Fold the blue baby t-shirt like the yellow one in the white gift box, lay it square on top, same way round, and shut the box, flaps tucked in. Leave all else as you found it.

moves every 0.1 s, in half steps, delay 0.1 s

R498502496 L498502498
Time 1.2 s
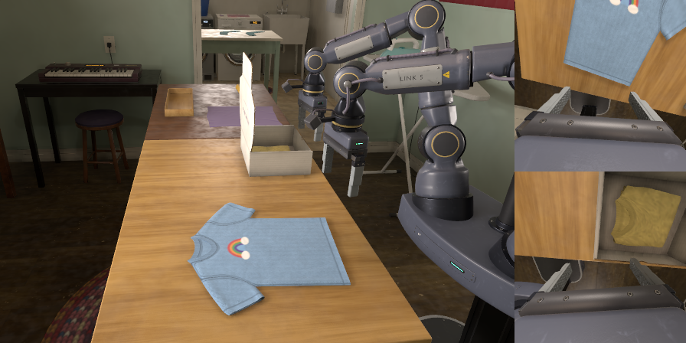C525 R546613564500600500469500595110e612523547 L550603459500600500469500595110e616529426

B504498496
B516492486
B530485473
B539479464
B543476460
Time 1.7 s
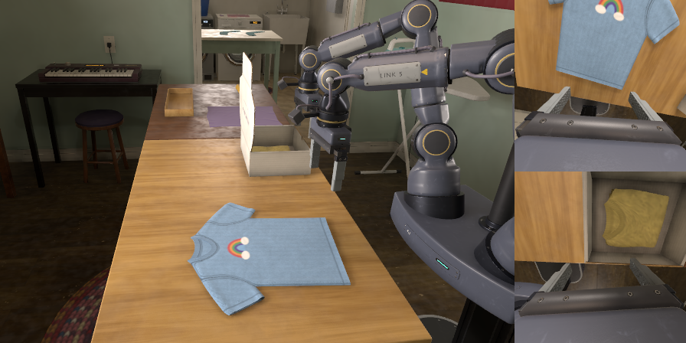C525 R541613571500600500474500597110e608523550 L539603466500600500474500597110e606529429

B541478463
R504498500 B534482469
B520489481
hold
hold
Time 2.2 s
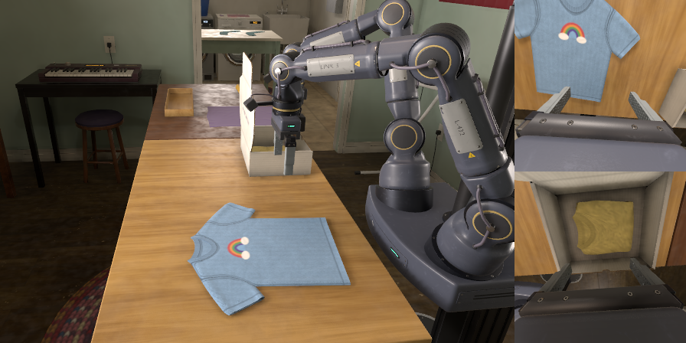C525 R533613588500600500485500599110e597523560 L519604484500600500485500599110e580529441

hold
hold
hold
hold
hold
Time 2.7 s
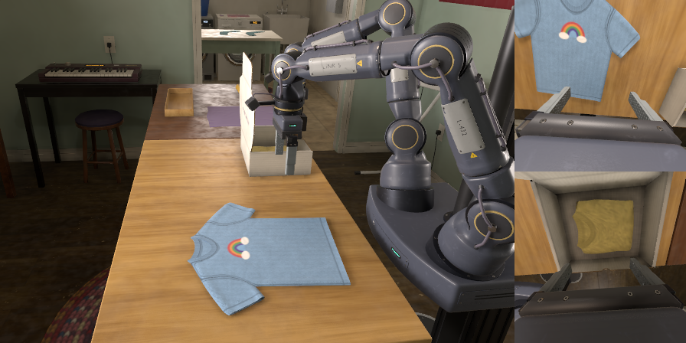C525 R534613588500600500485500599110e597523560 L520603484500600500485500599110e581529441

hold
R500502484500500500497 L493504491500500500497
R502502468500500500493 L490504481500500500493
R503500453 L485504472
R504500445500502500490 L482504470500502500494
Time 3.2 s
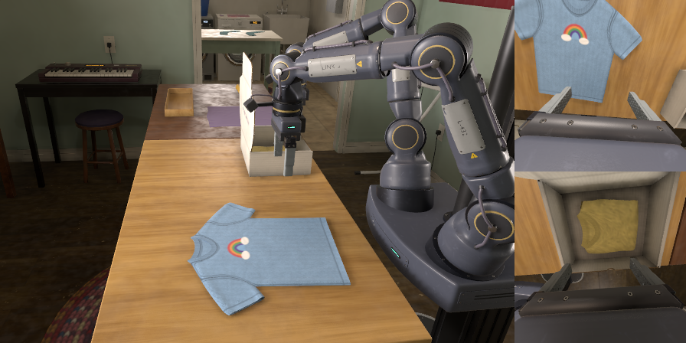C525 R535613583500600500485500599105e598523559 L519604481500600500485500599103e580529440

R505500439 L480506464
R506500433500500498497 L479506460500502500496
R505498425500502498500 L479506456
R507498419500502500496 L476506452500500500497
R508498416 L474506451
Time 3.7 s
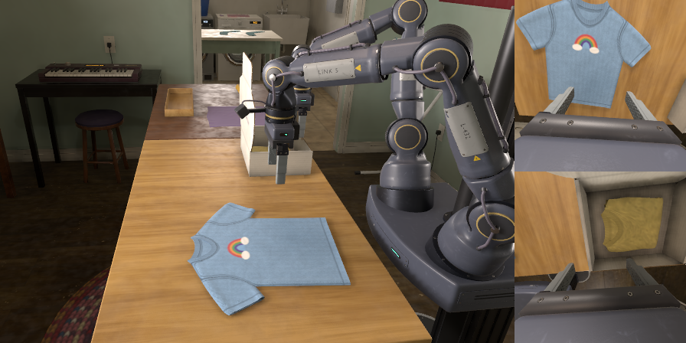C525 R537612564500600500487500599093e604521557 L514604470500600500487500599093e579529435

R508498414498502500497 L474506451500502500497
R508500412498502498500 L476508450
R508500411500502498497 L476508450500502500496
R508500411 L474508451
R508500411498500500496 L474508451500502500497
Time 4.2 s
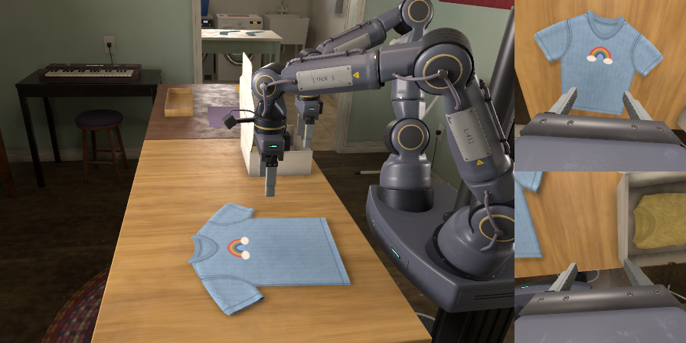C525 R540611540500600501488499599087e606521557 L508606456500600500488500599087e577530430

R506500413498502500500 L476508452
R506500417500502498497 L481508456500502498497
R507500419 L481510458
R507502419498500500497 L481510460500500500497
R507504423498502500500 L484512466
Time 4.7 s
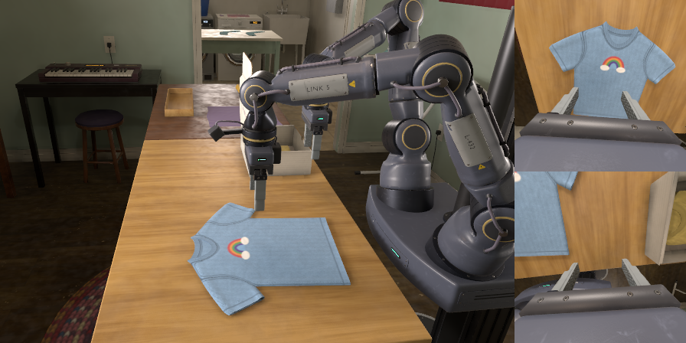C525 R542610517500600501489499599077e599522557 L503607444500600500489500599077e574533425

R505506425 L486512467498502500497
R505510423 L486516465
R505514421498502500495 L486520465500502500500
R504518417 L486522465
R504520417500500500497 L486524465500502500495
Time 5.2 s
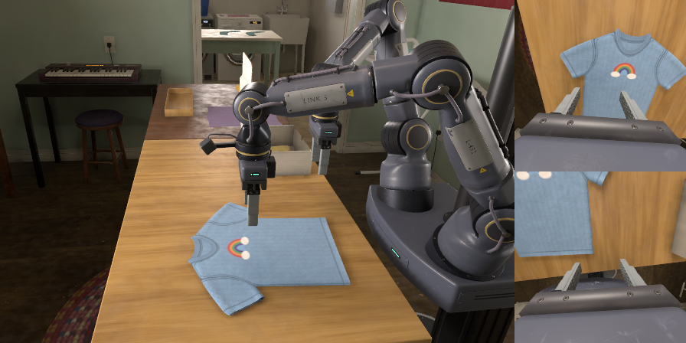C525 R545612495500600500491500600072e586523553 L500611434500600500491500600075e572534421

R506522417500502500500 L486526465
R506526415500502500497 L486528465500500500497
R506528415 L488528467500500500500
R506528415e455514445 L488530467500502500497
R505528419498502500500 L488530469
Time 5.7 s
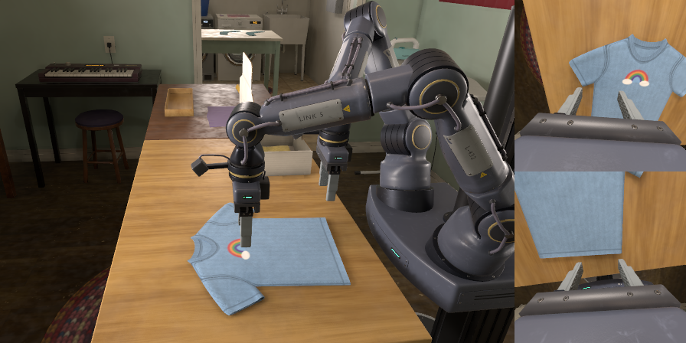C525 R547618472500600501492499600066e570526539 L497618425500600500492500600063e569537417

R505530419498502500495 L488532469
R505530423 L489530471500502500500
R505530425498502500497 L489530473500502500495
R504528429 L489530475
R502526433 L491528475498502500497
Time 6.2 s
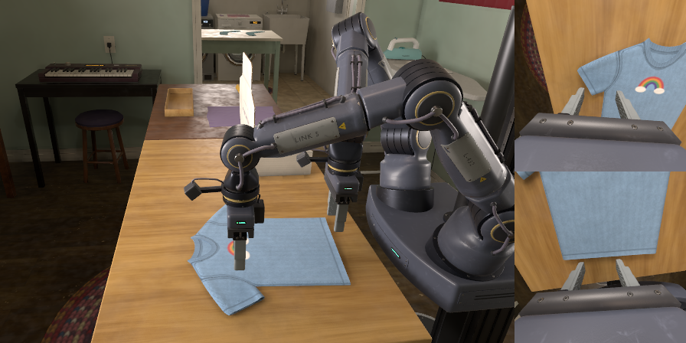C525 R549626450500600500494500600058e559532520 L495626416500600501493499600059e565541414

R503526439 L491526477
R503524443500500500495 L489524479500500500497
R504522447 L490524481
R503520453498502500497e498518462 L492520483
R501518460e499516470 L492516487500502500500
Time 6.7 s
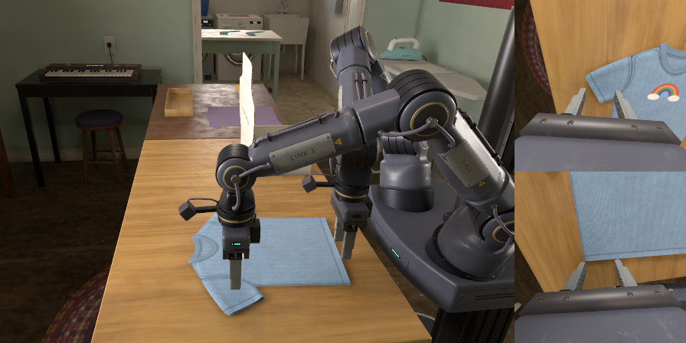C525 R550632434500600501494499600050e556539504 L493632410500600500494500600053e563545411

R500514468e505508473 L493514489
R498508482 L495510495
R498504496 L496504498500500500497
hold
hold
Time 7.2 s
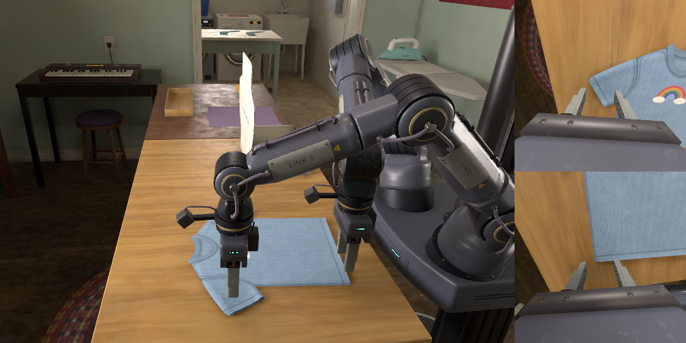C525 R551634428500600500495500600050e555543498 L492634408500600501495499600053e562546410

hold
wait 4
R496504502 L494504503
hold
hold
R496502500
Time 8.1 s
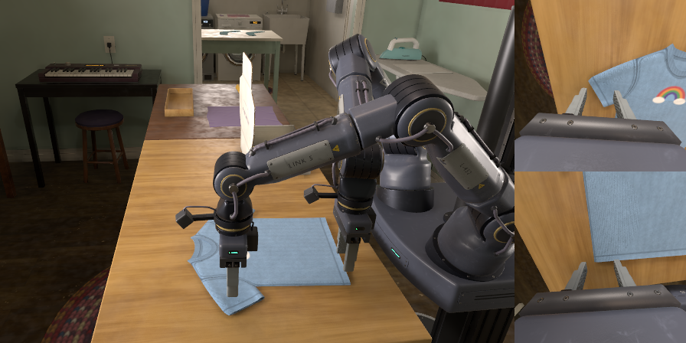C525 R551634428500600500495500600050e555543498 L492634408500600501495499600050e561546410

L496504502
R498504500500500498497
R498508500502500500500 L496510500
R498516498 L496516498
R498524498502500500497 L494522497
R496528498502500500494 L494528497500500500497
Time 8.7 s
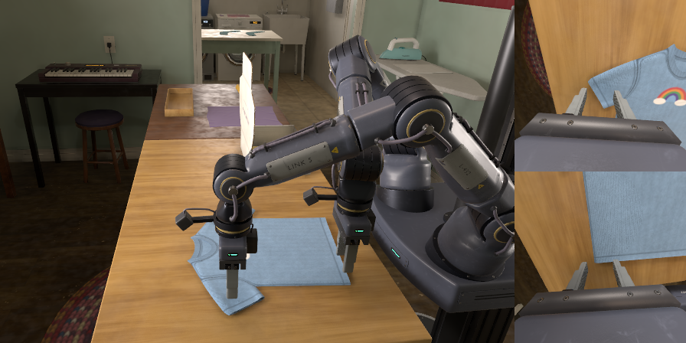C525 R551636428500600501495499600047e555543497 L492636408500600501495499600050e561547410

R496528496502500500500 L493530495
R498530496504500500497 L493530495
R498526498 L494528497
R498522498 L494524499
R498518500 L494518501
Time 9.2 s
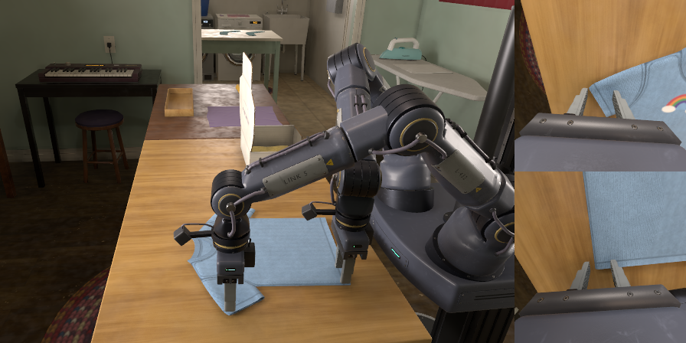C525 R550643427500600503495497600038e554547493 L491643406500600501495499600047e558550409

R498516500 L496514500
R498512500 L496512500
R498512500 L496512498
R498510500 L496510498
R498510502 L496510500
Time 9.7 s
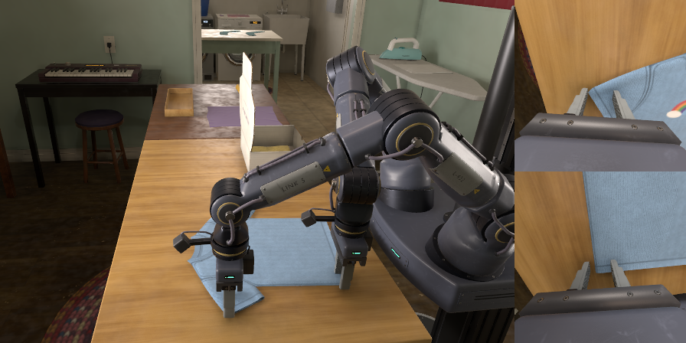C525 R550646427500600503495497600038e553549492 L491646406500600501495499600047e557552409

hold
R496506500 L496508500
R498506500
hold
L498506500498500498500
hold
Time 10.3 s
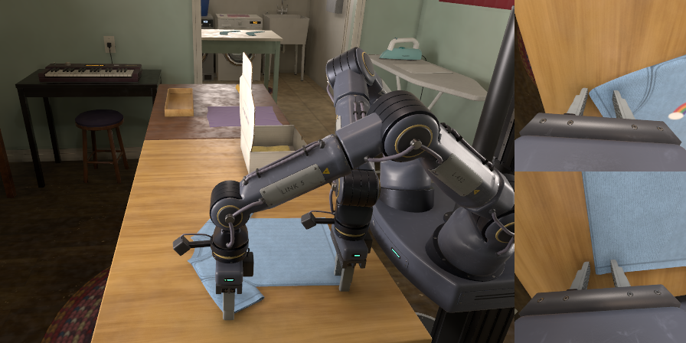C525 R550647427500600503495497600038e553549491 L490647406499600501495499600047e557553409

R498504500500500500495 L496506500500500500492
R496506502 L496506502500500500500
R496506504500500500489 L496506504498500500490
L496508504498500498492
R496506502500500500494 L496506502500500498490
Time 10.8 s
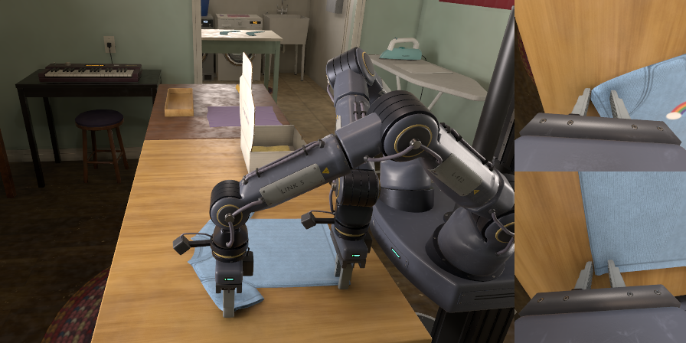C525 R550647427500600504495496600027e553549491 L490647407499600500495500600036e557553409

R496506504 L496506502
R496506504498500500495 L498508502498500500492
L496506504
R496506504500500500494 L496506502500500500494
L496508504
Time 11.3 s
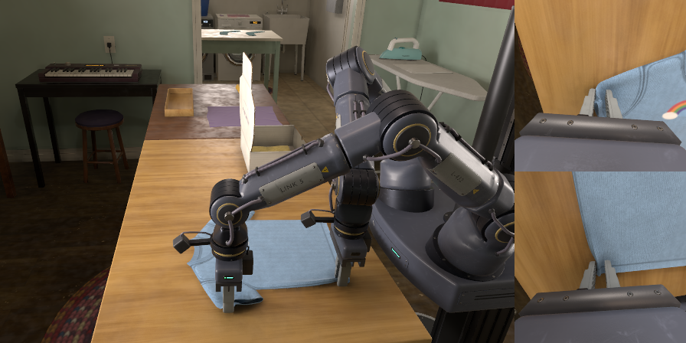C525 R550647428499600503495497600016e553549492 L490647407500600500495500600019e556553410

R498508504500500500497 L498508502500500498496
L496506504498500498500
R496508504 L496508504498500500495
R497508506
L496508504
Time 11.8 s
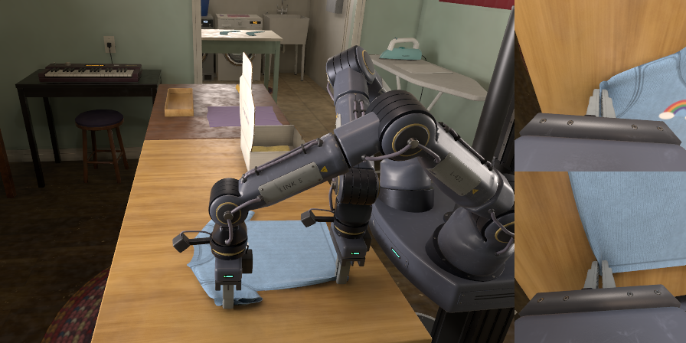C525 R550647429499600503495497600006e553548492 L490647408500600500495500600004e556553410

L496508504500500498500
hold
hold
hold
hold
R498502504498500498500 L498500502
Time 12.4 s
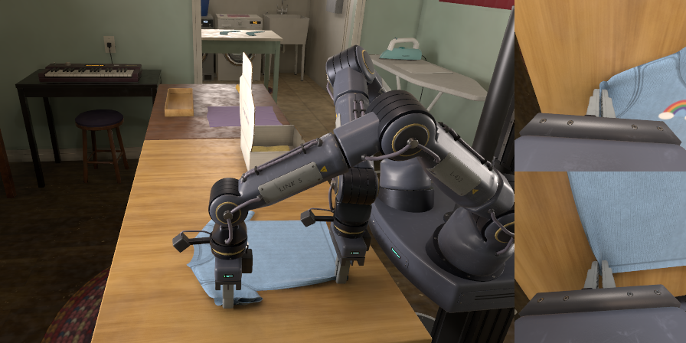C525 R550647429499600503495497600006e553548493 L490647408500600500495500600003e556553410

R498498504 L498492502
R498492502496498498500 L498484502
R498484500494498499495 L498476500
R498480500492500499500 L498472500
R500480500492502499500 L498470500
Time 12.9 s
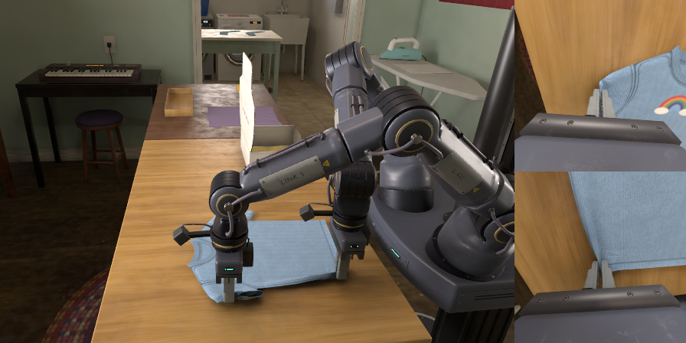C525 R550644429500600499494501600006e553546495 L490643408500600500495500600003e557551410

R500478500492500499500 L498468500
R500478498492500499500 L498468498
R498476496490500499500 L498466498
R500474496490500497500 L500464500500500500500
R502470496490498497500e505482530 L502462500502500502500
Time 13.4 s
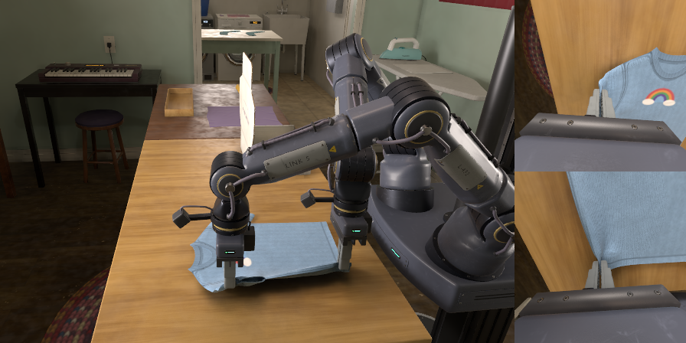C525 R550637428501600491495509599004e553543501 L491633408500600500495500600003e560547410

R503468494488498497500e507482529 L502458498502498504500
R503464492486500498500e511478529 L502454498503498506500
R505462489486500498500e513478529 L504452500505498505500
R507460487486498500500e515480526 L504452498505498505500
R507458487486496498500 L504448498505498505500
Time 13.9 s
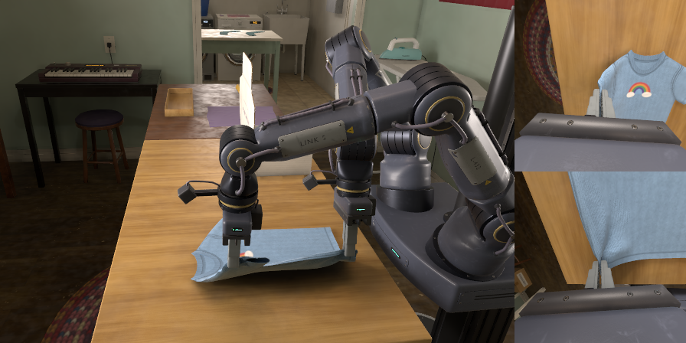C525 R552627426503598479494521598004e554539508 L493620407495600504493496600003e567541409

R507456487484498498500 L506446497505498507500
R506454485484498498500 L506446497505498507500
R508454485484498498500 L506446497505498507500
R506454485484498498500 L504446498505498507500
R507456487486498498500 L504448498505498507500
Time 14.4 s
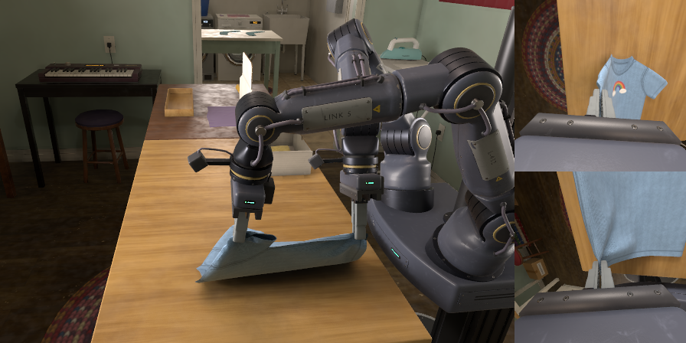C525 R555614422505594465492535593004e556536515 L495605406488599508492491599003e575535407

R507456487486498498500 L504448496505498507500
R507456487486498500500 L505450495505498507500
R505456489486498500500 L505452495503498506500
R505456491486498498500 L504452496503498506500
R505454491486498498500 L504450496503498506500
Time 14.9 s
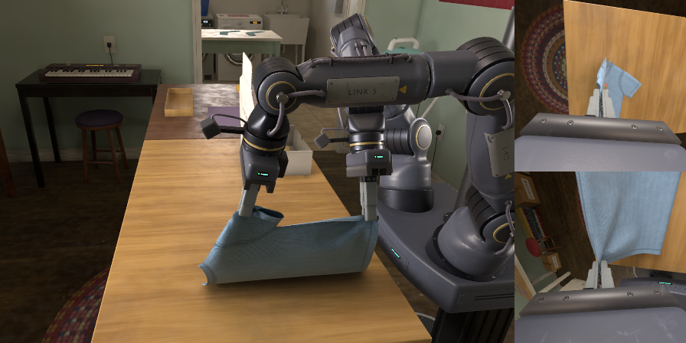C525 R557601418507588453491547588004e558533521 L497590405481597511491487599003e583531405

R507454489488500499500 L505450495503498506500
R507452489488500497500e514488518 L504450496501498506500
R507448489486498498500e512490521 L504448496501500508500
R505448491486498498500e514488520 L504446496503500508500
R507448489486500500500e518488518 L505446493503498506500
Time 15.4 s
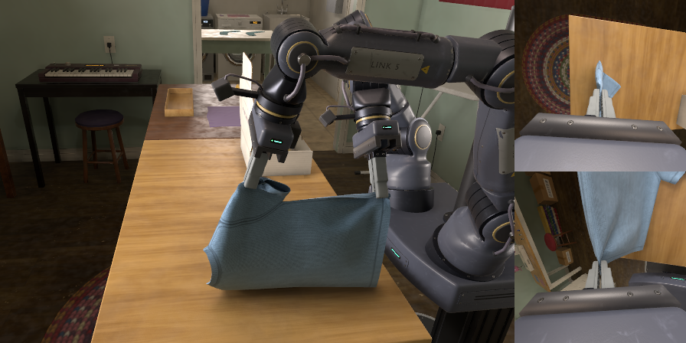C525 R560587415508582443491558581004e560532526 L499575403474596513491484598003e588528404

R507446489486500500500 L505444493501498508500
R507448491486498498500 L505448493501498508500
R507448491486498498500 L505448493503498506500
R505450491488500499500 L503450494503498506500
R505450491488500499500 L503452494501500506500
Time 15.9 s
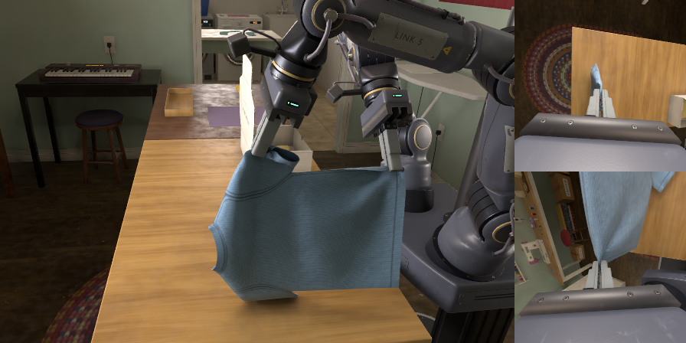C525 R562572412509574433491568573003e562530529 L502560401468593515490481598003e592526404

R505456493488498499500 L503456494501500506500
R503458494490498499500 L503460494501498506500
R503464494492500499500 L504464496501498506500
R503468494492500499500 L502468496
R502472496492500499500 L500474496500500504500
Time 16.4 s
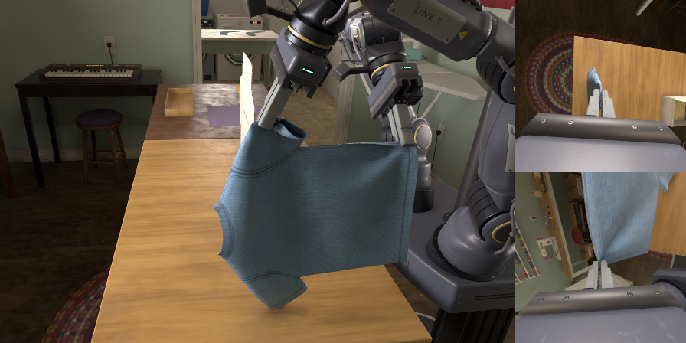C525 R564560410510567427491574567003e564529530 L504548399462591515490480598003e594526404

R500480498494500499500 L498480498
R500490500 L500488500
R498498500
hold
hold
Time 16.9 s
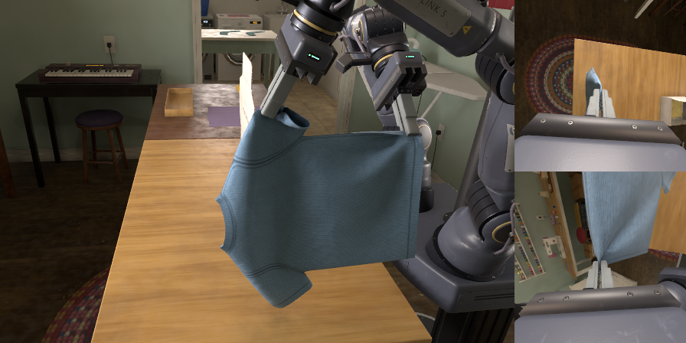C525 R565556409511565424491576564003e565529531 L504545398461591515491480598003e593526404

hold
hold
hold
hold
R496502502
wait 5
R497506510 L493506511
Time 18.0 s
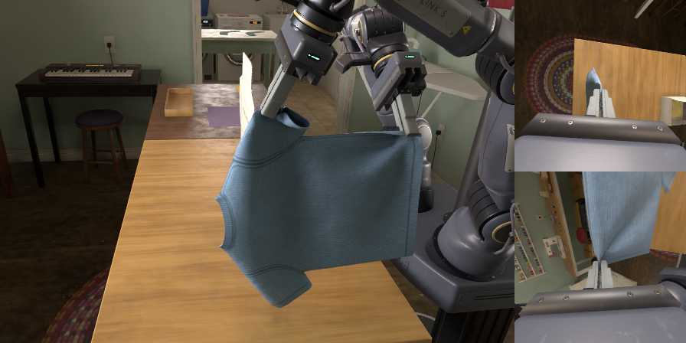C525 R565556409511565424491576564003e564529531 L504545398461591515491480598003e593526404

R494512521 L492510521
R493518529 L493514529
R494520533 L494518533498500498500
R494522537502500500500 L492522537
R492524537e514496535 L492524537500500498500
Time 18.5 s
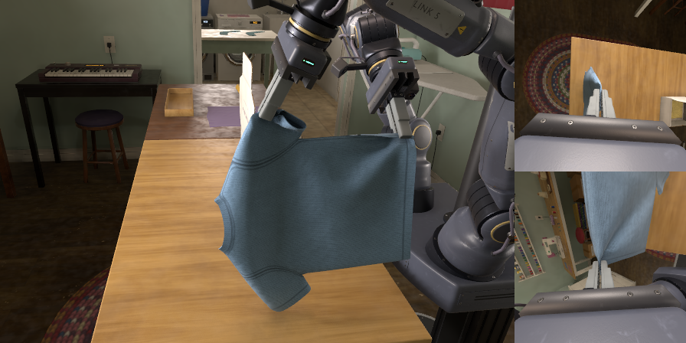C525 R564560416510565424491576564003e566528536 L503548405461591514490481598003e595525405

R492526537502498500500 L492524537500498496500
R492526537502498500500 L492524537
R494526537502500500500 L492528537498500496500
R494528537502500500500 L492528537498500496500
R492532539504500500500 L493530541498500496500
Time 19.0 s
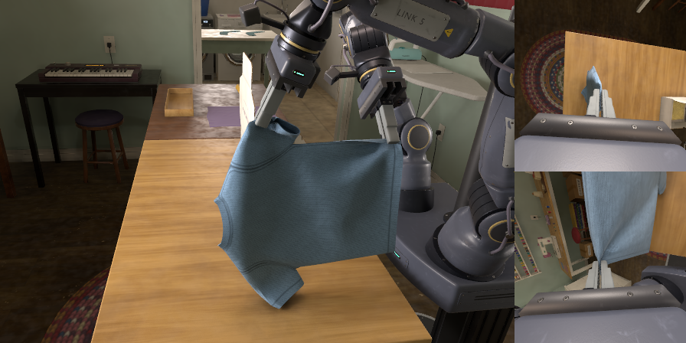C525 R563566425511566426491575566003e567529545 L502555414464592513489482598003e595524407

R492532539 L492532539500500496500
R494532539502500500500 L492532539500500496500
R492534539502500502500 L492534539497500494500
R494534539504500502500 L492534539497500494500
R492536539504500500500 L493536541497500494500
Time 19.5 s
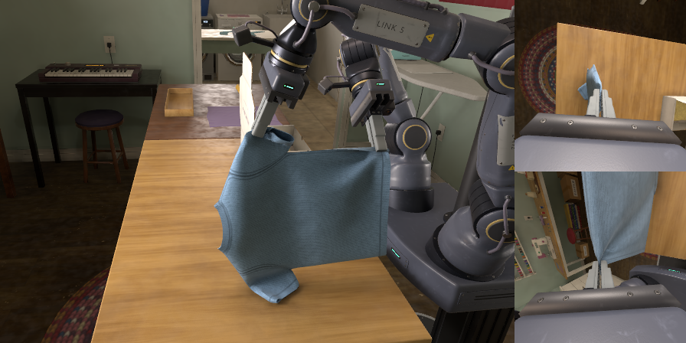C525 R562575436510568428490573568003e572529553 L501563425468594511488485598003e594524410

R492538539504500500500 L493538541497500494500
R492538539504500500500 L492538539497500494500
R495540541506500499500e529496527 L492540539497500494500
R493542541506500501500 L491540543497500494500
R492542539506500501500 L493540541495500495500
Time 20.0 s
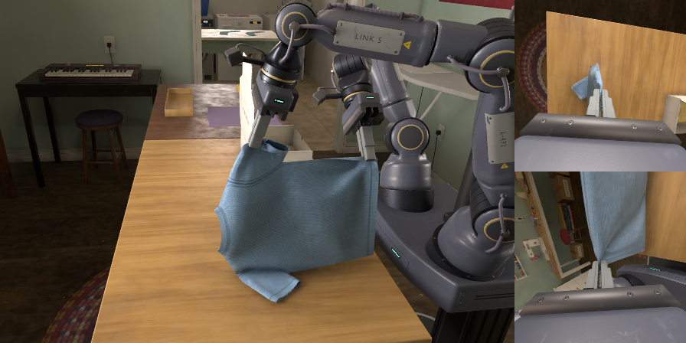C525 R561585447510572431490570571003e576529559 L500573435473596508488488599003e590525414

R492540539506500499500 L492540539495500495500
R492542539506500499500 L493542541495500495500
R492542537506500501500 L492542539497500492500
R492542537506500501500 L492542539497500492500
R492542537508500501500 L492542539495500495500
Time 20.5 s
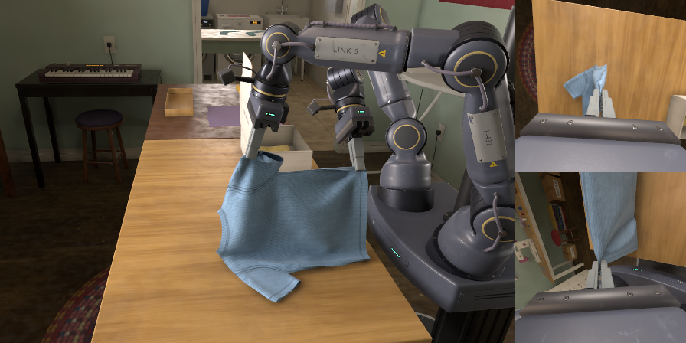C525 R559596458509575435490566575003e580529564 L499584446479598505487492599003e584526420

R492540535508500501500 L492540539495500495500
R492540535508500501500 L492540539495500495500
R492540537508500501500 L492540539495498495500
R492540537508500501500 L493540541495498495500
R492542535510500501500 L493540541496500496500
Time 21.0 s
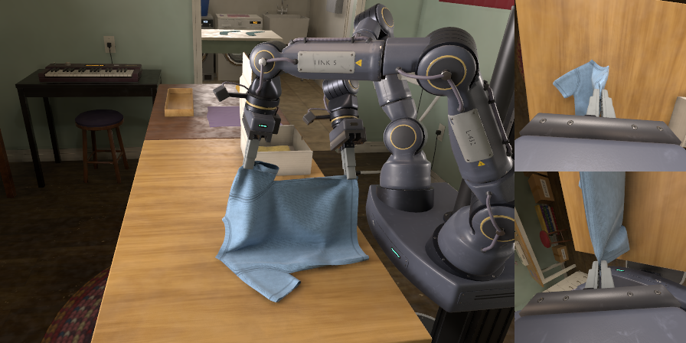C525 R558606468508580441489560579003e583529566 L498594457484599500486498599003e577530427

R492544537510500501500e521496504 L493542541494500497500
R492544539512500501500 L493542543493500495500
R491544539512500503500 L493542543493500495500
R492544537512500503500 L493544541493500495500
R492542537512500501500 L493542543495500495500
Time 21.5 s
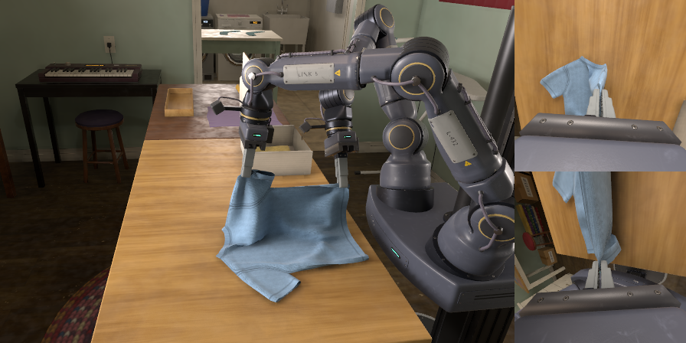C525 R557617479507586449488551585003e584530568 L496605468488599494486504599003e571535437

R492542537514500500500 L493542541495498495500
R492540535514500502500 L492540539493500495500
R494538533512500503500 L492538539494500497500
R494536531510500501500 L492536535496500496500
R493534527510500501500 L494532531496500496500
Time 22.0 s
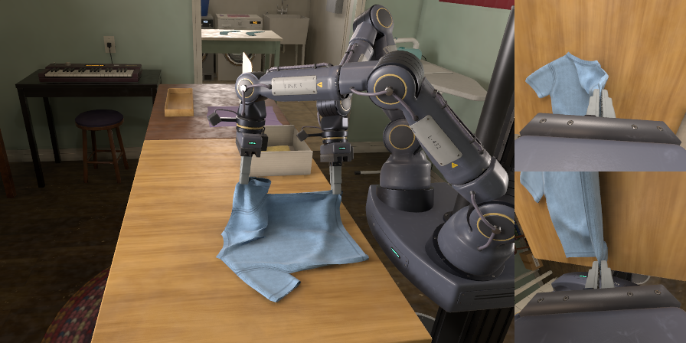C525 R556628490506591460487541590003e583530567 L495616479492599489486510598003e564543447

R495530523510500501500 L493528527496500496500
R496524519508500501500 L495524523496500498500
R496520515506500501500 L494520517498498498500
R497512508 L495512511
R496506502
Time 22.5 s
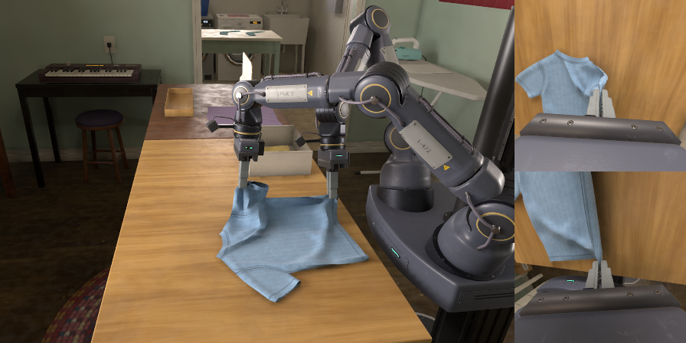C525 R555634495505594466487534593003e581531567 L495622485495599486485513598003e561549454

hold
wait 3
R498504496
R498506496
R496506496
hold
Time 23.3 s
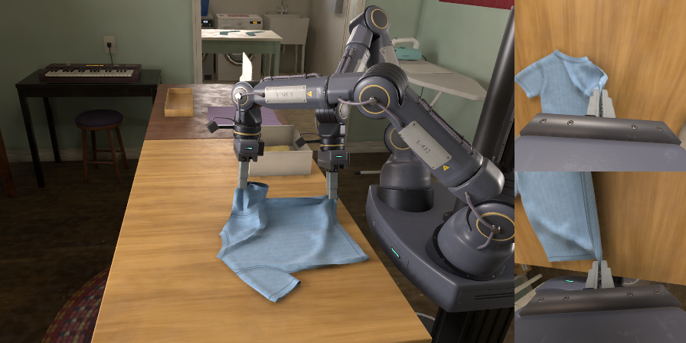C525 R555634495505594466487534593003e581531567 L495622485495599486485513598003e561550454

hold
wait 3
R498504498506500501500 L498504496502500498500
R498506498510498501500 L499506490508500497500
R496508496516498502500 L498508486512498497500
R496510496521498504500 L500508484514496498500
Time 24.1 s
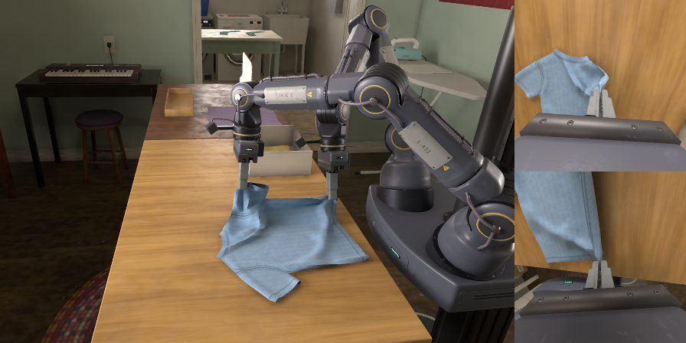C525 R555634495505595470486530594003e579531566 L495622484496599488485511598003e560549452

R496510496523496503500 L502508480516496498500
R498510496523496503500 L502508480518498498500
R498510496525496503500 L499510478518498498500
R498510498525498505500 L501512478520496498500
R498510496525498505500e478500468 L501512478520496500500
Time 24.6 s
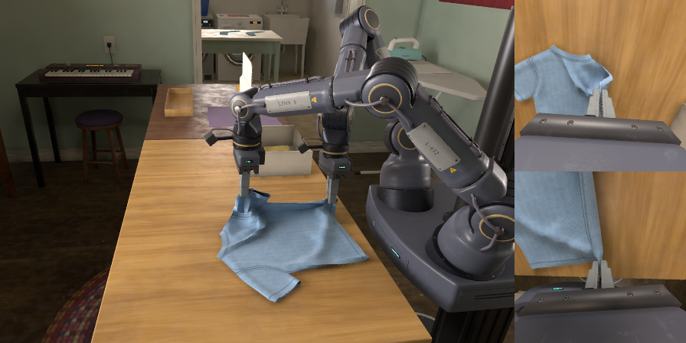C525 R555636494502600491482509598003e571531558 L496624479498600504483496598003e561545441

R497510494525498505500e472504463 L501512476521498504500
R499510492525496505500 L503516473521498504500
R499508492525496505500 L505518471523498503500
R499508492525498505500 L503520471523498505500
R501510490525498505500 L503520471523498505500
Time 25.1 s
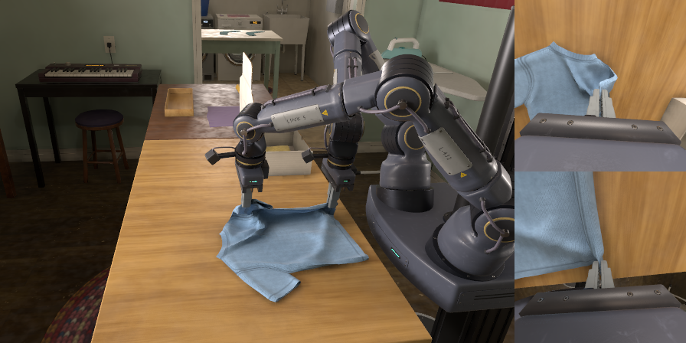C525 R555638493497599514480486597003e560533546 L497627472495597523481476595003e563542427

R501510490525498505500 L503520473521498504500
R499510492525498505500 L501520476521498504500
R499510492523498505500 L502522482519498504500
R499510492521498506500 L502524484519498504500
R499510492521498504500 L500526484519498504500
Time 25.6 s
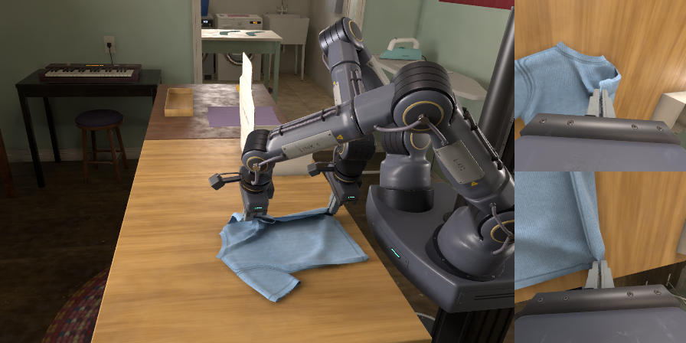C525 R555640490491593536480463591003e553537529 L499632465490590541480457588003e564543413

R501510492523500503500 L500526484517500504500
R501510494521500504500 L500526486516500502500
R499510494519498504500 L500526486516500502500
R499510494519500504500 L501526488514500502500
R499510494517500504500e497516456 L499524490512498503500
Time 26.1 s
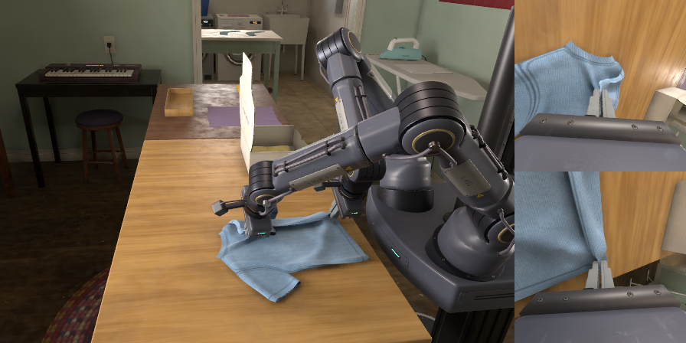C525 R556642488487584553481445581003e550542514 L500639461487582556482443580003e564548401

R500508496512498503500 L499520492510498503500
R500508496510498503500 L499516494510500501500
R498506498506500501500 L498510496
hold
R498502502
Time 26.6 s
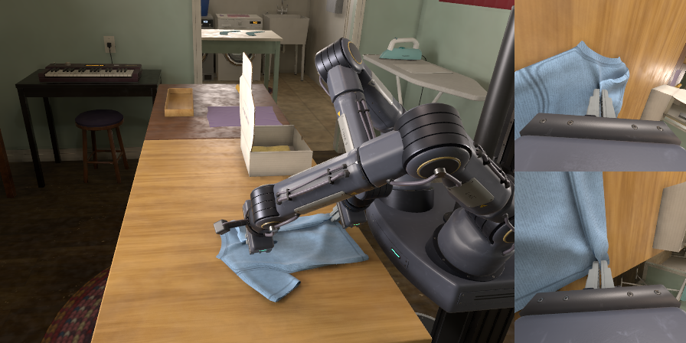C525 R556643487485576563482436574003e548546505 L500643458485576563482435574003e563553394

hold
hold
hold
hold
R498502502
hold
R498504502
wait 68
R498502502500500500510 L496502500500500500510
R498500500500500500506 L498502500500500500506
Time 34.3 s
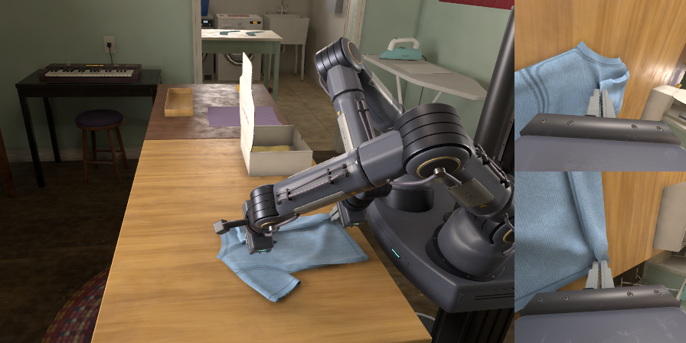C525 R556643487485577562482436575003e548546505 L500643458485577563482436574003e563553394

hold
hold
hold
hold
R498502500500500498510 L496502500500500500509
L496500500
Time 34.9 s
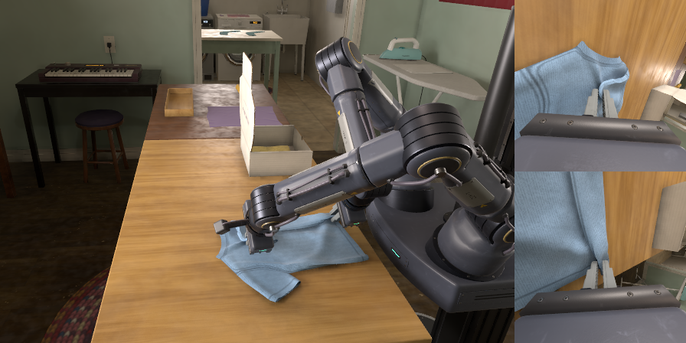C525 R556643487485577562482436575009e549546505 L500643458485576563482436574009e563553393

R498502500500500500500 L498500500500500500510
hold
R498502500
hold
R498502500
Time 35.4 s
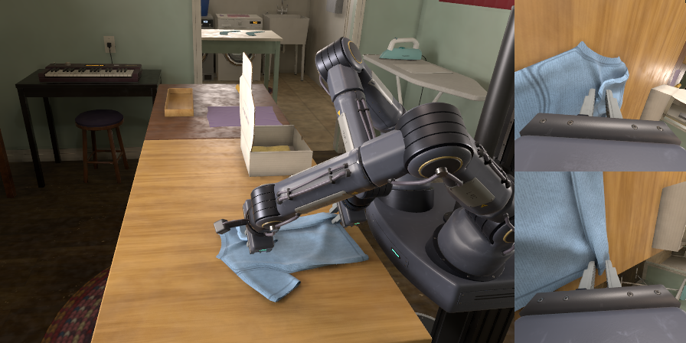C525 R556643487485577563482436574019e549546505 L500642458485576563482435574019e563553393

L496502500
R498500498 L498500498
R500496496500500500503 L500496496498500500503
R501492492498500500500 L499492492
R503490488496500498500 L501490488498500498500
R502486482496500498504 L502488482496500498500
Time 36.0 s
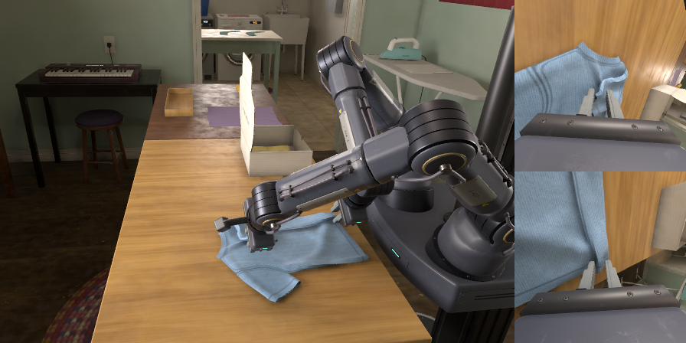C525 R557641485485577562482436575021e549545505 L501640456485577562482436575022e565552393

R501484478496500498500 L502484480494500499500
R503486477494500499500 L503486477494500497500
R503490477494500499500 L503490475494500497500
R505494475494500497503 L503494475492500499505
R505498473492500497500 L503498475492500499500
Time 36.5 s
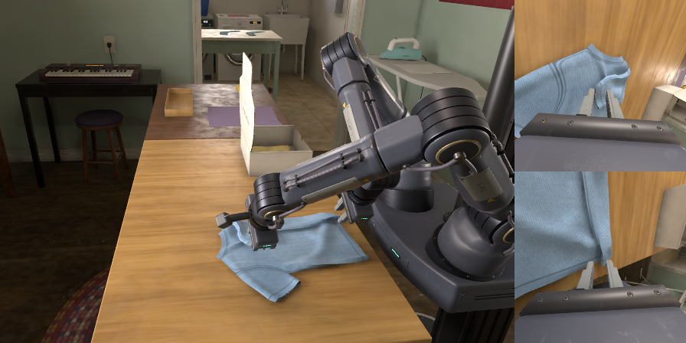C525 R558637479486580558481440578026e551543505 L502636450486581558481441578022e568547393

R505500473488500497500 L505500473490500497507
R505500471486500498500e503494508 L506504469485500496500
R504502469483500496504 L506502467483500496508
R506502465481500494500 L508502463481500496500
R506500465481500494500 L508502463481500494500
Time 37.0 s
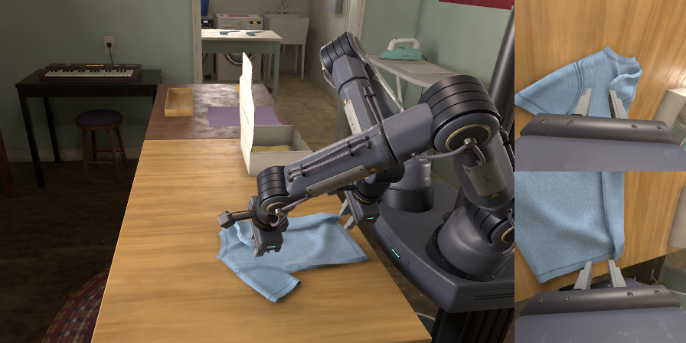C525 R560636471489587547480451585030e551543506 L504636441488587547480451585032e571543395

R508502463479500494500 L509502461479500494500
R508502463477500495503 L509502459477500495505
R508502463475500495500 L509502459475500493500
R506502465475500495500 L508502461475500493500
R506502463477500495500 L508502461477500495500
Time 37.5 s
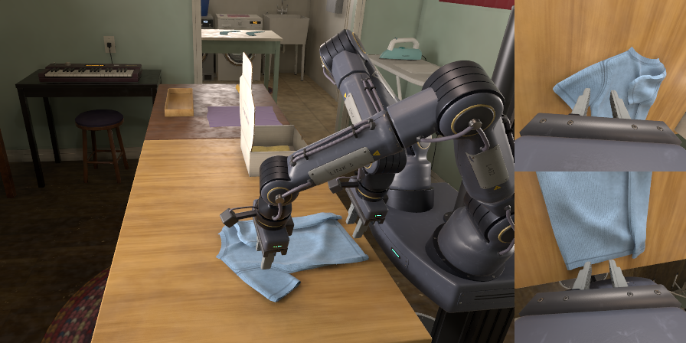C525 R563636460493596528478471593033e551542509 L508636430493596528477471593037e573539400

R506502465477500495504 L508504463477500495505
R506502467479500494500e498498516 L508504465477500495500
R505502471479500494500 L508502469479500494500
R505502473481500494500 L507502471483500496500
R505502477483500496504 L505502475485500496504
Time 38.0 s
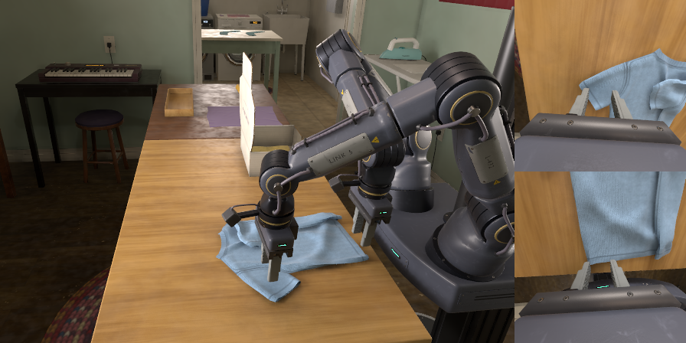C525 R565636451498600508477491597037e550542513 L511636420498600509477491597042e574537405

R504502481488500497500 L503504477487500495500
R501502488492500497500 L500502486490500497500
R499502494 L499502494
hold
hold
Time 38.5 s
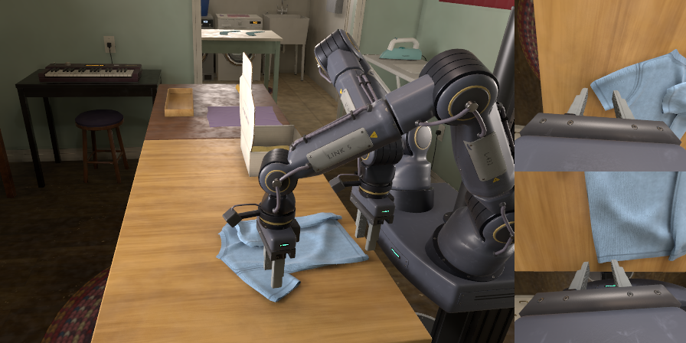C525 R566636447500600500477500597041e549542515 L512636415500600500477500597046e574536407

hold
R496512502 L496512500
R496522504502500500497 L496522500
R496530504504500502500 L498530500
R496532504 L498534500
R496530502502500500500 L498532498
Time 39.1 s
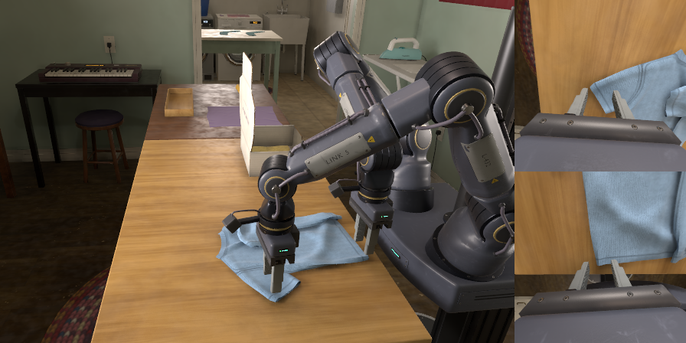C525 R566640448500600502477498597041e548544513 L512639415500600500477500597046e572537407

R496528502502500500500 L496528500
R496522502 L496522500
R498518502 L496516502
R498514500 L498514500
R498514500 L498514500
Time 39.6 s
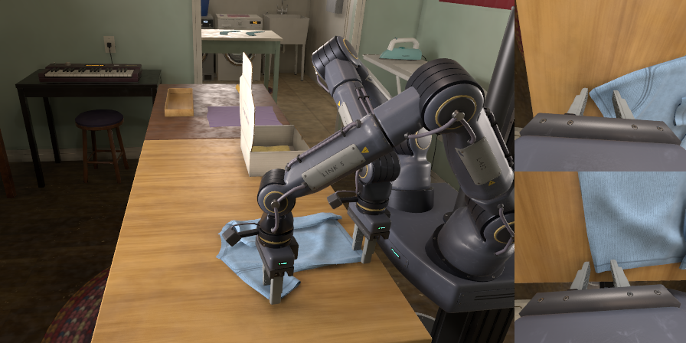C525 R566646448499600503477497597038e547546510 L512645415500600500477500597046e570540407

R498512500 L496512500
R498508500 L496510502
hold
R496506502500500500495 L498508500500500500493
R496508502e500498502 L496508502
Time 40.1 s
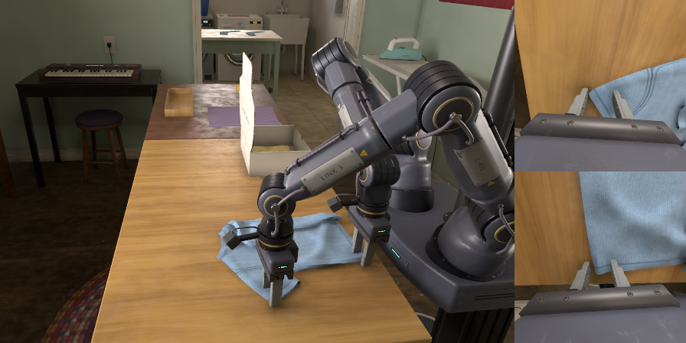C525 R566647448499600504477496597038e547546509 L512647415500600500477500597045e569540407

R496508504500500500490 L497508506498500498490
R497508506 L497506508
R497508506498500498493 L498508504498500500490
R497508506 L497508506500500500500
R496508504500500500495 L496508504500500498494
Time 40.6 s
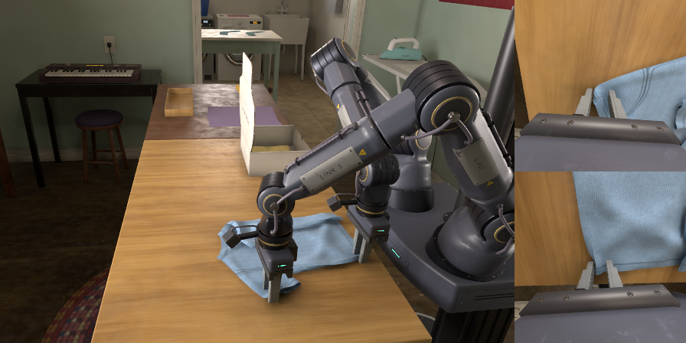C525 R566647449499600504477496597021e546547510 L511647416499600500477500597026e569540407

R497508506500500500500 L497508506
R497508506500500500495 L497508506498500498493
R497508508 L497508508
R497508506500500498497 L497508506500500500496
R497508508 L497508508
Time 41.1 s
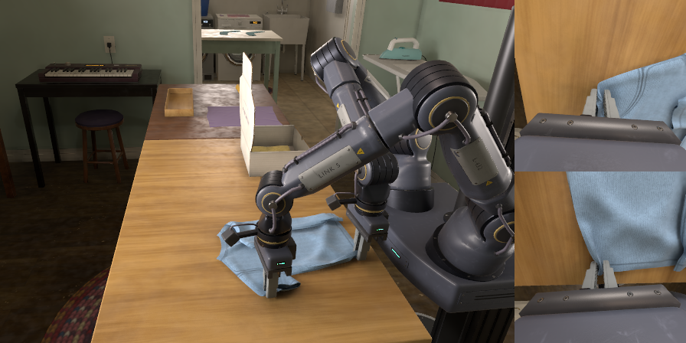C525 R565647450499600504477496597011e546547510 L511647417500600500476500597012e568540408

R497508508498500500495 L497508506500500498495
L497508508
R497508506 L497508506
R497508506 L499508506
hold
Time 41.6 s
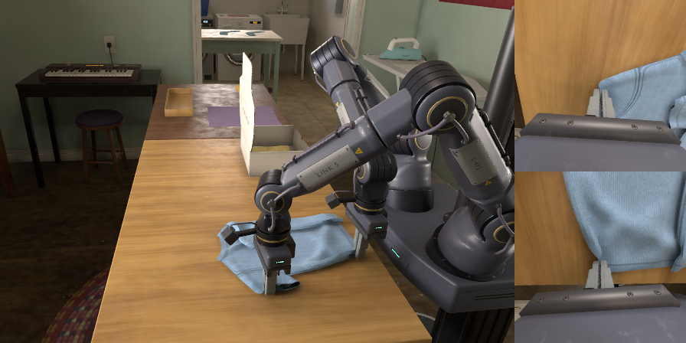C525 R565647451499600503477497597003e546546512 L511647419500600500476500597003e568541409

hold
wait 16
R496506504502500500500 L496498504502500500500
R497502506504500500500 L497488508
R499496506 L495478511504500502500
R498490504502500500500 L495470511506502501500
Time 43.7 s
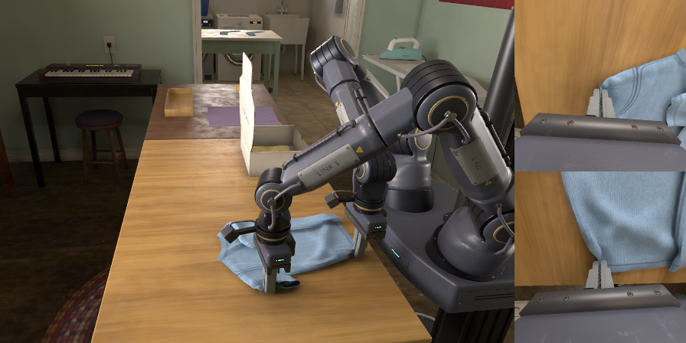C525 R565647452499600504477496597003e546546512 L511646420500600501476499597003e568540409

R498488504502500500500 L495468511506502501500
R498488504502500502500 L493468513504500502500
R496488504502500502500 L492468515504500500500
R496490504502500500500 L492472517502500500500
R497492506 L492476521
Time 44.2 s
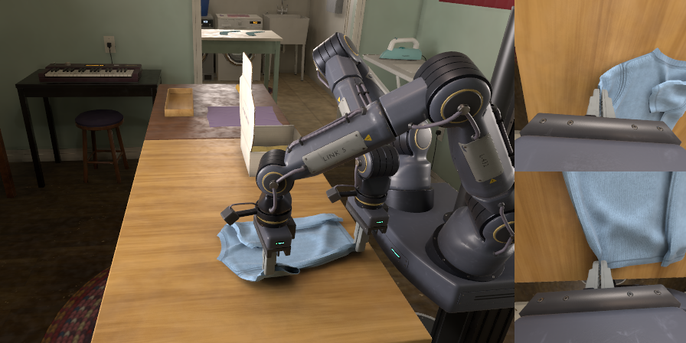C525 R565643453498600506477494597003e548544513 L510636423499600506477493597003e572537408

R497492508 L491478525
R495492511496500498500 L489478529496500498500
R495494513494500499500 L488478534494500499500
R496494515494500499500 L489480540494500499500
R496494515492500497500 L487480542492500497500
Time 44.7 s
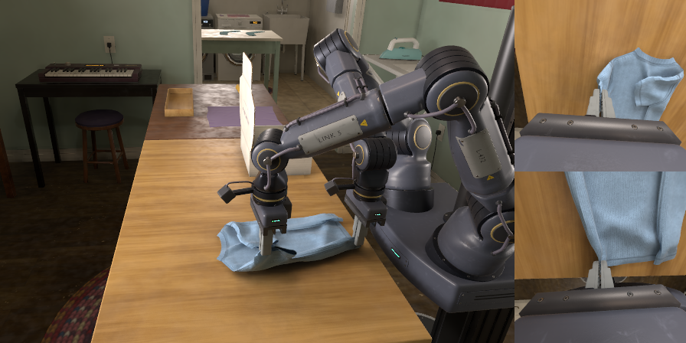C525 R565640455499600504477496597003e549542517 L508629430499600504477496597003e573535412

R496496515492500497500 L487484544492500497500
R496498517492500497500 L487488544490500497500
R496498515490500497500 L487492540490500497500
R495500513490500497500 L487496540490500497500
R495502511488500497500e506494536 L488500538490500497500
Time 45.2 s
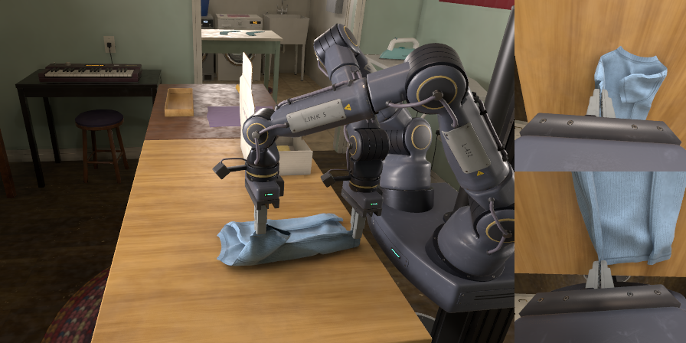C525 R564639459501600496477504597003e550540526 L505624441501600496477504597003e570536421

R495502511487500495500 L488506536488500497500
R495504513485500496500 L488510536484500498500
R493504511483500496500 L488512536481500496500
R495504511481500496500 L490512533481500496500
R495506511479500494500 L488514532481500496500
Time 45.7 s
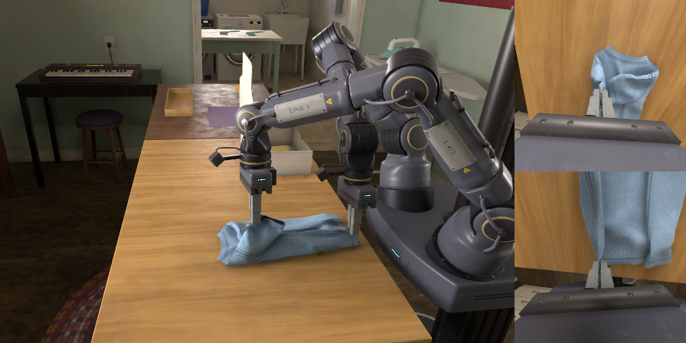C525 R563639462504599483477517596003e550540537 L503625451504598483477518596003e565540433

R495506511479500494500 L490516533481500494500
R495506509479500494500 L490518531479500494500
R497506508479500494500 L489520529479500494500
R495506509481500496500 L491520527481500496500
R495508509481500496500 L491520525479500496500
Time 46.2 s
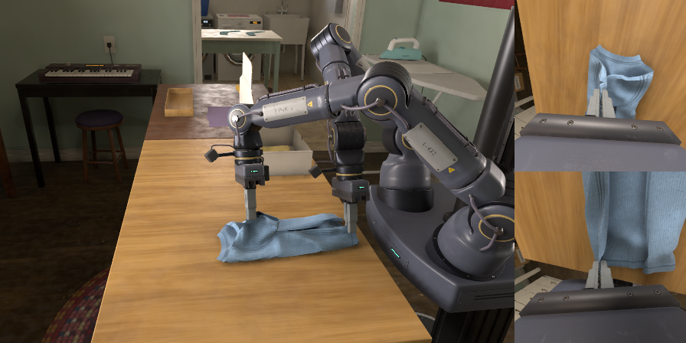C525 R563640464509593465478536591003e551542549 L501629459509593465478536591003e559549447

R497508508479500494500 L491522525479500494500
R497510508479500494500 L491528525479500494500
R497510506479500494500 L490530521479500494500
R495510507479500494500 L490530519479500494500
R495510507481500494500 L492528519481502496500
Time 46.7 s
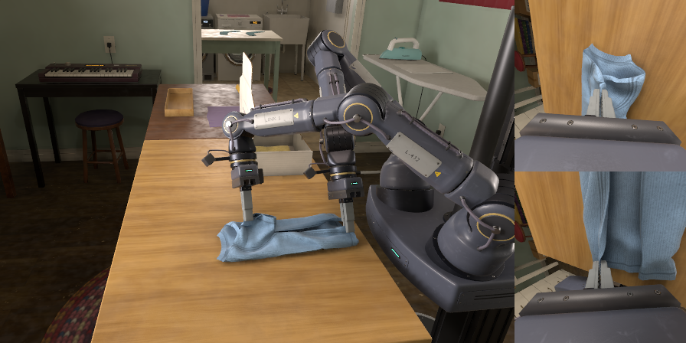C525 R562641466512584448480554582003e550549561 L499635465513584448480554582003e554563460

R497510506485500496500 L494524517486502498500
R496508504488500497500 L493520513488500497500
L493512507
L494508503498500498500
L496504500
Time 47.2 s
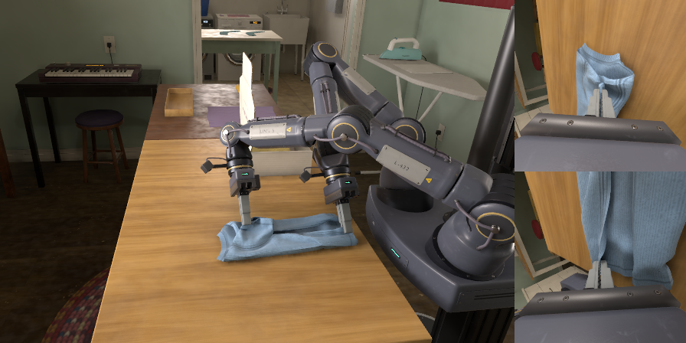C525 R562643468515577437482564574003e549557570 L498640469515577438482564575003e553576468

hold
hold
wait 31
R498502500500500500510 L496502500500500500510
R498502500500500500507 L496502500500500500506
R498500500502500500515e508490501 L496502502502500500515
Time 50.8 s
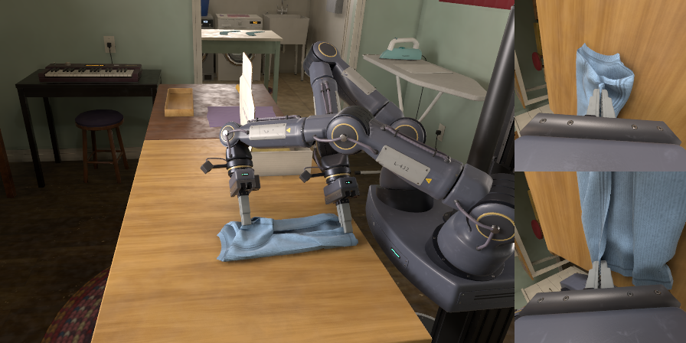C525 R562643468515577438482564575003e549557570 L498640469515577438482564575004e553576468

Re510488501 L494500503
R496500500502500500515 L494500503502500500511
hold
R496500500502500500507 L496502500502500502512
R496500500502500502500 L496502500
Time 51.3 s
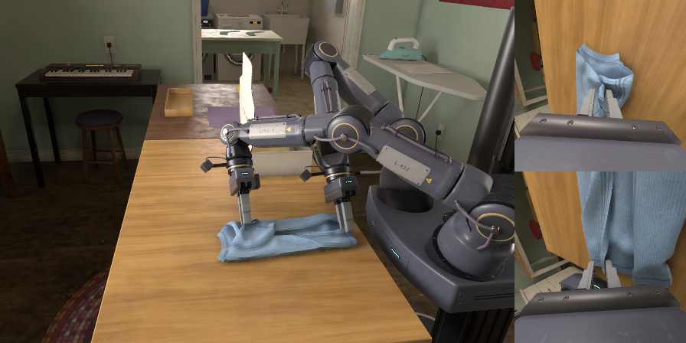C525 R562643468515578439482563576020e549557570 L498640469514578439482563576020e553575467

R498500502502500502500 L496500502504500500500
R496498504504500502500 L495498509506500499500
R495494509506498501500 L493494511510500501500
R495488511506498503503 L492488515514502502500
R494486515506498503500 L492484519519504504503
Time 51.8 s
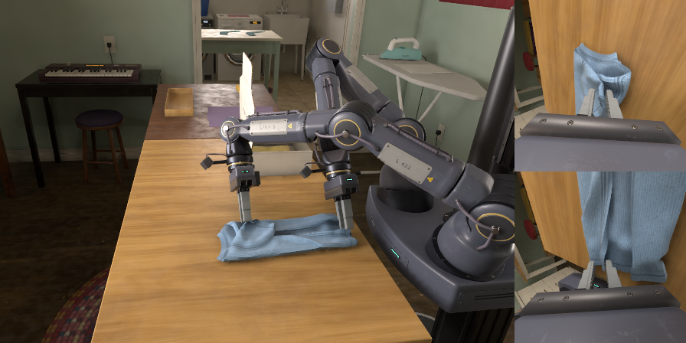C525 R561641470514581442480559578023e551555570 L498638471513582444482557580020e553573466

R494484519508496503500 L494484521521504504500
R492482521511496505500 L494482521522504501504
R492486521511494507500 L494482515522506501500
R492488519509494505503 L493484511520506502505
R494492519509492505500 L496488504518508500500
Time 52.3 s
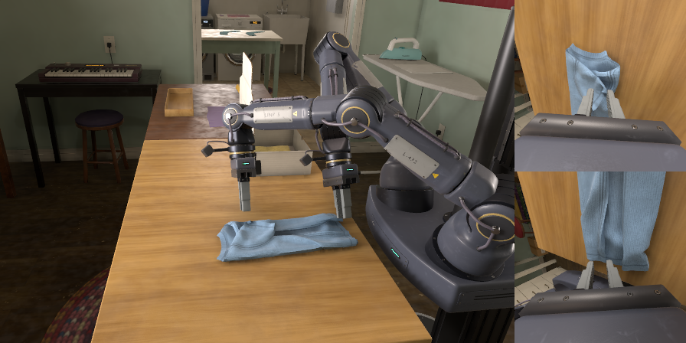C525 R560636475512586450474551582026e557550572 L497632476509592461484540590025e555563461

R494494519509490507500 L502490498516510498500
R492494519509490509500e523486509 L509492489516512498500
R492496521509488509500e523486509 L514492484516514500503
R493496523507484509500 L520490480516518500500
R493496523507482511504 L524490479516520498500
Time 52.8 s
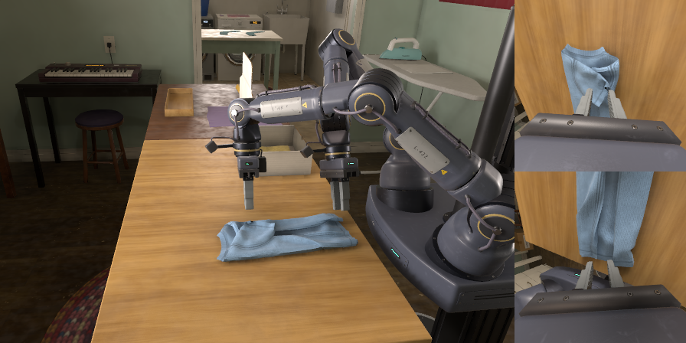C525 R559633481510590458462542582026e561548574 L500629473505597475495525597028e558552451

R492496521510480513500 L525492475516520498500
R492496521510478513505 L529492474516522498503
R492498521508478513500 L533492474516524498500
R492498521508476513500 L535492474514526498500
R492500519508476513500 L535494474512526499500
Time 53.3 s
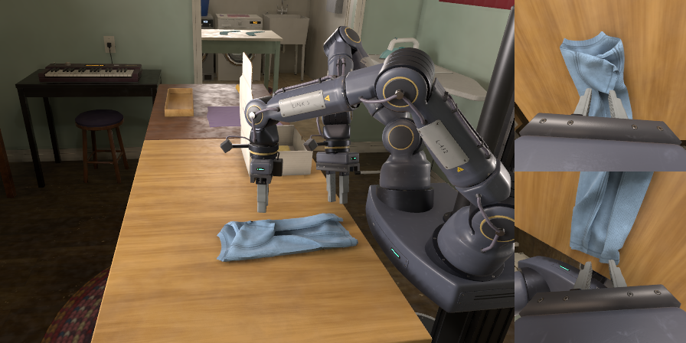C525 R557632487506594467442530575031e565546576 L509626467503599489517511598031e565540436

R494500515505476511503 L536496478512526499500
R494500515507476511500e513496509 L536496480510526501500
R495500511507476511500e511496505 L534498484508524501504
R495502507505476509500e510492501 L535500490508524499500
R496502504505476509500 L534502494506524499500
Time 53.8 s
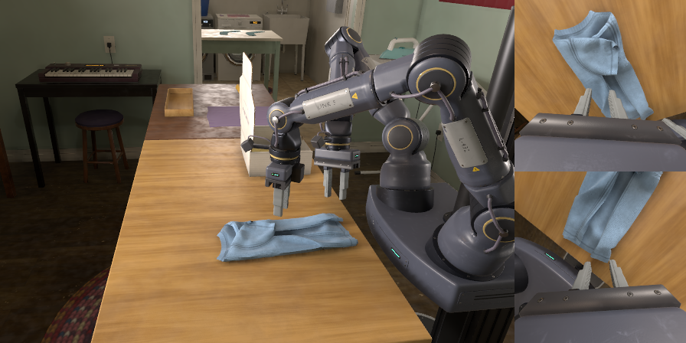C525 R556631491502596474423518561034e566547578 L519625461500600498540502592031e574533424

R496502502505476509500 L532502500504524502500
R498504498505476509503 L532504500502524504505
R498506498503476508500 L534506502500526504500
R498506498505474507500e496504500 L541510503500528504500
R498506498505474507500 L543512507500528504500
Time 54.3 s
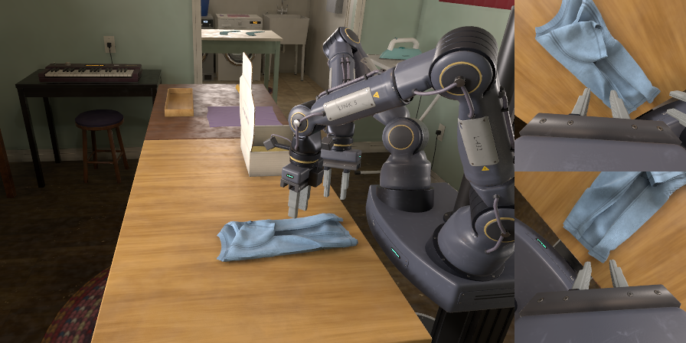C525 R556631492499598478410509542034e564547577 L529625461497600501561501579036e580529418

R498506496505472507500 L543512505500528504500
R498508498505472507500 L545514505500528504500
R498508496505472507500 L547516505500528504503
R498508498505472507500 L547516507501530506500
R498508498505472507503 L545516507501530506500
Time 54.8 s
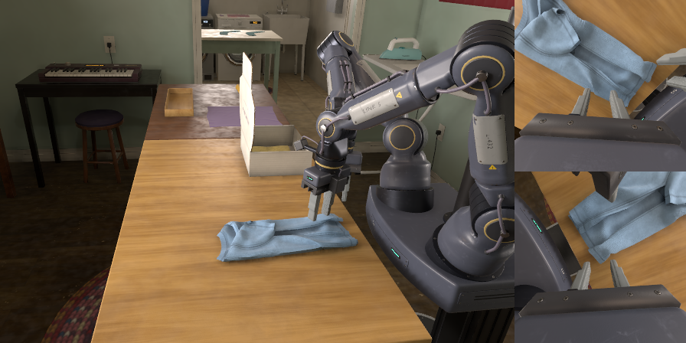C525 R556632491497598482401500517037e560550575 L542628462493600503580504560036e587526415

R500508498505474507500 L543516507500528504500
R498508496505474507500e491500493 L545516505500526504500
R498508496505476505500 L541516505500524504500
R498508498505478505500 L537516506500522504500
R498506498503480506500 L533514504500520504500
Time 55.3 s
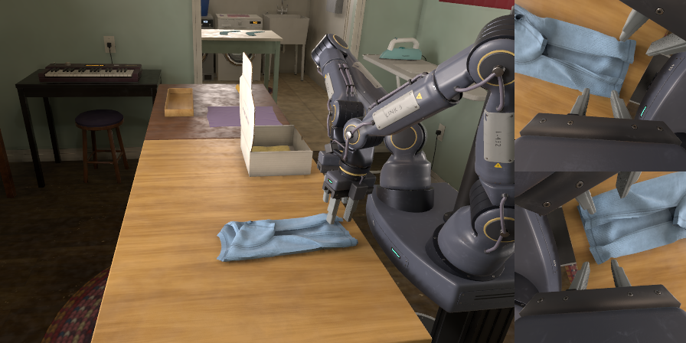C525 R556634491495599486401494492040e555552573 L555632464489599506592508538039e593523413

R498506498503482506500 L529512505500518502503
R498506498502486504500 L525510505500516502500
R498504498502488504503 L518508502500512502500
R498504498 L510506501500508500500
hold
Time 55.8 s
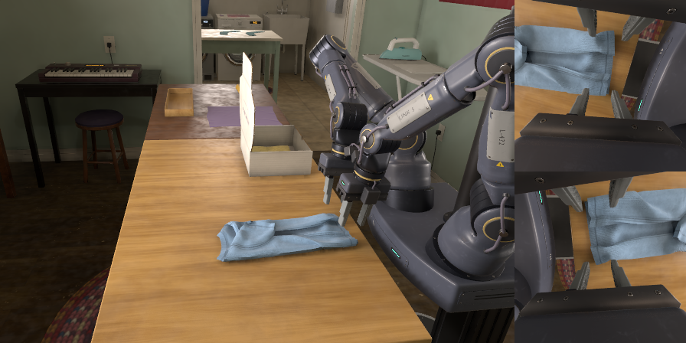C525 R557634490492599488403489477040e554552571 L562634465487599508596511524042e596522413

hold
hold
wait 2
R498512500 L498512500
R498524500502500500500 L498522500
R498532500 L498532500498500498500
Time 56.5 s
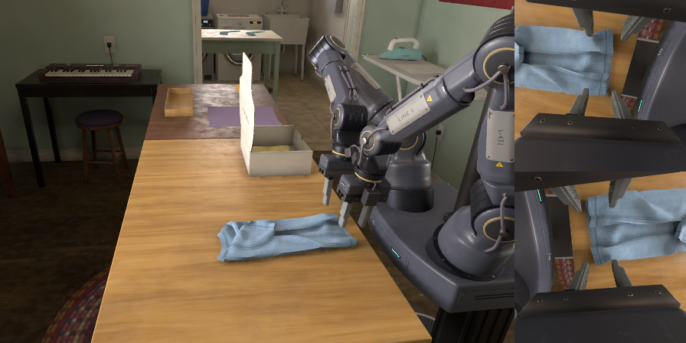C525 R557636490492599488403489478043e553552571 L562636465488599508597510523042e595523413

R498534500e487510489 L496534502
R498532500502500500500 L496532502
R498528500 L498528500
R498522500 L500522500
R496518500 L498516500498500500500
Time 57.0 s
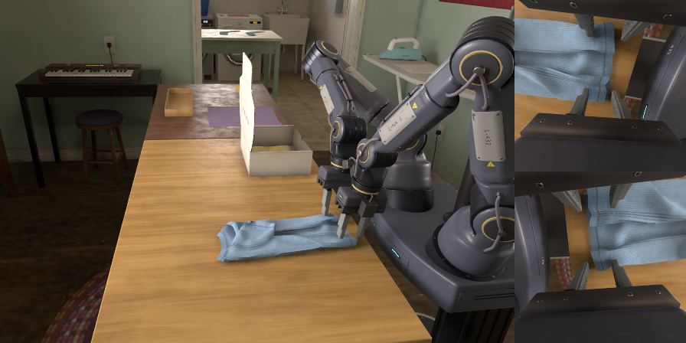C525 R557644490492599490403490477043e548556567 L562644465488599507597510523042e588525418

R496514498 L498514500
R498512498 L496512500
R498510500 L498510500
R498510500 L498508500
R498508500 L498508500
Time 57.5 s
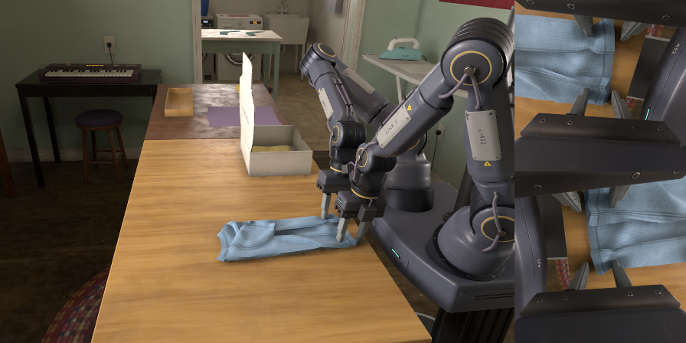C525 R556647490492599489403490477043e546558566 L562646465488599506597510523042e586525420

R498506500 L498508500
R498508500
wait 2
R496508500498500502493 L496506498500498500494
R496508500498500502487 L494506499500498502488
R492508499498500504500 L490506499498500504500
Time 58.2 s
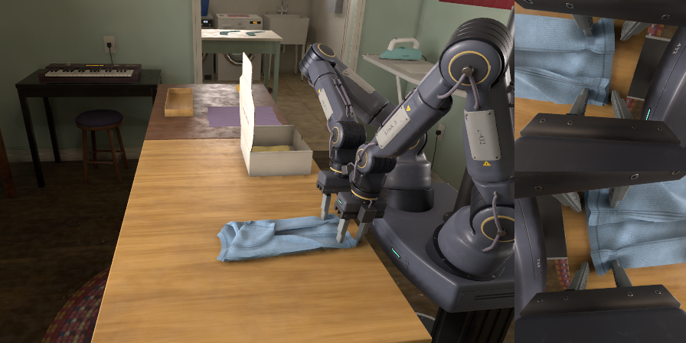C525 R557647490492599489403490477043e546558566 L562647465488599506597510524042e585526421

R490508499499500506481 L488506497499500506482
R488508497499500508500 L484506498499500508500
R488506497497500506490 L484504498499500508492
R488506497497500508500 L486504498499500508500
R490506497497500508493 L490504499497500508493
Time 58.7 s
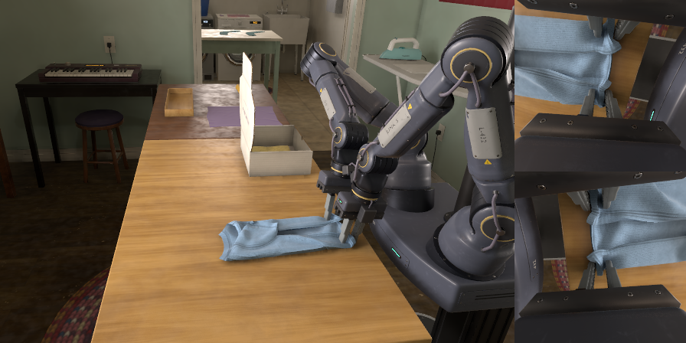C525 R555647490488599488404485478018e546557566 L561647465484599505596515524018e586525423

R488506497 L486504498
R490504499498500502496 L490502499500500504496
R488504497 L488502497
R490504499 L492502499
hold
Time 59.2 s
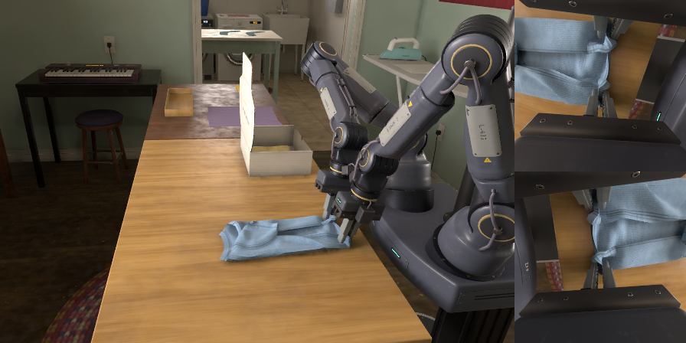C525 R553647489484598487404481478008e546557566 L559647464479598504595519523007e588524424

hold
hold
hold
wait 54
R496496500 L494496499498500500500
R494488499500500502500 L492486499
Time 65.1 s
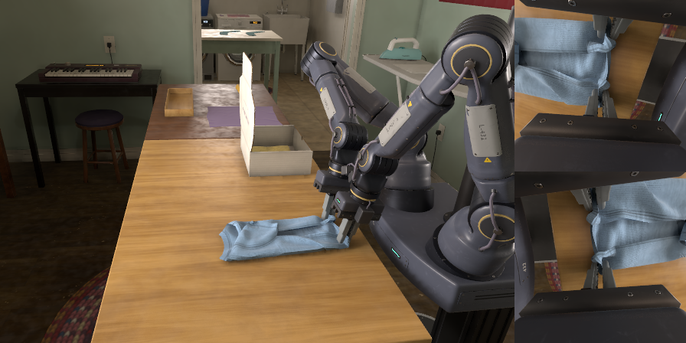C525 R553647489483598487404481478007e547557566 L558647464479598504595519523007e587524425

R492480499500500504500 L492478499498498502500
R490474499500500504500e523476505 L490474499498500504500
R488472497498500504500e523478509 L488472499500500504500
R485470496498500504500 L486470498500500504500
R484470498 L486470498
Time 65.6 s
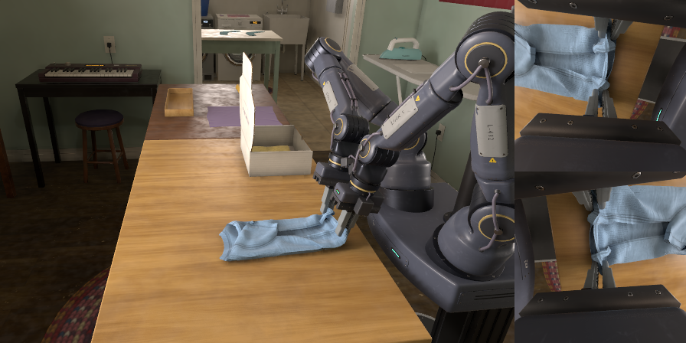C525 R551640489480597486405478478007e550553567 L556640464476597503595522524007e592523420

R483470496500502502500 L484470498498500502500
R481472494 L479470496
R475472495500500498500 L477470495
R471470493 L471470493502500498500
R467472492500500496500e509498505 L467472492502500496500
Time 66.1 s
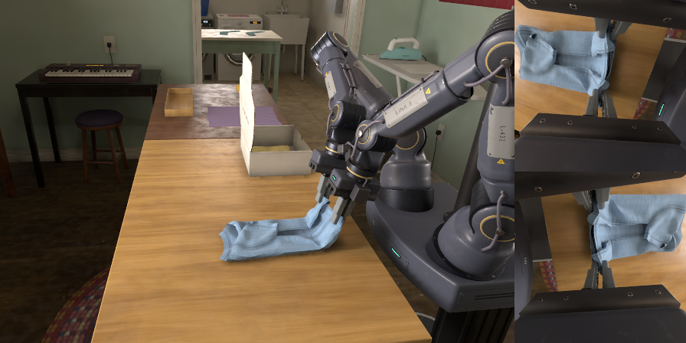C525 R546631488479597487405477479007e554550569 L552631462475597503594524524007e597521415

R463472490502500496500e500502504 L463472492501500494500
R461474491501500494500e500500498 L461474492501500494500
R463478490501498494500e498498496 L461478491501500494500
R461482491501500494500 L461482492501500494500
R461486491501500494500 L461486492501502492500
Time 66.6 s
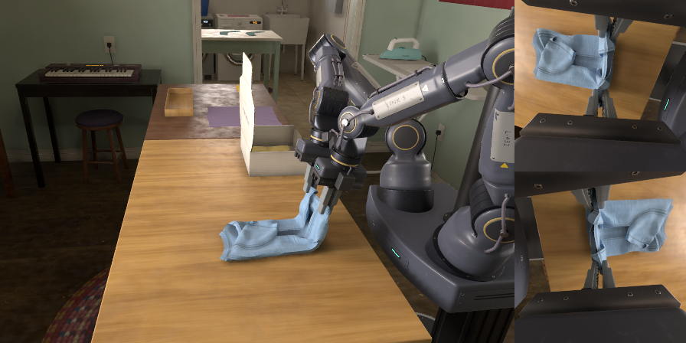C525 R537623485484598487404481478007e552552568 L542623460480598504595519524007e597523411

R461490491503500492500 L461490491501502492500
R459492491503500488500 L459490491503500490500
R456492489503500488500 L459492491503500488500
R454494489502500486500 L456494489502500486500
R456494489502498486500e477518478 L454496489504500485500
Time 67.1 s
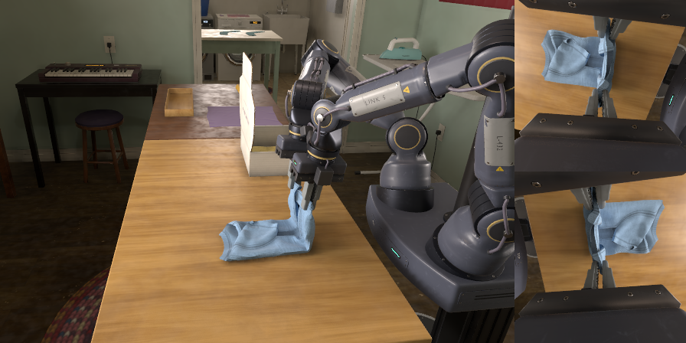C525 R526620483493599490403491478007e546555564 L532619457489599506597509523007e590525410

R457498491504498485500 L457498491504500485500
R457500491504500485500 L459500491502500486500
R458504489502500486500 L457504491502500486500
R458508489502500486500 L457508491504502485500
R455514491504500485500 L457514491504502483500
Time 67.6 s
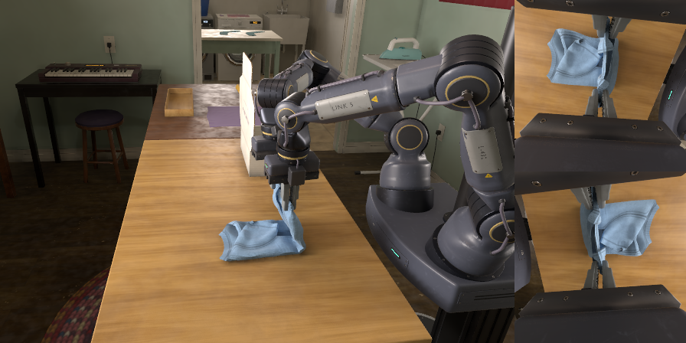C525 R515618480508599493403506477007e538562556 L521618454503600510597495523007e578532411

R454518489504500485500 L457520491502500484500
R456522489504498485500 L455524491502500486500
R459524491502498486500 L457524491504500485500
R461526492503500488500e482526470 L461524491504500485500
R463526492505500487500e484526466 L463524492503500488500
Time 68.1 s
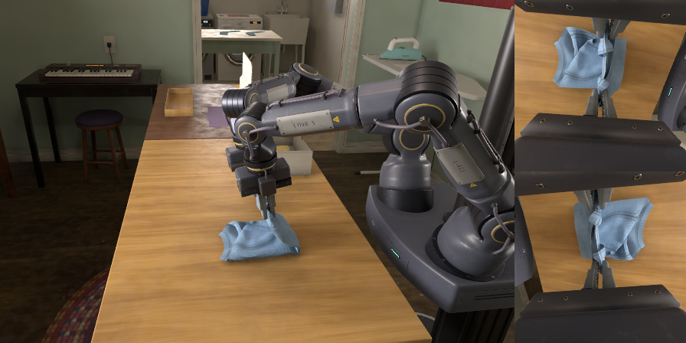C525 R504623477522598496405520476007e531570544 L509623452518598513595480522007e564543412

R467526492503500490500e486522467 L467526494503500490500
R469526494503500490500 L469526494503500490500
R469526494503500490500 L469526494503502490500
R471528491503500492500 L471528493501502490500
R471530493501500492500 L473530495501500492500
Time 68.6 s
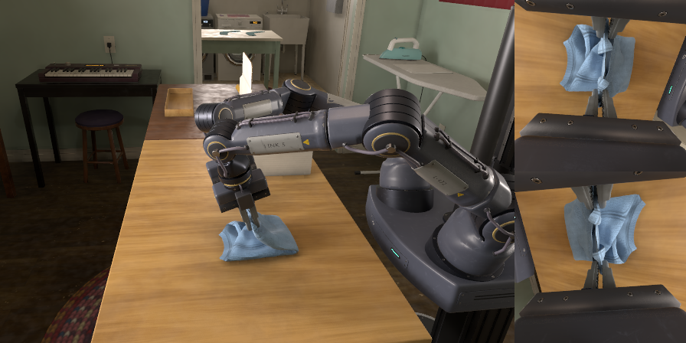C525 R496629475532595499408531477007e527578533 L501629449528595516593469521007e554555415

R473528495501498492500 L473528495501500492500
R475526493501498492500 L475526495501500492500
R477524495501500494500 L477526497501500494500
R479522496502500496500 L479522496501500494500
R481518496502500496500 L484518498
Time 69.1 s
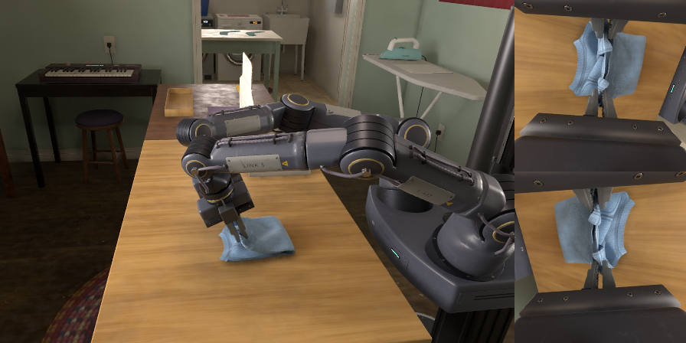C525 R490636473539592501411538477007e526585521 L495635448535592517590462520007e547567419

L490510499500500498500
R492504499
hold
hold
hold
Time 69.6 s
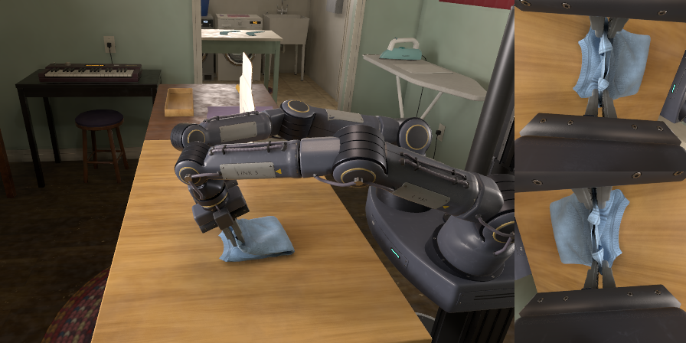C525 R488638473541591501411540477007e526588516 L494637447537591517589460520007e545571420

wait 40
L494504501
R494508499 L494508501
R494514499 L494514501
R492516499 L492514501
R492512499500500498503 L492512501500500500503
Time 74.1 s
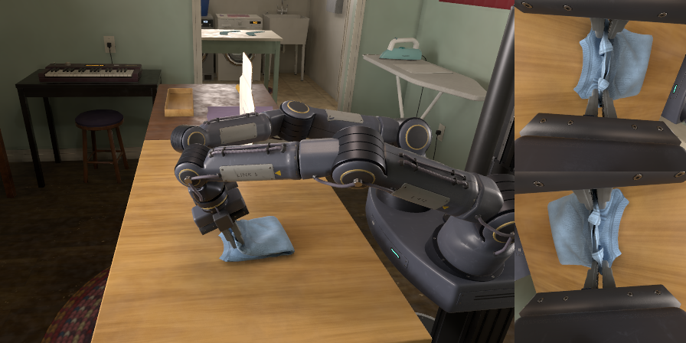C525 R488639473541591501411540477007e526588517 L494639447537591517589460520007e544572420

R492508499500500500500 L492508501
R494504499500500502513 L494506499500500500513
L494504501500500502500
R492502499498500502514 L494502501500500502509
L494502501500500502500
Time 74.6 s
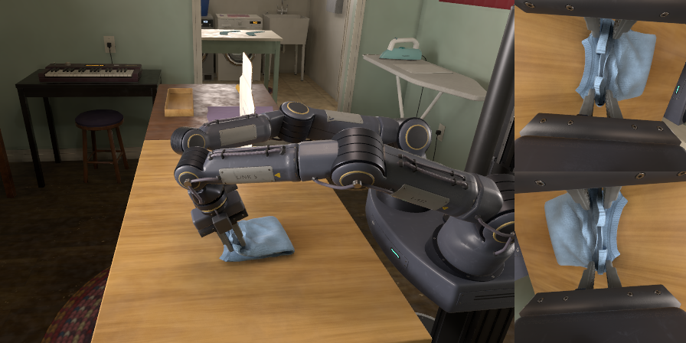C525 R488640473540592501411539477021e526589516 L493640447536592518590461520021e544573420

R494504499500500502500 L494502501498500502500
R494502499500500502500 L494502501498500502500
R492500501498500502500 L494500501
R490500499498500504500 L490500499500500504500
R488500497498500504503 L486500500499500506503
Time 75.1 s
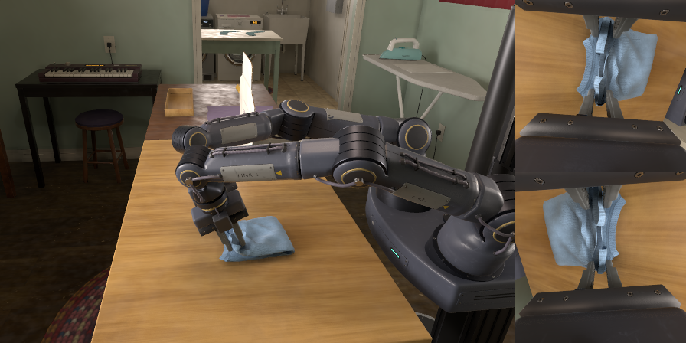C525 R487640473538593500410537477021e526588518 L493640447534592517591463520021e545572420

R481498496499500506500 L484498498499500508500
R477496495499500508500 L480496498499500508500
R477494495497500510500 L477494497499498508500
R477494497497502510500 L477494497499498510500
R481492496497502510500 L483492496499500510500
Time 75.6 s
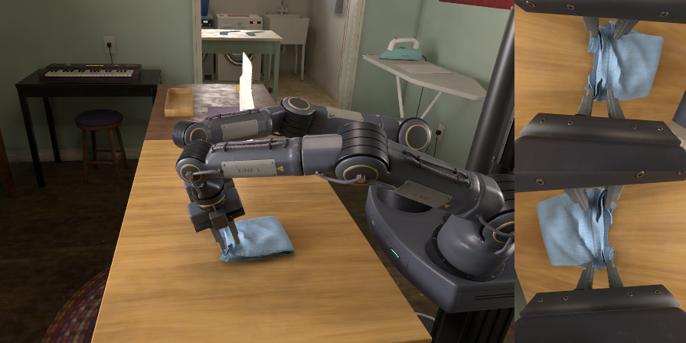C525 R483638472531595499407529476024e526586518 L489638446527595516593470521024e545570419

R485492496497500510500 L487490495499500510500
R490488497497500510500 L491488495499498510500
R496486498497500510503 L495486493499498512503
R500480498499500510500 L501484490499500512500
R500478498499500510505e504474534 L503480488501500512500
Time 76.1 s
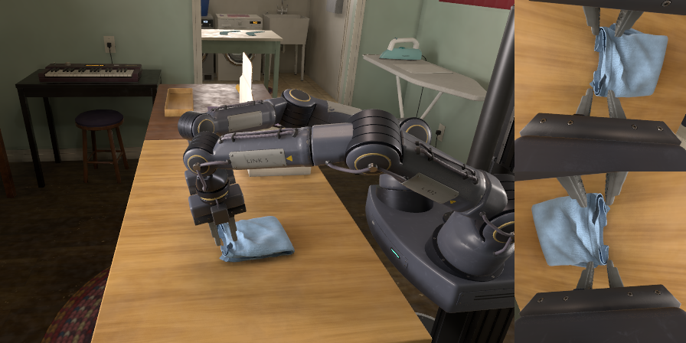C525 R481634471521598497405520476024e526582523 L487634444516597516596480522027e549563416

R502476498499500510500 L502476484501498512500
R502478500497500510500 L504474483503498512503
R504482498497500508500 L504474481503498510500
R505488495499500508504 L506474479503500508500
R512490497501500508500 L511474477505502507500
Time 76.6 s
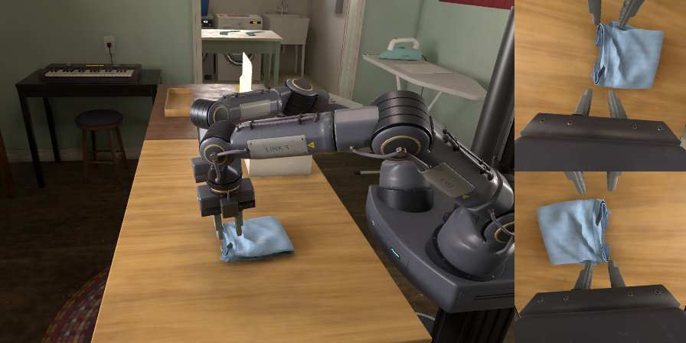C525 R483628470512599495403510476033e527576529 L489627439505598518597490523030e556553410

R516494498499502508503 L517474474505502505504
R524496497499502510500 L527470471505502505500
R534496496501500510503 L536468466507502505500
R540496495501500508500 L542468461507502505500
R542498495501500508503 L546470460507504505504
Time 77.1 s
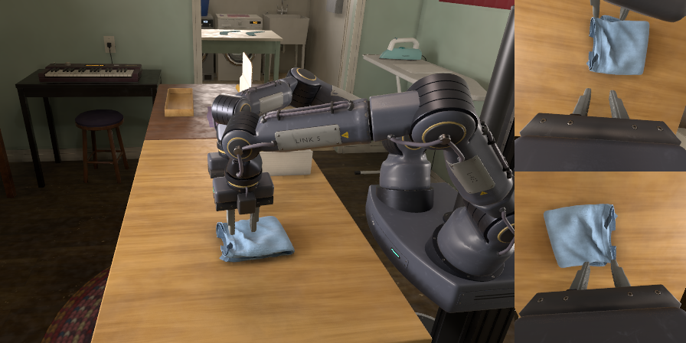C525 R491625469502600496403501477039e530570536 L497618431500597523598495521034e567544401

R544500495501500508500 L548470462507504505500
R542500497501500506503e515474526 L548470462506502503500
R540500497501500506500e515478524 L546472462506502503500
R536502496501500506503 L540474465506502503504
R534506496499500506500 L536478466506502501500
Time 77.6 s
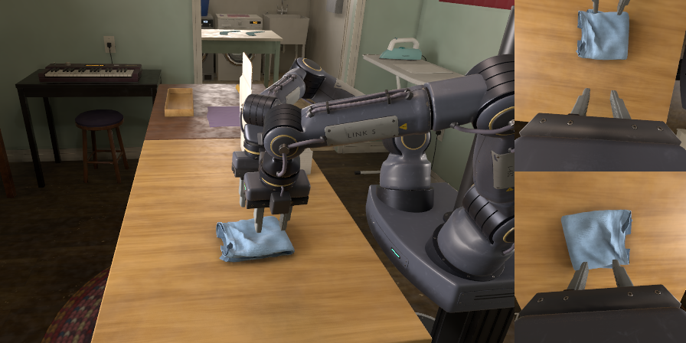C525 R503624468495600497403494477048e533565541 L511609420495595529598499518042e584535393

R532508498499500506500 L534478468508502501500
R530512499499500506500 L534480468508504501500
R530516499501500506505 L534480468506504501504
R528520499501500506500 L535482470506502501500
R528520499499500506503 L533482470508502501500
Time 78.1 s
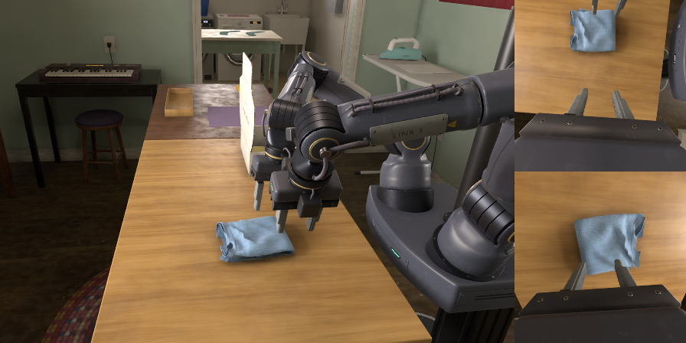C525 R512627467488599497403488477053e536561544 L521603411494593536599500515046e597531389

R526520499498500504500 L529484472508502499500
R522520499498500504500e505494505 L524486477506502499504
R516518500 L520490480
R514514500500500502500 L516492484502500500500
L507496493502500500500
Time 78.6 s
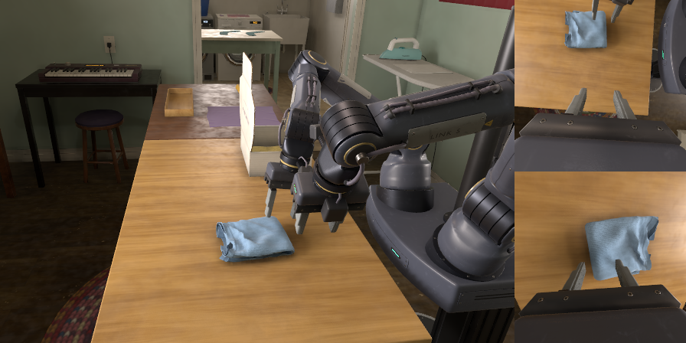C525 R519631467484599496404483477056e536560545 L529598404494591541599500514050e605529389

R500504500500500500503 L500500498
hold
L496502500500500500500
hold
hold
R498512500500500502497
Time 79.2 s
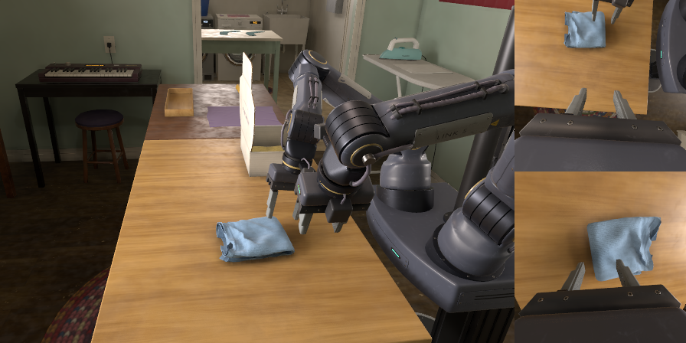C525 R520632467483599496404483477059e536560545 L530598403494591542599500514050e606528389

R498522498498498502500
R500528498498498502500
R500532500500498502500
R500532498500498502500
R500530498500498502494
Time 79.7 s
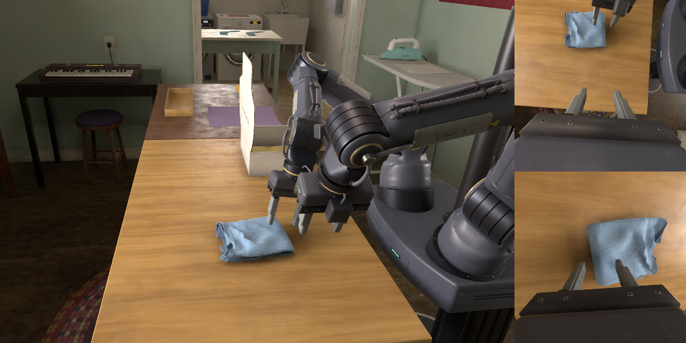C525 R520637466481598496405481476056e535561544 L530598403494591542599500514050e606528389

R500526500
R498522500
R496520502
R496518502
R496516500
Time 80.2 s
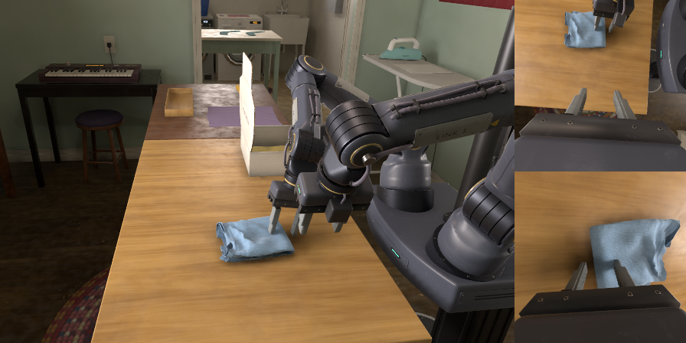C525 R520643466480598496405480475050e534563542 L530598403494591542599500514050e606528389

R498516500e498504504
R498514500e500500504
R498510502e502496504
R498506500e504492504
hold
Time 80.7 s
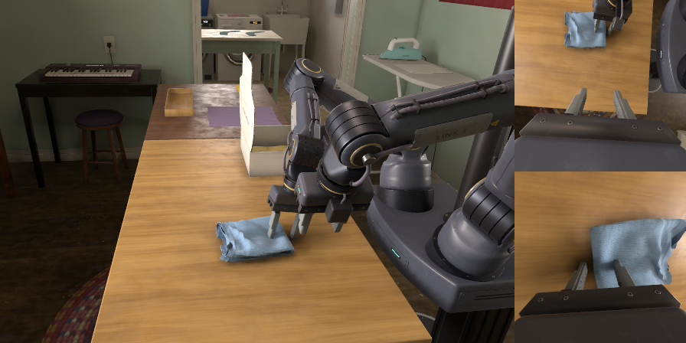C525 R520646466480598496405480475050e533566542 L530598403494591542599500514050e606528389

hold
hold
R496506500498500502494
R494506499498500502488
R492508499498500504500
R490508499499500506482
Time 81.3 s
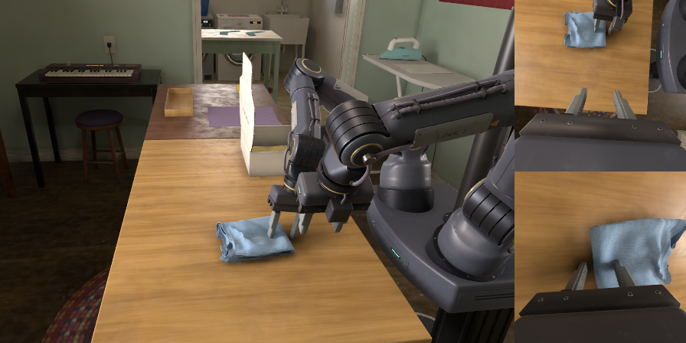C525 R520646466480598495405479475050e533565543 L530598403494591542599500514050e606529389

R488508499499502508500
R490506499499502508493
R490506497497500508500
R492504499497500508494
R490506499497500508500
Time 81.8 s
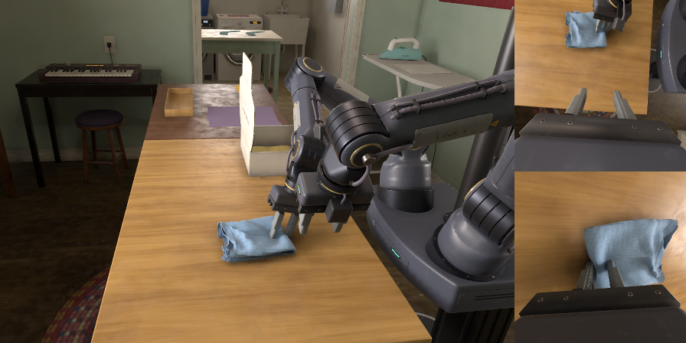C525 R518646465473596494407472476020e533564542 L530598403494591542599500514050e606529389

R492504499498500504493
R490504499
R492504501500500500495
R492504501
R492504501
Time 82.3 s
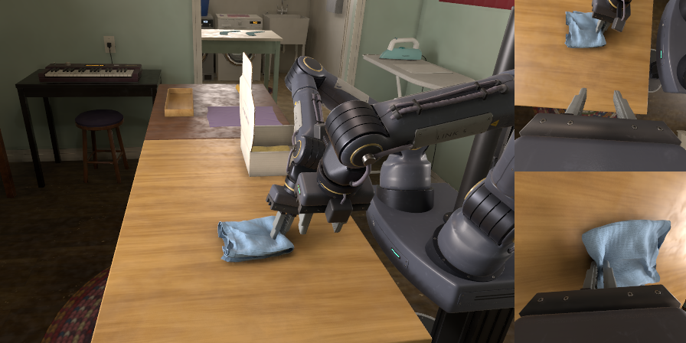C525 R517646465470595493408469476009e534564542 L530598403494591542599500514050e606529389

hold
hold
R498504500500500500495
R498504500500500500495
hold
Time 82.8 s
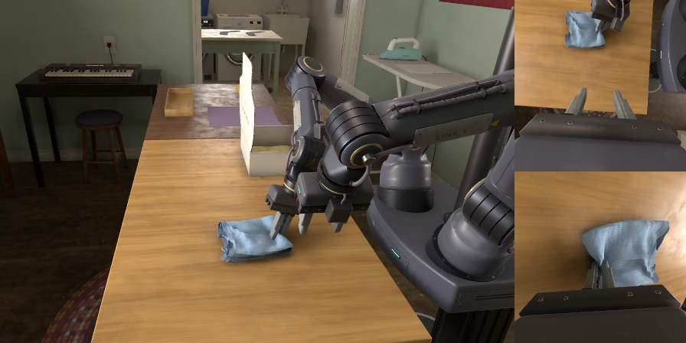C525 R516646465470595493408469476006e534564542 L530598403494591542599500514050e606529389

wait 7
R496500502498500504500
R496492502497500508500
R496486500497500512500
R496482498498500514500
R496480500497500512500
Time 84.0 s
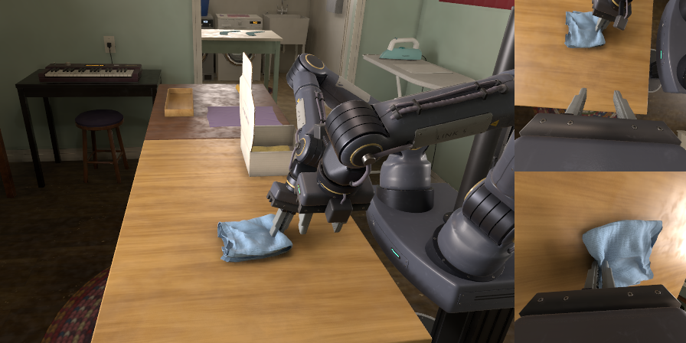C525 R516644465464593491410463477006e535562542 L530598403494591542599500514050e606529389

R496478500497500508500
R494478501498500504500e511482509
R494476501
R494476501500500498500
R494474499
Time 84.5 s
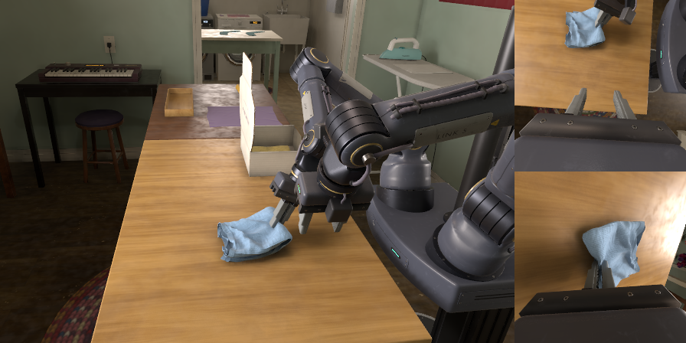C525 R515637465457590490413456477006e537558543 L530598403494591542599500514050e606528389

R494472499500500496500
R494472499502500496500
R492472501502500496500
R492470499502500496500
R492472501502500496500
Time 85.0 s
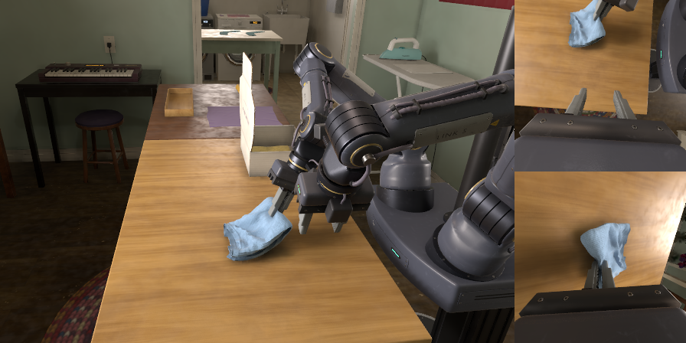C525 R514629464461591491412459477006e540554545 L530598403494591542599500514050e606528389

R494472501501500494500e511488507
R494474501501500492500e509492505
R494472499501500492500e508490503
R494470499503500490500
R494470501503500488500
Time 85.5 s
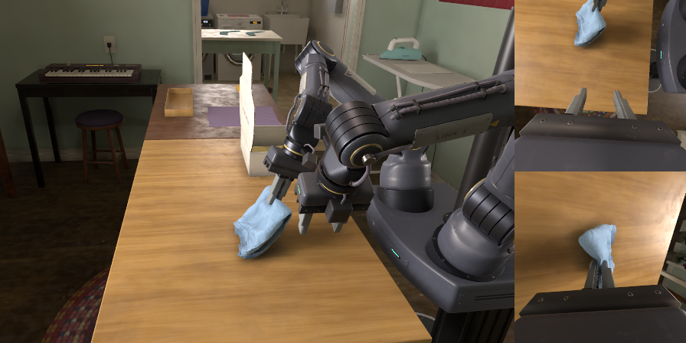C525 R513620464466594492409465477006e540553545 L530598403494591542599500514050e606529389

R494472501504500485500
R494470501504500483500
R494470499504500481500
R494472501504500481500
R494474501504500481500
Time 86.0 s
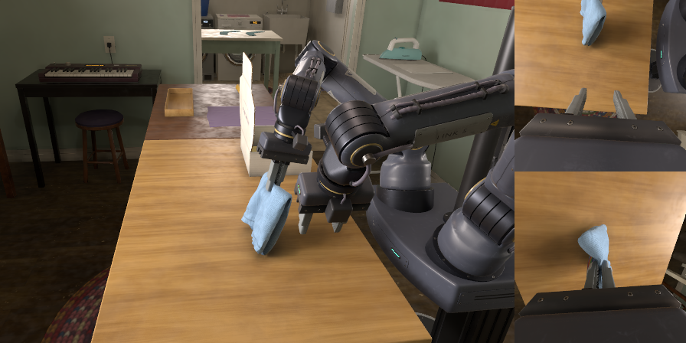C525 R512611464480598495405480476006e540553542 L530598403494591542599500514050e606528389

R492476501504500483500
R492478499504500485500
R494480501504500485500
R496484500503500488500
R496488500501500492500
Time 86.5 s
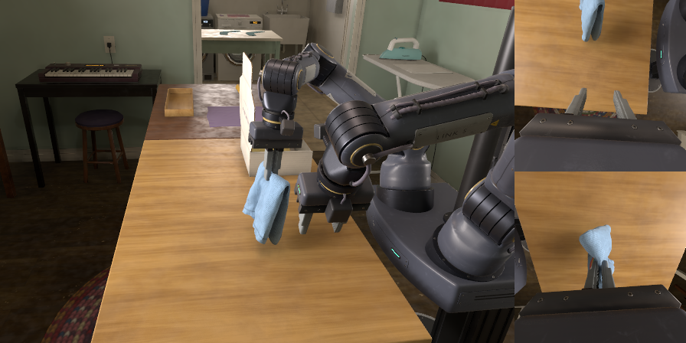C525 R511604464496600499403496475006e538554537 L530598403494591542599500514050e606528389

hold
R496500502500500498500
hold
hold
R498502500
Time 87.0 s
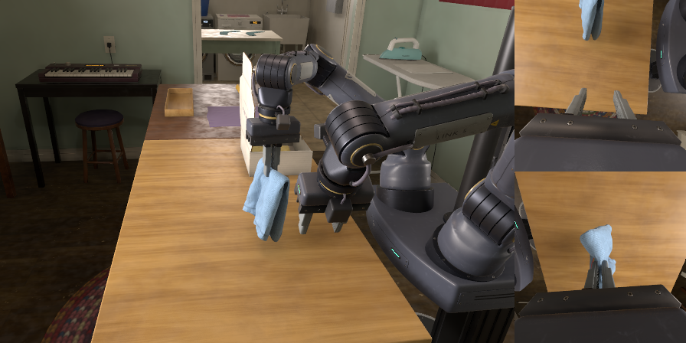C525 R511602464500600500403500475006e538554535 L530598403494591542599500514050e606528389

hold
hold
hold
hold
hold
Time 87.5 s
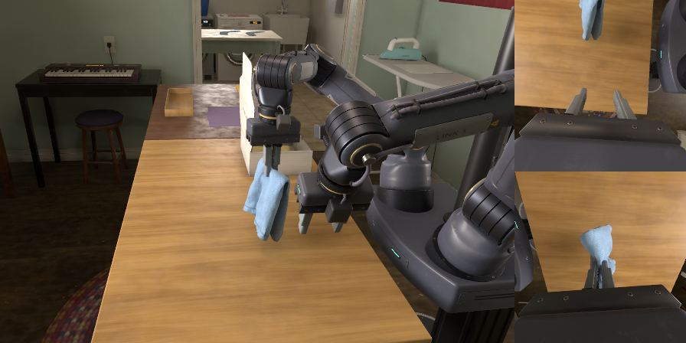C525 R511602464500600500403500475006e538554535 L530598403494591542599500514050e606528389

hold
hold
hold
hold
hold
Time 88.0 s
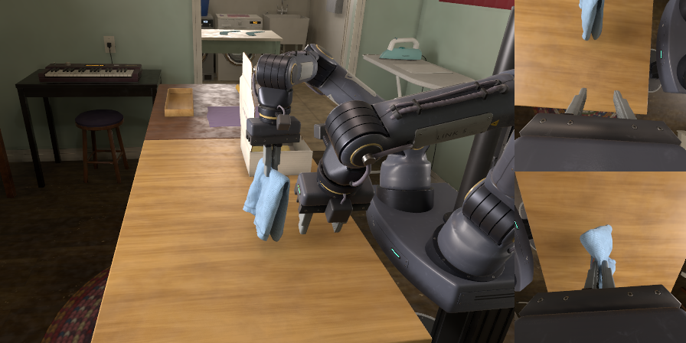C525 R511602464500600500403500475006e538554535 L530598403494591542599500514050e606528389

R496500500 L498500502
R496492500e502486504 L498492502e518482502
R498478500e503470506 L496476502e518468502
R498464500e505454505 L496462500e517456506
R498452500e508446503 L498452500e519450510
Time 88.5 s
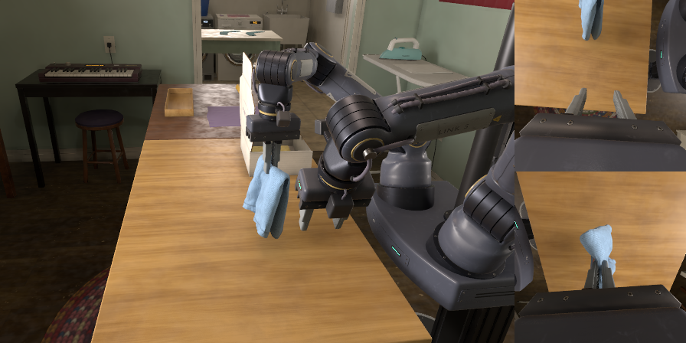C525 R511599464500600500403500475006e538552535 L530595403494591542599500514050e606526388

R496452500e508446503 L498454500e519450508
R496458502e507450505 L496460502e519450506
R496464502e505452505 L496464502e517452506
R498464502e507450505 L496462502e519452508
R498462500e507450505 L498460502e519452508
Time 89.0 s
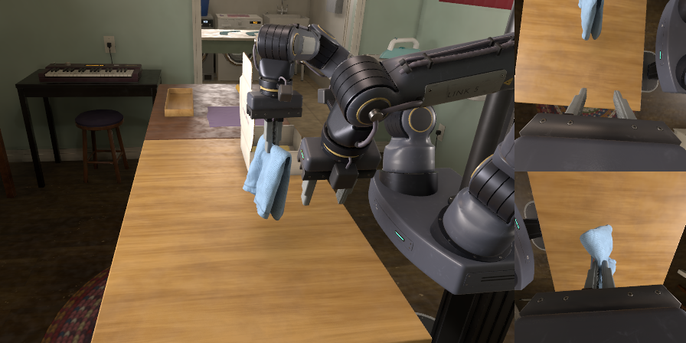C525 R511586464500600500403500475006e538541535 L530582403494591542599500514050e606515389

R498462500e507450505 L498462500e519452508
R496468500e505454505 L496470500e517452506
R496482502e503460508 L496482502e515458506
hold
hold
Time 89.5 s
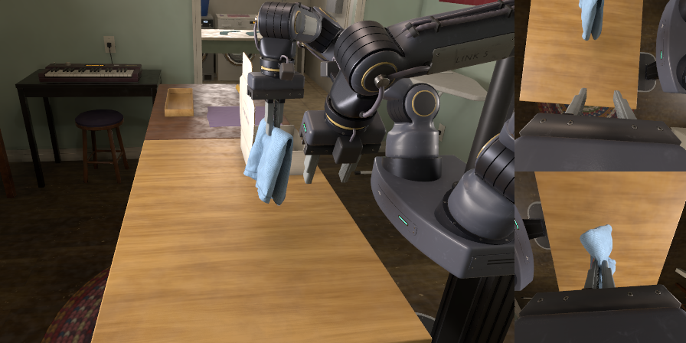C525 R511577464500600500403500475006e538530535 L530573403494591542599500514050e606504388

hold
hold
hold
hold
hold
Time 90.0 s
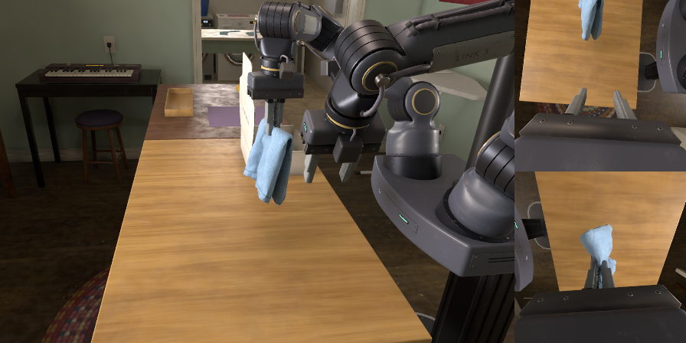C525 R511577464500600500403500475006e538530535 L530573403494591542599500514050e606504388

hold
hold
hold
hold
hold
R498502498500506498500
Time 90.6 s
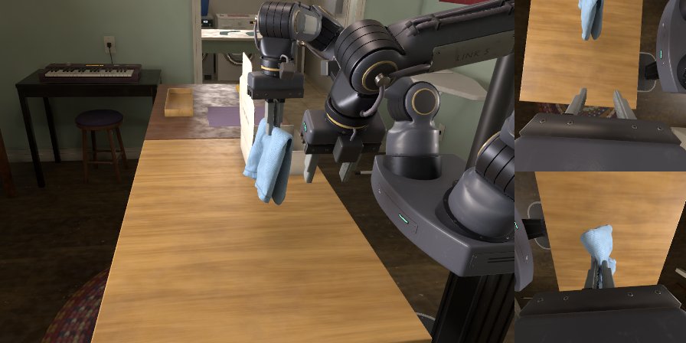C525 R511577464500600500403500475006e538530535 L530573403494591542599500514050e606504389

R500502498500512498500
R502502496500516500500
R504502496500520500500
R504502496500524500500
R504502496500526500500
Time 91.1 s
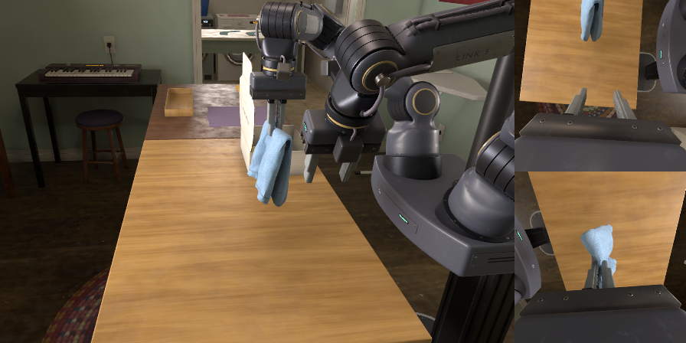C525 R512577463500600500401500489006e538529534 L530573403494591542599500514050e606504389

R505502493500528500500
R505502491500530498500
R505502491500532498500
R505502491500534500500e510486501
R507502491500536500500e510486501
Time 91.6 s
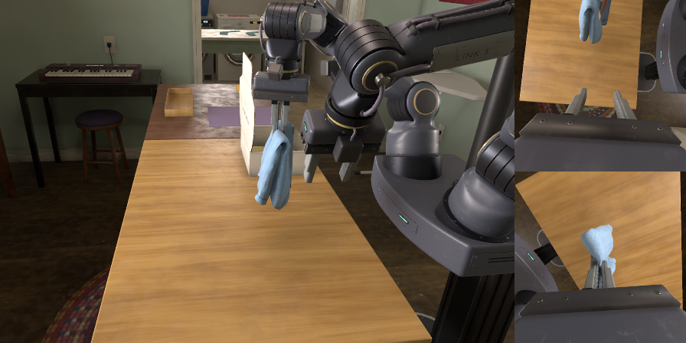C525 R514577460500600500402500517005e540527533 L530573403494591542599500514050e606504389

R507502491500536500500e512484501
R507502491500538500500
R507502491500538500500
R507502491498540500500
R509502489498538498500
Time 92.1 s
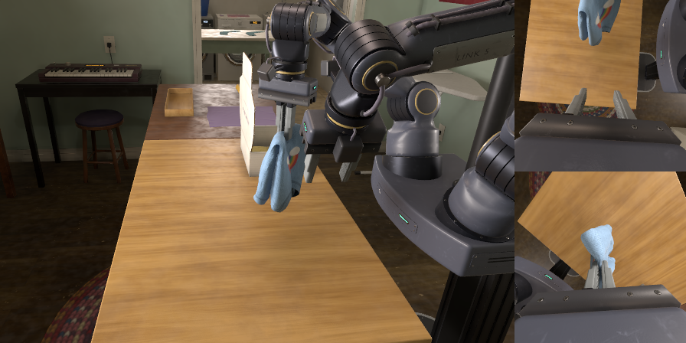C525 R517577458500600500414500550005e541525531 L530573403494591542599500514050e606504389

R507502491500538498500
R507502491500538500500
R507500491500538500500
R507502491500538500500e512486499
R507502491500536500500
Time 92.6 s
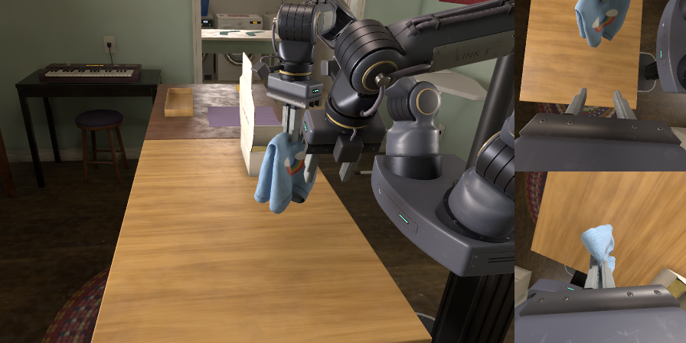C525 R520577455500600500437500578005e543522528 L530573403494591542599500514050e606504389

R507502491500534500500
R505502491500532500500
R505502491498532500500
R505502493498530500500
R505502495500526498500
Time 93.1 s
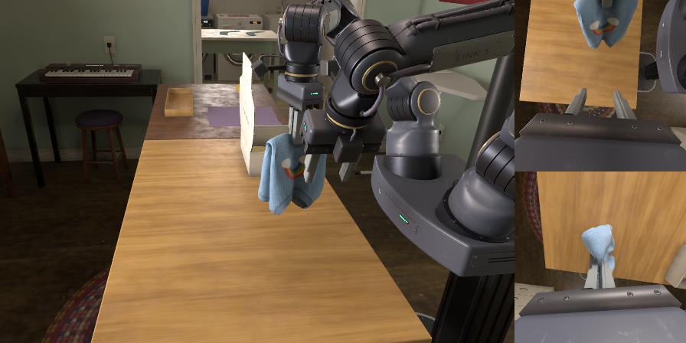C525 R523577452500600500465500594005e545520526 L530573403494591542599500514050e606504389

R504502496500524498500
R501502494500522500500
R502502496500518500500
R502502498500514500500
R498502500500508500500
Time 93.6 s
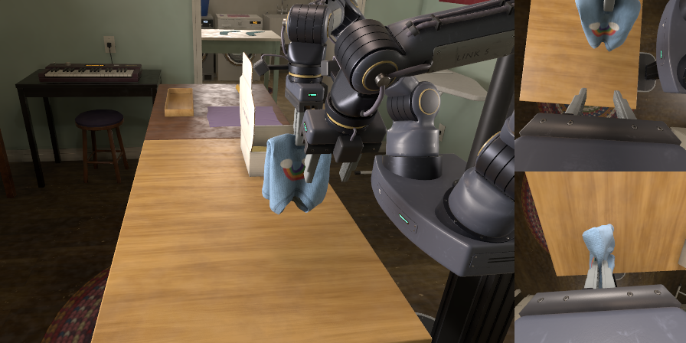C525 R524577450500600500484500599005e546518524 L530573403494591542599500514050e606504389

hold
hold
hold
hold
hold
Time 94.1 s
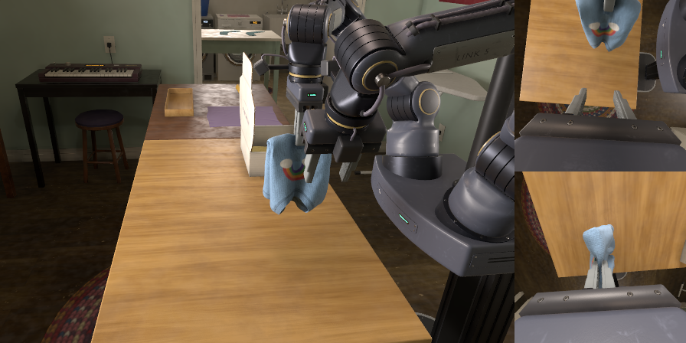C525 R524577450500600500486500599005e547518524 L530573403494591542599500514050e606504389

hold
hold
B499498500
B499493500
B498484500
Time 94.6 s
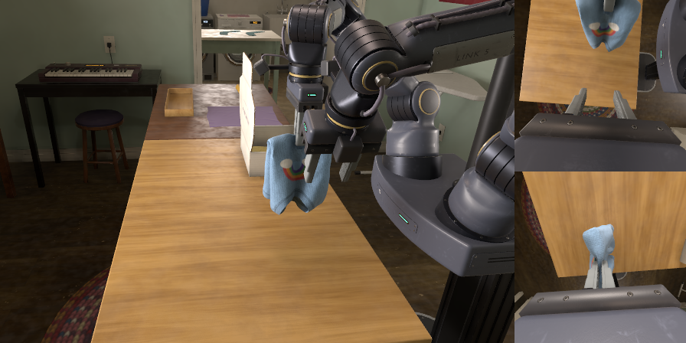C525 R525577451500600500486500599005e547518524 L530573404494591542599500514050e606504389

B496476500
B494468500
B493461500
B492454500
B491449500
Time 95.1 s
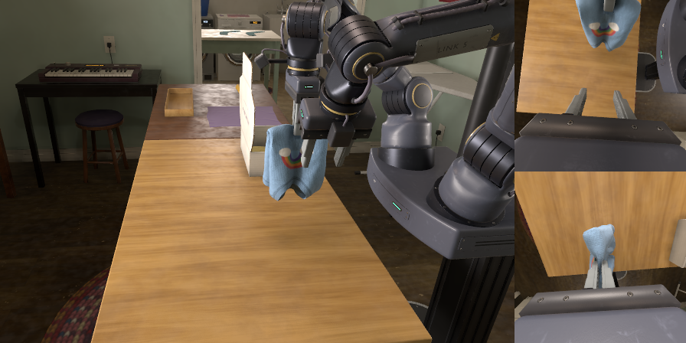C525 R525577468500600500486500599005e547518539 L530573421494591542599500514050e606504403

B490443500
B489440500
B489435500
B489434501
B489431501
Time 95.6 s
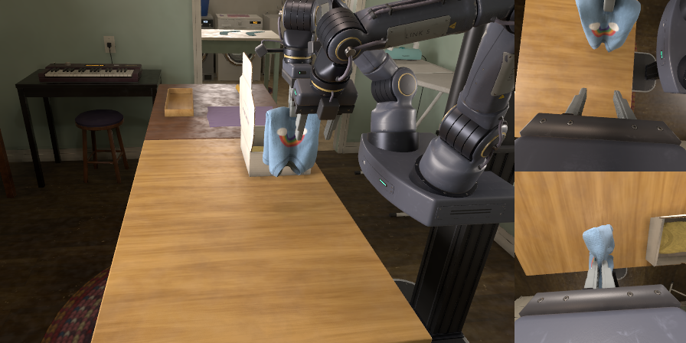C525 R525577501500600500486500599005e547518571 L531573454494591542599500514050e606504435

B489431500
B489433500
B489433500
R498502500 B489436500
L496502498 B490438500
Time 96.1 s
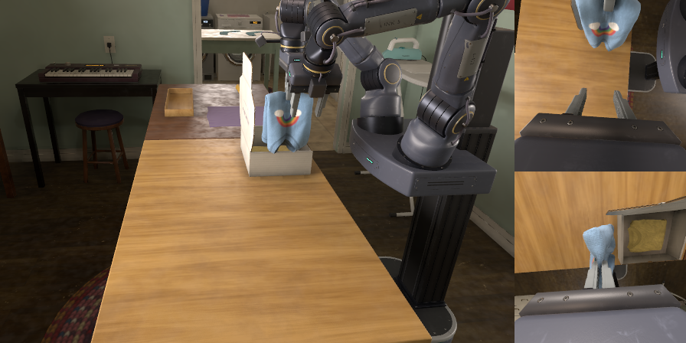C525 R525577539500600500486500599005e547518609 L531573492494591542599500514050e606504473

B491444500
B492448500
B493454500
B494462500
B495469500
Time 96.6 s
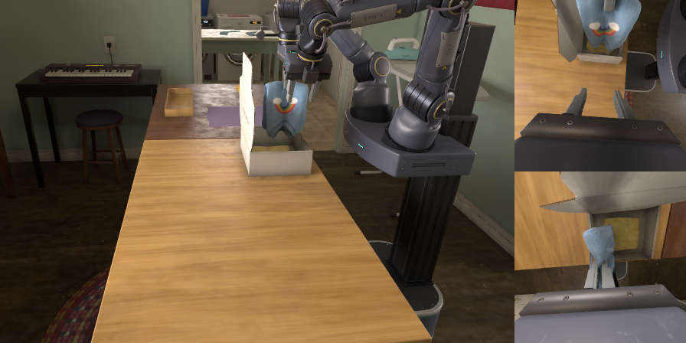C525 R526577568500600500486500599005e547518639 L531573521494591542599500514050e607504504

B496476500
B497484500
B498492500
hold
hold
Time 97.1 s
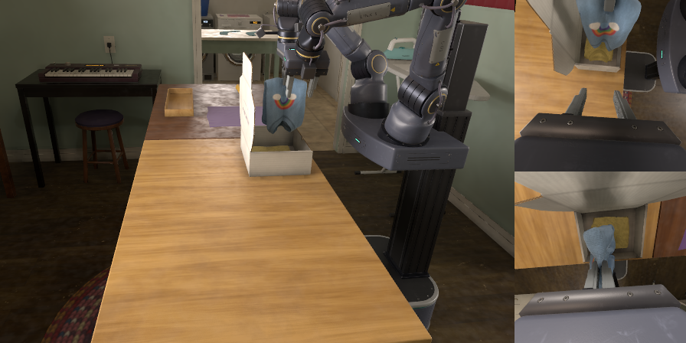C525 R526577578500600500486500599005e548518651 L531573531494591542599500514050e607504516

hold
hold
L496502502
hold
hold
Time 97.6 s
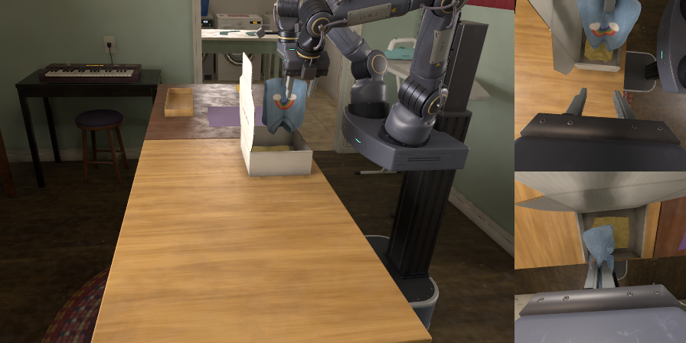C525 R526577577500600500486500599005e548518651 L531573530494591542599500514050e607504515

hold
hold
hold
hold
hold
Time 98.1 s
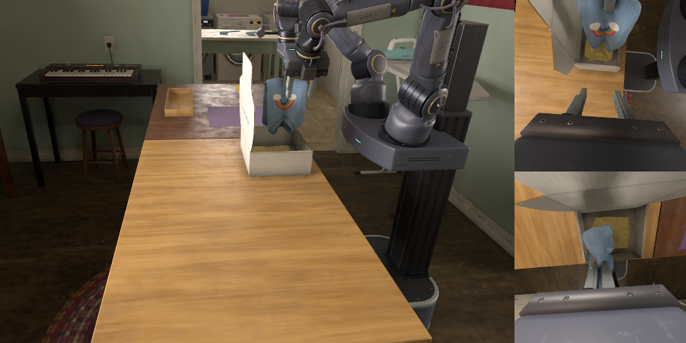C525 R526577577500600500486500599005e548518651 L531573530494591542599500514050e607504515

hold
hold
hold
hold
hold
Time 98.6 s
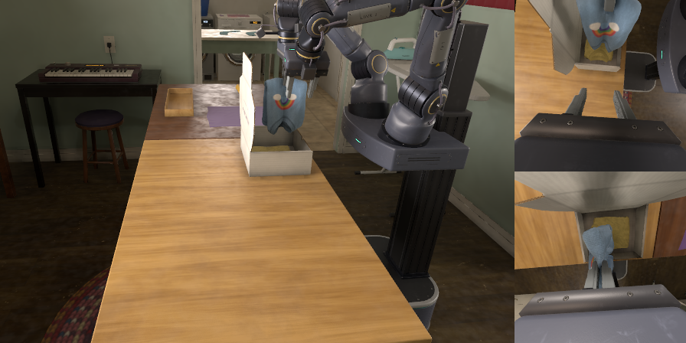C525 R526577577500600500486500599005e548518651 L531573530494591542599500514050e607504515

hold
hold
hold
hold
hold
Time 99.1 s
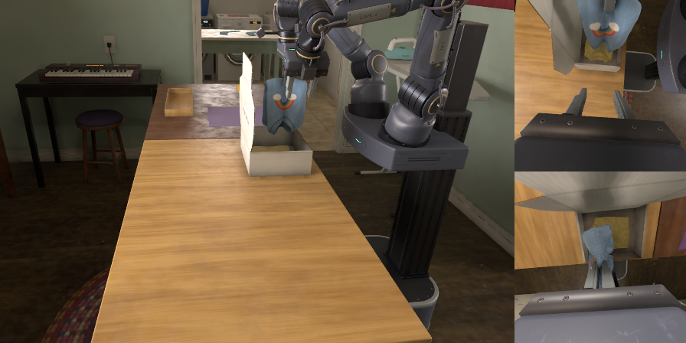C525 R526577577500600500486500599005e548518651 L531573530494591542599500514050e607504515

hold
hold
hold
hold
hold
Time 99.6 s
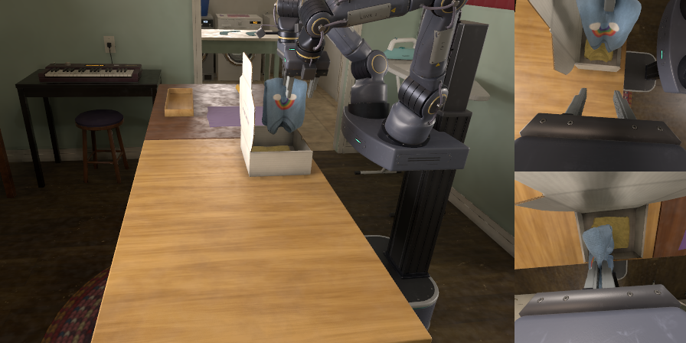C525 R526577577500600500486500599005e548518651 L531573530494591542599500514050e607504515

hold
hold
R497504490498500500500 L493500495
R499504478496500498500 L489500489
R500506468496500498500 L486500484502500500500
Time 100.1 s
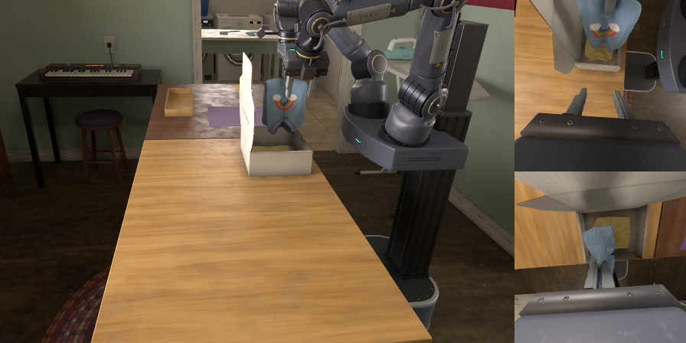C525 R526577576500600499486501599005e548519650 L531573529494591542599500514050e607504515

R499506460494500499500 L484498480
R501506454492500499500 L479496476
R502506449492500499500 L479496474502500500500
R502506447492502499500 L477496473
R502506447490500499500 L477496473502500500500
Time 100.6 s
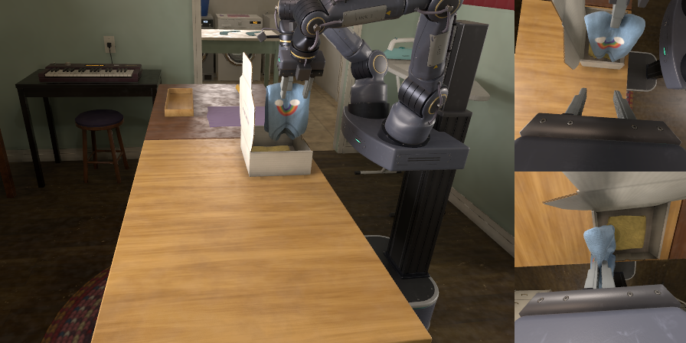C525 R527578564501600493486507599005e546521643 L527572523494590544599500514050e603507513

R500508450490500499500e501506478 L477496475
R501508454490500499500e500506480 L477496476502500500500
R501508458490500497500 L477496478
R500508464490500497500 L478496482502500502500
R499512474490500499500 L480496488
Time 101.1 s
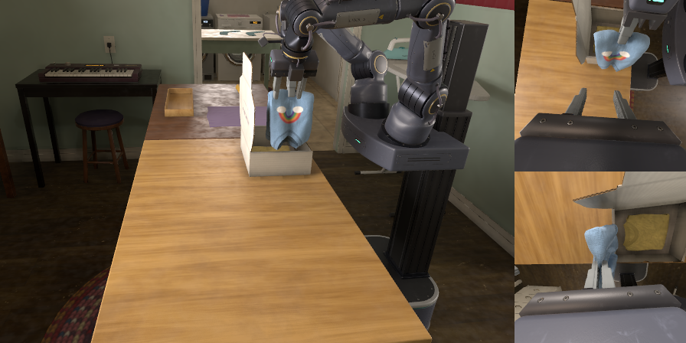C525 R528580551503599484486516598005e545525635 L522570516494589545599500514050e597511510

R498510484490500499500 L481496492502500500500
R498514496490500499500 L483496496504500500500
R496518502492500499500 L486498498
R497524506492500497500 L486498500502500500500
R495528509490500497500 L486498500502500500500
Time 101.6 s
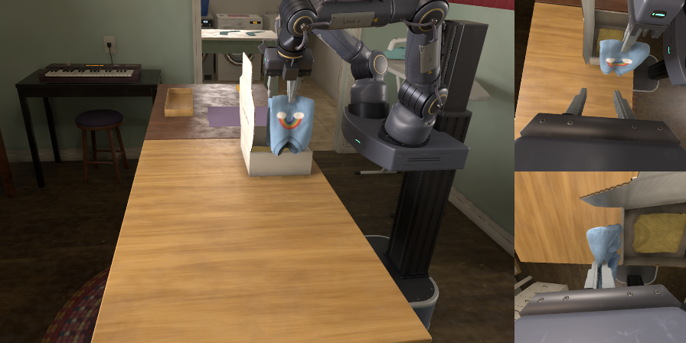C525 R529584548503597476486524596005e543527637 L518569514494588547599500514050e593514509

R495530511490498499500 L488498499502500502500
R495530511490498499500 L490500499502500502500
R495532513490498499500 L490500499502500500500
R494530515490500499500 L488500501
R494526519490500497500 L488500501
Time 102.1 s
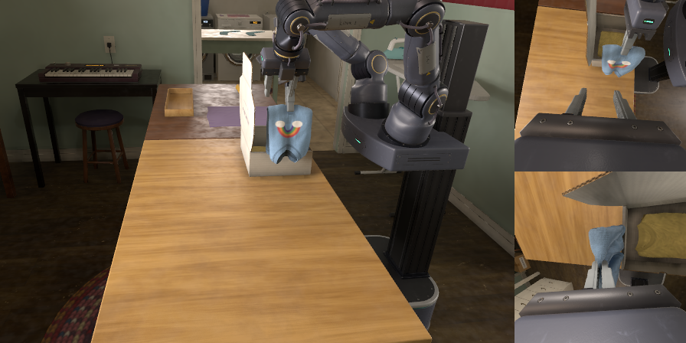C525 R528591551504594467485533593005e541529645 L516568514493587549599500514050e591515508

R495524523490498497500 L490502499
R491524529488498497500e496500555 L490502501
R490522535488500499500e499500561 L488502501
R491520539488500499500 L488502503
R491520541488498497500 L490502503
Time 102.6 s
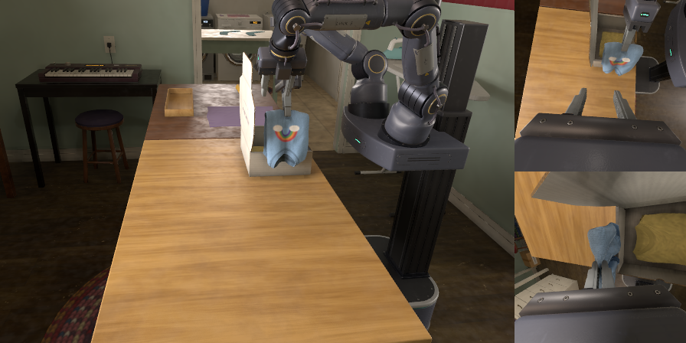C525 R527598559506590457485543589005e538531656 L514568514493587549599500514050e589516508

R491522539488498497500 L490500503
R491524539490498499500 L491502505
R491524539492498499500 L491502505
R490526537494500499500 L493502505
R490528535494500499500 L493500505
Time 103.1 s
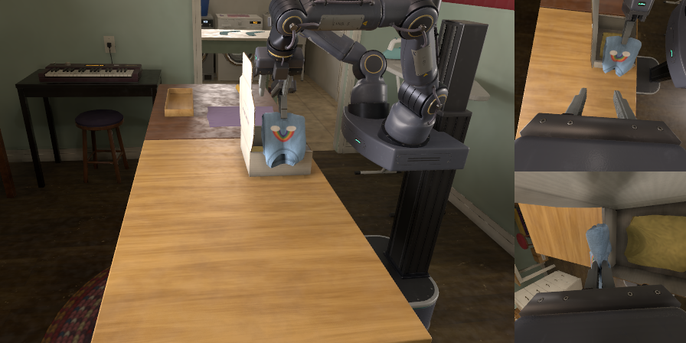C525 R525603569507586449484551584005e537535671 L513568515493587549599500514050e588517508

R490528535494498499500 L493500505
R490528535494498499500 L493502505
R490528535 L493502505
R492528533498500500500e510506537 L493502505
R491528529498500500500e510506535 L493502505
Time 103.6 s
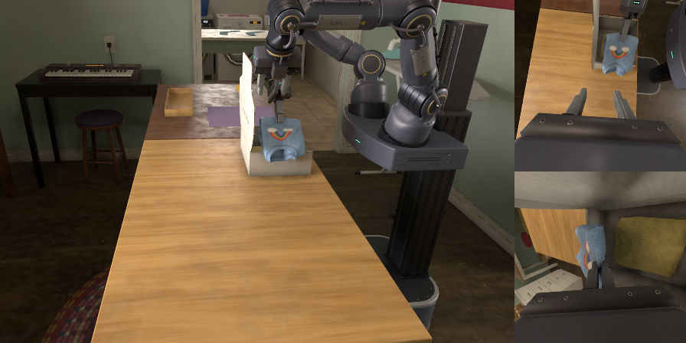C525 R523610579508583445484555582005e538539681 L512568517493587549599500514050e587517509

R491528527 L493502505
R491528527 L493502505
R491530527 L495502505
R491530527502500500500 L495502505
R491530525 L495502505
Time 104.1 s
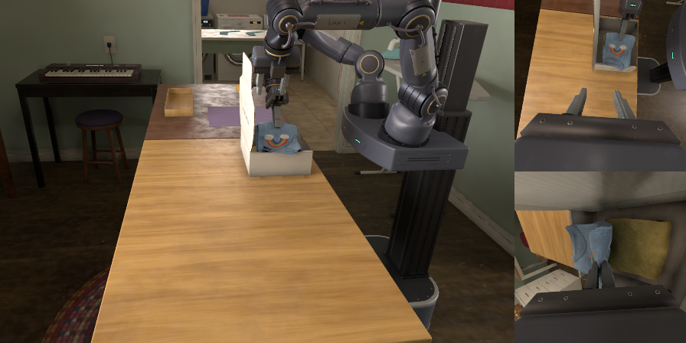C525 R522617586508583445484556582005e538544687 L511568518493587549599500514050e587517509

R493530523502500502500 L493502505
R492528521502500502500 L495502505
R492524519502500500500 L495502505
R494520517502500500500
R493516513502500500500
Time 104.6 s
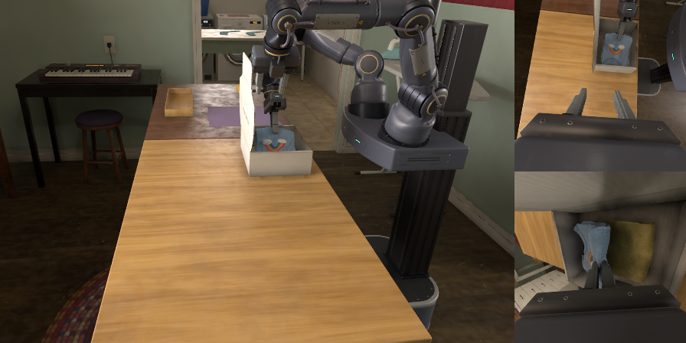C525 R520624592507584447483554583005e539546690 L511568519493587549599500514050e587517509

R495510507 L496502500
R496506502
hold
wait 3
L496500496
R496502498
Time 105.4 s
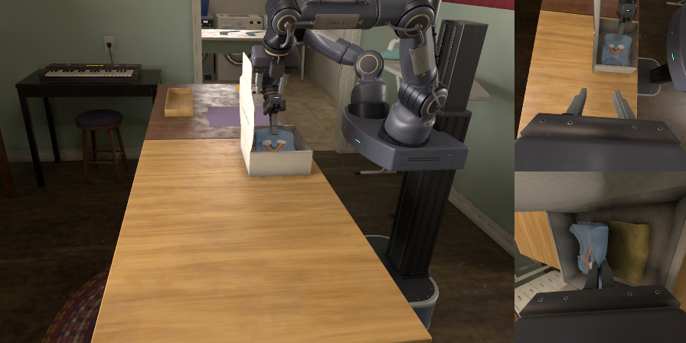C525 R520626594507585447483553583005e539547691 L510568520493587549599500514050e587517509

hold
hold
hold
R495506507502500500500
R493512511
R492516515504500500500
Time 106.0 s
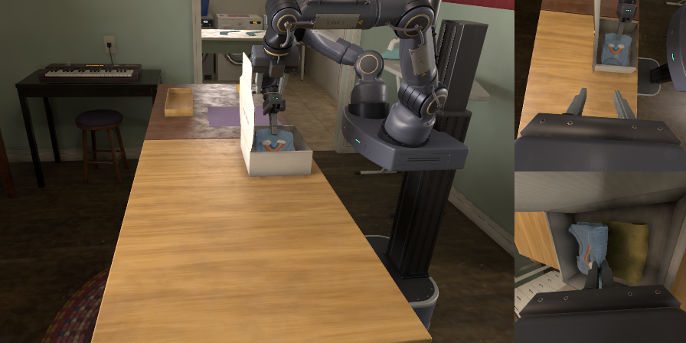C525 R520626594507585448483552584005e539547691 L510568519493587549599500514050e586517509

R492518519506500501500
R492518521506500501500e509490509
R492520521506500501500 L496502498
R492520519506500501500
R494518517506500501500
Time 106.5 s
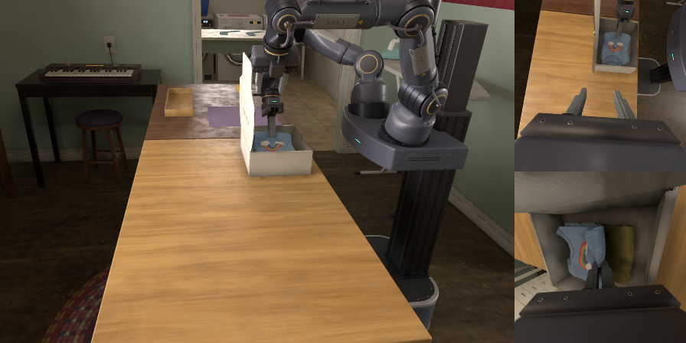C525 R518631599507588453483548586005e539547692 L510568519493587549599500514050e586517509

R494516515508500501500
R493514513508500501500
R493514511506500501500
R495514511506500499500
R495514511508500499500
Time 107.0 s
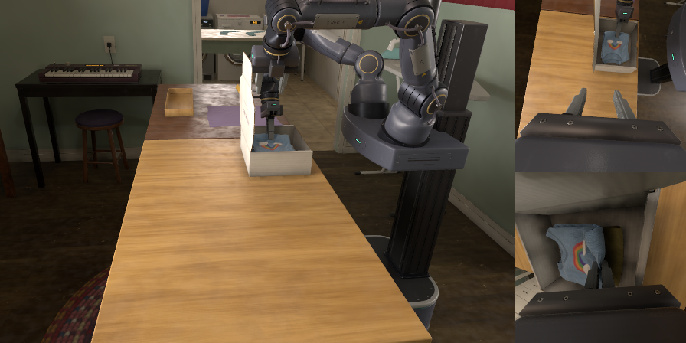C525 R518634603506591459482542589005e539546691 L510568519493587549599500514050e586517509

R495514511508500501500
R495512509508500501500
R497510506506500501500
R495510507506500501500
R497510506
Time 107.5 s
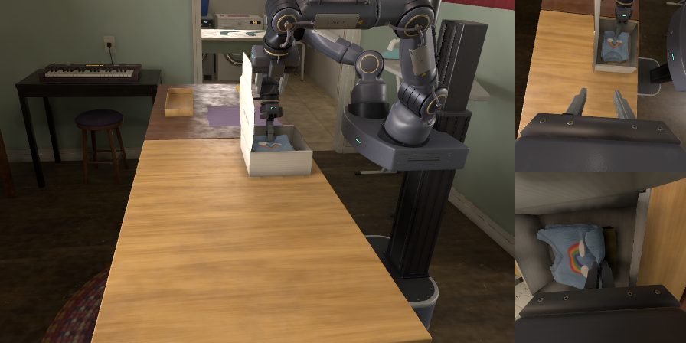C525 R517637605505593465482536592005e538545688 L510568519493587549599500514050e586517509

R496506502502500500500
hold
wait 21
R496502502502500500510
R496502502506500501515
R496504502508500501500
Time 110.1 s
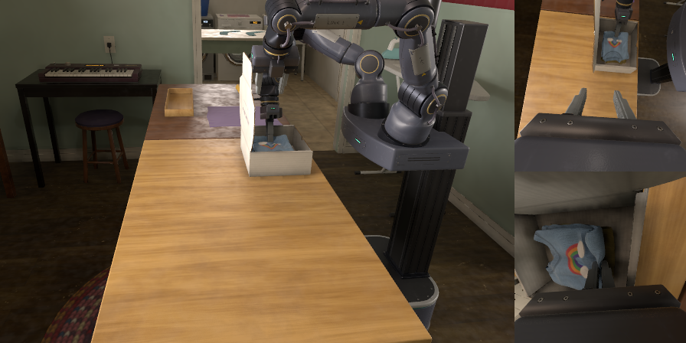C525 R517637606505594466482534592005e538544687 L510568519493587549599500514050e586517509

R498504502508500501516
hold
R496502502504500500500
R496502502506500499500
R496500500506500501500
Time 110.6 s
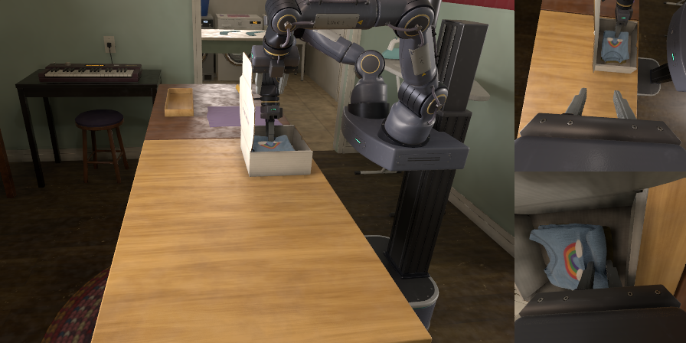C525 R517637607504596472482528594021e538542684 L510568519493587549599500514050e586517509

R496498502506500501500
R497496506508500501500
R495492511508500501500
R495486511510500501500
R497484508510500501500
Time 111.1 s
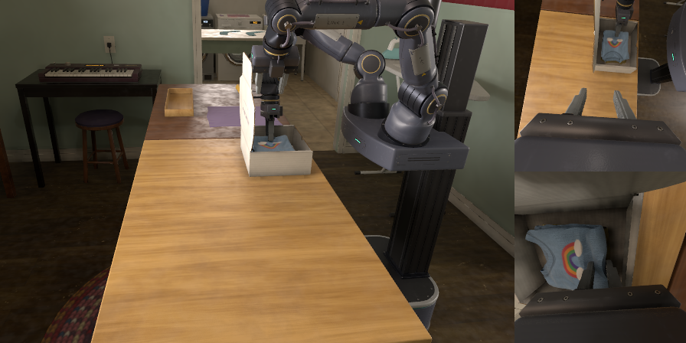C525 R517636608503598478481522596021e538539682 L510568519493587549599500514050e586517509

R496482504508500501503
R496480504508500501500
R496478502506500501500e516474502
R496474502506500499500
R496470502506500499500
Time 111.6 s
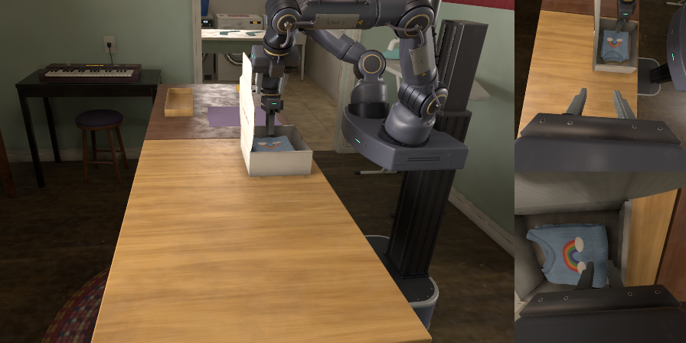C525 R517630609502599486481514597024e540534679 L510568519493587549599500514050e586517509

R496466498
R498466498502500500505
R498462500500498500500
R496458500500496500504
R496454498498496500500
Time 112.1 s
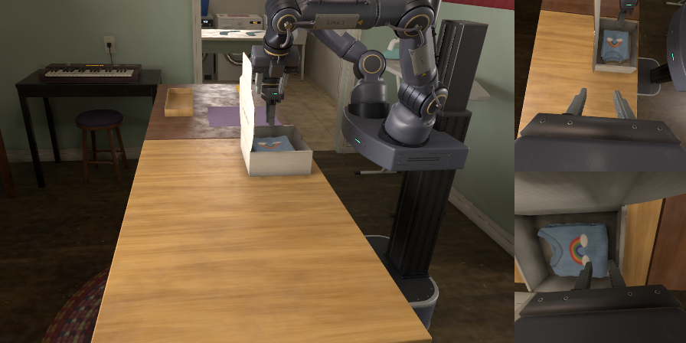C525 R517620609502599489481511597029e543529679 L510568519493587549599500514050e586517509

R496448496496494500503
R496450496496492500500e528474517
R496454496498492500504e526476515
R496462496498494500500e523478511
R496470496498496500500
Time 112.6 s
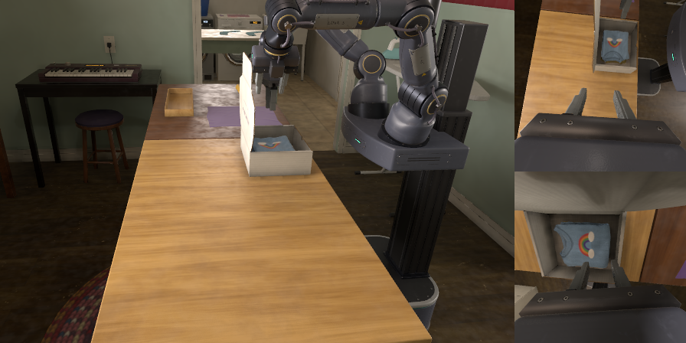C525 R517606609502599487475513596040e547525681 L510568519493587549599500514050e586517509

R498486500
hold
hold
hold
B496501500
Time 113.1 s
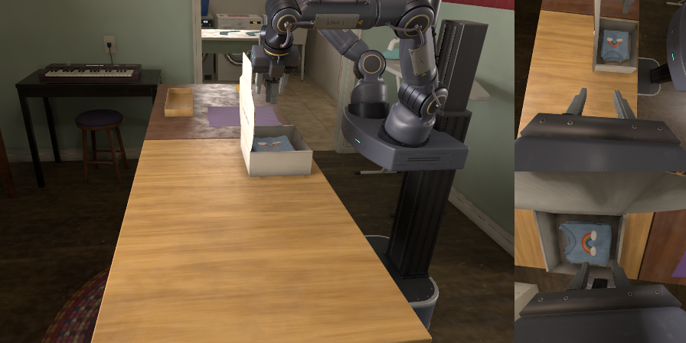C525 R516601609502599486473514595040e549524682 L510568519493587549599500514050e586517509

B483503500
B469505501
B461507501
B464506501
B476504500
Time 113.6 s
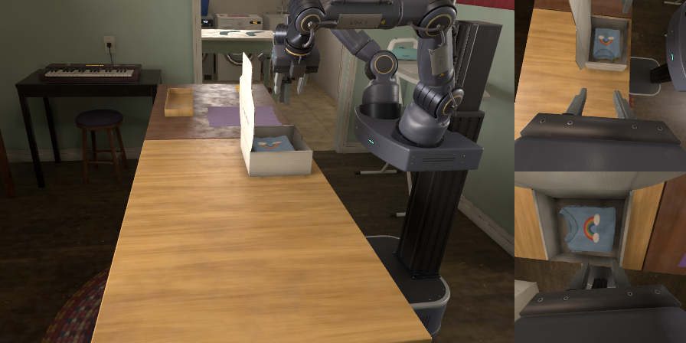C525 R531601608502599486473514595040e560523682 L525567519493587549599500514050e599516509

R488506499500498498500
hold
hold
R502500500
hold
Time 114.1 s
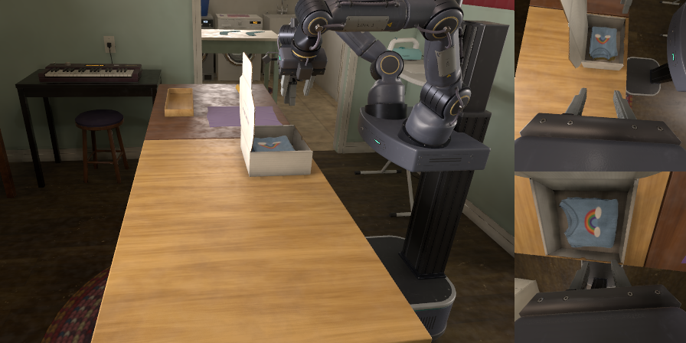C525 R533602608503599486472514595040e565524681 L527568519493587549599500514050e603517509

hold
hold
R491496507500494500500 L492504503
R487486514498488502500 L489502505498500500497
R482478520496484502500 L487502508
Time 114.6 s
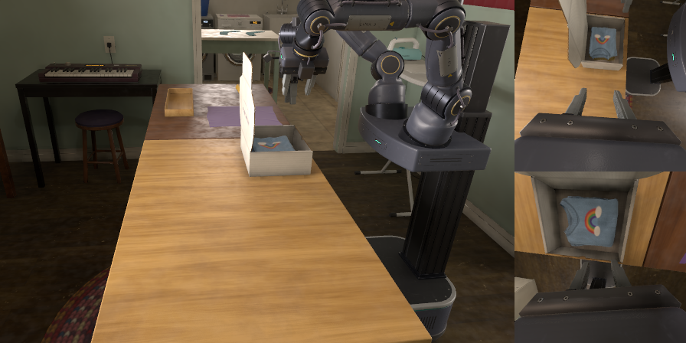C525 R533600609502599486469514594040e566524682 L528568519493587549599500514050e604517509

R479472527496480502497 L485504510498500498500
R475466529496476504500 L481506510498500498500
R473464531496474504500 L479504512496500500500
R474462533496472504500 L479504512496500500500
R470460536495470505500 L479504512496500498497
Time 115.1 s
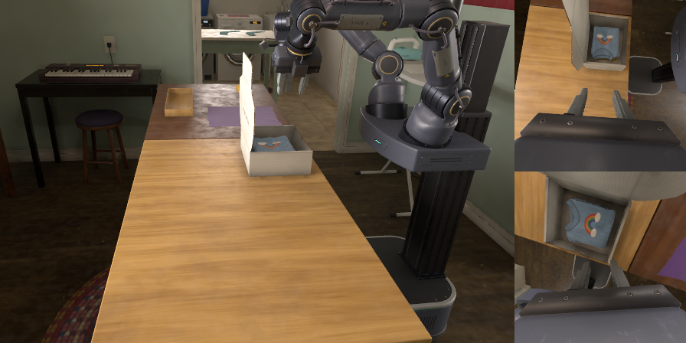C525 R528591617502599483449516585037e569523687 L524568522493588546599500514047e601518511

R468460534495470505500 L478506515
R468462534496470504500e519498526 L478506515496500500500
R467462532496468504500 L476504515496500500500
R467466530495468505500 L476504515496500498500
R467472526495470507500 L477506513
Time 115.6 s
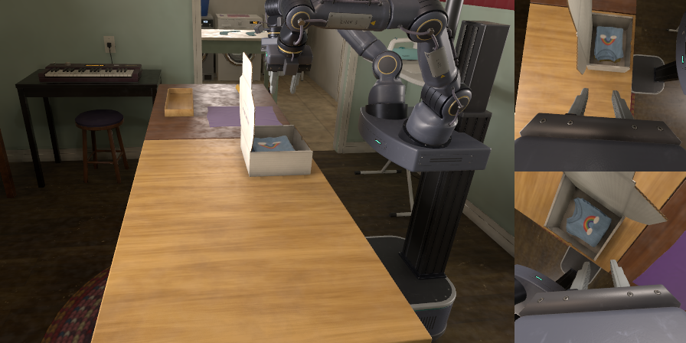C525 R520579626503598479426516566037e570525692 L519569526494590543599500514044e597519513

R466478522497470506497 L477506513496500500496
R470484516496472504500 L479506512496500500500
R471490509496474504500 L479506512496500498495
R470496505497476506500 L479508512
R470502501497478506500 L477508513496500500500
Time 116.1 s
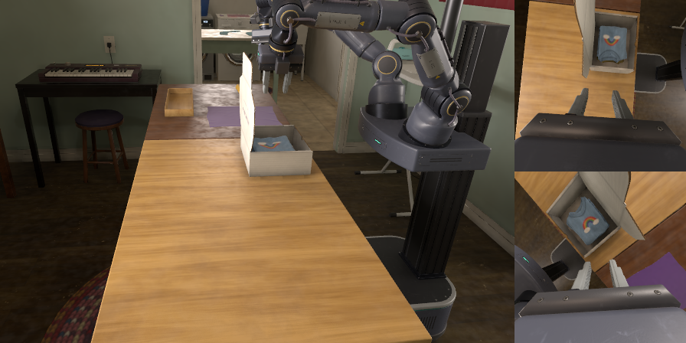C525 R513574631504597476411514543034e568528693 L514570530495591540599500514040e592521516

R468504500497478506500 L477508511496500500500
R466506500497476506500 L479508512496500498500
R464506498497476506500 L478510515
R464506498497478506500 L477510513496500500496
R464504498497478506500e492512501 L478512515
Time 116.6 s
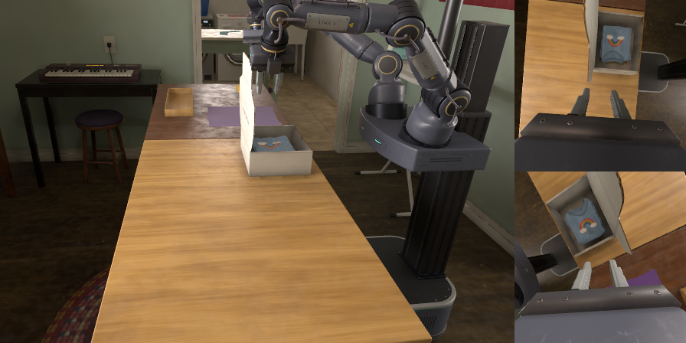C525 R505575631504596474403509522034e563533690 L510572534495593537599500514035e587524519

R462506498497478506497 L478510515496500500500
R463506496497478506500 L477510513496500498500
R466506498497480506500 L479512512496500498500
R466506498496482504500 L479510511496500498500
R466506498496482504500 L479510511496500500496
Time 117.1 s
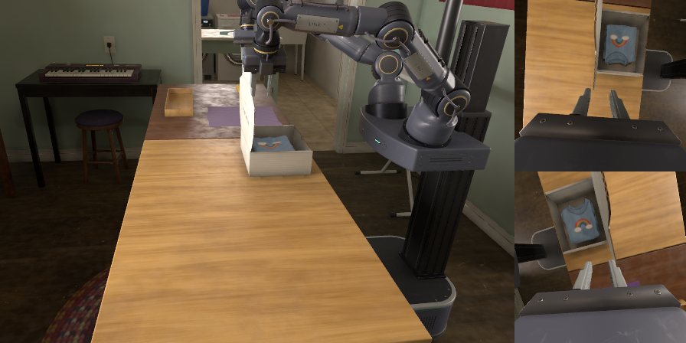C525 R496576630504596472400504501031e557539685 L505575538495594533599500514035e583526523

R470506498496484504500 L481510510498500500500
R473506497498486504500 L485508508498500500495
R475504497498488504500 L485506506
R480504498498492502500 L486504504498500500500
R486502500498496502500 L490504503
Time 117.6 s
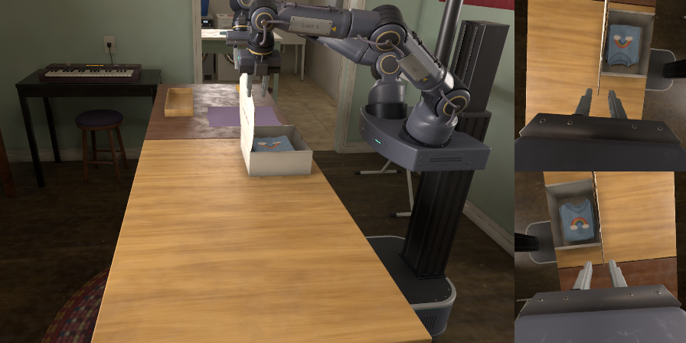C525 R490577630504595470401500487031e553542679 L502577541495595531599500514030e579528526

R492502499
hold
L494502497
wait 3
R494500499
hold
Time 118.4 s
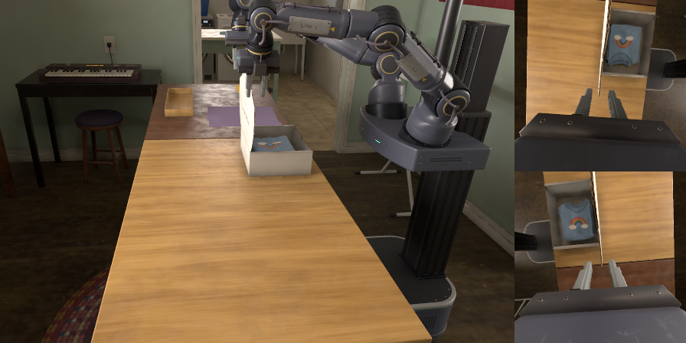C525 R489577630504595469401500486031e553543678 L501577541495595531599500514030e579529527

hold
hold
R494510497500500500496 L494510501500500498497
R493520495500500500494 L493520505500500498495
R493528493 L491528507
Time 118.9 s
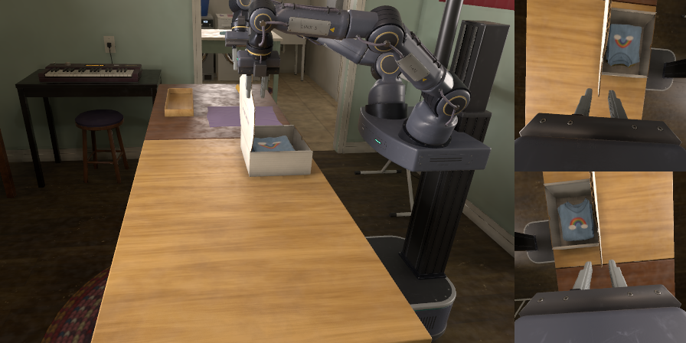C525 R489578629504595469401499486031e553543678 L501578541496595530599500514030e579529527

R493530491500500498496 L491530507500500500497
R493530491 L491530507
R493528493 L493528507
R495524495 L493524505
R495522495500500500496 L495520505500500500496
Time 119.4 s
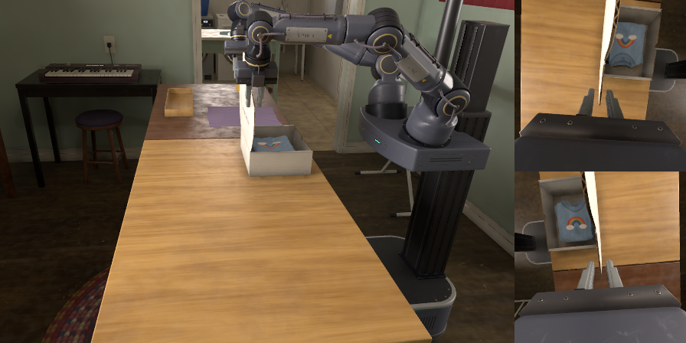C525 R489585628504595469401500486022e552546679 L501585544496595530599500514022e578530526

R495520493 L495518505
R495518493 L494518503
R495514495e511498523 L494516503
R496512496e509498521 L494512503
hold
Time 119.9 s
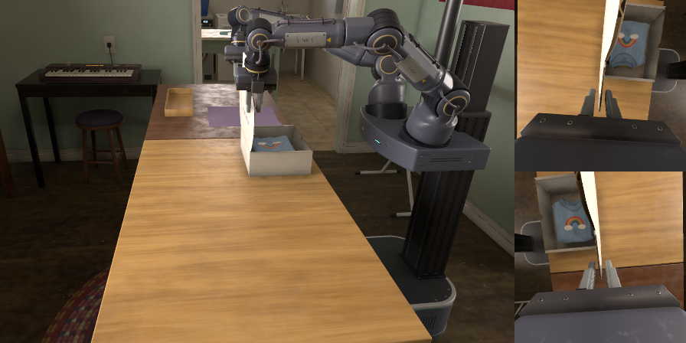C525 R489590626504595469401500486018e551548680 L500589545496595530599500514018e578530526

R494502499500500500497
R494502501500500500493 L494502499500500500493
hold
R496502498
hold
hold
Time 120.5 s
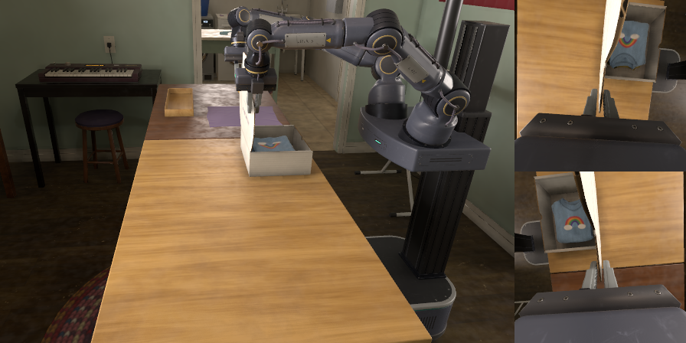C525 R489590626504595469401500486011e551548680 L500590545496595530599500514011e578531526

R494502501500500500497 L496502498500500500497
hold
hold
R496502498500500500494 L494502499502500500495
hold
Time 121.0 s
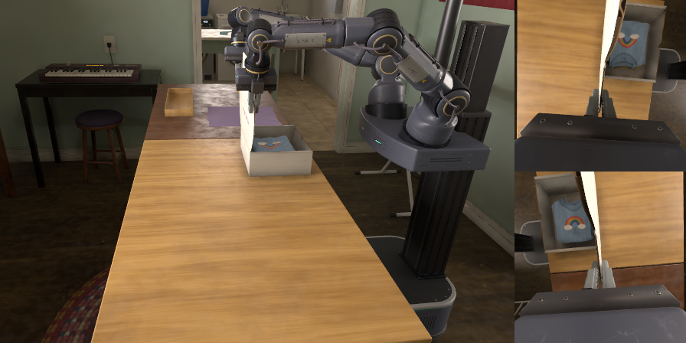C525 R489590626504595469401500486006e551548680 L500590545495595530599500514006e578530526

hold
L494502499500500500500
hold
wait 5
R496502498500506500500 L498502500500494500500
R500502498500512500500 L500502500500488500500
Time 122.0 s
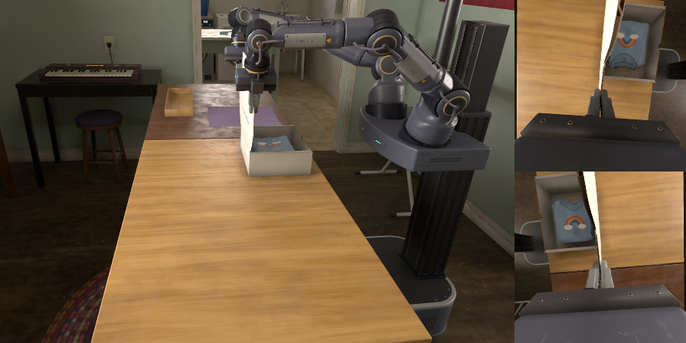C525 R489590626504595469401500487002e551548680 L500590545495595530599500515002e578531526

R502502500500514500500 L502502500500486500500
R502502500500516500500 L502504502500484500500
R502502500500520500500 L502504502500480500500
R504502500500522500500 L504502502500480498500
R504502498500522500500 L504502502502478498500
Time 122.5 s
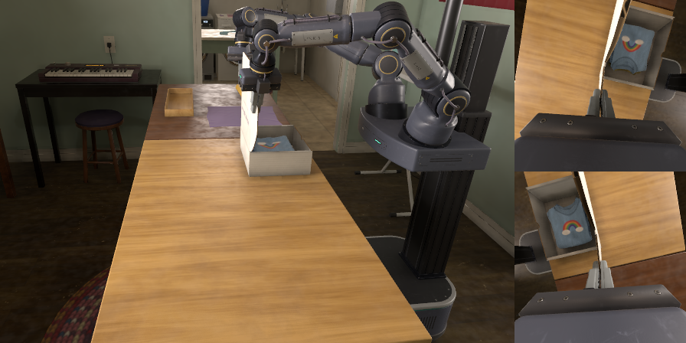C525 R491590626499595469400500502002e554546684 L502590546490595529595501530002e581526525

R506502497500524500500 L504504502500476500500
R506504497500526500500 L504502504500474500500
R506502497500526498500 L505502505500472498500
R505502495500528498500e525476525 L505502505500472498500
R507502495500530500500 L507504505500472500500
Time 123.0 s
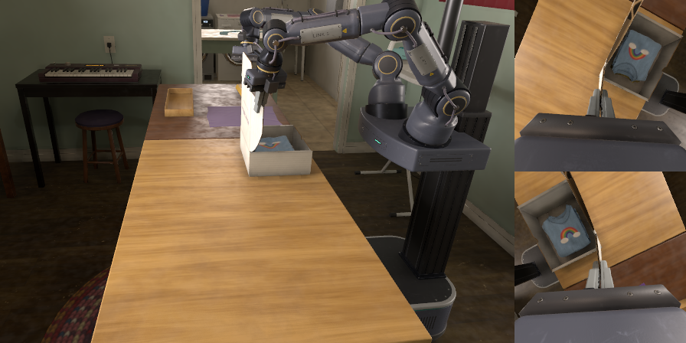C525 R493590626492595470403500525002e557542689 L504590547484595526586500551002e586521525

R507502495500530500500 L507502507500470500500
R507502493500530498500 L505502507500470498500
R505502493502530498500 L505502507500470498500
R507502491500532500500 L505502507500468500500
R507502491500532500500 L505502509500468500500
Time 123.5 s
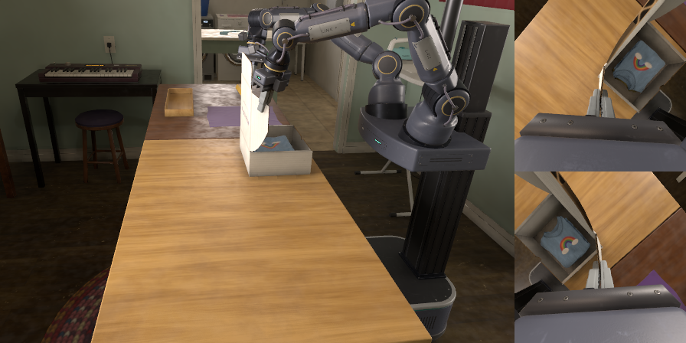C525 R496590625484595473414500551002e561537691 L507590549477595521568500573002e591515528

R507502491500532500500 L503502510500468500500
R505502491502532500500e523470503 L503502510500468500500
R505502489500532498500 L503502510500468498500
R505502491500530498500 L501502510500470498500
R505502489500530500500 L501504510500470500500
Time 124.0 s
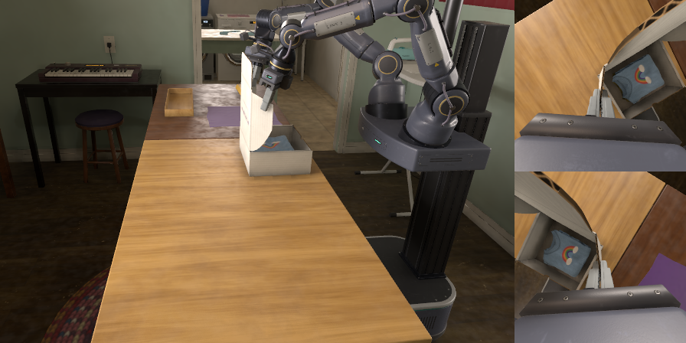C525 R499590622477595479434500575002e564531690 L509590552472595513543500590002e595510533

R505502487500530500500 L501504510500470500500
R503502490500530500500 L501502510500470500500
R501502488500530498500 L499502510500470500500
R501502488500530498500 L497502510500472500500
R501502490502528500500 L497504510500472500500
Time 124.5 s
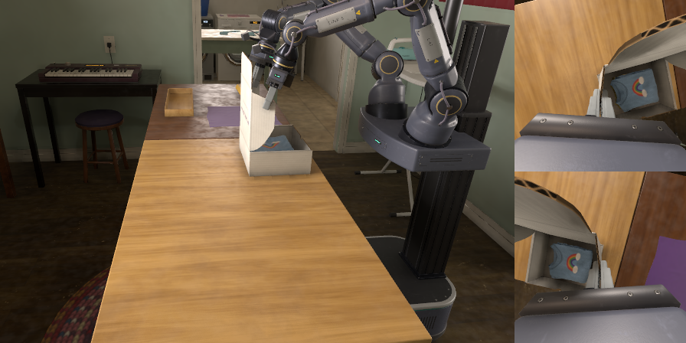C525 R501590619472595487458500591002e565526685 L510590555469595505516500599002e596507539

R501502490500526500500 L497504510500472500500
R501502490500526498500 L497502510500474500500
R499502490500526498500 L497502508500476500500
R499502490500522500500e511484493 L495502507500478500500
R499502490500520500500e509486495 L495502507500478500500
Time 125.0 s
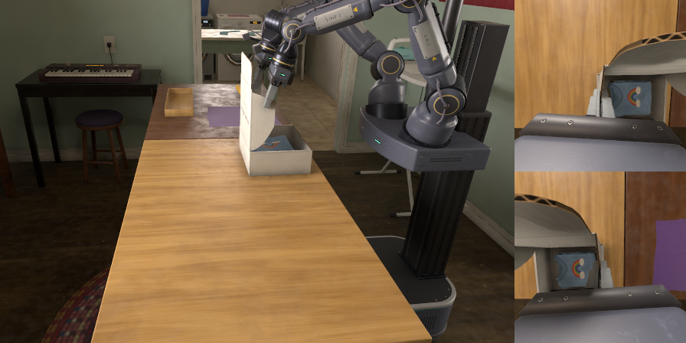C525 R502590617470595494481500598002e565523680 L510590558469595497492500600002e596506546

R499502490500520500500 L495502507500480500500
R497502492500520500500 L495502507500482500500
R497502492500516500500 L496504504500484500500
R497502494500514500500 L496504504500486500500
R498502496 L496502500500492500500
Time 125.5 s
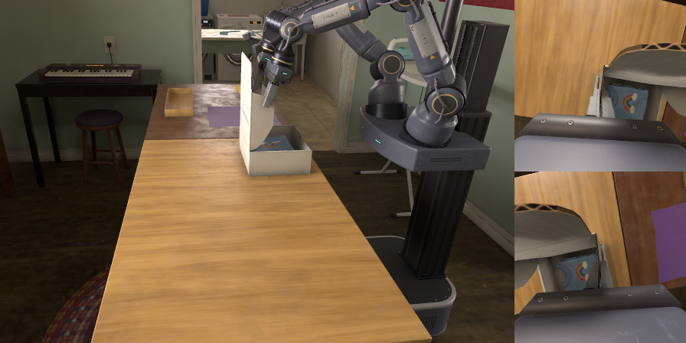C525 R502590615469595499498500600002e564523676 L510590560470595492475500597002e595506550

hold
hold
hold
Le521486512
Le523484522
R498504500500502500500 L498504500
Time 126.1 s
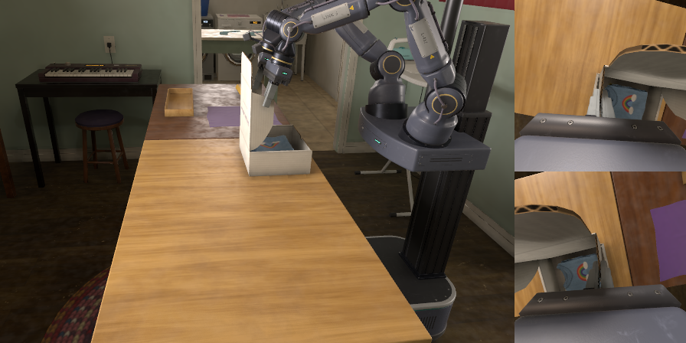C525 R502590615469595500499500600002e564523675 L510590560470595492473500596002e595506552

R502506500500502504500 L504506500498498504500e534480512
R508508501499502510500 L510508501499498510500
R512508503497502512500 L514510500497498512500
R516510502497502512500 L514510500498498514500
R518512502498500514500 L516512500498500516500
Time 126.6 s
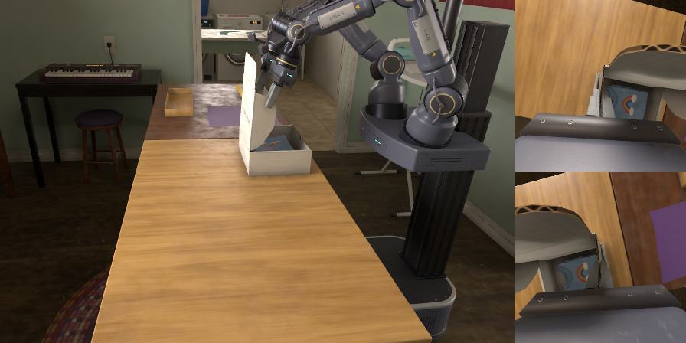C525 R504591615463593499500501600002e567520677 L512591560464593491473499596002e599503556

R520512502498500516500 L518514502498500516500
R520514502498502518500 L520516502498498518500
R520516502498502518500 L520518502498498518500
R521518504498502520500 L520520502496498521500
R521520504498502520500 L522522501496498521500
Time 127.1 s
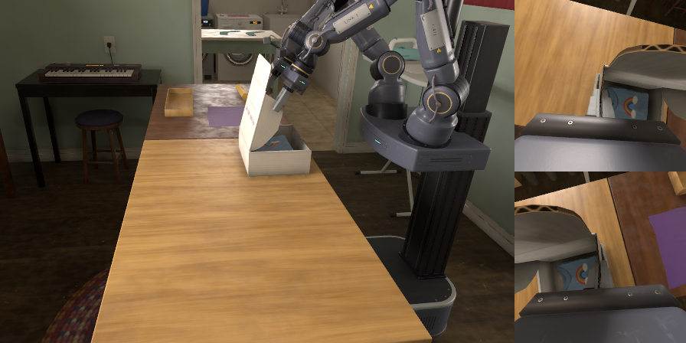C525 R510594616447585497499503600002e574514679 L518594561448585489473497596002e607499559

R523522503497500523500 L522526501497498523500
R523524503497502523500e520484502 L520528502499498522500
R521526504496502521500 L520528502498498520500
R518526502498502520500 L518528502496498521500
R518526502498502520500 L518530500496498521500
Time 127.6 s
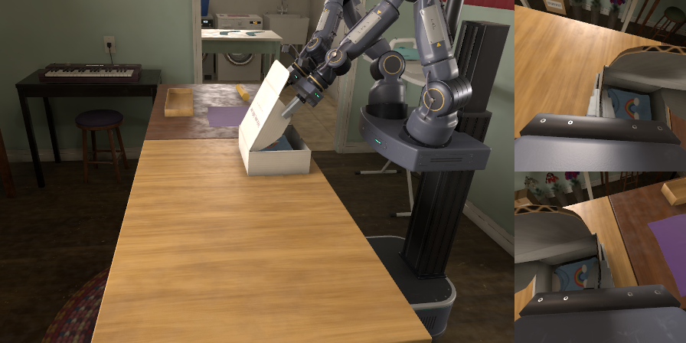C525 R517599617430571494498506600002e576512678 L525599562431571487474493596002e613501583

R516528502496502521500 L516530500496500521500
R514528500496500521500 L514532500496498521500
R514528500498500520500 L512532499498498520500
R512528499498502518500 L512532499498498520500
R510526499496502519500 L510530497498498518500
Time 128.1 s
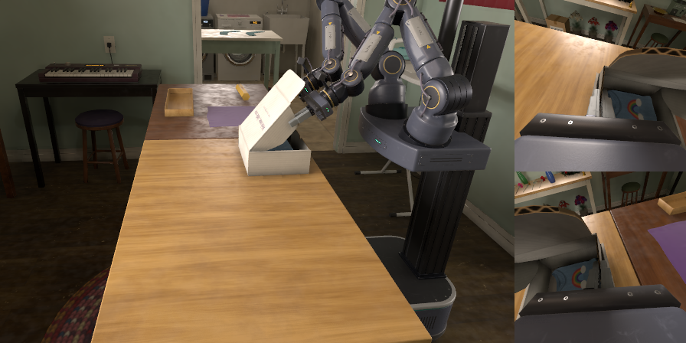C525 R522606618416553492496509600002e568519675 L530605563417554485476491597002e613521613

R510526499498500516500 L508528499498500518500
R508524499498500516500 L508528499498500516500
R506524499498502514500 L506526499498498516500
R504522500497502512500 L504524498498498514500
R504520500499500510500 L502522498499500512500
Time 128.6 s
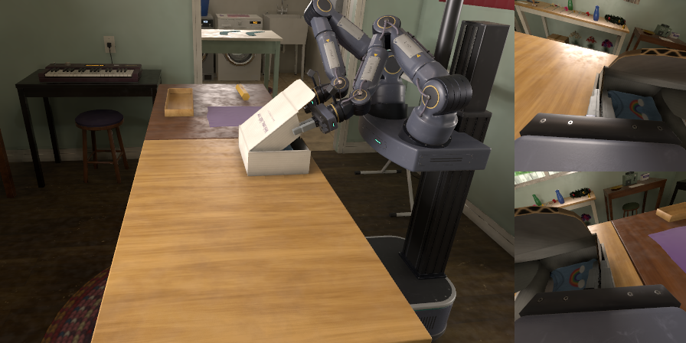C525 R525612618408537491495511599002e556532669 L533611563409538483478489597002e612543627

R502516498499500508500 L502518498499500510500
R500510498 Le518514512
L498508498
L498506498
hold
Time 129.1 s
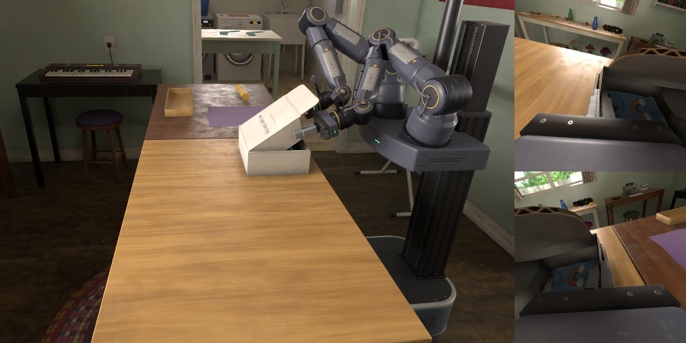C525 R526614618405531491494511599002e552538666 L534614563407531483479489597002e612552631

hold
hold
R500504498
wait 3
R500504498
hold
R500504498500500498516
hold
R500502500
R500502502
R502500504
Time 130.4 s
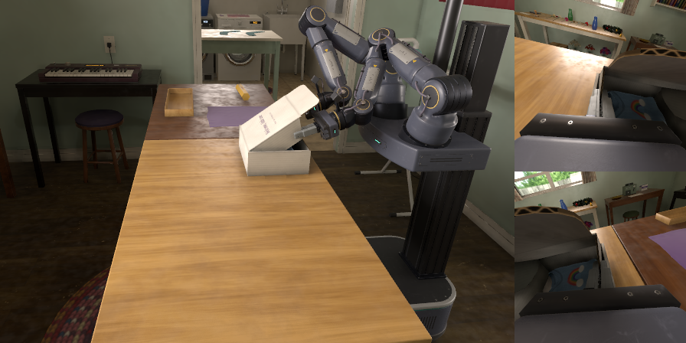C525 R527615618405531491494511599008e552538665 L534614563406531483479489597002e612552631

hold
hold
R498504498
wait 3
L496504496
L492504497 B498500500
L487504495 B496500500
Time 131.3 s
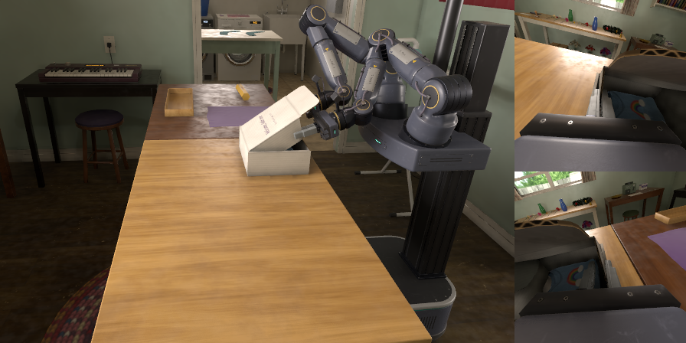C525 R527614619405531491494511599018e553538666 L534614563406531483479489597002e612552631

L485504496 B494500500
L483504496 B492500500
L479504494 B490500500
L477504495 B489500500
L473504495 B487500500
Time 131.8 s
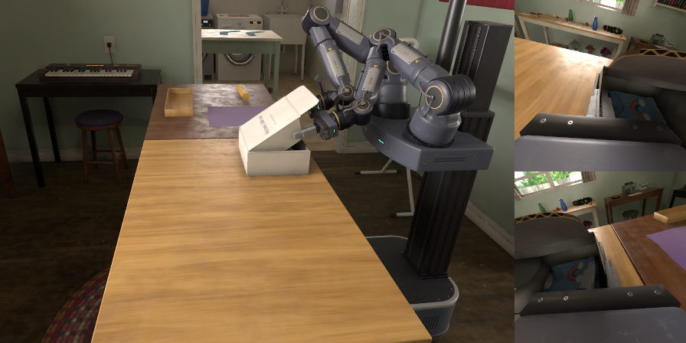C525 R531614620405531491494511599018e556538667 L534614563406531483479489597002e612552630

L471506493 B486500500
L471506493 B486500500
L469504494e500496500 B485500500
L467504494 B484500500
L467504494 B484500499
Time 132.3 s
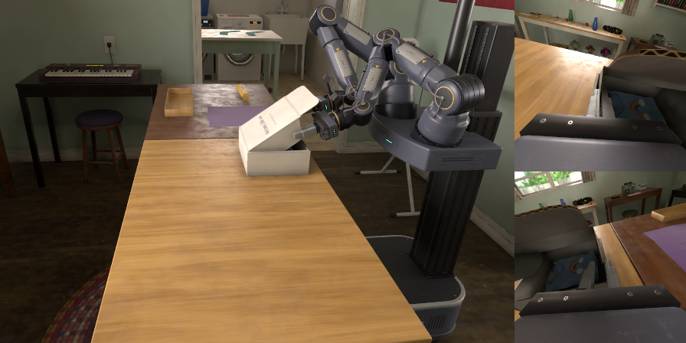C525 R538614621406531491494511599018e564538668 L534614563406531483479489597002e615552629

L467504494 B484500499
L467504494 B484500500
L469504496 B485500500
L471504495 B486500500
L473504495 B487500500
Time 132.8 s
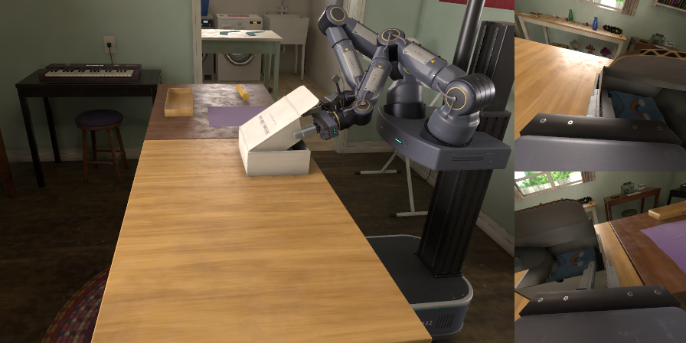C525 R547614622405531491494511599018e572538669 L534614563406531483479489597002e618552627

L473504495502500500500 B488500500
L477504495 B489500500
L481504496e506498503 B491500500
L485504496 B493500500
L490504497 B495500500
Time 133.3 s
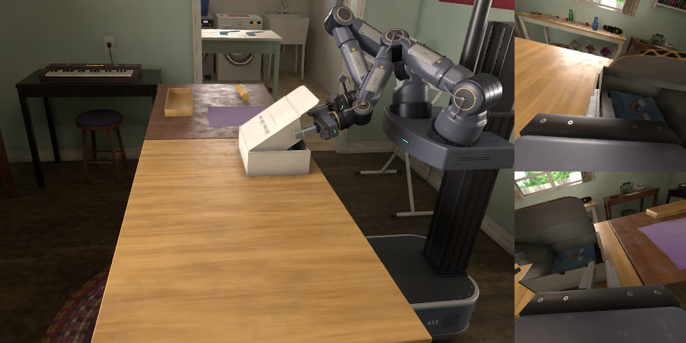C525 R553614624405531491494511599018e579538670 L534614564406531483478489597002e621552626

L494504497
hold
hold
hold
hold
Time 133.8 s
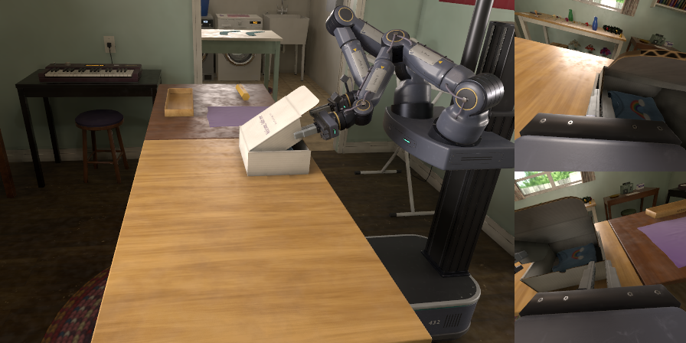C525 R555614624405531491494511599018e580537670 L534614564406531483479489597002e622552625

L498504498500500500500
R498502498498500498500
R496502500495498495500
R496502504493496491500
R495502507489496489500
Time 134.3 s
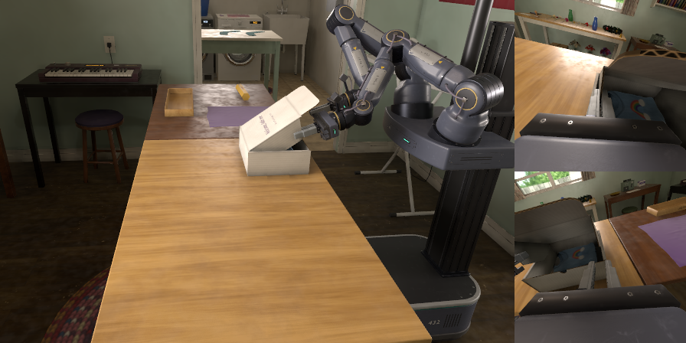C525 R554614624406534489494514599018e581536672 L534614564406531483479489597002e622552626

R495500505486496487500
R495500507484494486500
R495502509484494482500e538478570
R493502509482494480500e540508604
R493498507482494482500e542526618
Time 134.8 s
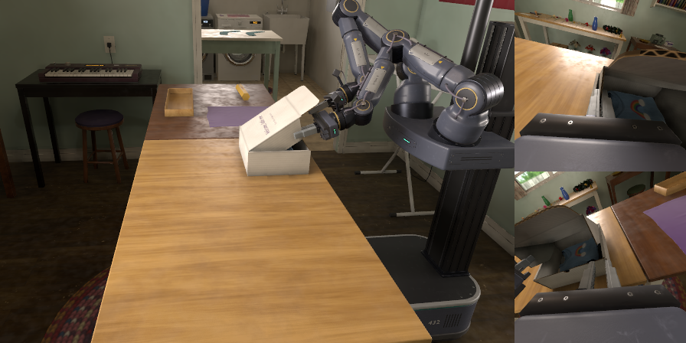C525 R554614627413544480492529595018e588531686 L534614564406531483479489597002e622552626

R491498509480492482500e552516601
R493496509480492482500e560502582
R493496507482492482500e560498567
R493498507482494482503e558500562
R491496507482494482500e557500556
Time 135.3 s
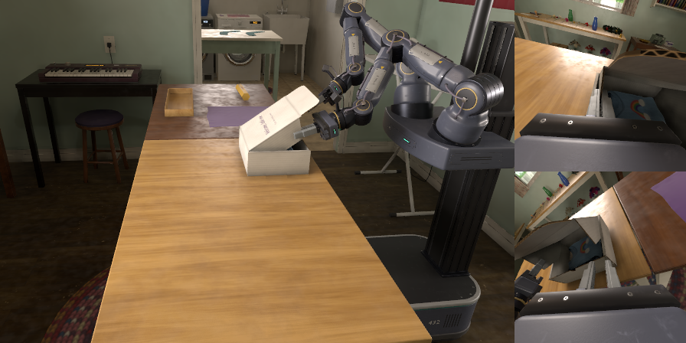C525 R552612629423553465493547588018e600535710 L534614564406531483479489597002e622552626

R491494509482494482500e560498549
R491492509480492480500e561494543
R489488509480492480500e559488535
R487486508480492480500e553480524
R487484508480492480500e550472510
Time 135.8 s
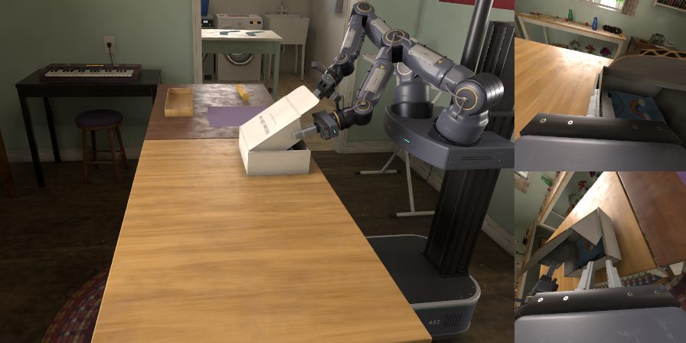C525 R550609633436558450498563577021e612535720 L534614564406531483479490597002e622552626

R487484508480492480500e544456495
R487482508479494478500
R487480506477494478500
R486480504478492480503e520448463
R486482504480492480500e512460466
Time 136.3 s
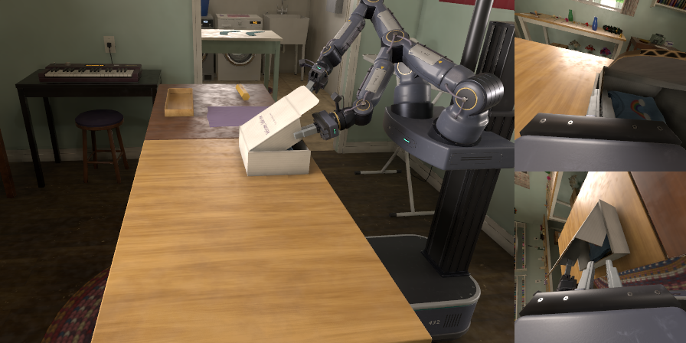C525 R547604635451558435507577563021e618523715 L534614564406531483479490597002e622552626

R486482502480492480500e510476479
R488484501480494480500
R488486499480494480500
R490488497480492480500e495494493
R489490495480492480500e490494487
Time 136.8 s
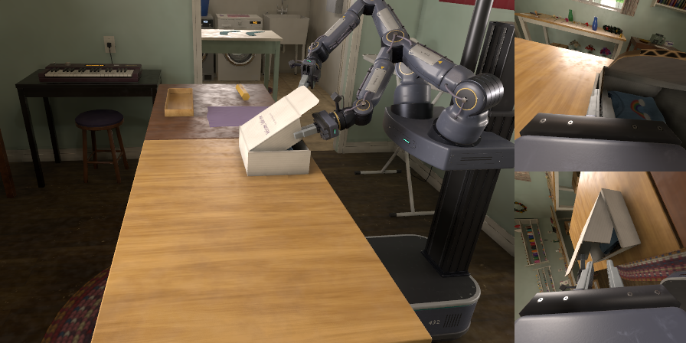C525 R545599636466551421518586548024e616519709 L534614564406531483479490597002e622552626

R489488491480492480500e488496487
R491488489479492478500e489504493
R491488489477492478500e488510501
R490488487477494478500e486512502
R490488487477494478500e483510496
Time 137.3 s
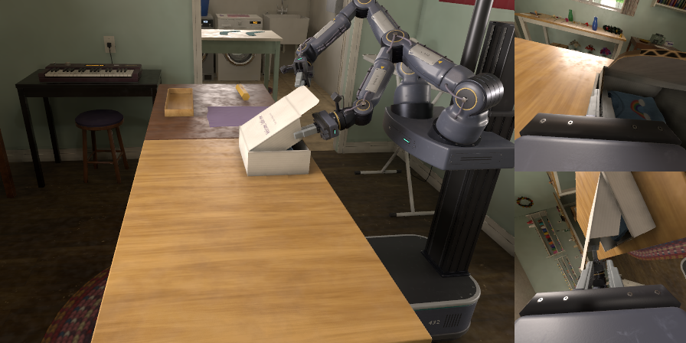C525 R543595634481539410533589532024e609522706 L534614564406531483479490597002e622552626

R490490487478492480500e483510494
R490490487480492480500e486514500
R492490485482494482500
R492492485482494482500
R492492487482494484500e490510497
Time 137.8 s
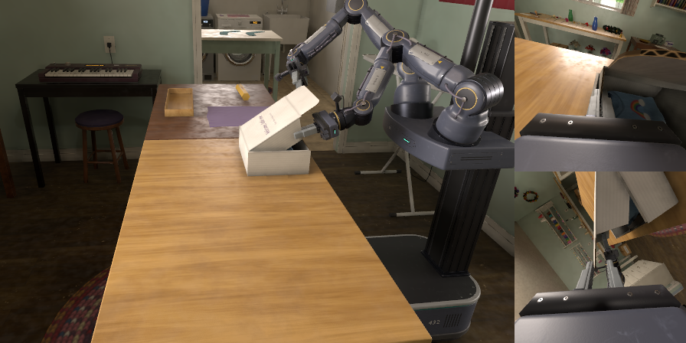C525 R541591631493523403548586517024e601528705 L534614564406531483479490597002e622552626

R493494489484494486500e491502489
R493496491486496487500e490494481
R493496493489498489500e491488475
R495498493493498493500e495486478
Re505488491
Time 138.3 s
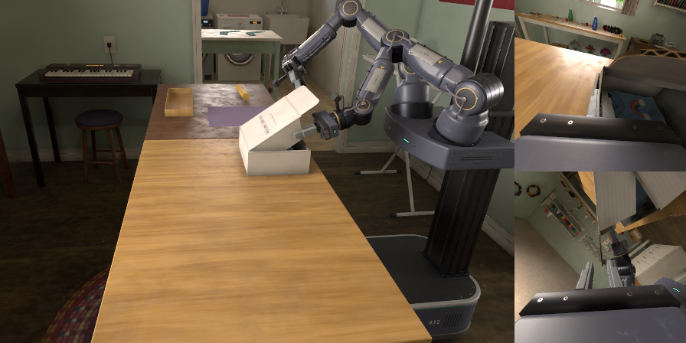C525 R540589629499511401558581509024e595531699 L534614564406531483479490597002e622552626

hold
R498502498500500500500
hold
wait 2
R499504492
R501506488
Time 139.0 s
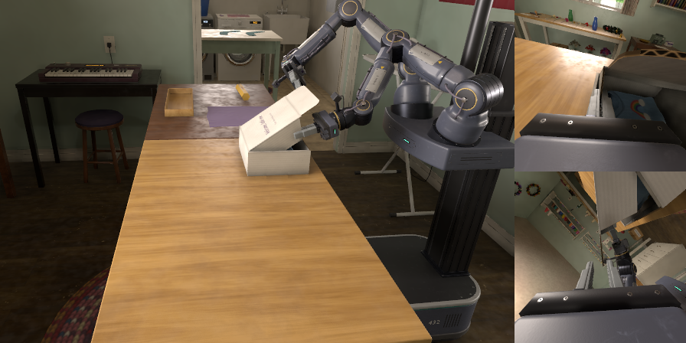C525 R540589629500510401558581508024e594531698 L534614564406531483479490597002e622552626

R502506484500500502500
R502506480500500502497
R501506478500500502500
R501506478
R501504478
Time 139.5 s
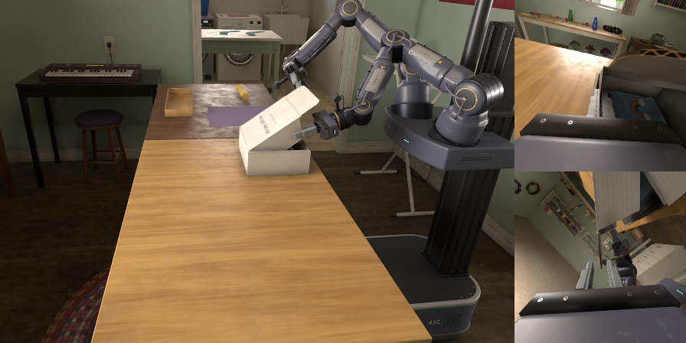C525 R541589624500510401557582508024e593531697 L534614564406531483479490597002e622552626

R501504476500500500497
R501504476
R501502476
R499502478
R498502482
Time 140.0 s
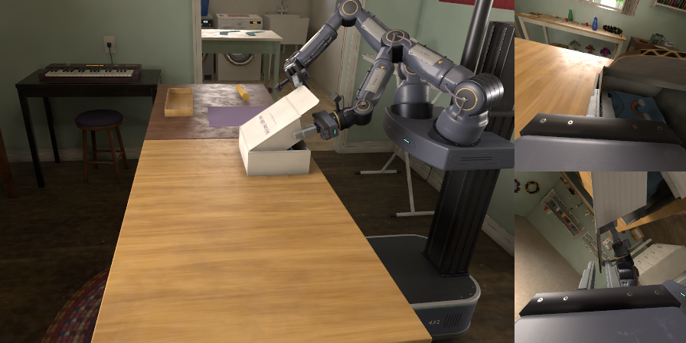C525 R542590618500510400557582508018e592530695 L534614564406531483479490597002e622552626

hold
R498504496500500500497
R498504498500500500493
hold
hold
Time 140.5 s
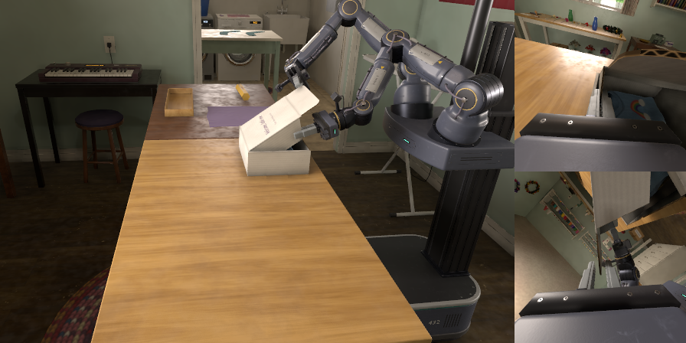C525 R542590616500510400557582508013e592530694 L534614564406531483479490597002e622552626

hold
R498502498500500500497
hold
R496504496500500500493
R496504496
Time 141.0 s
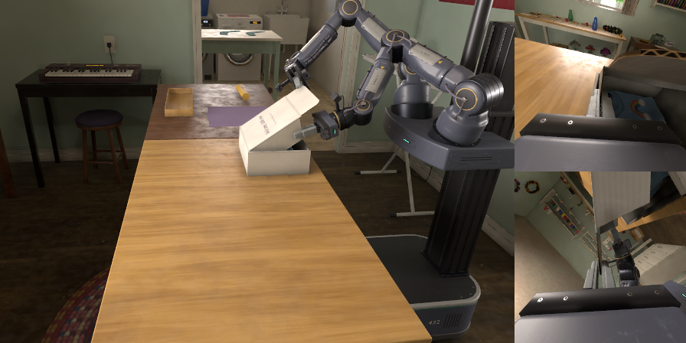C525 R542590616500510400557582508003e592530694 L534614564406531483479490597002e622552626

hold
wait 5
L500502496502500500510
L500502496502500500516
L499502494
L499502494
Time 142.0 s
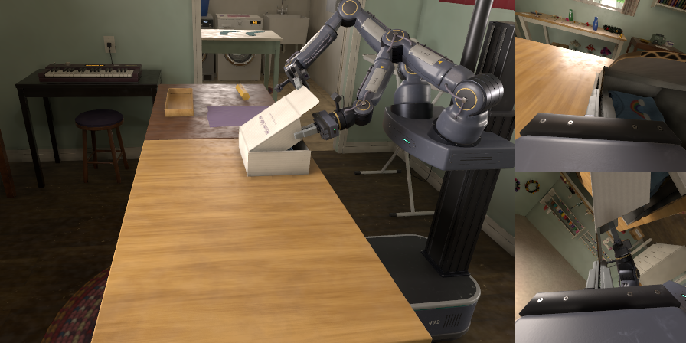C525 R542590616500509400556582508002e592531694 L534614563406531483478489597012e622552625

L502504496
L502504496
L502502496
L504502496
L506500499
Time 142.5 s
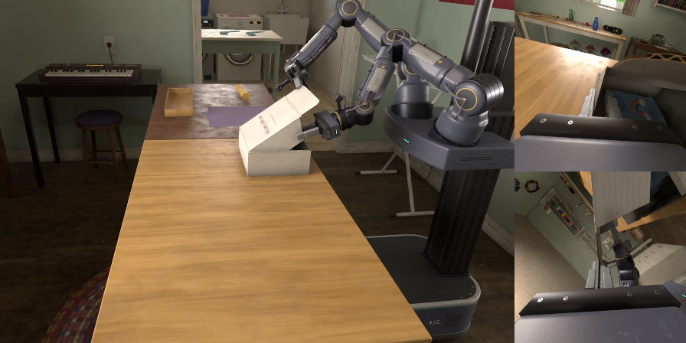C525 R542590616500509400556582508002e592531694 L535614563406531483479489597018e621551625

L510500501
L516498500
L520496502
L525494503
L527494503
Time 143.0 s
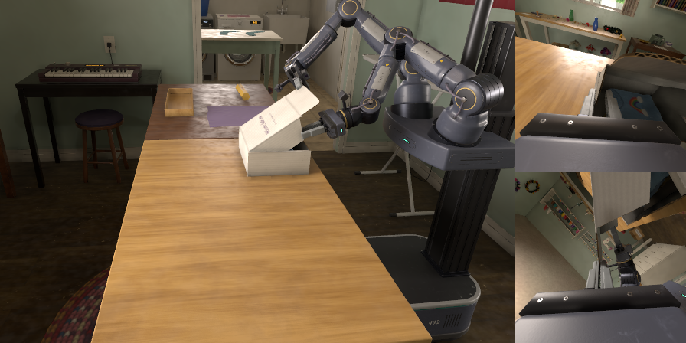C525 R542590616500509400556582508002e592531694 L540612563406531483479489597018e624550626

L527494503e539492522
L525494503500500500497e539492522
L525494507498502498500
L527494509498502498496
L526492513496504496500
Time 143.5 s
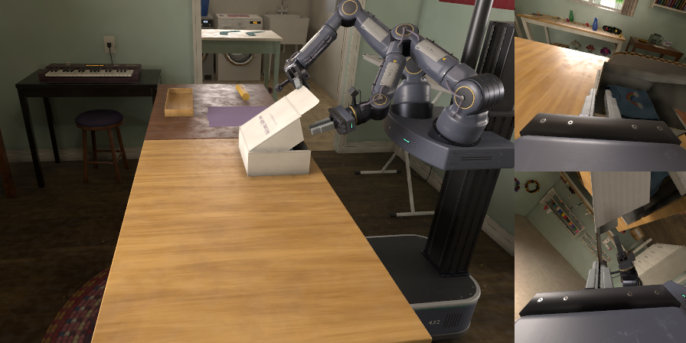C525 R542590616500509400556582508002e592531694 L548610565406531483479490597014e630547629

L528490515495504495500
L528490519493504495500
L527490521493506495496
L523490524493506493500
L521492524493504493500e568482512
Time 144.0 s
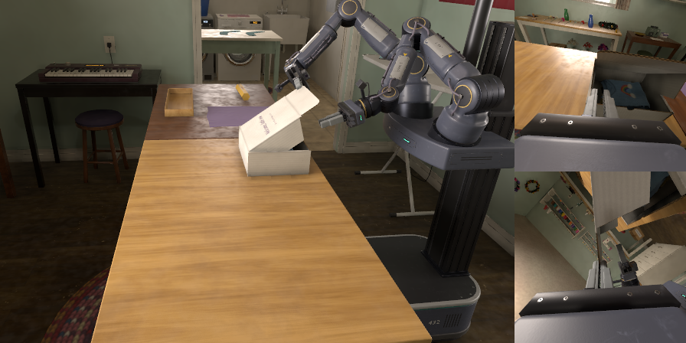C525 R542590616500509400556582508002e592531694 L556606571407535486483496599010e640541631

L517494524495504495500
L511494523498502496500
L505496526500502496500
L503498530500502496497
L500498532
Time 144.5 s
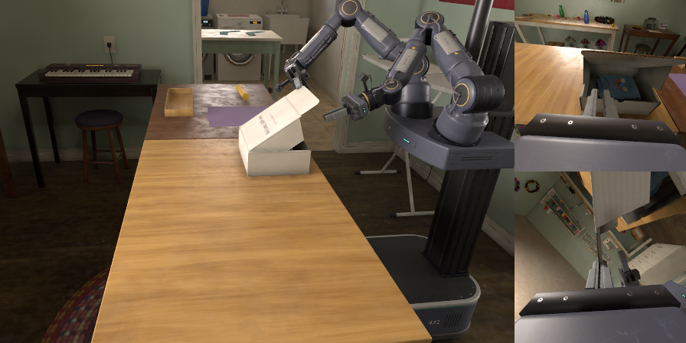C525 R542590616500509400556582508002e592531694 L560604578408538487486500599010e651537633

L498498534502500498490
L498498534
L498500532502500498500
L497502529
L499500522500500498500
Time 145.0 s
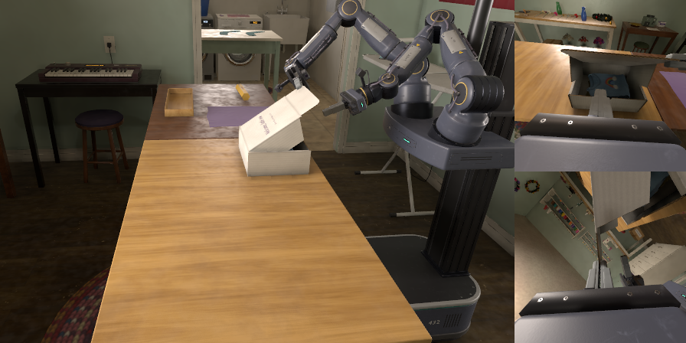C525 R542590616500509400556582508002e592531694 L560602588409540487486500599000e660535633

L497502510
hold
hold
L498502498
hold
R500506498501500506500
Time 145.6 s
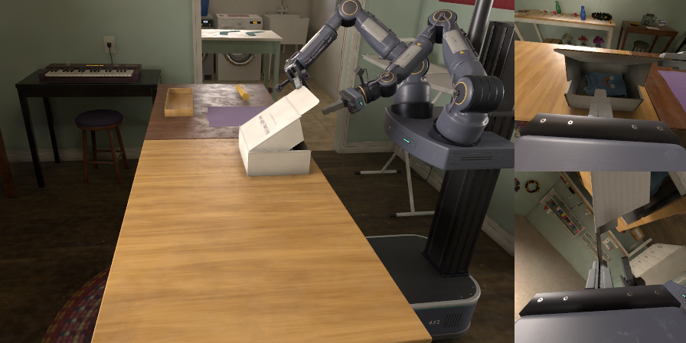C525 R542590616500509400556582508002e592531694 L560602590409540487486500599000e663535634

R500508500499500512500
R502510500500500514500
R502510498498500516500
R502512498498500520500
R502514498497500523500
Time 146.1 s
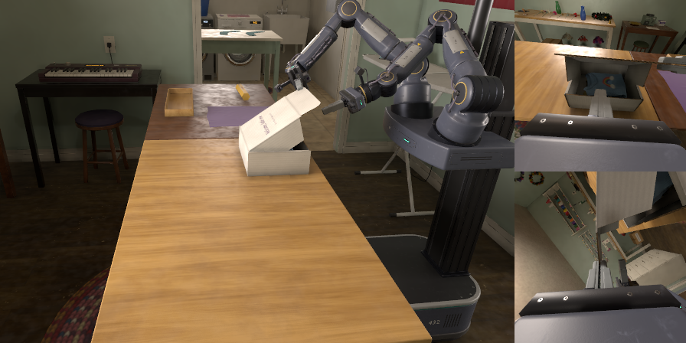C525 R543591617499508400546589506002e592532695 L560602590409540487486500599000e663535634

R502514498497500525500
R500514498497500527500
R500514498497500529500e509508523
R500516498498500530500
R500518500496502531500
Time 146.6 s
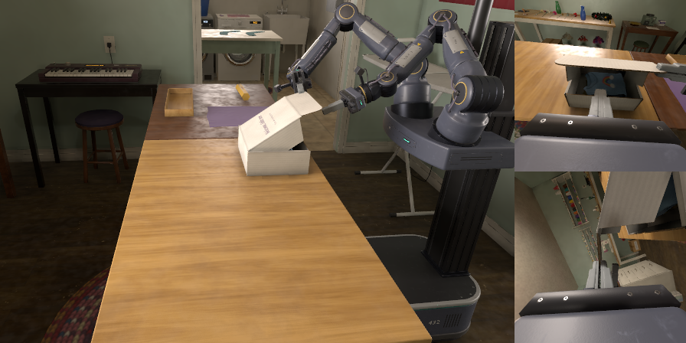C525 R544594617498504400524597503002e591535698 L560602590409540487486500599000e663534634

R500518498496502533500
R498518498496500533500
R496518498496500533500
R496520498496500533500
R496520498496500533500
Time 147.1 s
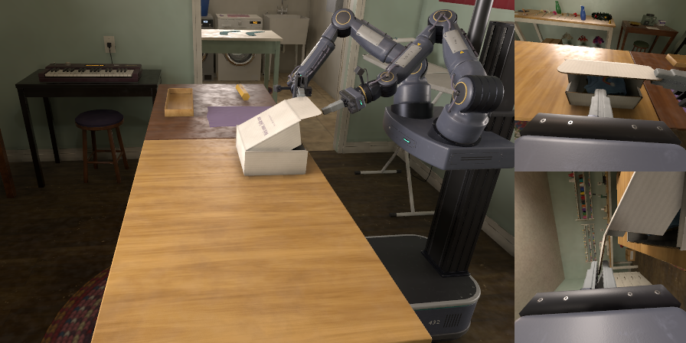C525 R545598617497499400495600499010e589542701 L560602590409541487486500599000e663534634

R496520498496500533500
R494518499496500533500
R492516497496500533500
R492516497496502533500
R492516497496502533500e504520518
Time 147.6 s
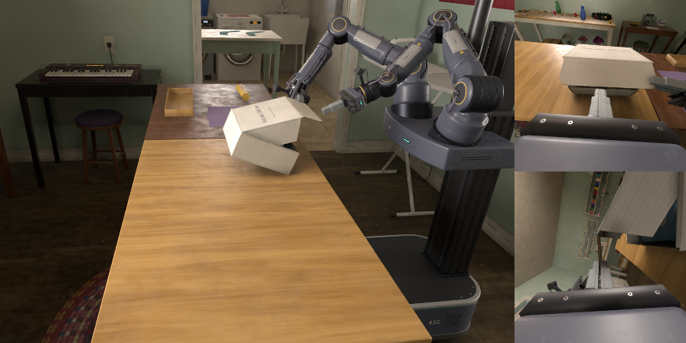C525 R544603617498494400465594495002e587549702 L560602590409540487486500599000e663535634

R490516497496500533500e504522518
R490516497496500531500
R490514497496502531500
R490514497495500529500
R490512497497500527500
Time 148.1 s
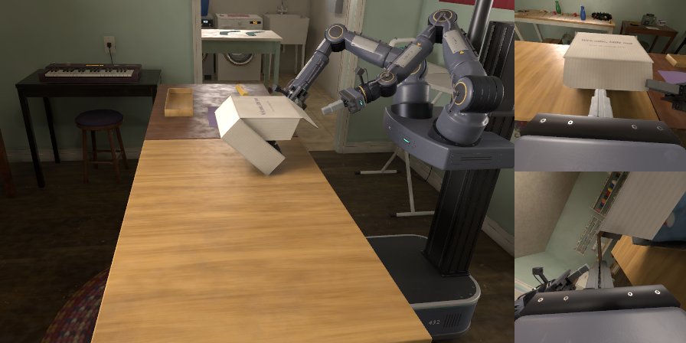C525 R542606616500490401440580491002e585557704 L560602590409540487486500599000e663534633

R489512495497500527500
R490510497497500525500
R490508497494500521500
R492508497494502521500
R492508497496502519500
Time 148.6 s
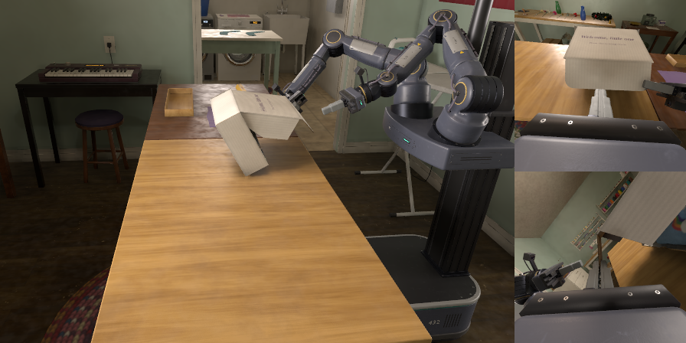C525 R540609616503487401425565489002e583562703 L560602590409540487486500599000e663534634

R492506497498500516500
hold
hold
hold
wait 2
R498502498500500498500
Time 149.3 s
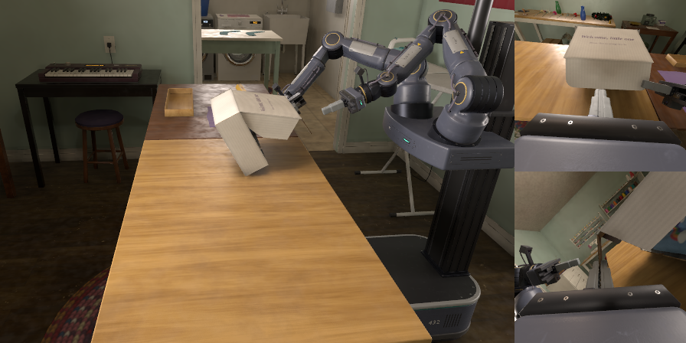C525 R539609616504486401420558489002e582564702 L560602590409540487486500599000e663535634

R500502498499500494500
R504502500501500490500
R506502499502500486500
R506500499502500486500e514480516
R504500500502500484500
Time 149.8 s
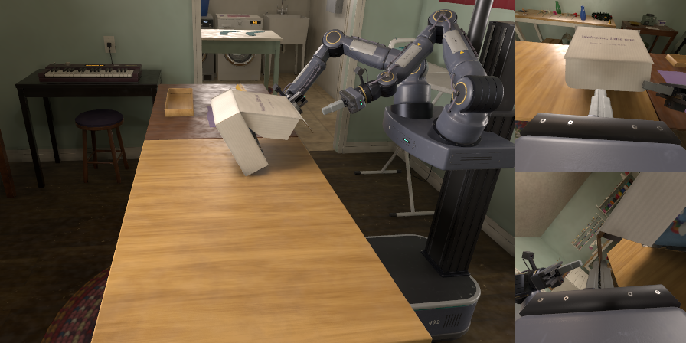C525 R540609616502487401426566490002e583562703 L560602590409540487486500599000e663535634

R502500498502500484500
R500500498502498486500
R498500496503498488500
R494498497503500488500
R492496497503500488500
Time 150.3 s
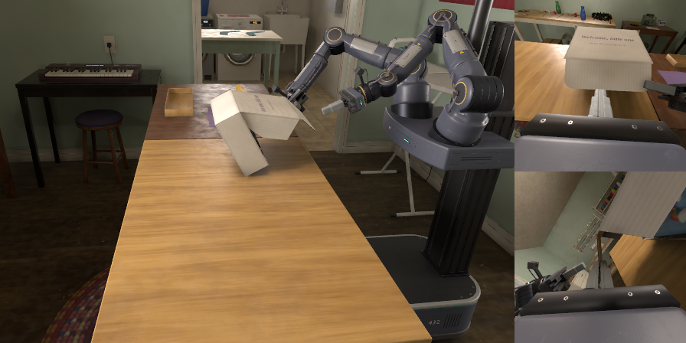C525 R541608616500489401436576491002e584560703 L560602590409540487486500599000e663535634

R487496495503500490500
R483494494503500490500
R481492494503498488500
R479492496503498488500
R479492496503500490500
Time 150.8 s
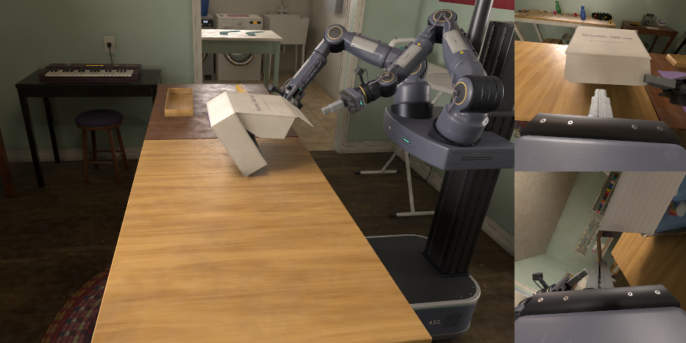C525 R538605616500490401445583492002e583557701 L560602590409540487486500599000e663535634

R481494496503502490500
R481494494503500490500
R479494494503500490500
R481494494505500489500
R481494496505500489500
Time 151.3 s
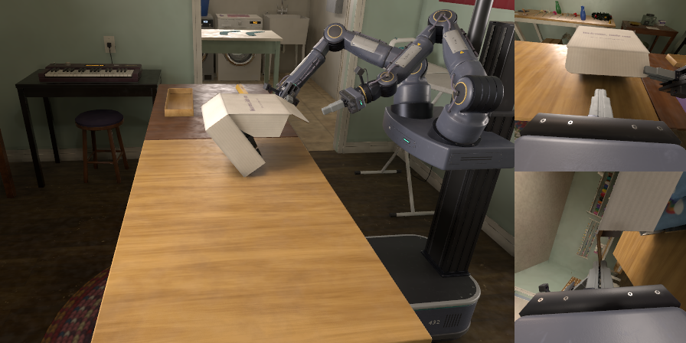C525 R533602615499491400454589492002e582556699 L560602590409540487486500599000e663535634

R479494496503500488500
R479494496503500488500
R479494496505502489500e509482507
R479494496505502489500
R477494497503500490500
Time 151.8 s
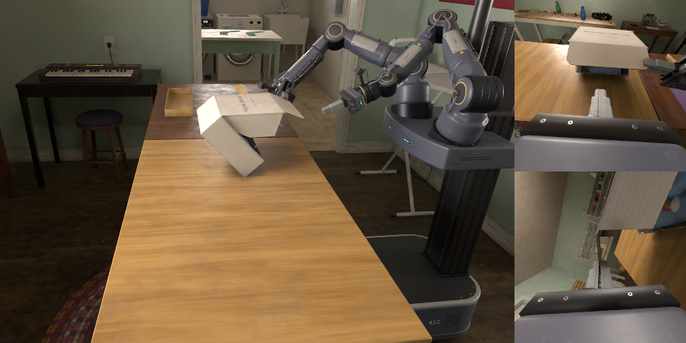C525 R529600614498493400464593494002e582554697 L560602590409540487486500599000e663535634

R477494495503500490500
R479496494503502488500
R479496494503502488500
R477496497503500490500
R477496497503500490500
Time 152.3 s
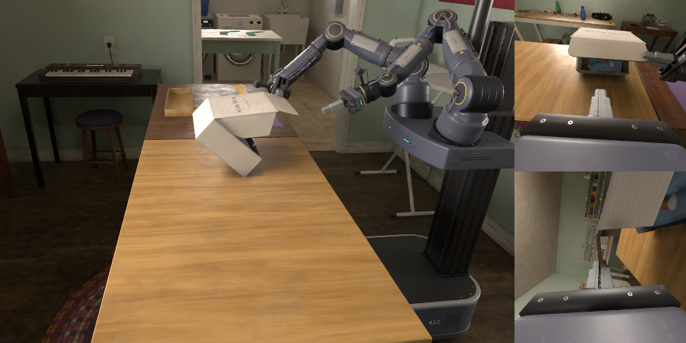C525 R524597614498495400474597496002e580554694 L560602590409540487486500599000e663535634

R477496497503500488500
R477496495503502488500
R475498495503502488500
R473498495505500487500
R473498497505500487500
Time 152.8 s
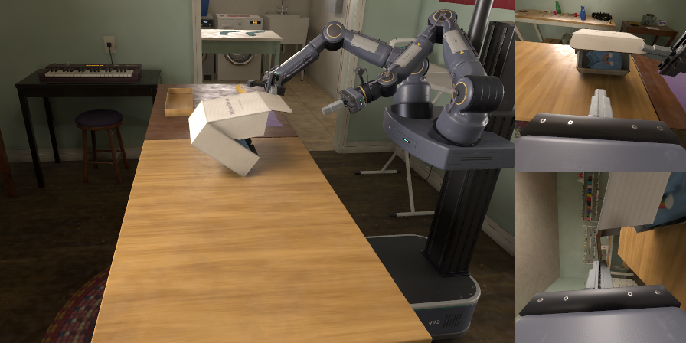C525 R518595613497497400485599497002e579554690 L560602590409540487486500599000e663535634

R475498495503500488500
R477498495503502488500
R479498496503502490500
R479498496503500490500
R481500496503500492500
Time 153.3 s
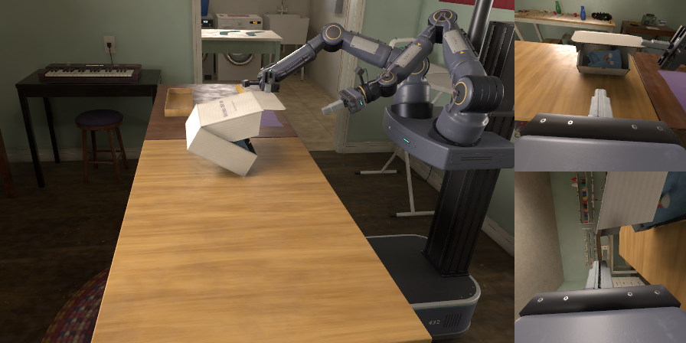C525 R513593612497499400496600499002e577555687 L560602590409540487486500599000e663535634

R485502496501500494500
R490502497502500496500
hold
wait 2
R496504498
R494504499502500498500
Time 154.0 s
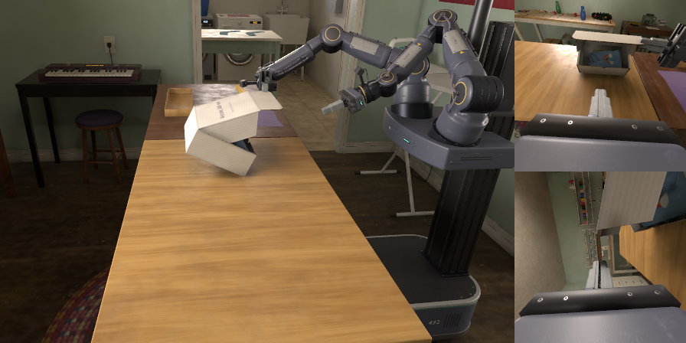C525 R511593612497500400500600500002e576556685 L560602590409540487486500599000e663535634

R492504497502500496500
R490504497502500496500
R490504497501500494500
R490504497501500494500
R490506497501500494500
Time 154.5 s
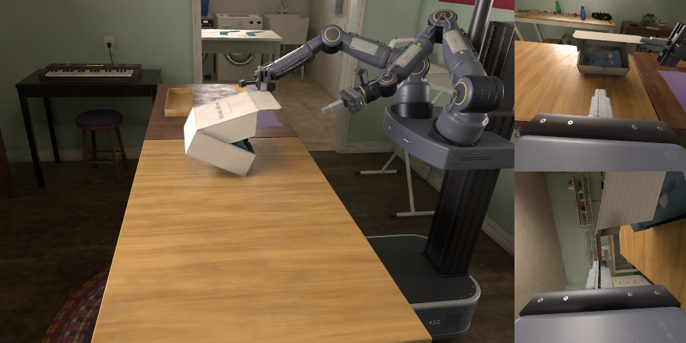C525 R510593612497500400503600500002e576556684 L560602590409540487486500599000e663535634

R490506497501500494500
R492504497501500494500
R494504499501500494500
R496504498501500494500
R496504498501500494500
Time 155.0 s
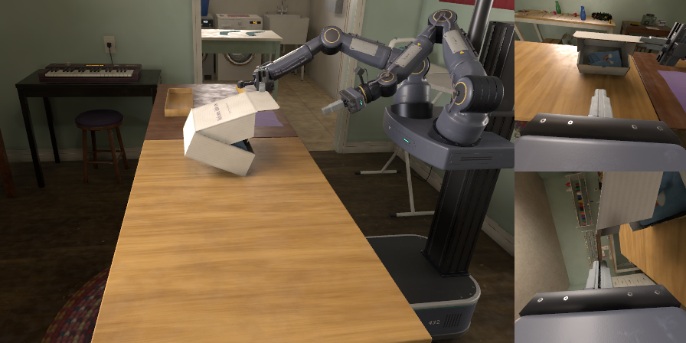C525 R508593611497501400507600501002e575557683 L560602590409540487486500599000e663535634

R496504498501500494500
R496506498503500494500
R496506498503500494500
R498506498501500494500
R498504498501500492500
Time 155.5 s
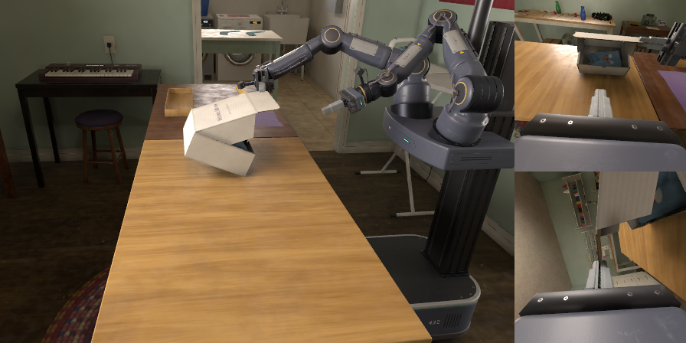C525 R508593611497502400512599502002e575557682 L560602590409540487486500599000e663535634

R498504498501500492500
R498506498501500494500
R498506498501500494500
R498506498501500494500
R498506498503500492500
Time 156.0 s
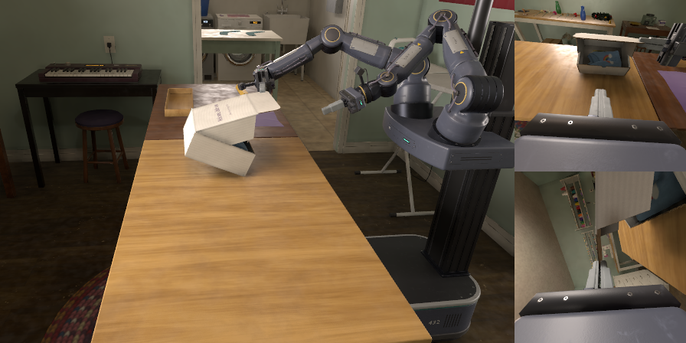C525 R509593611497502400517599502002e576556682 L560602590409540487486500599000e663535634

hold
R498504500501500494500
R500506500501500492500
R500506500501500492500
R500506498501500494500
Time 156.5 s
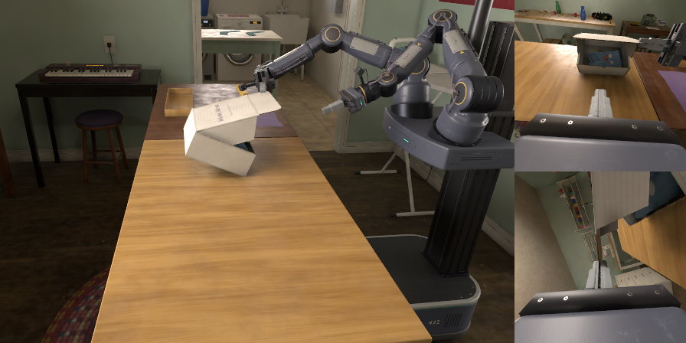C525 R510594612498503400522597503002e576555682 L560602590409540487486500599000e663535634

R500506498501500494500e514478518
R502506500503500492500e512478521
R504506500503500492500
R504506500501502494500
R506506499501500494500
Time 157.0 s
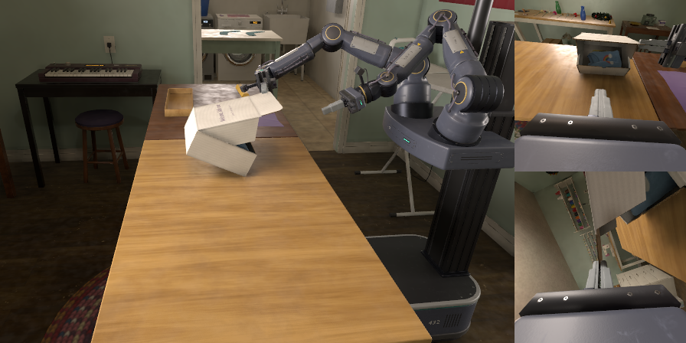C525 R511594612498505400527596504002e576554684 L560602590409540487486500599000e663535634

R506506501501500494500
R506506499501500492500
R506506499
R508506499501500494500
R510506501501500494500
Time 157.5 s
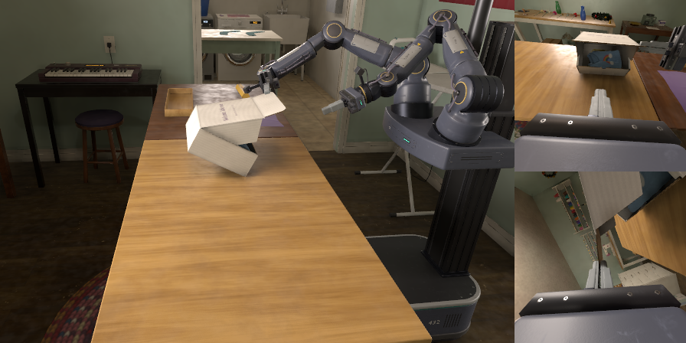C525 R514595612498505400531595504002e577552685 L560602590409540487486500599000e663535634

R510504501501500494500
R508504501
R508504499502500496500
R512504501502500496500
R514504500502500496500
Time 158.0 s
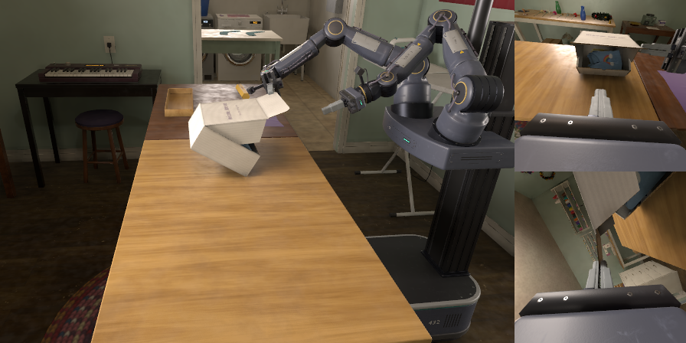C525 R517595613497506400534594505002e579549687 L560602590409540487486500599000e663535634

R516502500
R518504500502498496500
R522502501
R524502501500498496500
R524502501
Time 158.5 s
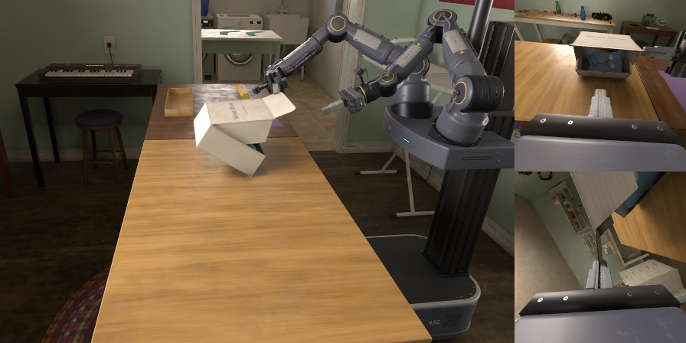C525 R523595614497506400536593505002e581545689 L560602590409540487486500599000e663535634

R524502501502500496500
R527502503
R529502503
R527502503500498496500
R526502501
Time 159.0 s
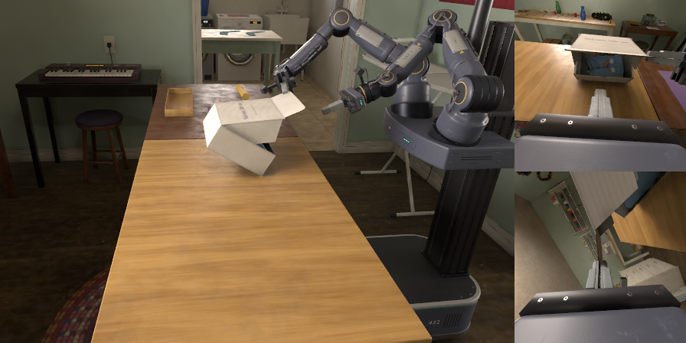C525 R531594615497507400538593505002e585540692 L560602590409540487486500599000e663535634

R526502501e525476521
R526500501
R525500503
R522502501502498496500
R518502500
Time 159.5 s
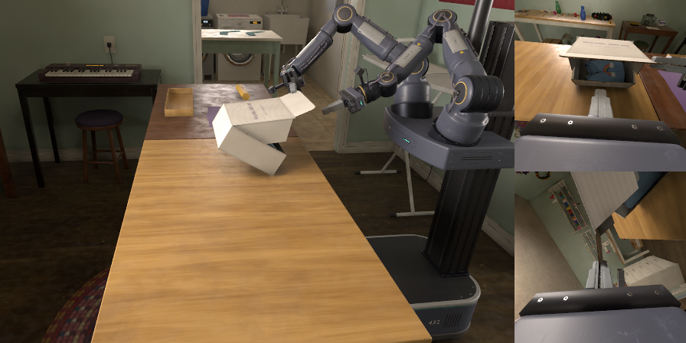C525 R538594616498506400539592505002e588536695 L560602590409540487486500599000e663535634

R516504500
R514504500500500498500
R510502501
R504502500
hold
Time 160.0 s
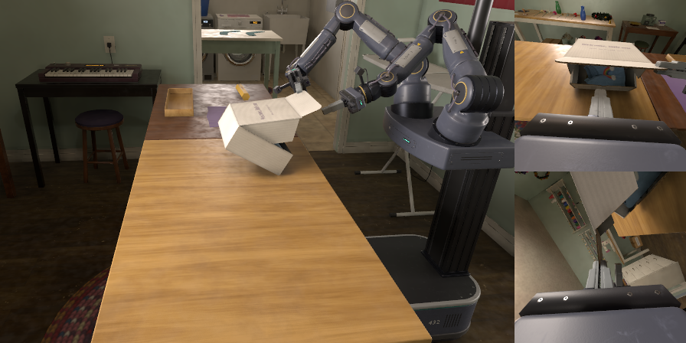C525 R543593616498507400539592505002e591534696 L560602590409540487486500599000e663535634

hold
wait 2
R496504496
R494502497
R490500497
R487500495
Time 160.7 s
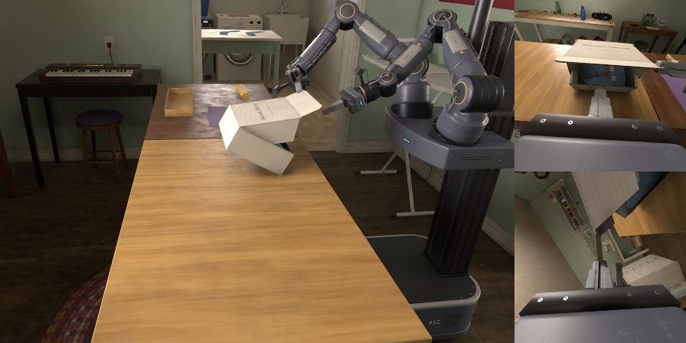C525 R543593616498507400540592505002e590534696 L560602590409540487486500599000e663535634

R485500496
R483498496
R483498496
R483500496
R483500496
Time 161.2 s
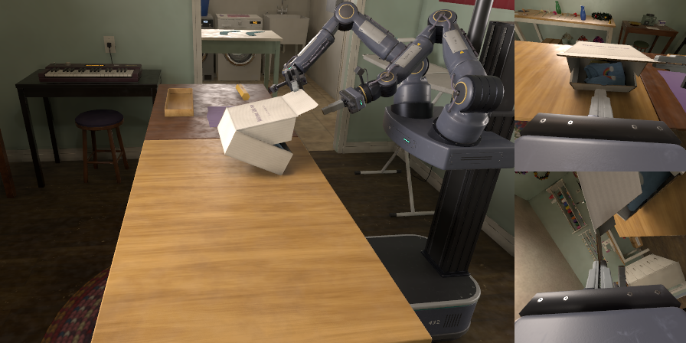C525 R539592616498507400540592505002e589535695 L560602590409540487486500599000e663535634

R483502496
R481504496
R481504496
R481504496
R479504496502500498500
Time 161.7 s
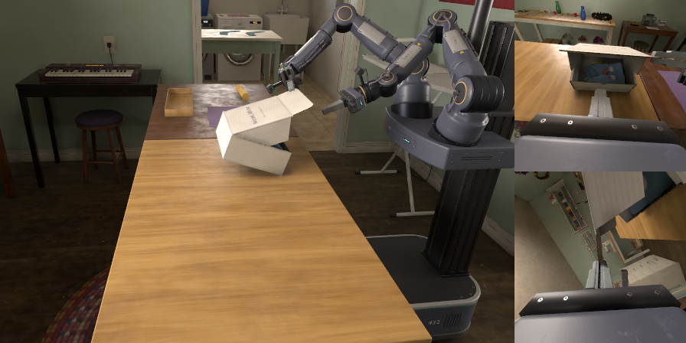C525 R535592615498507400540592505002e588536693 L560602590409540487486500599000e663535634

R479504496
R479506496
R479506496500502498500
R479506496
R479504496502500498500
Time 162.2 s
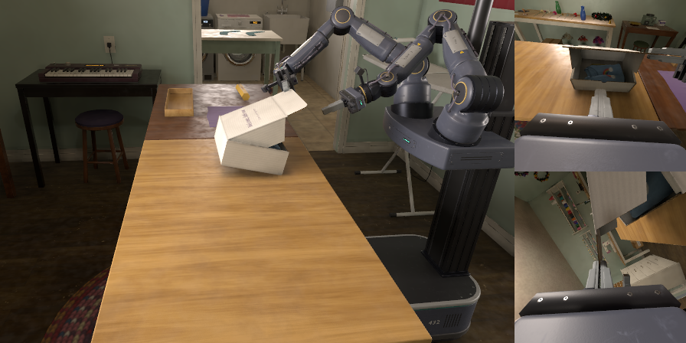C525 R530592614498507400541591506002e585539691 L560602590409540487486500599000e663535634

R479504496
R481506496500500498500
R483508496e505500509
R481508496
R481506496500500498500
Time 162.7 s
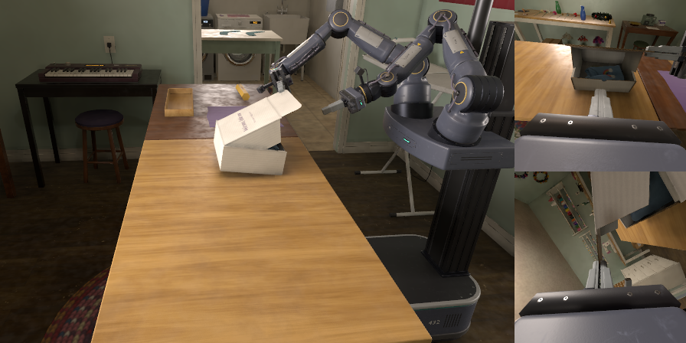C525 R526593614499507400542591506002e583542690 L560602590409540487486500599000e663535634

R481506496
R482508498
R484510498
R484510498500502498500
R483508496
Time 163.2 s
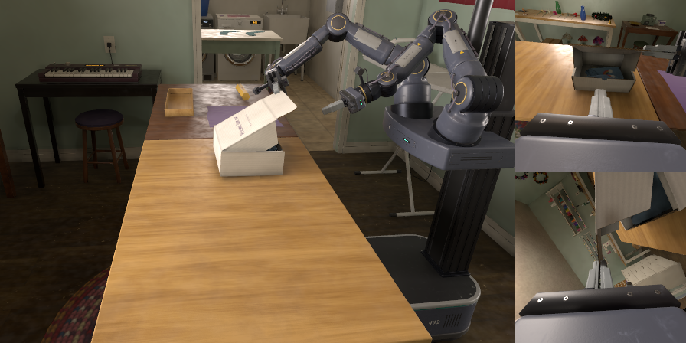C525 R522594613499507400543590506002e581545688 L560602590409540487486500599000e663535634

R485508496
R488508497
R490508497
hold
hold
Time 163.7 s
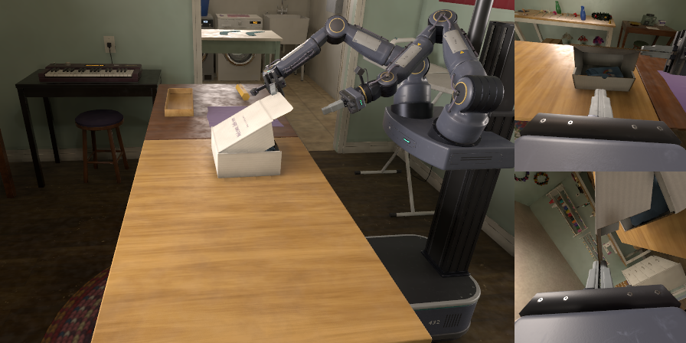C525 R520595613498507400543590506002e580547687 L560602590409540487486500599000e663535634

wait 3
R496504498500500498510 L488506497502500498510
R496504498500500498514 L475510497502500496513
L464514498502498496500
R496504498500500500522 L458516499502498496520e484500498
L453516497501500494500e475496493
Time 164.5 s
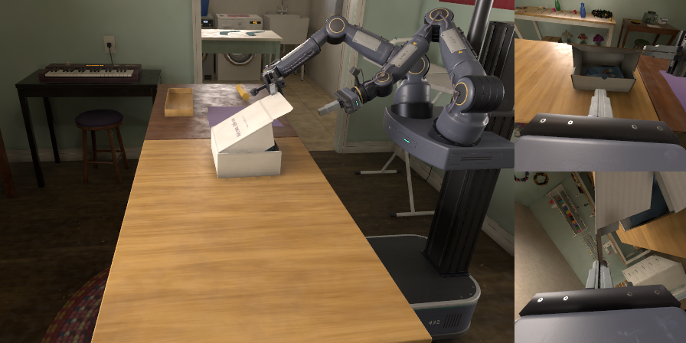C525 R520595613499507400543590506004e580547687 L556604590410542487485499599005e658533632

R496502496500500500513 L449516496503500494508e468492488
L447518496503500494500
R498502498500500500508 L445520498503500492507
R498502498 L445520498503498492500
R496504498500500500508 L447518498503498494506
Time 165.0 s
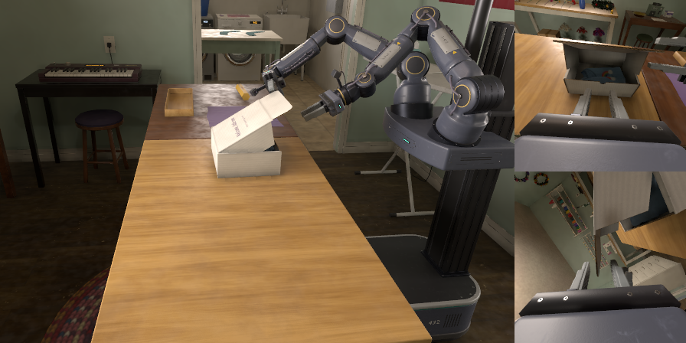C525 R519595613498507400543590506040e580547687 L542608590413548488485498599034e643532627

L451518498503500494500
R498502498502500500508 L457520497503500494500
L459520495501500494500
R498504496500500500504 L463522494501500494504
R496504498 L463522496503500494500
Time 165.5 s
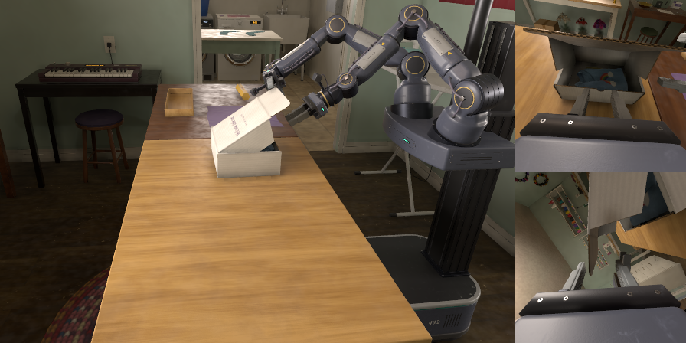C525 R519595613498508400543590506056e580547687 L530612590417554488484497599040e631531620

L463522496503500492500
L465522494501500492500
L467522494501500494504
L469522496501500494500
L471522497
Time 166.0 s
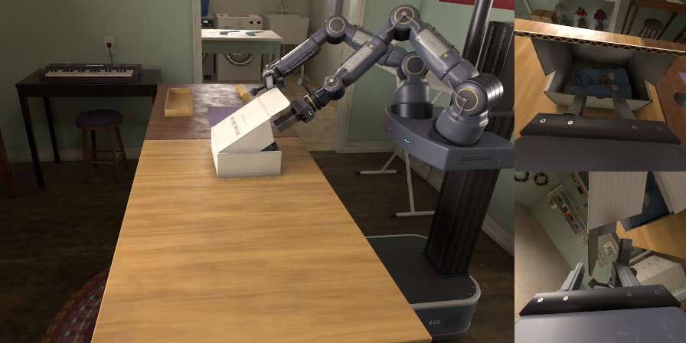C525 R519595613498508400543590506060e580547687 L521617589420559488483497599048e620532613

L473520497502500496500
L477520495
L481518494
L486518498500500500503
L486516498
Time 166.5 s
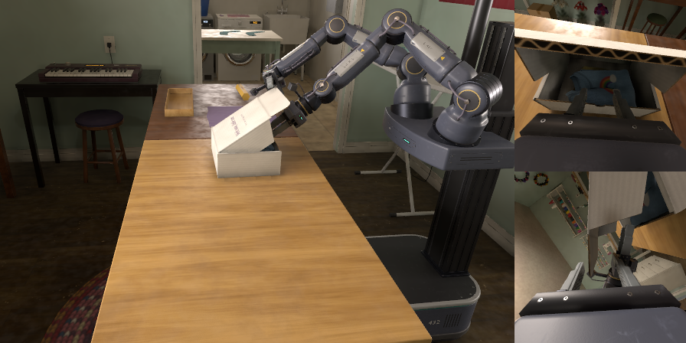C525 R519595613498508400543590506060e580547687 L514622588422562489483497598048e614535609

L485516496
L488516497
L490514499
L492512497
L492510497
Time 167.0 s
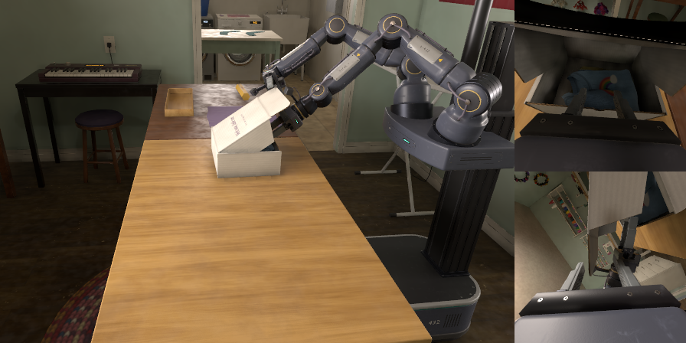C525 R519595613498508400543590506060e580547687 L512625588422561489483497598051e611539609

hold
hold
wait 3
L500504496
hold
L498504498
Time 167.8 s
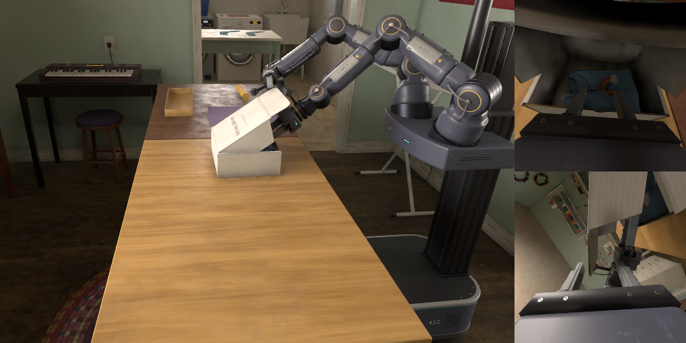C525 R519595613498508400543590506060e580547687 L511626588422561488483497598051e611539608

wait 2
L500504498
R498500498 L502504500
R498498498 L504504500
R500498498 L506504499
R500498498 L508504499
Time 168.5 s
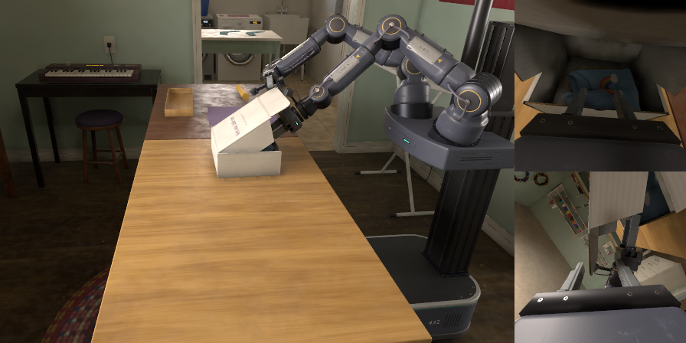C525 R519595613498508400543590506060e580547687 L512626588422561489483497598051e611539609

R500498498 L510504499
R500498498 L508502499
R500498498 L508502499
R500500498 L510504501
R502502498 L512506501
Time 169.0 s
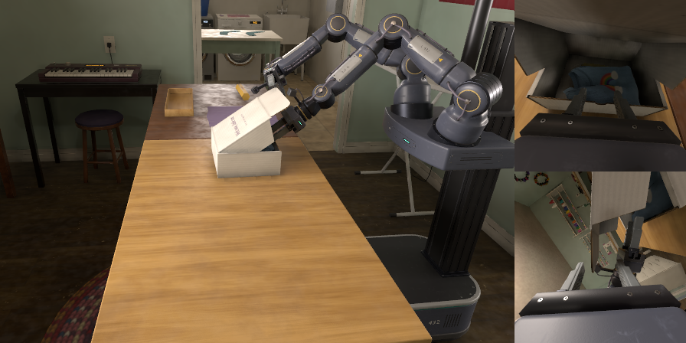C525 R520593613498508400543590506060e581545687 L515626588422561489483497598051e613538611

R506502499 L514506500
R510500499 L516506500
R512500501500500502500 L518506500500502498500
R514500500500500504500 L518506500
R514502500 L518504502
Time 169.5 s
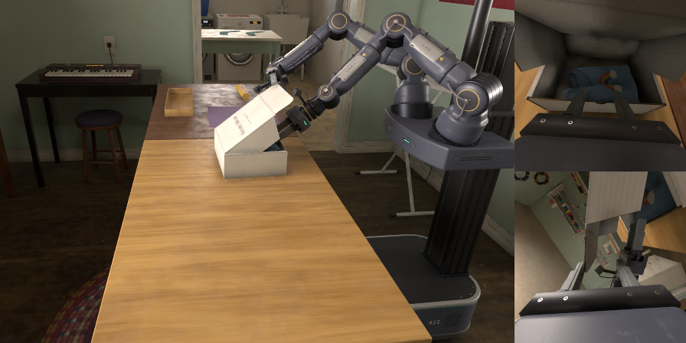C525 R523593614498507400542590506060e582543688 L519626589422561489484497599051e616537613

R518502500498500502500 L522504499
R520502500498500504500 L522506499498500500500
R520500500 L522506501e536500532
R520500502500498504500 L522506501e533496526
R520502502500500504500e523480524 L522506501498502498500e533494522
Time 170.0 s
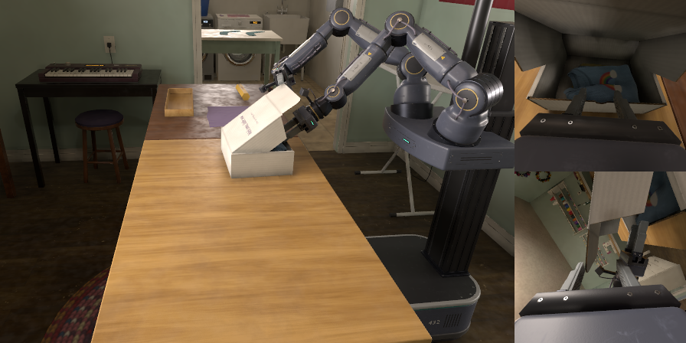C525 R529592614498507400540592505060e585540691 L525626590421561489484497599051e621537617

R520502500500500504500 L522506499e533494522
R522502501500500504500 L524506501e535494522
R522502501498500504500 L522506499e533494520
R522502501498500504500 L522506499498502498500e532494518
R520502500500500504500 L520506502e532494518
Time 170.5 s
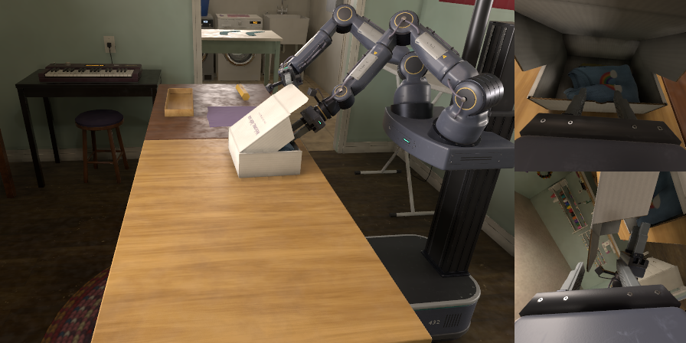C525 R536592615497506400536593505060e588537694 L532626590422561489485498599051e625536620

R518502500500498504500 L520506502e532496518
R518502500 L518506500
R516502500500500502500 L516506500498500498500
R514502500500500504500 L514506500
R512502501 L514506500
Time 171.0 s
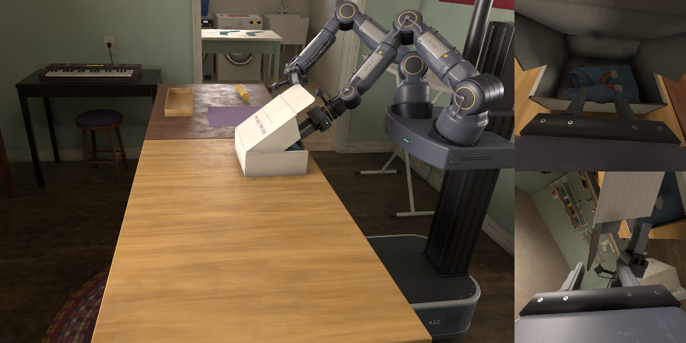C525 R542592616498506400533594505060e591534696 L538626591422561489485499599051e630536623

R510502499498500502500 L510506499
R506502499 L508506499
L504506500500502498500
R500502498
hold
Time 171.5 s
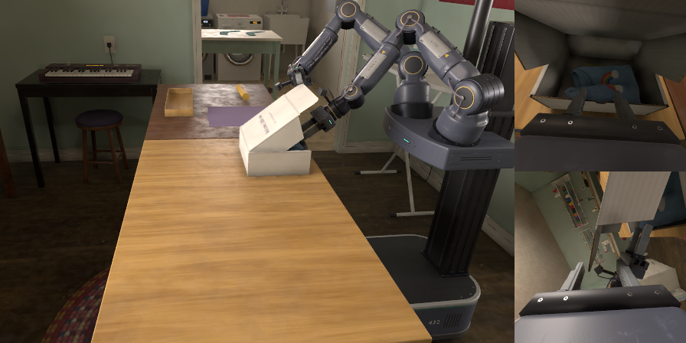C525 R544591616497505400531595504060e592533697 L541626592422561489486500599051e632535624

hold
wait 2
R496500496502500500497
R492496497502500500494
R490492497
R490490497500502500497
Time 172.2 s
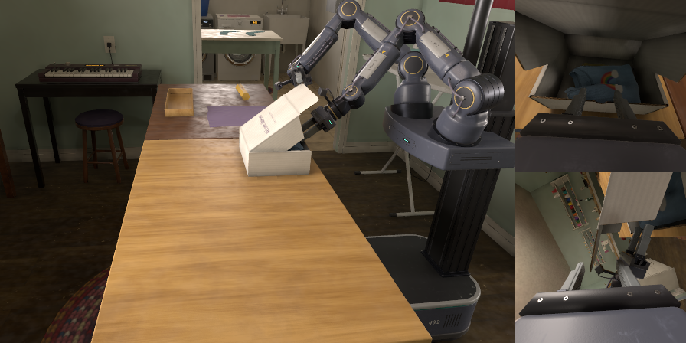C525 R544590616497506400531595505054e592532697 L541626592422561489486500599051e631535624

R490488497
R487486495500502500497
R485486496
R486484498502502500497
R486484498502504500500
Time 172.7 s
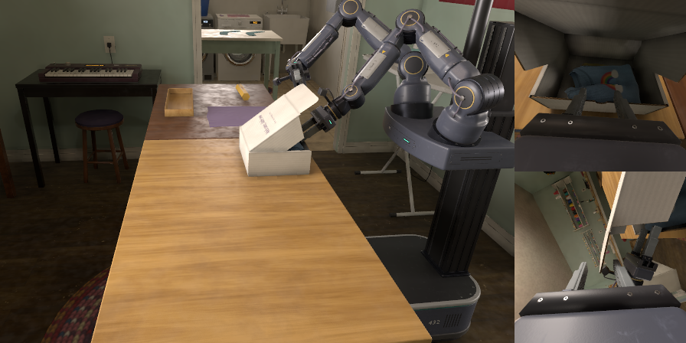C525 R542586616496506400530595504048e593530696 L541626592422561489486500599051e631535624

R485486496
R485488496500502500500
R483486496500502500500
R483486496500504502500
R481486496
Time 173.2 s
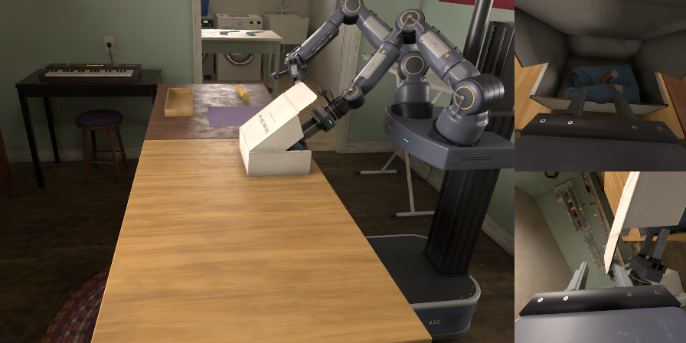C525 R538582615494507400531595504045e594528695 L541626592422561489486500599051e631535624

R481486496502504502500
R481486496502504502497
R481486494500504502500
R481488494500504502500
R481488496500504502500
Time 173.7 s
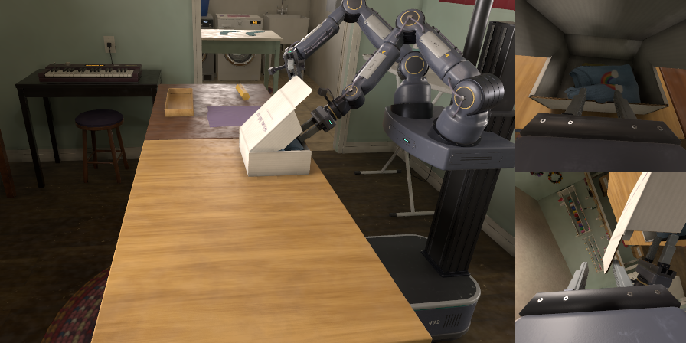C525 R534577615490507401529596504045e595526694 L541626592422561489486500599051e631535624

R481488496500504502500
R481488496500504502500
R481490496502504504500
R481490496
R481492496500502502500
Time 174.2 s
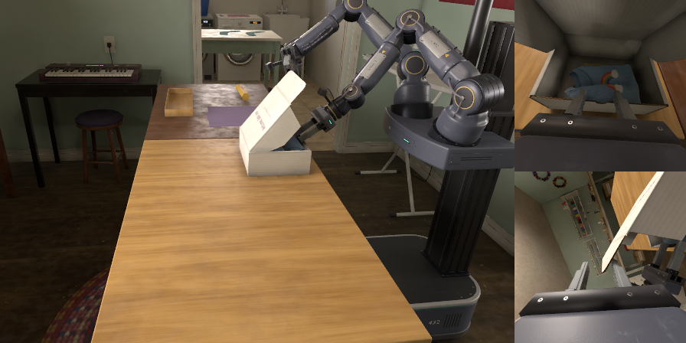C525 R530573614486508401526596504042e595525693 L541626592422561489486500599051e631535624

R483492496500502502500
R483492496500504504500
R481492496
R481492496500502502500
R481494494500504504500
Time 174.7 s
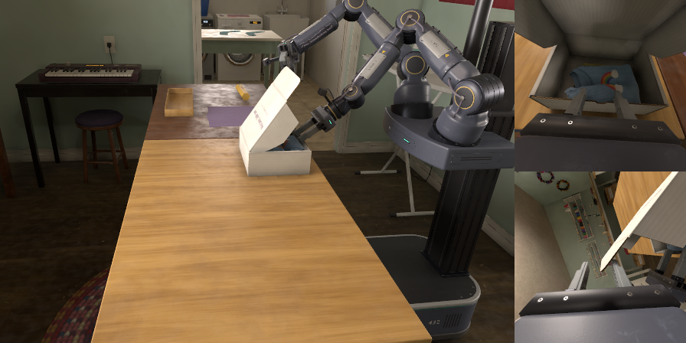C525 R526570614484508402524597504042e595525691 L541626592422561489486500599051e631535624

R481494494500504504500
R481494496500504504500
R479492496
R479492494500502504500
R479494494500504504500e509494509
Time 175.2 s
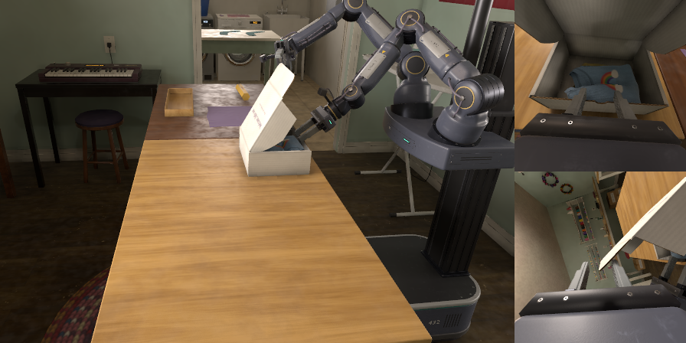C525 R521567613480507402521598503042e594525690 L541626592422561489486500599051e631535624

R477494495498504504500
R475494497498504504500
R477494495500504504500
R477492495500504504500
R477494495500504504500
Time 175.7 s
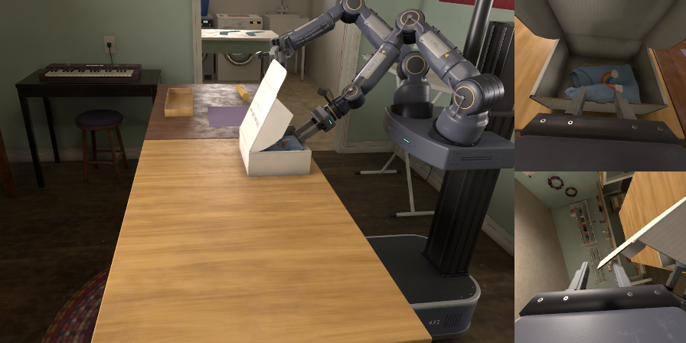C525 R516565612477506403517599502042e593526690 L541626592422561489486500599051e631535624

R475496495500504504500
R473496495501504506500
R475496495501504506500
R473496495498504504500
R473498495498504504500
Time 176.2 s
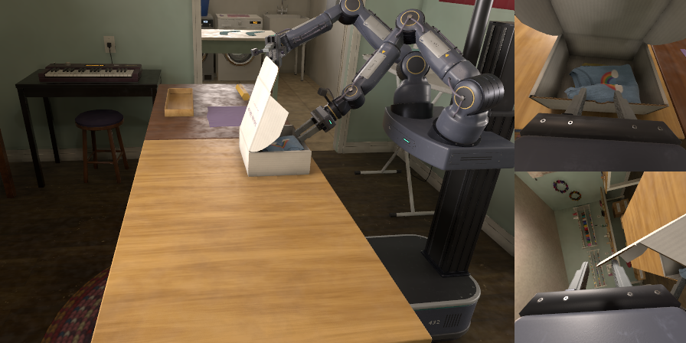C525 R510563611473505404512599502042e591528688 L541626592422561489486500599051e631535624

R471498495501504506500
R471498493501506506500
R471498493500506504500
R471498495498504504500
R473500495499504506500
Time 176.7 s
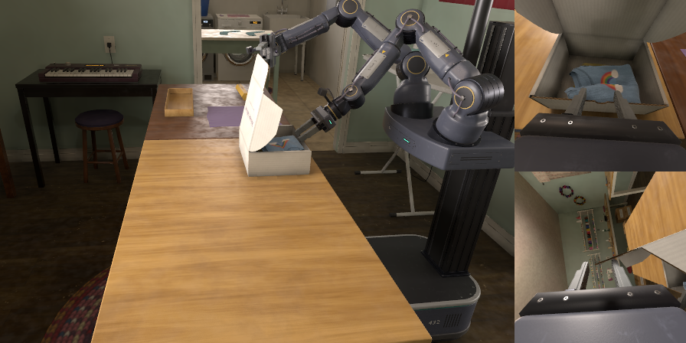C525 R504561610469504405508600501042e588530686 L541626592422561489486500599051e631535624

R475500495
R477500495500502504500
R481502496500502502500
hold
R494502497500502500500
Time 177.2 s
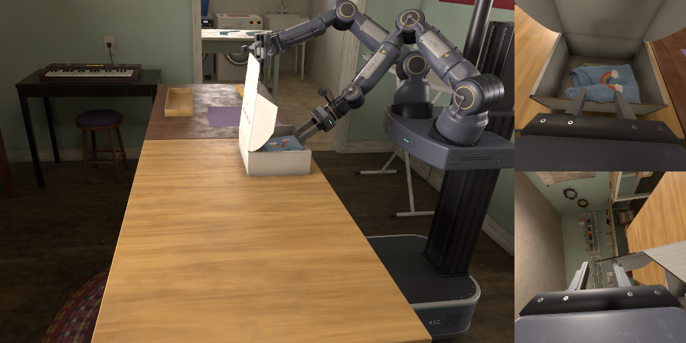C525 R498561610467502406504600501042e586533684 L541626592422561489486500599051e632535624

hold
hold
R502502500
R510504499502500500500
R514504500504500502500
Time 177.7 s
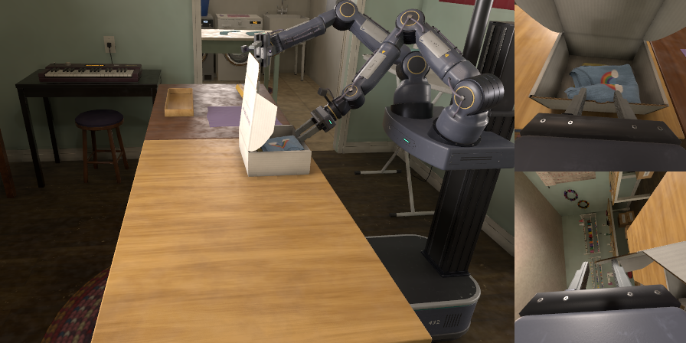C525 R499560610466502406504600501042e586533684 L541626592422561489486500599051e631535624

R518504500506498501500
R522504501506498499500
R524506501506498499500e531470523
R524506501506498499500
R526506501506498499500
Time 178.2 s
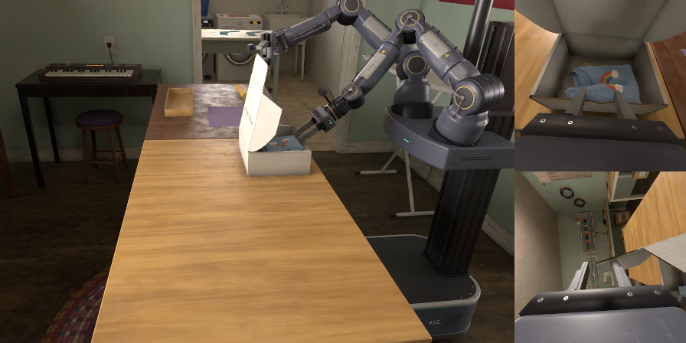C525 R505561611467506406503600505042e590528687 L541626592422561489486500599051e631535624

R526506501508498501500
R524506501508498501500
R524508501510498499500 L500502498
R525510503510498499500 L504498498
R525514505512498501500 L508492499
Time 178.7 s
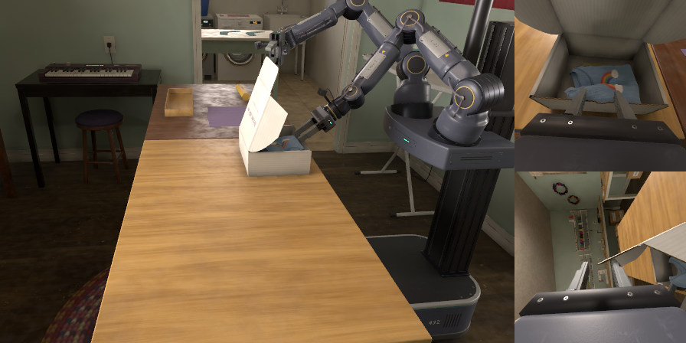C525 R513562612468513406503599512042e596522688 L541626591422562489486500599051e631535624

R527516505514496500500 L508488501
R527518505516496500500 L510484499
R523520503518496500503 L510484499
R516520502518496500500 L506484499
R512520503516496500500 L502484498
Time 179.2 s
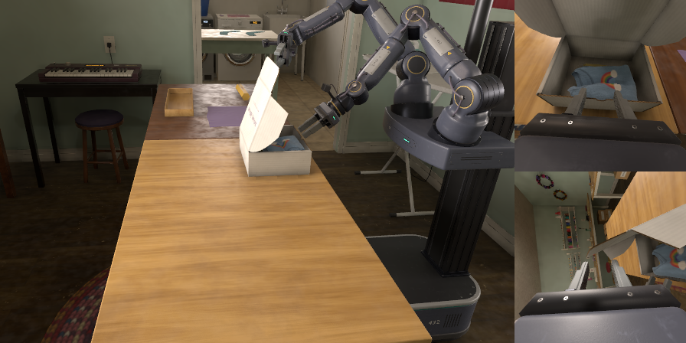C525 R521566614471525408502597526042e601516688 L544622592422562489486500599051e635531623

R510520501516496500500 L500486496
R506520499518496500500 L497488494502500496500
R504520500520496502500 L495488489501500494500
R502520498520496502500 L492488485503500492500
R502522498520496500500 L494488481505500489500
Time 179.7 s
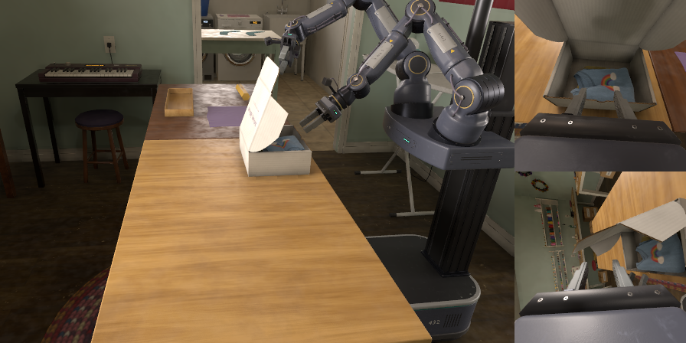C525 R524570614474540412500591541045e603513685 L544617591423563490486500599051e635525618

R502522498520496500500 L493488477505502487500
R504522498520496500500 L491488473506502485500
R502524500522496501503e520478480 L489488471506502483500
R502524498520496502500e519478472 L489488471506502483500
R502522498520496500500e519478470 L490488469506502483500
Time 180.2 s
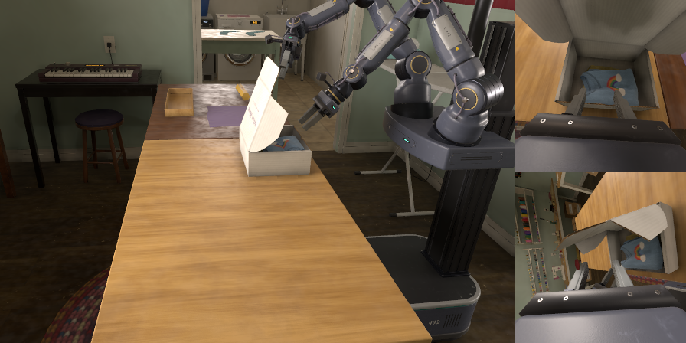C525 R525576615476556421497581558045e604511679 L542613585432573494487497599051e629512597

R500522498520496500500e518480468 L489488471506502483500
R500524498522494499500e518480466 L489488471508502481500
R500526498522494499500e516482468 L489490471508502481500
R500524498520496502500e518482468 L489488471506502483500
R498524498518498502500e517486472 L489492477506502485500
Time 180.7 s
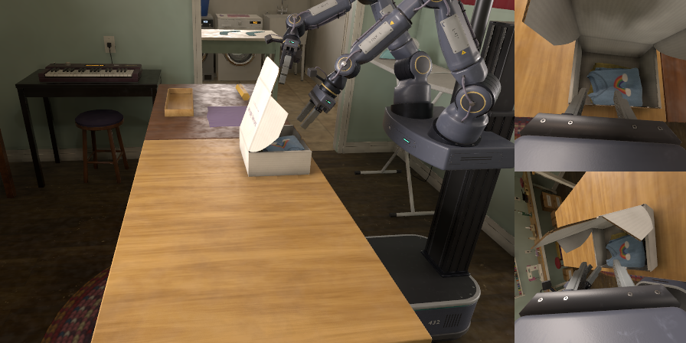C525 R526582615480570432494568573048e604508669 L540609577445583499488493599051e624505568

R498522498518496500500e515488474 L492492481507502487500
R496524498518496500500e513488474 L490492481507502487500
R498524496518496500500e515488472 L490492483507502487500
R498524496518496500500e514490468 L490492483507502487500
R496524496518496500500e516492462 L492492485507502489500
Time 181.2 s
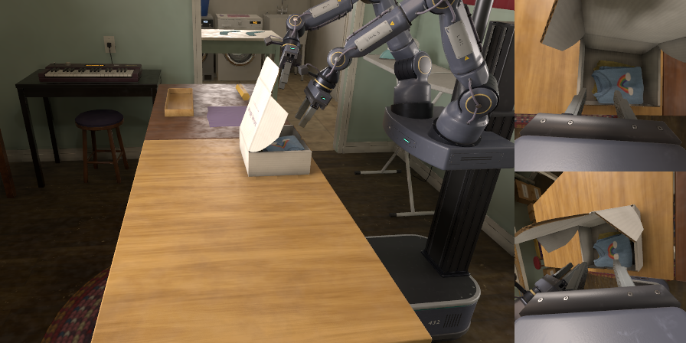C525 R526587615481581444491555583048e604508659 L538606572456590505489489599051e621507552

R496526496518496500500e515492458 L492492485507502489500
R495526495518496502500e515494456 L490494485509502489500
R495526495518498502500e516494462 L490494485509502489500
R495526495518498500500e514496466 L492496487507502489500
R495524495516496500500e512498466 L492494487507502489500
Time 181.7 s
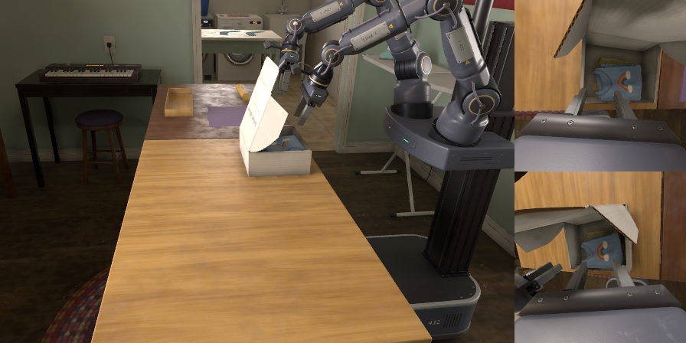C525 R526594614482589458487540591048e604509647 L537603568466593512489483598051e619510545

R493522495514496500500e514498468 L493496489507502491500
R496520496514498500500e515498470 L493496489507502491500
R496520496512498501503e515496472 L493498489507502493500
R496516496510498501500e515496476 L493498493505500493500
R496514496508498499500e516496480 L495500493504500496500
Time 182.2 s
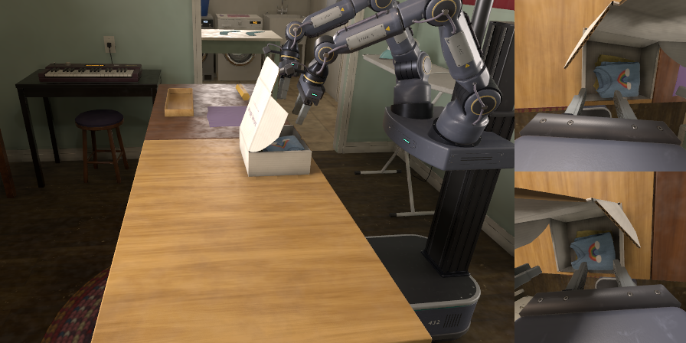C525 R525599613483594470485528595048e603512637 L535601566474595519489477597051e617513540

hold
R498504496502500500500 L496502496
hold
hold
L498504498
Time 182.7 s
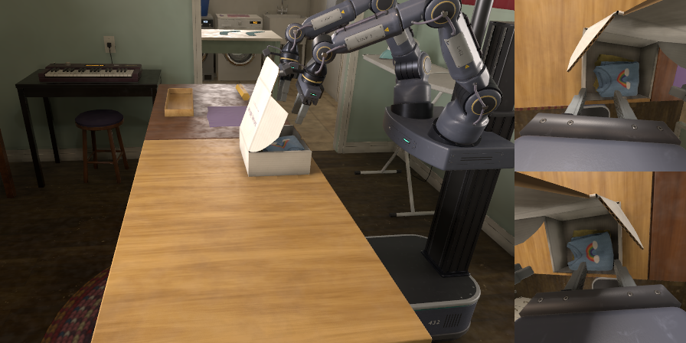C525 R525600613483595473484524596051e603514633 L535600565476595521489476596051e616513540

hold
R496502498
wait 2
R497508492502500502503 L500508498498502502494
R497512488502500502507e518492484 L502512498497506506489
R496514484504500502500e519496476 L502516498495508513500
R496516482504502504504e519498474 L504518498496510517484
R495518478504502504500e519500472 L506520499494510519500
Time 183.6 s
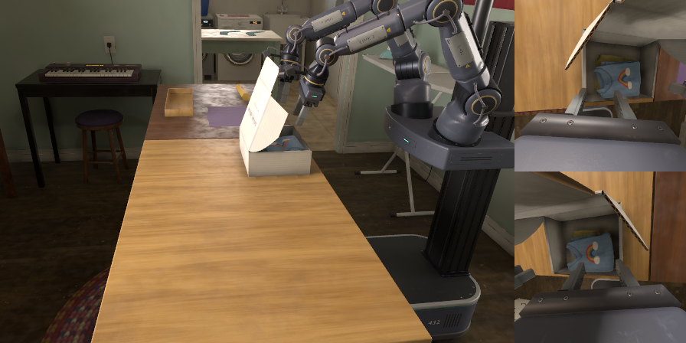C525 R525602612482595475484522596058e604515630 L536602565471594519494478597044e618512539

R495520478506500503504e519502470 L506522501494512519495
R493522477506500503500e520506463 L506524499492512521500
R493524475506502503504e521510455 L508526499492512521495
R493524475506502503500e523512453 L508526499493514523500
R493526475507502505503e525514453 L508528499493514523495
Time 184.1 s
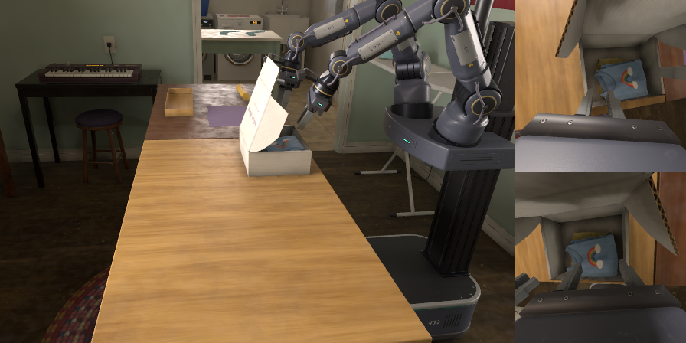C525 R525607606479596480484517597069e605520620 L538608566456588518508484598025e621510538

R495528474507502505500e527516453 L508528499492514521500
R495528474506500503504e527520455 L506526501492514521495
R493526477506500503500e525522457 L506526499492512519500
R491528477507502505504e525522459 L506526499494510517495
R491526479505502505500e523514469 L502522500496510515500
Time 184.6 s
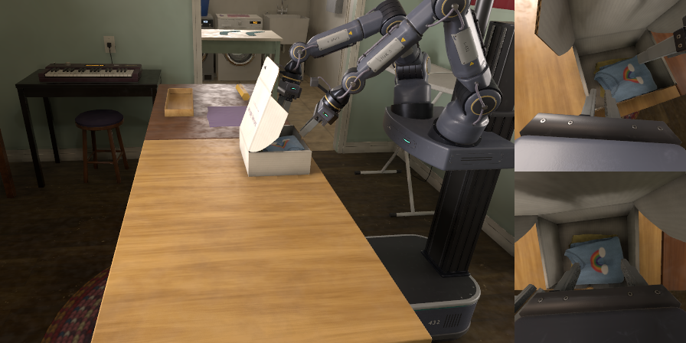C525 R524614600475596486484510598076e608529607 L541614566441579518523495597015e621510540

R492526481504500504503e518512478 L502522500495510511500
R490528481504500504500 L500522500497508508500
R488530483504500504503 L500520500499508508500
R488532483504500504500 L500520498501508506500e496500502
R488536483504502504503 L500522500503508506497e496502496
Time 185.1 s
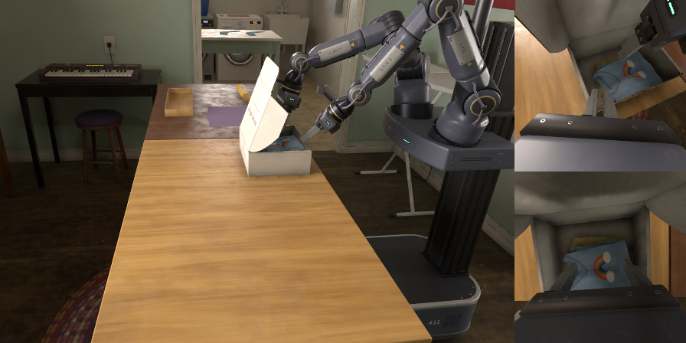C525 R522620595471595491485505599086e609536601 L542619567435573521532501595010e618512542

R486536484504502504500 L498522500503508506500e497506488
R486536484502500504503 L500520500503508506490
R486534486502500504500 L500516502505508505500
R489530489502500504503 L498514500504506504500
R491528491 L498514498502504504500
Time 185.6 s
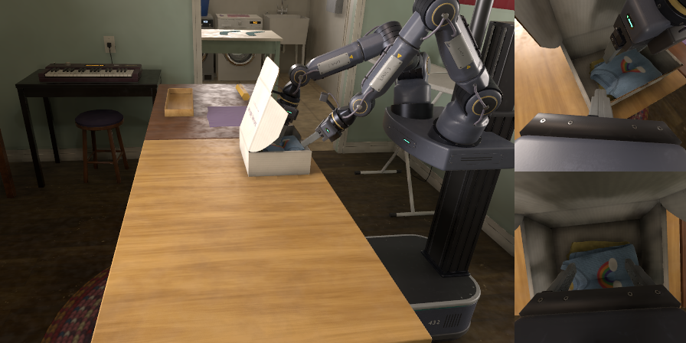C525 R519629591468594494486501599092e607544597 L543624568433568528539501592000e614516538

R491524495502500502500 L498512500
R494522497 L498510498
R496518498 L496506498
R498516498 L498506498
R498514498 L498506498
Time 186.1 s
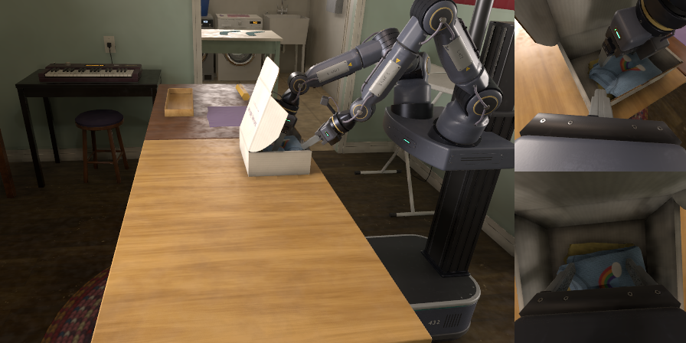C525 R518635590466594495486500599095e606548596 L543626568432567530540500592000e613518537

R498514498 L498506498
R498514498 L498506498
R498512496 L498506498
R496510496
R496510498
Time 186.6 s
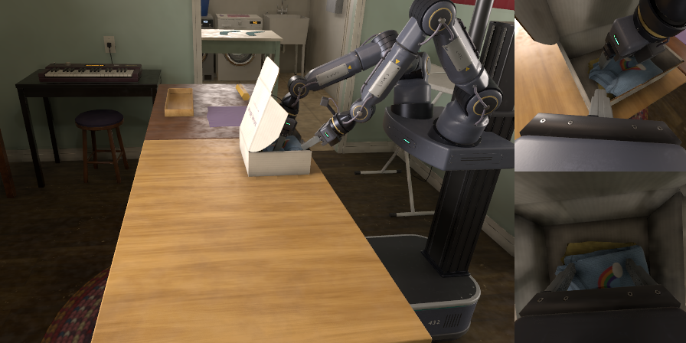C525 R518637590466594495486500599095e606550596 L543627568432567530540500592000e612518537

L498504498
R498506498
hold
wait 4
R496506498
R496508498502502500500
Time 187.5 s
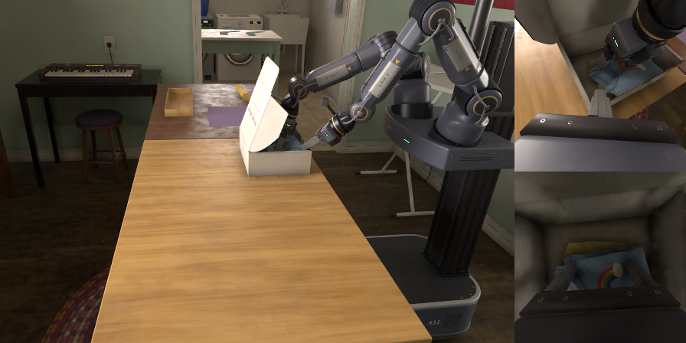C525 R518638590466594495486500599095e605550596 L543627568432567530540500592000e612519537

R498508498 L496504498
R498508496502500502500e520502484
R498510498504500500500e522504483
R498510498e518504486
R496510498e517498490
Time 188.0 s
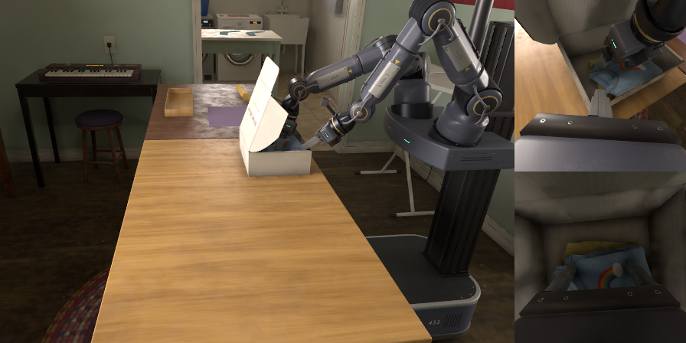C525 R518639590466594497486498599095e607553594 L543627568432567530540500592000e612519537

Re513494492
R494510499
R492510497
R490508497
R488508497
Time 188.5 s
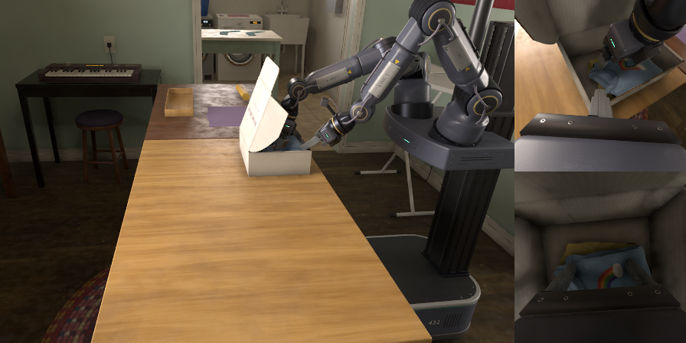C525 R517639590466594497486498599095e606554594 L543627568432567530540500592000e612519537

R488510497e513504490
R488508497e515506488
R486508498e515508488
R484510498
R486508498
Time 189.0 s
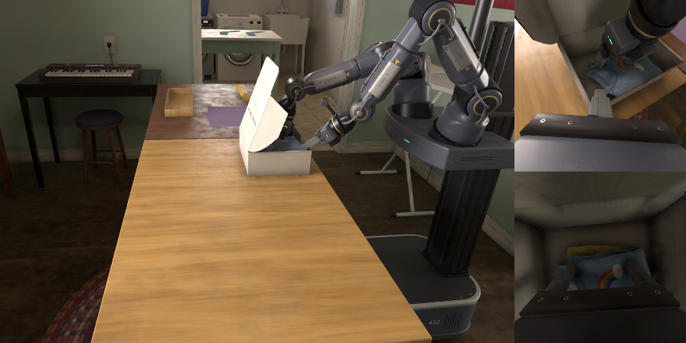C525 R515639590466594497486498599095e606557593 L543627568432567530540500592000e612519537

R488510497e513504490
R488510499e515508488
R488508499e513504490
R488508499e509500493
R488508499e513502490
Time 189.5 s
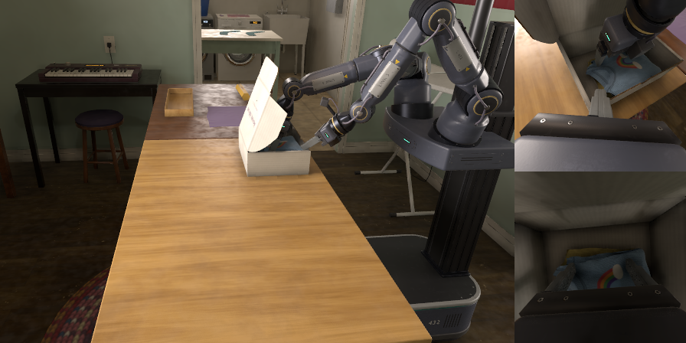C525 R514639589467594497486498599095e605560593 L543627568432567530540500592000e612519537

Re515498490
hold
hold
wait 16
R494508499
hold
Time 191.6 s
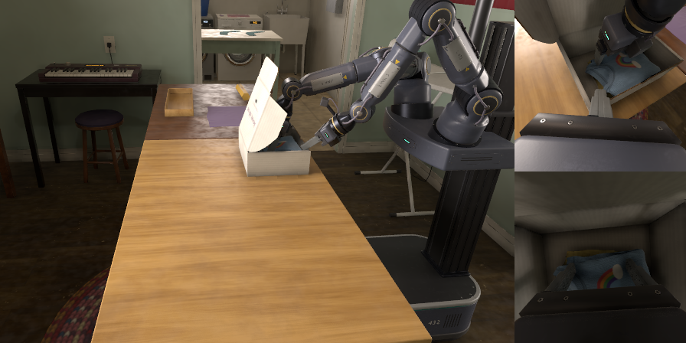C525 R513639589466594497486498599095e604562593 L543627568432567530540500592000e612519537

R492508499
R490508499e513502490
R490508499e517506488
R492506499
R492502499
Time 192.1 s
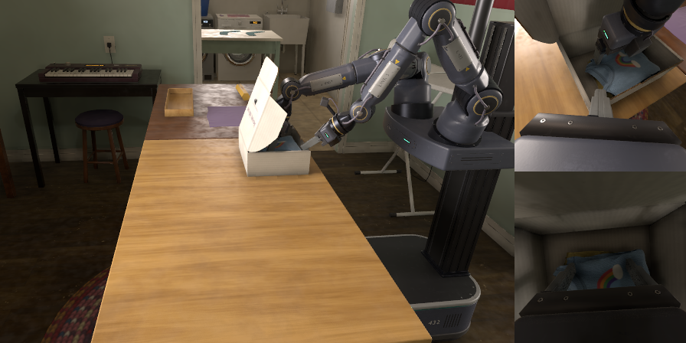C525 R512639589466594497486498599095e604564593 L543627568432567530540500592000e612519537

R494498499500500502500
R496490498500498502500
R498484498500496500500
R498478498500496500500
R500476498498496500490
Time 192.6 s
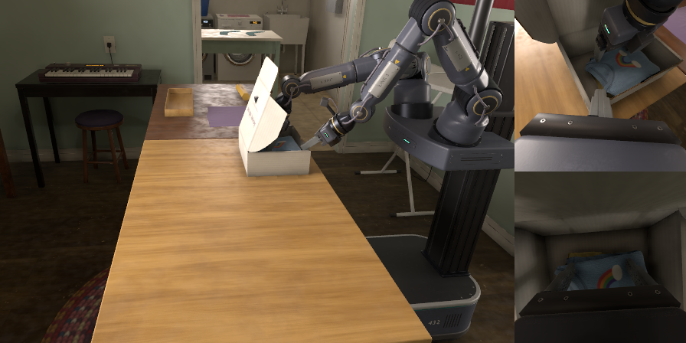C525 R512636589466594496485498599095e604562593 L543627568432567530540500592000e612519537

R502474496498494498491
R502474496500494498482
R504470496500492498500
R505466493498492496482
R507464491498492496500
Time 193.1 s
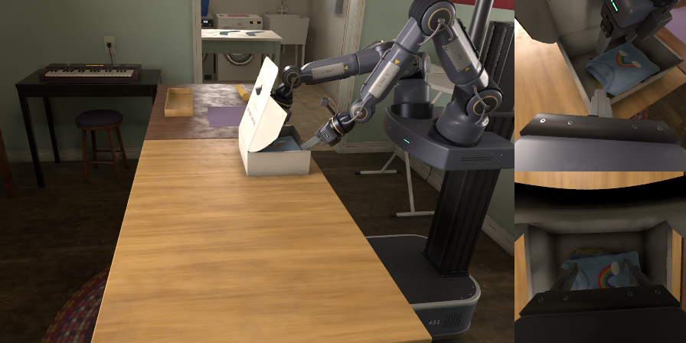C525 R513628589467594493479500598085e606556594 L543627568432567530540500592000e612519537

R509462489498490496486
R509460489498490496500
R509462491500490496490
R507468493500492496500
R505470491500492496491
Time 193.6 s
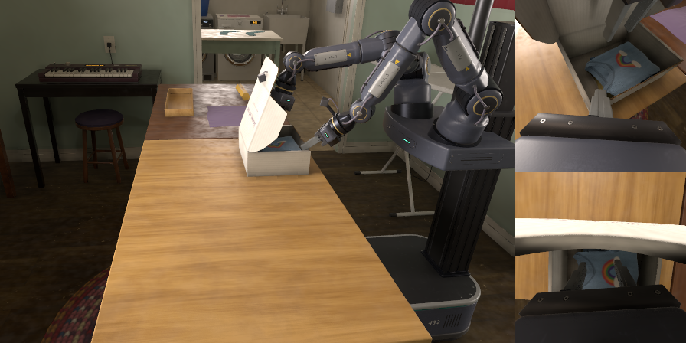C525 R516617587471595489470502595049e607548595 L543627568432567530540500592000e612519537

R505476491500492496500
R503482494498494498500
R500492496
hold
hold
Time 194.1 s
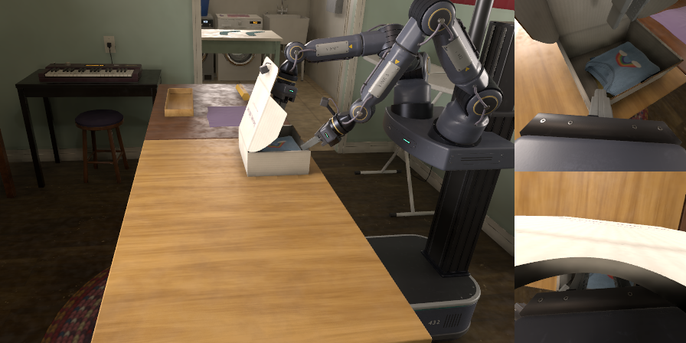C525 R518610586474595486465504594040e608544596 L543627568432567530540500592000e612519537

hold
R499512494502500502503
R501524492502500504505
R503534490502502504500
R503538490505502505508
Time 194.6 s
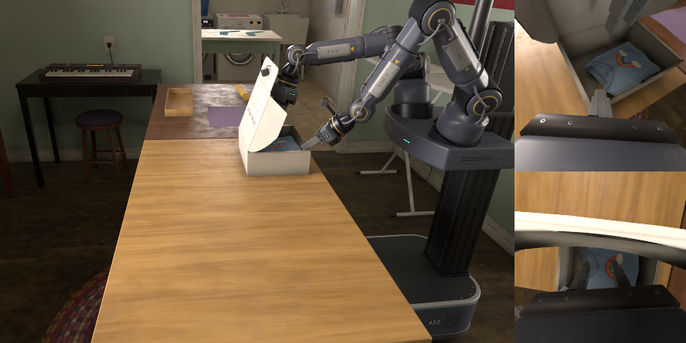C525 R518613585472595487465503594040e609545595 L543627568432567530540500592000e612519537

R505542487505500505500
R503542490505500505500
R501542492505502505500
R501540492504502504500
R499534492504500502500
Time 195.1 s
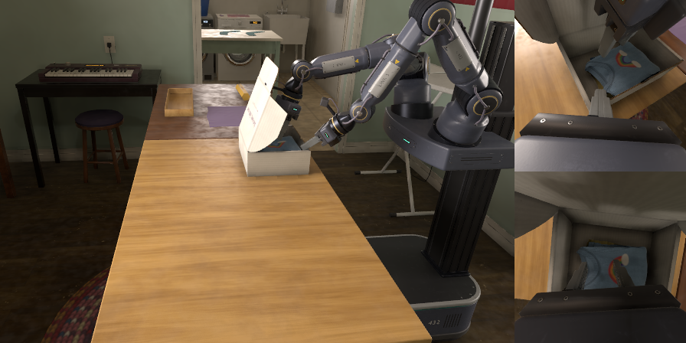C525 R520624583467594491466497594048e612551591 L543627568432567530540500592000e612519537

R495534495504500502503
R496532496504500502500
R496530496
R496528496502502500500
R496526496
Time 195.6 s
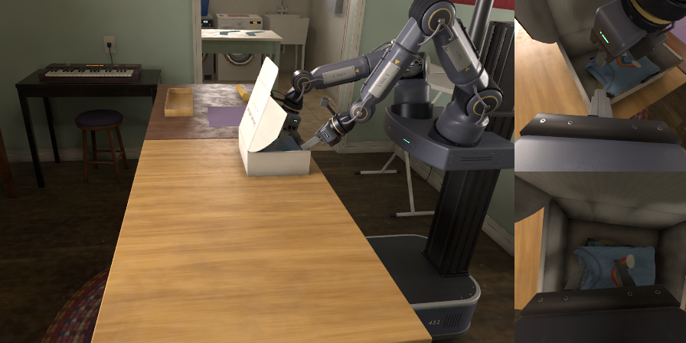C525 R520632582466594494467494594051e613557589 L543627568432567530540500592000e612519537

R496524496502500500500
R496524498
R496524500
R498520498
R498516498
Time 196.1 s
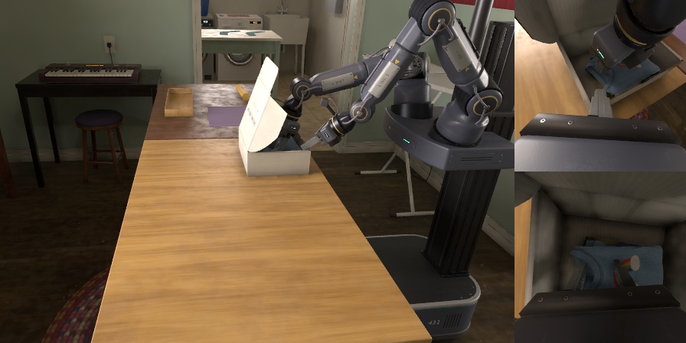C525 R520638582466594495467493594051e612560588 L543627568432567530540500592000e612519537

R498512498500500500497
R496508498
hold
R492504499500502500509
R490504497498504500500
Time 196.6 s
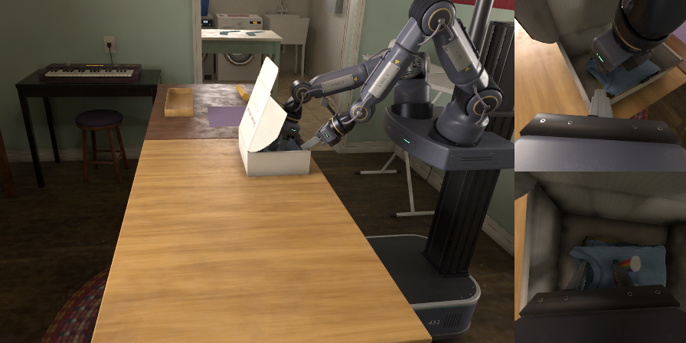C525 R520639582466594496467493594048e611562588 L543627568432567530540500592000e612519537

R490504497498504500500
R489504495498504500500
R487504495498504498500
R488506497498504498500
R488506497498504500500
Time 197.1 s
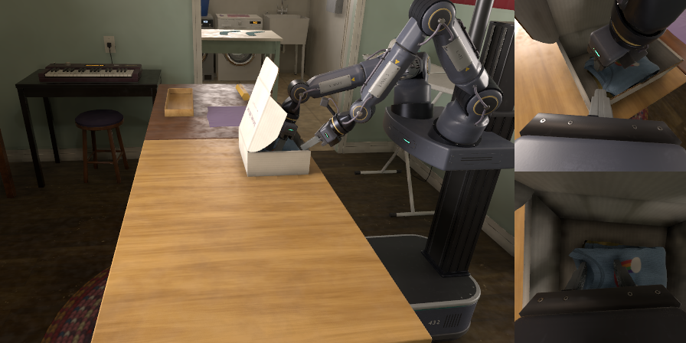C525 R517639581466594495471494596050e610563589 L543627568432567530540500592000e612519537

R487504495498506500500
R487504495498506500500
R488504497498504500500
R488504497498504500500
R490504497
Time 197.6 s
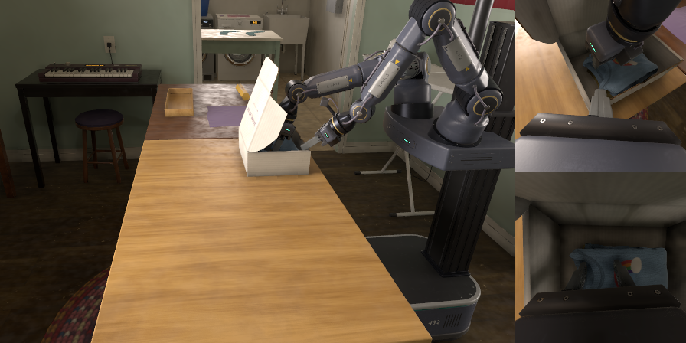C525 R515639581466594495476496597050e608564590 L543627568432567530540500592000e612519537

R492506497
R492504497
R494500497
R496496498
R498490498
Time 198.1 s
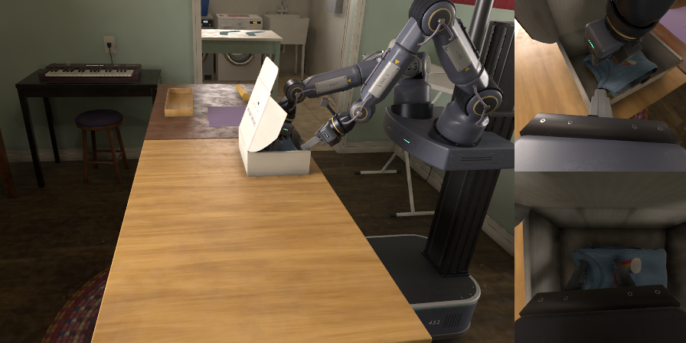C525 R514638581466594496477496597050e607564591 L543627568432567530540500592000e612519537

R498482498
R498480498500502500500
R498480498
R500478500500500498500
R502476502
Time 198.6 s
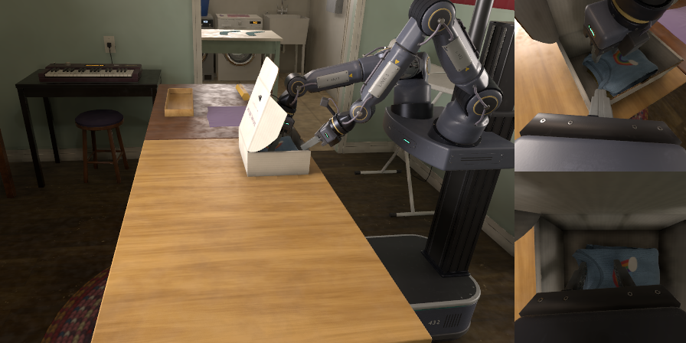C525 R515633581466594496477496597050e608561591 L543627568432567530540500592000e612519537

R507474505500498498500
R513472509498496496500
R517472510497496494500
R520472512497496494500
R521470512499496494500
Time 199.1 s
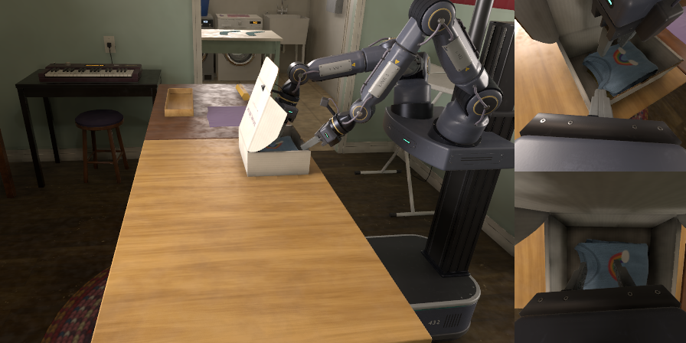C525 R519624584469595493475499597050e610554591 L543627568432567530540500592000e612519537

R521470512499496494500
R522472514497496494500
R522474514497496494500
R520476512497496494500
R517478510499496494500
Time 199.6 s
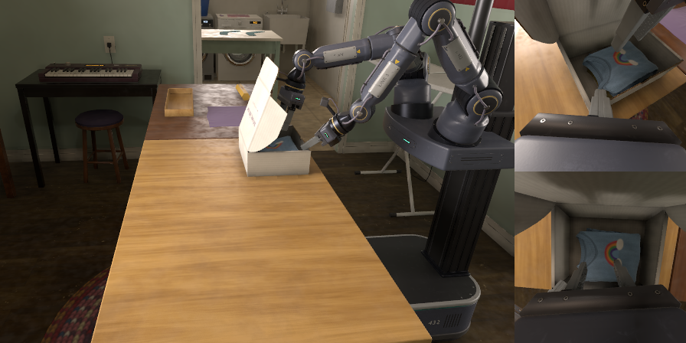C525 R526616588474596490471503596050e614545592 L543627568432567530540500592000e612519537

R513482507500496496500
R509488505
R504494504500498498500
hold
hold
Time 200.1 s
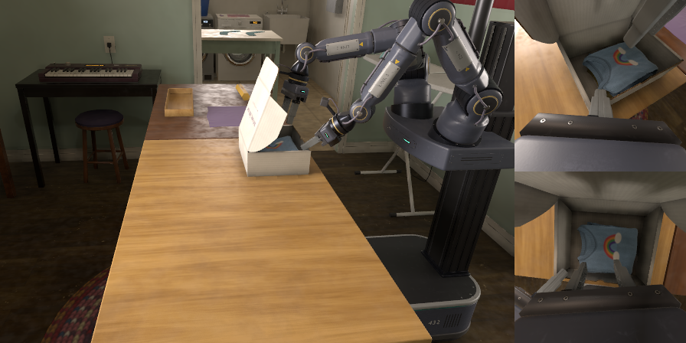C525 R529611590477597488468504595050e616540593 L543627568432567530540500592000e612519537

hold
R502492502 L498492498
R511480505500502500497 L498482496
R519468510 L498472496
R524464513 L497466494500502500510
R526460515 L497460492500500498507
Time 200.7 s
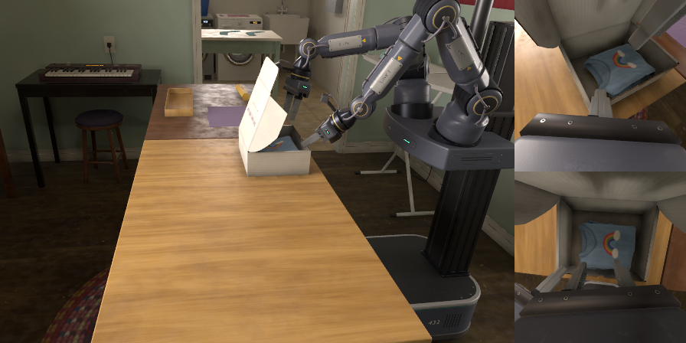C525 R532607591477597488469504595050e619537593 L543623568432567530540500592000e615516536

R526458519500500500496 L499456490498500498510
R530456531 L501450488494500497500
R533458542 L502448484491500495515
R537454556500502502500 L502444482489500495500
R538452568500502504495 L502446480489500493509
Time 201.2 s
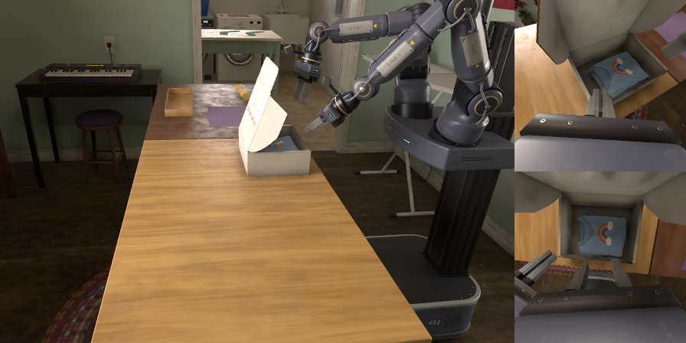C525 R540595599476596488469504595043e628527596 L543609565433570527540503591011e626509531

R539452578498502504500 L501444478489500493500
R538454582498504504500 L499444476489500493504
R536456580500504504500 L495442474489500493500
R531460577500502504497 L487438471489500495503
R526462571500502504500 L478436468491500495500
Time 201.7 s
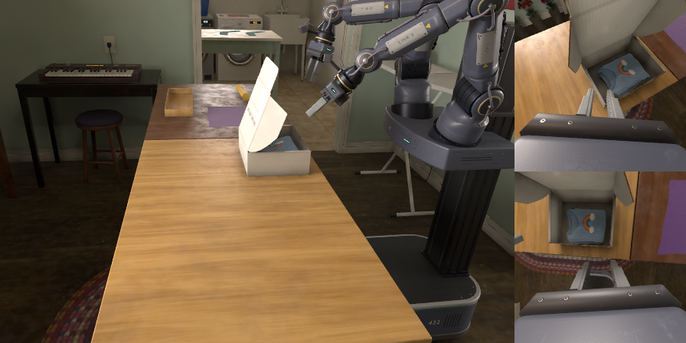C525 R551581620471595487471504596038e639514604 L544593559438576519541511591024e638506525

R522464566500504502500 L472440469491500495503
R522464566498504502500 L468452471491500495500
R520464566498504504500 L465470480491500495500
R520466566 L466492488
R517468562500502502497 L467508492496498498500
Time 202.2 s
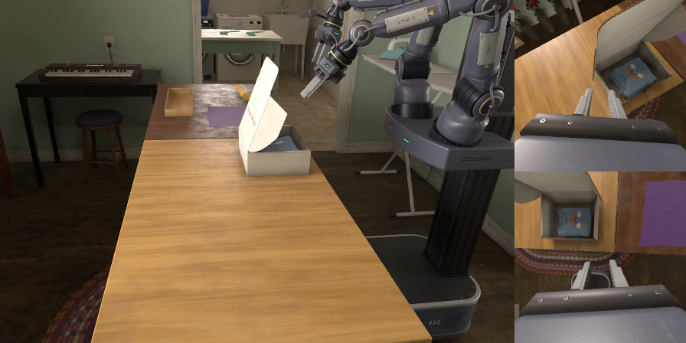C525 R559570640467594486474505596035e644506613 L538578552442580512541516590030e639506524

R515472557500504502500 L467518494
R512476551498504502496 L468522498498500498500
R509478543 L471524497
R508484531500502502500 L477520497498500500500
R504492518e525492509 L485512496
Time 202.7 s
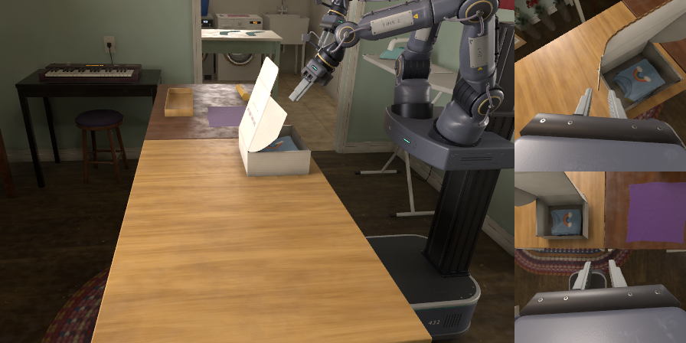C525 R564562656465593486476506597031e646501620 L530582551443582510541518589030e631510525

hold
hold
hold
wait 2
R496502496
R491504493500498502500
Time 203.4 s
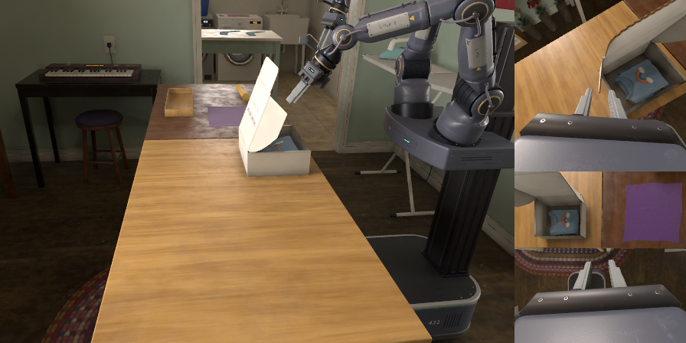C525 R565560658464592486477505597031e647500622 L528583551443581509541519589030e630510525

R482508488498494504500
R474510483497490506500
R467512476495486509500
R460514468495482513500e505496509
R451516459494478517500e501496512
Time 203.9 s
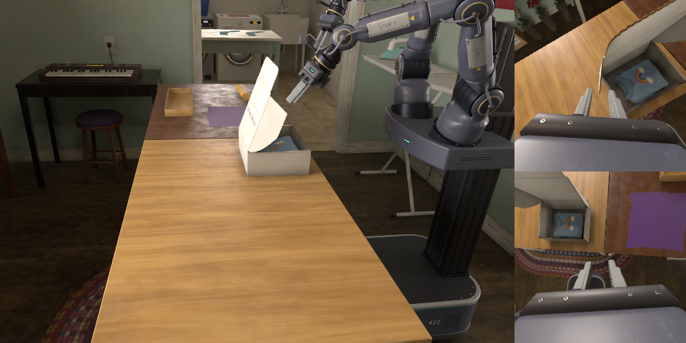C525 R560562655461590482469506595031e646499624 L528583551443581509541519589030e630510525

R446516454492478519500e500492518
R442514448491478523500
R437512443491478525500
R439508441491478527500
R438502437490480531500
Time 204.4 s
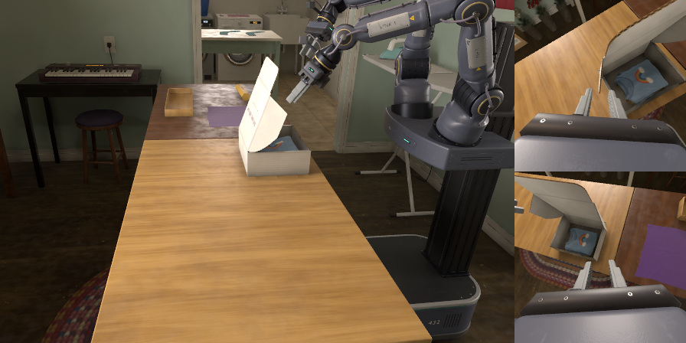C525 R546565642450580466449505586031e640498630 L528583551443581509541519589030e630510525

R440498437488484534500
R443492440488488534500e502486548
R445486440488492534500e503484556
R452482447490496531500e505486558
R458478453491502529500e507486564
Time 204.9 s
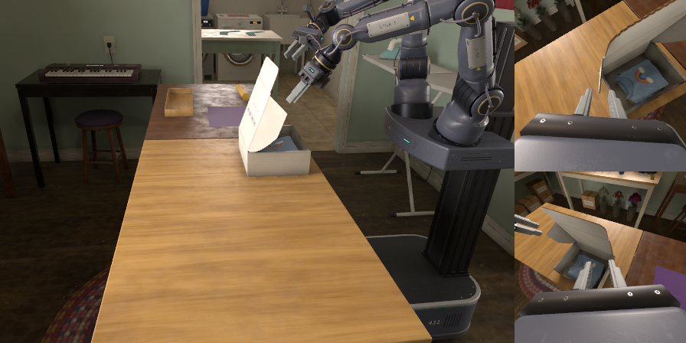C525 R531564626435558450437497578031e634496640 L528583551443581509541519589030e630510525

R465476458493506525500e512486567
R474474463496508521500e514488569
R482474468498508516500e515490573
R493478473499508510500e517490573
R501480478500508504500e521492572
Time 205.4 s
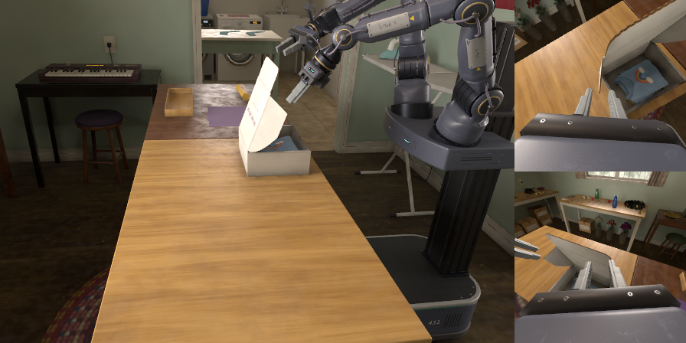C525 R523557615422539451443488581031e632495653 L528583551443581509541519589030e630510525

R506482485504508500500e522496570
R510488499509508495500e524498570
R514498518515508488500e526500569
R515510543520508484500e530500563
R514520565524506479500e531502561
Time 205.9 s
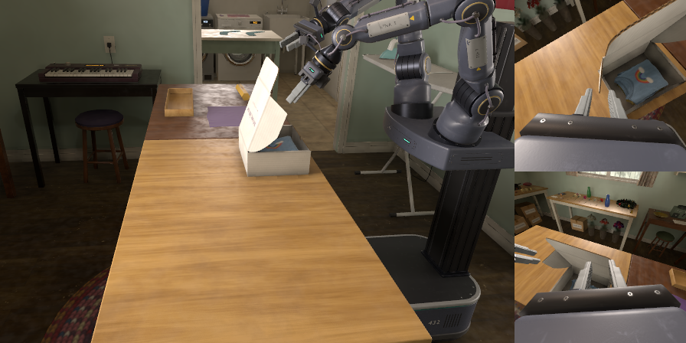C525 R526553615420544460449484585031e633495669 L528583551443581509541519589030e630510525

R513526577524504477500e533504555
R517528579522500477500
R521524574520498478500
R524520566518496480500
R525520556514494480500
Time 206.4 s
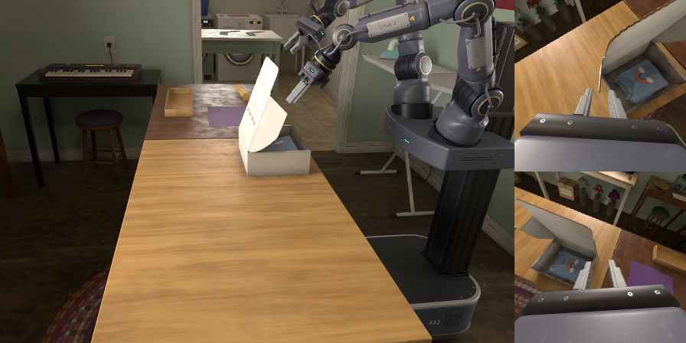C525 R532559635430566473447478582031e637496681 L528583551443581509541519589030e630510525

R525518545512492482500
R524512535508492485500
R524508529507492487500
R521506522505492489500
R518506514503494492500
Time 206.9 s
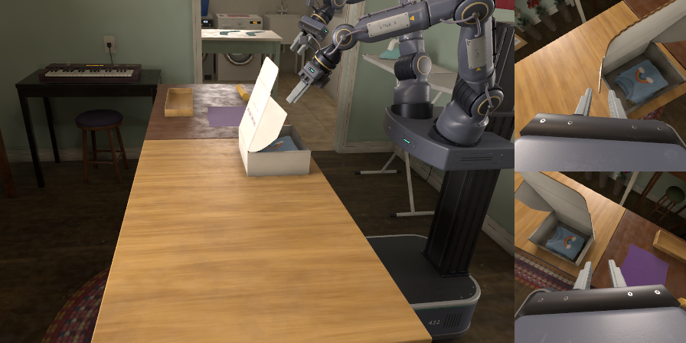C525 R539562647443578475438479576031e641496684 L528583551443581509541519589030e630510525

R511504509501496494500
R506502503502496496500
hold
R498502498
hold
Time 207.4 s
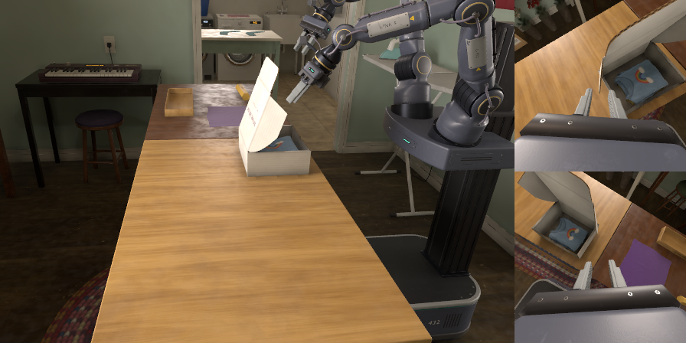C525 R543563650448581474434481573031e643496685 L528583551443581509541519589030e630510525

hold
R480514480500500498500
R459524458
R439534441
R432538435
R434540439
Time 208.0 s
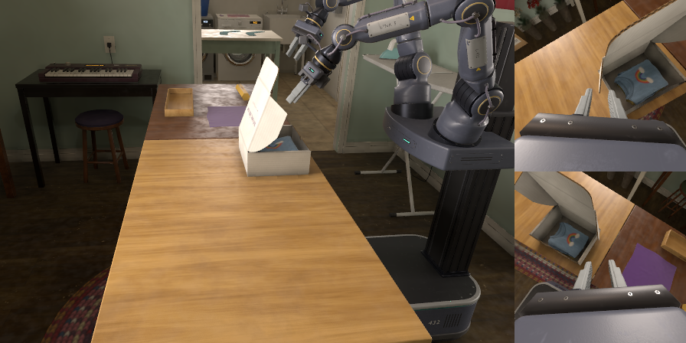C525 R533568641449582474434481573031e633497681 L528583551443581509541519589030e630510525

R439542447
R447544458
R456544469
R463542476
R472536483
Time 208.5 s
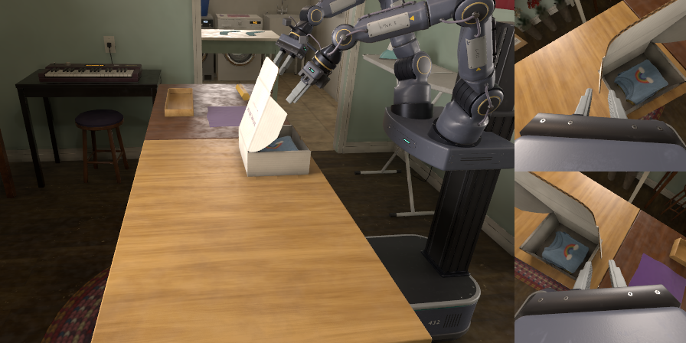C525 R520579629449582474434481573031e615502671 L528583551443581509541519589030e630510525

R483522490
hold
hold
hold
R489512495 L492512501
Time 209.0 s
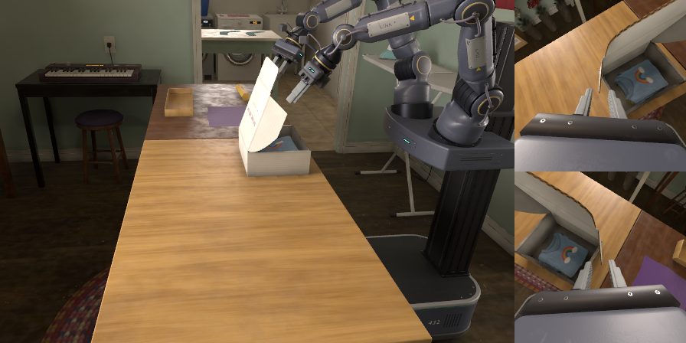C525 R517583628448582474434481573031e611504669 L528583551443581509541519589030e630510525

R481522494502498500500 L486522504500498500500
R477532491 L478532503
R477534489500498500490 L476534503502498500490
R476536487 L474536501
R476534487500500500500 L474536501500500500500
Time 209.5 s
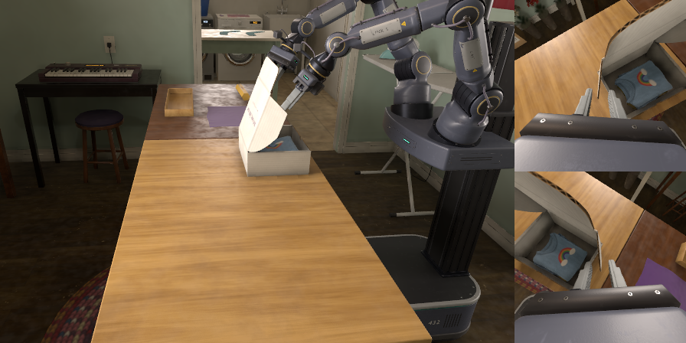C525 R512589626449582474433481572031e606507667 L524589552443581509540518590030e625513526

R479532488 L478532501
R483526490 L482524500
R489514493 L488516499
R496506496
hold
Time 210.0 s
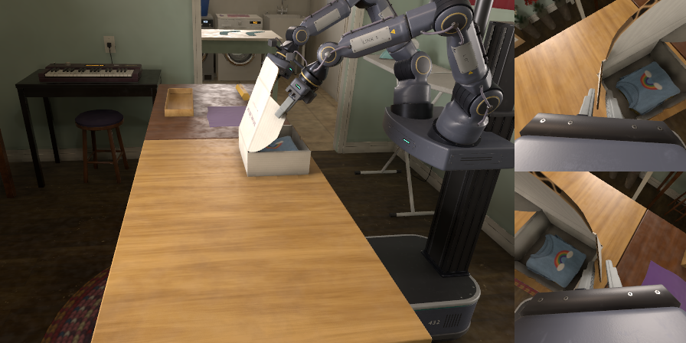C525 R509595624449582474433481572021e600511664 L520595553443581509540519590020e619517527

R498502498500500500480 L498502496500500500480
hold
hold
hold
hold
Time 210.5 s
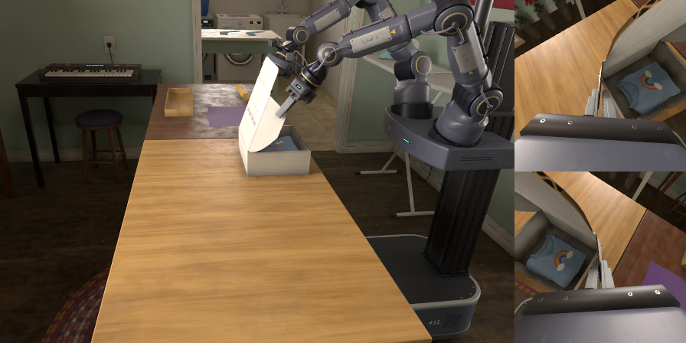C525 R509595624449582474433481572003e600511665 L520595553442581508540519590003e619517527

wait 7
R498502496
hold
hold
R497502494498506498500 L498504500502494500500
R499502492496514496500 L498504502504488500500
R501502490496518496500 L496502504506484497500
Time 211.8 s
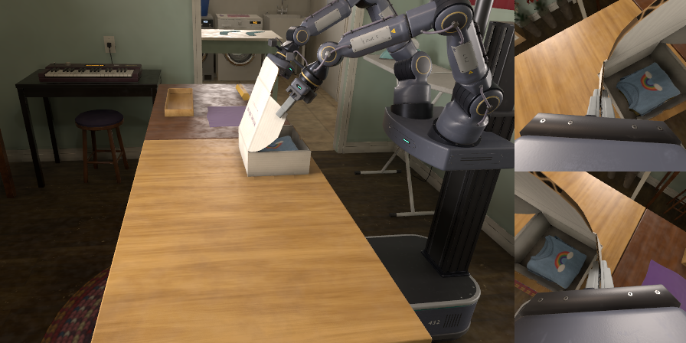C525 R509595624448582475436482575002e600511664 L520595553442581508537517591002e619516527

R501502490493520495500 L497502506508480497500
R499502488493524495500 L497502508508476499500
R498502486491526495500 L495502509508474499500
R500502486491526495500 L495502509510474497500
R498500486491528495500 L495502509510472497500
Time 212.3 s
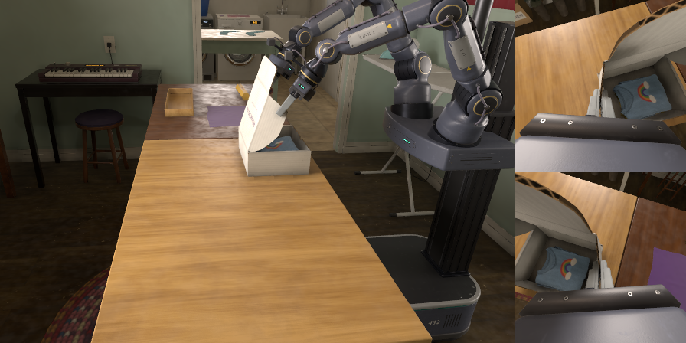C525 R509595621446582481454490588002e602510656 L520595556443582501516510598002e618514534

R498500484491530495500 L495502509508472497500
R496500484491530495500 L493502509508472497500
R496500484493528495500 L493502507510472497500
R496500486493526495500 L491502507508474497500
R497500488493526495500 L491502507506476497500
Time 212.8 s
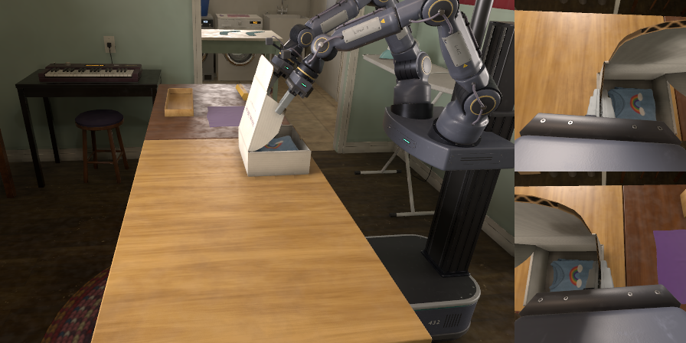C525 R510594618446584490479499598002e604510645 L519594559445584493490501599002e616513543

R495500489493524495500 L493502505506476497500
R495500489496520496500 L494502503506480499500
R495502491496516498500 L494504503504484500500
R497502494498508498500
hold
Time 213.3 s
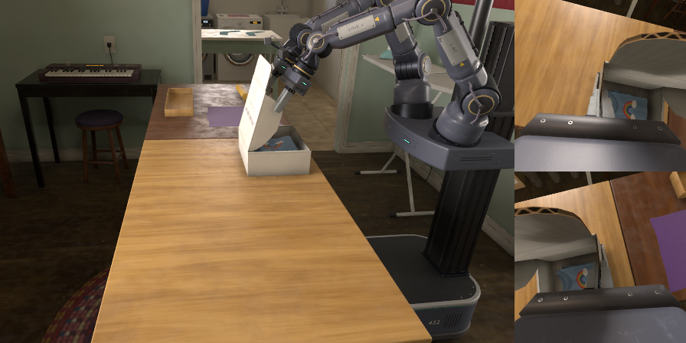C525 R509594615447585496498504600002e605511637 L518594561448585488472497596002e614513549

L496504496500498500500
hold
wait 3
Le516484516
Le518480536
Le520478548
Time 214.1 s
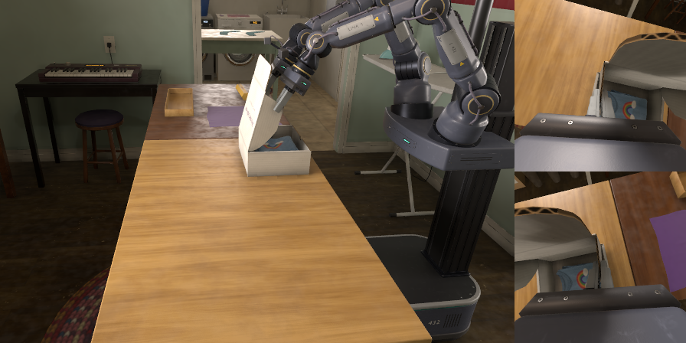C525 R509594615447585496497503600002e605511637 L518594561448585488472497596002e614513550

R496502498 Le520480552
Le518482552
Le518486550
Le518488552
Le518492552
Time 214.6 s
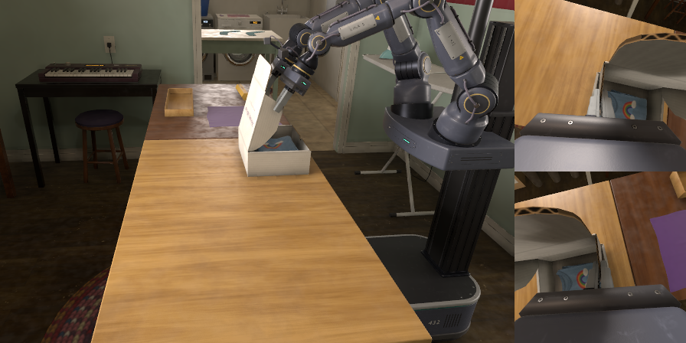C525 R509594615447585496497503600002e605511637 L518593561448585488472497596002e615511563

L498506496e516494552
Le516496550
Le514498553
Le514500553
Le514504553
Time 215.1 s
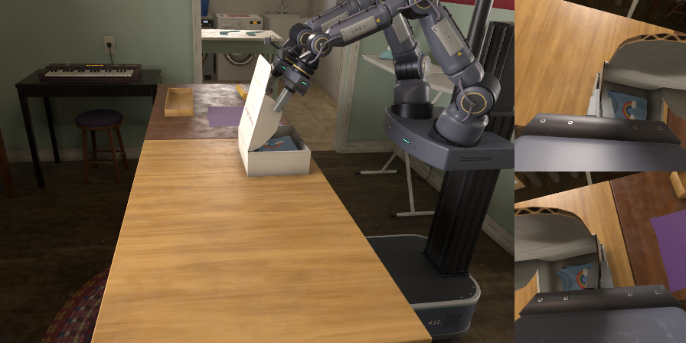C525 R509594615447585496497503600002e605511637 L518593561448585488472497596002e616513575

Le512508553
Le512512555
Le510514555
R500502498500502500500 Le512512551
R504506500498502504500 L504510498500498504500
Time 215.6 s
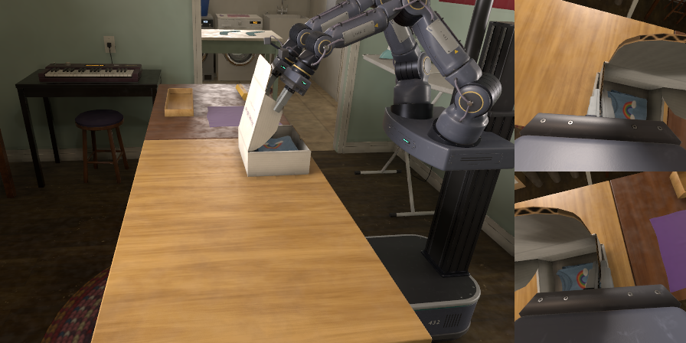C525 R509594615447585496497503600002e605511637 L518593561448585488472497596002e615518588

R508512501497502510500 L510514499499498510500
R514514500498502514500 L514518498500498514500
R516516500498502514500 L516518500498498516500
R516518502498500516500 L518522500498500518500
R518522502496500519500 L518524500498500520500
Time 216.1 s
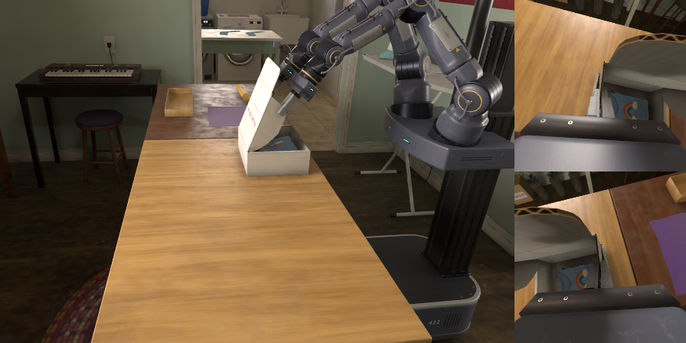C525 R513596616437577494497505600002e609509634 L521596561438577486472495596002e619516592

R520524502496502521500 L520526500498498520500
R520526502497502523500 L522530499497498523500
R518528502497500525500 L522532497497500523500
R516528500497500523500 L520532496496500521500e496484410
R516528502497500525500 L516532498497500523500
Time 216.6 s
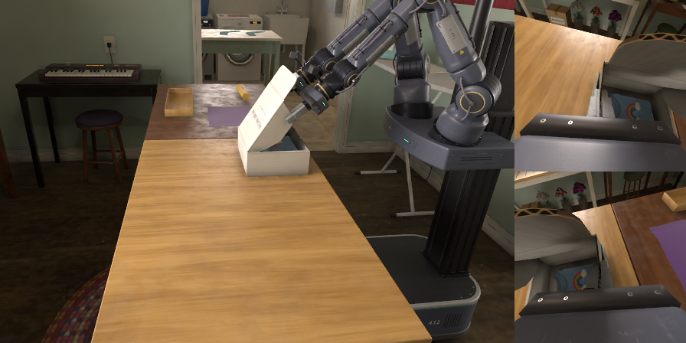C525 R519603617422562491495507600002e616511622 L528603562422561484474493596002e621508576

R517530504497500525500 L516532500497500523500
R515530504497500525500 L514532500497500523500
R513530505497500525500 L512534501495500523500
R510530503499498524500 L510532497494502521500
R508528501499498522500 L508530497496502519500e468532498
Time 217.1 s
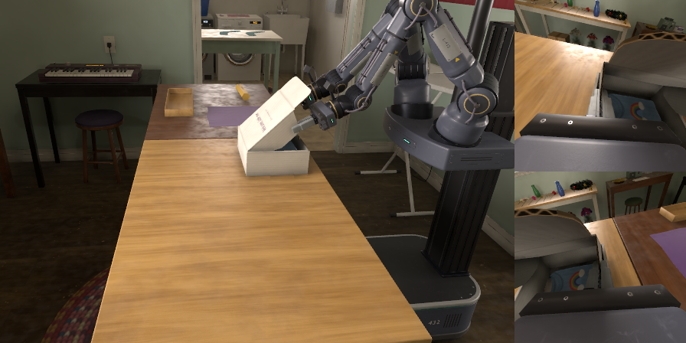C525 R524610618410542489492508599002e617523606 L532610563410541483478493597002e612514566

R506528501498498520500 L506530497496500519500e468534500
R504526500500498518500 L506528497496500517500e471534509
R504524502500498514500 L504526498495500513500
R502518500499500512500 L502520498497500510500
hold
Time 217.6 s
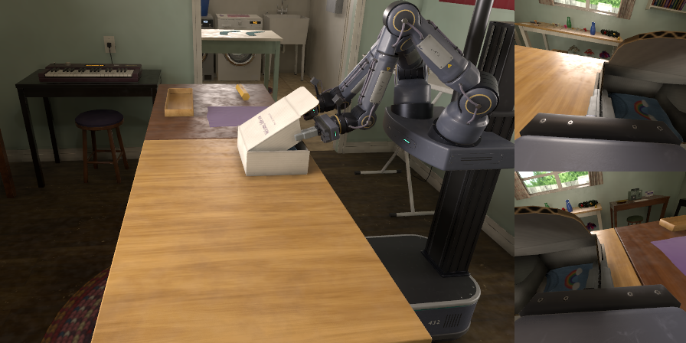C525 R526616619404527487488506599002e614538596 L535616563405526483481495598002e603525567

R498506498
hold
hold
R498504500506496501518 L497506494496504498518
R498504504510492503500 L499506490490506497500
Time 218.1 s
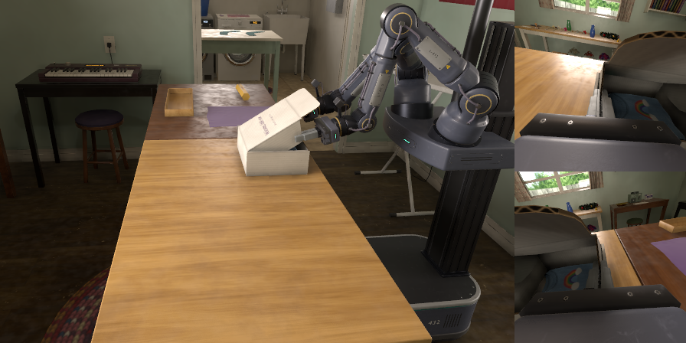C525 R526617619404525487488505599002e614540595 L535617563404524483482495598002e601527568

L499504492492504499500
hold
R498502498500500500500
hold
hold
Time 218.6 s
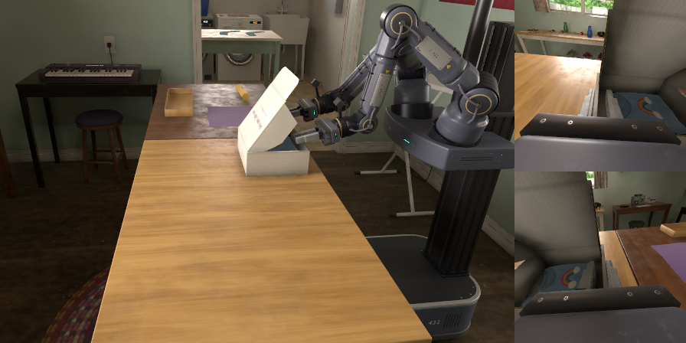C525 R526617620404525485485500599020e613541595 L535617561404524485485500599020e601527567

hold
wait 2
R504502504502496498500 L505502493500502496503
R510500513504492496503 L513502486501504494505
R515498522503490494500 L520498480501506492500
R519498524503488492500 L525498477501506490507
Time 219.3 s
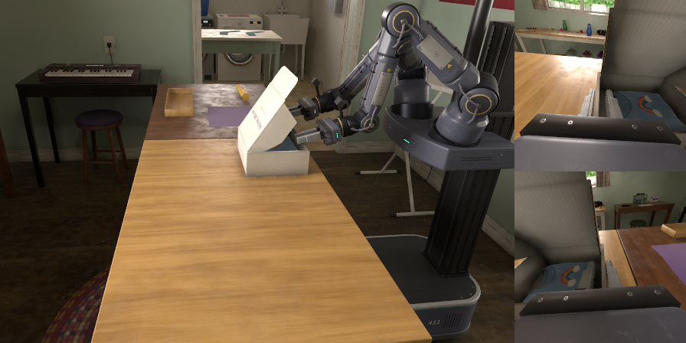C525 R527616621405526483482500598020e612540596 L536616561404526486486500599021e602525566

R521498528505484491500 L525498475501508488500
R521498528505482491500 L523498475500508486500
R519496526503482494500e485482526 L519496474502508486500
R517494522502482496503 L513494474502506486506
R512494519504480500500 L505494475500506486500
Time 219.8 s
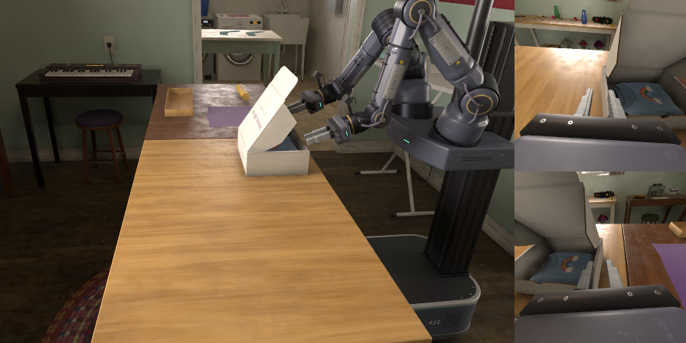C525 R533615629411534470468498595023e606534604 L543615555407537493493501600028e609517557

R510492517504480502500 L501494476500506484504
R508488515506478503500 L499492474500506482500
R508486513507476505503 L499490474500506482503
R506484513509474505500 L499488474498506482500
R506482513509472507500e480502522 L499488474498506480504
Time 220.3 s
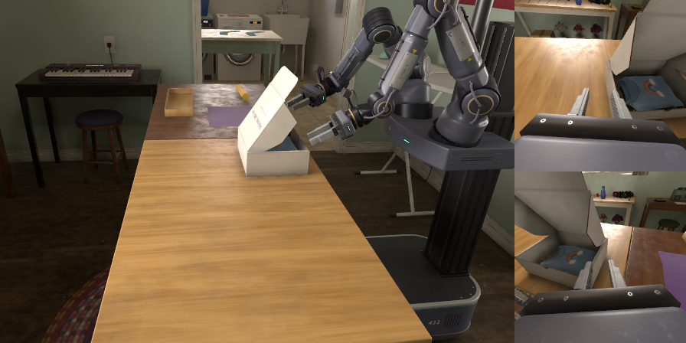C525 R536611634418534454449493586029e599534611 L545612548414551498499501600041e619509549

R506478513509470507500e478504523 L497486474499506478500
R506478513511470507503e482500522 L497486476499506478503
R503478512511470509500 L497486476499506478500
R503476510509468509500e486486536 L497484476499506478504
R503476508509470509500e491470545 L495484478500504480500
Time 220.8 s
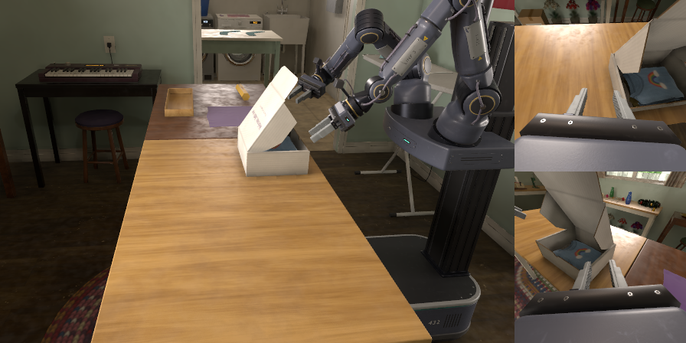C525 R539605638431534436429481568032e593536617 L545607542426567502505502600048e629504540

R505476507509470509503e498462549 L494484481500502480503
R504476504507472507500e501460546 L494486485500502480500
R504474502507472507500e507460543 L494486485500502480500
R504474500505472507500e509462543 L493488489500500480500
R504474498503472508500e512462547 L489488489502498480505
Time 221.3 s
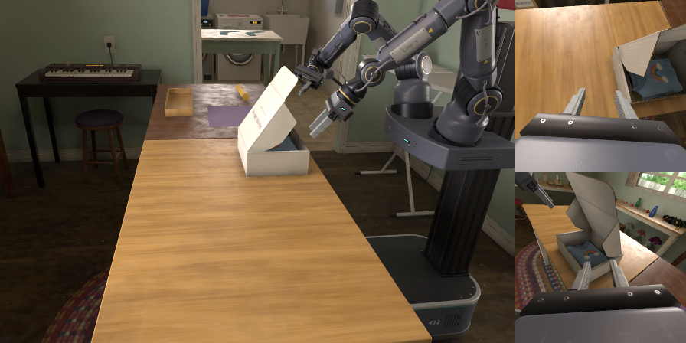C525 R540597640448534422415471544035e591528630 L544602538439580503508502600055e635505531

R504470496499472510500e512462547 L485486492502496480500
R503466492497472512503e514464549 L485486490502496480500
R503464490495470513500e514466549 L483486492500496480500
R503464490493470513500e514472549 L481488492500494480504
R503464490492470515500e514474549 L479486492500492480500
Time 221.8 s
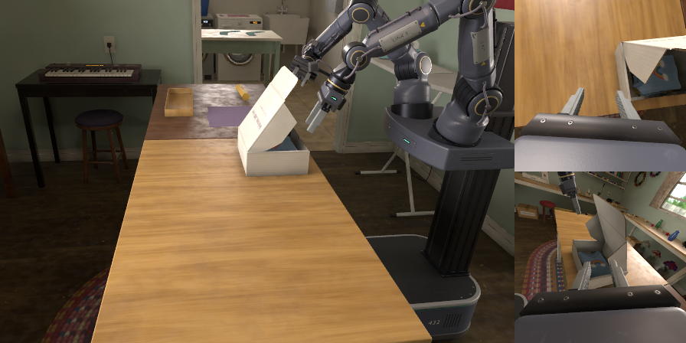C525 R542588639468529410410462520037e592521643 L541597536456590502505500600060e631507531

R503464490492470515500e514476547 L479486490500492480500
R503464488492472515500e513478543 L479488492500494480500
R503468488494474515500e515480539 L481490492500494482504
R503470490493476513500e515482539 L481490492500494484500
R501472490493478511500e514484537 L481490492500494486500
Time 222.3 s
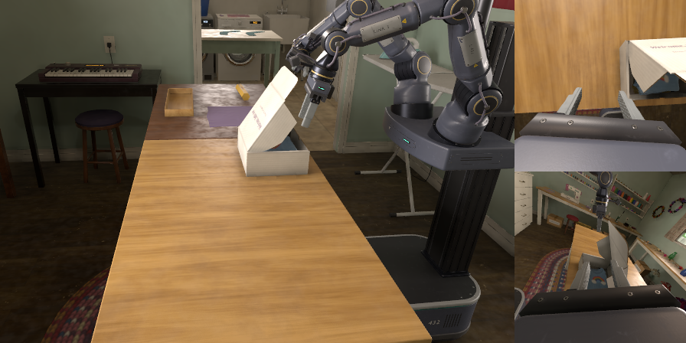C525 R544577637490519402414450499038e593518654 L536593534473596500499500600068e623511533

R499480492495482509500e511488527 L485494494501496488500
R499484494497486508500e512488521 L489496495499496490500
R500492496498492504500 L492500497
L496502496500500500503
L498504496
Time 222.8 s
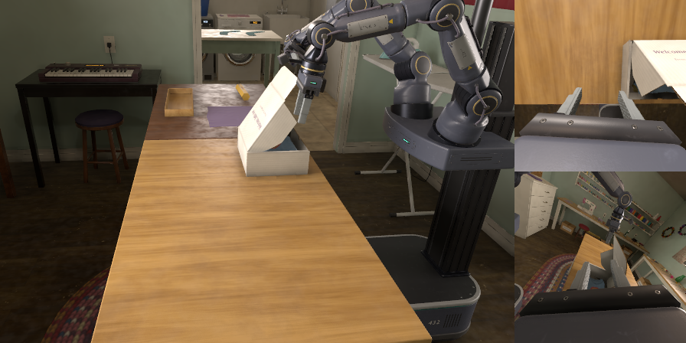C525 R544571635504515401419443488038e594517661 L533590534483598499495500600068e616515536

hold
hold
hold
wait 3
L495502495
hold
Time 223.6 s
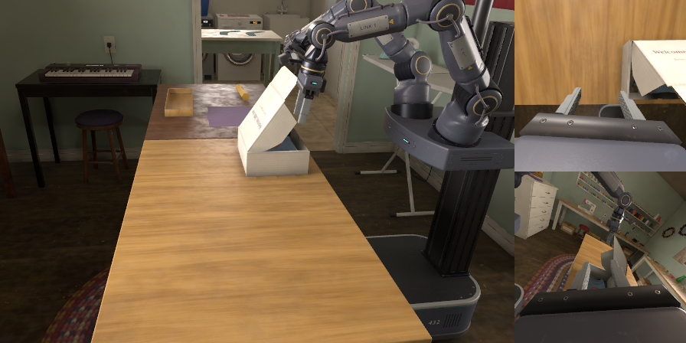C525 R545571635504515401419443488038e593517661 L533590534482598499495500600071e617515535

L496504496
hold
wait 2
B509500500
B524500500
B538500500
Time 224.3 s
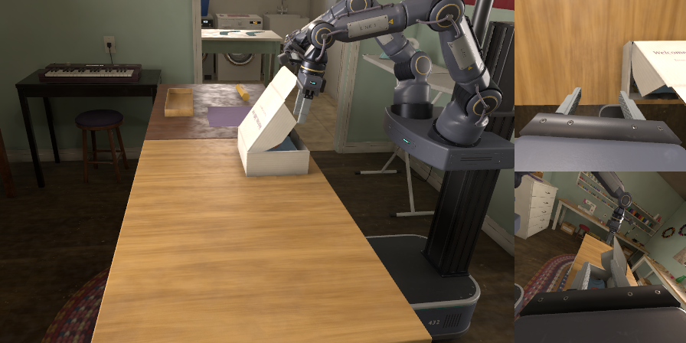C525 R544571635504515401419442488038e592518660 L533590533482598499495500600071e615515535

B542500500
B537500500
L504494500500500500500 B524500500
L504496500
hold
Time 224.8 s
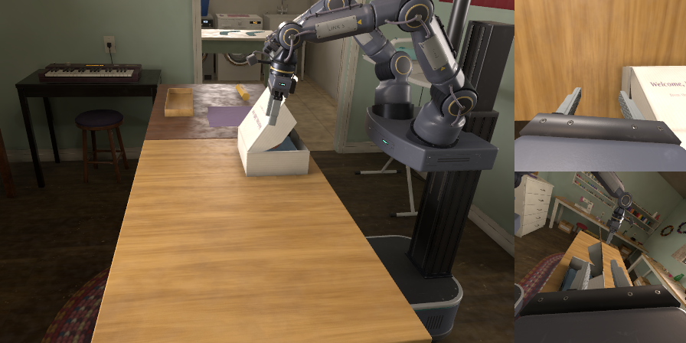C525 R523572632504515401419443488038e573518657 L512591530483598499495500600071e596516532

hold
hold
hold
hold
hold
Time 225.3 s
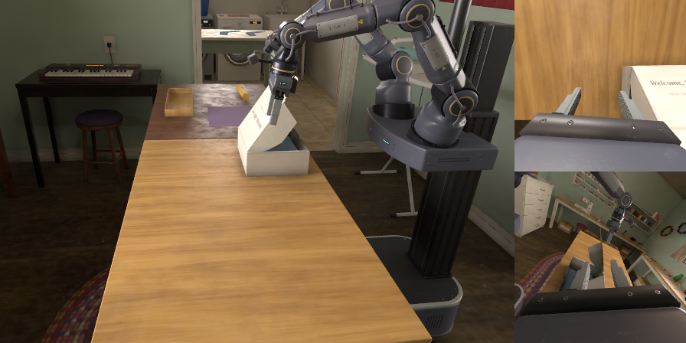C525 R525572632504515401419443488038e573518657 L513591530483598499495500600071e596516532

hold
hold
R494506483e519482506
R492506465500498500496e521478510
R491506455498498500500e521478512
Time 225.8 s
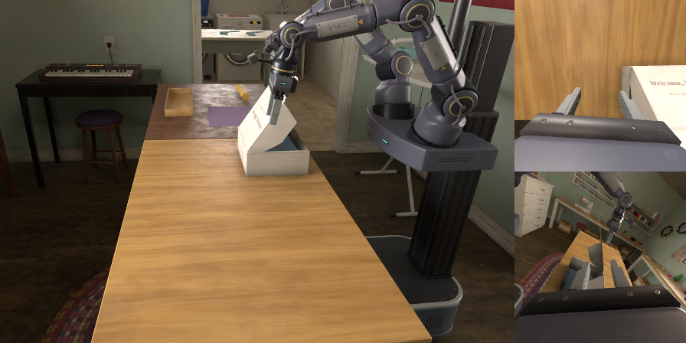C525 R524572631504515401419443488038e573518658 L513591530482598499495500600071e596516532

R492508453498500500492e521478510
R495510456500500500500e522480499
R496508464502500500488
R496506468
R499506472500500500496
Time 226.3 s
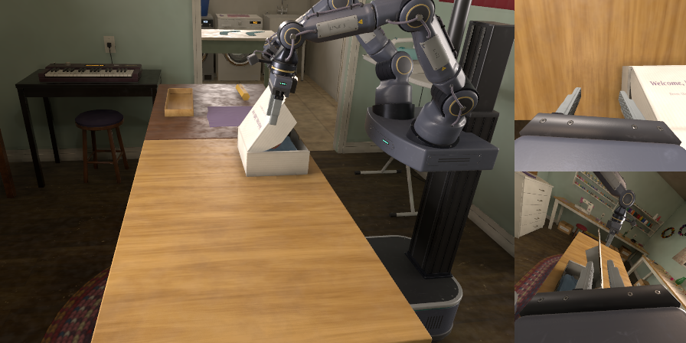C525 R524573619505514401419442488026e575516658 L513591530483598499495500600071e596516532

R499506476
R496506482
R497504490
hold
hold
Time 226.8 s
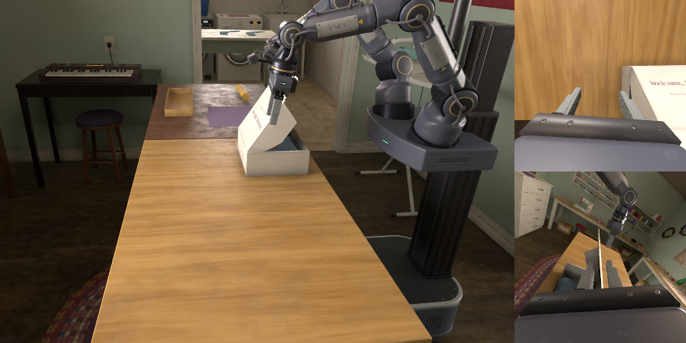C525 R524574613505514401419442488022e575516655 L513591530482598499495500600071e596516532

R496504500500500500478
hold
hold
hold
hold
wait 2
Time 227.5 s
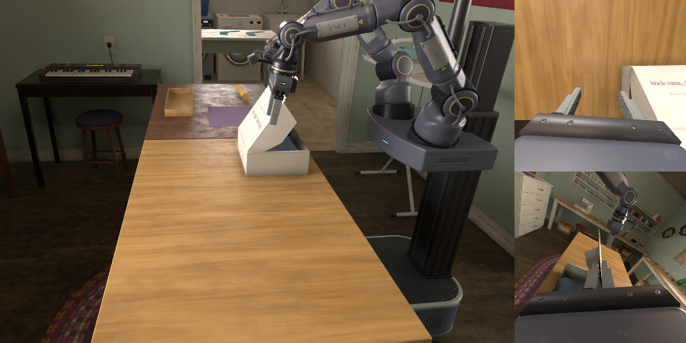C525 R524574613505514401419442488003e575516655 L513591530482598499495500600071e596516532

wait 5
R494502503
hold
hold
hold
R504510502499500506500 L492506517
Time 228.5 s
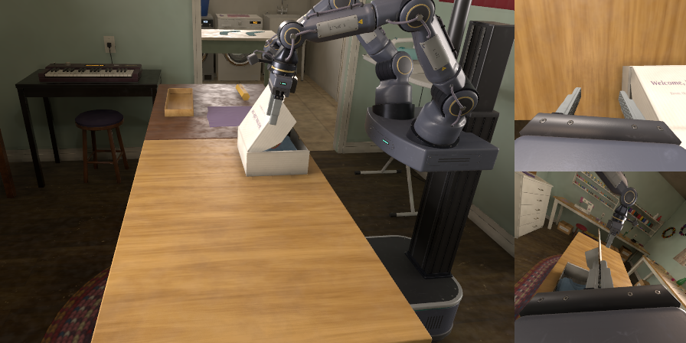C525 R524574614505514401419443488002e575516656 L513591530482598499495500600071e596516532

R514516502499500510500 L488510538500498498500
R521522504499500512500 L484514554500496496500
R523526503498500514500 L481514565502496496500
R525530505498500516500 L480516571502496496500
R527534505498500518500 L477518577502496496500
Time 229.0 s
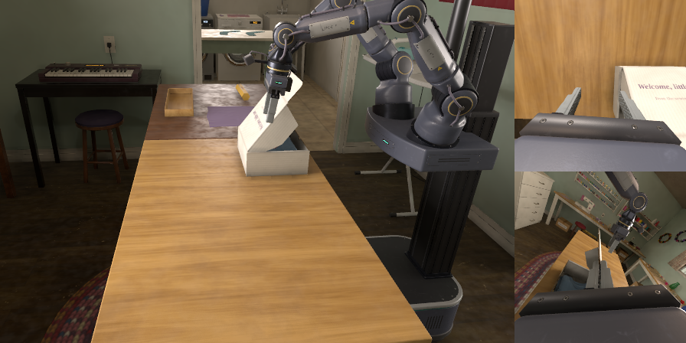C525 R529577614503513401425435489002e576515656 L511593541485599499493500600071e592517538

R527536505498500518500 L477520577500496496500
R525536505498500518500 L478520573500496496500
R523536503498500516500 L480524571502496496500
R519534504498500514500 L482528567502498496500
R514530502498500514500 L480532569502498496500
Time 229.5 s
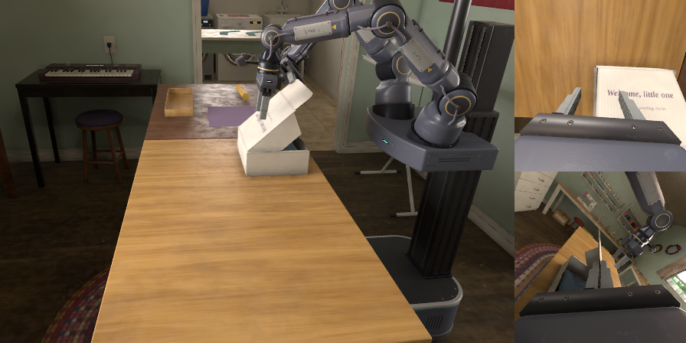C525 R537585616501511401438422491002e575517658 L506597561489599499489500599071e584523549

R510524501499500510500 L478534571500496496500
R504516500e506494497 L480536571
R498508500500500502500 L481536561502498498500
L483536548502498498500
L486534536
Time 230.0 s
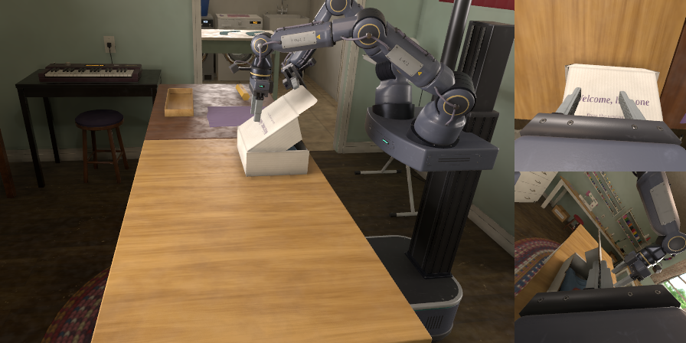C525 R540590616501510400445417492002e573518658 L502606580492600499486500599071e577533560

L491532523
L492532515
L493528511
L493528509500498498500
L493524507
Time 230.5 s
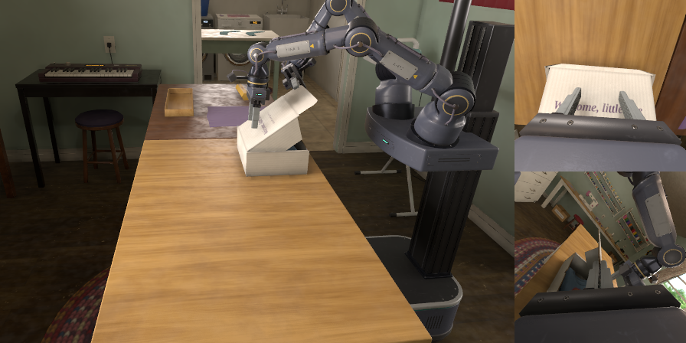C525 R540590616501510400445417492002e573519658 L501614587492600499486500599071e574539565

L493520505
L494512503
hold
hold
R498506498499500506500
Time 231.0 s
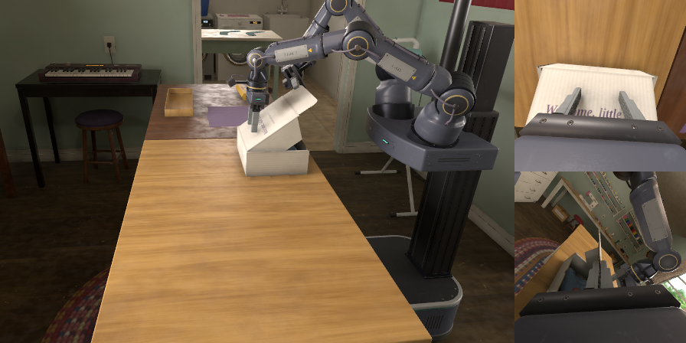C525 R540590616501510400445417492002e573519658 L500618588493600499485500599071e573541566

R500510500497500512500
R502512500498500516500
R502514498498502520500
R502516498497502525500
R500516500497500527500
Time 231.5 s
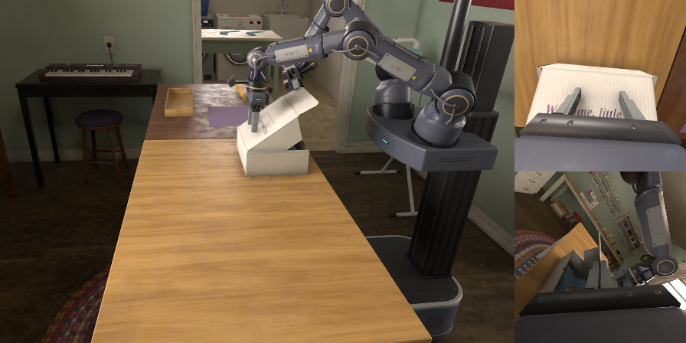C525 R541591617500508400456411493002e571520658 L500618588493600499485500599071e573541566

R500516500495500529500
R500518500496500531500
R500518498496500533500
R500520498496502535500
R498518498496502533500
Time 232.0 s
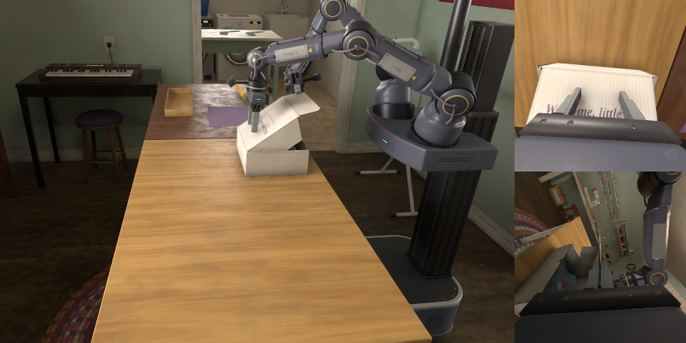C525 R542595617498503400482402497002e568524660 L500618588493600499485500599071e573541566

R496518498496500533500
R496518498496500535500e497508525
R496518498496500533500e497508527
R494518499496502531500
R494518497495502529500
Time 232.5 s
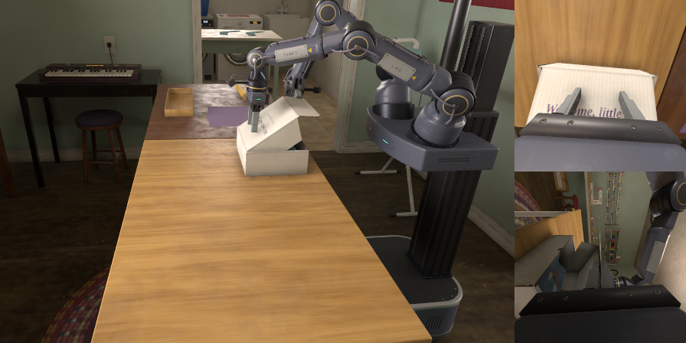C525 R542599617498498400512401502002e565529664 L500618588493600499485500599071e573541566

R494516497497502527500
R494514499497500525500
R494512499496500521500
R494510499498502516500e504498516
R496506498499502510500e506492515
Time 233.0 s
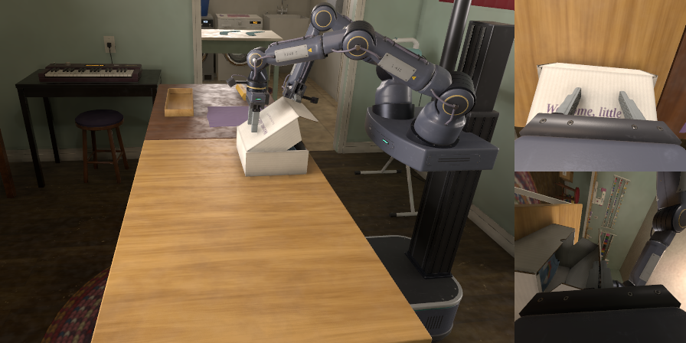C525 R541603617499494400535406506002e562534665 L500618588493600499485500599071e573541566

R496504498
hold
hold
hold
R494506499499500508500
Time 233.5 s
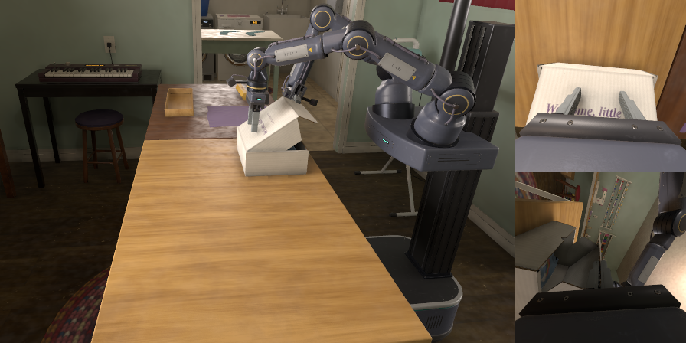C525 R541603617499493400538408506002e561534667 L500618588493600499485500599071e573541566

R492510497498500516500
R492512497497500525500
R492514497495502529500
R490516497496502531500e498512520
R488516497496500533500e501510530
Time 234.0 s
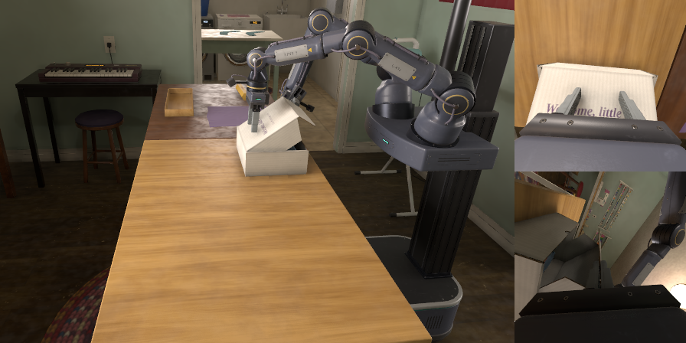C525 R540606616501490400555417509002e560538668 L500618588493600499485500599071e573541566

R486514498496500533500e501510524
R485514496496502533500
R485514496496502533500
R485512496495502529500
R488510497497500525500
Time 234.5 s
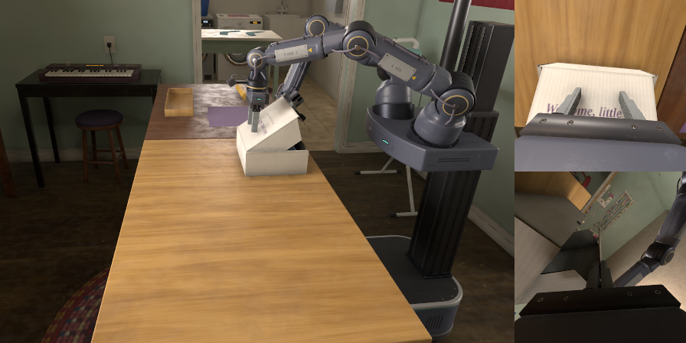C525 R537609616504486401577438512002e558544672 L500618588493600499485500599071e573541566

R490508497496500521500
R494506497
hold
hold
R500502498501502494500
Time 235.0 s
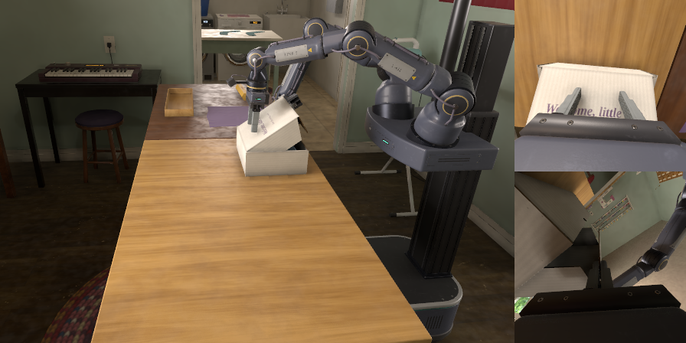C525 R536610616506485401584447513002e557547672 L500618588493600499485500599071e573541566

R502500500502502486500
R504496500504500479500
R506494499505500473500
R508494499505500471500
R508492499504500469500
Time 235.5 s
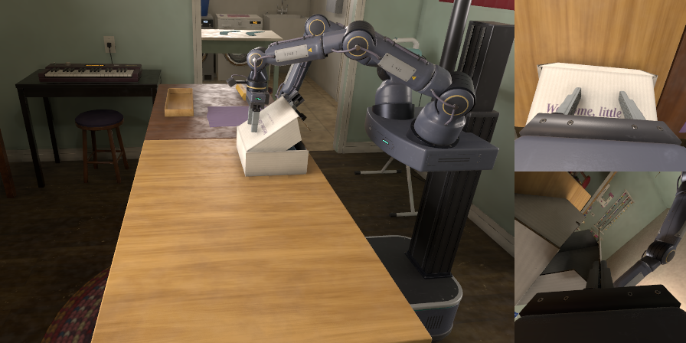C525 R538608616503487401572432511002e558544672 L500618588493600499485500599071e573541566

R508490499504500467500
R506490499504500467500
R506490499506500467500
R504490500504500469500e517464494
R504490500504500469500
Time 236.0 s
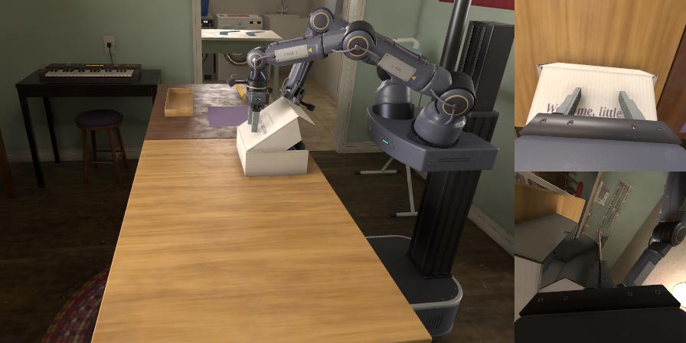C525 R540605616500492400548412507002e561537672 L500618588493600499485500599071e573541566

R502490500505500473500
R502492500503500477500
R500494500502500482520
hold
R498502498502500498500
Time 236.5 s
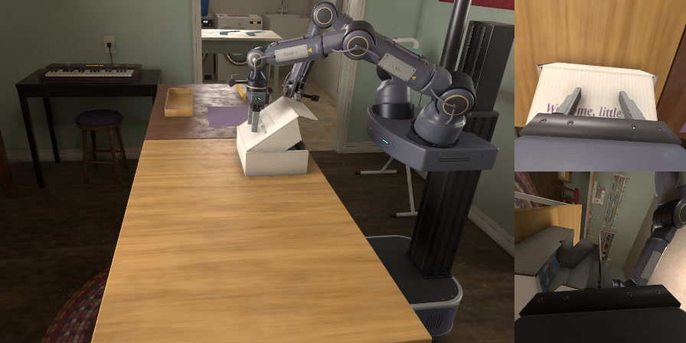C525 R541602617498495400527404504002e564532670 L500618588493600499485500599071e573541566

hold
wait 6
R498504498
hold
hold
R498504516
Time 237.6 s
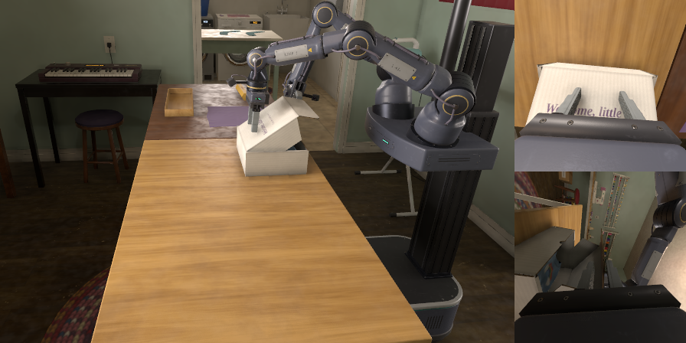C525 R542602617498495400527404504022e564532670 L500618588493600499485500599071e573541566

R498504534500500500497
R497506541
R500504536
R502498520502502498500
R505490505504506498500
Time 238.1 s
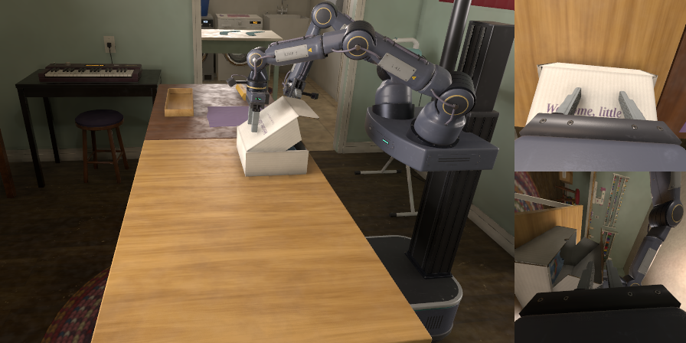C525 R542602625498496400527404504022e564532674 L500618588493600499485500599071e573541566

R506482497506510497500
R506478497509514495490
R506474497511518495500
R504474498513520494500
R502478496513520492500
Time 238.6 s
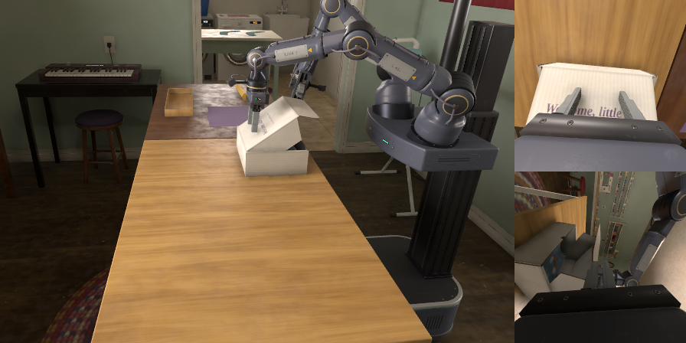C525 R544596626485503401523403493008e572522675 L500618588493600499485500599071e573541566

R501488494513520492500e558444493
R498496486515522492500
R497502474515524492492
R499506460515526492500
R500506448517526492500
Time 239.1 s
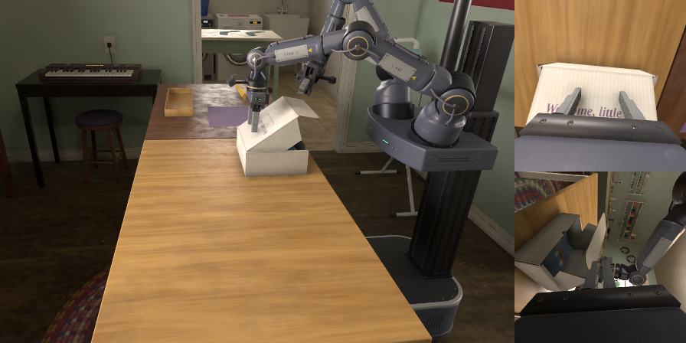C525 R545593622465518408513404476008e584510672 L500618588493600499485500599071e573541566

R501508439519528492500
R500508432519528490500
R502508431519526490500
R501508439517524492500
R500508450513522492500
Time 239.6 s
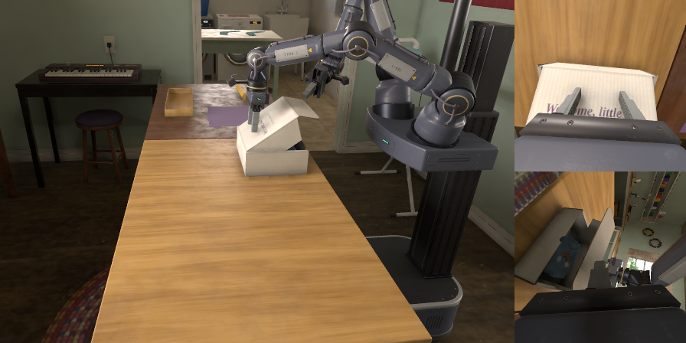C525 R546594605446536424497409459000e596501664 L500618588493600499485500599071e573541566

R500508462509518495500
R499506478506510497500 L494504499
hold
hold
hold
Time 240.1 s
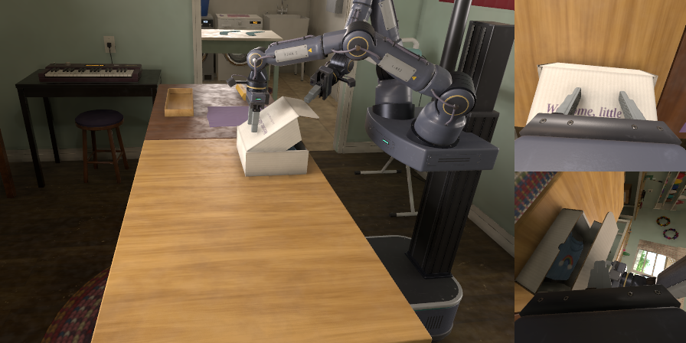C525 R546595598440543432490412454000e600499656 L500618588493600499485500599071e573541566

hold
hold
R494516499
R490532497
R488534497
R490526497
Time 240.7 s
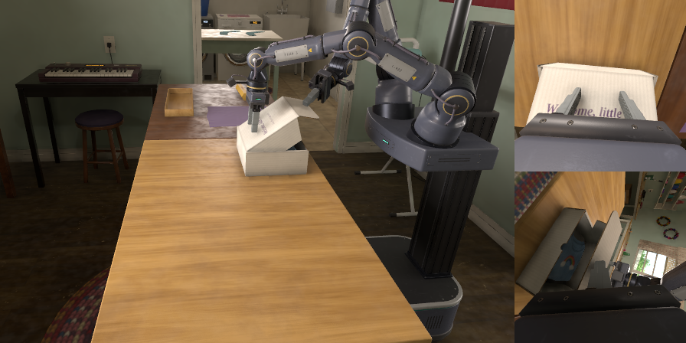C525 R545599598440542432490412454000e597500654 L500618588493600499485500599071e573541566

R490522499
R490522499
R488522497e494504485
R486520498e496504484
R486518498
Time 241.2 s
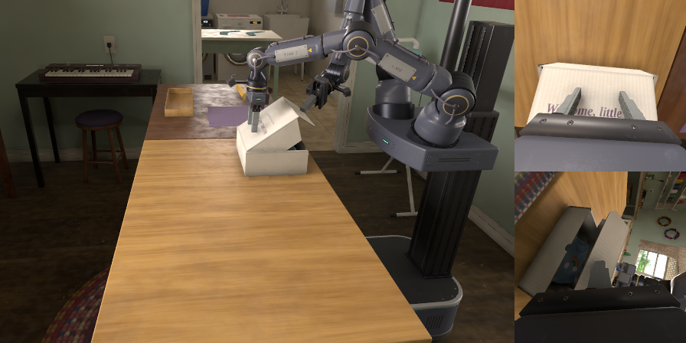C525 R543604597440542432490412454000e591504649 L500618588493600499485500599071e573541566

R486518498
R484518498 L496504500
R486518498
R488518497 L496506500
R488518497 L496506500
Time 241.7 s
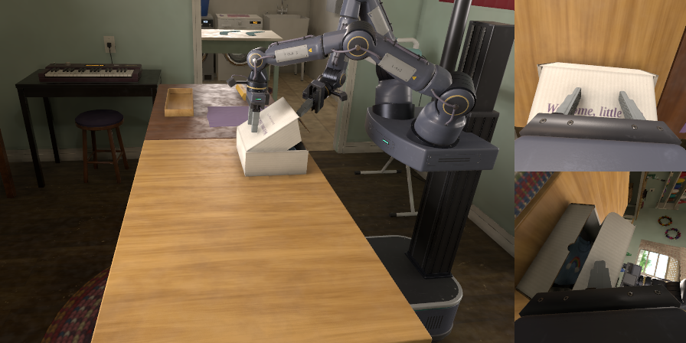C525 R540608597440542432490412454000e586507646 L500618588493600499485500599071e573541566

R488518497 L496506500
R488518497 L496506500
R488518497 L496506500
R490516497 L498508500
R492514497 L498508500
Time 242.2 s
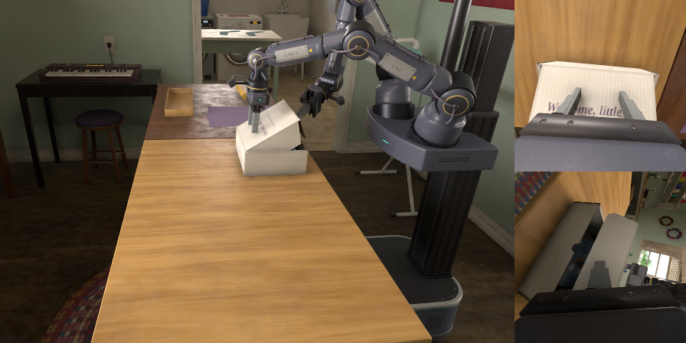C525 R539612597440542432490412454000e582511643 L501618588493600499485500599071e573541566

R492514497 L498508500
R492512497 L498508500
R492510497
L498508500
hold
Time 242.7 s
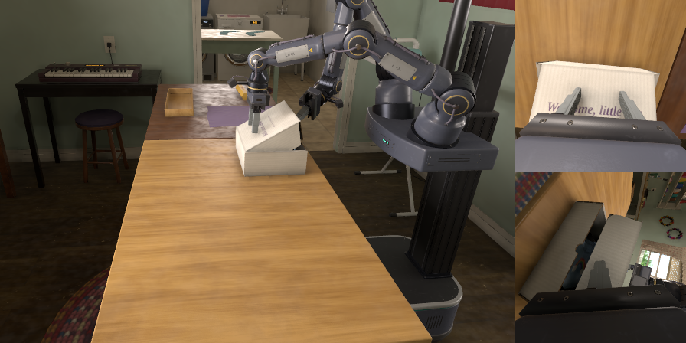C525 R538614597440542432490412454000e580513642 L501619588493600499485500599071e574540566

hold
R494504499 L498510500
R492508499
R492510499 L500510500
R494512497 L500512500
R496514496 L500512500
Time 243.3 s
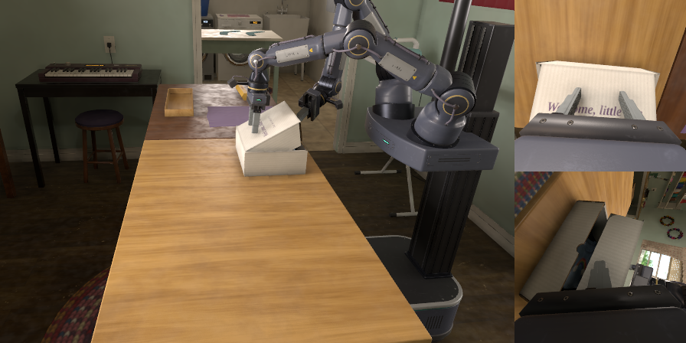C525 R537615597440542432490412454000e579514641 L501619588492600499485500599071e574540566

R496516498 L500512500
R496516498 L500514500
R496516498 L500514500
R496516498 L500514500
R496514498 L500514500
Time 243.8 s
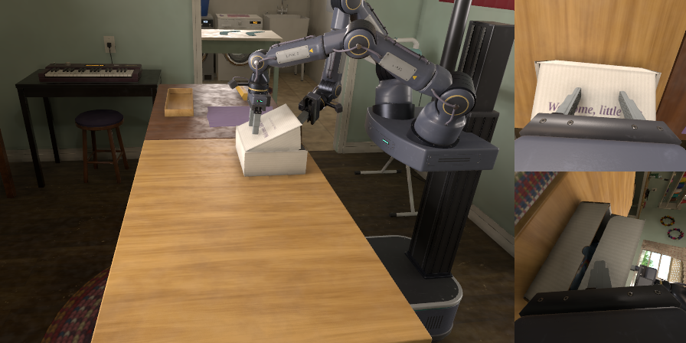C525 R538619597440542432490412454000e576517639 L501620588492600499485500599071e574540566

R496512498 L500514500
R496512498 L500514500
hold
R494504499
hold
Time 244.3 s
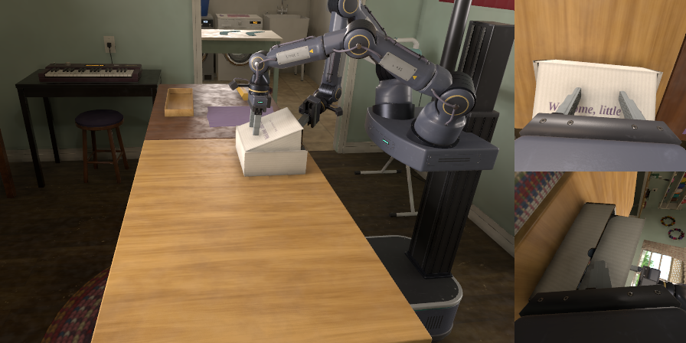C525 R538621597440542432490412454000e574520638 L502621588492600499485500599071e574540566

hold
R494504499 L498512500
R494506499
R494506499 L500514500
R496506498
L500514500
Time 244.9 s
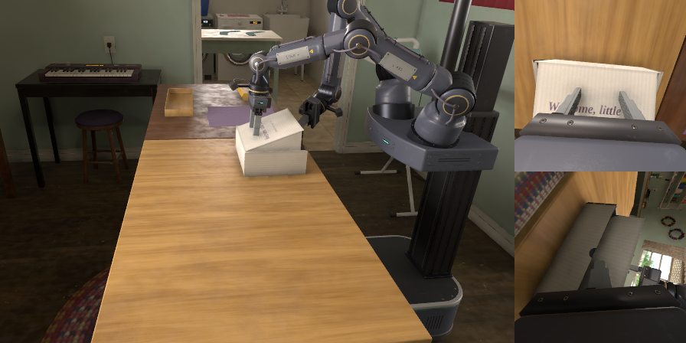C525 R538622597440543432490412454000e574521638 L502621588492600499485500599071e574540566

R496504496
hold
hold
R494502499
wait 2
R498502500 L498512500
R502500502
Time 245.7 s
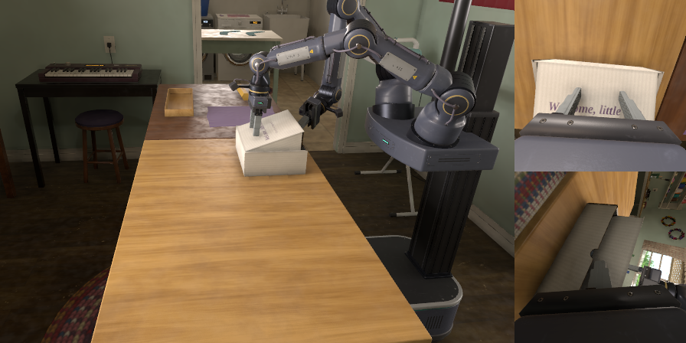C525 R539623597440542432490412454000e573521638 L502621588492600499485500599071e574540566

R504500502 L498514500
R506500501
R508500503 L498512500
R508498503
R510494503502500498500 L498512500
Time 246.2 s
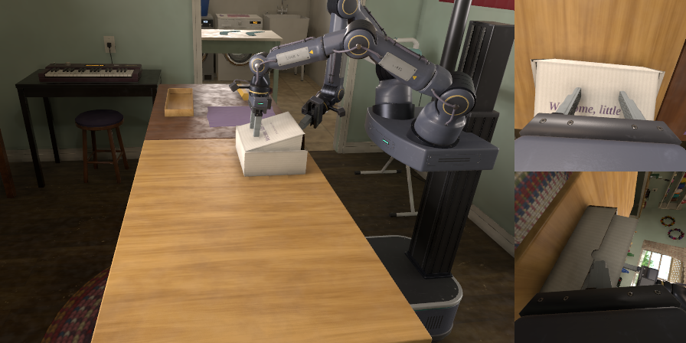C525 R541622598440542432490412454000e574521638 L502622588493600499485500599071e574540566

R510490503504502498500
R510484503507502495500
R508478501511502493500
R506476501511504493500
R502476500509504493500
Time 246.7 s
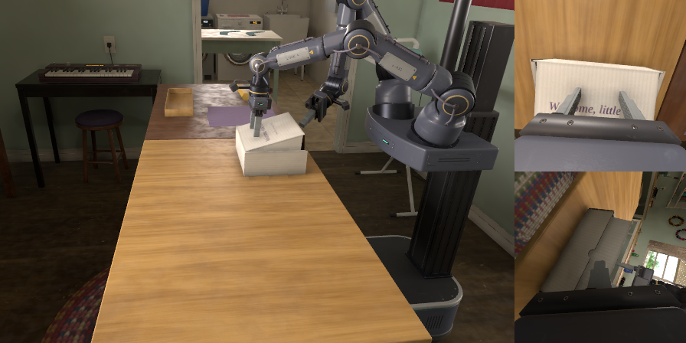C525 R544617599441549436486415449000e581513640 L502622588493600499485500599071e574540566

R492476497509504493500
R481476494509502495500
R475480493507502495500
R469486492507502495500
R465498490
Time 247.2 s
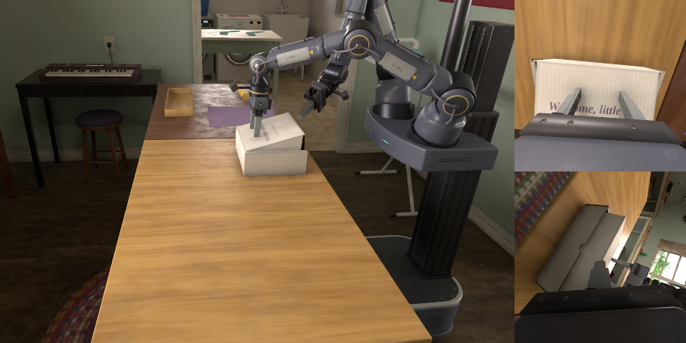C525 R541610598441557442480421443000e592504644 L502622588493600499485500599071e574540566

R465508490
R467514494502500498500
R473514493
R481510496
hold
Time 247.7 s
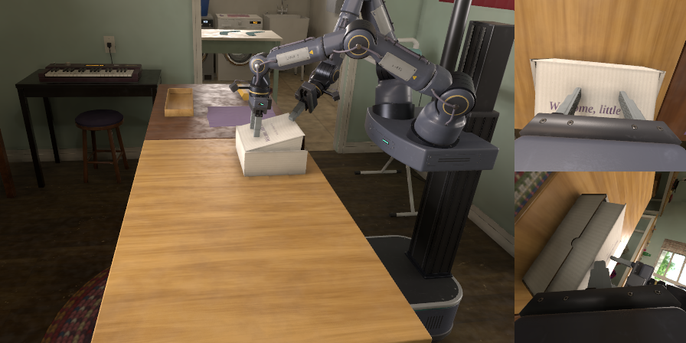C525 R534612596442559443478422441000e589506644 L503622588493600499485500599071e574540566

hold
hold
R498506500
R498508500
R500510500
R500512500
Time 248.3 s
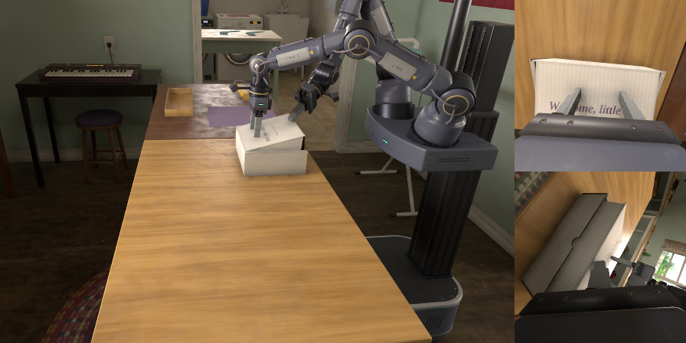C525 R533612596442559443478422441000e588507644 L503622588493600499485500599071e574540566

R500514500 L496500498
R500514500 L496490496
R500514500 L496480496
R500514500 L497476494500500500503
R500514500 L498474486500502502500
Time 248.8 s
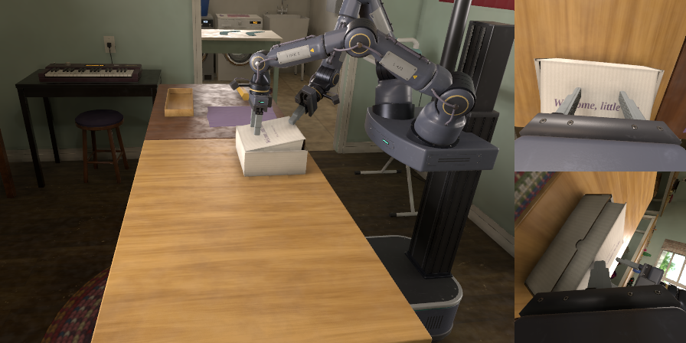C525 R534615596442559443479422441000e587508642 L503619588493600499485500599071e574539565

R500516500 L499474476500502502507
R500516500 L504474465498504502500
R500516498 L507472457498504504504
R500516498 L509472453499504506500
R500516500 L509474453499504506503
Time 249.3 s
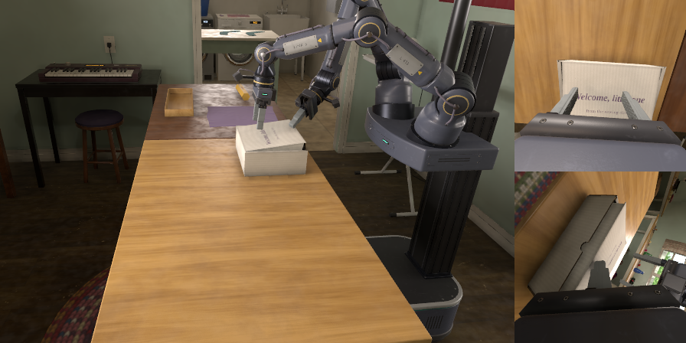C525 R535618596442559443478422441000e585510639 L505611579490599498488500599082e578531560

R500514500 L508480461498504504500
R498512500 L504486469498504502500
R498510500 L500494484
L497500494
L496504498500500500500
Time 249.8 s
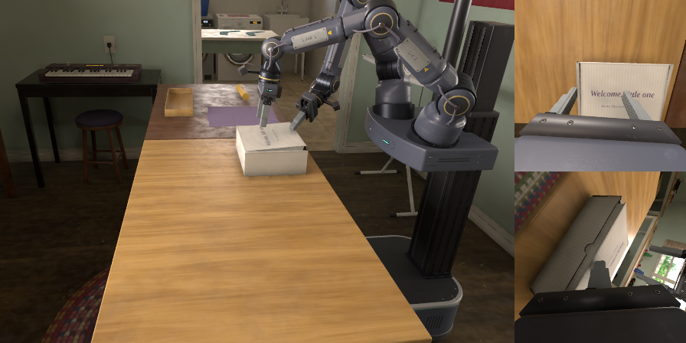C525 R535621596442559443479422441000e583512638 L507606571486599498491501600085e583524554

hold
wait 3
L496502502
L495502505
hold
hold
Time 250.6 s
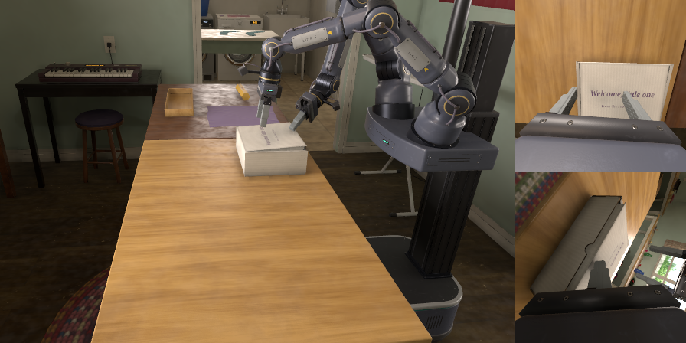C525 R535621596442559443478422441000e583512638 L507606572486599498491501600085e583524554

hold
R498506498 L507496491500502502505
R498508498 L520488480498502502509
R498510498 L531480468498504504500
R498512500 L538478463499506506513
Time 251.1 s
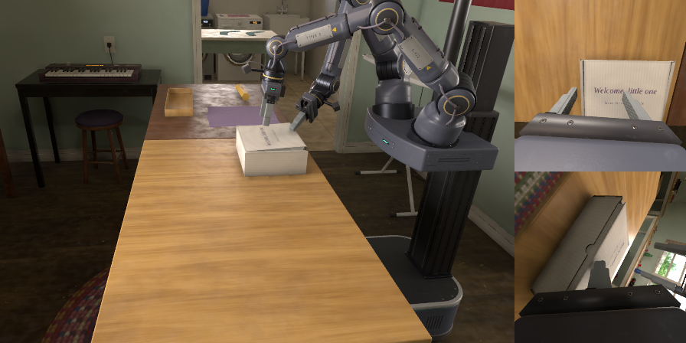C525 R535621596442559444478422441000e583512637 L510604569485599497492502600085e586521553

R498512500 L545474456499506506500
R498510500 L549472454497506506504
R496510498 L551472452497508506500
R496510498 L549472454499508506504
R496508498 L545472456499506506500
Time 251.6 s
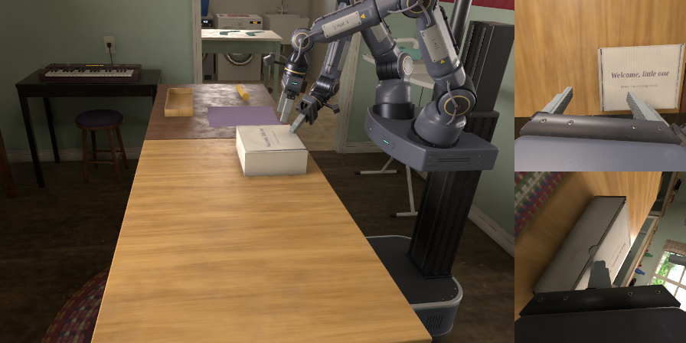C525 R535623596442559443478422441000e581514636 L524596557478597497499503600106e601508544

R496508500 L542476461497504506504
L533482468496504504500
L523488475498504502500
L513494486
hold
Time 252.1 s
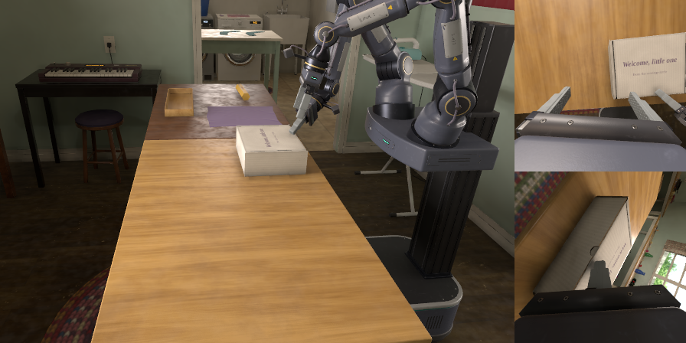C525 R535624596442559443478422441000e580514636 L534590548472596496503505600110e615502537

L496502500
hold
hold
R498498500
R500488502
R502480504
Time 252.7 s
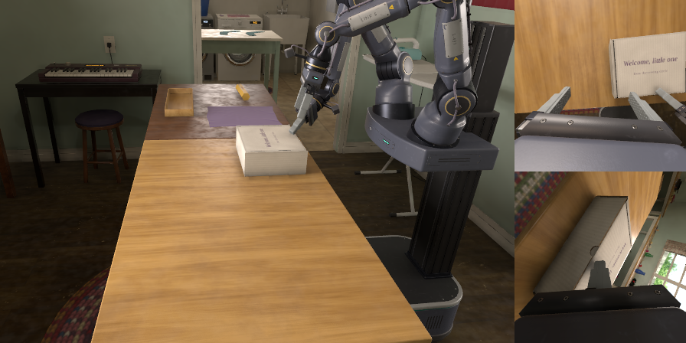C525 R535624596442559444478422441000e581514636 L534590548473596496503505600110e616501537

R503476508500500500513
R502472514502502500500
R502466518506504497527
R503460526509504493500
R502456534511504493534
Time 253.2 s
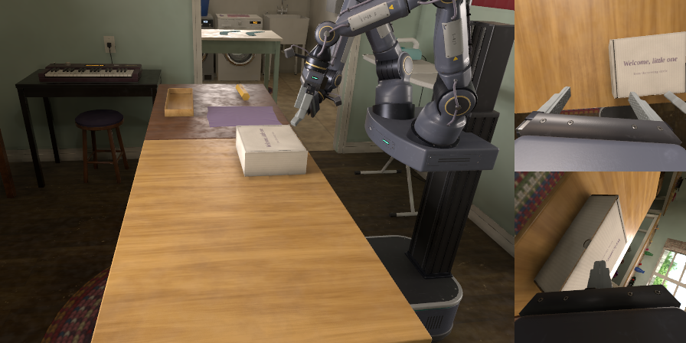C525 R537616599442560446477423440006e588507642 L534590548473596496503505600110e616501537

R500454538513506492500
R498456536513506490523 L496502500
R495456541513506490500
R493460545513506492521
R489460548513506492500
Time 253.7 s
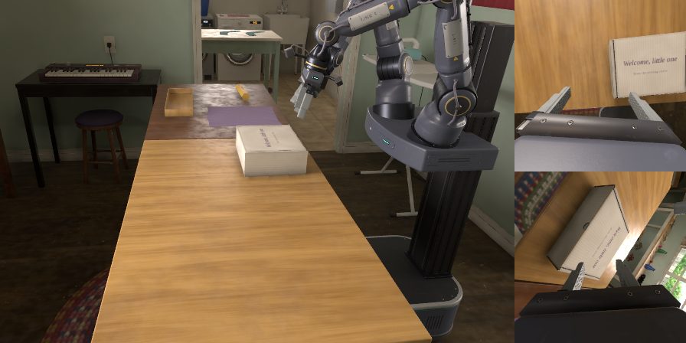C525 R537603609444570456468433433058e603498658 L534590548473596496503505600110e616501537

R490460552515506490521
R490460554515506490500
R491464547513506490522
R492472539511506493500
R494478531507504495500
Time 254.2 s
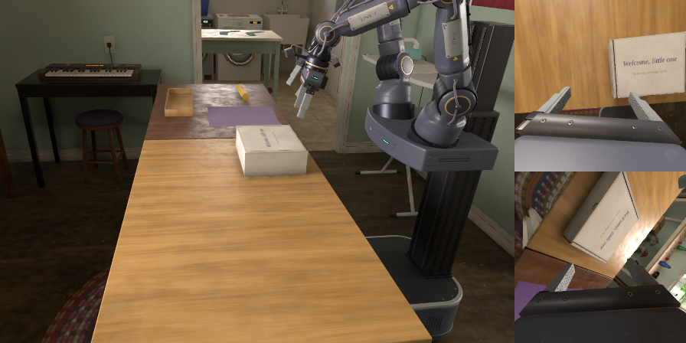C525 R537591622448580469459445427106e613496674 L534590548473596496503505600110e616501537

R494488517504502498500
hold
hold
hold
hold
R494502503
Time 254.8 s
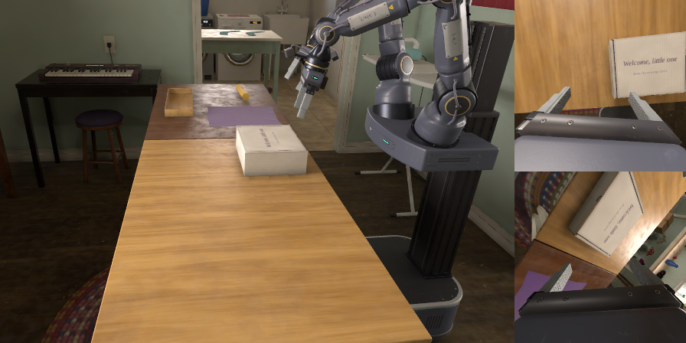C525 R536588626449582473457448426110e616496676 L534590548473596496503505600110e616501537

hold
hold
hold
hold
hold
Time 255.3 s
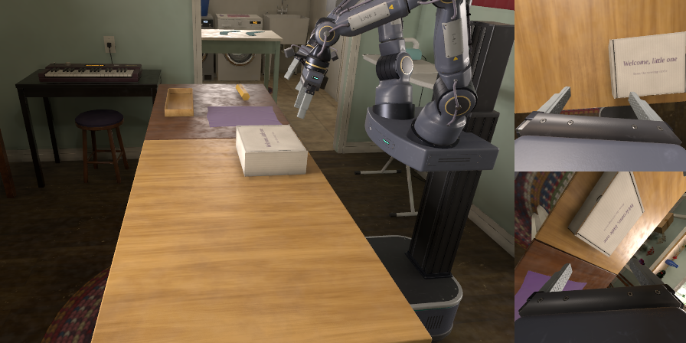C525 R536588626449582473457448426110e616496676 L534590548473596496503505600110e616501537

hold
hold
hold
hold
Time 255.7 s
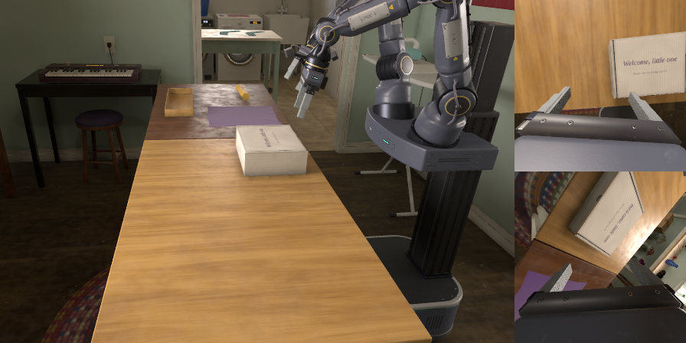C525 R536588626449582473457448426110e616496676 L534590548473596496503505600110e616501537

hold
hold
hold
hold
hold
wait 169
done
